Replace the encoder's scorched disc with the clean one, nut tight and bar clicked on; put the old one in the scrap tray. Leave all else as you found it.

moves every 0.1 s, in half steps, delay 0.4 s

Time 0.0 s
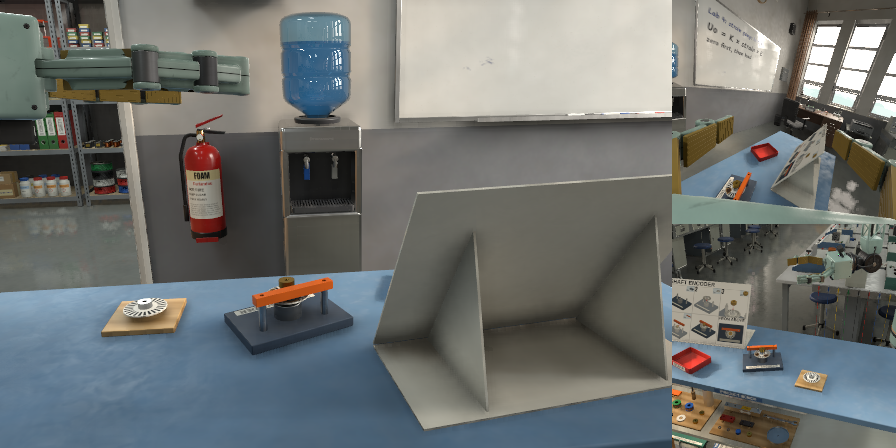C517 R465507395582508557557491419176e390382340

hold
R509498495501504502500
R524496488504510502500
R550494473507520502500
R576492456511530504500
R591488444517538504500
R593488437520542504497
R592490429521546503500
R587492420522548505496
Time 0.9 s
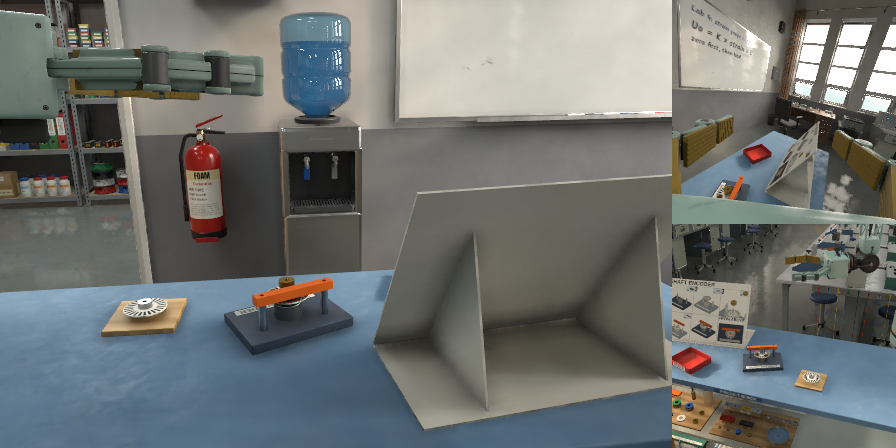C517 R472506391587507549550495413176e391382340

R578496415525550505500
R571500408529554504500
R562508403534558506500
R552514398536560506497
R537522395541562505500
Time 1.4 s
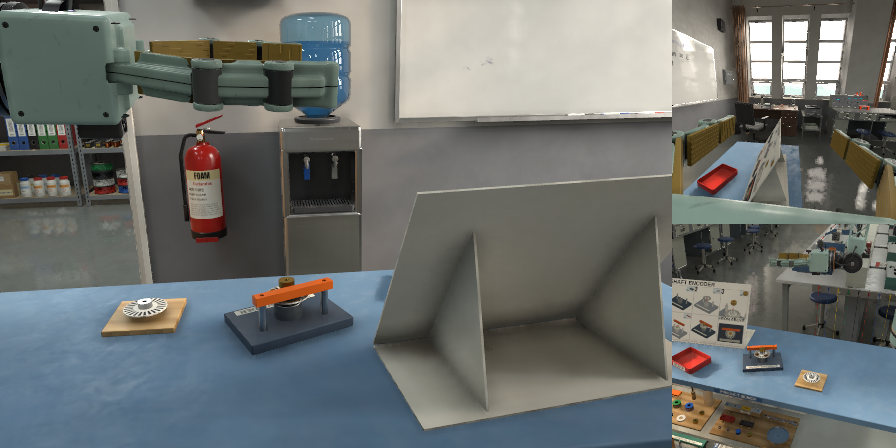C517 R496503373598504517516514402172e395384339

R524536393545566504500
R507550397551570504500
R489562404554572504497
R468576419555574503500
R453586438556576505500
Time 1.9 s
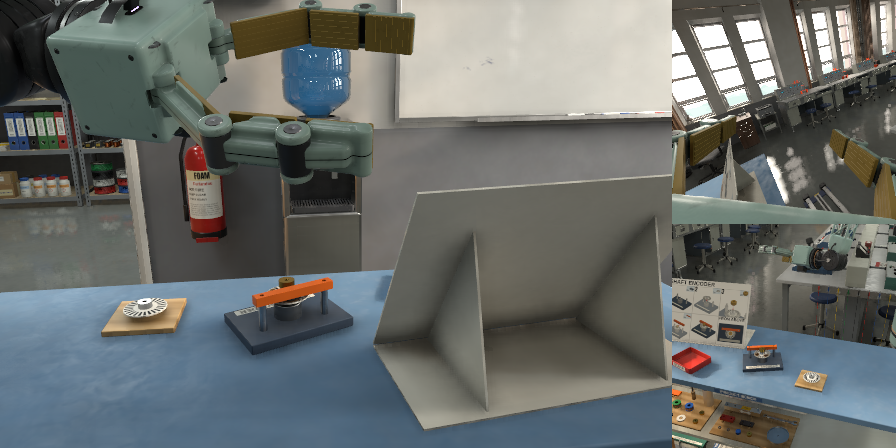C517 R509505350597509476474541413169e400387340

R440592464556574505500
R433592486555572503497
R428594508552570503500
R427590525551566504500
R428582542548564504500
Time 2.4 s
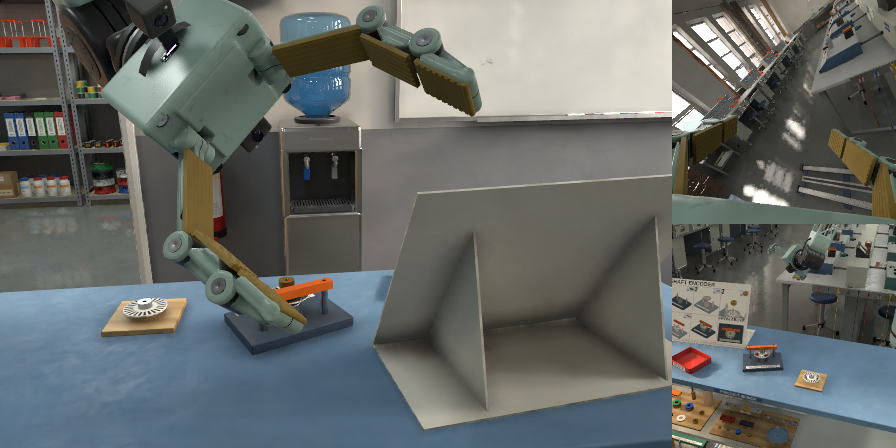C517 R503525326563537431434572478166e406392341

R430578557548564504500
R435572571546562505500
R440564580545560506496
R446554591542560506500
R452548598542560506495
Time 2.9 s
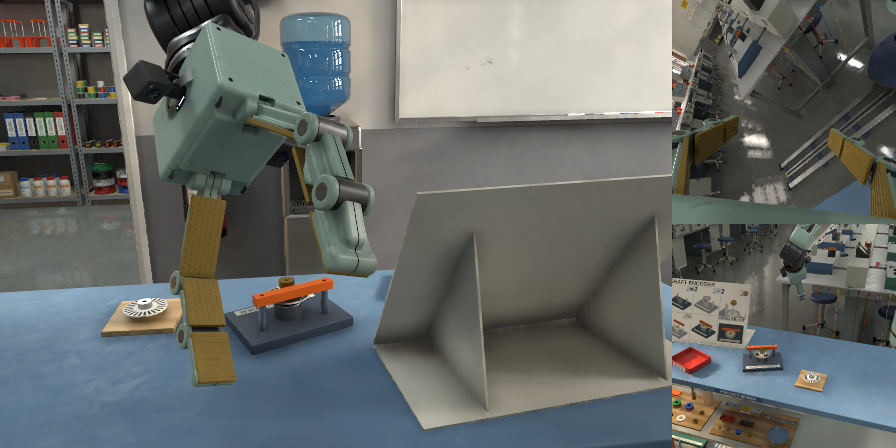C517 R487545330525565428441569541163e413397341

R459540603541558508500
R464532606539558509500
R474524611538558507500
R481518613536558509500
R488510618537558510497
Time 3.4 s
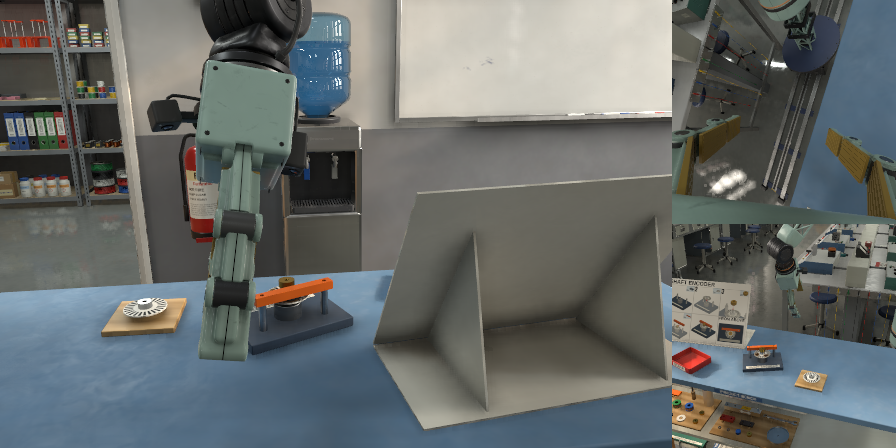C517 R471562354490588453479544587158e418401340

R497504620537558510500
R506494615535558510500
R515490616533558511500
R523484614533558514500
R532478612533556514500
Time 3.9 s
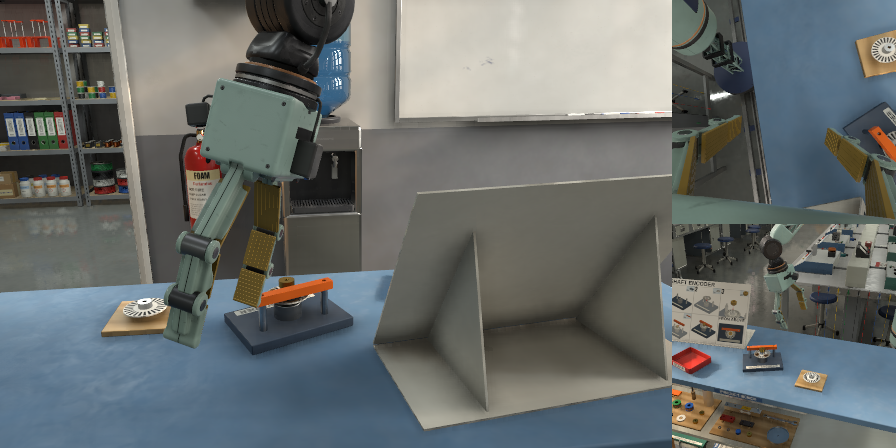C517 R466567383471595488525519595155e423405339

R543472606533556514497
R550468602532556512500
R547484583529548512500
R535510562522536510500
R523532536516522507500
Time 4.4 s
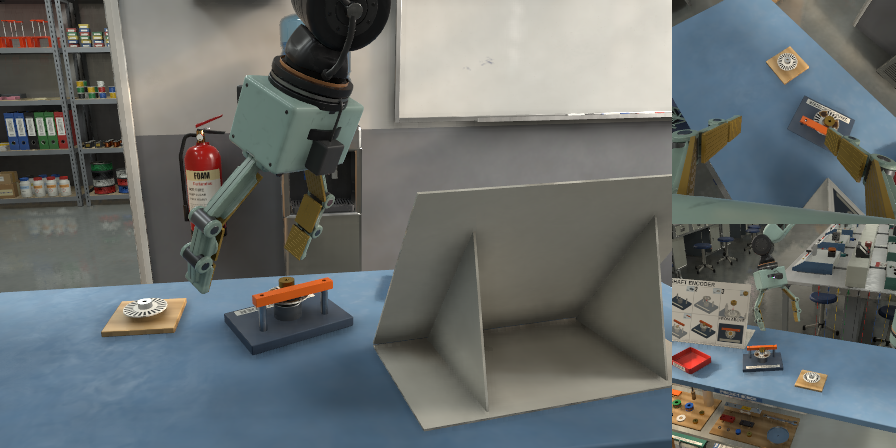C517 R471563412466590526567504574155e429408337

R509532516
R501522502507504499500
R500510500
hold
hold
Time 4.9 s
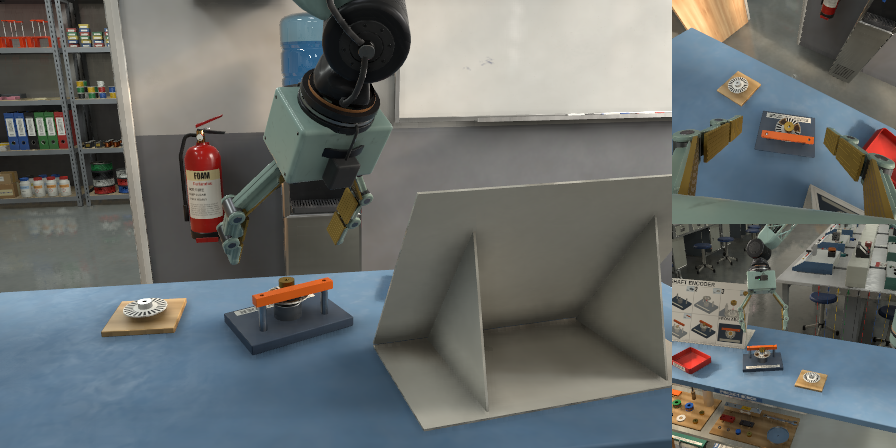C517 R480563428470582548586502551152e434414336

R498502501500500500497
R500510506
R502522512500500500491
R503538519
R504550520
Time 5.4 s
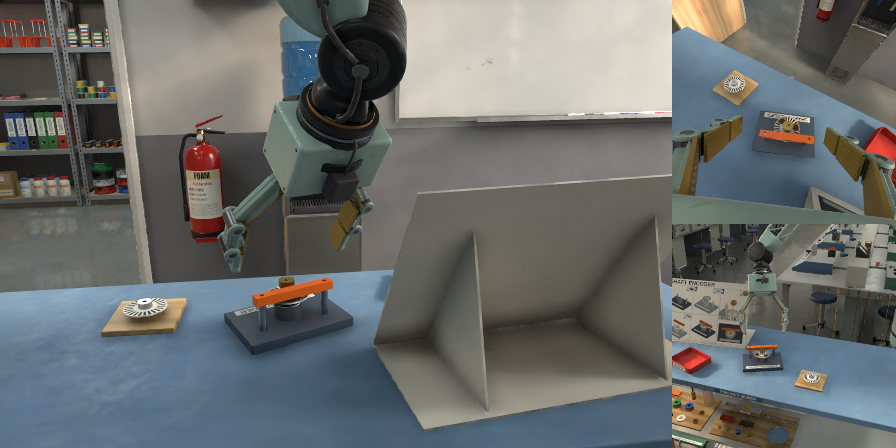C517 R480566428471581551587500550152e435416336

R504554517
R502548509
R501532502
R500520500
R500510500
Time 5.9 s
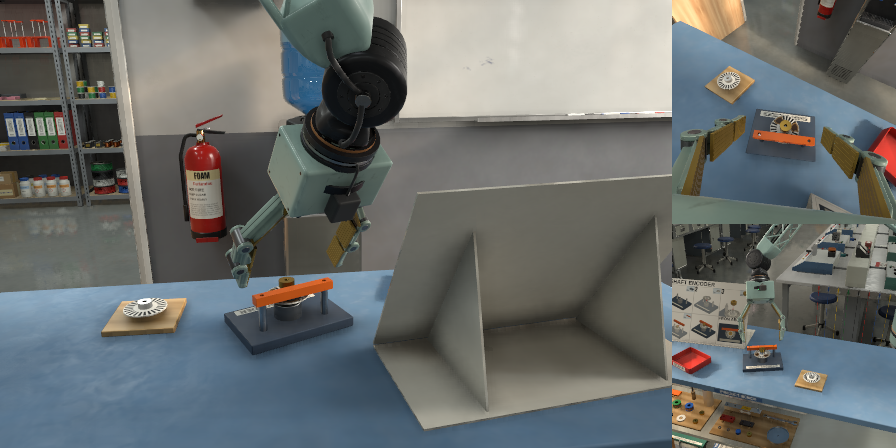C517 R481574432470581550586501550143e438421340

hold
hold
R500500500500500500475
R500500500
hold
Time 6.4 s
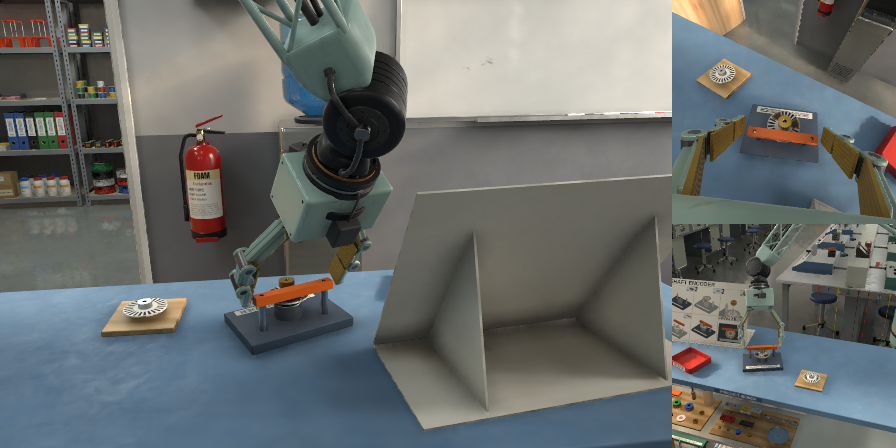C517 R481581433470581551587500550143e440427342

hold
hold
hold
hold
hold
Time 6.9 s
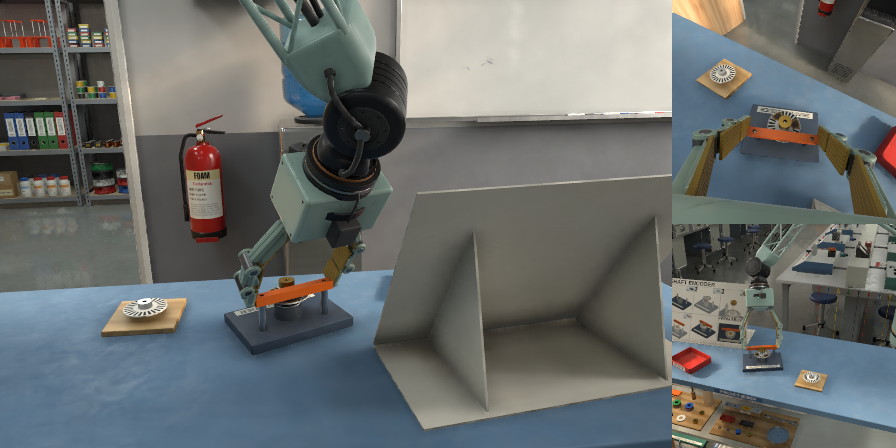C517 R481581433470581551586501550127e440427342

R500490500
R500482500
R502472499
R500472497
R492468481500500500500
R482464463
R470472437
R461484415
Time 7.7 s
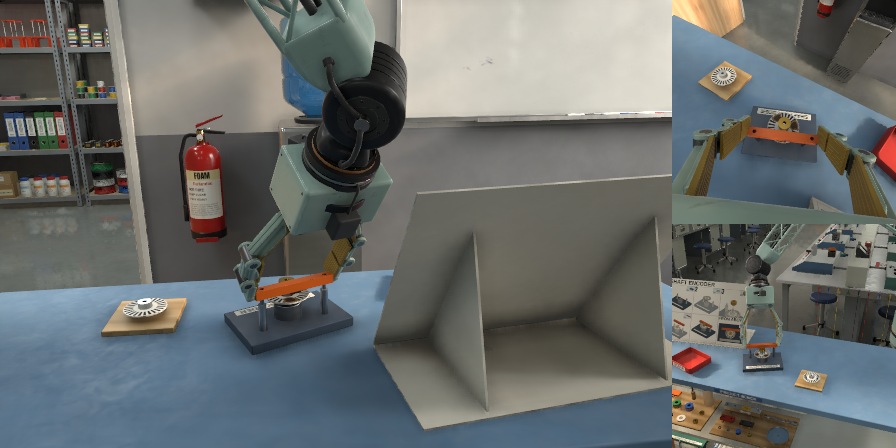C517 R481578433471581551587500550126e439425341

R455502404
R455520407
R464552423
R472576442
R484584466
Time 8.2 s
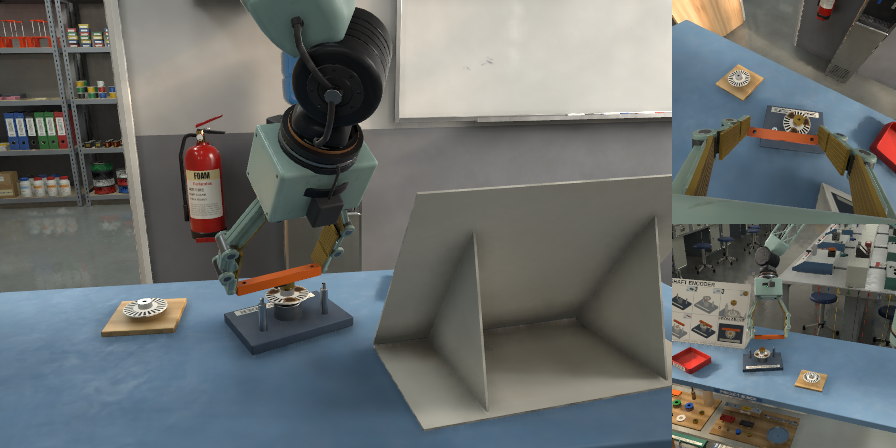C517 R476571421472581552587498549127e435413333

R493572485
R496552495
R499534498
R500514500
R500504500
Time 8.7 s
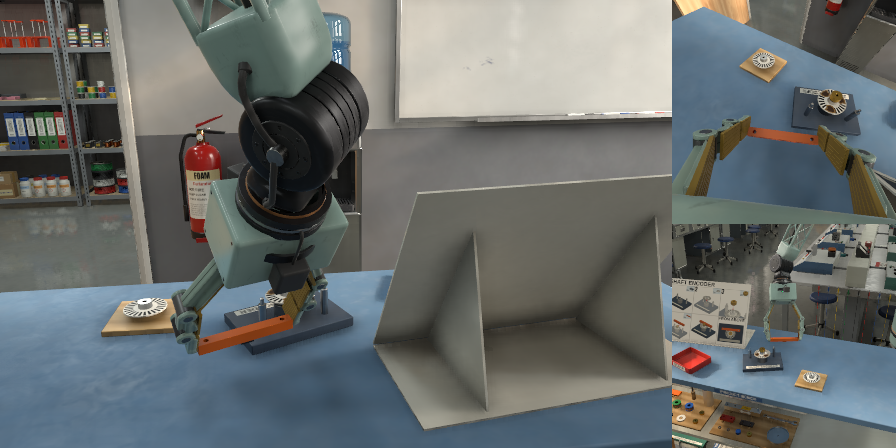C517 R467584403471580552587500550126e440415328

hold
R500500500
hold
R500506500
R500510500
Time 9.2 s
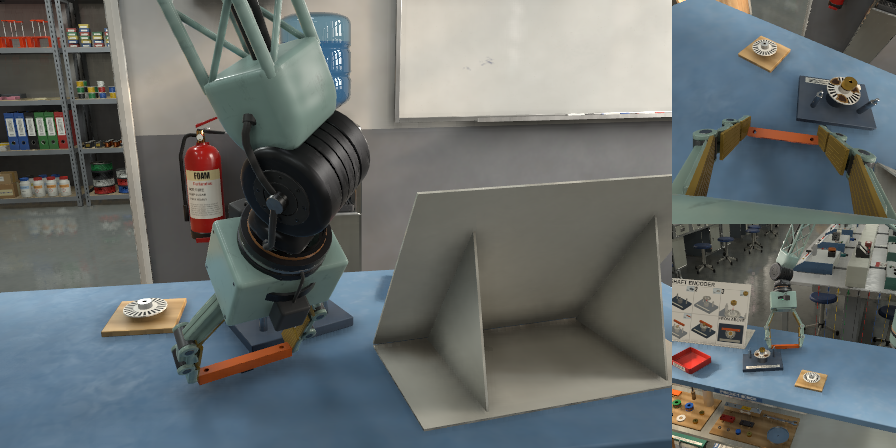C517 R467592402470581551587500550126e443420330

R500512500
R500510500
R500506500
R500504500500500500517
R500502500
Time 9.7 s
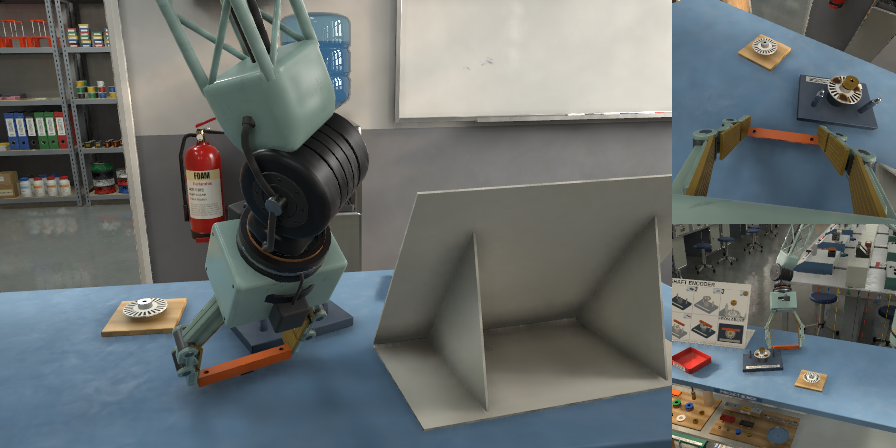C517 R467593402471581551587500550126e443421330

hold
hold
hold
hold
R500476500
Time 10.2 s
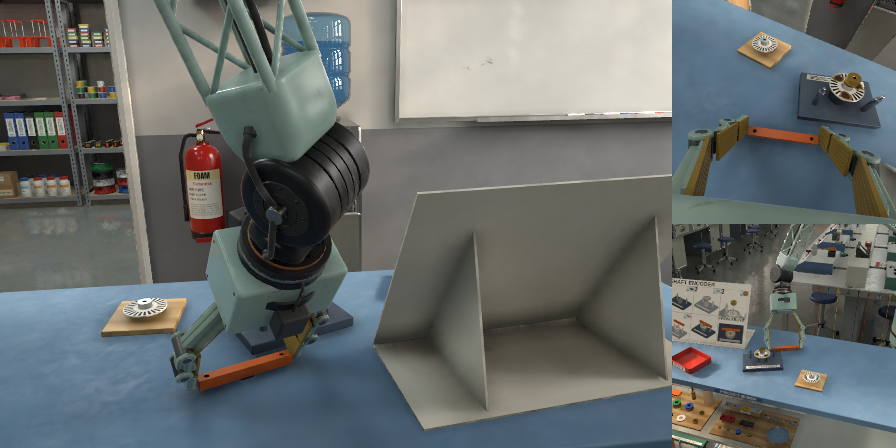C517 R467594402470581551587500550133e444422330

R498450501500502500497
R501420504497504500500
R503408510493506501487
R507408520484512503500
R509420529478520505487
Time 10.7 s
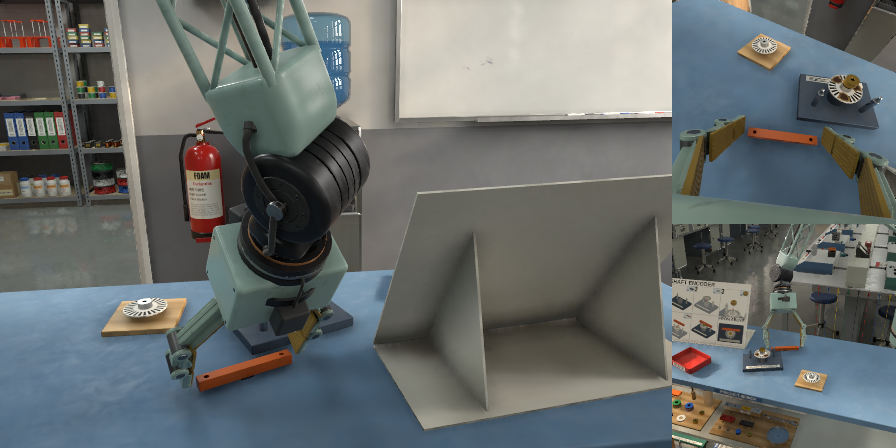C517 R467592403471581551587500550144e444421330

R511444538475524505500
R512460539474526504486
R512474539476528502500
R512482539477528501486
R514490538476528499500
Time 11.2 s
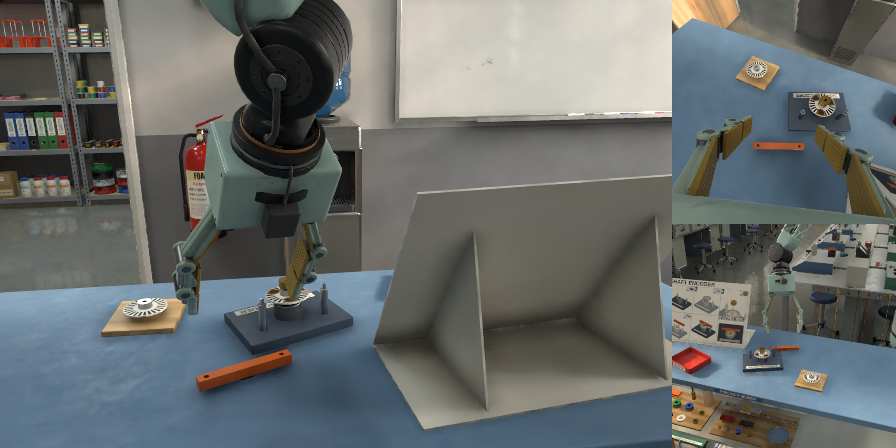C517 R468570407475586545592507538119e431405328

R512496539477528498486
R512498539479530497500
R514500538478530495487
R512500539478530495500
R511502538479530494487
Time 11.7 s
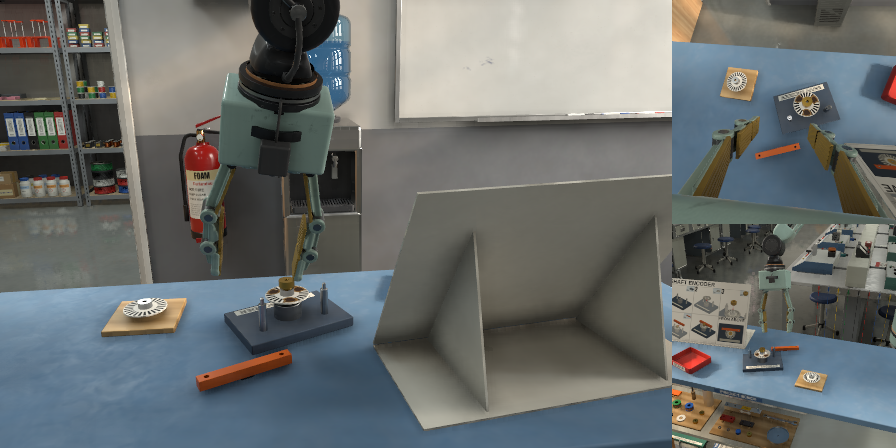C517 R472564417482593531598515512093e423402337

R511504538481532493500
R511504538481532493486
R511504538481532490500
R511508538481530490490
R510514533484526490500
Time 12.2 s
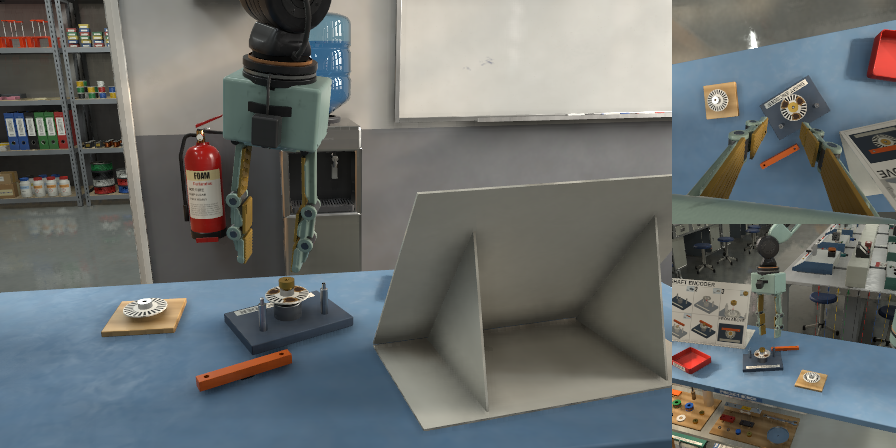C517 R475564426489598517598514485065e418407348

R509522526488520492500
R505526515495512494500
R501526504
R500516500
hold
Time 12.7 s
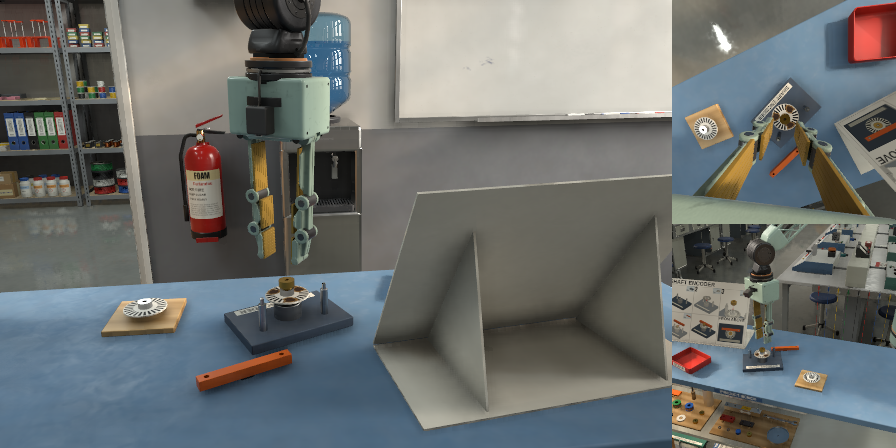C517 R478566436498600501590502456044e415416360

hold
hold
R498510501500500500492
R498518501500500500491
R498528501
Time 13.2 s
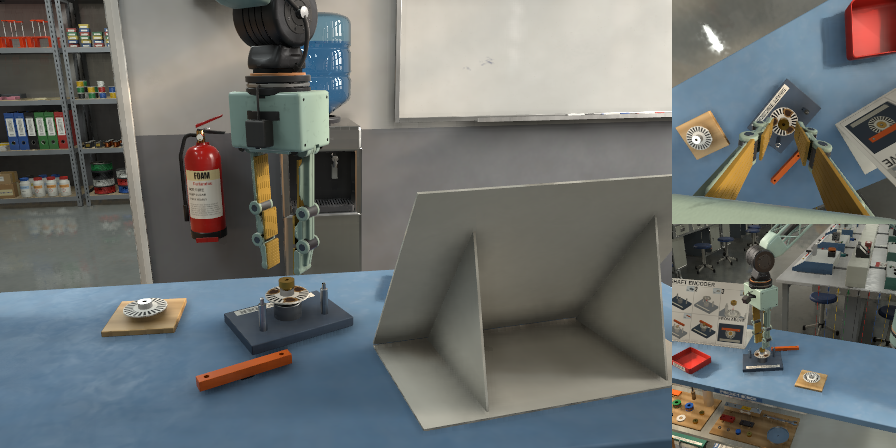C517 R479570437500600500588500453044e415420363

R500532500
R500528500
R500518500
R500506500
hold
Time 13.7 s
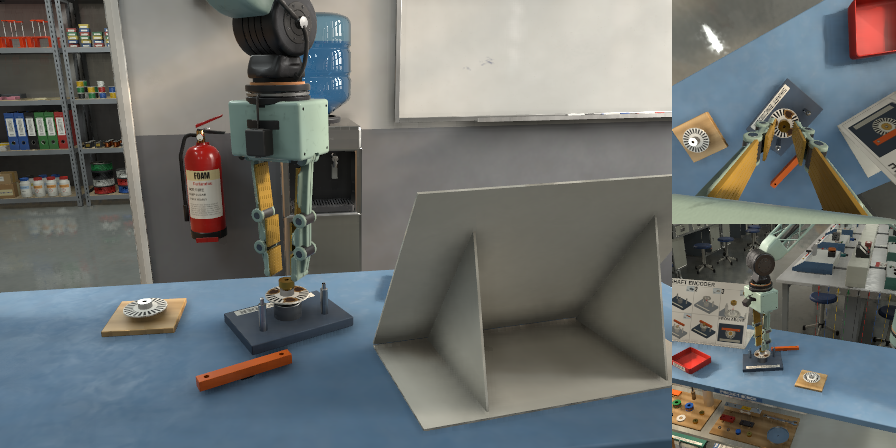C517 R479574437500600500588500453035e415422364

hold
R500500500500500500480
hold
hold
hold
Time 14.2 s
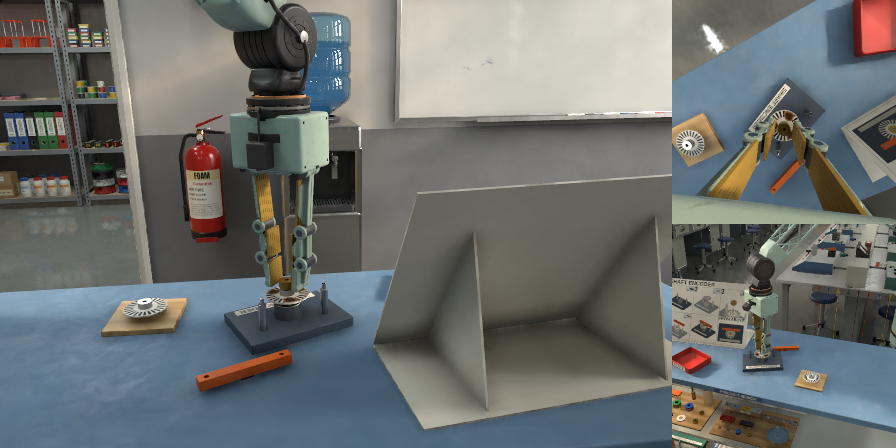C517 R479578437500600500588500453035e416424365

hold
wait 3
R500500500500466500500
R500498500500432500500
R500498500500416500500
R500498500500414500500
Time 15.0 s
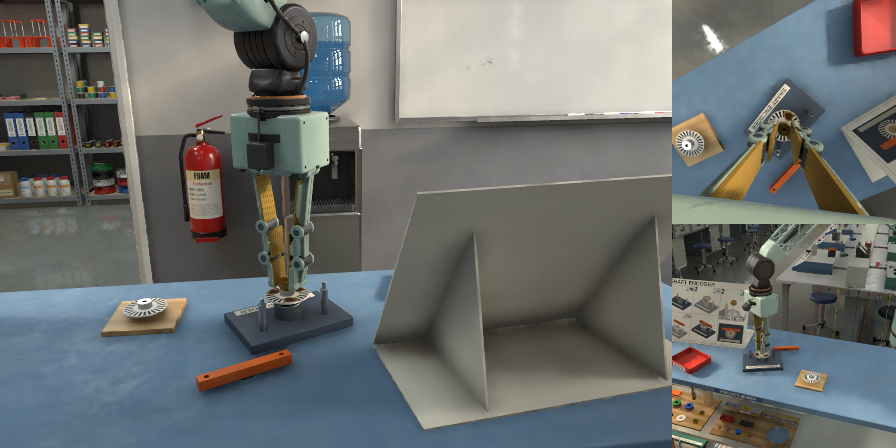C517 R479578437500600500588500453024e416424365

R500496500500414500500
R500496500500416500500
R499496498500416500500
R499494498500416500500
R499494498500416500500
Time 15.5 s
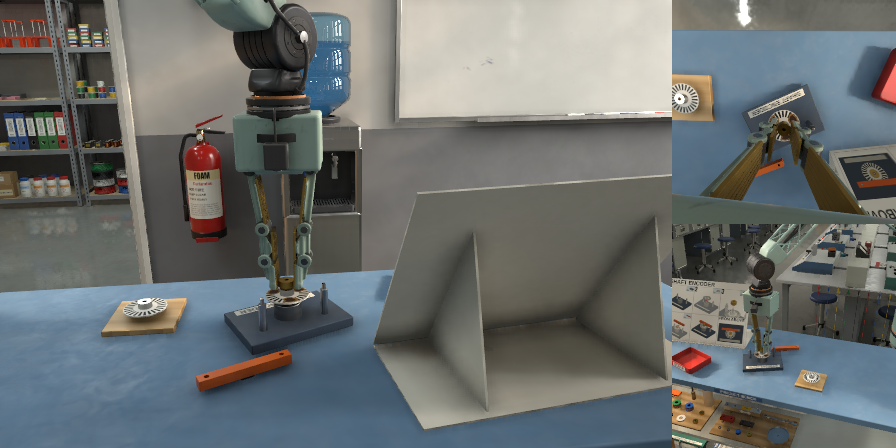C517 R479578437500600500600500506024e416424365

R500494500500414500500
R500494500500414500500
R500494500500416500500
R500494500500416500500
R500494500500416500500
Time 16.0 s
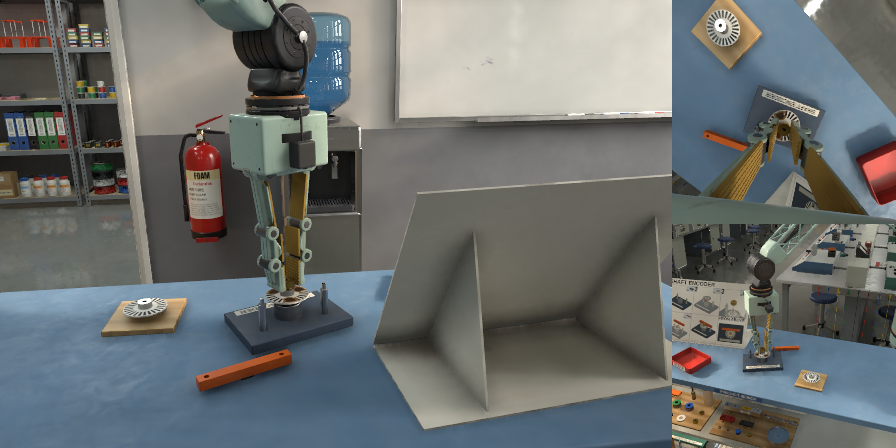C517 R478578437500600500573500568024e416424365

R500494500499416498500
R500494500499416498500
R502494499500414500500
R502494499500414500500
R502494499500416500500
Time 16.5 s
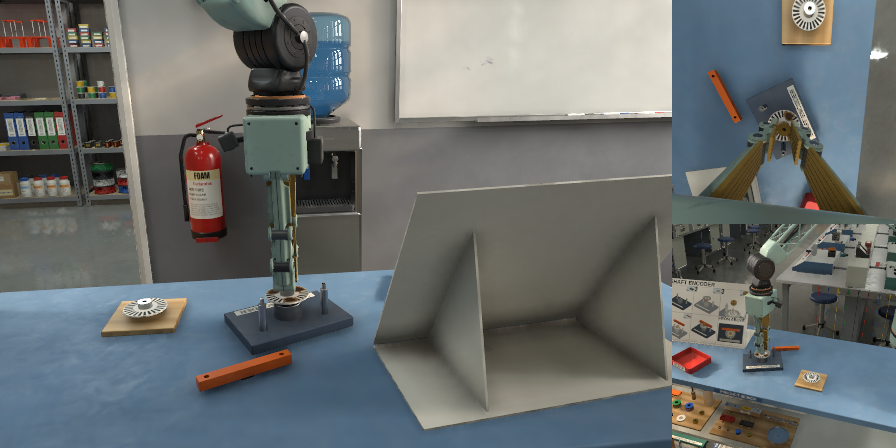C517 R478578437500600500496500600024e416424365

R500494500500416500500
R500494500500416500500
R500494500502416499500
R500494500502416499500
R500494500500416500500
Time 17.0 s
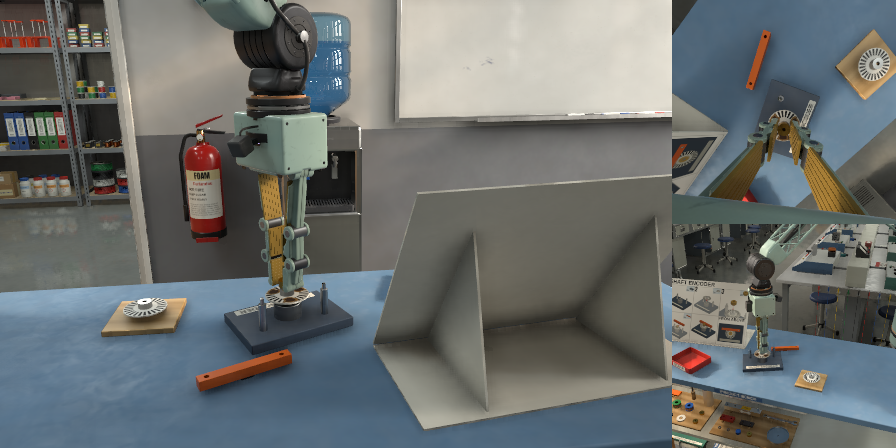C517 R478578437500600500428500569024e416424364

R501494502499414498500
R501494502500414500500
R500494500500416500500
R500494500500416500500
R500494500500416500500
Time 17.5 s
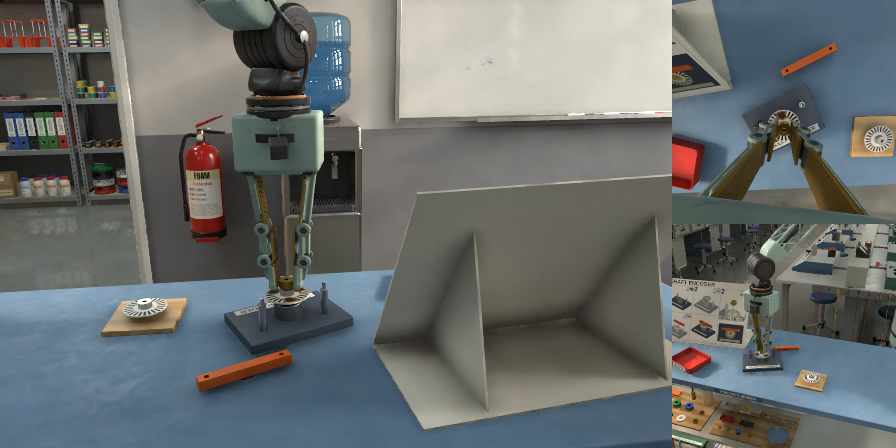C517 R479578437500600500400500499024e416423364

R500494500500416500500
R500494500500416500500
R500494500500414500500
R500494500500416500500
R500494500500416500500
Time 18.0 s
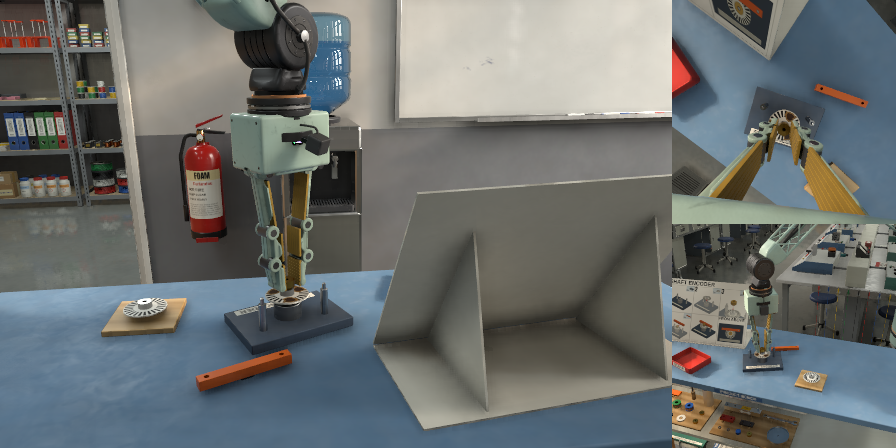C517 R479578437500600499429500429024e416424365

R498494501500416500500
R498494501500416500500
R500494500500414500500
R500494500500424500500
R500494500500456500500
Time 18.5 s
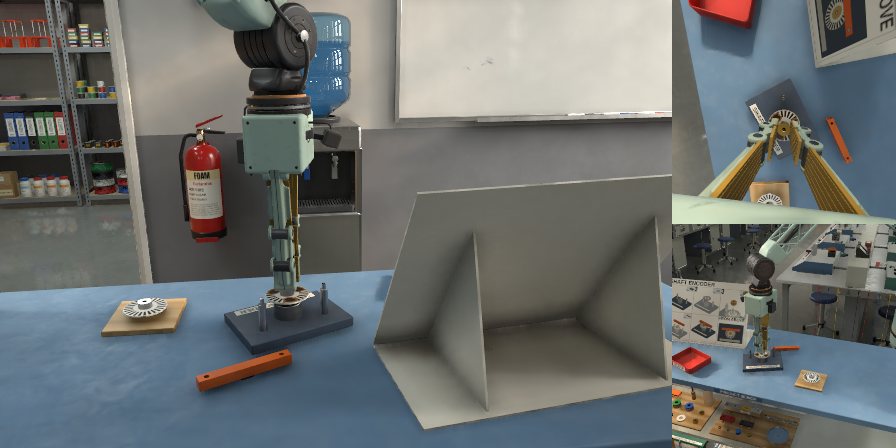C517 R479578437500600500491500400024e416424365

hold
hold
R500494500500500500510
R500494500500500500507
hold
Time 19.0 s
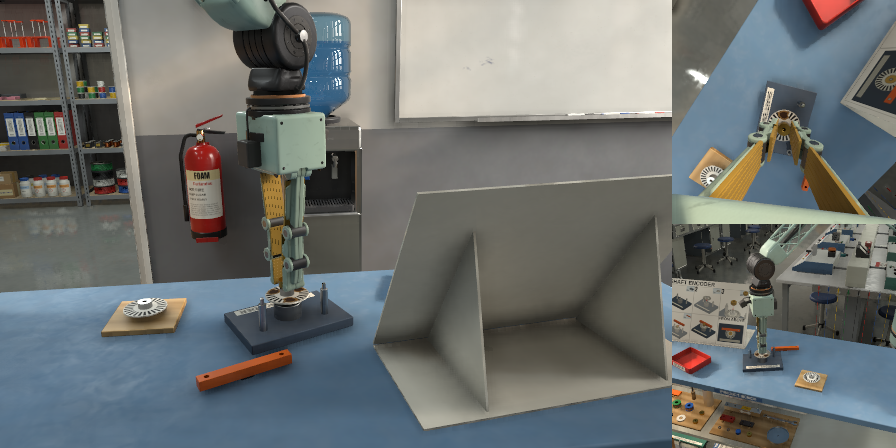C517 R479578437501600500560500420024e416424365

hold
R499504498498502501500
R499504498498524501500
R500502500500556500500
R500500500502578499500
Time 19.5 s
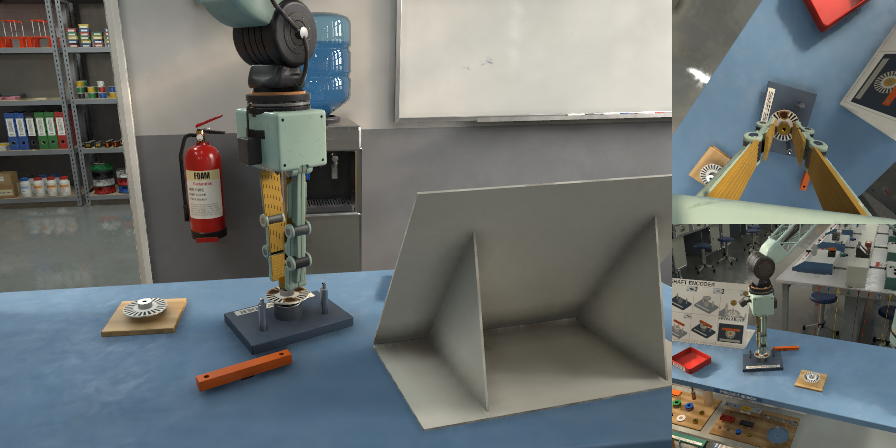C517 R479576437501600500560500420031e416423364

R500500500500584500500
R500500500500584500500
R500502500500584500500
R500498500500584500500
R500500500500584500500
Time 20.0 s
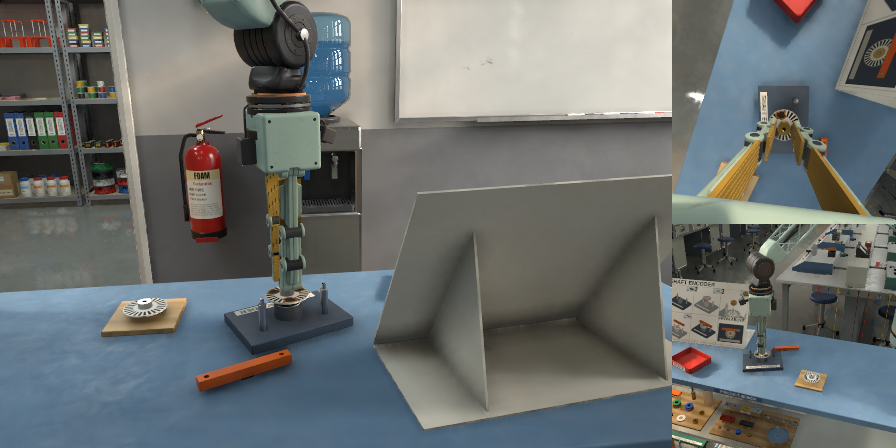C517 R479577437500600500537500407031e416423365

R500502500500582500500
R500500500500582500500
R500500500500584500500
R500500500500584500500
R498500501500582500500
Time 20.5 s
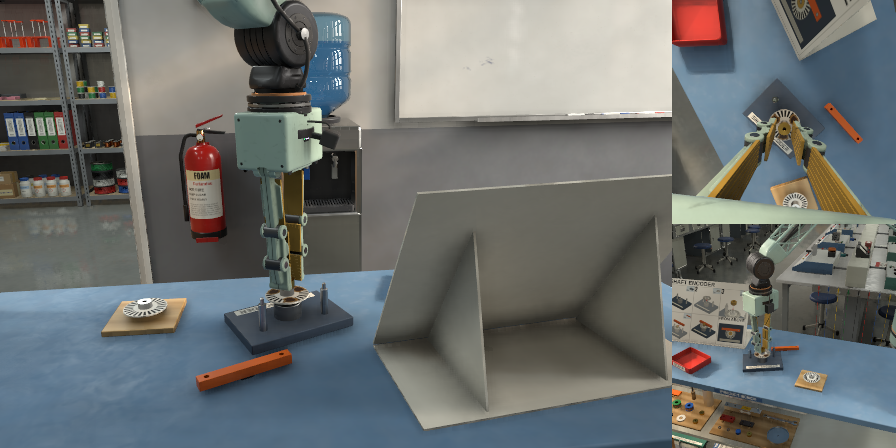C517 R479577437500600500462500407031e416424365

R500500500500582500500
R500500500500584500500
R500500500500584500500
R500500500500584500500
R500500500500582500500
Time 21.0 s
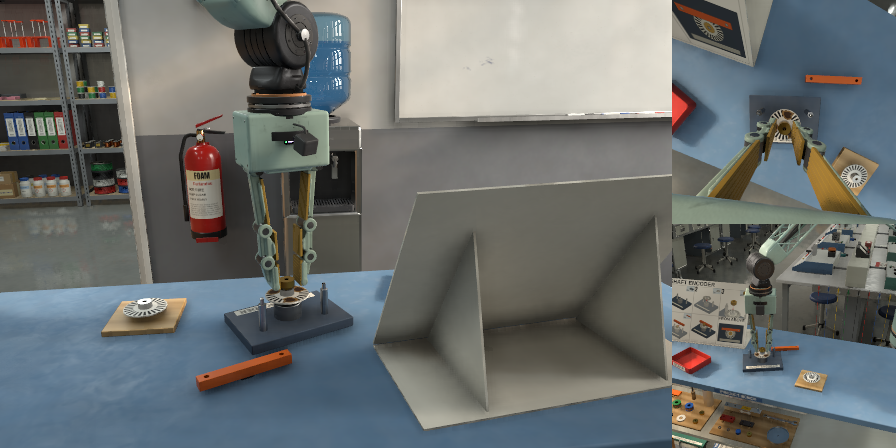C517 R479577437500600500406500466031e416424365

R500500500500582500500
R500500500500582500500
R500502500500584500500
R500502500500584500500
R499500498500584500500
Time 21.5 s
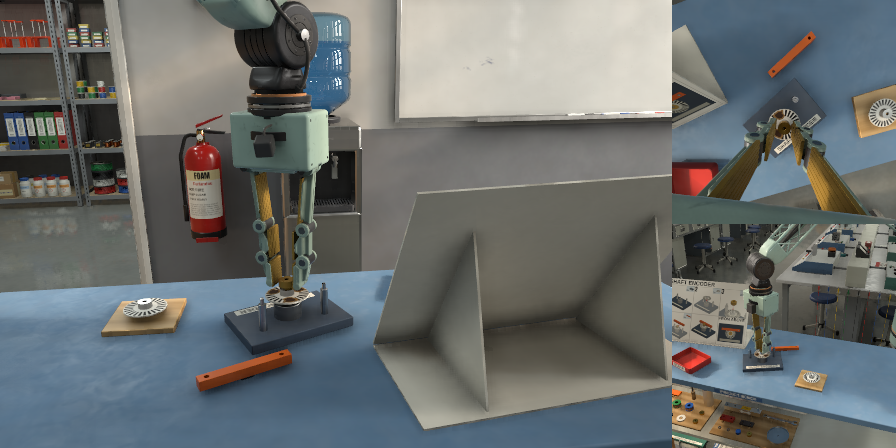C517 R479577437500600500408500540031e416424365

R499500498500582500500
R500500500500582500500
R500500500500582500500
R500500500500584500500
R500500500500584500500
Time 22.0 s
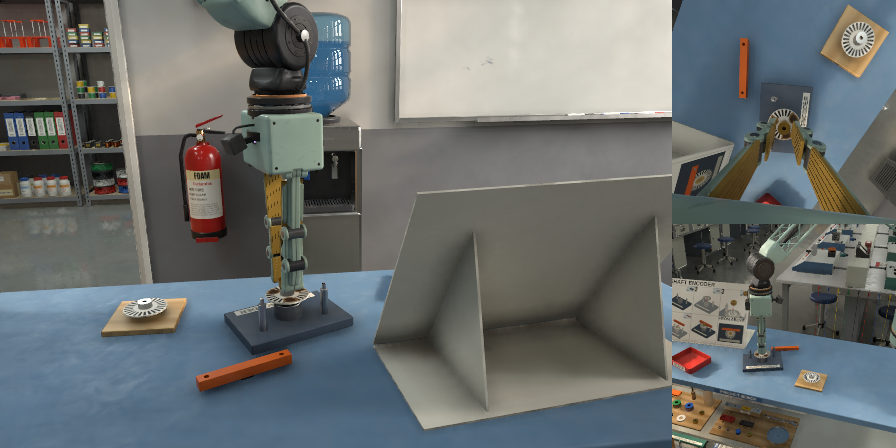C517 R479577437500600500462500592031e416424365

R500502500500584500500
R500500500500582500500
R498500501500582500500
R500500500500582500500
R500500500500584500500
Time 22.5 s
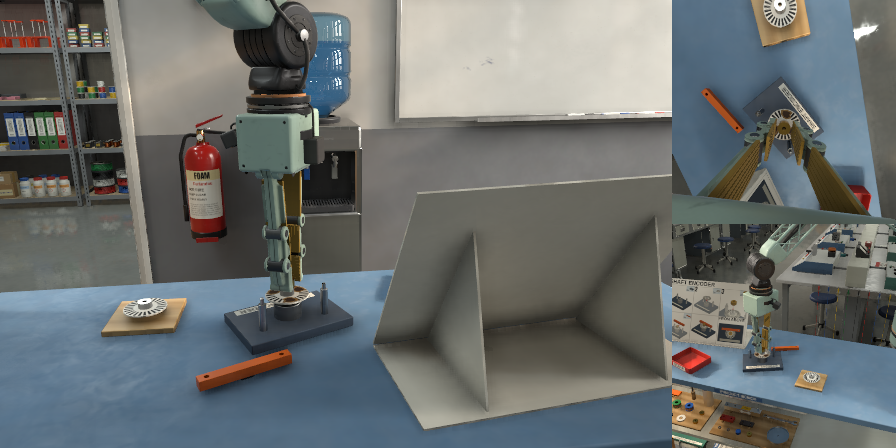C517 R479577437500600500536500593031e416424365

R500500500500580500500
R500500500500552500500
R500500500500520500500
hold
R500500500500500500484
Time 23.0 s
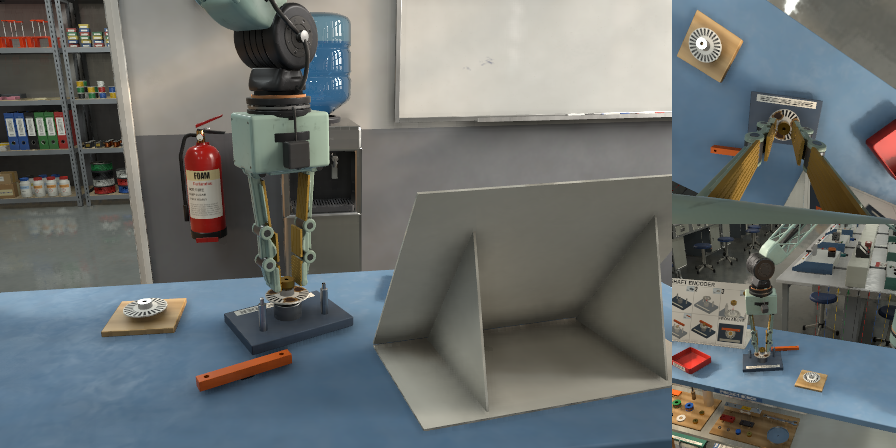C517 R479578437500600500590500543031e416424365

hold
hold
hold
R500500500500496500500
R500500500500468500500
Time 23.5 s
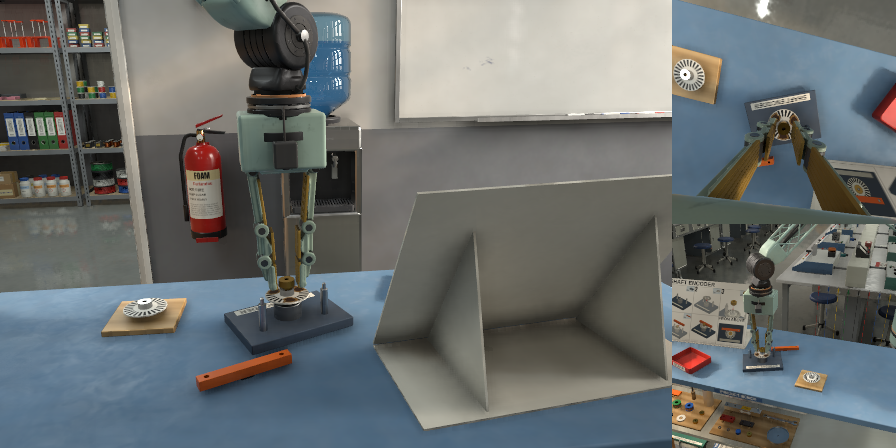C517 R479578437500600500598500520030e416424365

R500498500500438500500
R500498500500420500500
R500498500500416500500
R500496500500416500500
R500496500500416500500
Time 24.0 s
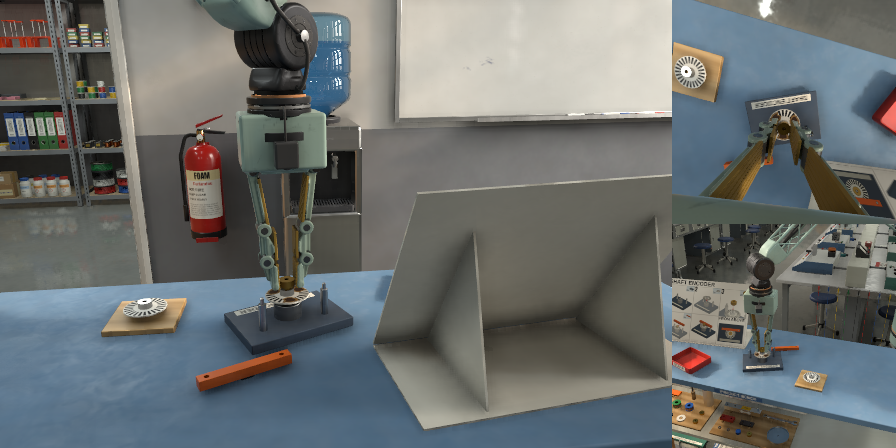C517 R479578437500600500596500529023e416424365

R500494500500418500500
R500494500500418500500
R500494500500416500500
R500494500500416500500
R500494500500418500500
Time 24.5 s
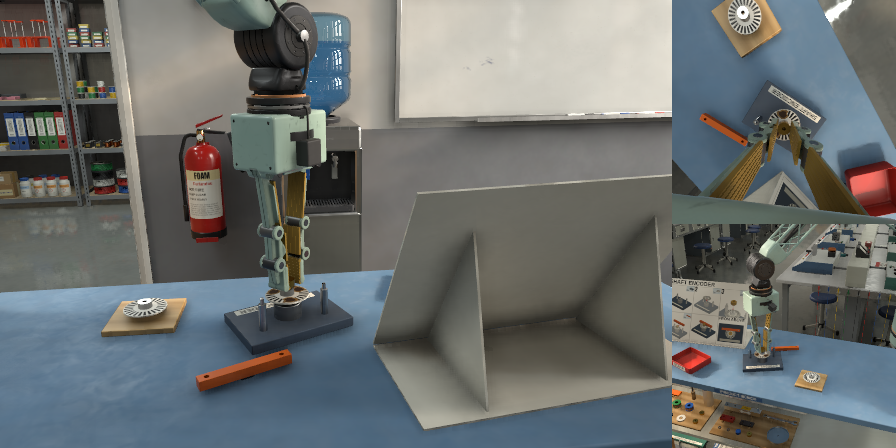C517 R479578437500600500550500586023e416424365

R500494500500418500500
R500494500500416500500
R500494500500416500500
R500494500500418500500
R500494500500418500500
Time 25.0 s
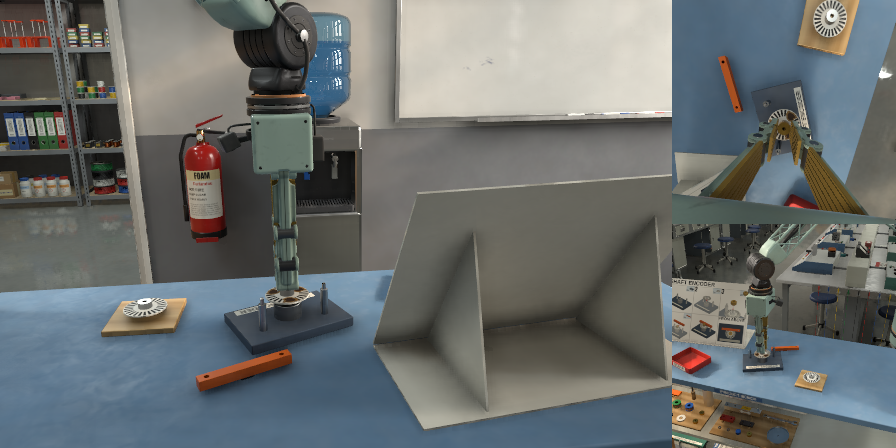C517 R479577437500600500485500599023e416424365

R500494500500416500500
R500494500500416500500
R500494500500416500500
R500494500500418500500
R500494500500418500500
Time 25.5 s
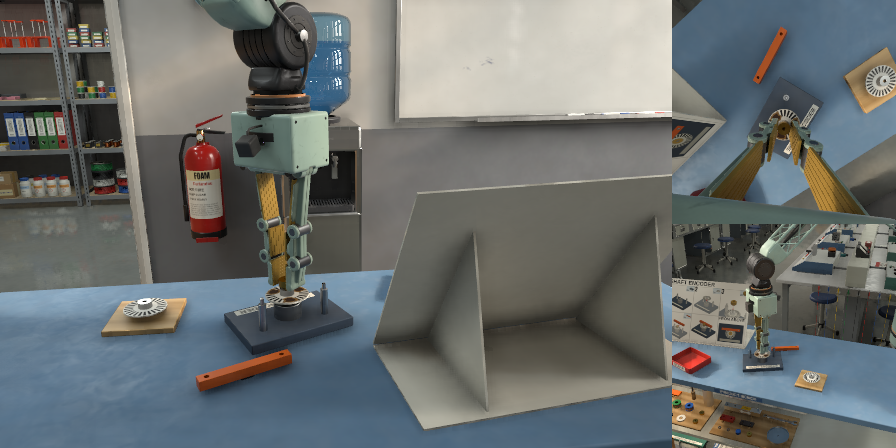C517 R479577437500600500421500561023e416424365

R500494500500416500500
R500494500500416500500
R500494500500416500500
R500494500500418500500
R500494500500418500500
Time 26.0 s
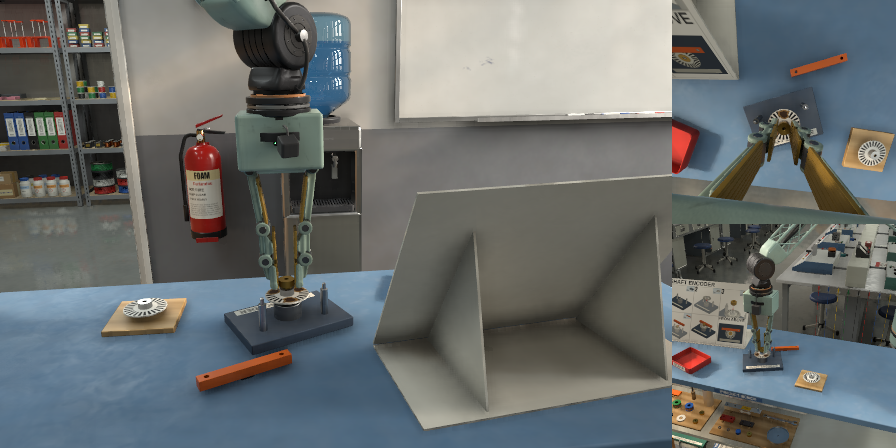C517 R479577437500600500402500482023e416423365

R500494500500416500500
R500494500500416500500
R500494500500416500500
R500494500500418500500
R500494500500418500500
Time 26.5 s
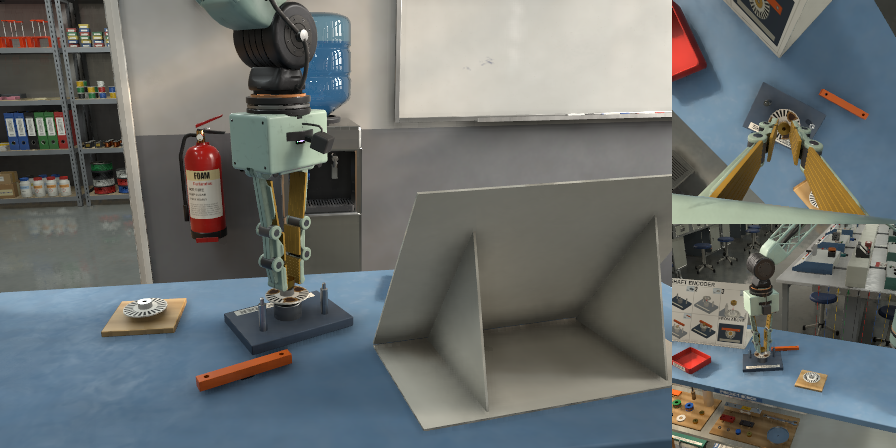C517 R479577437500600500441500419023e416423364

R500494500500416500500
R500494500500416500500
R500494500500424500500
R500494500500454500500
hold
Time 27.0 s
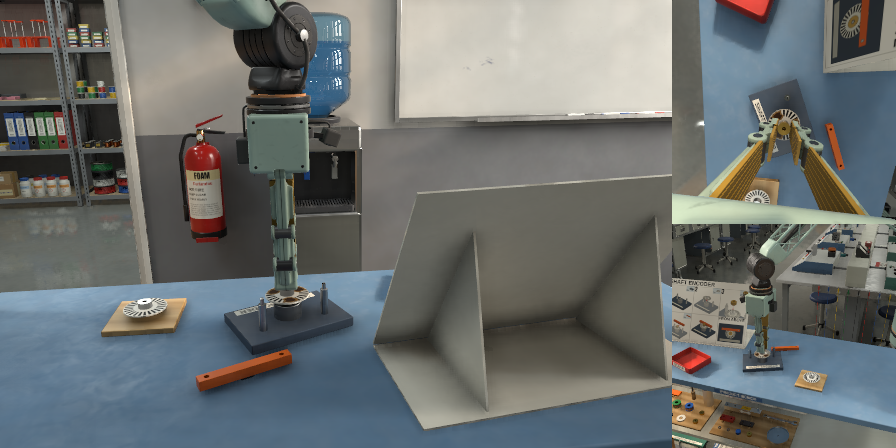C517 R479577437500600500513500401023e416423364

hold
R500494500500500500510
R500494500500500500507
hold
hold
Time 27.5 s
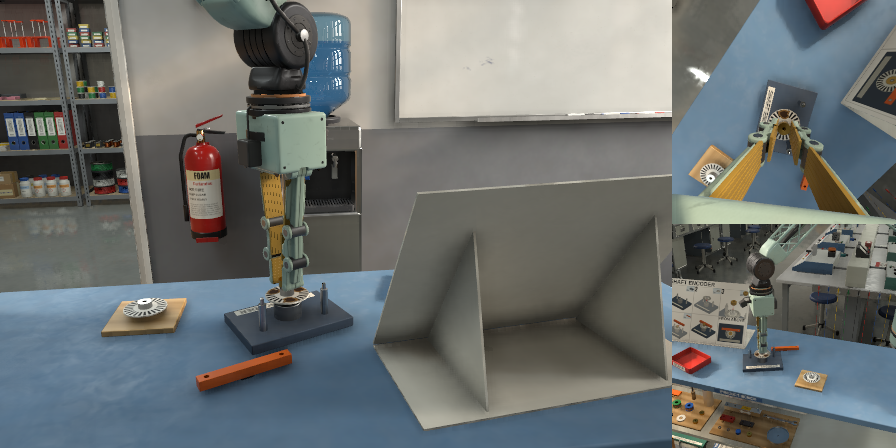C517 R479577437500600500560500420023e416423364

hold
R500504500500522500500
R500502500500554500500
R500500500500576500500
R500502500500582500500
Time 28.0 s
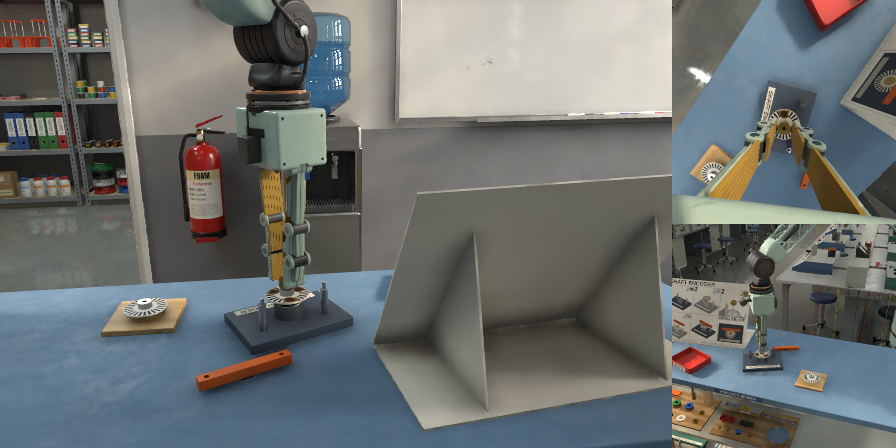C517 R479576437500600500560500420031e416423364

R499500498500584500500
R499502498500584500500
R500500500500584500500
R500500500500584500500
R500500500500582500500
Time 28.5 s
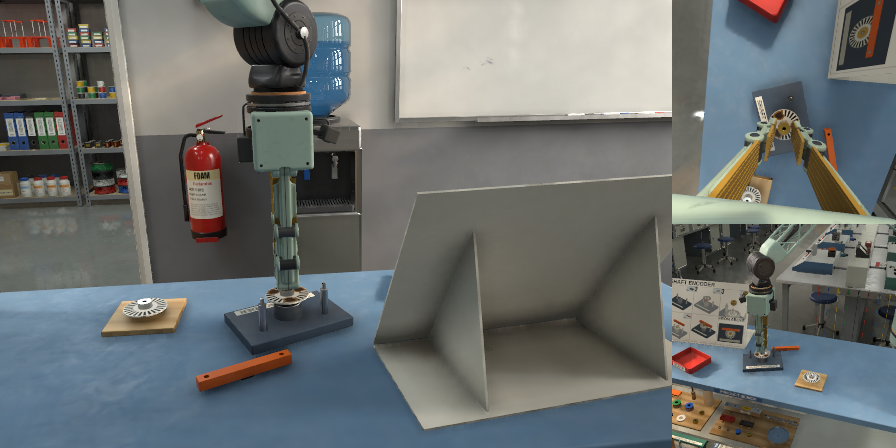C517 R479577437500600500509500400031e416423364

R500500500500582500500
R500500500500584500500
R500500500500584500500
R500500500500582500500
R500502500500582500500
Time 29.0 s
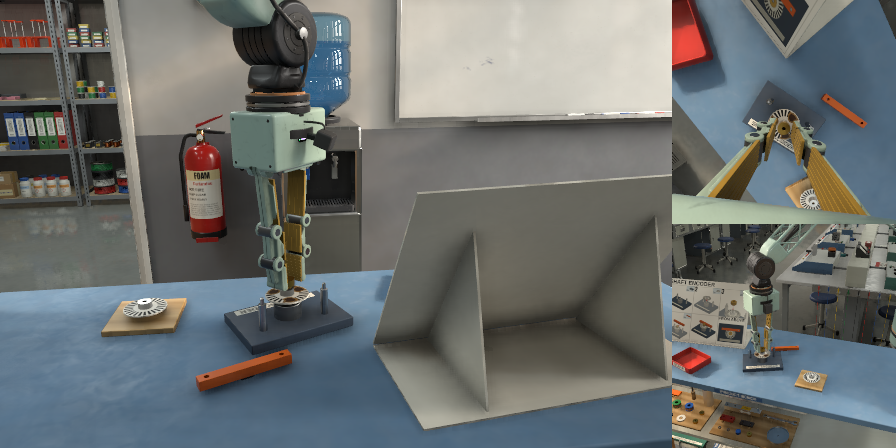C517 R479577437500600500438500422031e416423364

R500502500500584500500
R500500500500584500500
R500500500500582500500
R500500500500582500500
R500500500500584500500
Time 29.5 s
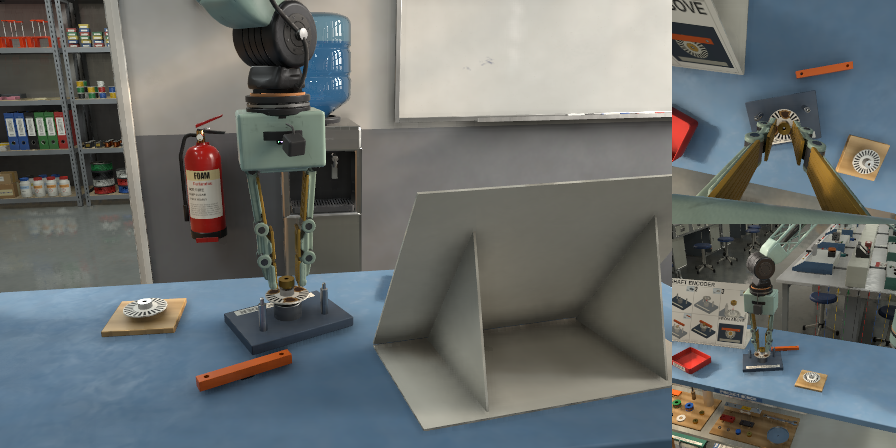C517 R479577437500600500401500487031e416423364

R500500500500584500500
R500500500500582500500
R500500500500582500500
R500500500500584500500
R500500500500584500500
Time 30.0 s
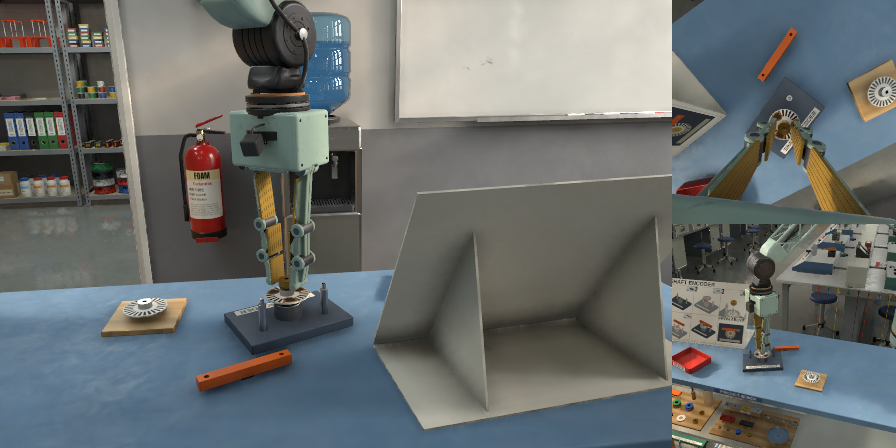C517 R479577437500600500419500559031e416423365

R500500500500582500500
R500500500500582500500
R500502500500584500500
R500502500502584499500
R500500500502582499500
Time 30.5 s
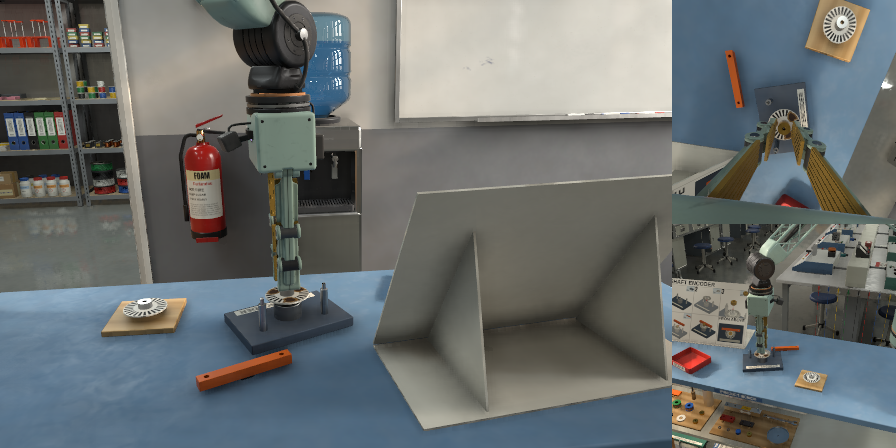C517 R479577437500600499482501598031e416423365

R500498500500582500500
R500500500500584500500
R500502500500584500500
R500500500500582500500
R500500500500580500500
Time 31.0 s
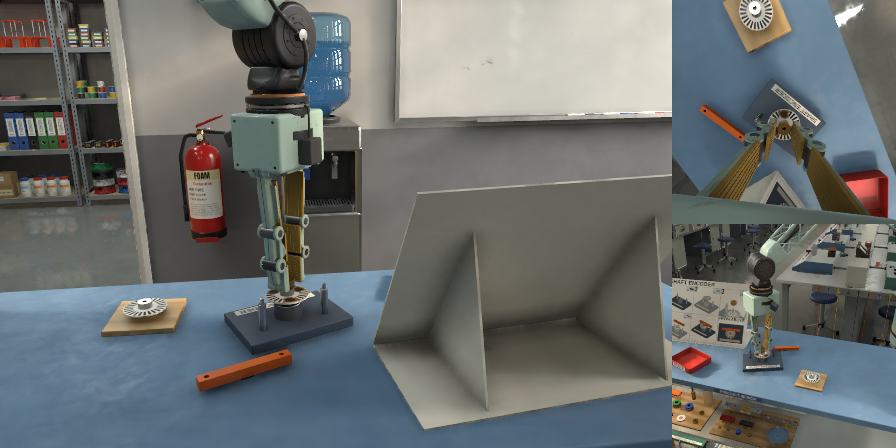C517 R479577437501600500554500584031e416423365

R500502500500556500500
R500500500500524500500
hold
R500500500500498500484
hold
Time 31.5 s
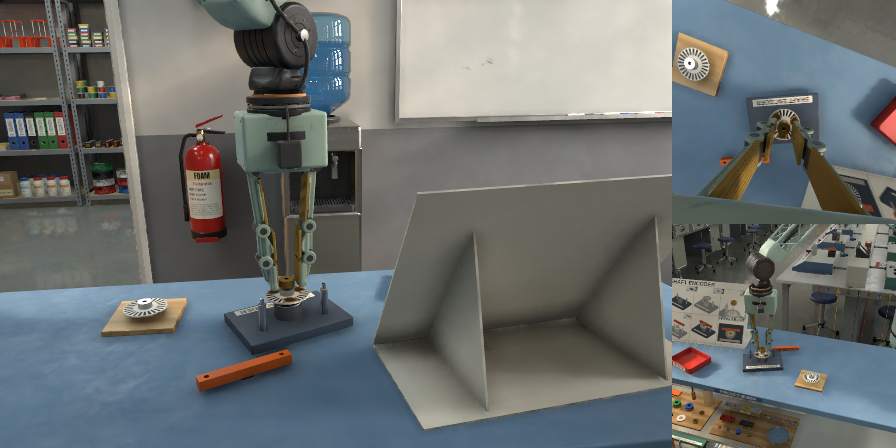C517 R479577437500600499597500525031e416424365

hold
hold
hold
hold
R500498500502498499500
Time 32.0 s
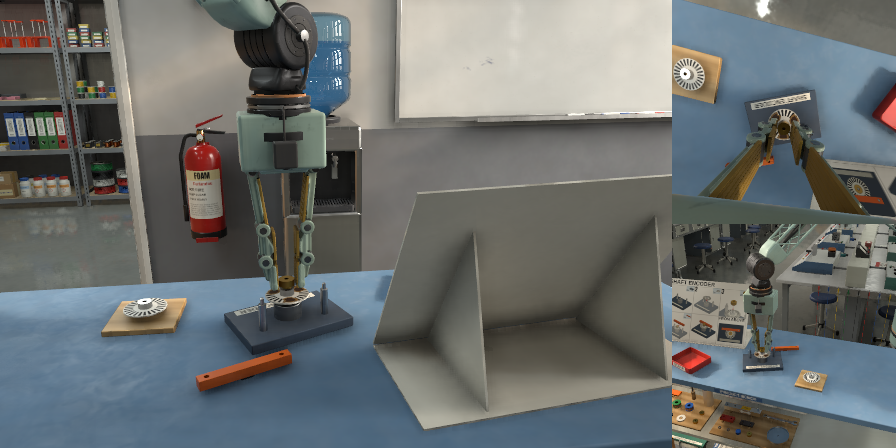C517 R479578437500600499598500521024e416424365

R500498500502474499500
R500498500500440500500
R500496500498420501500
R500496500500416500500
R500496500500418500500
R500494500500418500500
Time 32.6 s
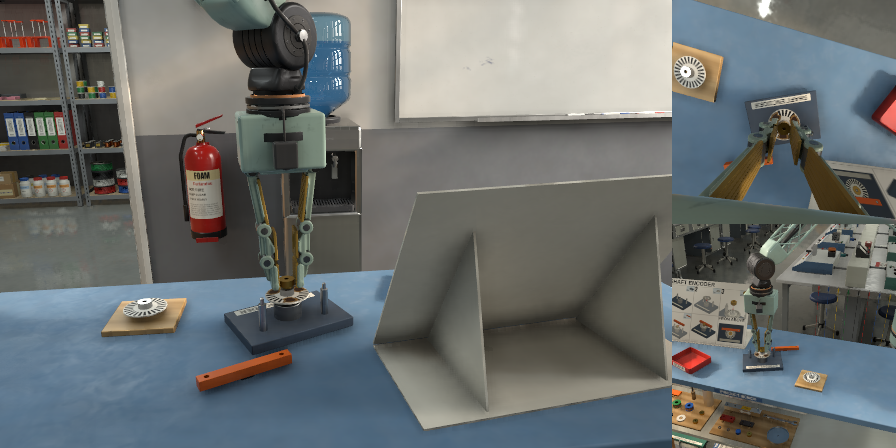C517 R479578437500600500596499527023e416423364

R498494501500416500500
R500494500500416500500
R500492500500418500500
R500492500500418500500
R500492500500416500500
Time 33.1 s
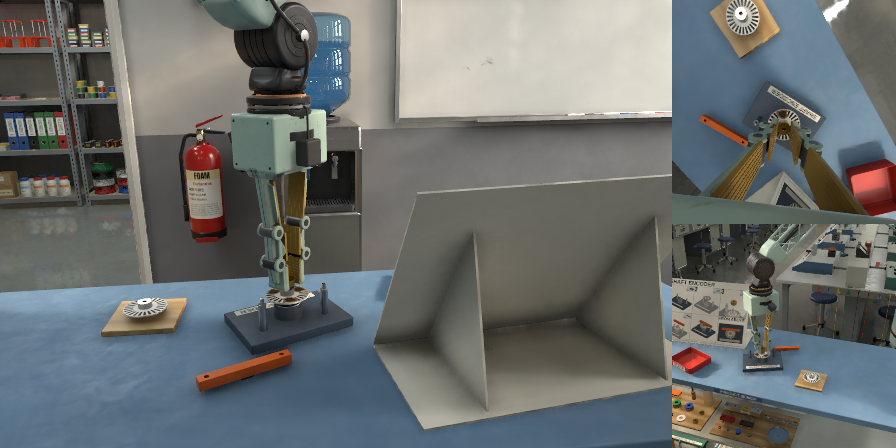C517 R479577437500600500552500585023e416423364

R500492500500416500500
R500492500500418500500
R500492500500418500500
R499492498500416500500
R499492498500416500500
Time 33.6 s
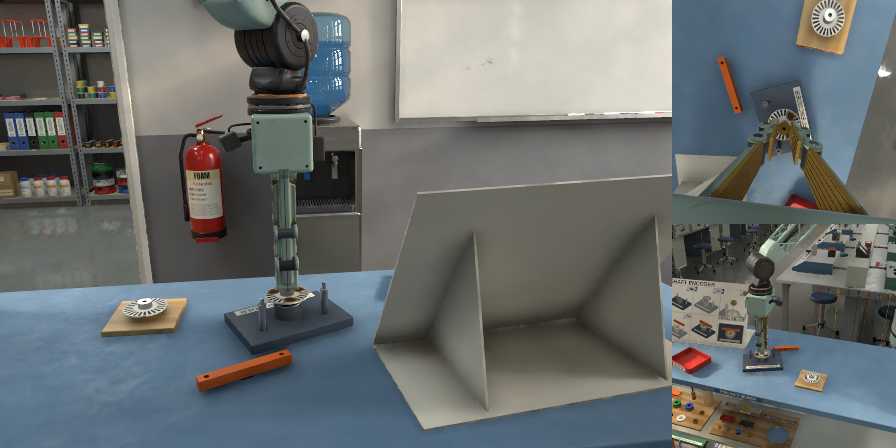C517 R479577437500600500479500598023e416424364

R499492498500416500500
R500494500500416500500
R500494500500418500500
R500492500500418500500
R500492500500416500500
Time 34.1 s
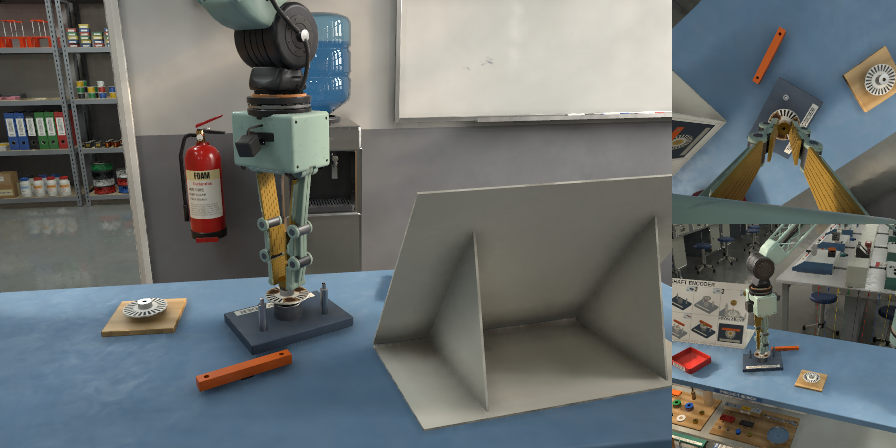C517 R479577437500600500417500556023e416424364

R500492500500416500500
R500492500500416500500
R500492500500416500500
R500494500500418500500
R502494499500418500500
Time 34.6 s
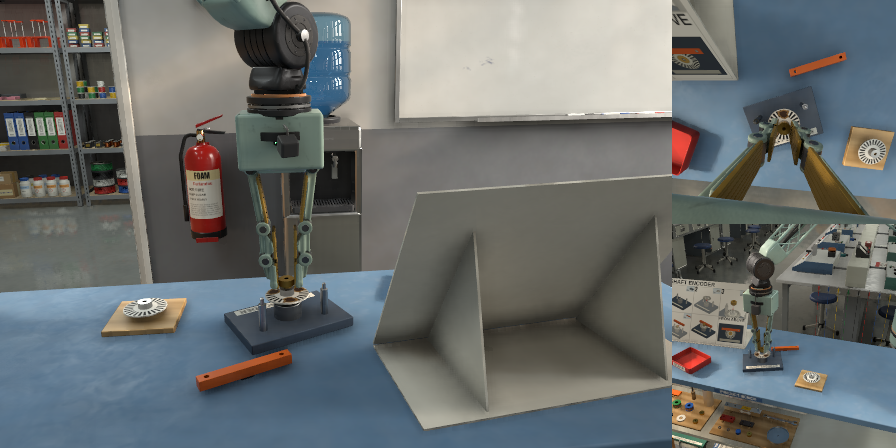C517 R479577437500600500401500483023e416424365

R502494499500416500500
R500494500500416500500
R500494500500418500500
R500492500500418500500
R502492499500418500500
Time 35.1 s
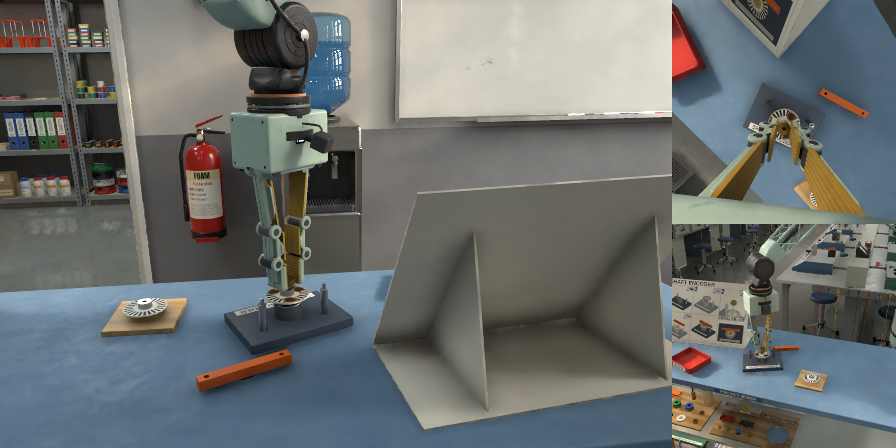C517 R478577437500600500434500425023e416424365

R502492499500416500500
R500494500500416500500
R500494500500422500500
R500494500500450500500
hold
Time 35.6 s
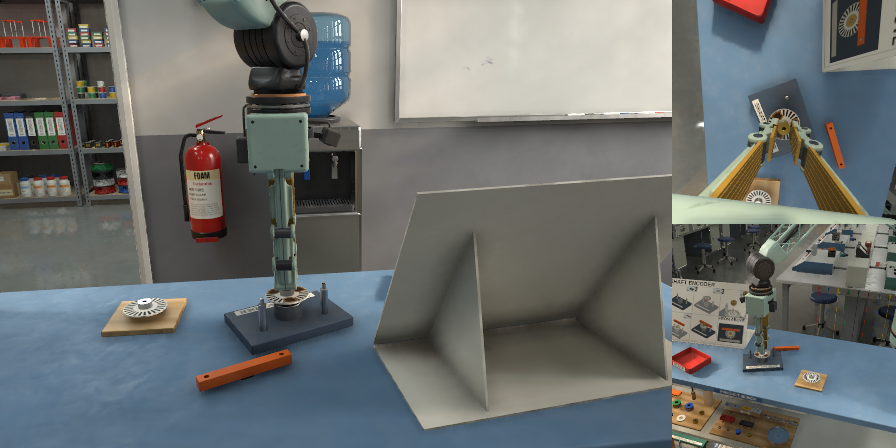C517 R478577437500600500512500401023e416424365

hold
hold
R500494500500500500510
R500494500502500499508
hold
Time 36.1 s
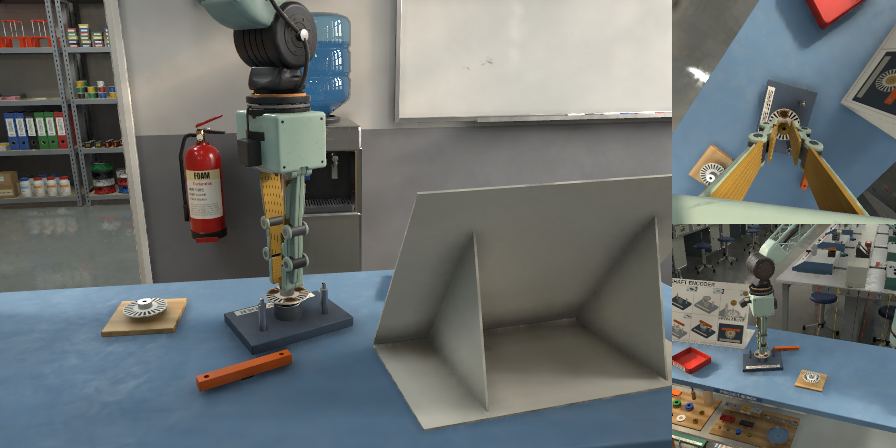C517 R478577437500600500560500420023e416424365

hold
R500504500498518501500
R500502500498550501500
R500500500500576500500
R500500500500584500500
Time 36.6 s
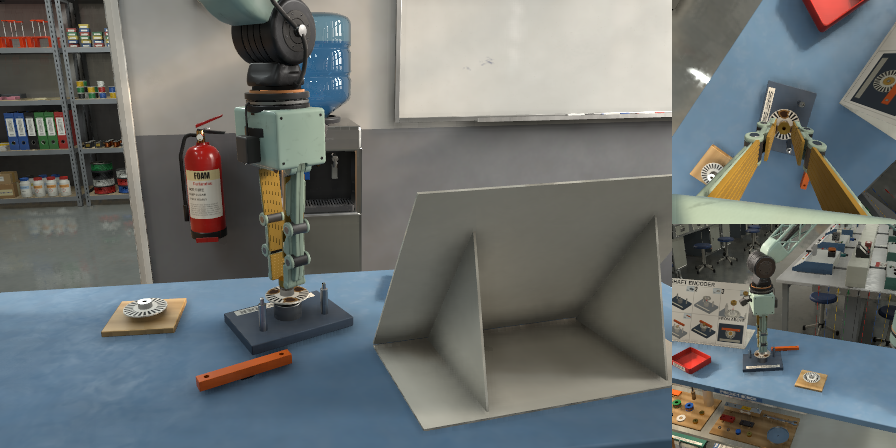C517 R479576437501600500560500420031e416423364

R500500500500584500500
R500502500500582500500
R500502500500582500500
R500498500500584500500
R500500500500584500500
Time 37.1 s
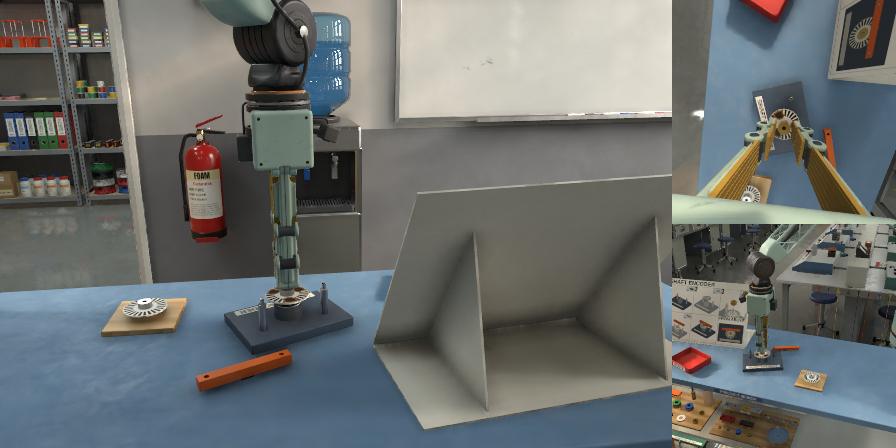C517 R479576437500600500518500402031e416423364

R500500500500584500500
R500500500500582500500
R500502500500584500500
R500500500500584500500
R500500500500582500500
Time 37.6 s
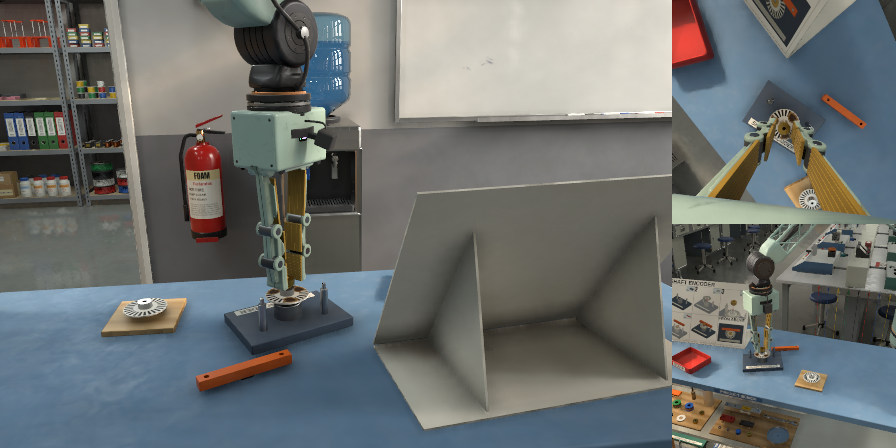C517 R479577437500600500439500421031e416423364

R500500500500582500500
R500500500500584500500
R500500500500584500500
R500500500500582500500
R500500500500582500500
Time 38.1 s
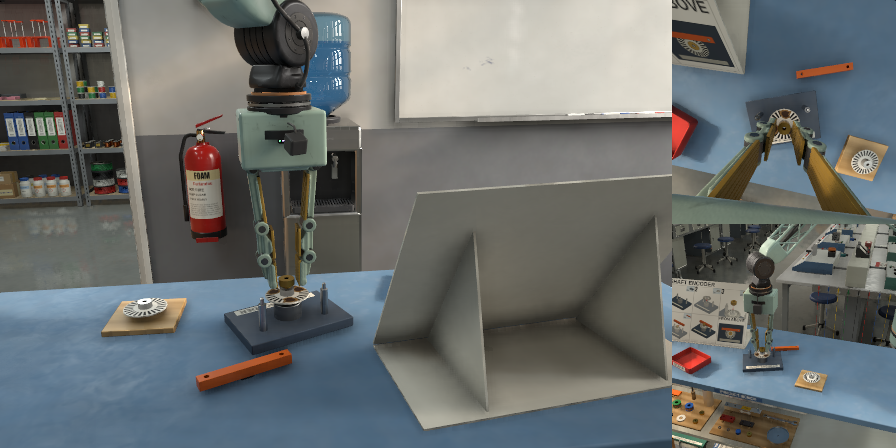C517 R479577437500600500401500485031e416423364

R500502500500584500500
R499502498500584500500
R499500498500582500500
R500500500500582500500
R500500500500584500500
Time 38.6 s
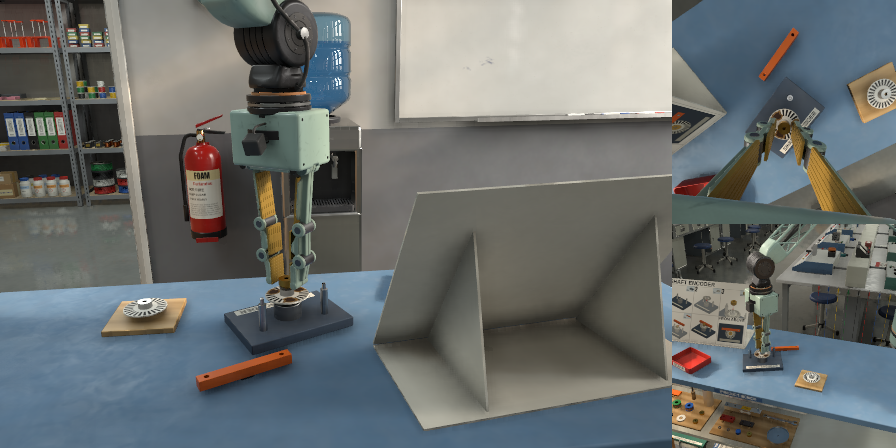C517 R479577437500600500418500557031e416423364

R500502500500584500500
R500500500500582500500
R500500500500582500500
R500500500500582500500
R500500500500584500500
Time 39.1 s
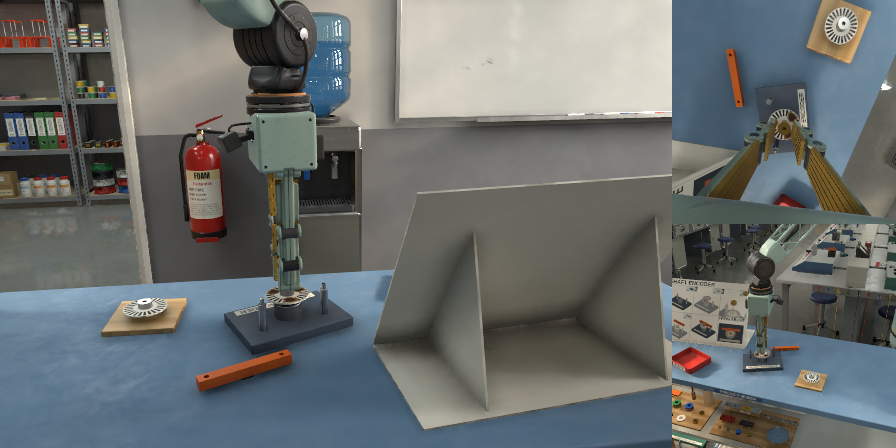C517 R479577437500600500473500596031e416423364

R500500500500584500500
R500500500500584500500
R500500500500582500500
R500500500500582500500
R500502500500582500500
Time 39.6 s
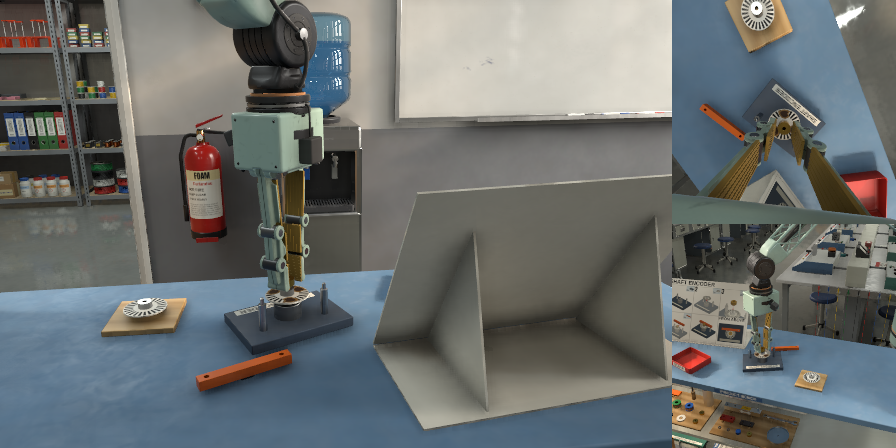C517 R479577437500600500554500584031e416423364

R500500500500560500500
hold
R500500500500504500500
R500500500500500500483
hold
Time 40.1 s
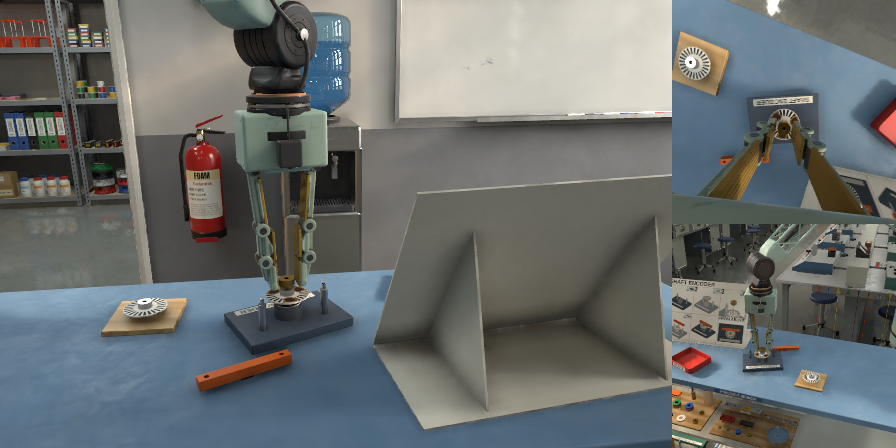C517 R479577437500600500595500532031e416424365

hold
hold
R498500501502498499500
R498498501500474500500
R500498500500442500500
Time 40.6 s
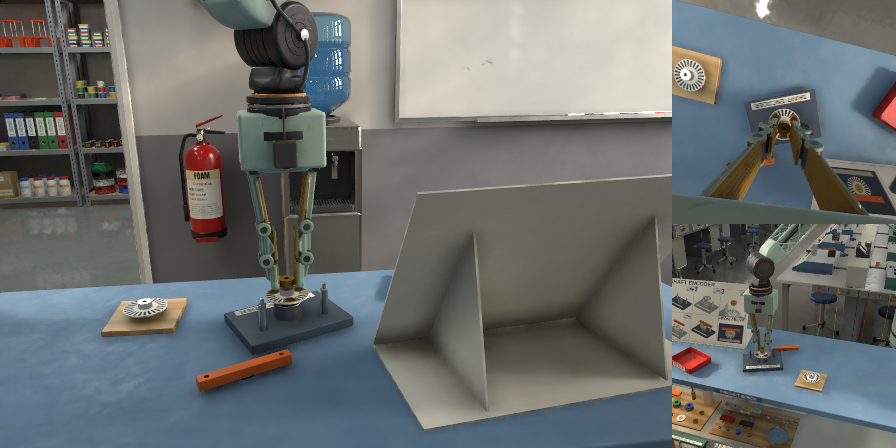C517 R479577437500600500598500520024e416424365

R500498500500422500500
R500496500500418500500
R498496501500416500500
R498494501500416500500
R500494500500416500500
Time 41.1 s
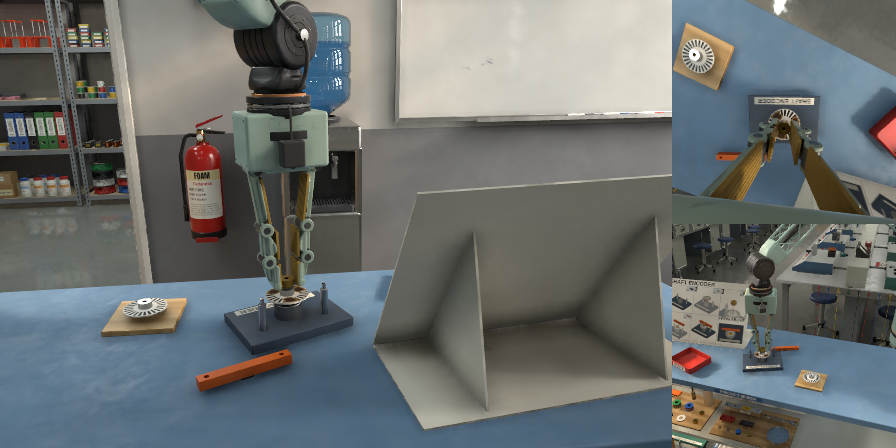C517 R479577437500600500589500546023e416423365

R500494500500416500500
R500494500500418500500
R498494501500418500500
R498494501500416500500
R500494500500416500500
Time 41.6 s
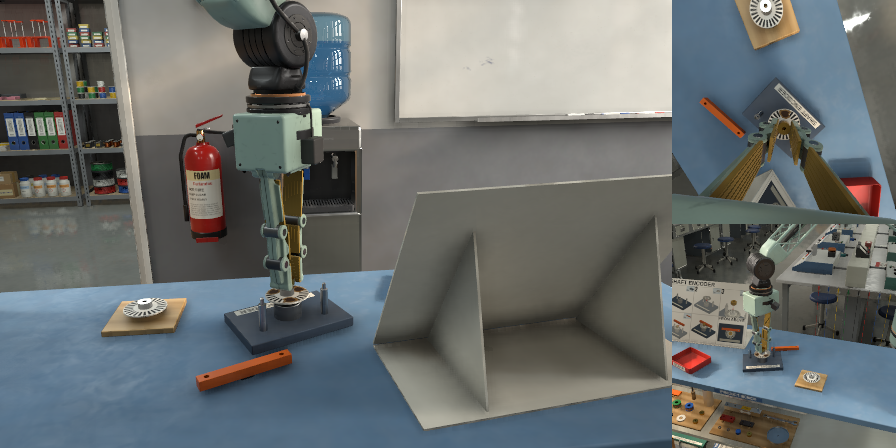C517 R479577437500600500533500595023e416423364

R500494500500416500500
R499494498500416500500
R499494498500418500500
R499494498500418500500
R499494498498416501500
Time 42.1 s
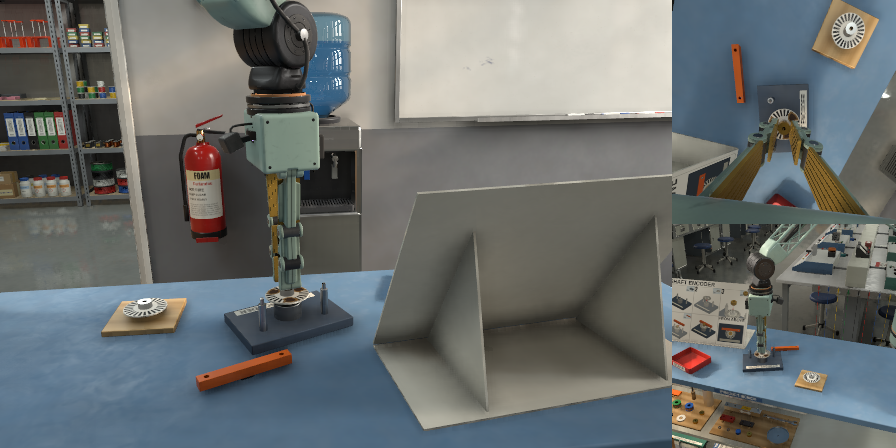C517 R479577437500600500458500591023e416423364

R499494498497416500500
R499494498500418500500
R499494498500416500500
R499494498500416500500
R500494500499418498500
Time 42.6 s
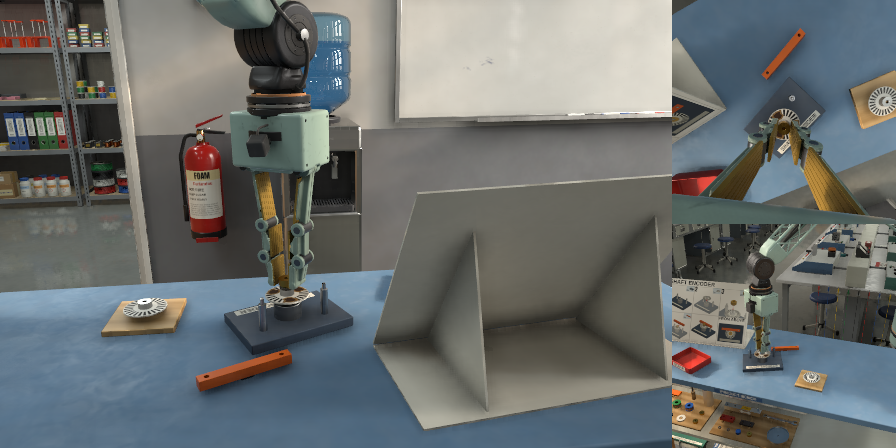C517 R479577437500600500407500537023e416423364

R502494499500418500500
R502494499500416500500
R502494499500416500500
R500494500500416500500
R500494500500416500500
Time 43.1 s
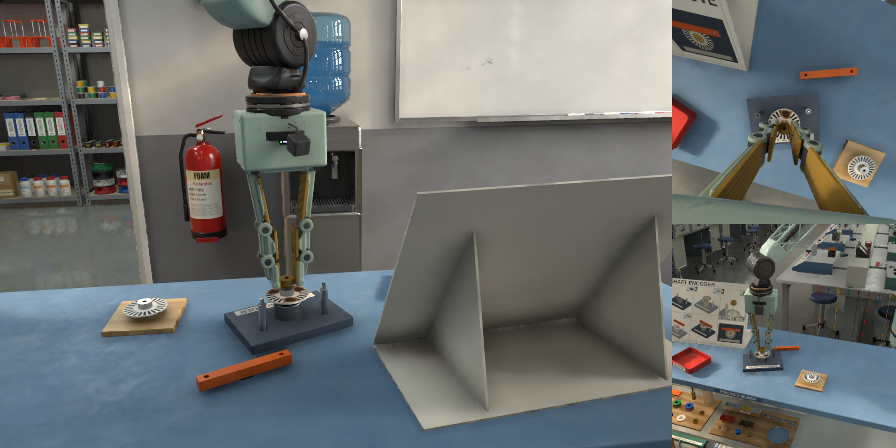C517 R478577437500600500407500463023e416423365

R500494500500418500500
R502494499500418500500
R502494499502416499500
R502494499502416499500
R500494500499416498500
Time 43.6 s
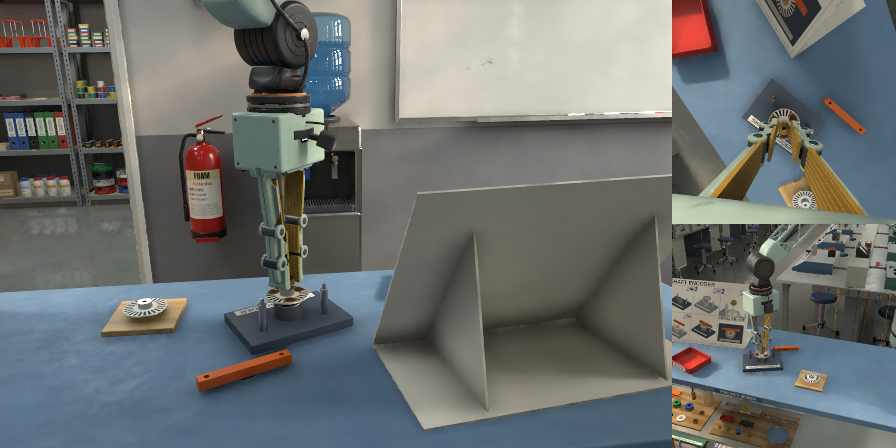C517 R478577437500600500452500412023e416423364

R501494502499418498500
R501494502500422500500
R503494500500448500500
R501494502502478499500
R501494502502496499500
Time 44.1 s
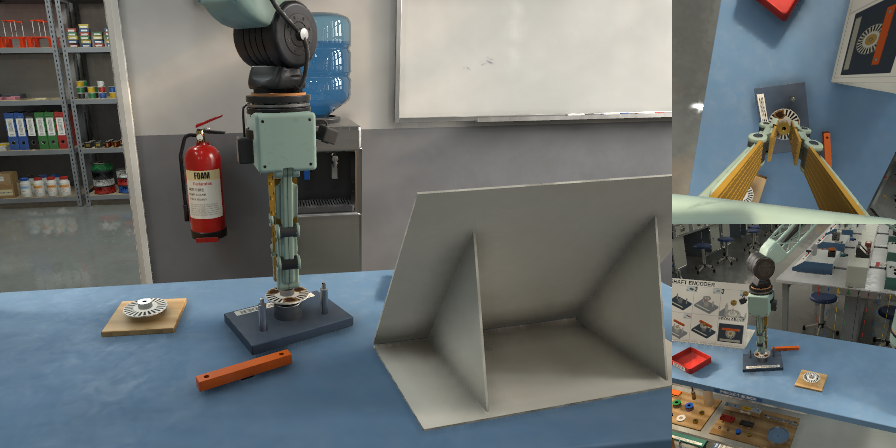C517 R478577437500600500533500406023e416423364

hold
hold
R501494502502502499510
R501494502502502499508
hold
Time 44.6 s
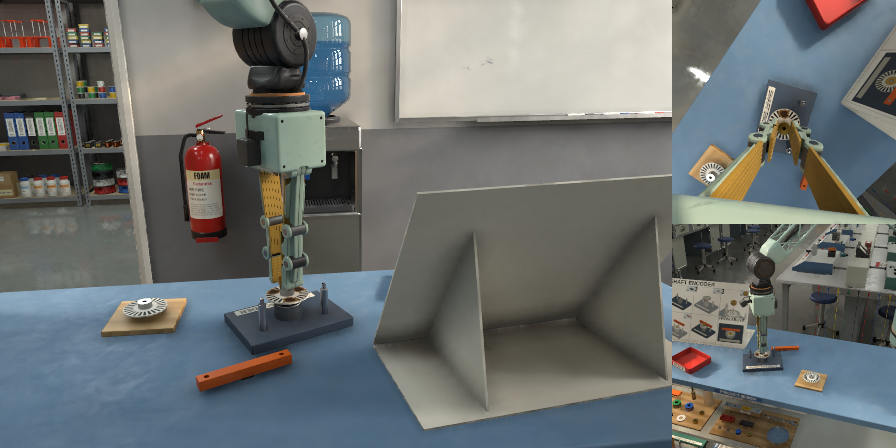C517 R478577437500600500561500420023e416423364

hold
R499502498500504500500
R499504498500530500500
R499502498500562500500
R500502500500580500500
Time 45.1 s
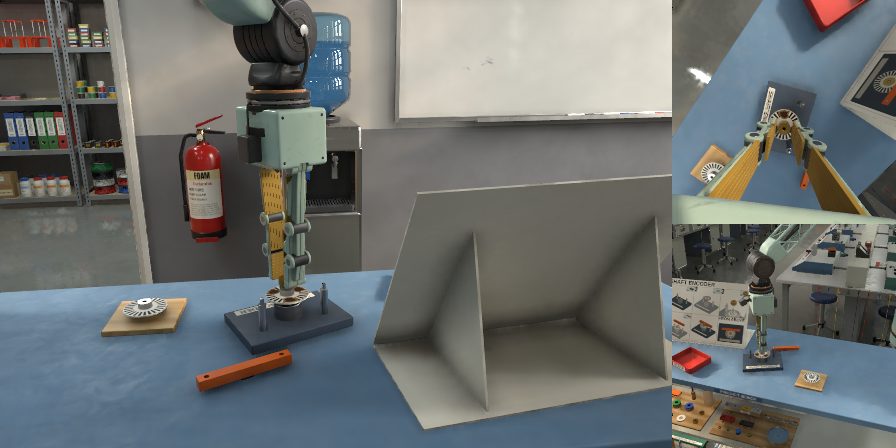C517 R479576437500600500560500420031e416423364

R500500500500584500500
R500500500500584500500
R500500500500584500500
R500500500500584500500
R500500500500584500500
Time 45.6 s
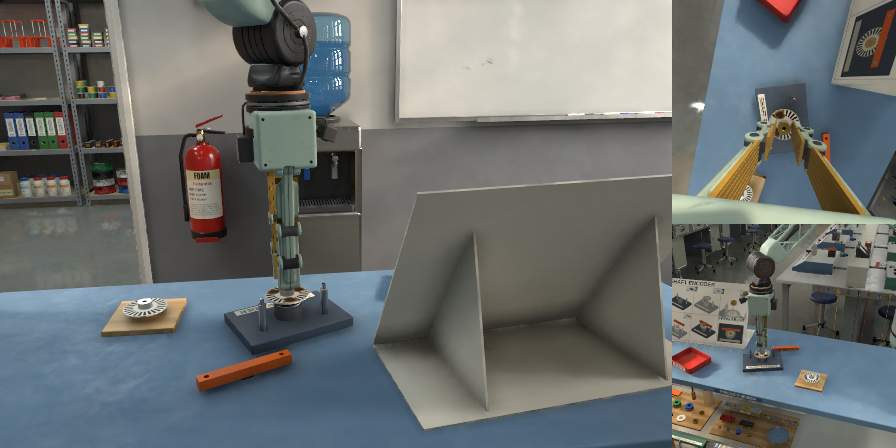C517 R479576437500600500527500404031e416423364

R500500500500584500500
R500502500500582500500
R500502500500582500500
R500500500500582500500
R500500500500584500500
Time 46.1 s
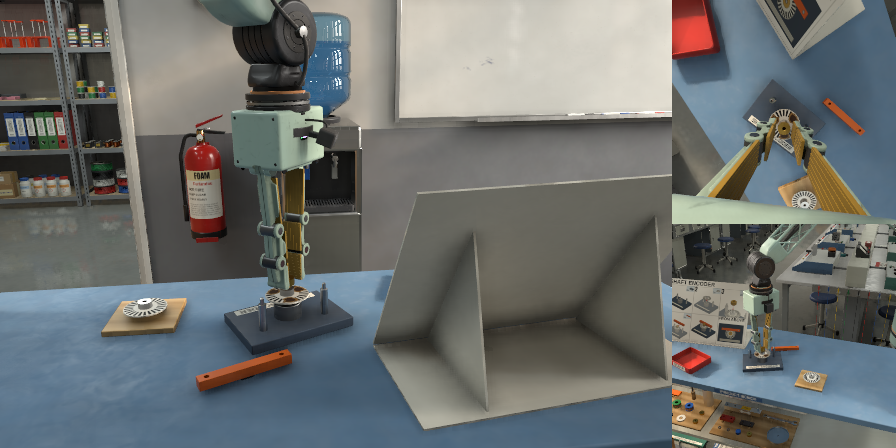C517 R479576437500600500446500416031e416423364

R500500500500584500500
R500500500500584500500
R500500500500582500500
R500500500500582500500
R500500500500582500500
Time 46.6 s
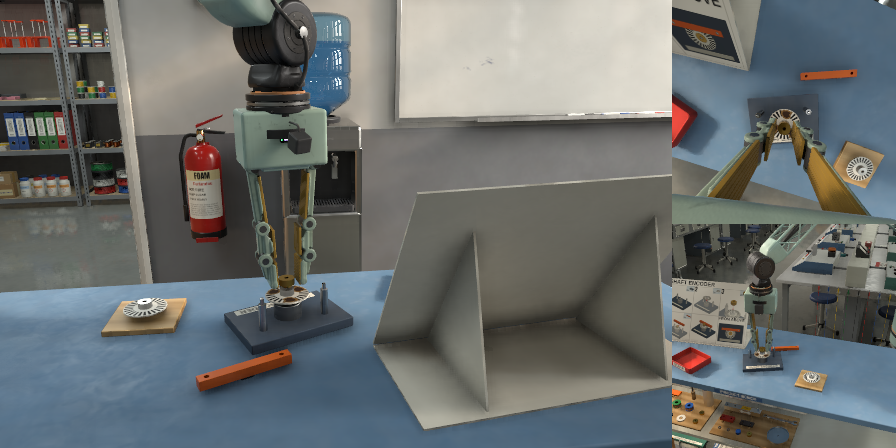C517 R479577437500600500403500476031e416423364

R500500500500584500500
R500500500500584500500
R500502500500582500500
R500500500500582500500
R500500500500582500500
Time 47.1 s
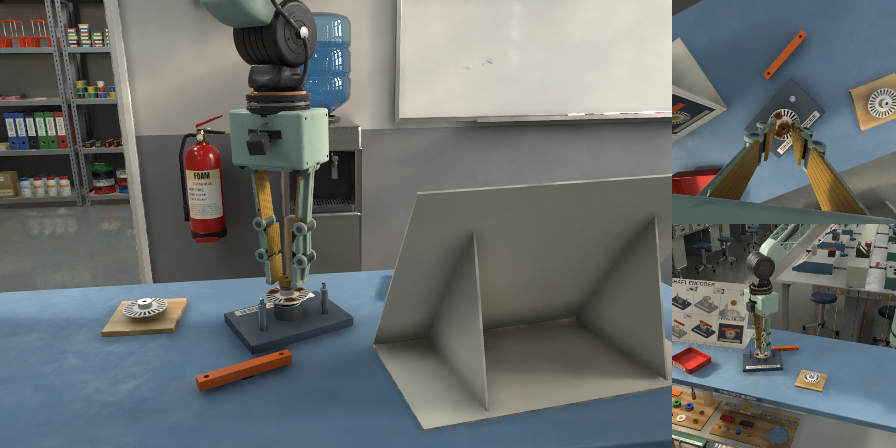C517 R479577437500600500410500543031e416423364

R500500500500584500500
R500500500500584500500
R500500500502584499500
R500500500502582499500
R500500500500582500500
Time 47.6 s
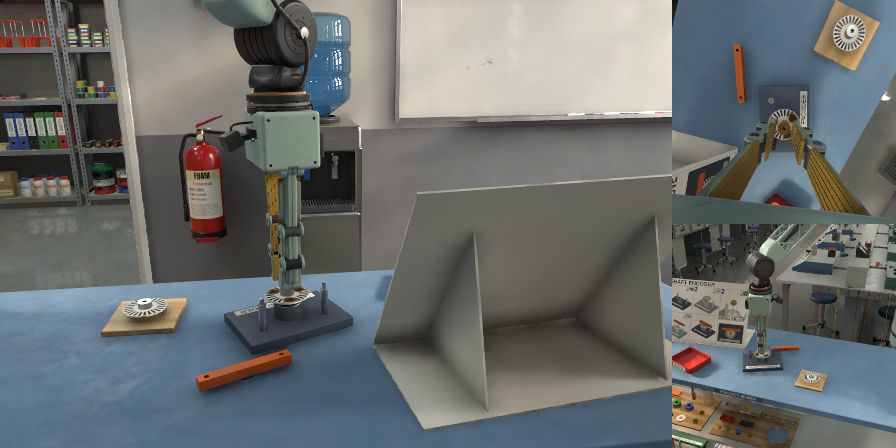C517 R479577437500600500471500596031e416423365

R500502500500582500500
R500502500500584500500
R498500501500584500500
R500500500500584500500
R500500500500582500500
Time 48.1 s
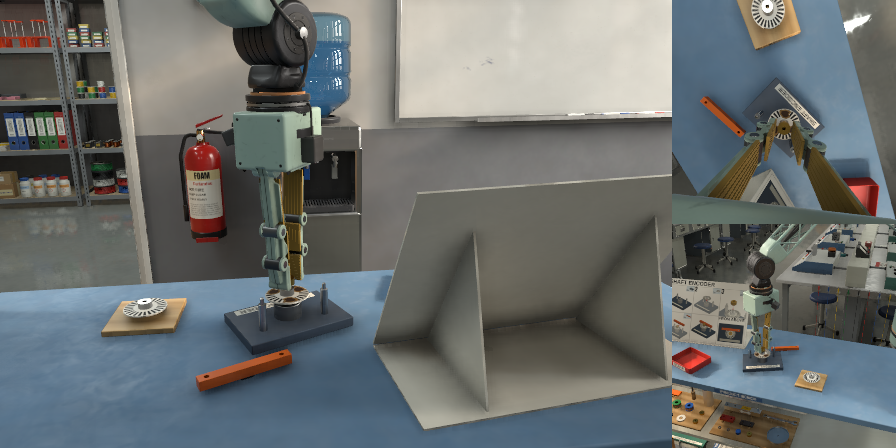C517 R479577437500600500545500589031e416423364

R500500500500574500500
R500500500500546500500
hold
hold
R500500500500498500483
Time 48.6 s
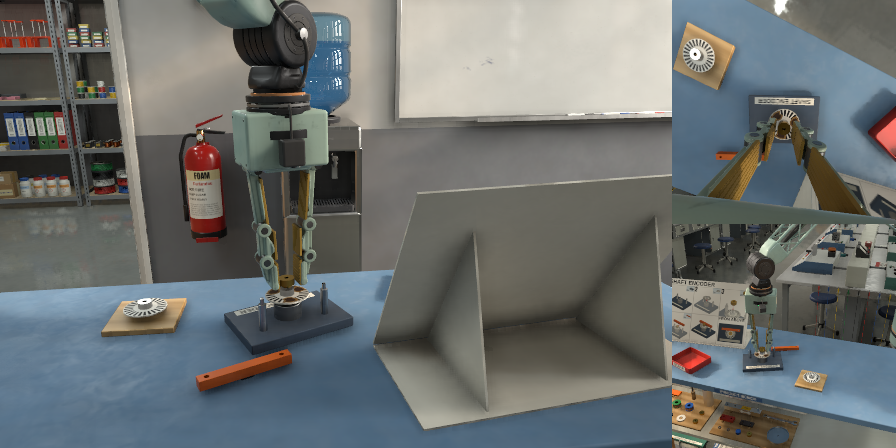C517 R479577437500600500594500533031e416423365

hold
hold
hold
hold
hold
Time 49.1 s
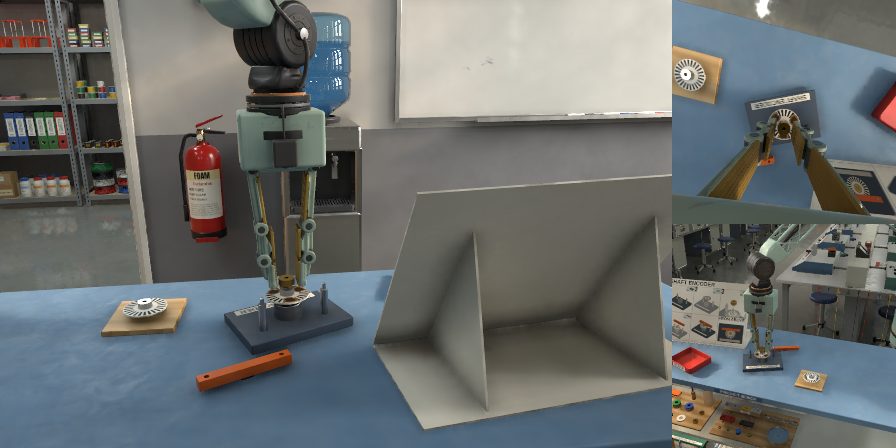C517 R479577437500600500598500521031e416423365

R500500500500492500500
R500500500500464500500
R500498500500434500500
R500498500500418500500
R500496500500416500500
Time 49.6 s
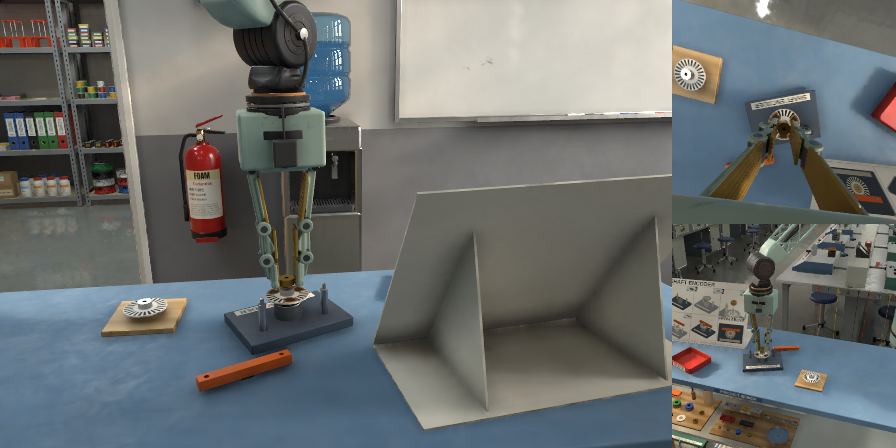C517 R479577437500600500598500521023e416423365

R500496500500418500500
R500496500500416500500
R500494500500416500500
R500494500500418500500
R500494500500418500500
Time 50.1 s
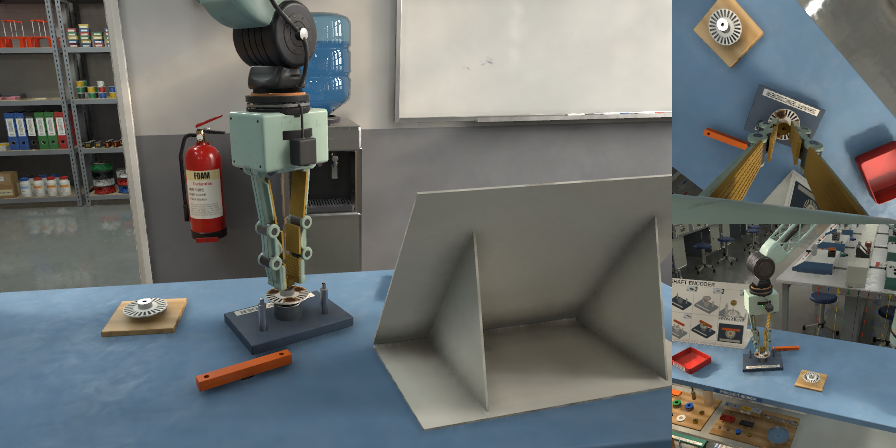C517 R479577437500600500572500569023e416423364

R500494500500416500500
R500494500500416500500
R500494500500418500500
R500494500500418500500
R500494500500416500500
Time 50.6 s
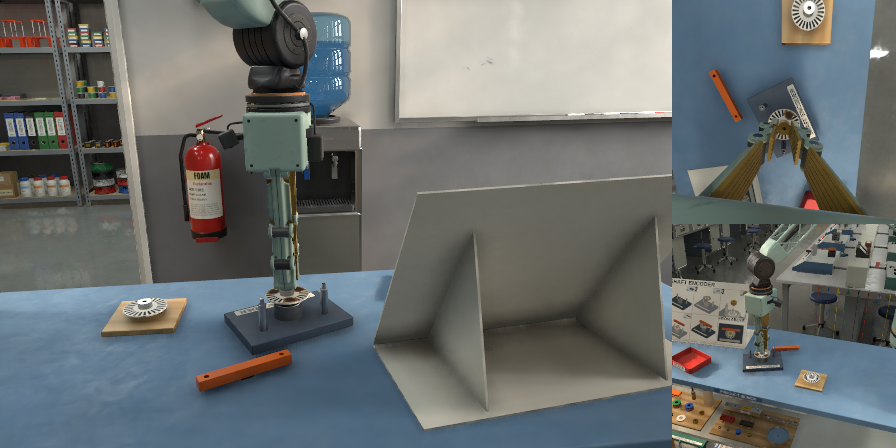C517 R479577437500600500497500600023e416423364

R500494500500416500500
R500494500500416500500
R500494500500418500500
R500494500500418500500
R500494500500416500500
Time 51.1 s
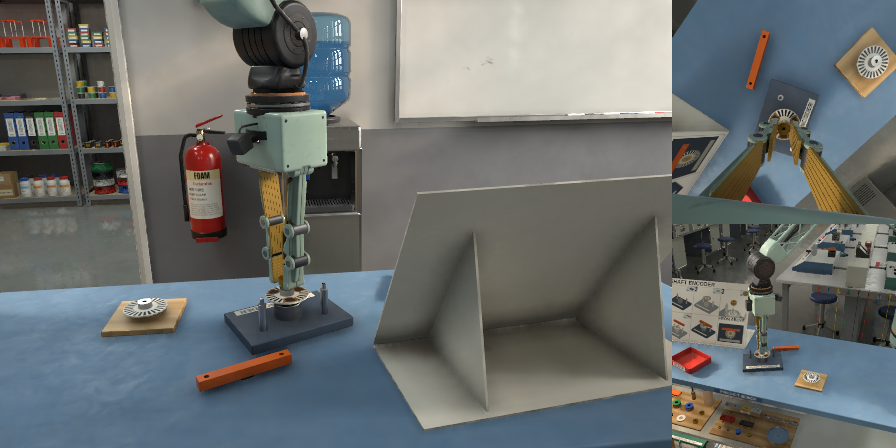C517 R479577437500600500429500570023e416423364

R500494500500416500500
R500494500500416500500
R500494500500418500500
R500494500500418500500
R500494500500416500500
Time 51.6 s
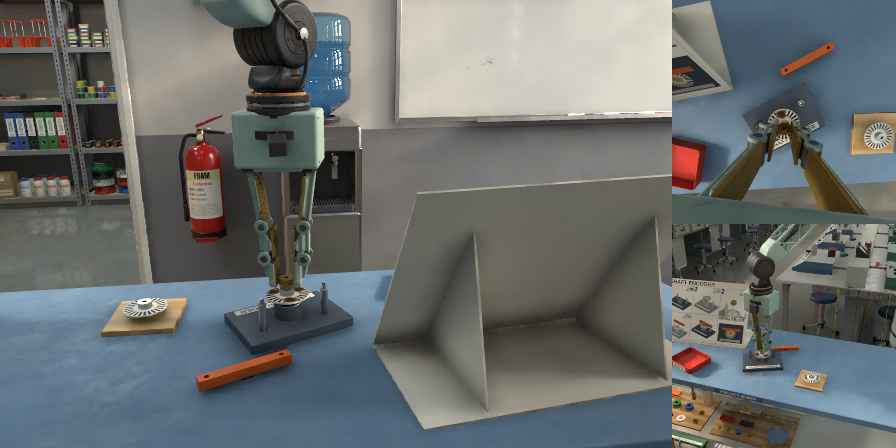C517 R479577437500600500400500509023e416423364

R500494500500416500500
R500494500500416500500
R500494500500418500500
R500496500500418500500
R500502500500418500500
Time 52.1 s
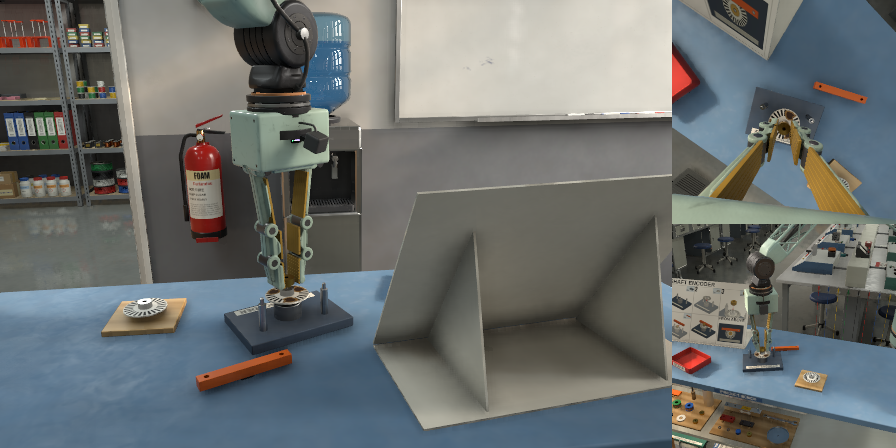C517 R479577437500600500422500438023e416423364

R499502498500416500500
R499500498500416500500
R500500500500416500500
R500500500500418500500
R500502500500430500500
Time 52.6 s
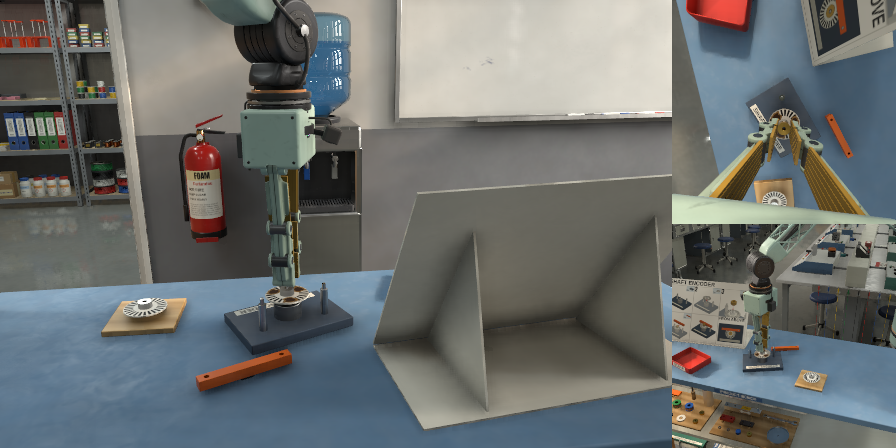C517 R479576437500600500493500400023e416423364

R500500500500460500500
hold
hold
hold
R500488500
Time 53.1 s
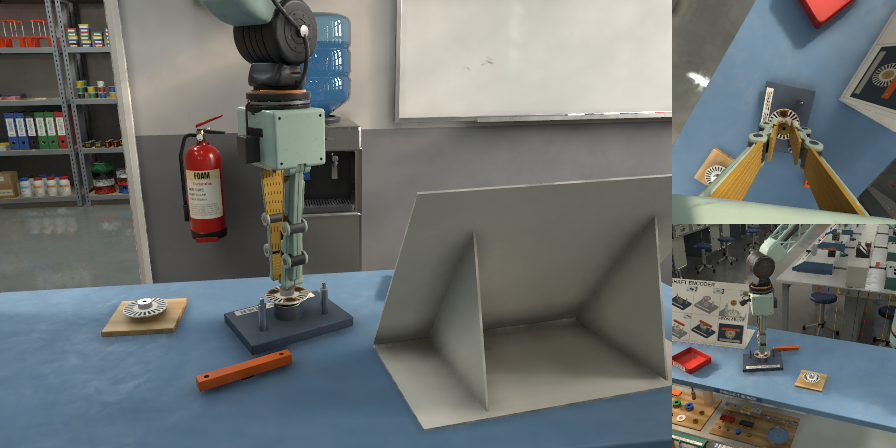C517 R479576437500600500559500419023e416423364

R495476497
R472468482500502500500
R443474467500504500500
R423482455500506500500
R415494449498508501500
R415516449497506503500
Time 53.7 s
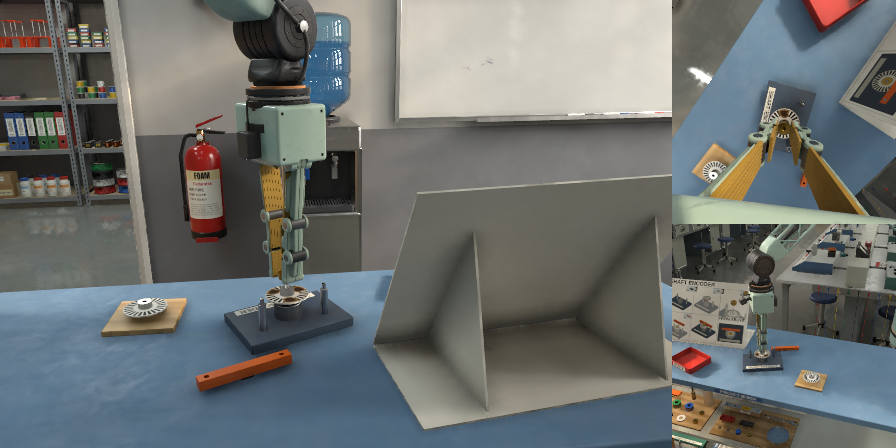C517 R478574437500600500560500420023e415421364

R421534454495506504500
R440560467
R462576477497504503500
R481574487
R493556495
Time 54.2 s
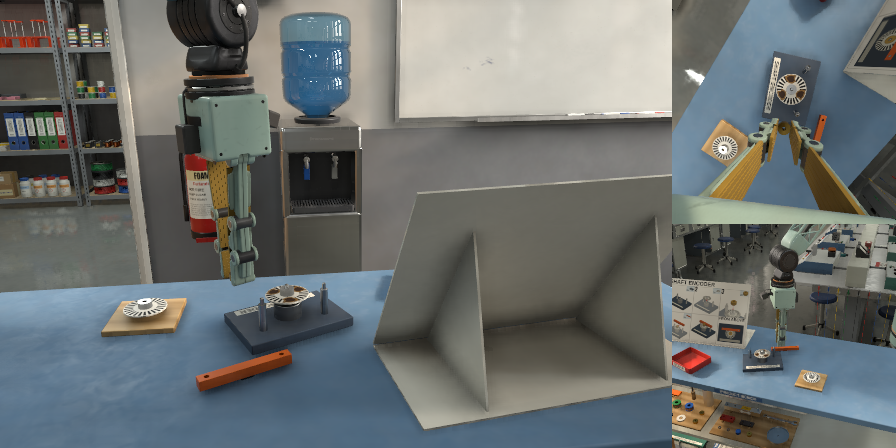C517 R460571426502600502556500417023e405406358

R499536498
R500528500
R500514500
hold
hold
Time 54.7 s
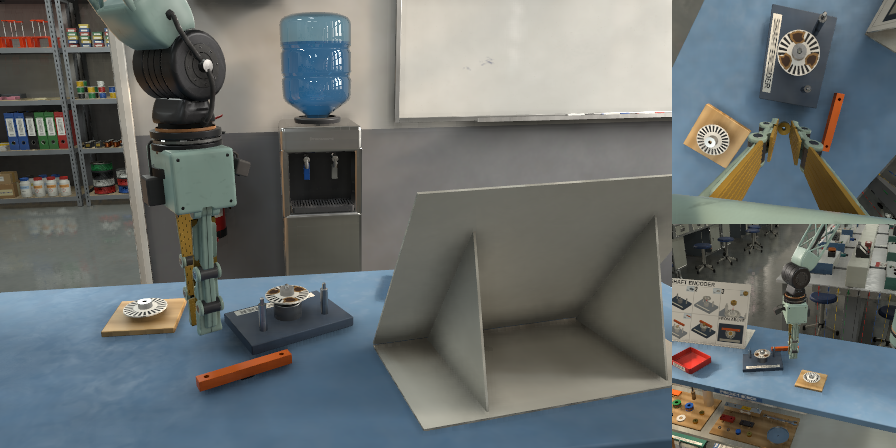C517 R450587421500600500554499416023e405411363

hold
R500506500
R500510500
R498514501
R498510501
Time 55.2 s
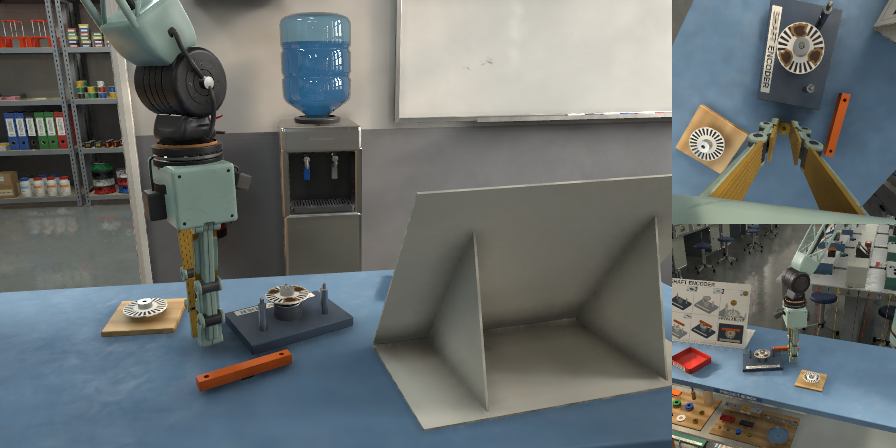C517 R450591421501600500554500416023e406413364

R500506500
R500502500500500500514
R500502500
hold
hold
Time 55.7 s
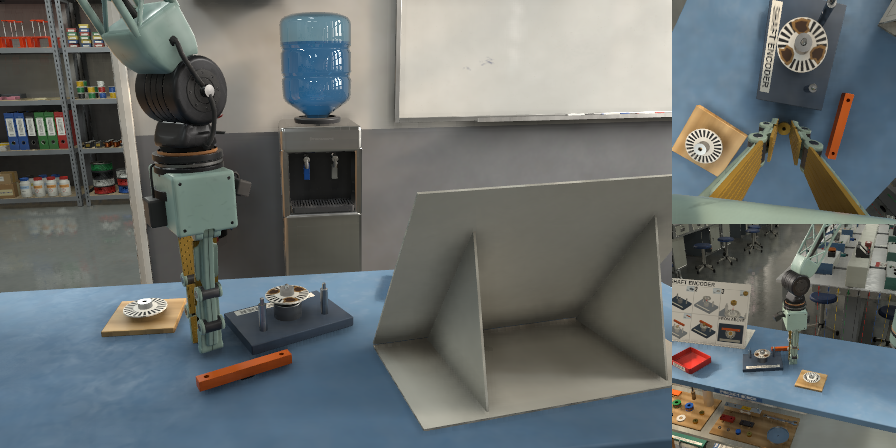C517 R450594421500600500554500416023e407415365

hold
hold
R500478500
R500454500
R504422502502500499500
R510410505502502493500
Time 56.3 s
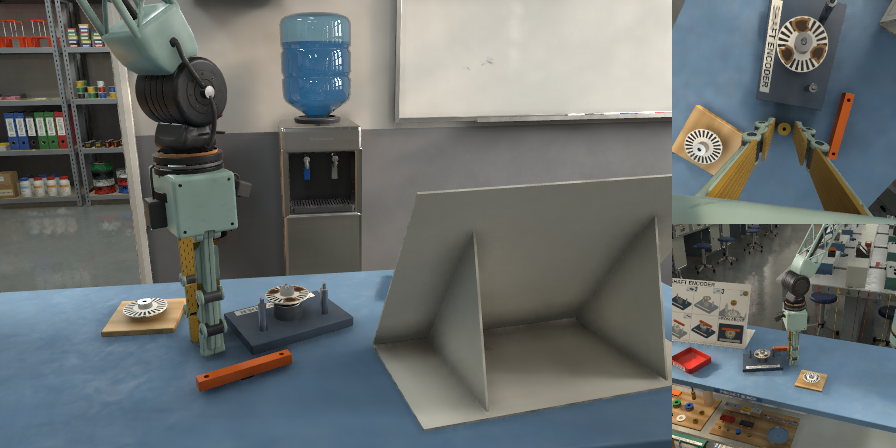C517 R450594421500600500554500416038e407415365

R518406511505506485500
R526416515508508475503
R534440518508510469500
R535460520510510468500
R534480521511510470500
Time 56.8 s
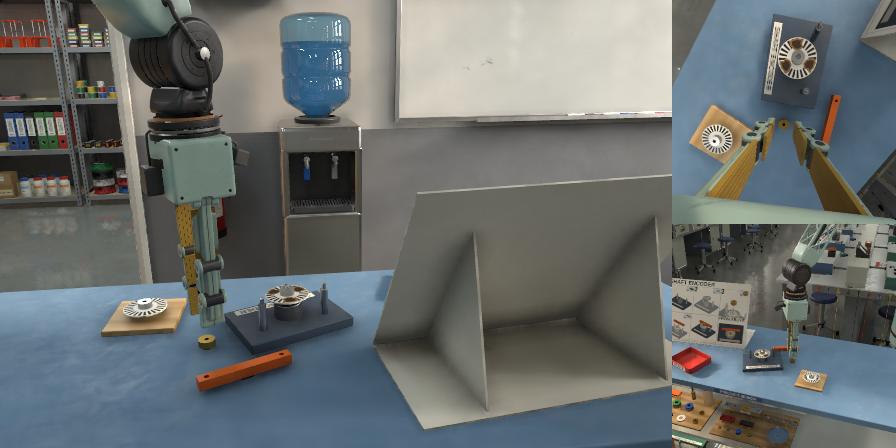C517 R451580421503600501553500415038e403406360

R530486519509508471500
R524492519509506474500
R521498516507506478500
R520500512509506479500
R520500514509506479503
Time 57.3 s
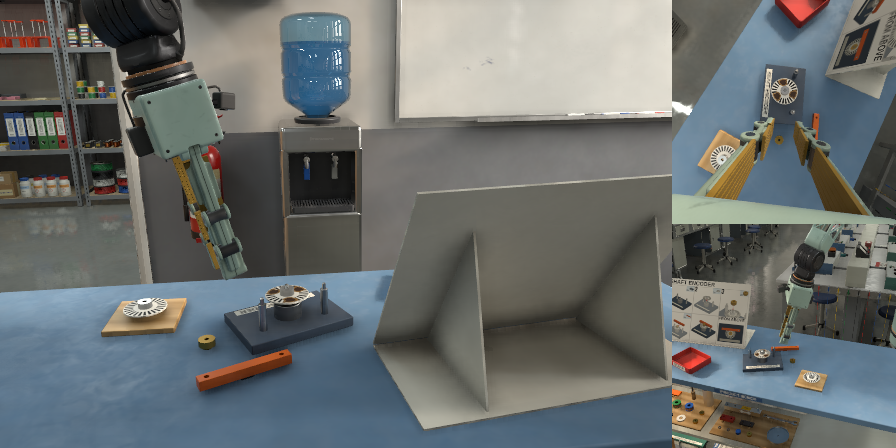C517 R458566425524597508546496411041e393395355

R519500513509504479500
R522500513509504479500
R524500513510506478500
R524502516511506475500
R527502519512506474500
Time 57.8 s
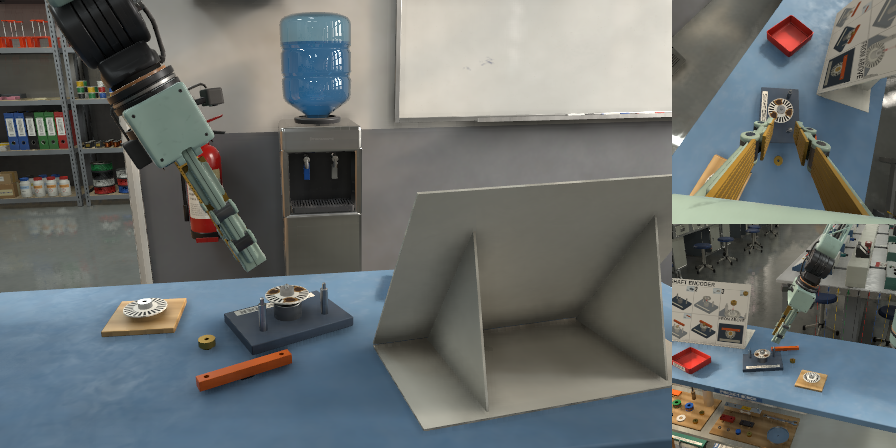C517 R465565429544589514539495408041e389395358

R531504521514508470500
R532510520517508470500
R527520519515506474500
R519524513510502481500
R506528508
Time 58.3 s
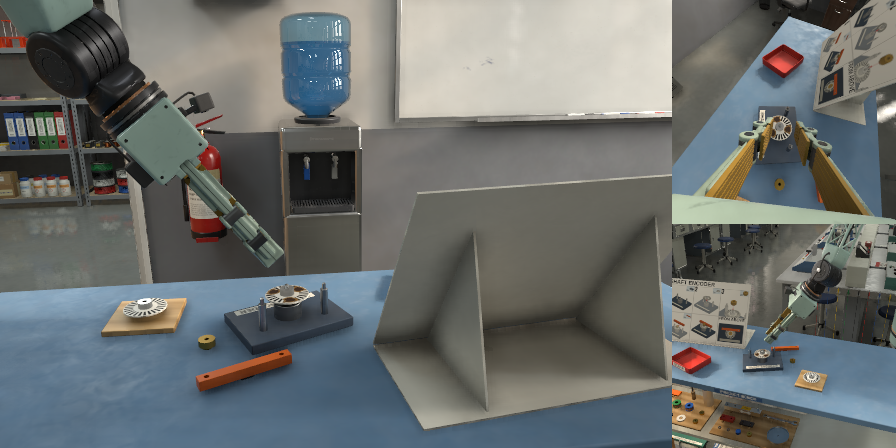C517 R471565433560578519534496406044e388399363

R501522502
hold
hold
hold
R499512498502500499493
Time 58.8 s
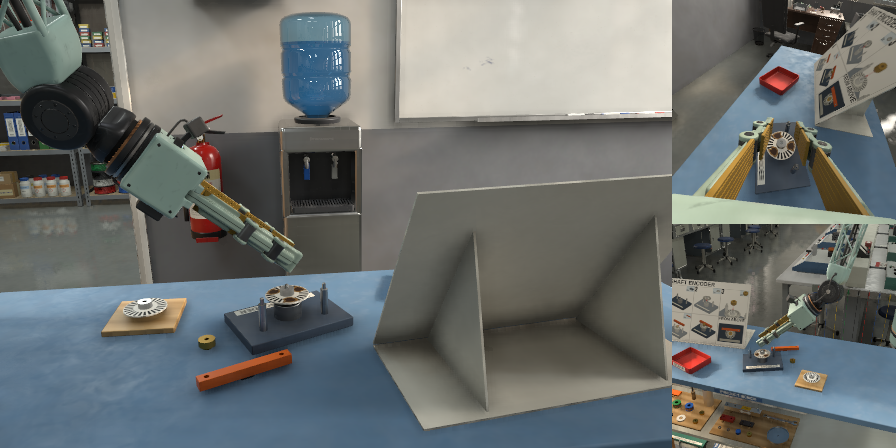C517 R477569437573565523530500405044e389409371

R500524497502502499490
R502536499
R501540502
R500534500
R498522501
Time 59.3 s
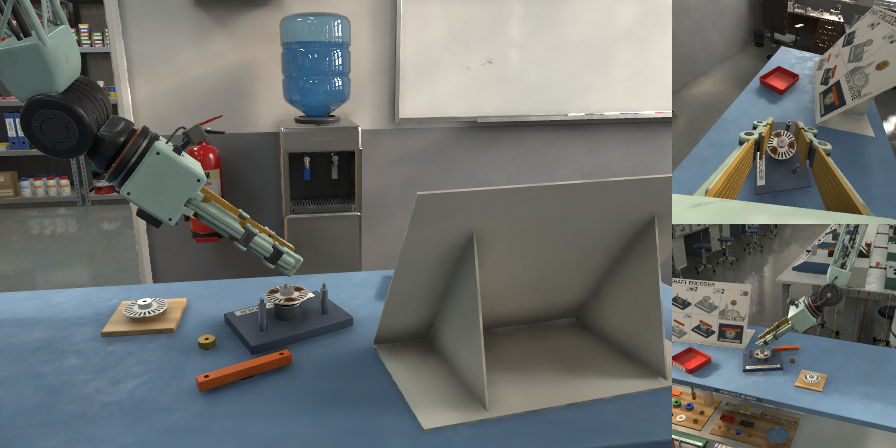C517 R476571437573564523530500405044e390410373

R500508500
R500504500
hold
R500500500500500500478
R500500500
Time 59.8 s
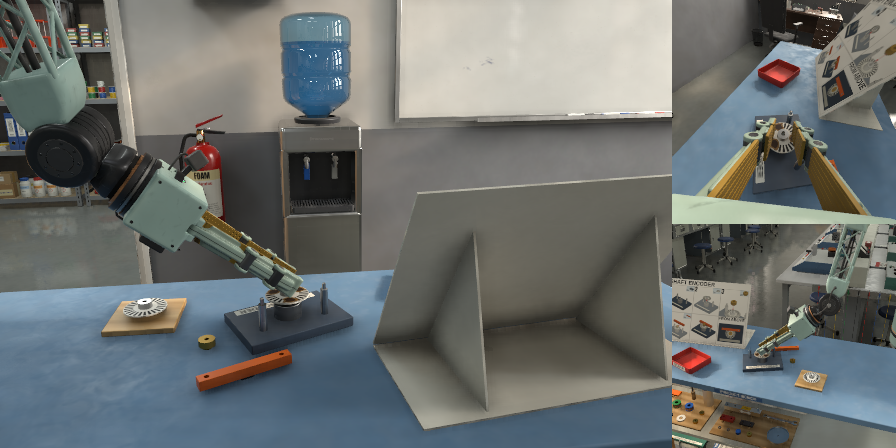C517 R477579437574563523529500404034e391417377

hold
hold
hold
hold
hold
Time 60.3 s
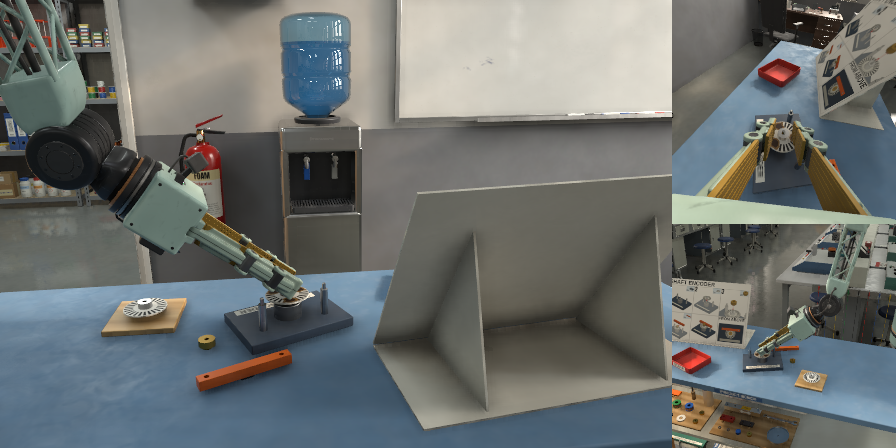C517 R477580437574563523529500404031e392417377

hold
R500490500
R500478500
R500466500
R506462500
R525460511
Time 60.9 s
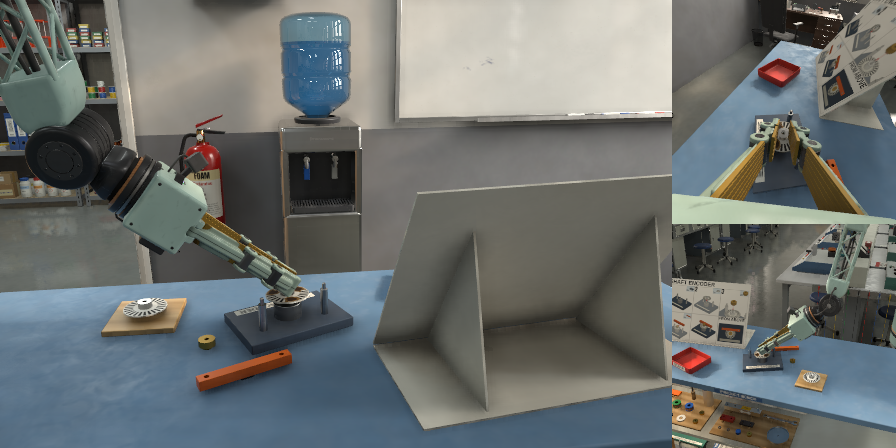C517 R477580437574563523529500404019e392417377

R551462523500502500500
R575470536500504500500
R592480543
R600488546502502499500
R601496545503502497500
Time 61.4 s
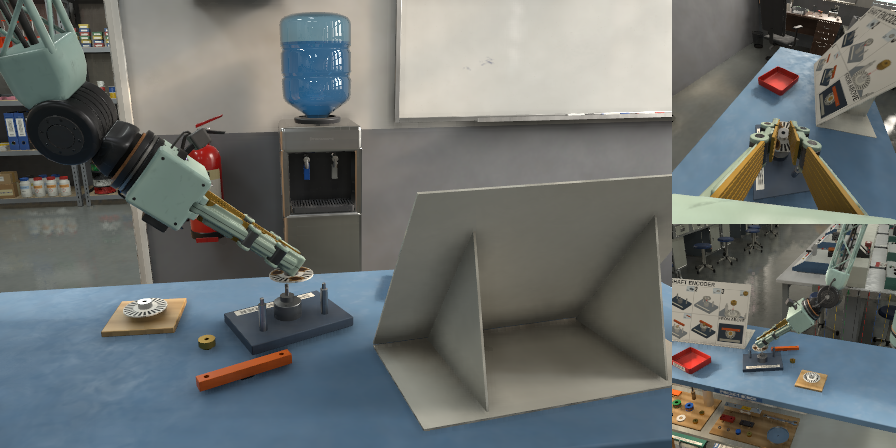C517 R480571438574563523529500404019e391412373

R600496546503502495500
R601498545503502495500
R603498547503502495500
R601500545503502495500
R600506546503502495500
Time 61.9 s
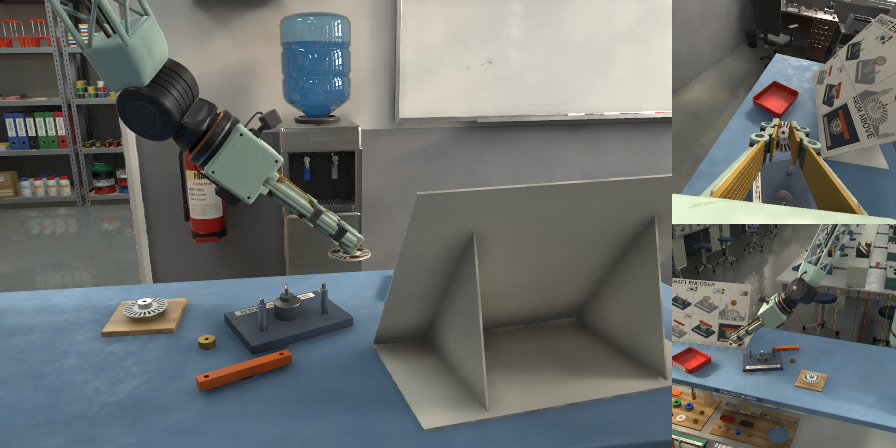C517 R504567449574565519525499403019e400418372

R601510545503502495500
R600522544505502493500
R593532542505502493500
R570546533
R545552519
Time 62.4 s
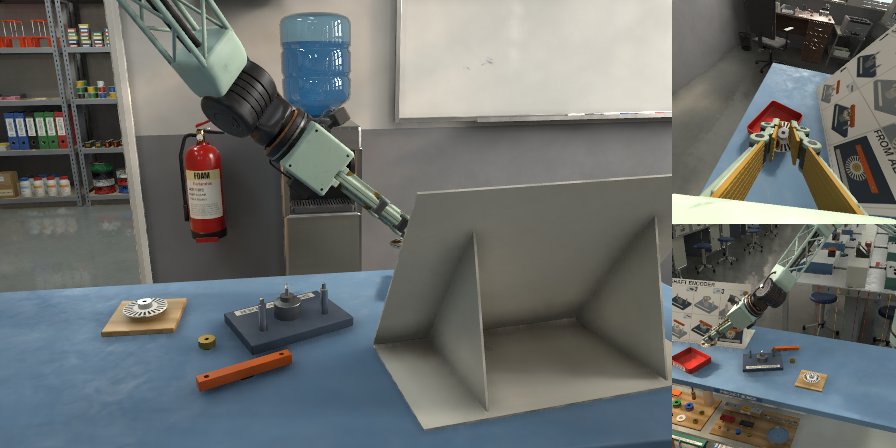C517 R529568460575564515521499402019e412434375

R522546507
R507534502
R498518501
R497508500
hold
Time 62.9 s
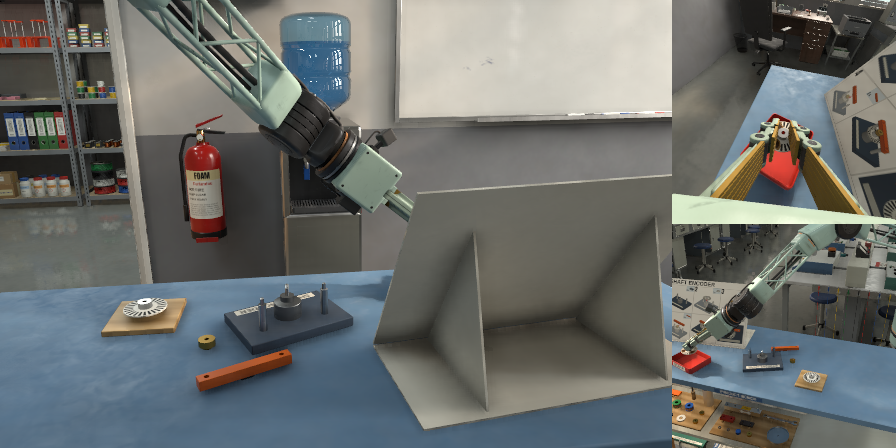C517 R547578468576563514519500402019e422457379

hold
R500514500501500504500
R502530499502502506500
R502544499504500505500
R500544500
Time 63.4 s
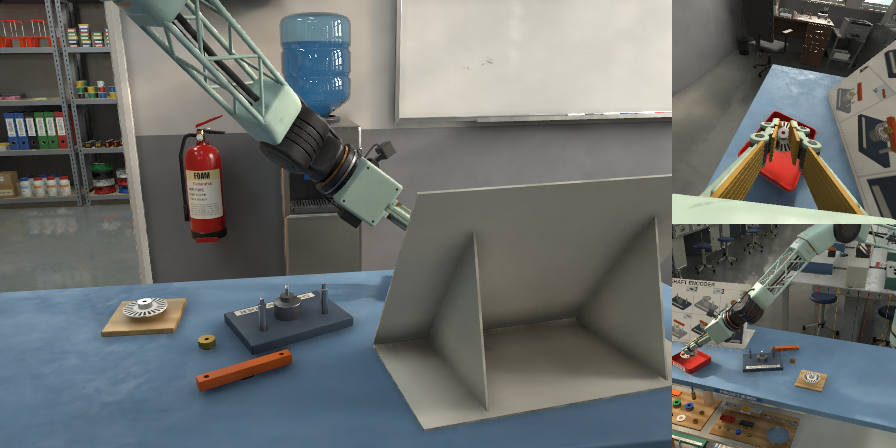C517 R548581468577561516520500402019e422460380

R498534501
R498524501
R500510500
R500504500500500500516
hold
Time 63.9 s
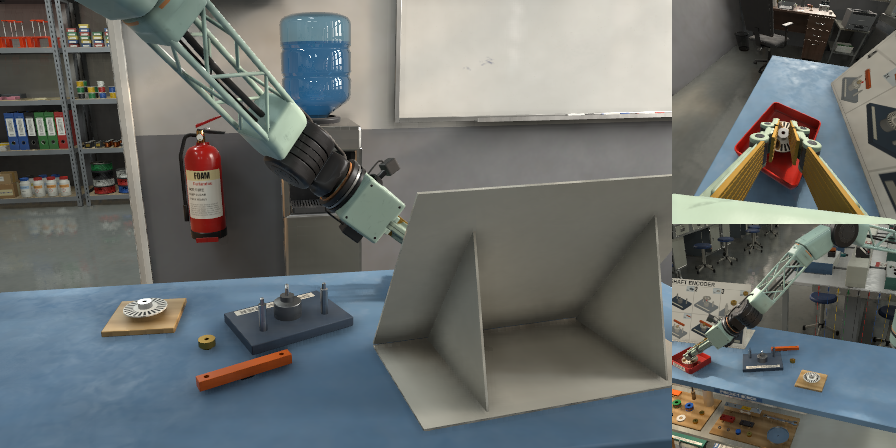C517 R548590468575564516519503402019e424465380

hold
hold
hold
hold
hold
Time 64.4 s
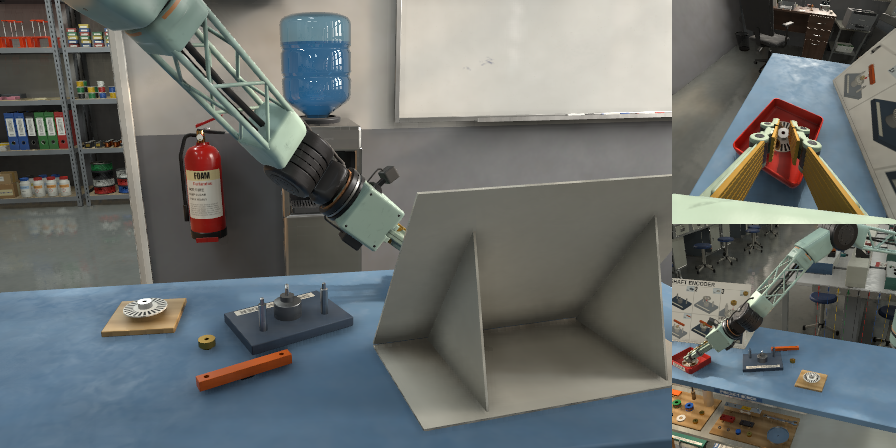C517 R548592468576563517519503402020e424467381

hold
R500470500
R497440500
R483410496
R464414491500498503500
R437424488497496503500
R414442482497494503503
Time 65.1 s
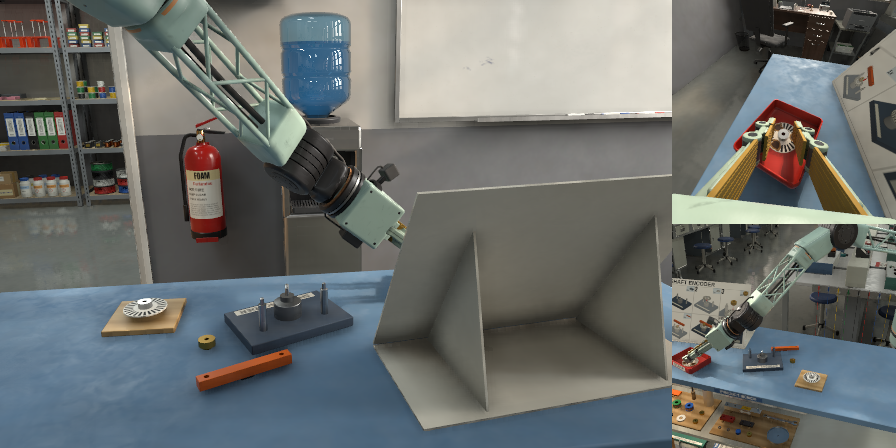C517 R548589468576563517519503402036e424466381

R398466479497494503500
R393480476497494503500
R391494477495494504500
R391500477495494504500
R391502474495494504500
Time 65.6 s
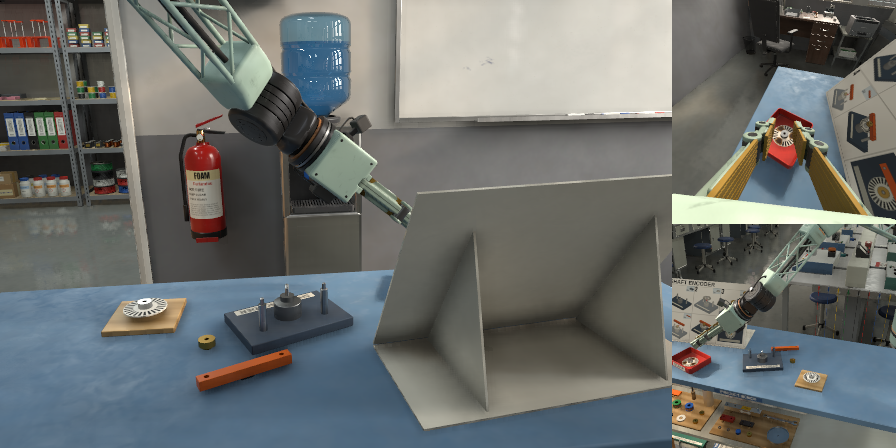C517 R533569466575563520524503403036e416443377

R390504476495494504500
R390504476495494504500
R391502477495494504503
R393502476495494504503
R390504476495494504504
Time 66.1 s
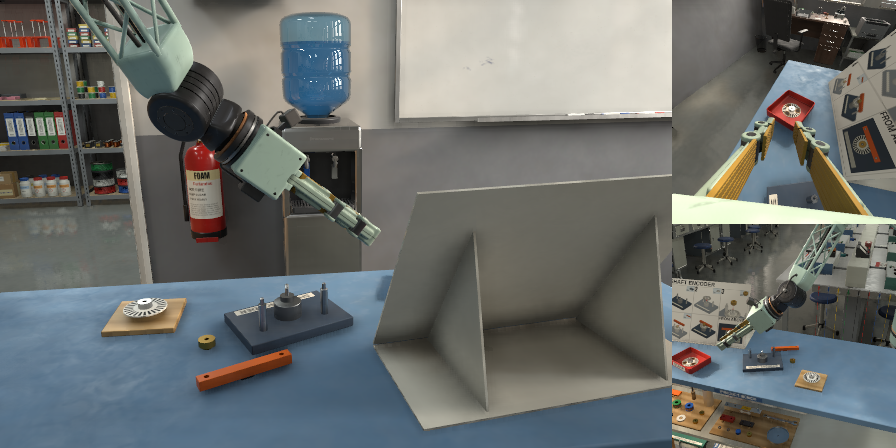C517 R505567460573563526531502405039e403424375

R391504477497494503500
R391504477497494503500
R391504477497494503500
R391504477496494501500
R391504477496492501500
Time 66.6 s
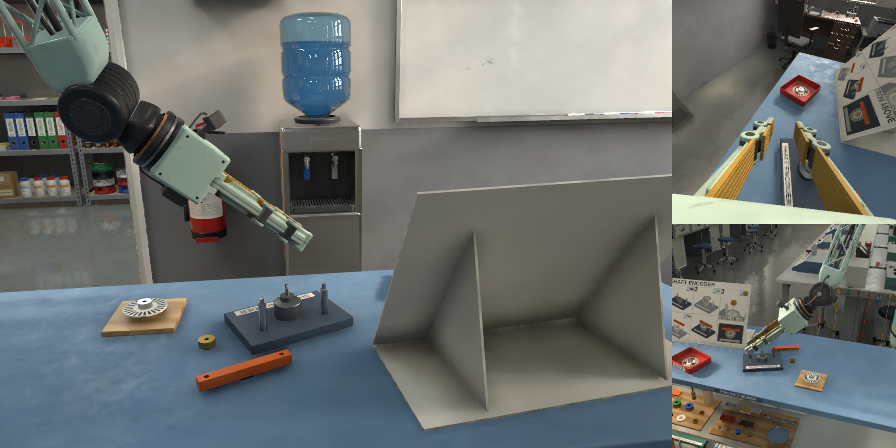C517 R476567455570564530538502408042e389413375

R391504480497492503503
R391506477497494503500
R392510479497494500500
R395516479497492500500
R404524482498492501500
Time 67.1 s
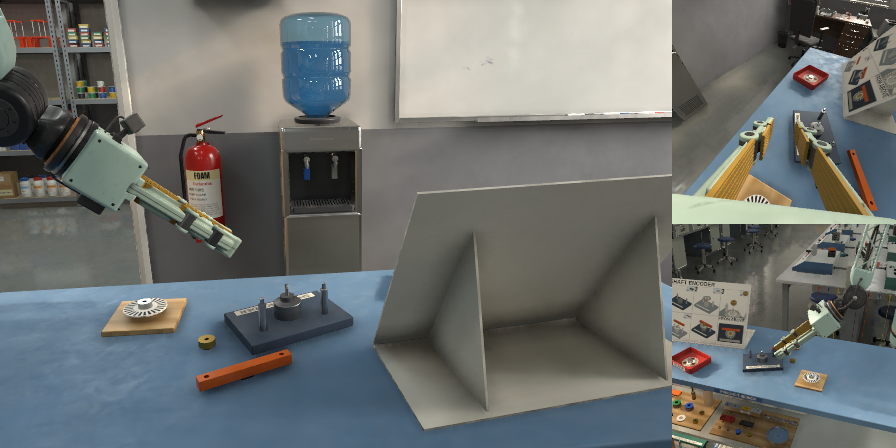C517 R448567449568564535545501411045e374405376

R431534487
R462540493
R486540496
R496532498
R498518501498498501500
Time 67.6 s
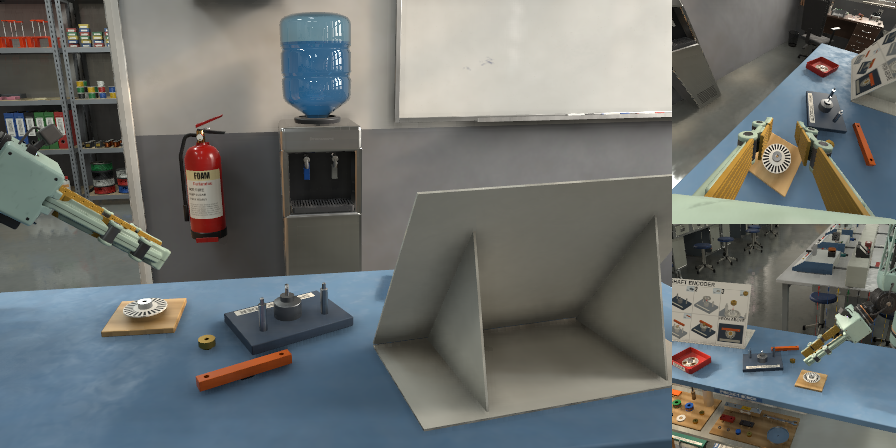C517 R421571444565565539551501414046e359403379

R500506500
hold
hold
R499512498500500500491
R499524498500500500488
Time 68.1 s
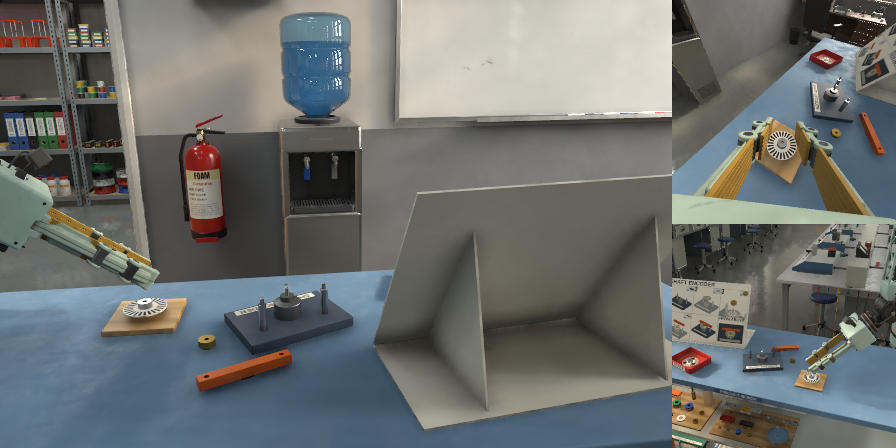C517 R418578444565565539551500414046e357408384

R499538498
R499540498
R500532500500500500500
R500522500
R500510500
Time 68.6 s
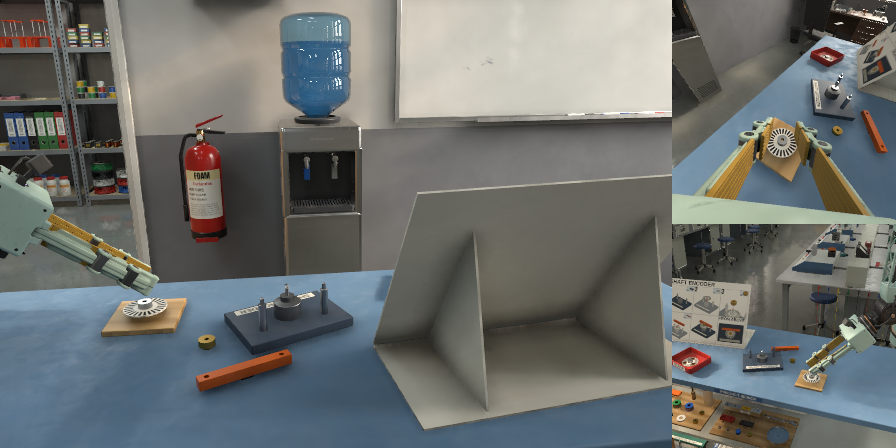C517 R418581443565565539551500414044e357410385

R499504498
hold
R500500500500500500478
hold
hold
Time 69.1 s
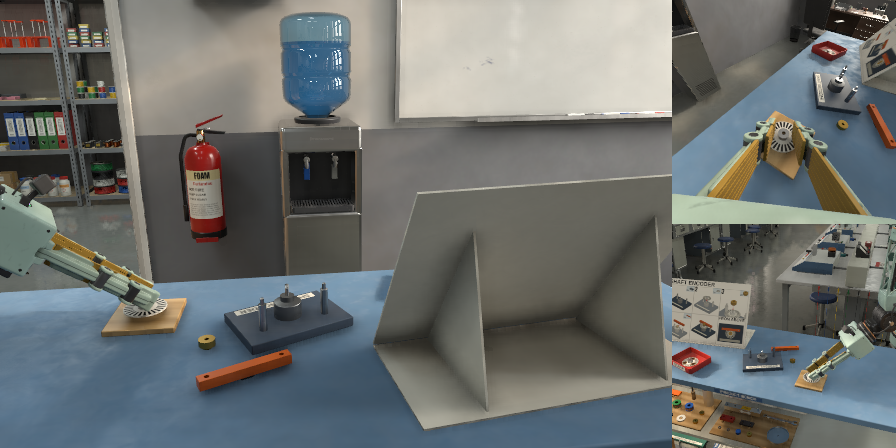C517 R418588443565565539551500414034e358416390

hold
hold
hold
hold
hold
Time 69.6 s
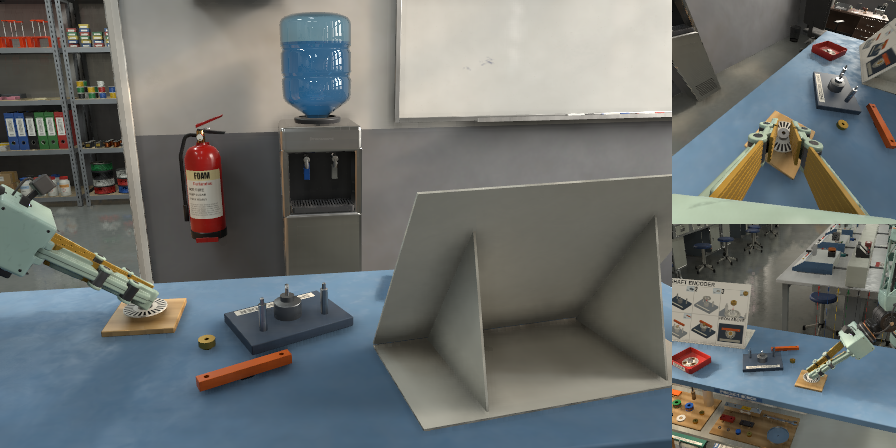C517 R418588443565565539551500414020e358416390

R500484500
R502466499
R509444498
R521432497498502501500
R546430495498506501500
R570438493500510500500
R590458492500512500500
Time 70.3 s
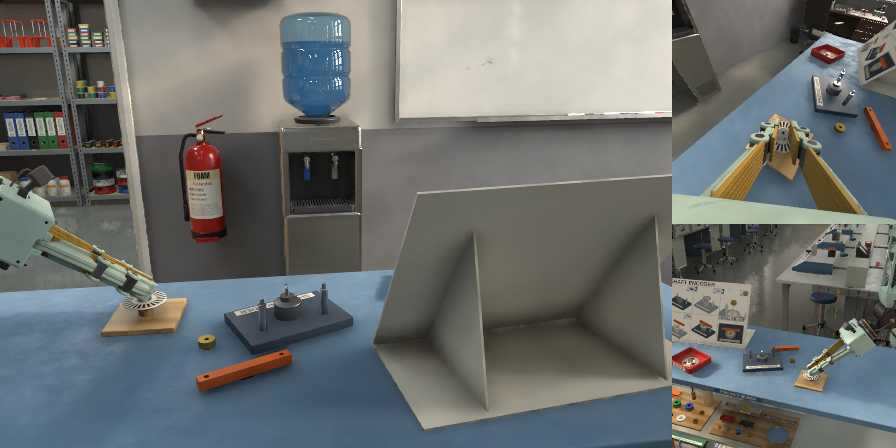C517 R418583443565565539551500414019e358414388

R600472491500512497500
R602486490500512497500
R602492490502512496500
R600498488502512496500
R600502488502512496500
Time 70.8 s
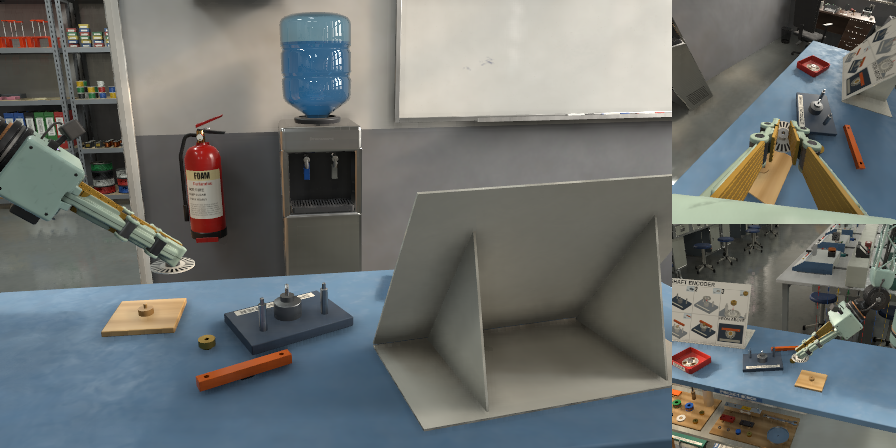C517 R432569442567566535546500411019e364401376

R602504490502512496500
R597506491502512496500
R582512491502510496500
R559518492502506496500
R530520495
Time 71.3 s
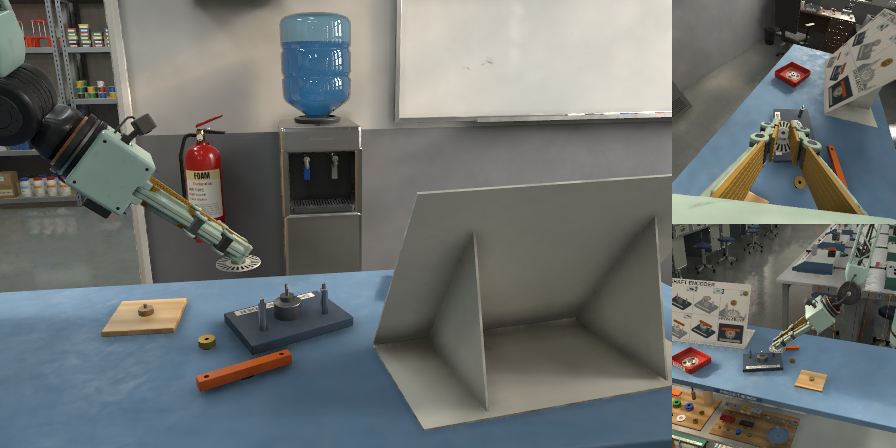C517 R461567438571565527536499407019e378404373

R509522498
R498516501
hold
hold
hold
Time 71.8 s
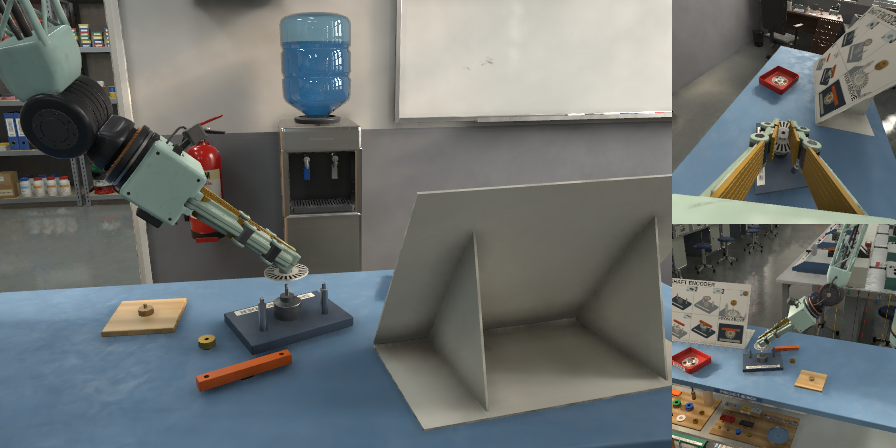C517 R477570437573564523530500405019e389410372

R502506499498500504500
R502512499497500505500
R502514499
R501514502500500503500
R500518500
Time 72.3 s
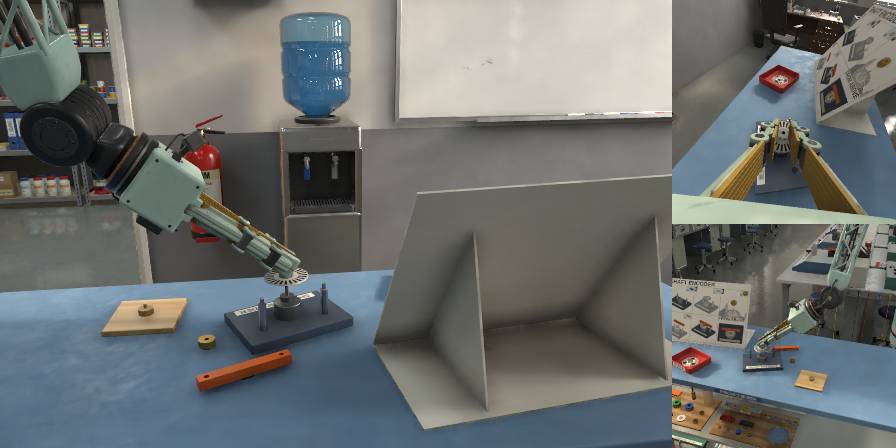C517 R476572437574564523530500405019e390412374

R500522500
R500522500
R499520498
R500512500
hold
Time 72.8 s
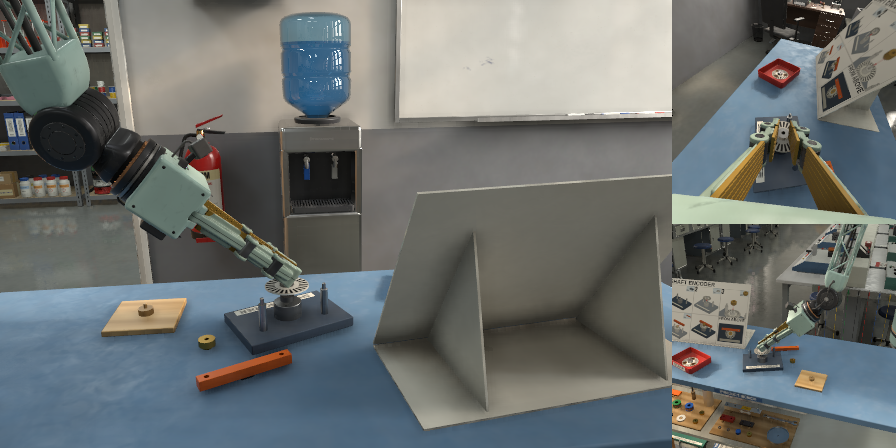C517 R477576437572566522530499404019e391413374

hold
R500500500500500500517
hold
hold
hold
hold
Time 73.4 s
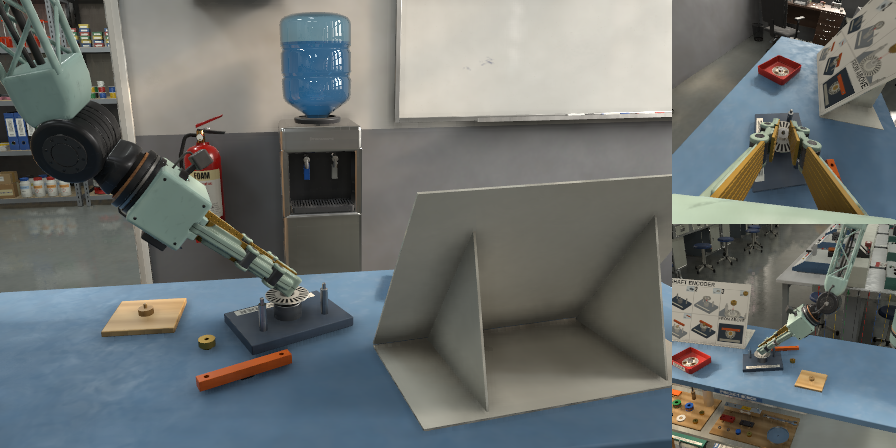C517 R477580437572566522530499405019e392416376

hold
R500490500
R500472500
R493456495497500505500
R482450489489496515500
R474458482485494523500
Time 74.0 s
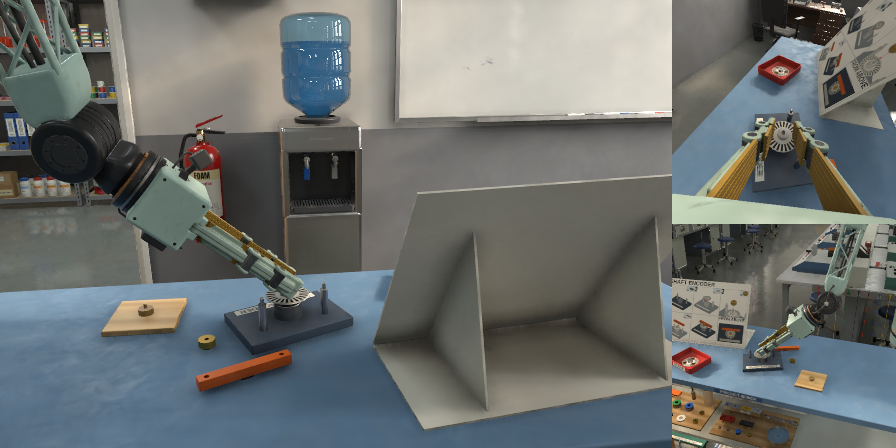C517 R477580437572566522530499405036e392416376

R470472481484492527500
R470488483486492527500
R473494486487492524500
R476496484488494523503
R478500487490494522500
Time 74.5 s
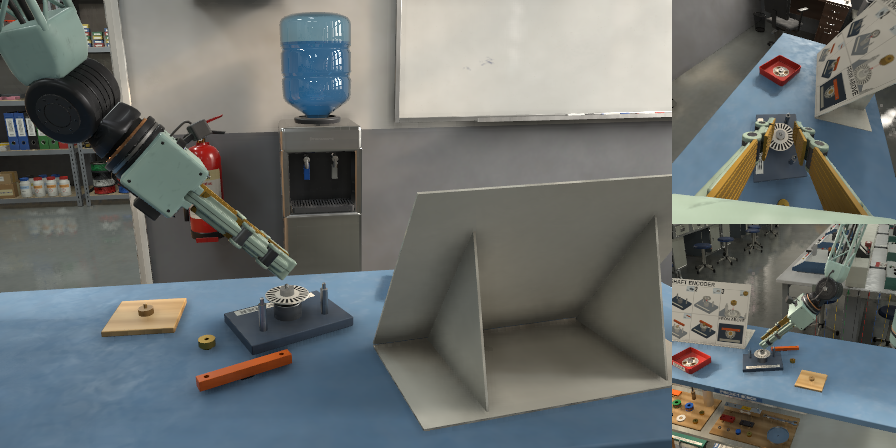C517 R474570434566572520532496405036e389405369

R478500487490494522500
R478502487490494519500
R478502487490494519500
R480504486491492521500
R477504485491492523500
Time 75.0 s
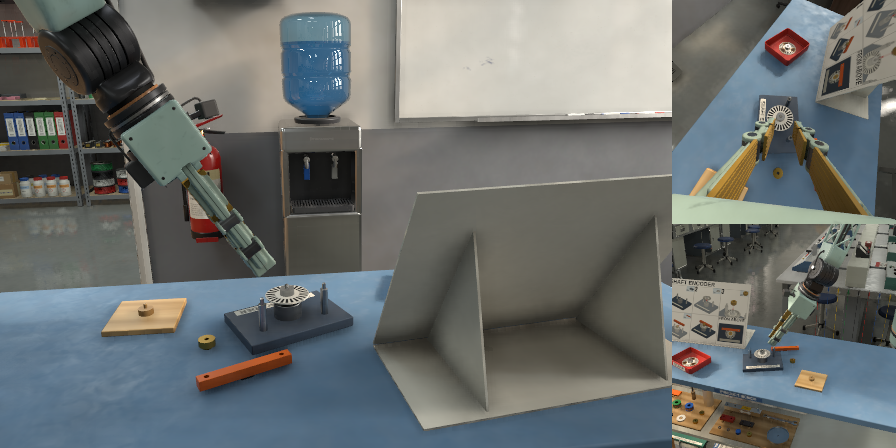C517 R467568431550586515539493408036e390398361

R476506484489492525500
R471508485489492528504
R468514480489490530500
R463522479489488533500
R463538479489488533500
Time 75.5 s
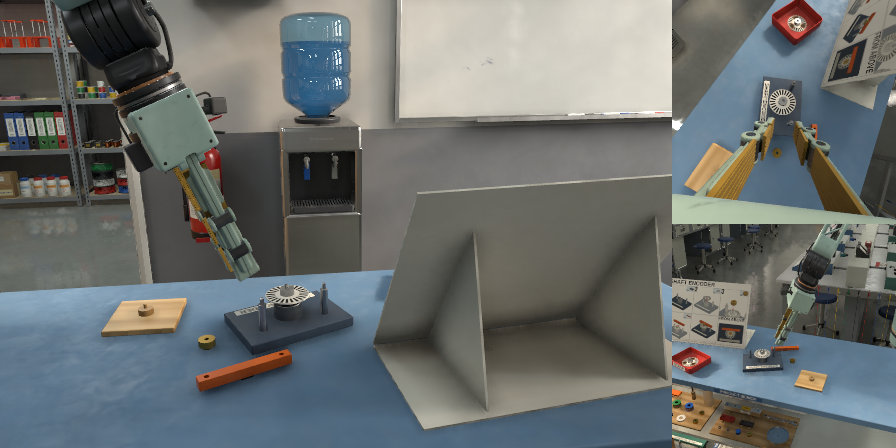C517 R461568427534593510546493411039e392396358

R467556483490488532500
R480560488494492524500
R491554492
R497542497
R499532498
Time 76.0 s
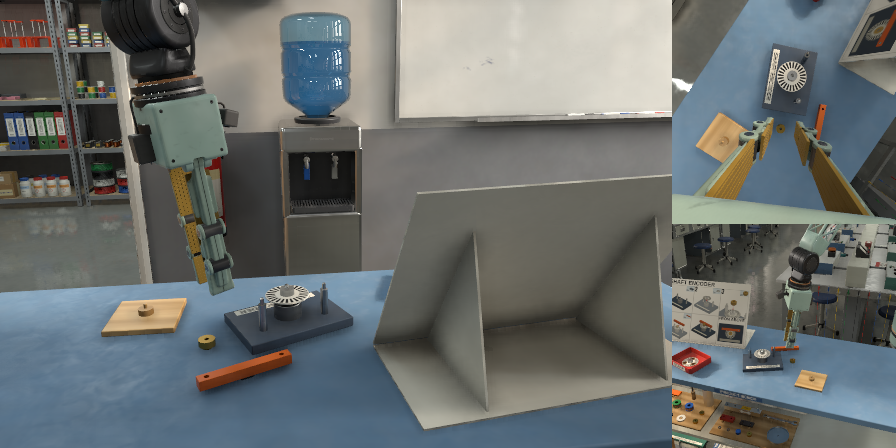C517 R453572423510599503555496416043e398400357

R500518500
hold
R500502500
hold
R500502500500500500494
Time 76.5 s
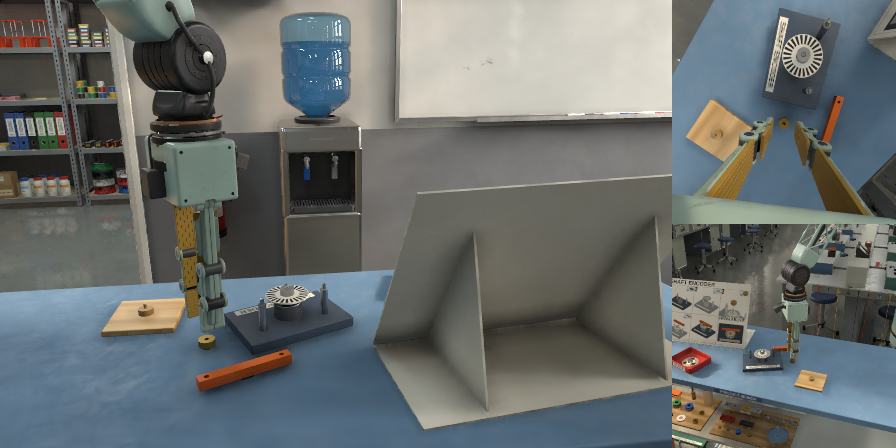C517 R450584421500600500558500418043e404409362

R500508500
R500516500500500500493
R500528500
R500534500
R501530502
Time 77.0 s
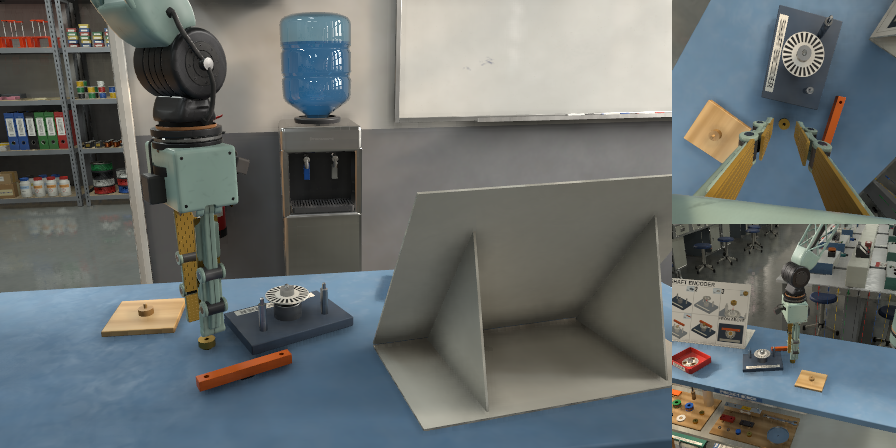C517 R450586421500600500558500418043e405410362

R500520500
R500510500
hold
hold
R500500500500500500478
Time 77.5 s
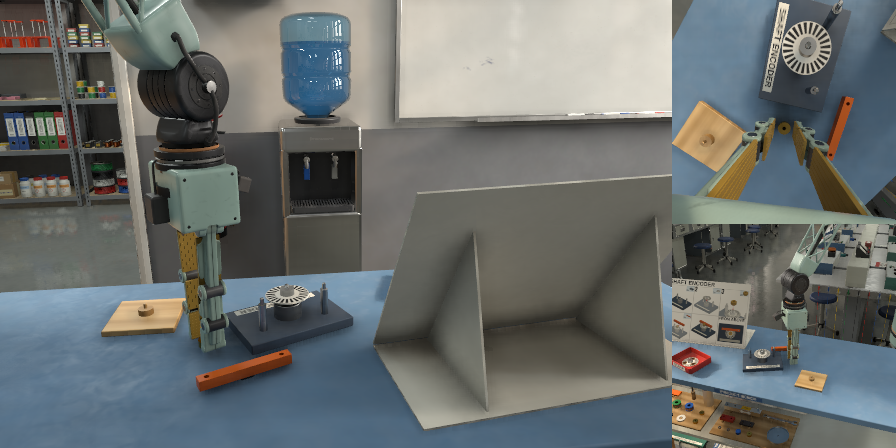C517 R450593421500600500558500418036e407414364

hold
hold
hold
hold
hold
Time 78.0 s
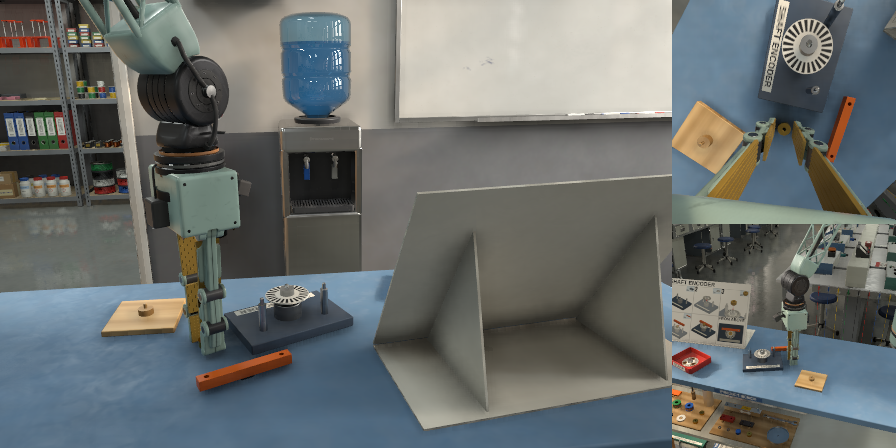C517 R450594421500600500558500418029e407415365

R500480500
R500456500
R504428502
R512414505
R529410515
R545420525498498501500
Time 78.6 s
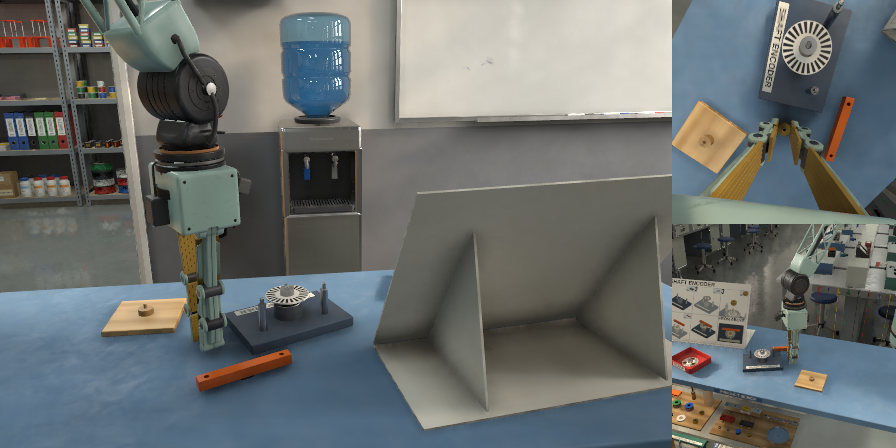C517 R450593421500600500558500418023e407414364

R564448538
R579472546
R588494551500498500500
R584506549
R569518541
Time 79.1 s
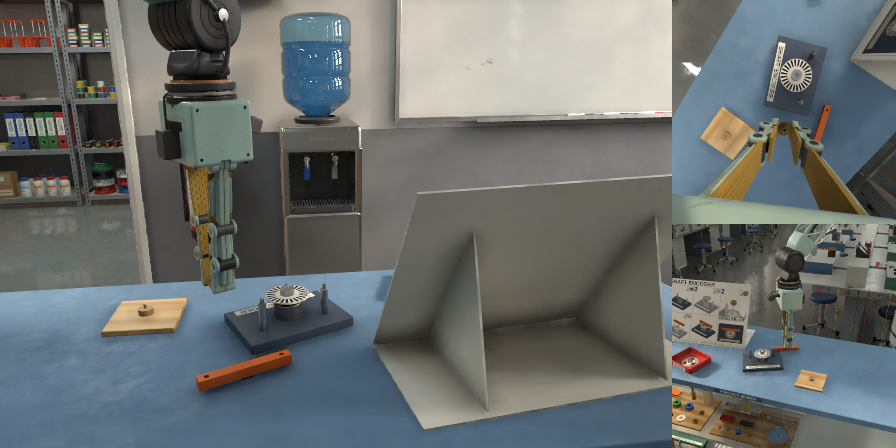C517 R457571425500600500559500419023e404404358

R550526528
R526528515503498495500
R510526505
R500516500
R500508500502500499500
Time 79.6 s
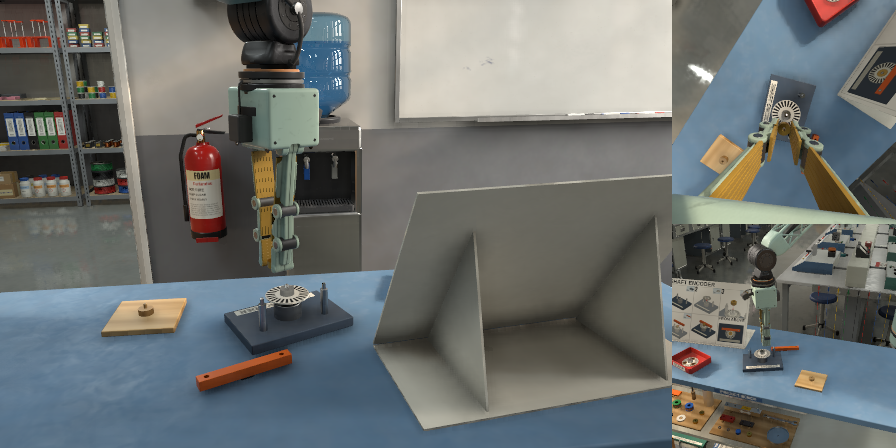C517 R476570436498600498559500419023e414418362

hold
hold
hold
hold
R500506500
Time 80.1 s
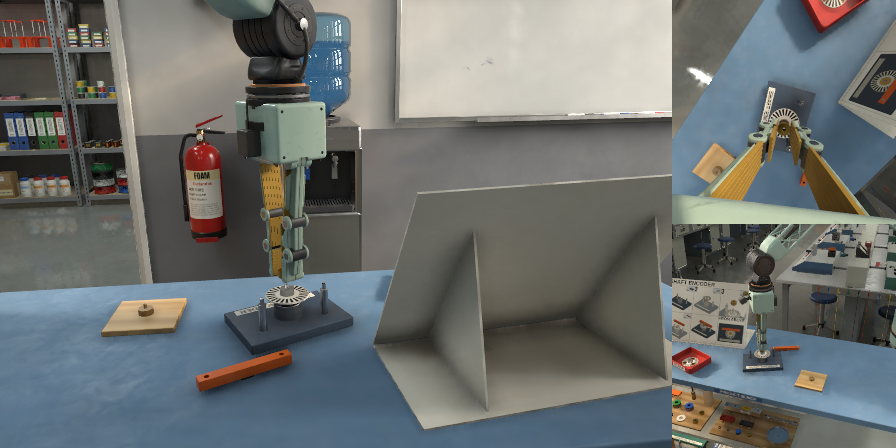C517 R479574437500600500560500420023e416422364

R500512500
R500516500
R500512500
R500508500
R500504500
R500504500
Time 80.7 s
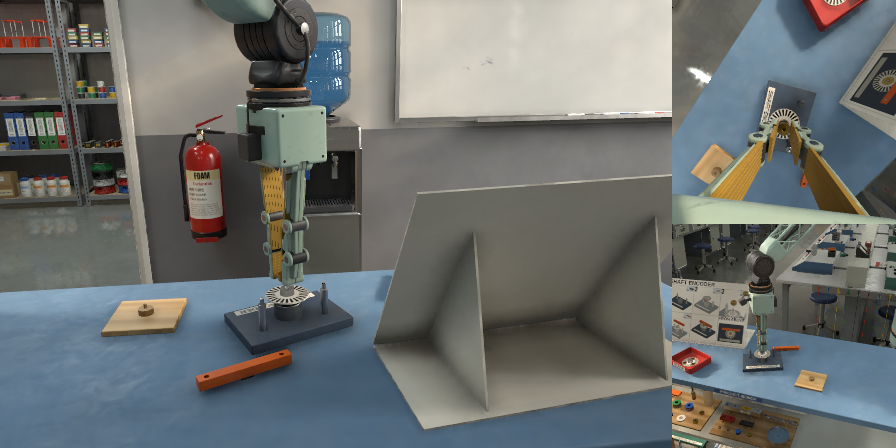C517 R479576437500600500560500420023e416423364

hold
hold
R500504500500534500500
R500504500500568500500
R500504500500586500500
R500504500500586500500
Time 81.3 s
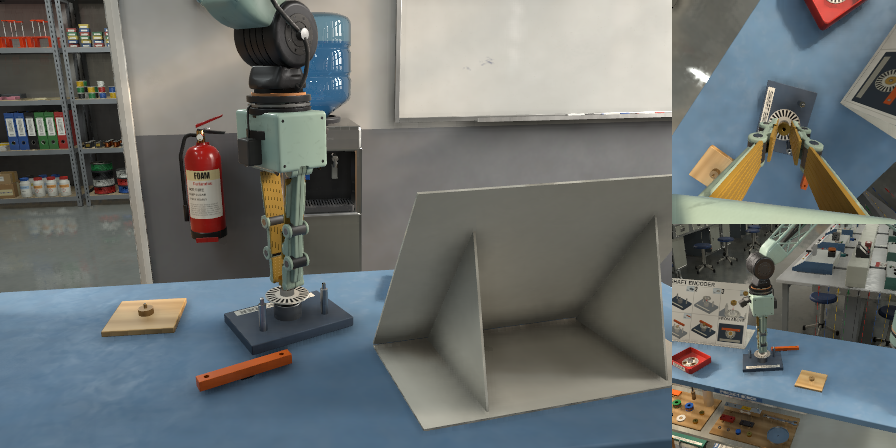C517 R479577437500600500560500420023e416424365

R500504500500586500500
R500504500500586500500
R500504500500586500500
R500504500500586500500
R500504500500586500500
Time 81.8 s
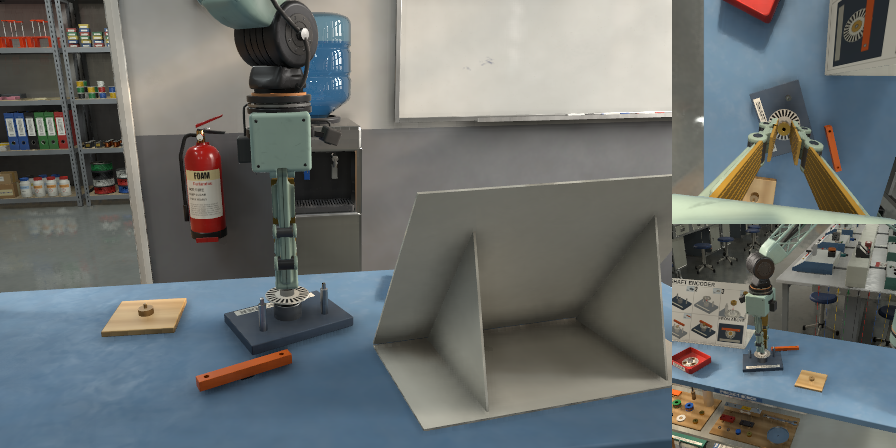C517 R479577437500600500502500400023e416424365

R500504500500586500500
R500504500500586500500
R500504500500586500500
R500504500500586500500
R500504500500586500500
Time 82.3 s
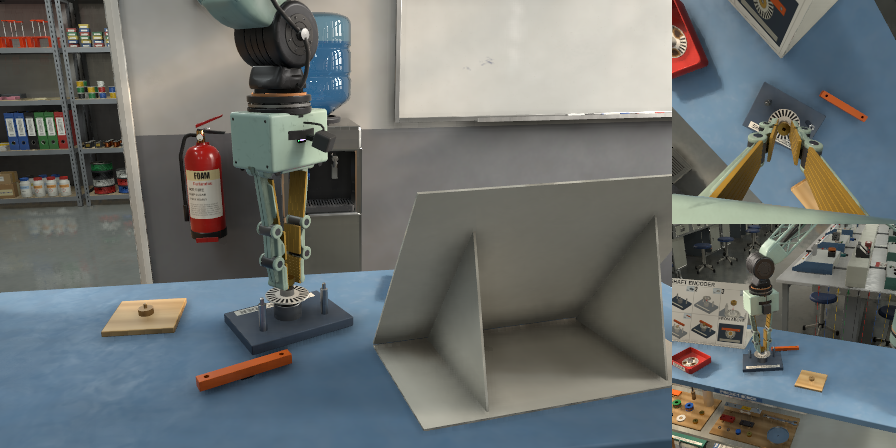C517 R479577437500600500432500427023e416424364

R500504500500586500500
R500504500500586500500
R500504500500586500500
R500504500500586500500
R500504500500586500500
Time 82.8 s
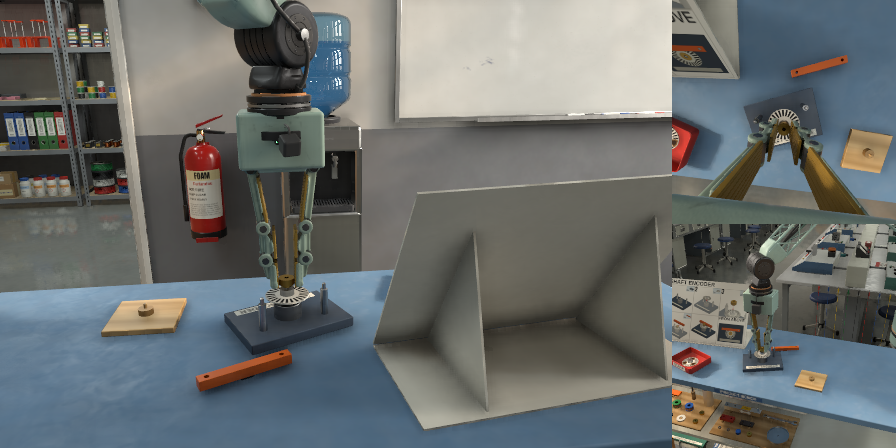C517 R479577437500600500400500496023e416424364

R500504500500586500500
R500504500500586500500
R500504500500586500500
R500504500498586501500
R500504500500586500500
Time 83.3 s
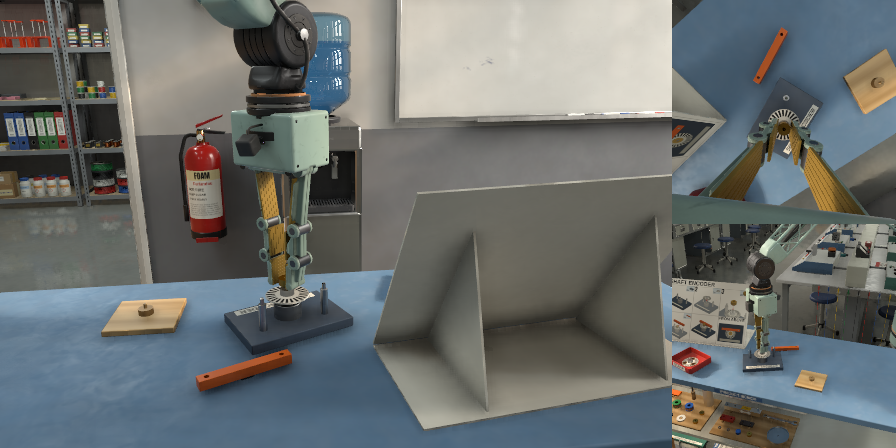C517 R479577437500600500425500567023e416423364

R500504500500586500500
R500504500500584500500
R500504500498584501500
R500504500500586500500
R500504500500586500500
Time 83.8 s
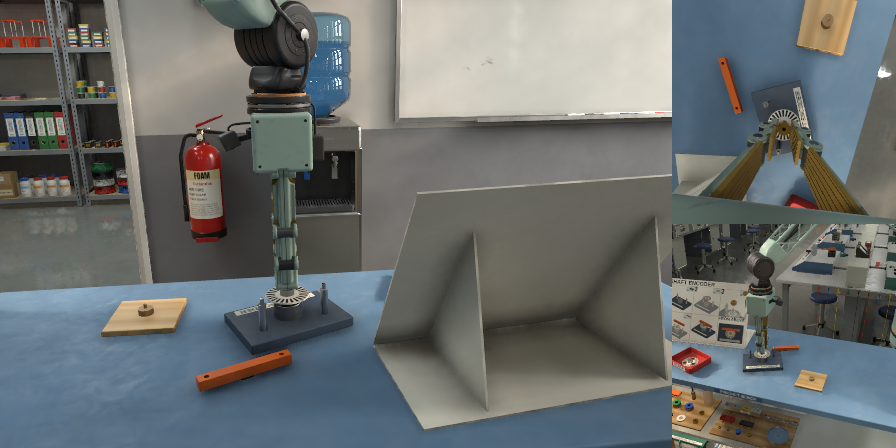C517 R478577437500600500494500600023e416424364

R500504500500586500500
R500504500500586500500
R500504500500586500500
R500504500500586500500
R500504500500586500500
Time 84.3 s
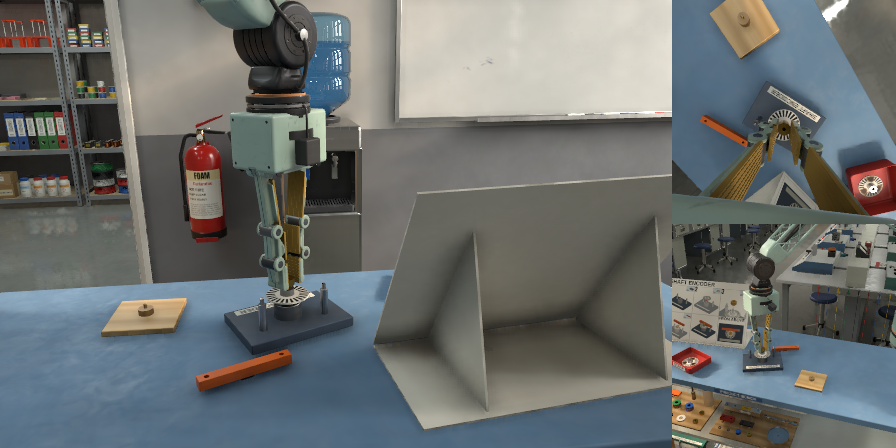C517 R478577437500600500559500581023e416424365

R500504500500584500500
R500504500500584500500
R500504500500586500500
R500504500500576500500
R500504500500544500500
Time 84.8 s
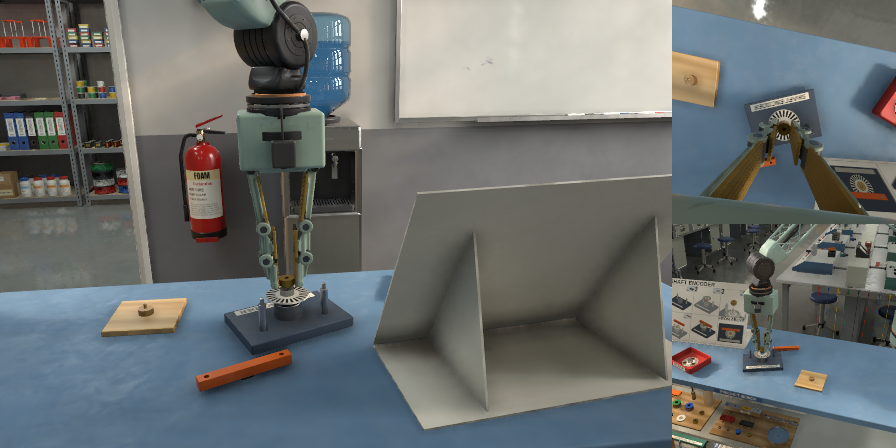C517 R479577437500600500600500509023e416424365

hold
R500504500500502500500
hold
hold
R500504500500500500510
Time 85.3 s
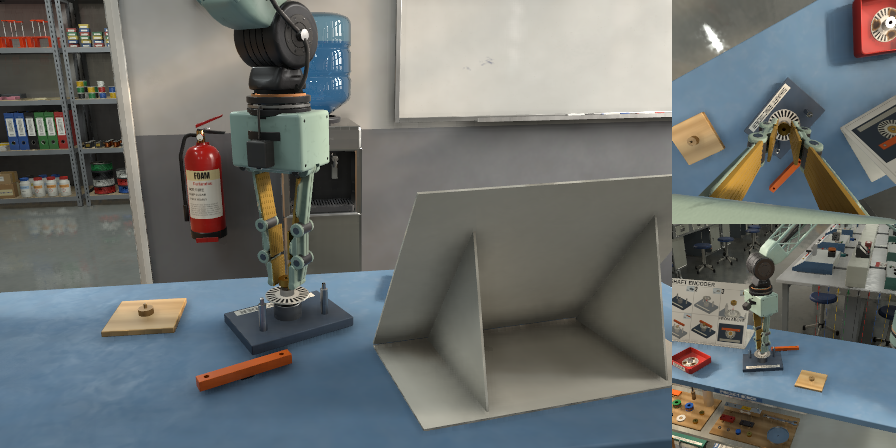C517 R479577437500600500588500453023e416424365

R500504500500500500507
hold
hold
hold
hold
R500500500500490500500
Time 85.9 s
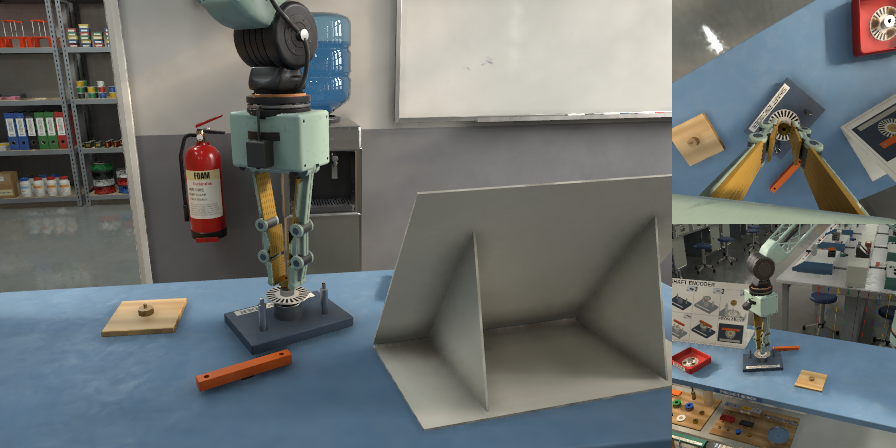C517 R479577437500600500588500452024e416424365

R500500500500458500500
R500500500500430500500
R500500500500418500500
R500498500500416500500
R500498500500416500500
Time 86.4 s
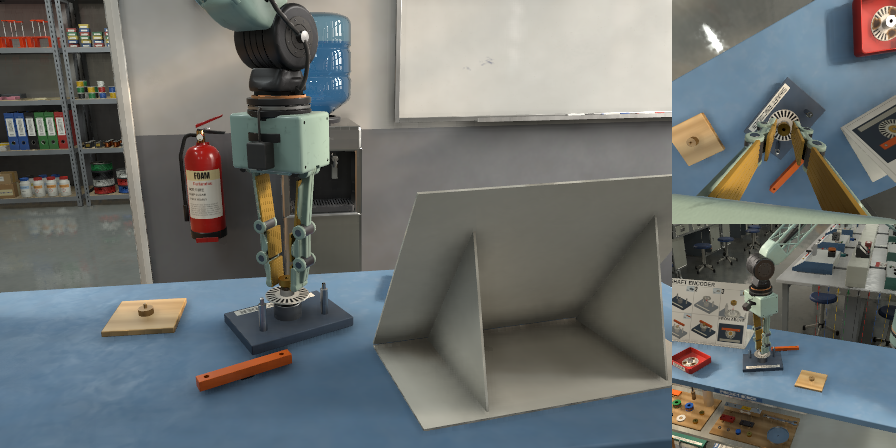C517 R479578437500600500589500455031e416424365

R500500500500416500500
R500500500500416500500
R500500500500416500500
R500500500500416500500
R500500500500416500500
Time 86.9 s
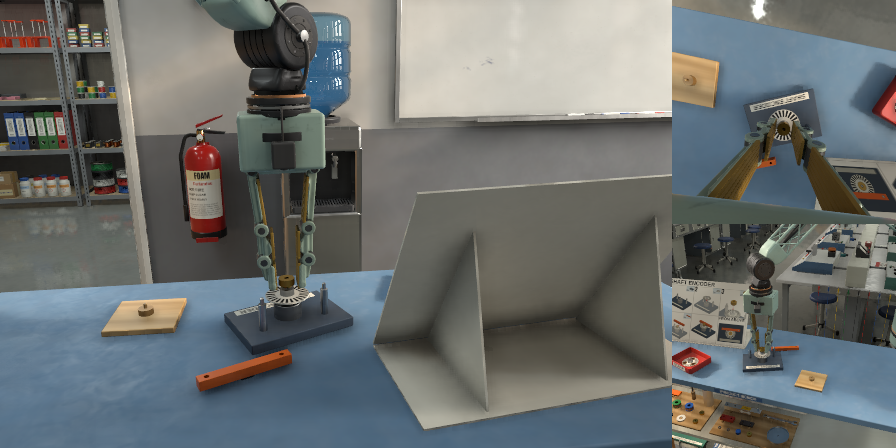C517 R479577437500600500597500523031e416424365

R500500500500416500500
R500498500500416500500
R500500500498416501500
R499500498498416501500
R500500500500416500500
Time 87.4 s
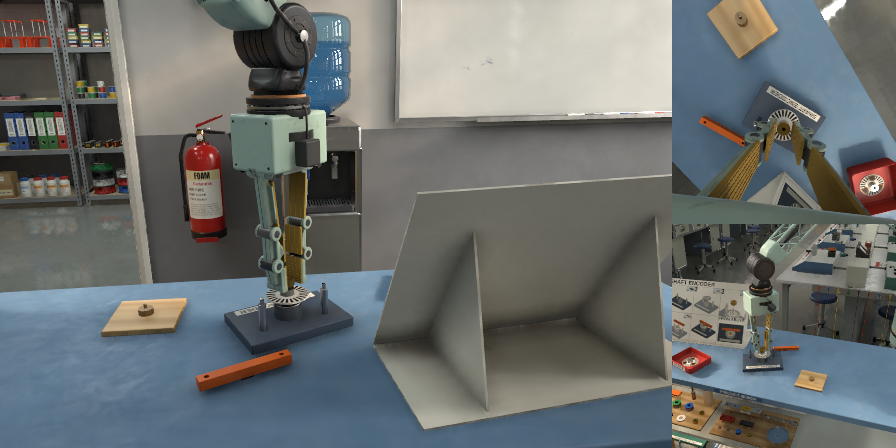C517 R479578437500600500560500580031e416424365

R500500500500416500500
R500500500500416500500
R500500500500416500500
R500498500501416502500
R500500500501416502500
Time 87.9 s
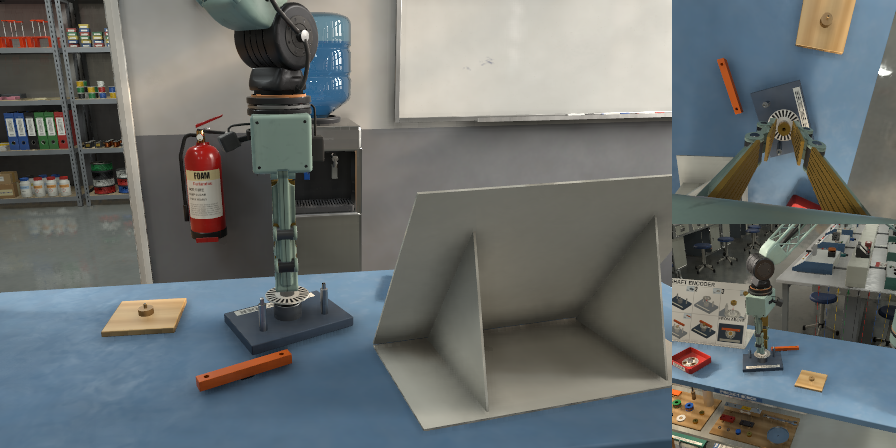C517 R479578437500600499487500599031e416424365

R500502500500416500500
R500500500500416500500
R500498500500416500500
R500500500500416500500
R500500500500416500500
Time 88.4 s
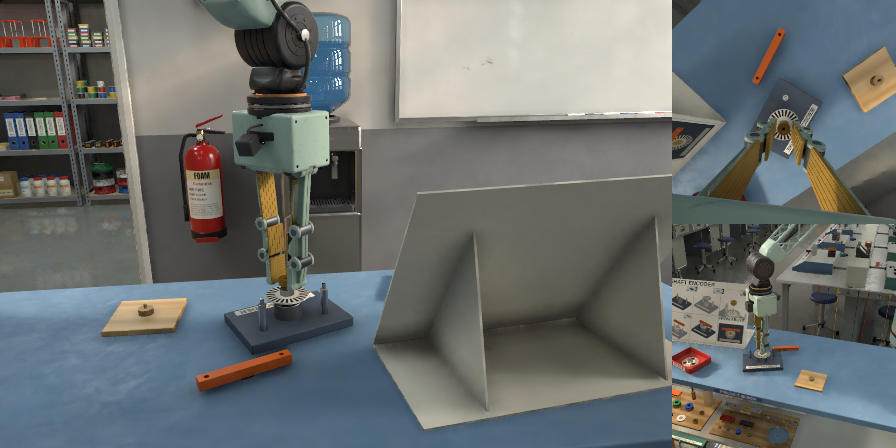C517 R479577437500600500422500562031e417424365

R500500500500416500500
R500498500500416500500
R500498500500416500500
R500500500500416500500
R500500500500416500500
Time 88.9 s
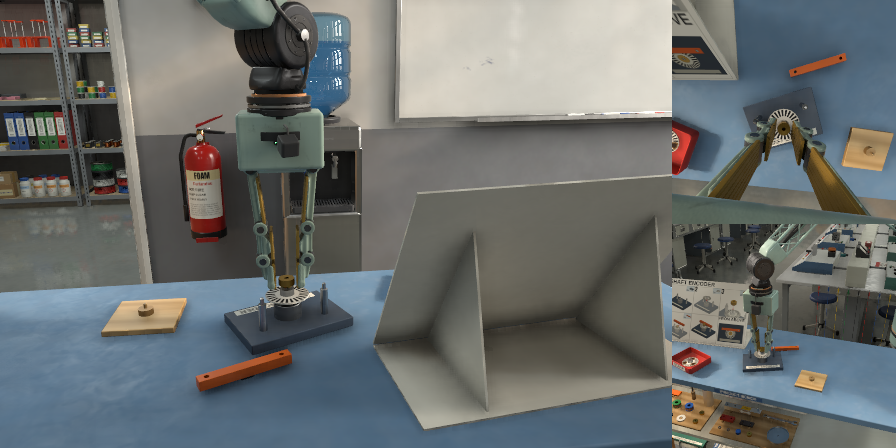C517 R478577437500600500401500483031e416424365

R500500500501416502500
R500500500501416502500
R500500500500418500500
R500500500500432500500
R500500500500464500500
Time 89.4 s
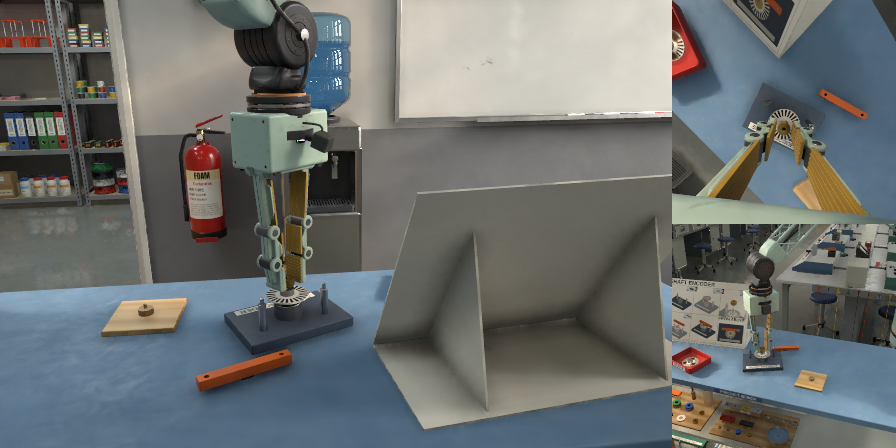C517 R479577437500600499441499419031e416424365

R502500499500490500500
hold
R500500500500500500484
hold
hold
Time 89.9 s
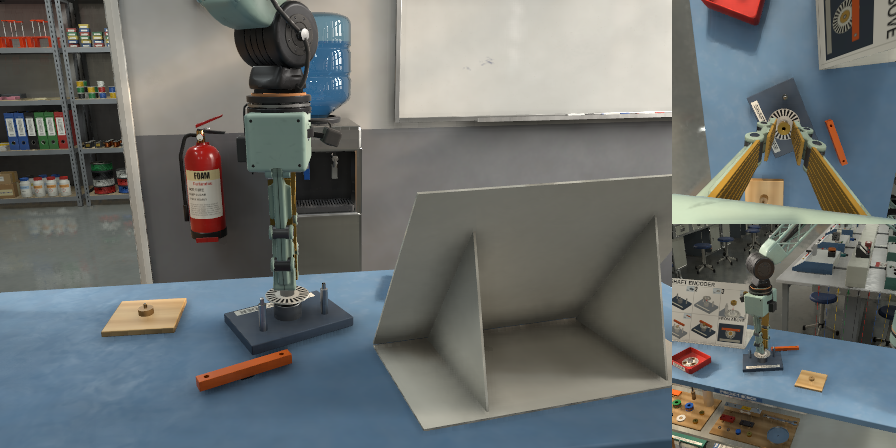C517 R479577437500600500499499400031e416424365

hold
hold
hold
R500500500500516500500
R500500500500550500500
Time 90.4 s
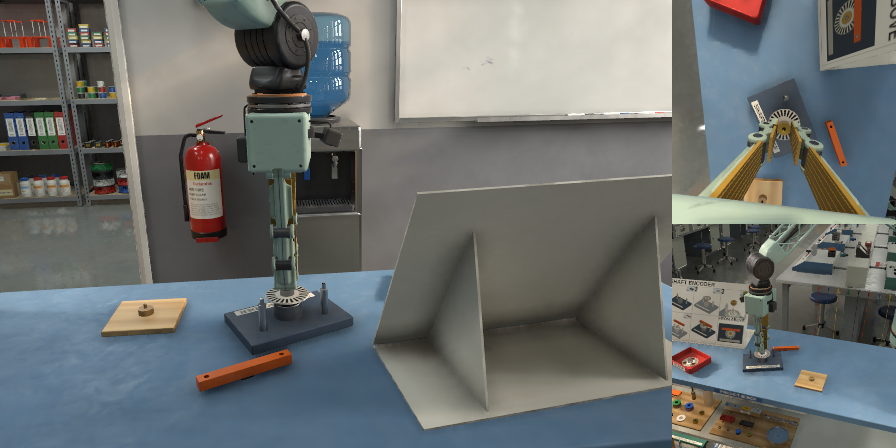C517 R479577437500600500500500400023e416424365

R500500500500576500500
R500500500500584500500
R500500500500584500500
R500500500500586500500
R500500500500586500500
R500500500500586500500
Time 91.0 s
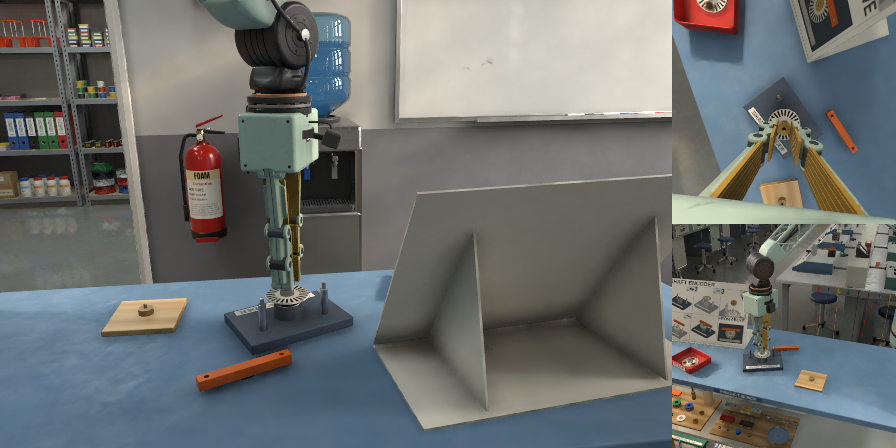C517 R479577437500600500469500405023e416424365

R500500500500584500500
R500500500500584500500
R500500500499586498500
R500500500499586498500
R500500500500586500500
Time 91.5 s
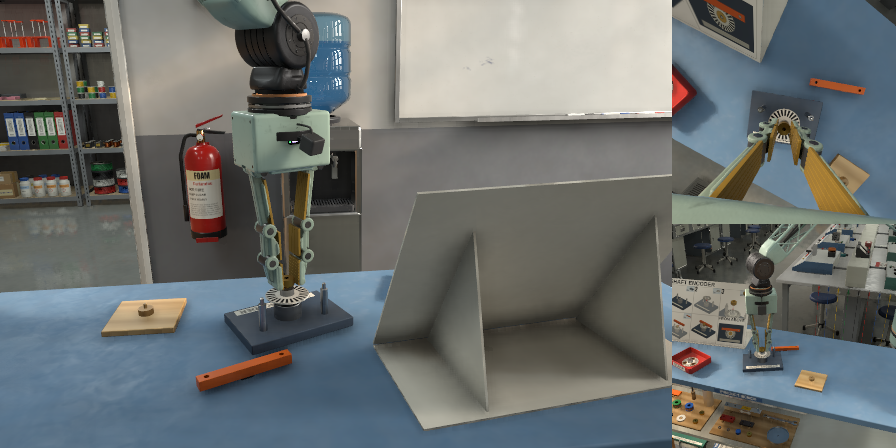C517 R479577437499600500415500447023e417424364

R500500500500586500500
R500500500500586500500
R500500500500584500500
R500500500500584500500
R500500500500586500500
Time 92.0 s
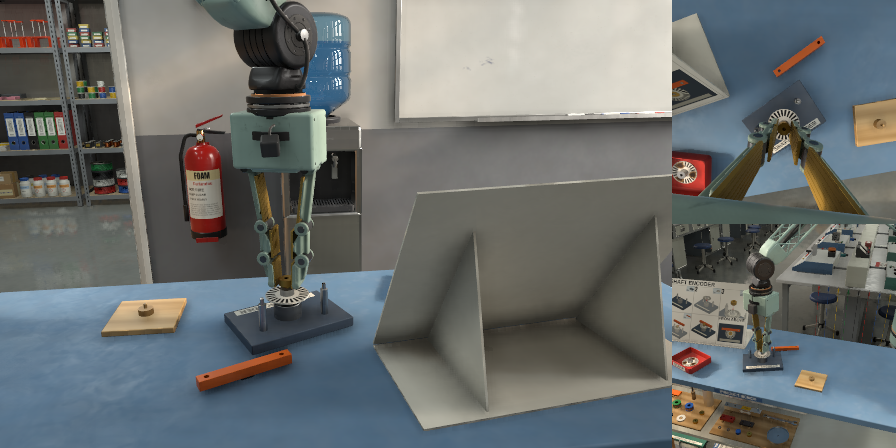C517 R479577437500600500405500530023e416424365

R500500500500586500500
R500500500500586500500
R500500500500584500500
R500500500500584500500
R500500500500586500500
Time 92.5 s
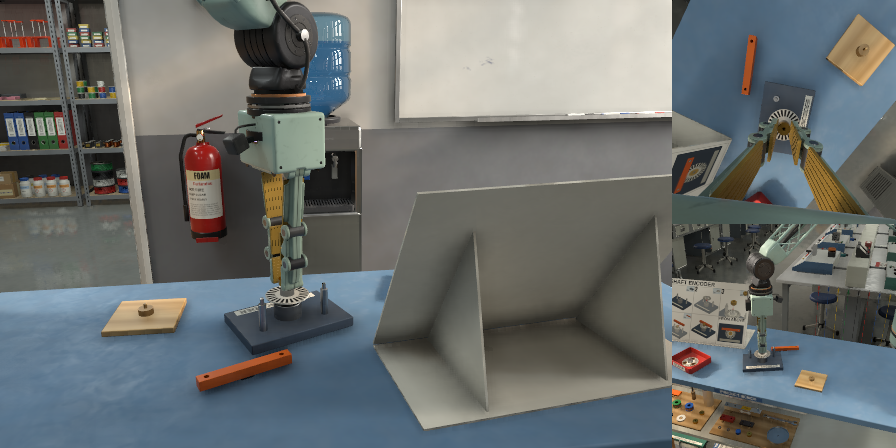C517 R479577437500600500446500584023e416424365

R500500500500586500500
R500500500500586500500
R500500500500586500500
R500500500500586500500
R500500500500586500500
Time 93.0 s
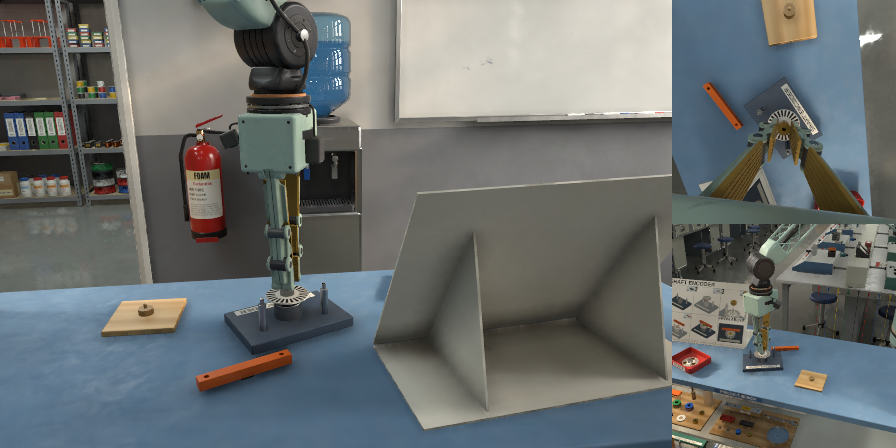C517 R479577437500600500529500596023e416424365

R500500500500584500500
R500500500500584500500
R500500500500586500500
R500500500500586500500
R500500500500582500500
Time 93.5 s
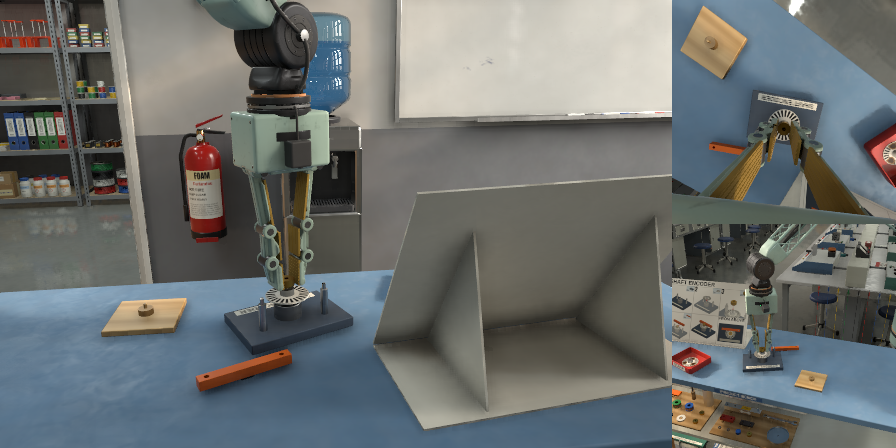C517 R479577437500600500584500554023e416424365

R500500500500554500500
R500500500500522500500
hold
hold
R500500500500500500510
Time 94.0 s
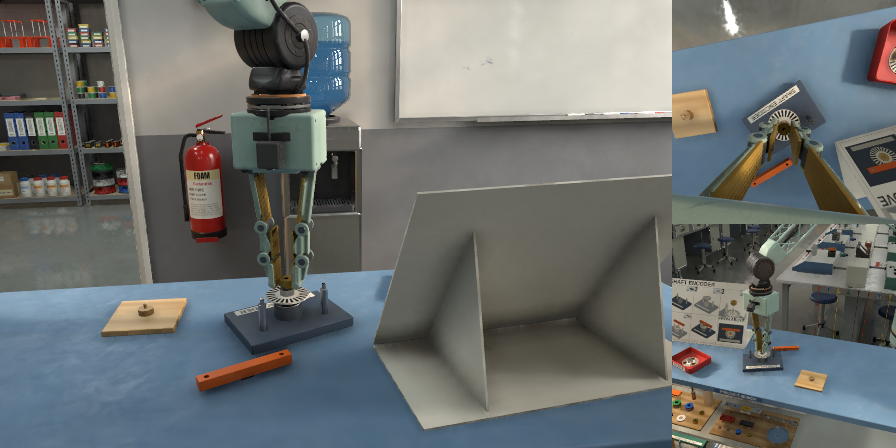C517 R479577437500600500596500473023e416424365

R500500500500500500507
hold
hold
R500500500500496500500
R500500500500468500500
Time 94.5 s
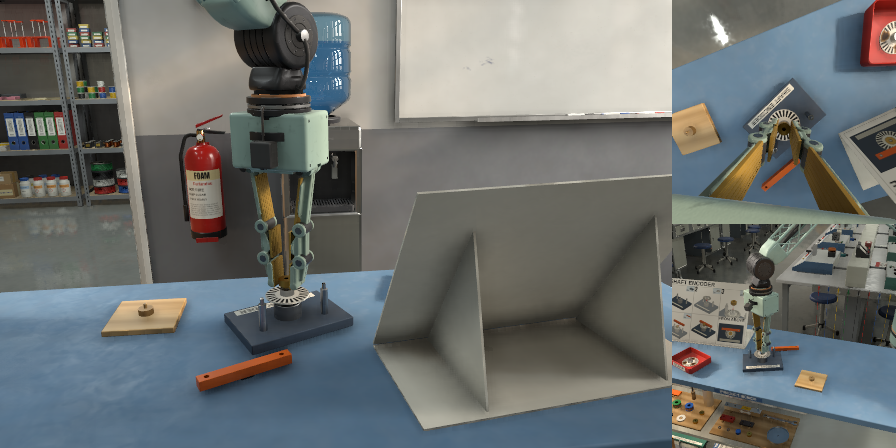C517 R479577437500600500593500463025e416424365

R500500500500436500500
R500500500500418500500
R500500500500414500500
R500500500500414500500
R500500500500414500500
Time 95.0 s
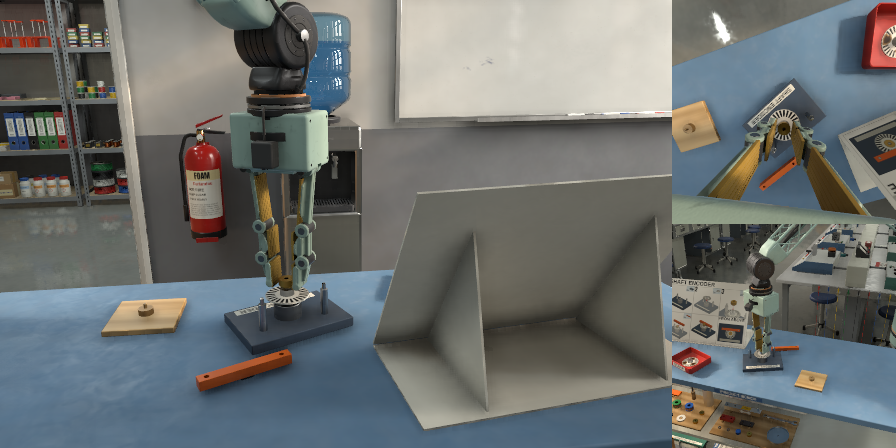C517 R479577437500600500596500471030e416424365

R500500500500414500500
R500500500500414500500
R500500500500414500500
R500500500500416500500
R500500500500416500500
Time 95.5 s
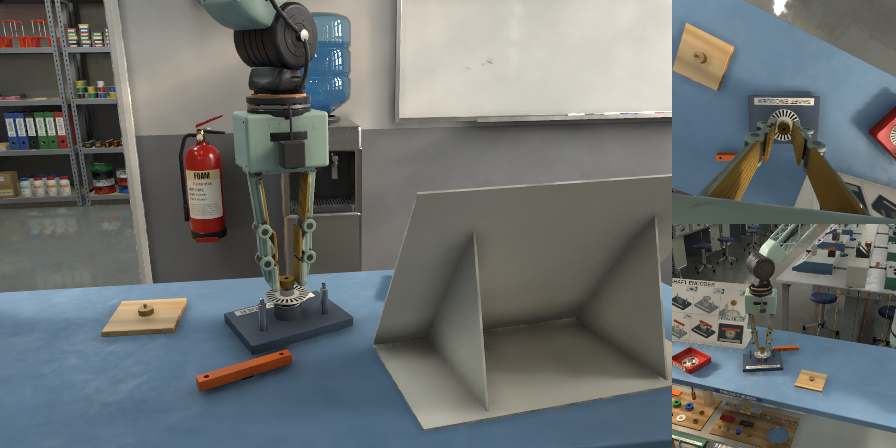C517 R479577437500600500589500546030e416424365

R500500500500416500500
R500500500500414500500
R500500500500414500500
R500500500500414500500
R500500500500416500500
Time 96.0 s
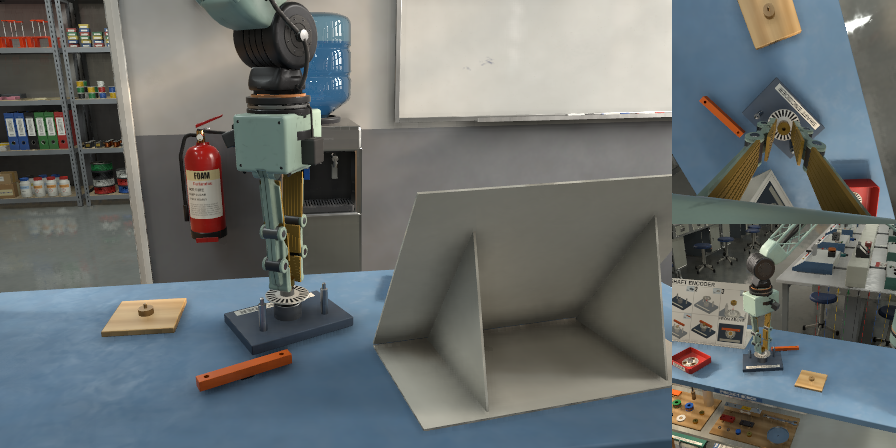C517 R479577437500600500538500593030e416424365

R500500500500414500500
R500500500500414500500
R500500500500414500500
R500500500500416500500
R500500500500416500500
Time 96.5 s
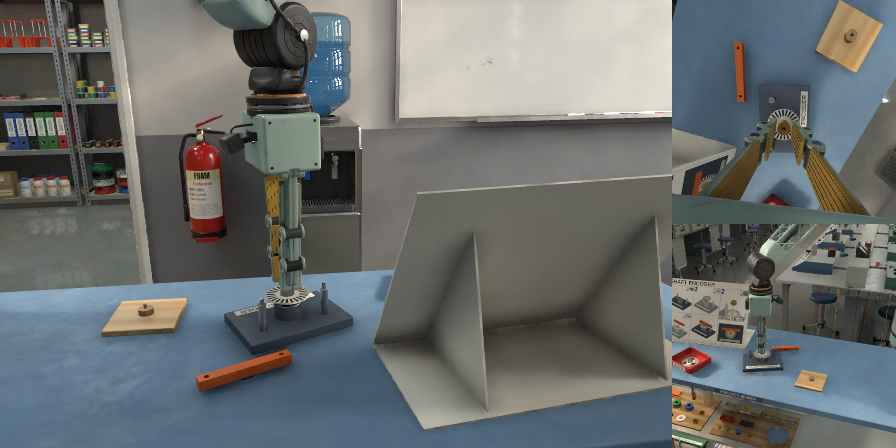C517 R479577437500600500461500592030e416424364

R500500500500416500500
R500500500500414500500
R500500500500414500500
R500500500500416500500
R500500500500416500500
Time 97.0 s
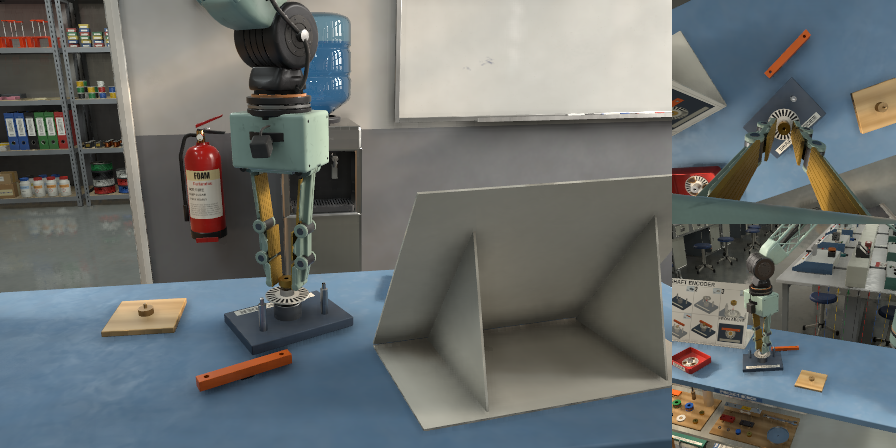C517 R479577437500600500405500531030e416424364

R500500500500414500500
R500500500500414500500
R500500500500414500500
R500500500500414500500
R500498500500414500500
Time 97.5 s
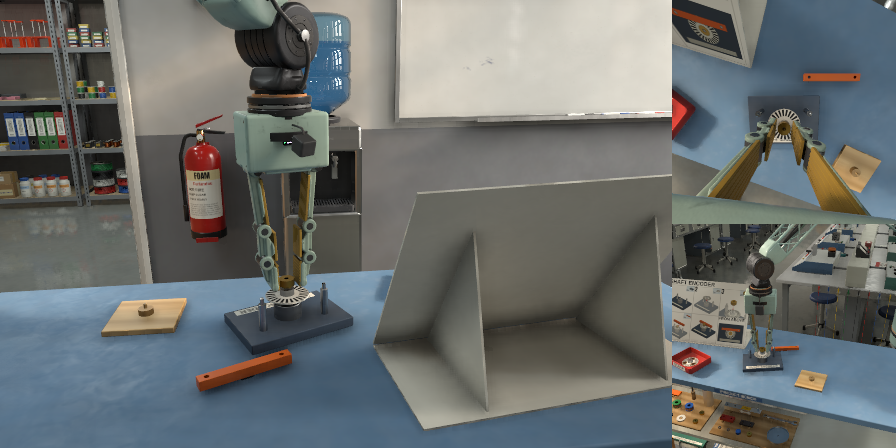C517 R479577437500600500410500456030e416424365

R500500500500416500500
R500500500500432500500
R500500500500464500500
hold
hold
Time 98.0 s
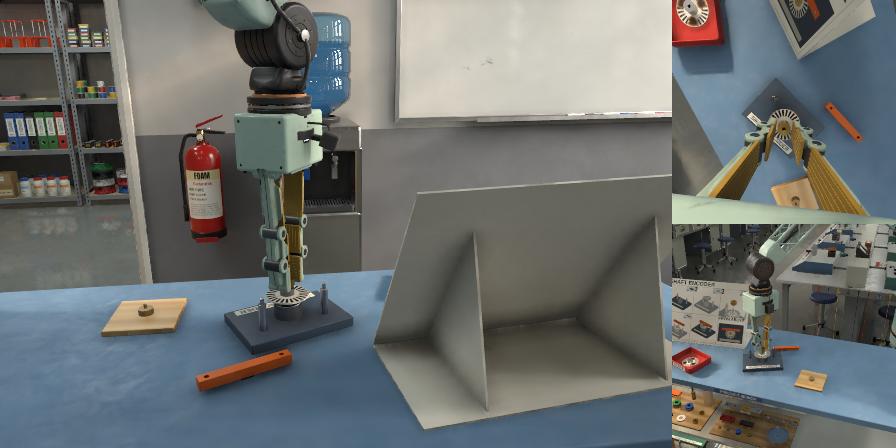C517 R479577437500600500468499405030e416424365

R500500500500500500484
hold
hold
hold
hold
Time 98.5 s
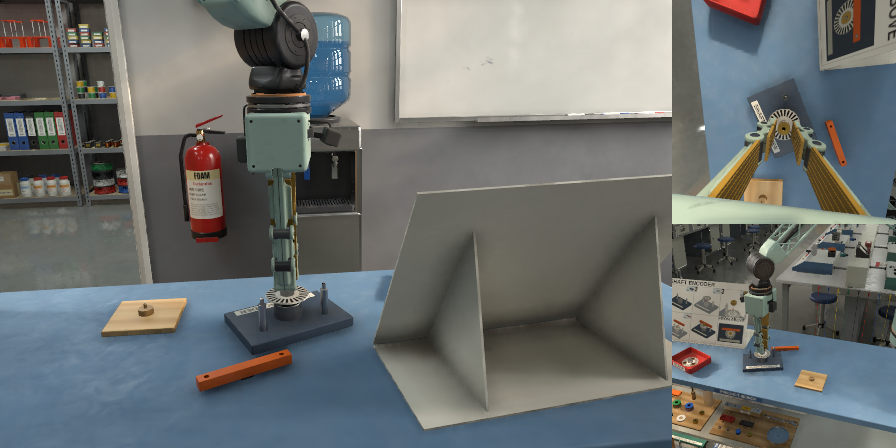C517 R479577437500600499499499400030e416424365

hold
R500500500500516500500
R500500500500550500500
R500500500500576500500
R500500500500584500500
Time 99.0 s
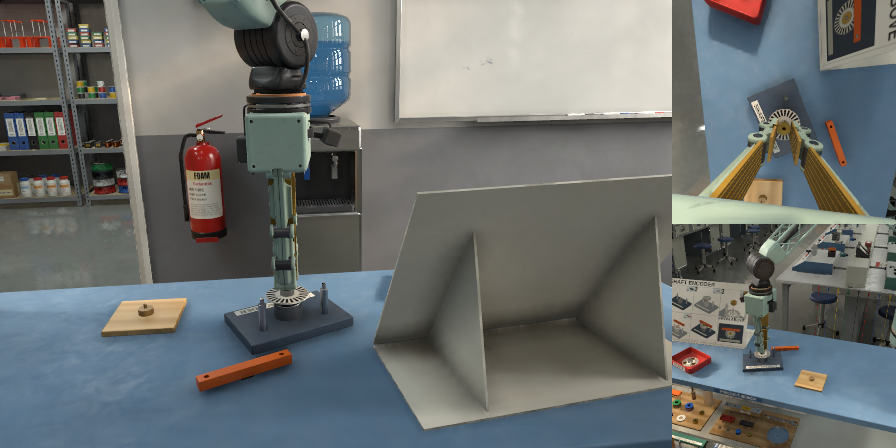C517 R479577437500600499500499400023e416424365

R500500500500584500500
R500500500500586500500
R500500500500586500500
R500500500500586500500
R500500500500584500500
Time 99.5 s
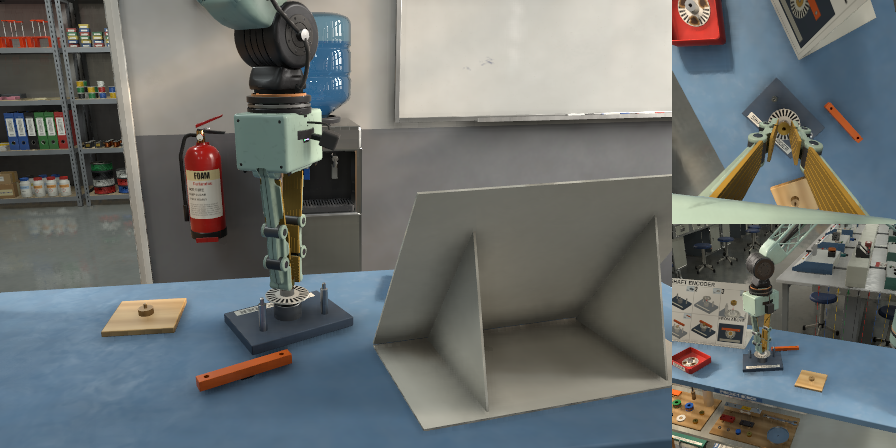C517 R479577437500600500455500411023e416424365

R500500500500584500500
R500500500500586500500
R500500500499586498500
R500500500499584498500
R500500500500586500500
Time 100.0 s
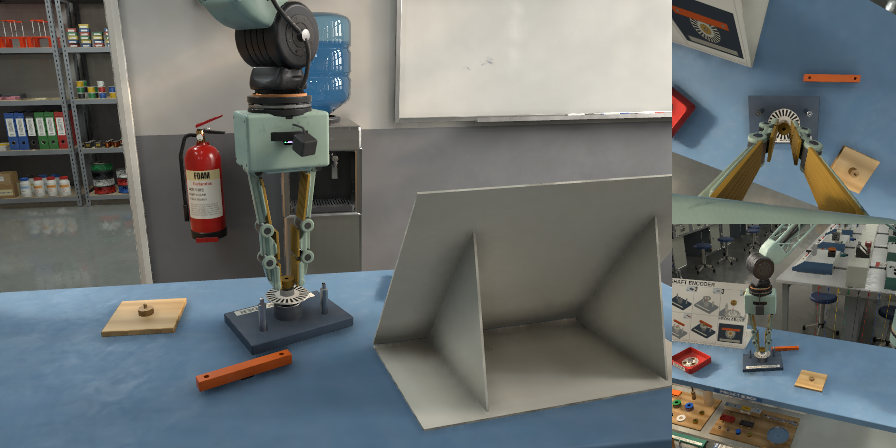C517 R479577437499600500408499461023e417424365

R500500500500586500500
R500500500500586500500
R500500500500584500500
R500500500500586500500
R500500500500586500500
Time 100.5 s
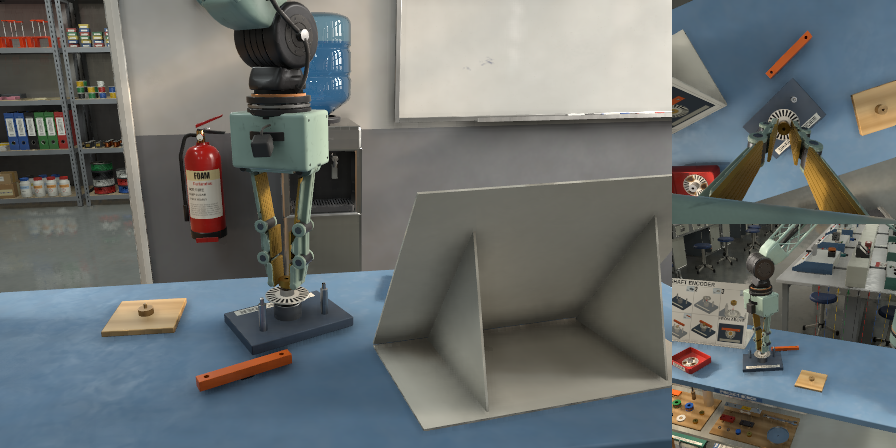C517 R479577437500600500410500544023e416424365

R500500500500586500500
R500500500500584500500
R500500500500584500500
R500500500500586500500
R500500500500586500500
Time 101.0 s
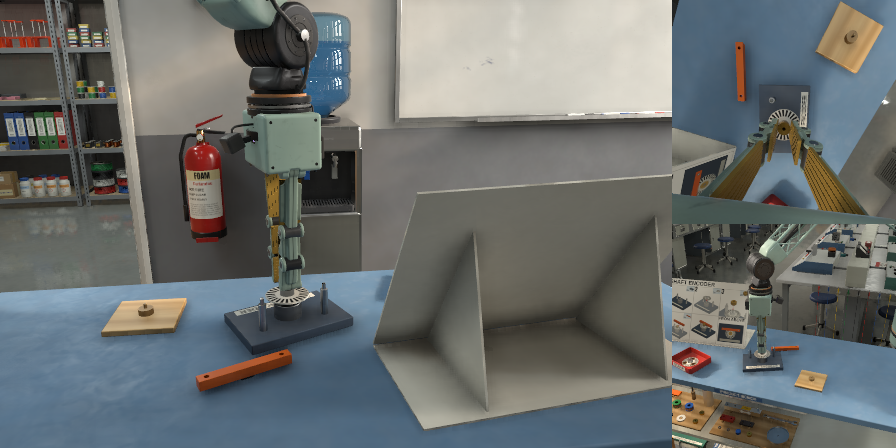C517 R479577437500600500468500595023e416424365

R500500500500586500500
R500500500500586500500
R500500500500586500500
R500500500500584500500
R500500500500584500500
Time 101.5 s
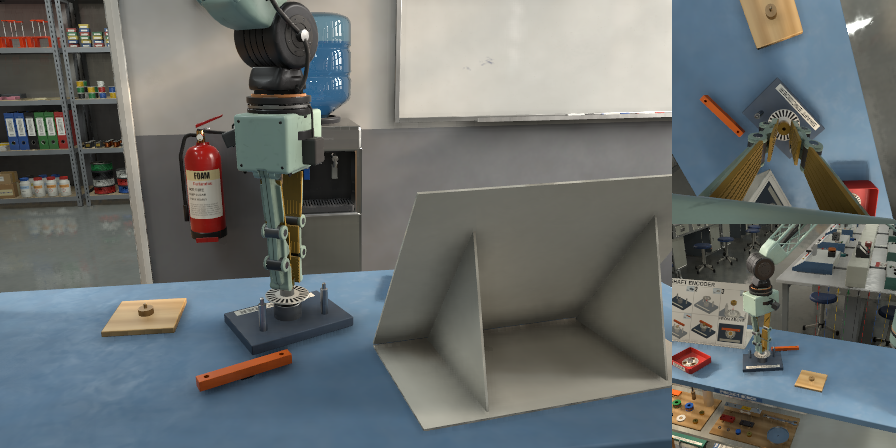C517 R479577437500600500544500590023e416424364

R500500500500586500500
R500500500500586500500
R500500500500586500500
R500500500500580500500
R500500500500554500500
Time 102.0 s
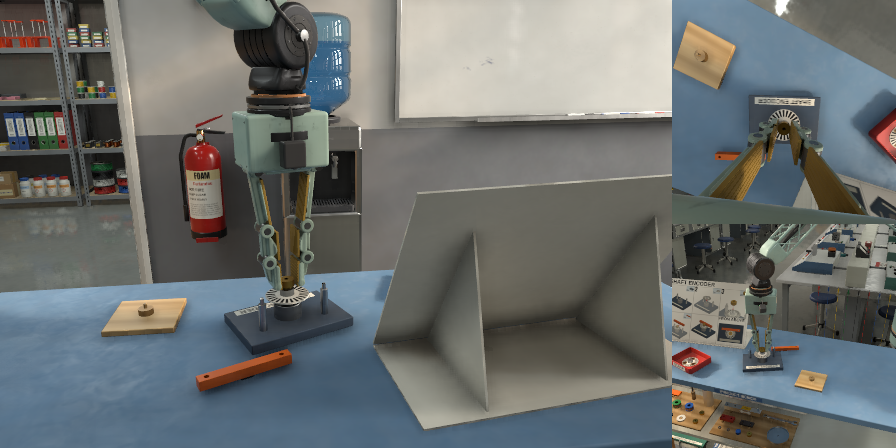C517 R479577437500600500594500534023e416424364

R500500500500522500500
hold
hold
R500500500500500500510
R500500500500500500507
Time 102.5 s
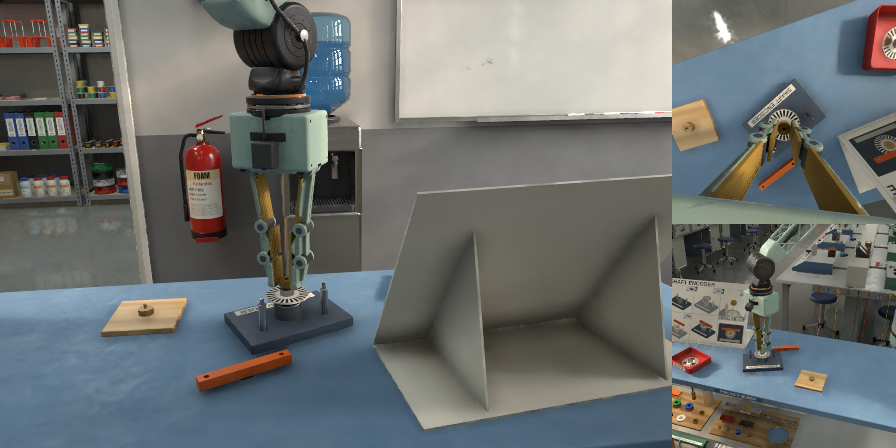C517 R479577437500600500595500468023e416424364

hold
hold
R500500500500496500500
R500500500500468500500
R500500500500436500500
R500500500500418500500
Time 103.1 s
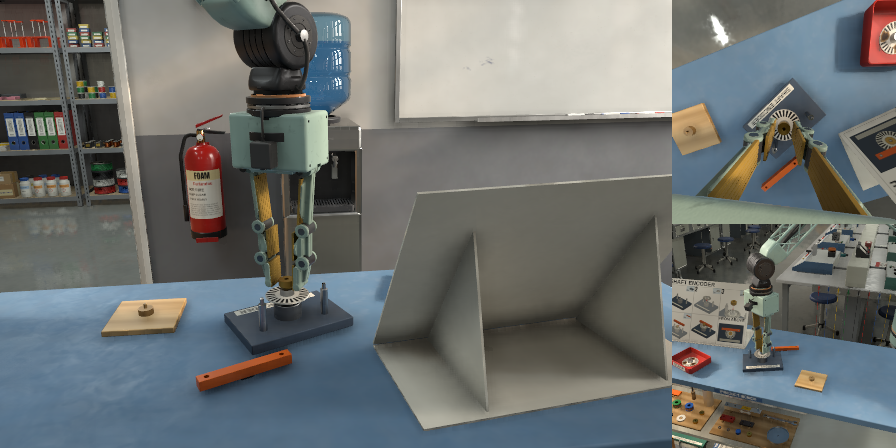C517 R479577437500600500593500464030e416423364

R500500500500414500500
R500500500500414500500
R500500500500414500500
R500500500500416500500
R500500500500416500500
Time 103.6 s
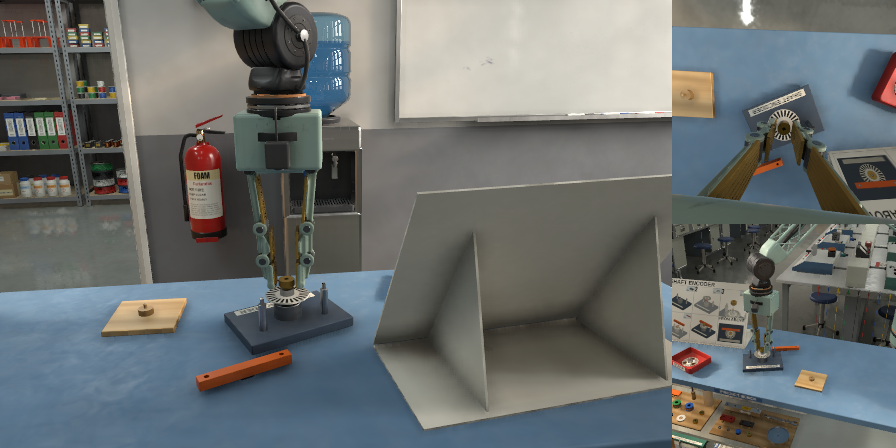C517 R479577437500600500600500509030e416424364

R500500500500414500500
R500500500500414500500
R500500500500414500500
R500500500500416500500
R500500500500416500500
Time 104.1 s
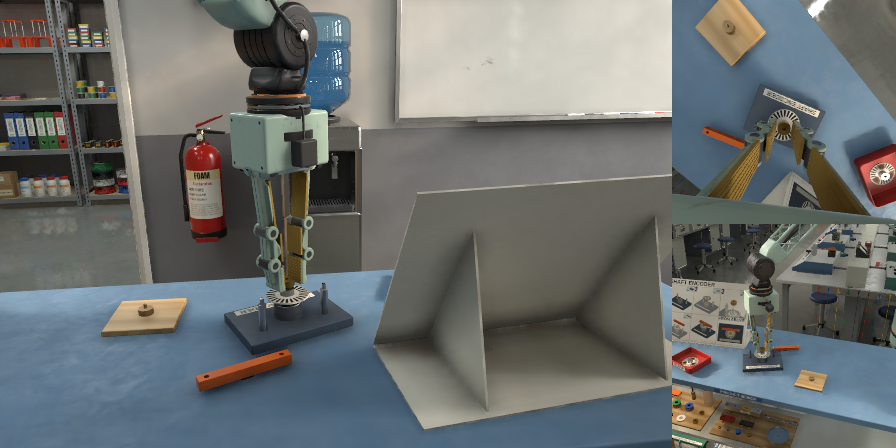C517 R479577437500600500565500576030e416424364

R500500500500414500500
R500500500500414500500
R500500500500414500500
R500500500500416500500
R500500500500416500500
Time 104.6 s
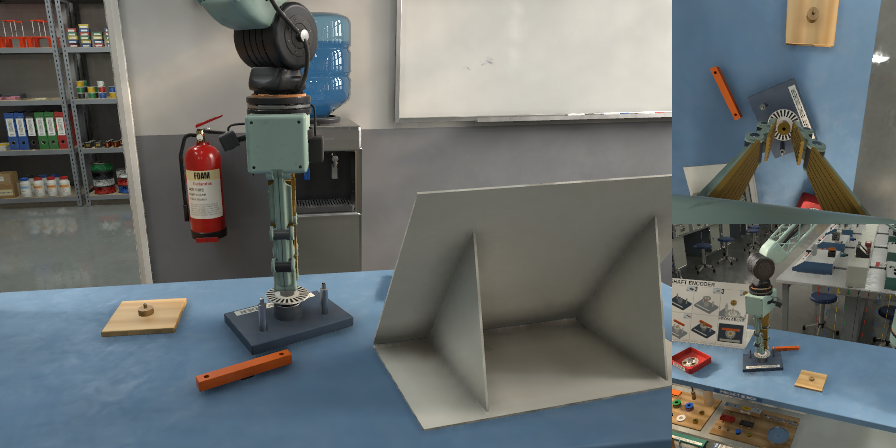C517 R479577437500600500492500600030e416424364

R500500500500416500500
R500500500500414500500
R500500500500414500500
R500500500500414500500
R500500500500416500500
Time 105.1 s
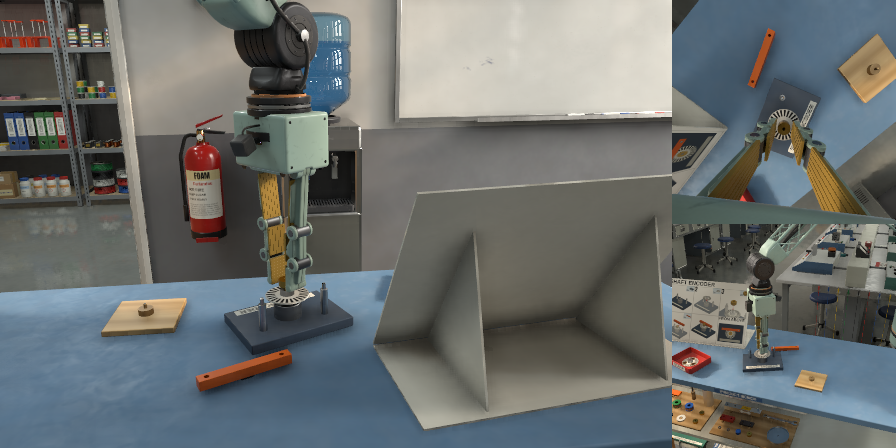C517 R479577437500600500424500565030e416424364

R500500500500416500500
R500500500500414500500
R500500500500414500500
R500500500500414500500
R500500500500416500500
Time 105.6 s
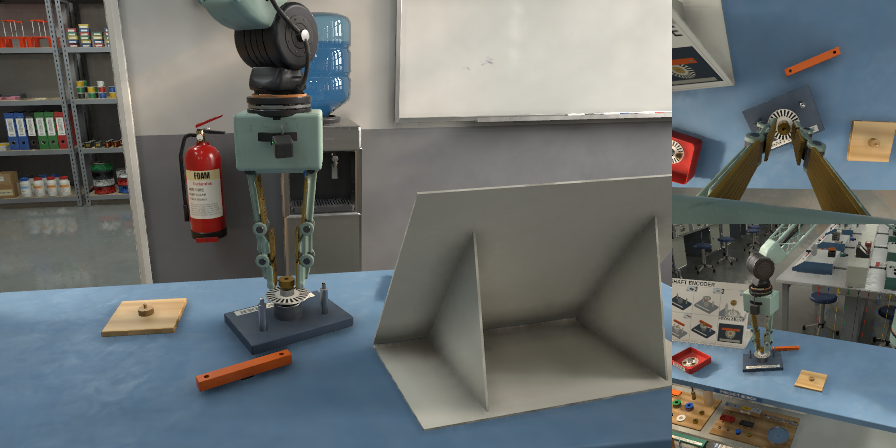C517 R479577437500600500400500493030e416424365

R500500500500416500500
R500500500500414500500
R500500500500414500500
R500500500501416502500
R500500500501432502500
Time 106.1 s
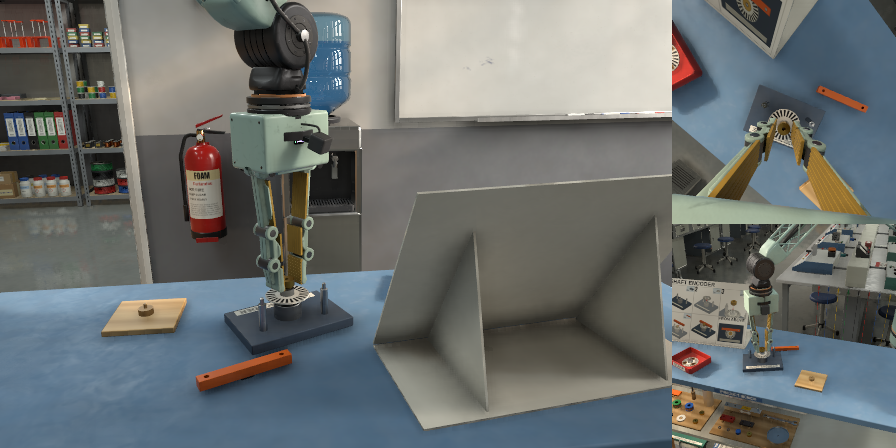C517 R479577437500600500434500425030e416424365

R500500500500464500500
hold
R500500500500500500500
R502500499500500500484
hold
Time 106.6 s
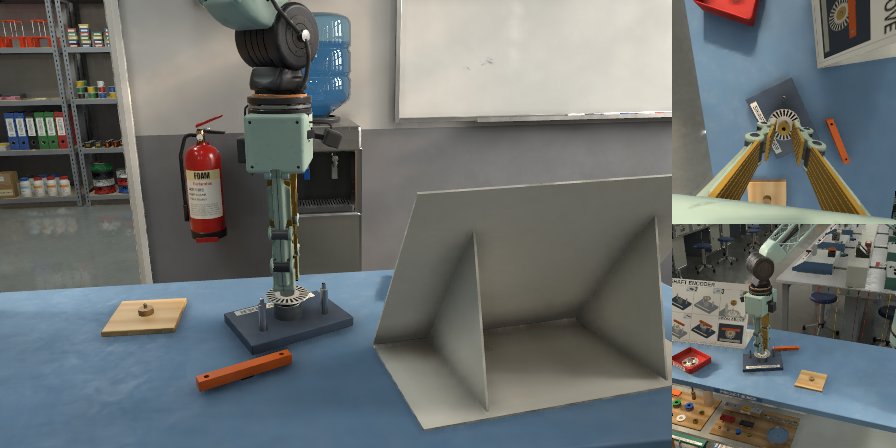C517 R479577437499600500498500400030e417424365

hold
hold
R500500500
hold
R500500500500516500500
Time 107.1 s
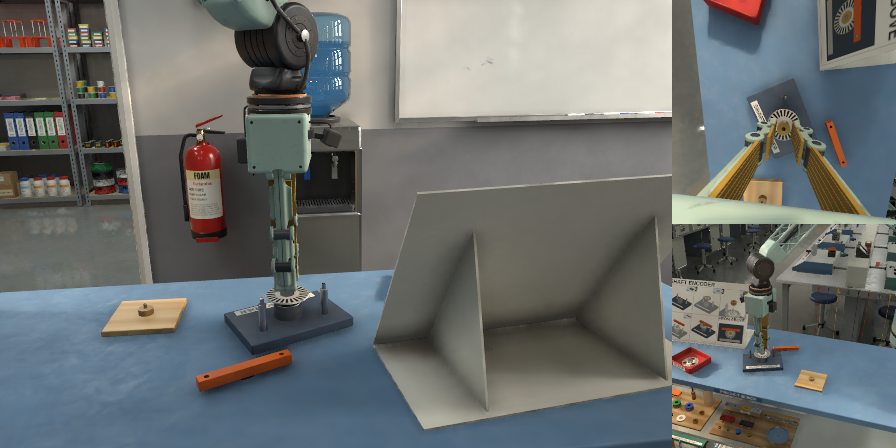C517 R479577437500600500499500400026e416424365

R500500500500548500500
R500500500500576500500
R500500500500586500500
R500500500500584500500
R500500500500584500500
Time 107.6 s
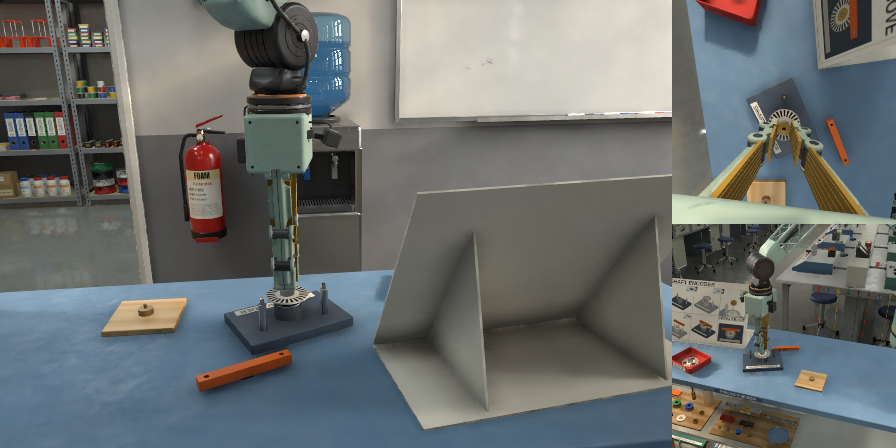C517 R479577437500600500491500400024e416424365

R500500500500586500500
R500500500500586500500
R500500500500586500500
R500500500500584500500
R500500500500586500500
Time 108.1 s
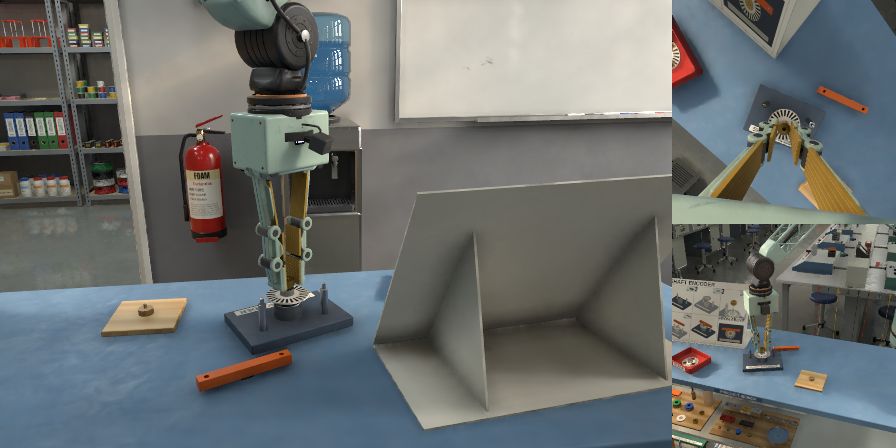C517 R479578437500600500424500435024e417424365

R500500500500586500500
R500500500500586500500
R500500500500584500500
R500500500500584500500
R500500500498586501500
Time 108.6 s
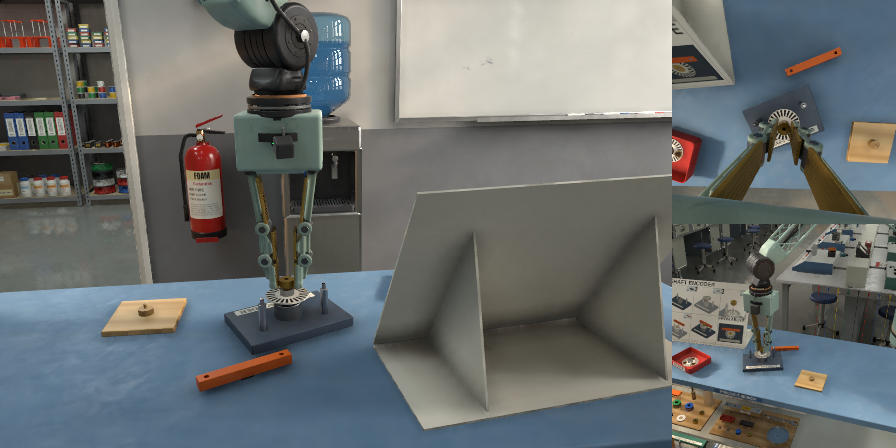C517 R479578437500600500400500507024e417424364

R500500500498586501500
R500500500500584500500
R500500500500586497500
R500500500499586498500
R500500500498584501500
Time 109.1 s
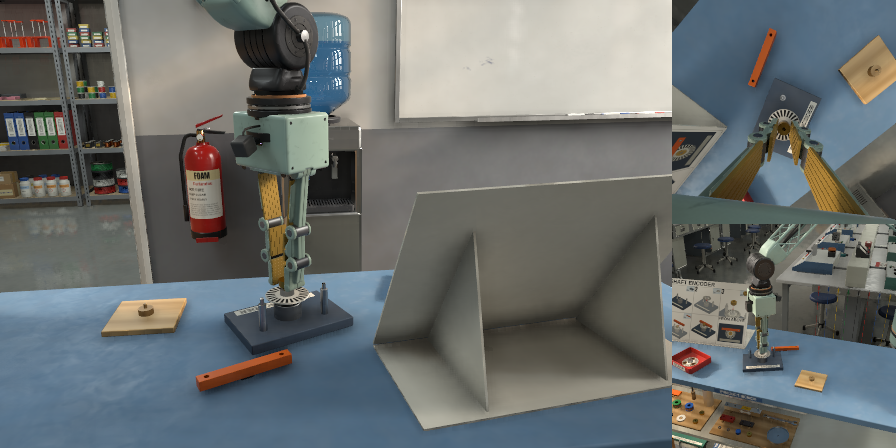C517 R479578437499600500434500575024e416424364

R500500500500586503500
R500500500500586500500
R500500500499586498500
R500500500500584500500
R500500500500586500500
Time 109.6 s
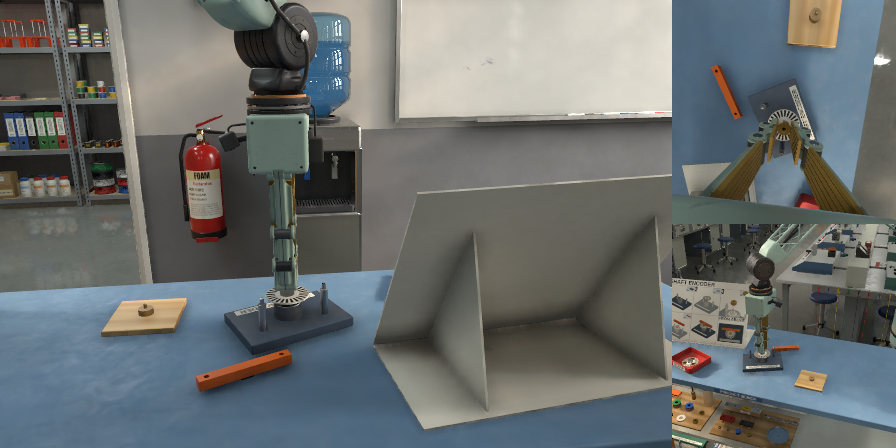C517 R479578437500600500498500600024e416424365

R500500500500586500500
R500500500500586500500
R500500500500584500500
R500500500500586500500
R500500500500586500500
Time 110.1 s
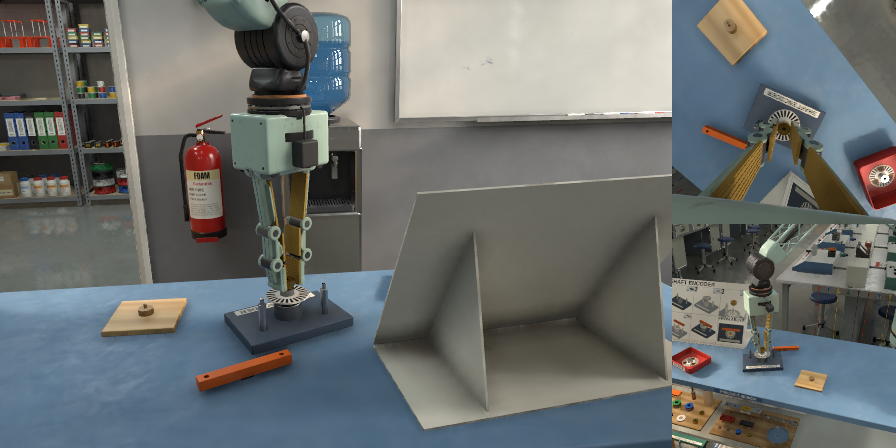C517 R479578437500600500575500567024e416424365

R500500500500586500500
R500500500500582500500
R500500500500554500500
hold
hold
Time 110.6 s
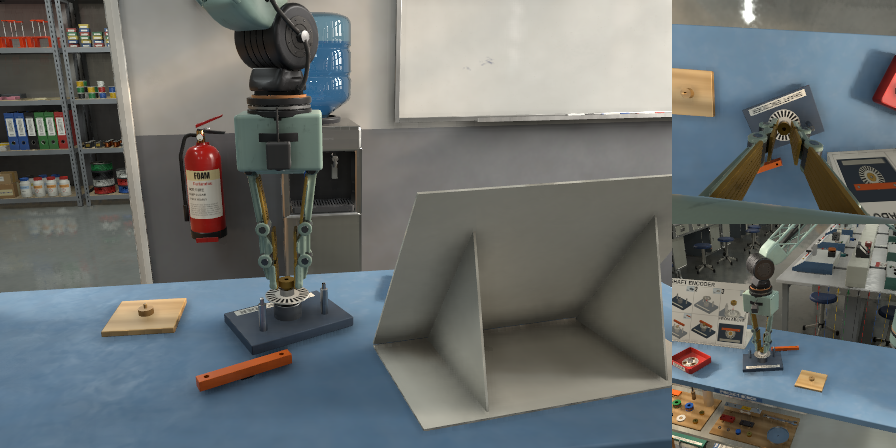C517 R479578437500600500600500503024e416424365

R500500500500500500500
hold
R500500500500500500510
R500500500500500500507
hold
hold
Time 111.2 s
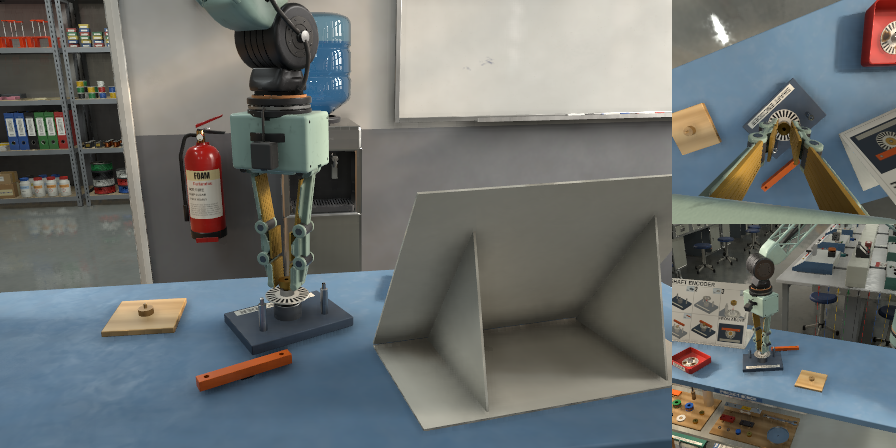C517 R479578437500600500593500464024e417424365

R500500500500496500500
R500500500500468500500
R500500500500436500500
R500500500500418500500
R500500500500414500500
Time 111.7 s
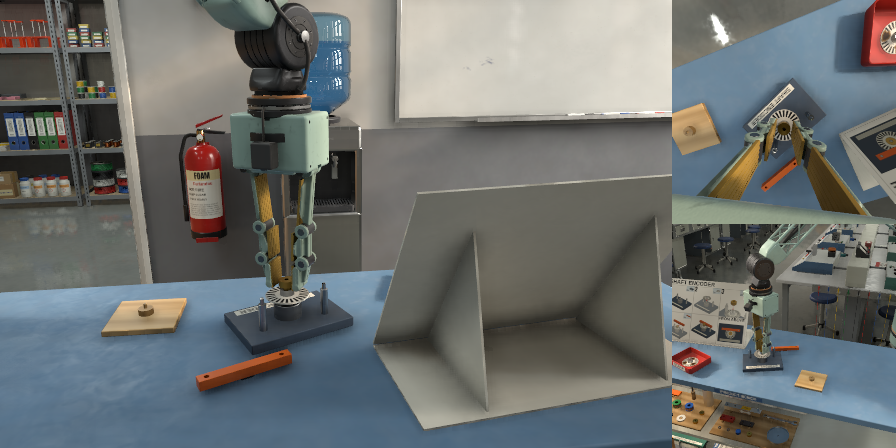C517 R479578437500600500593500464031e417424365

R500500500500414500500
R500500500500414500500
R500500500500414500500
R500500500500416500500
R500500500500416500500
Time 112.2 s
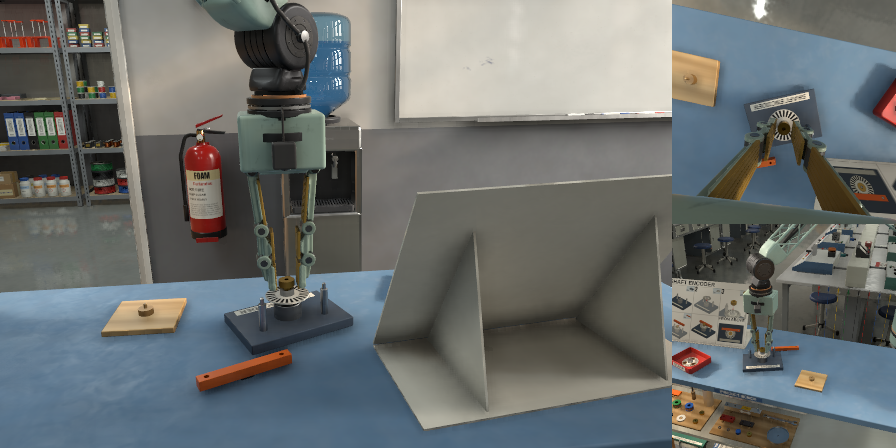C517 R479578437500600500599500517031e416424365

R500500500500414500500
R500500500500414500500
R500500500500414500500
R500500500500416500500
R500500500500416500500
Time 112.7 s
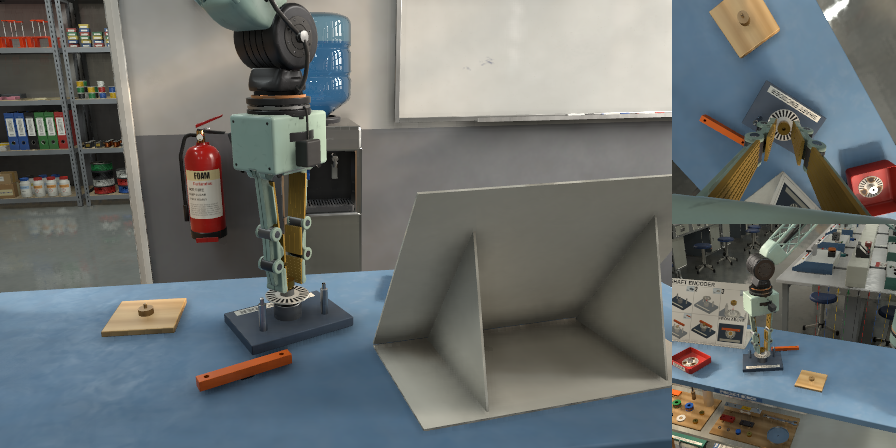C517 R479578437500600500552500586031e416424365

R499500498500416500500
R499500498500414500500
R500500500500414500500
R501500502498414501500
R500500500498414501500
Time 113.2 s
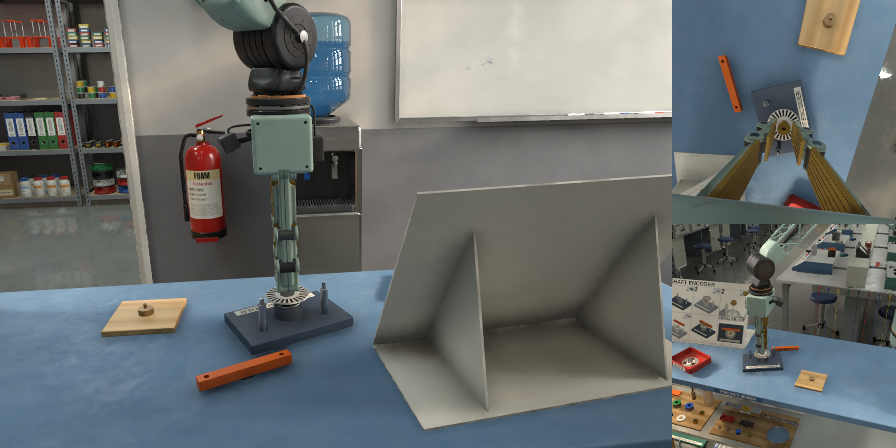C517 R479578437500600500477500597031e416424365

R500500500500416500500
R500500500500416500500
R500500500500414500500
R500500500500414500500
R500498500501416502500
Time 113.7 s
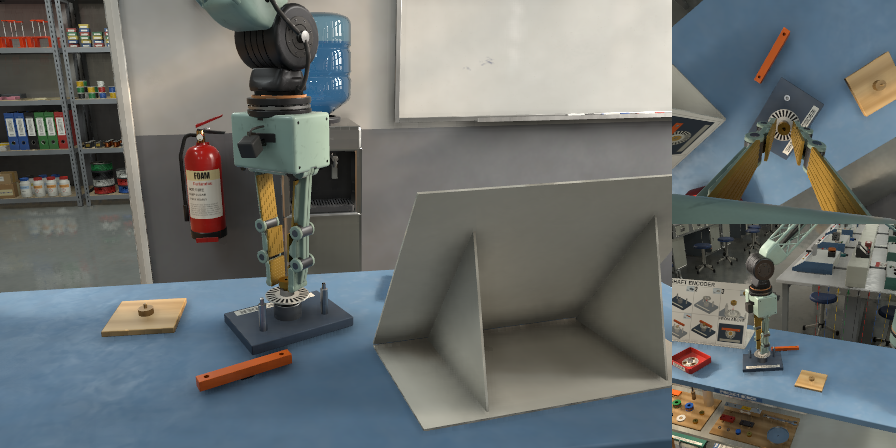C517 R478578437500600499415500552031e416424365

R500500500501416502500
R500502500500414500500
R500500500500414500500
R500500500500414500500
R500500500500416500500
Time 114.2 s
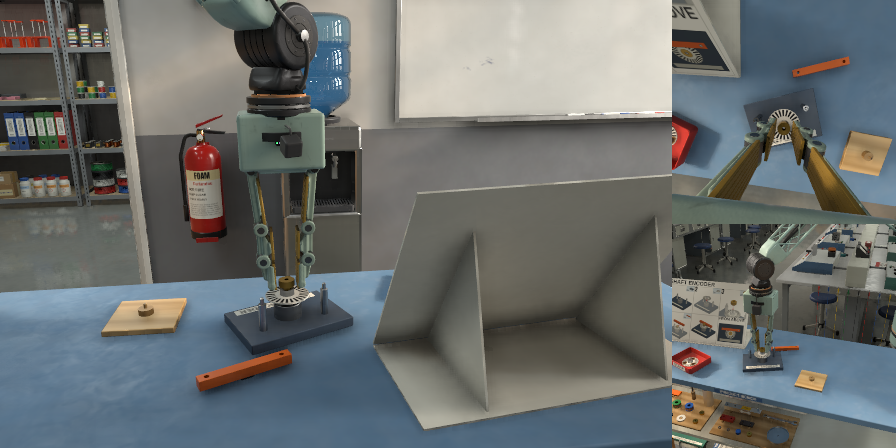C517 R479578437499600500403499478031e416424365

R500500500502416499500
R500500500500414500500
R500500500500414500500
R500500500500430500500
R500498500500464500500
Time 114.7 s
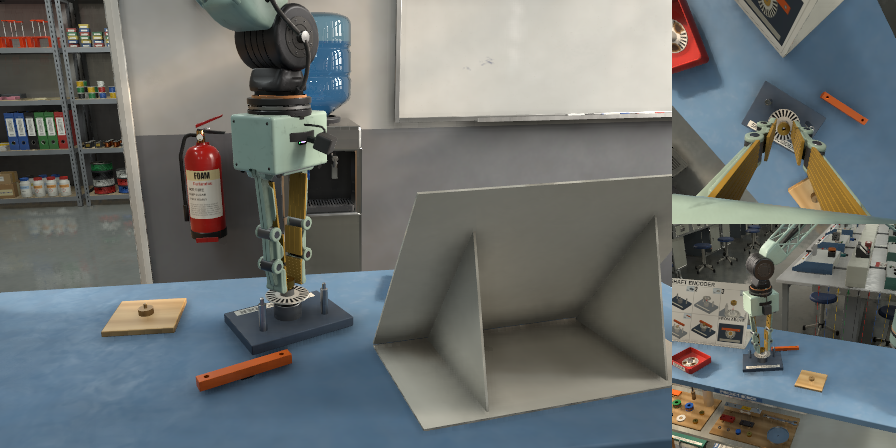C517 R478578437500600500446500416031e417424365

hold
R500502500
R500500500500500500484
R500500500
hold
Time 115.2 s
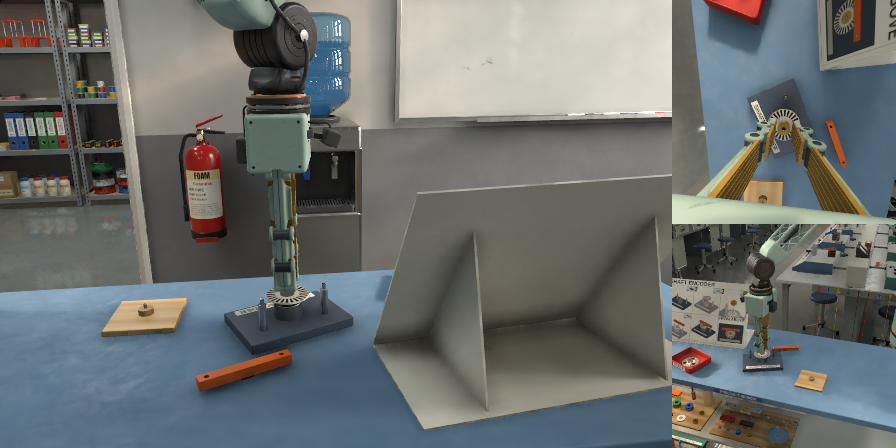C517 R479577437500600500500500400031e416424365

hold
hold
hold
R500500500500516500500
R500502500500548500500
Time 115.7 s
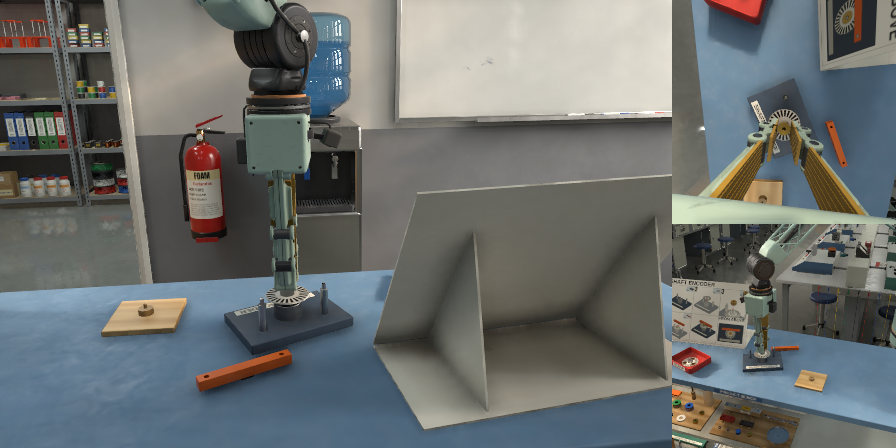C517 R479578437500600500500500400024e416424365

R500502500500574500500
R500502500500584500500
R500502500500586500500
R500502500500586500500
R500502500500584500500
R500502500500584500500
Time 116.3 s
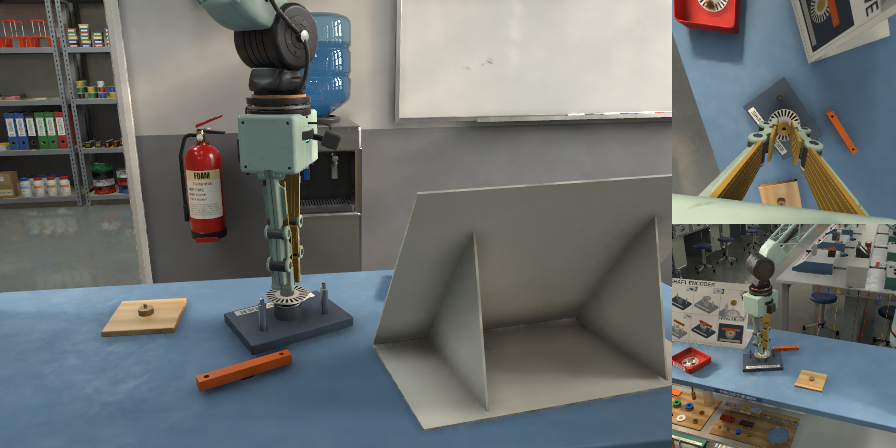C517 R479578437500600500470500405023e416424365

R500502500500584500500
R500502500500584500500
R500502500500584500500
R500502500500584500500
R500502500500586500500
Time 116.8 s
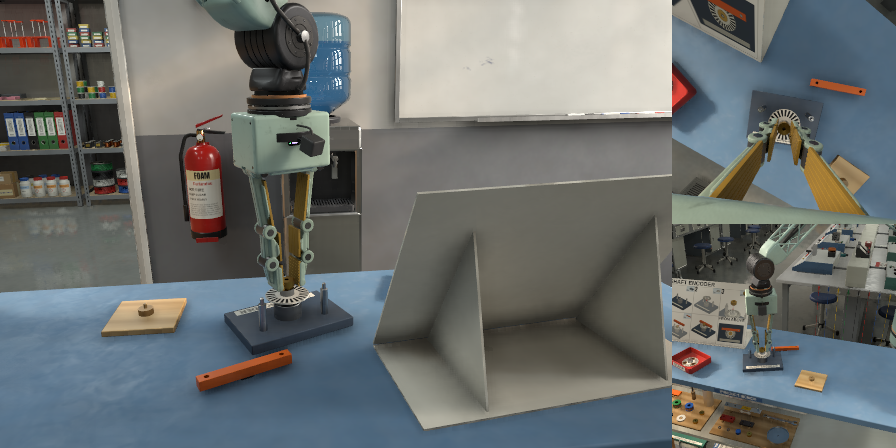C517 R479578437500600500412500453023e416424365

R500502500500586500500
R500502500500584500500
R500502500500584500500
R500502500500584500500
R500502500499584498500
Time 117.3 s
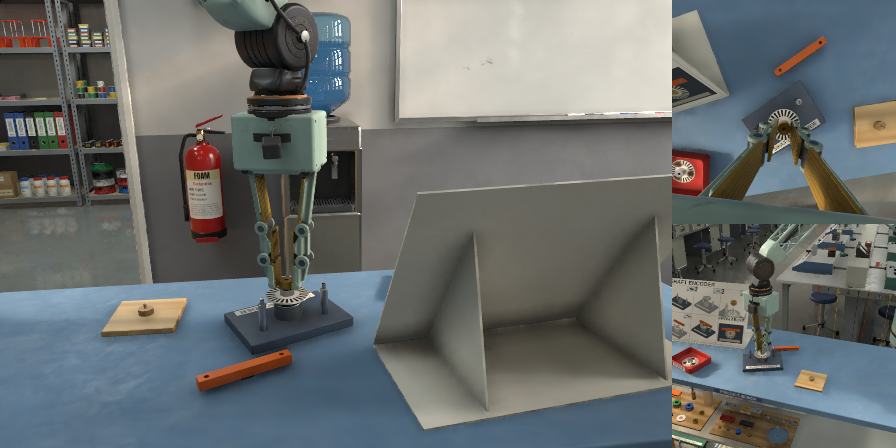C517 R479578437500600500404500528023e417424365

R500502500499584498500
R500502500500584500500
R500502500500584500500
R500502500500584500500
R500502500500584500500
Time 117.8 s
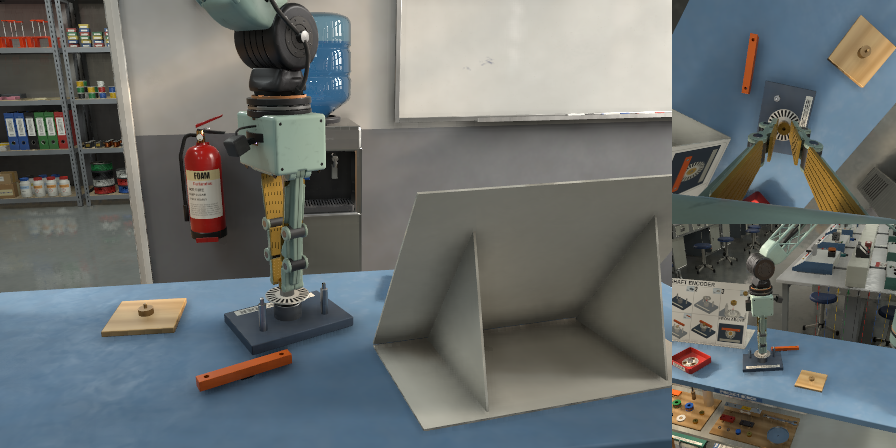C517 R479578437500600500451500587023e416424365

R500502500501586502500
R500502500500586500500
R500502500500584500500
R500502500500584500500
R500502500500584500500
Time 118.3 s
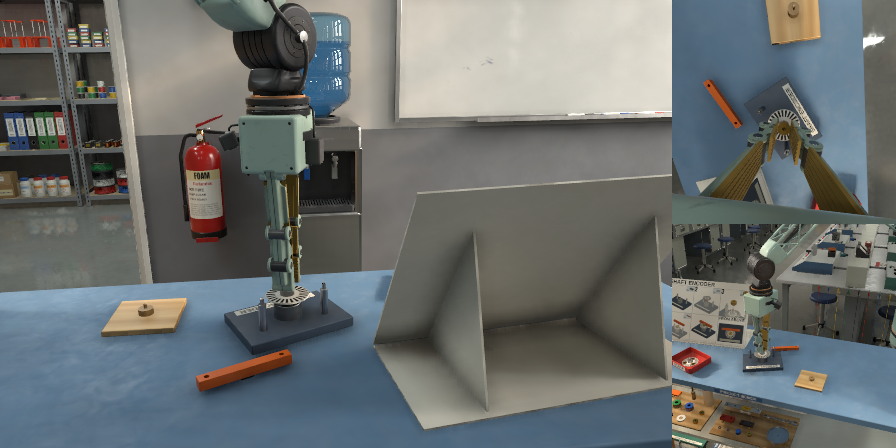C517 R479578437500600500525500597023e416424365

R500502500500584500500
R500502500500584500500
R500502500500586500500
R500502500500586500500
R500502500500584500500
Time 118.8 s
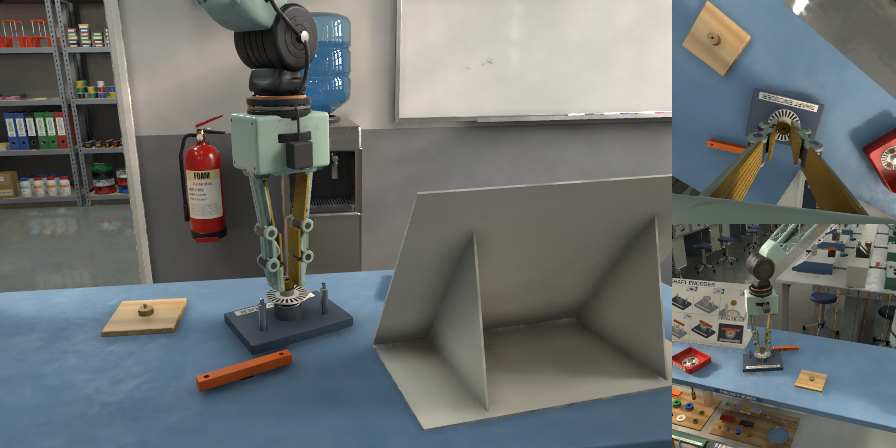C517 R479578437500600500582500558023e416424365

R500502500500562500500
R500502500500534500500
R500500500500512500500
hold
hold
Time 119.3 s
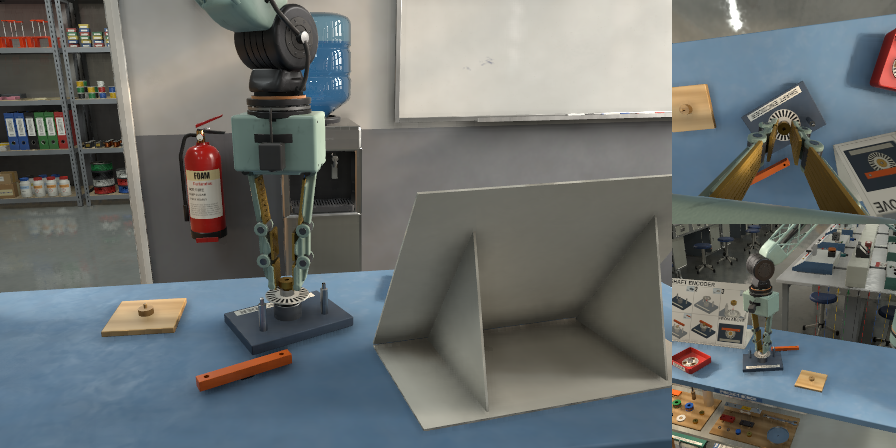C517 R479578437500600500598500478024e416424365

R500500500500512500500
R500500500500522500500
R500500500500520500500
hold
R500500500500506500500
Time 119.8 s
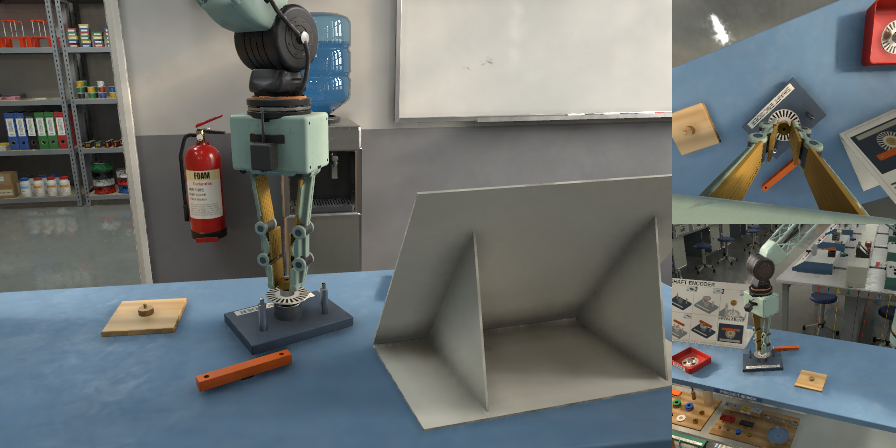C517 R479578437500600500593500464023e417424365

hold
hold
R500500500500502500513
hold
hold
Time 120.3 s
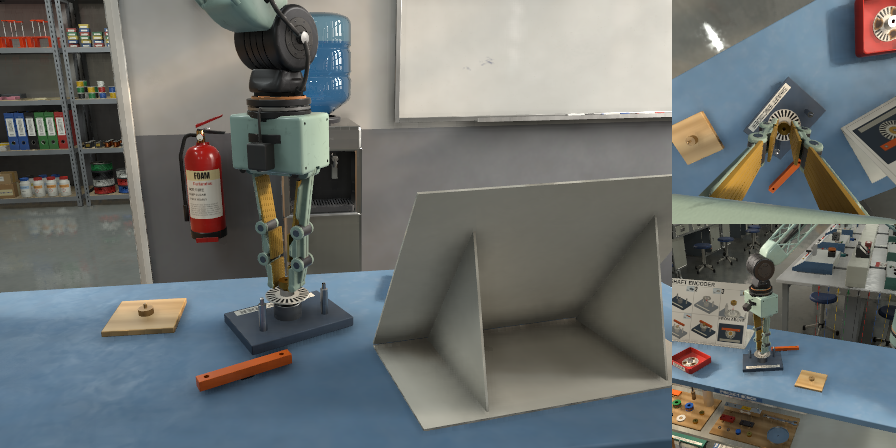C517 R479578437500600500589500454023e417424365

hold
hold
hold
R500498500
R500484500
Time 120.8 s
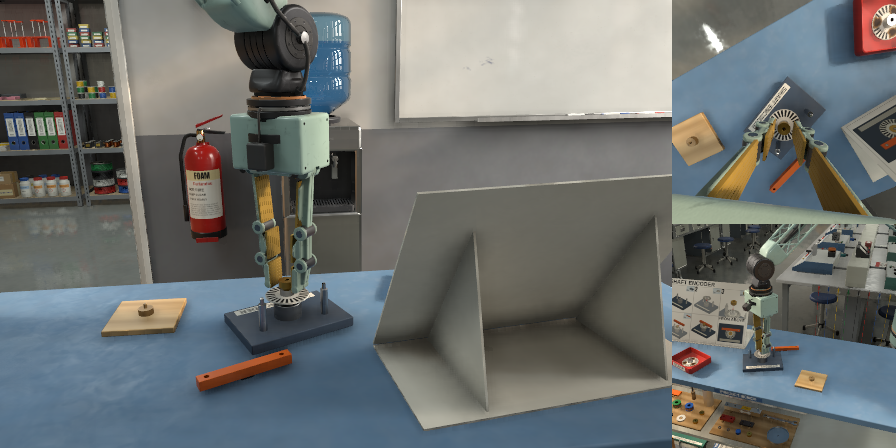C517 R479578437500600500588500453036e417424365

R499470498501498502510
R495458488507490502500
R492458475512480505523
R491466465516472507500
R492478462518470509524
R489490462518468509500
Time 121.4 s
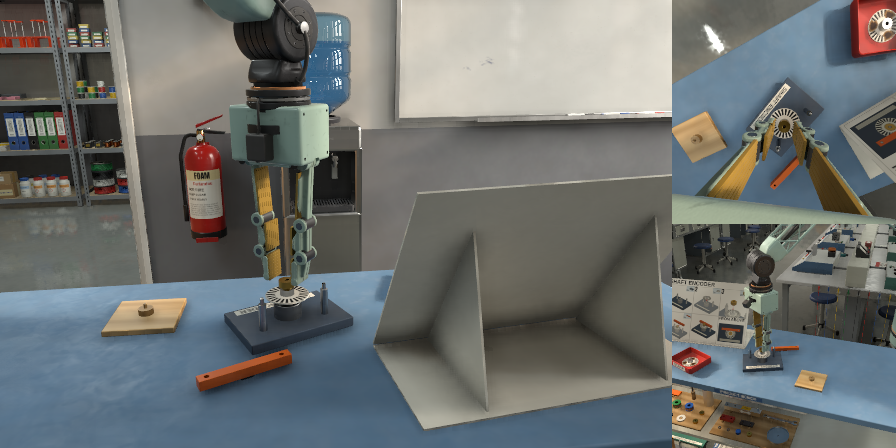C517 R478575437500600500588500453036e416422364

R488492461518468509518
R489494462519470507500
R488496461521470506517
R488498461521470506500
R489498459522470505517
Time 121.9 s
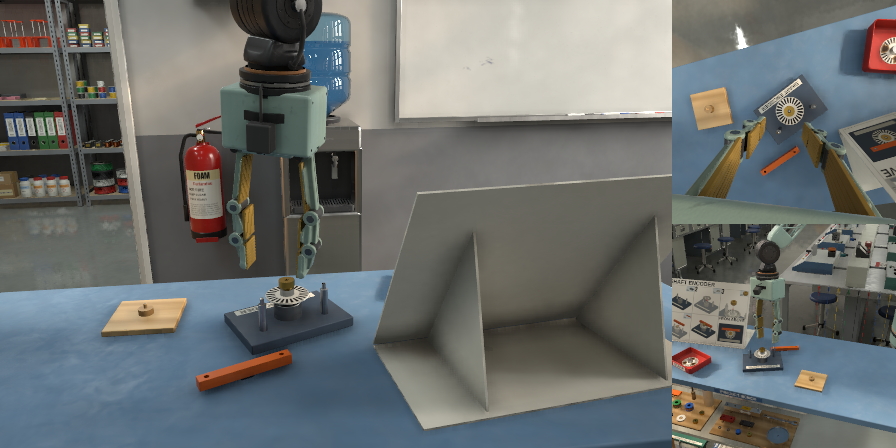C517 R475568428493599514597510479076e417410352

R490504461522470505500
R488504461522470505517
R486506462524470503500
R488508461524470501518
R490514461524472501500
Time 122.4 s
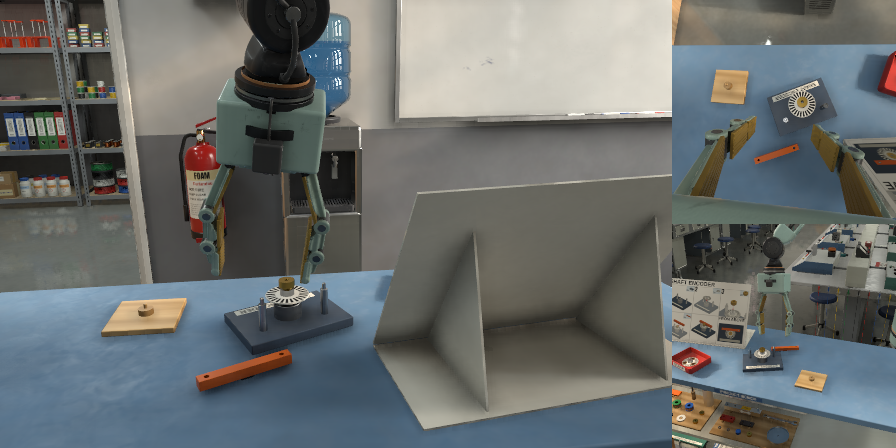C517 R472567418485594529599513508112e421404341

R489520462524474501516
R489536462524474498500
R490546467523476496504
R492556478516484500500
R497552490507494502500
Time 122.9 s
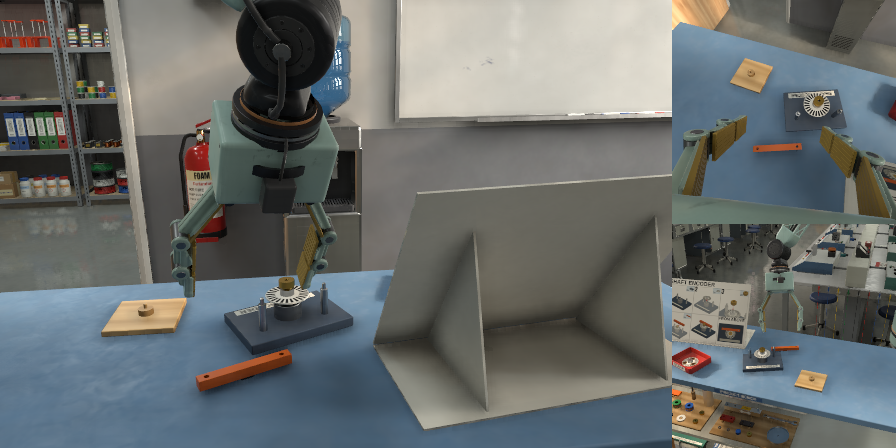C517 R469569408476587543593508536142e428403331

R497542497
R499530498500500500500
R499516498
hold
hold
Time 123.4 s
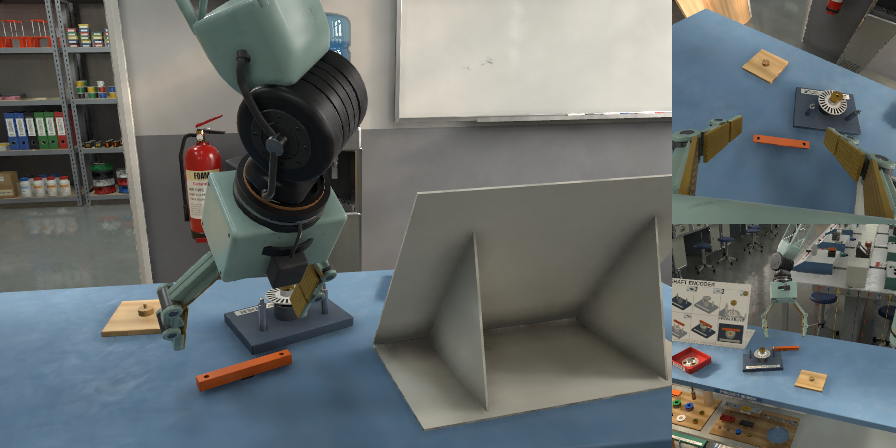C517 R467581402471581551587500549152e438412327

R500512500499500498493
R500526500500500500490
R500540500500500500500
R500544500
R500538500
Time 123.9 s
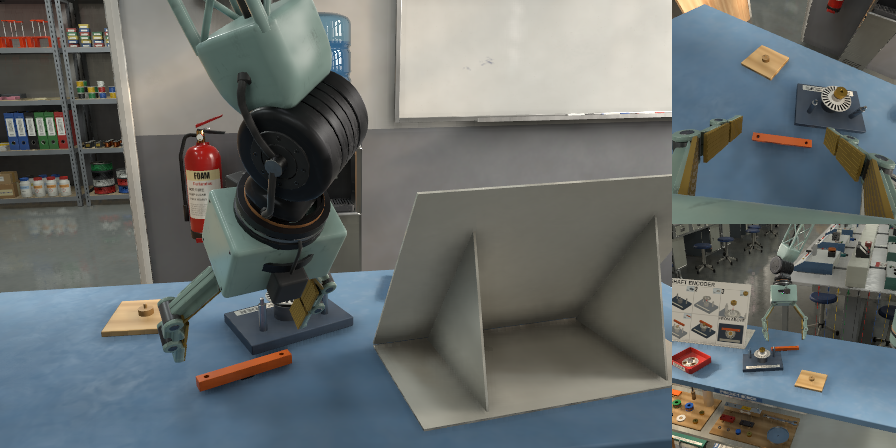C517 R467584402471581551587500549152e440414328

R501526502
hold
R500504500
hold
hold
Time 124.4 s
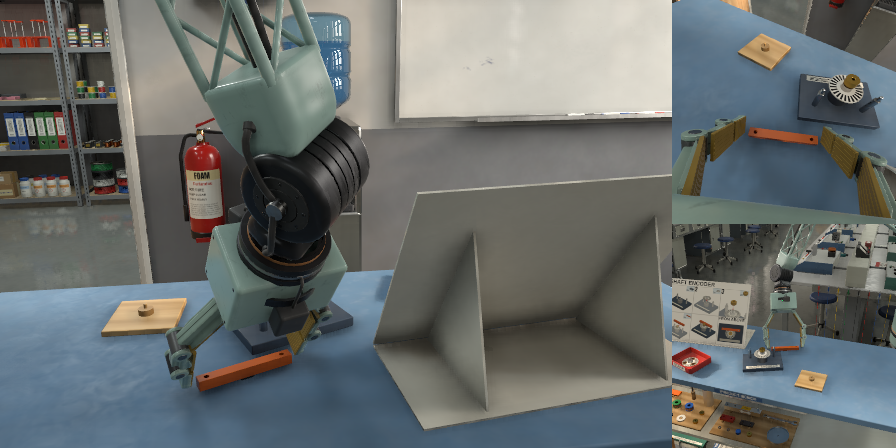C517 R467594402470581551587501550142e444421330

hold
R500500500500500500476
hold
hold
hold
hold
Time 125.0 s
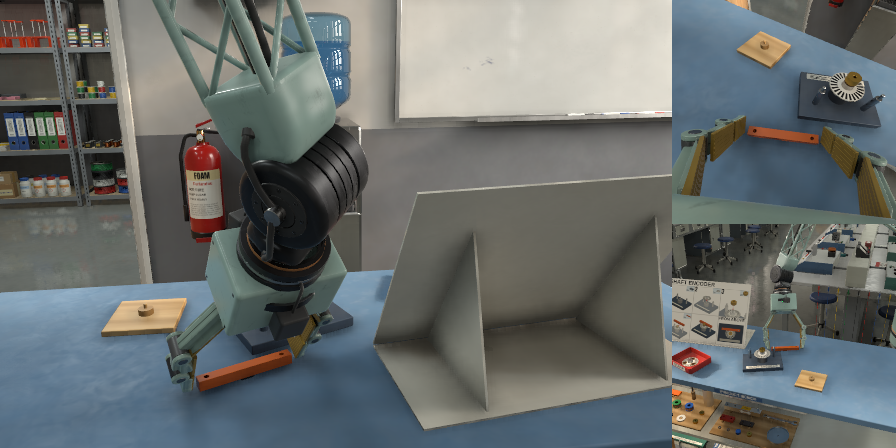C517 R467595402471581551587500550142e444422330

hold
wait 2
R500480500
R500458500
R501430504
R506416513
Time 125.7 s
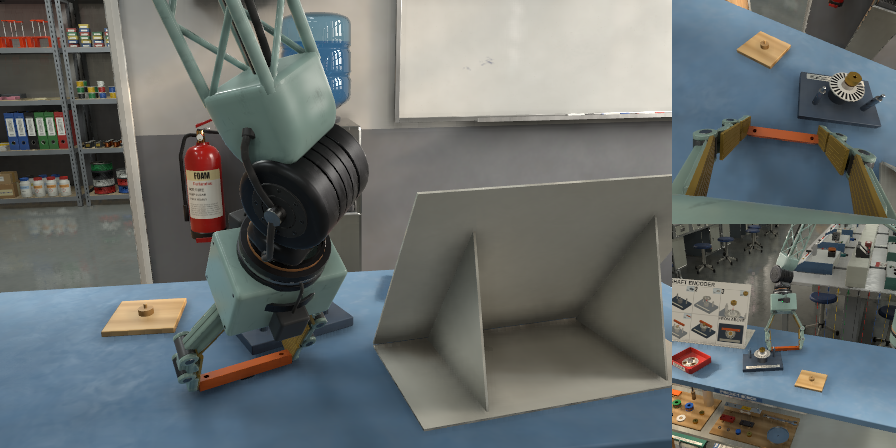C517 R467595402471581551587500550126e444422330

R514414532
R524424553
R534452574
R540474584
R542494590
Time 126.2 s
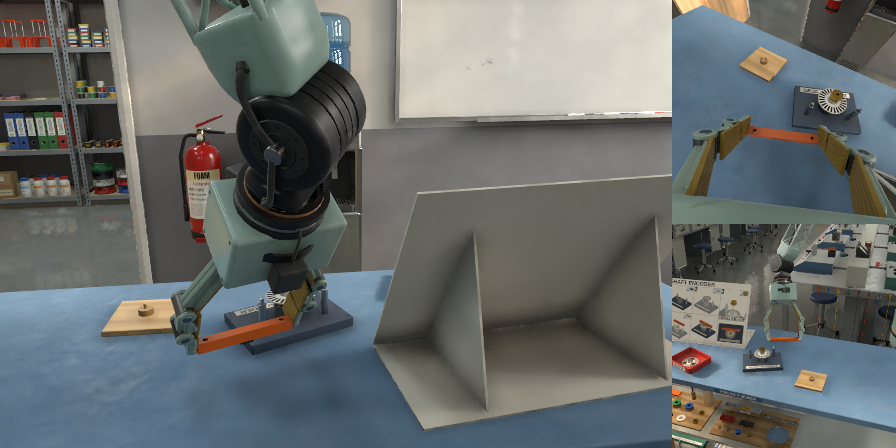C517 R467582403472581551587499549126e439413328

R541502588
R532512572
R524518553
R513522528
R505522509
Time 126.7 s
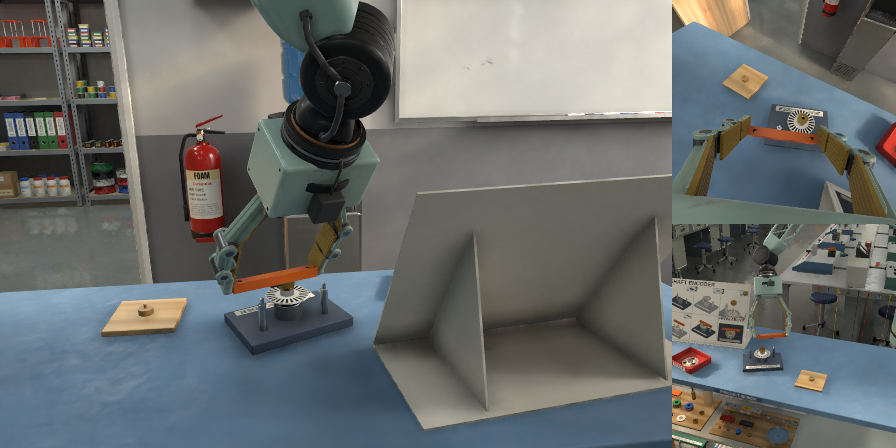C517 R477570423469582549586502551126e436414334

R501516502
R502506499
hold
hold
R499506498
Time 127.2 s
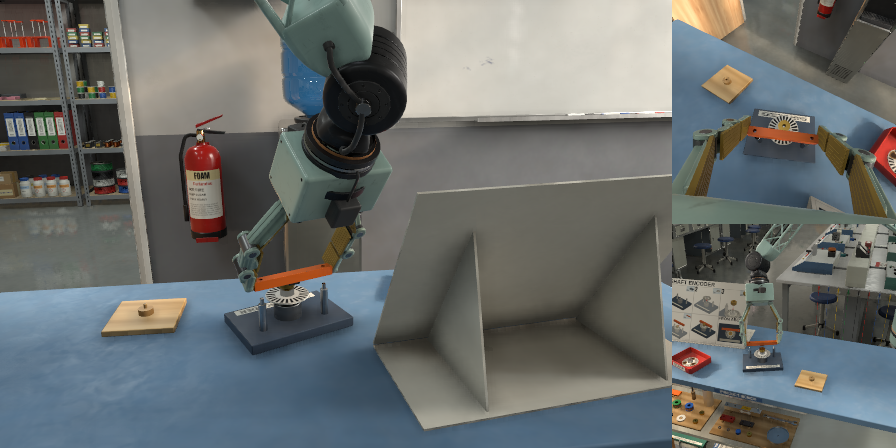C517 R481575433470581551587500550126e438423341

R499512498
R500516500
R500516500
R502516499
R500516500
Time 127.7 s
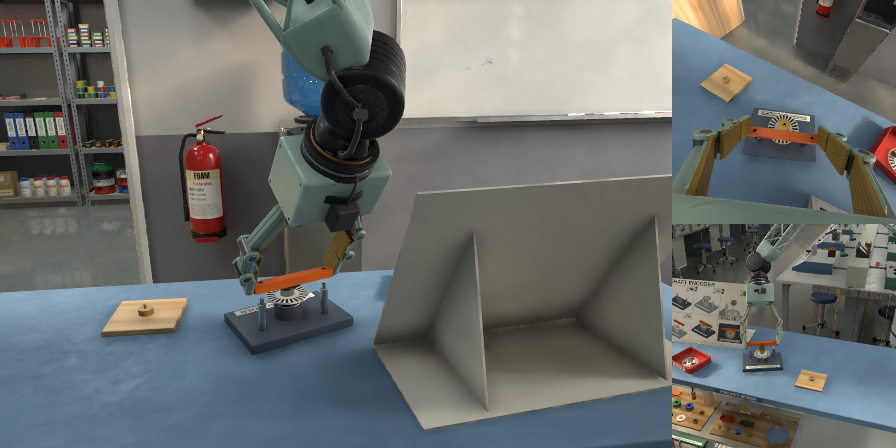C517 R481576433471581551587500550126e438424341

R500520500
R500520500
R500520500
R500524500
R500518500
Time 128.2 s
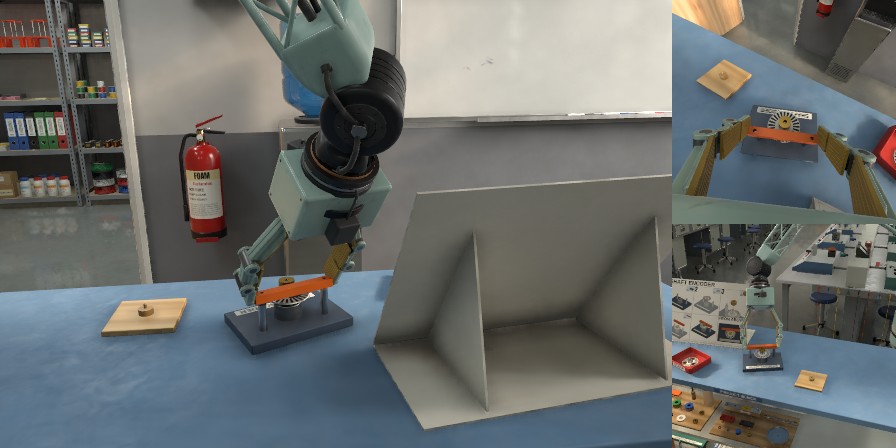C517 R481580433471581551587500550126e440426341

R500508500
R498502501
R500496500
R500494500
hold
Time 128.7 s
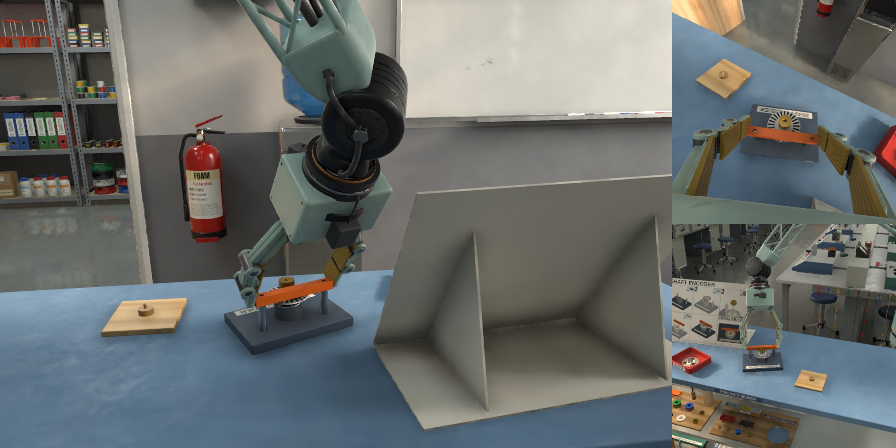C517 R481581433471581551587500550127e440427342

hold
R500494500500500500523
hold
hold
hold
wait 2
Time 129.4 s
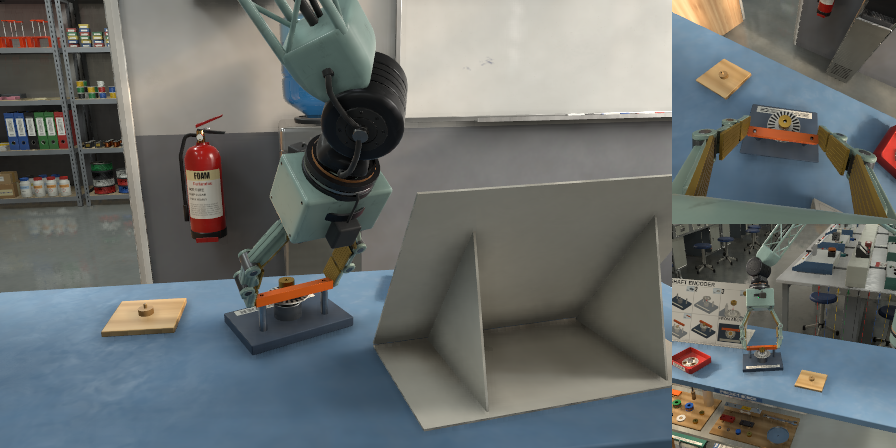C517 R481580433471581551587500550132e440427341

R500494500
R500478500
R500452500
R500426500
R500412500
R499412498
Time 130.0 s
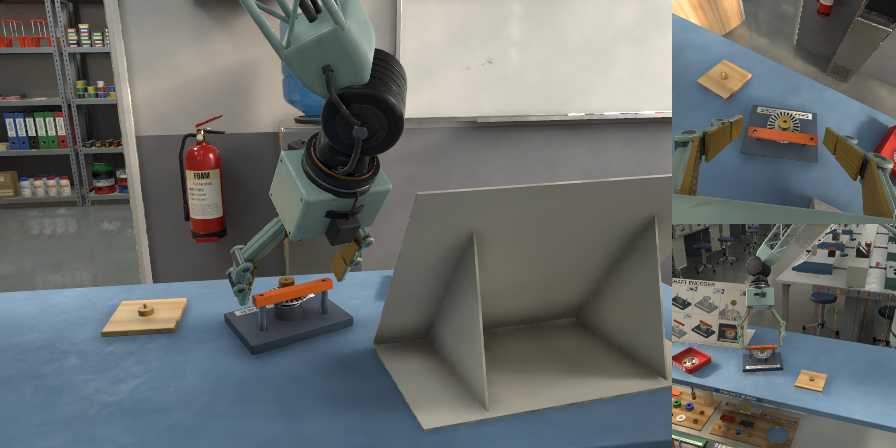C517 R481580433471581551587500550150e440426341

R500428500
R500450500498498501500
R501476502
R501490502
R500498500
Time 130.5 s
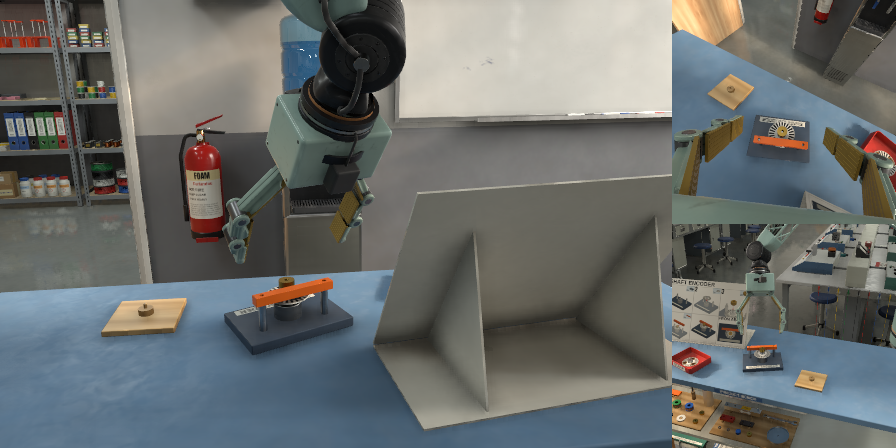C517 R481564433471581551587499549150e434415337

hold
hold
hold
hold
hold
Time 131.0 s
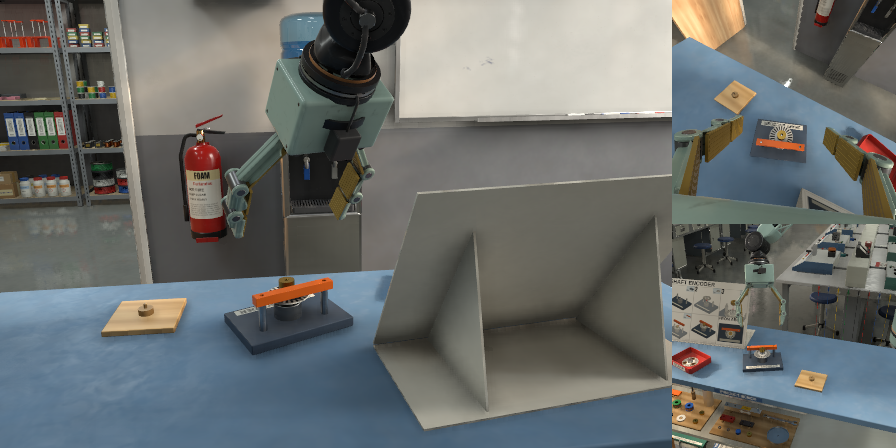C517 R481554432471581550587500550150e432411336

hold
hold
hold
hold
hold
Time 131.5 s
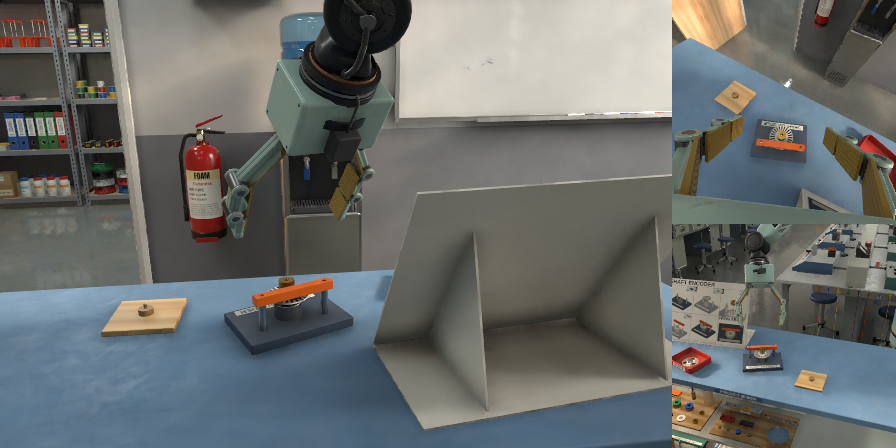C517 R481554432470581551587500550150e432411336

hold
hold
hold
hold
hold
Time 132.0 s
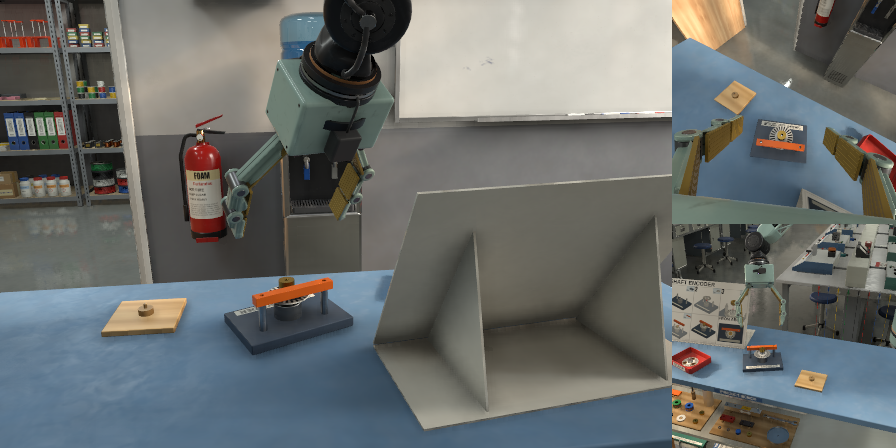C517 R481554432470581551587500550150e432411336

done
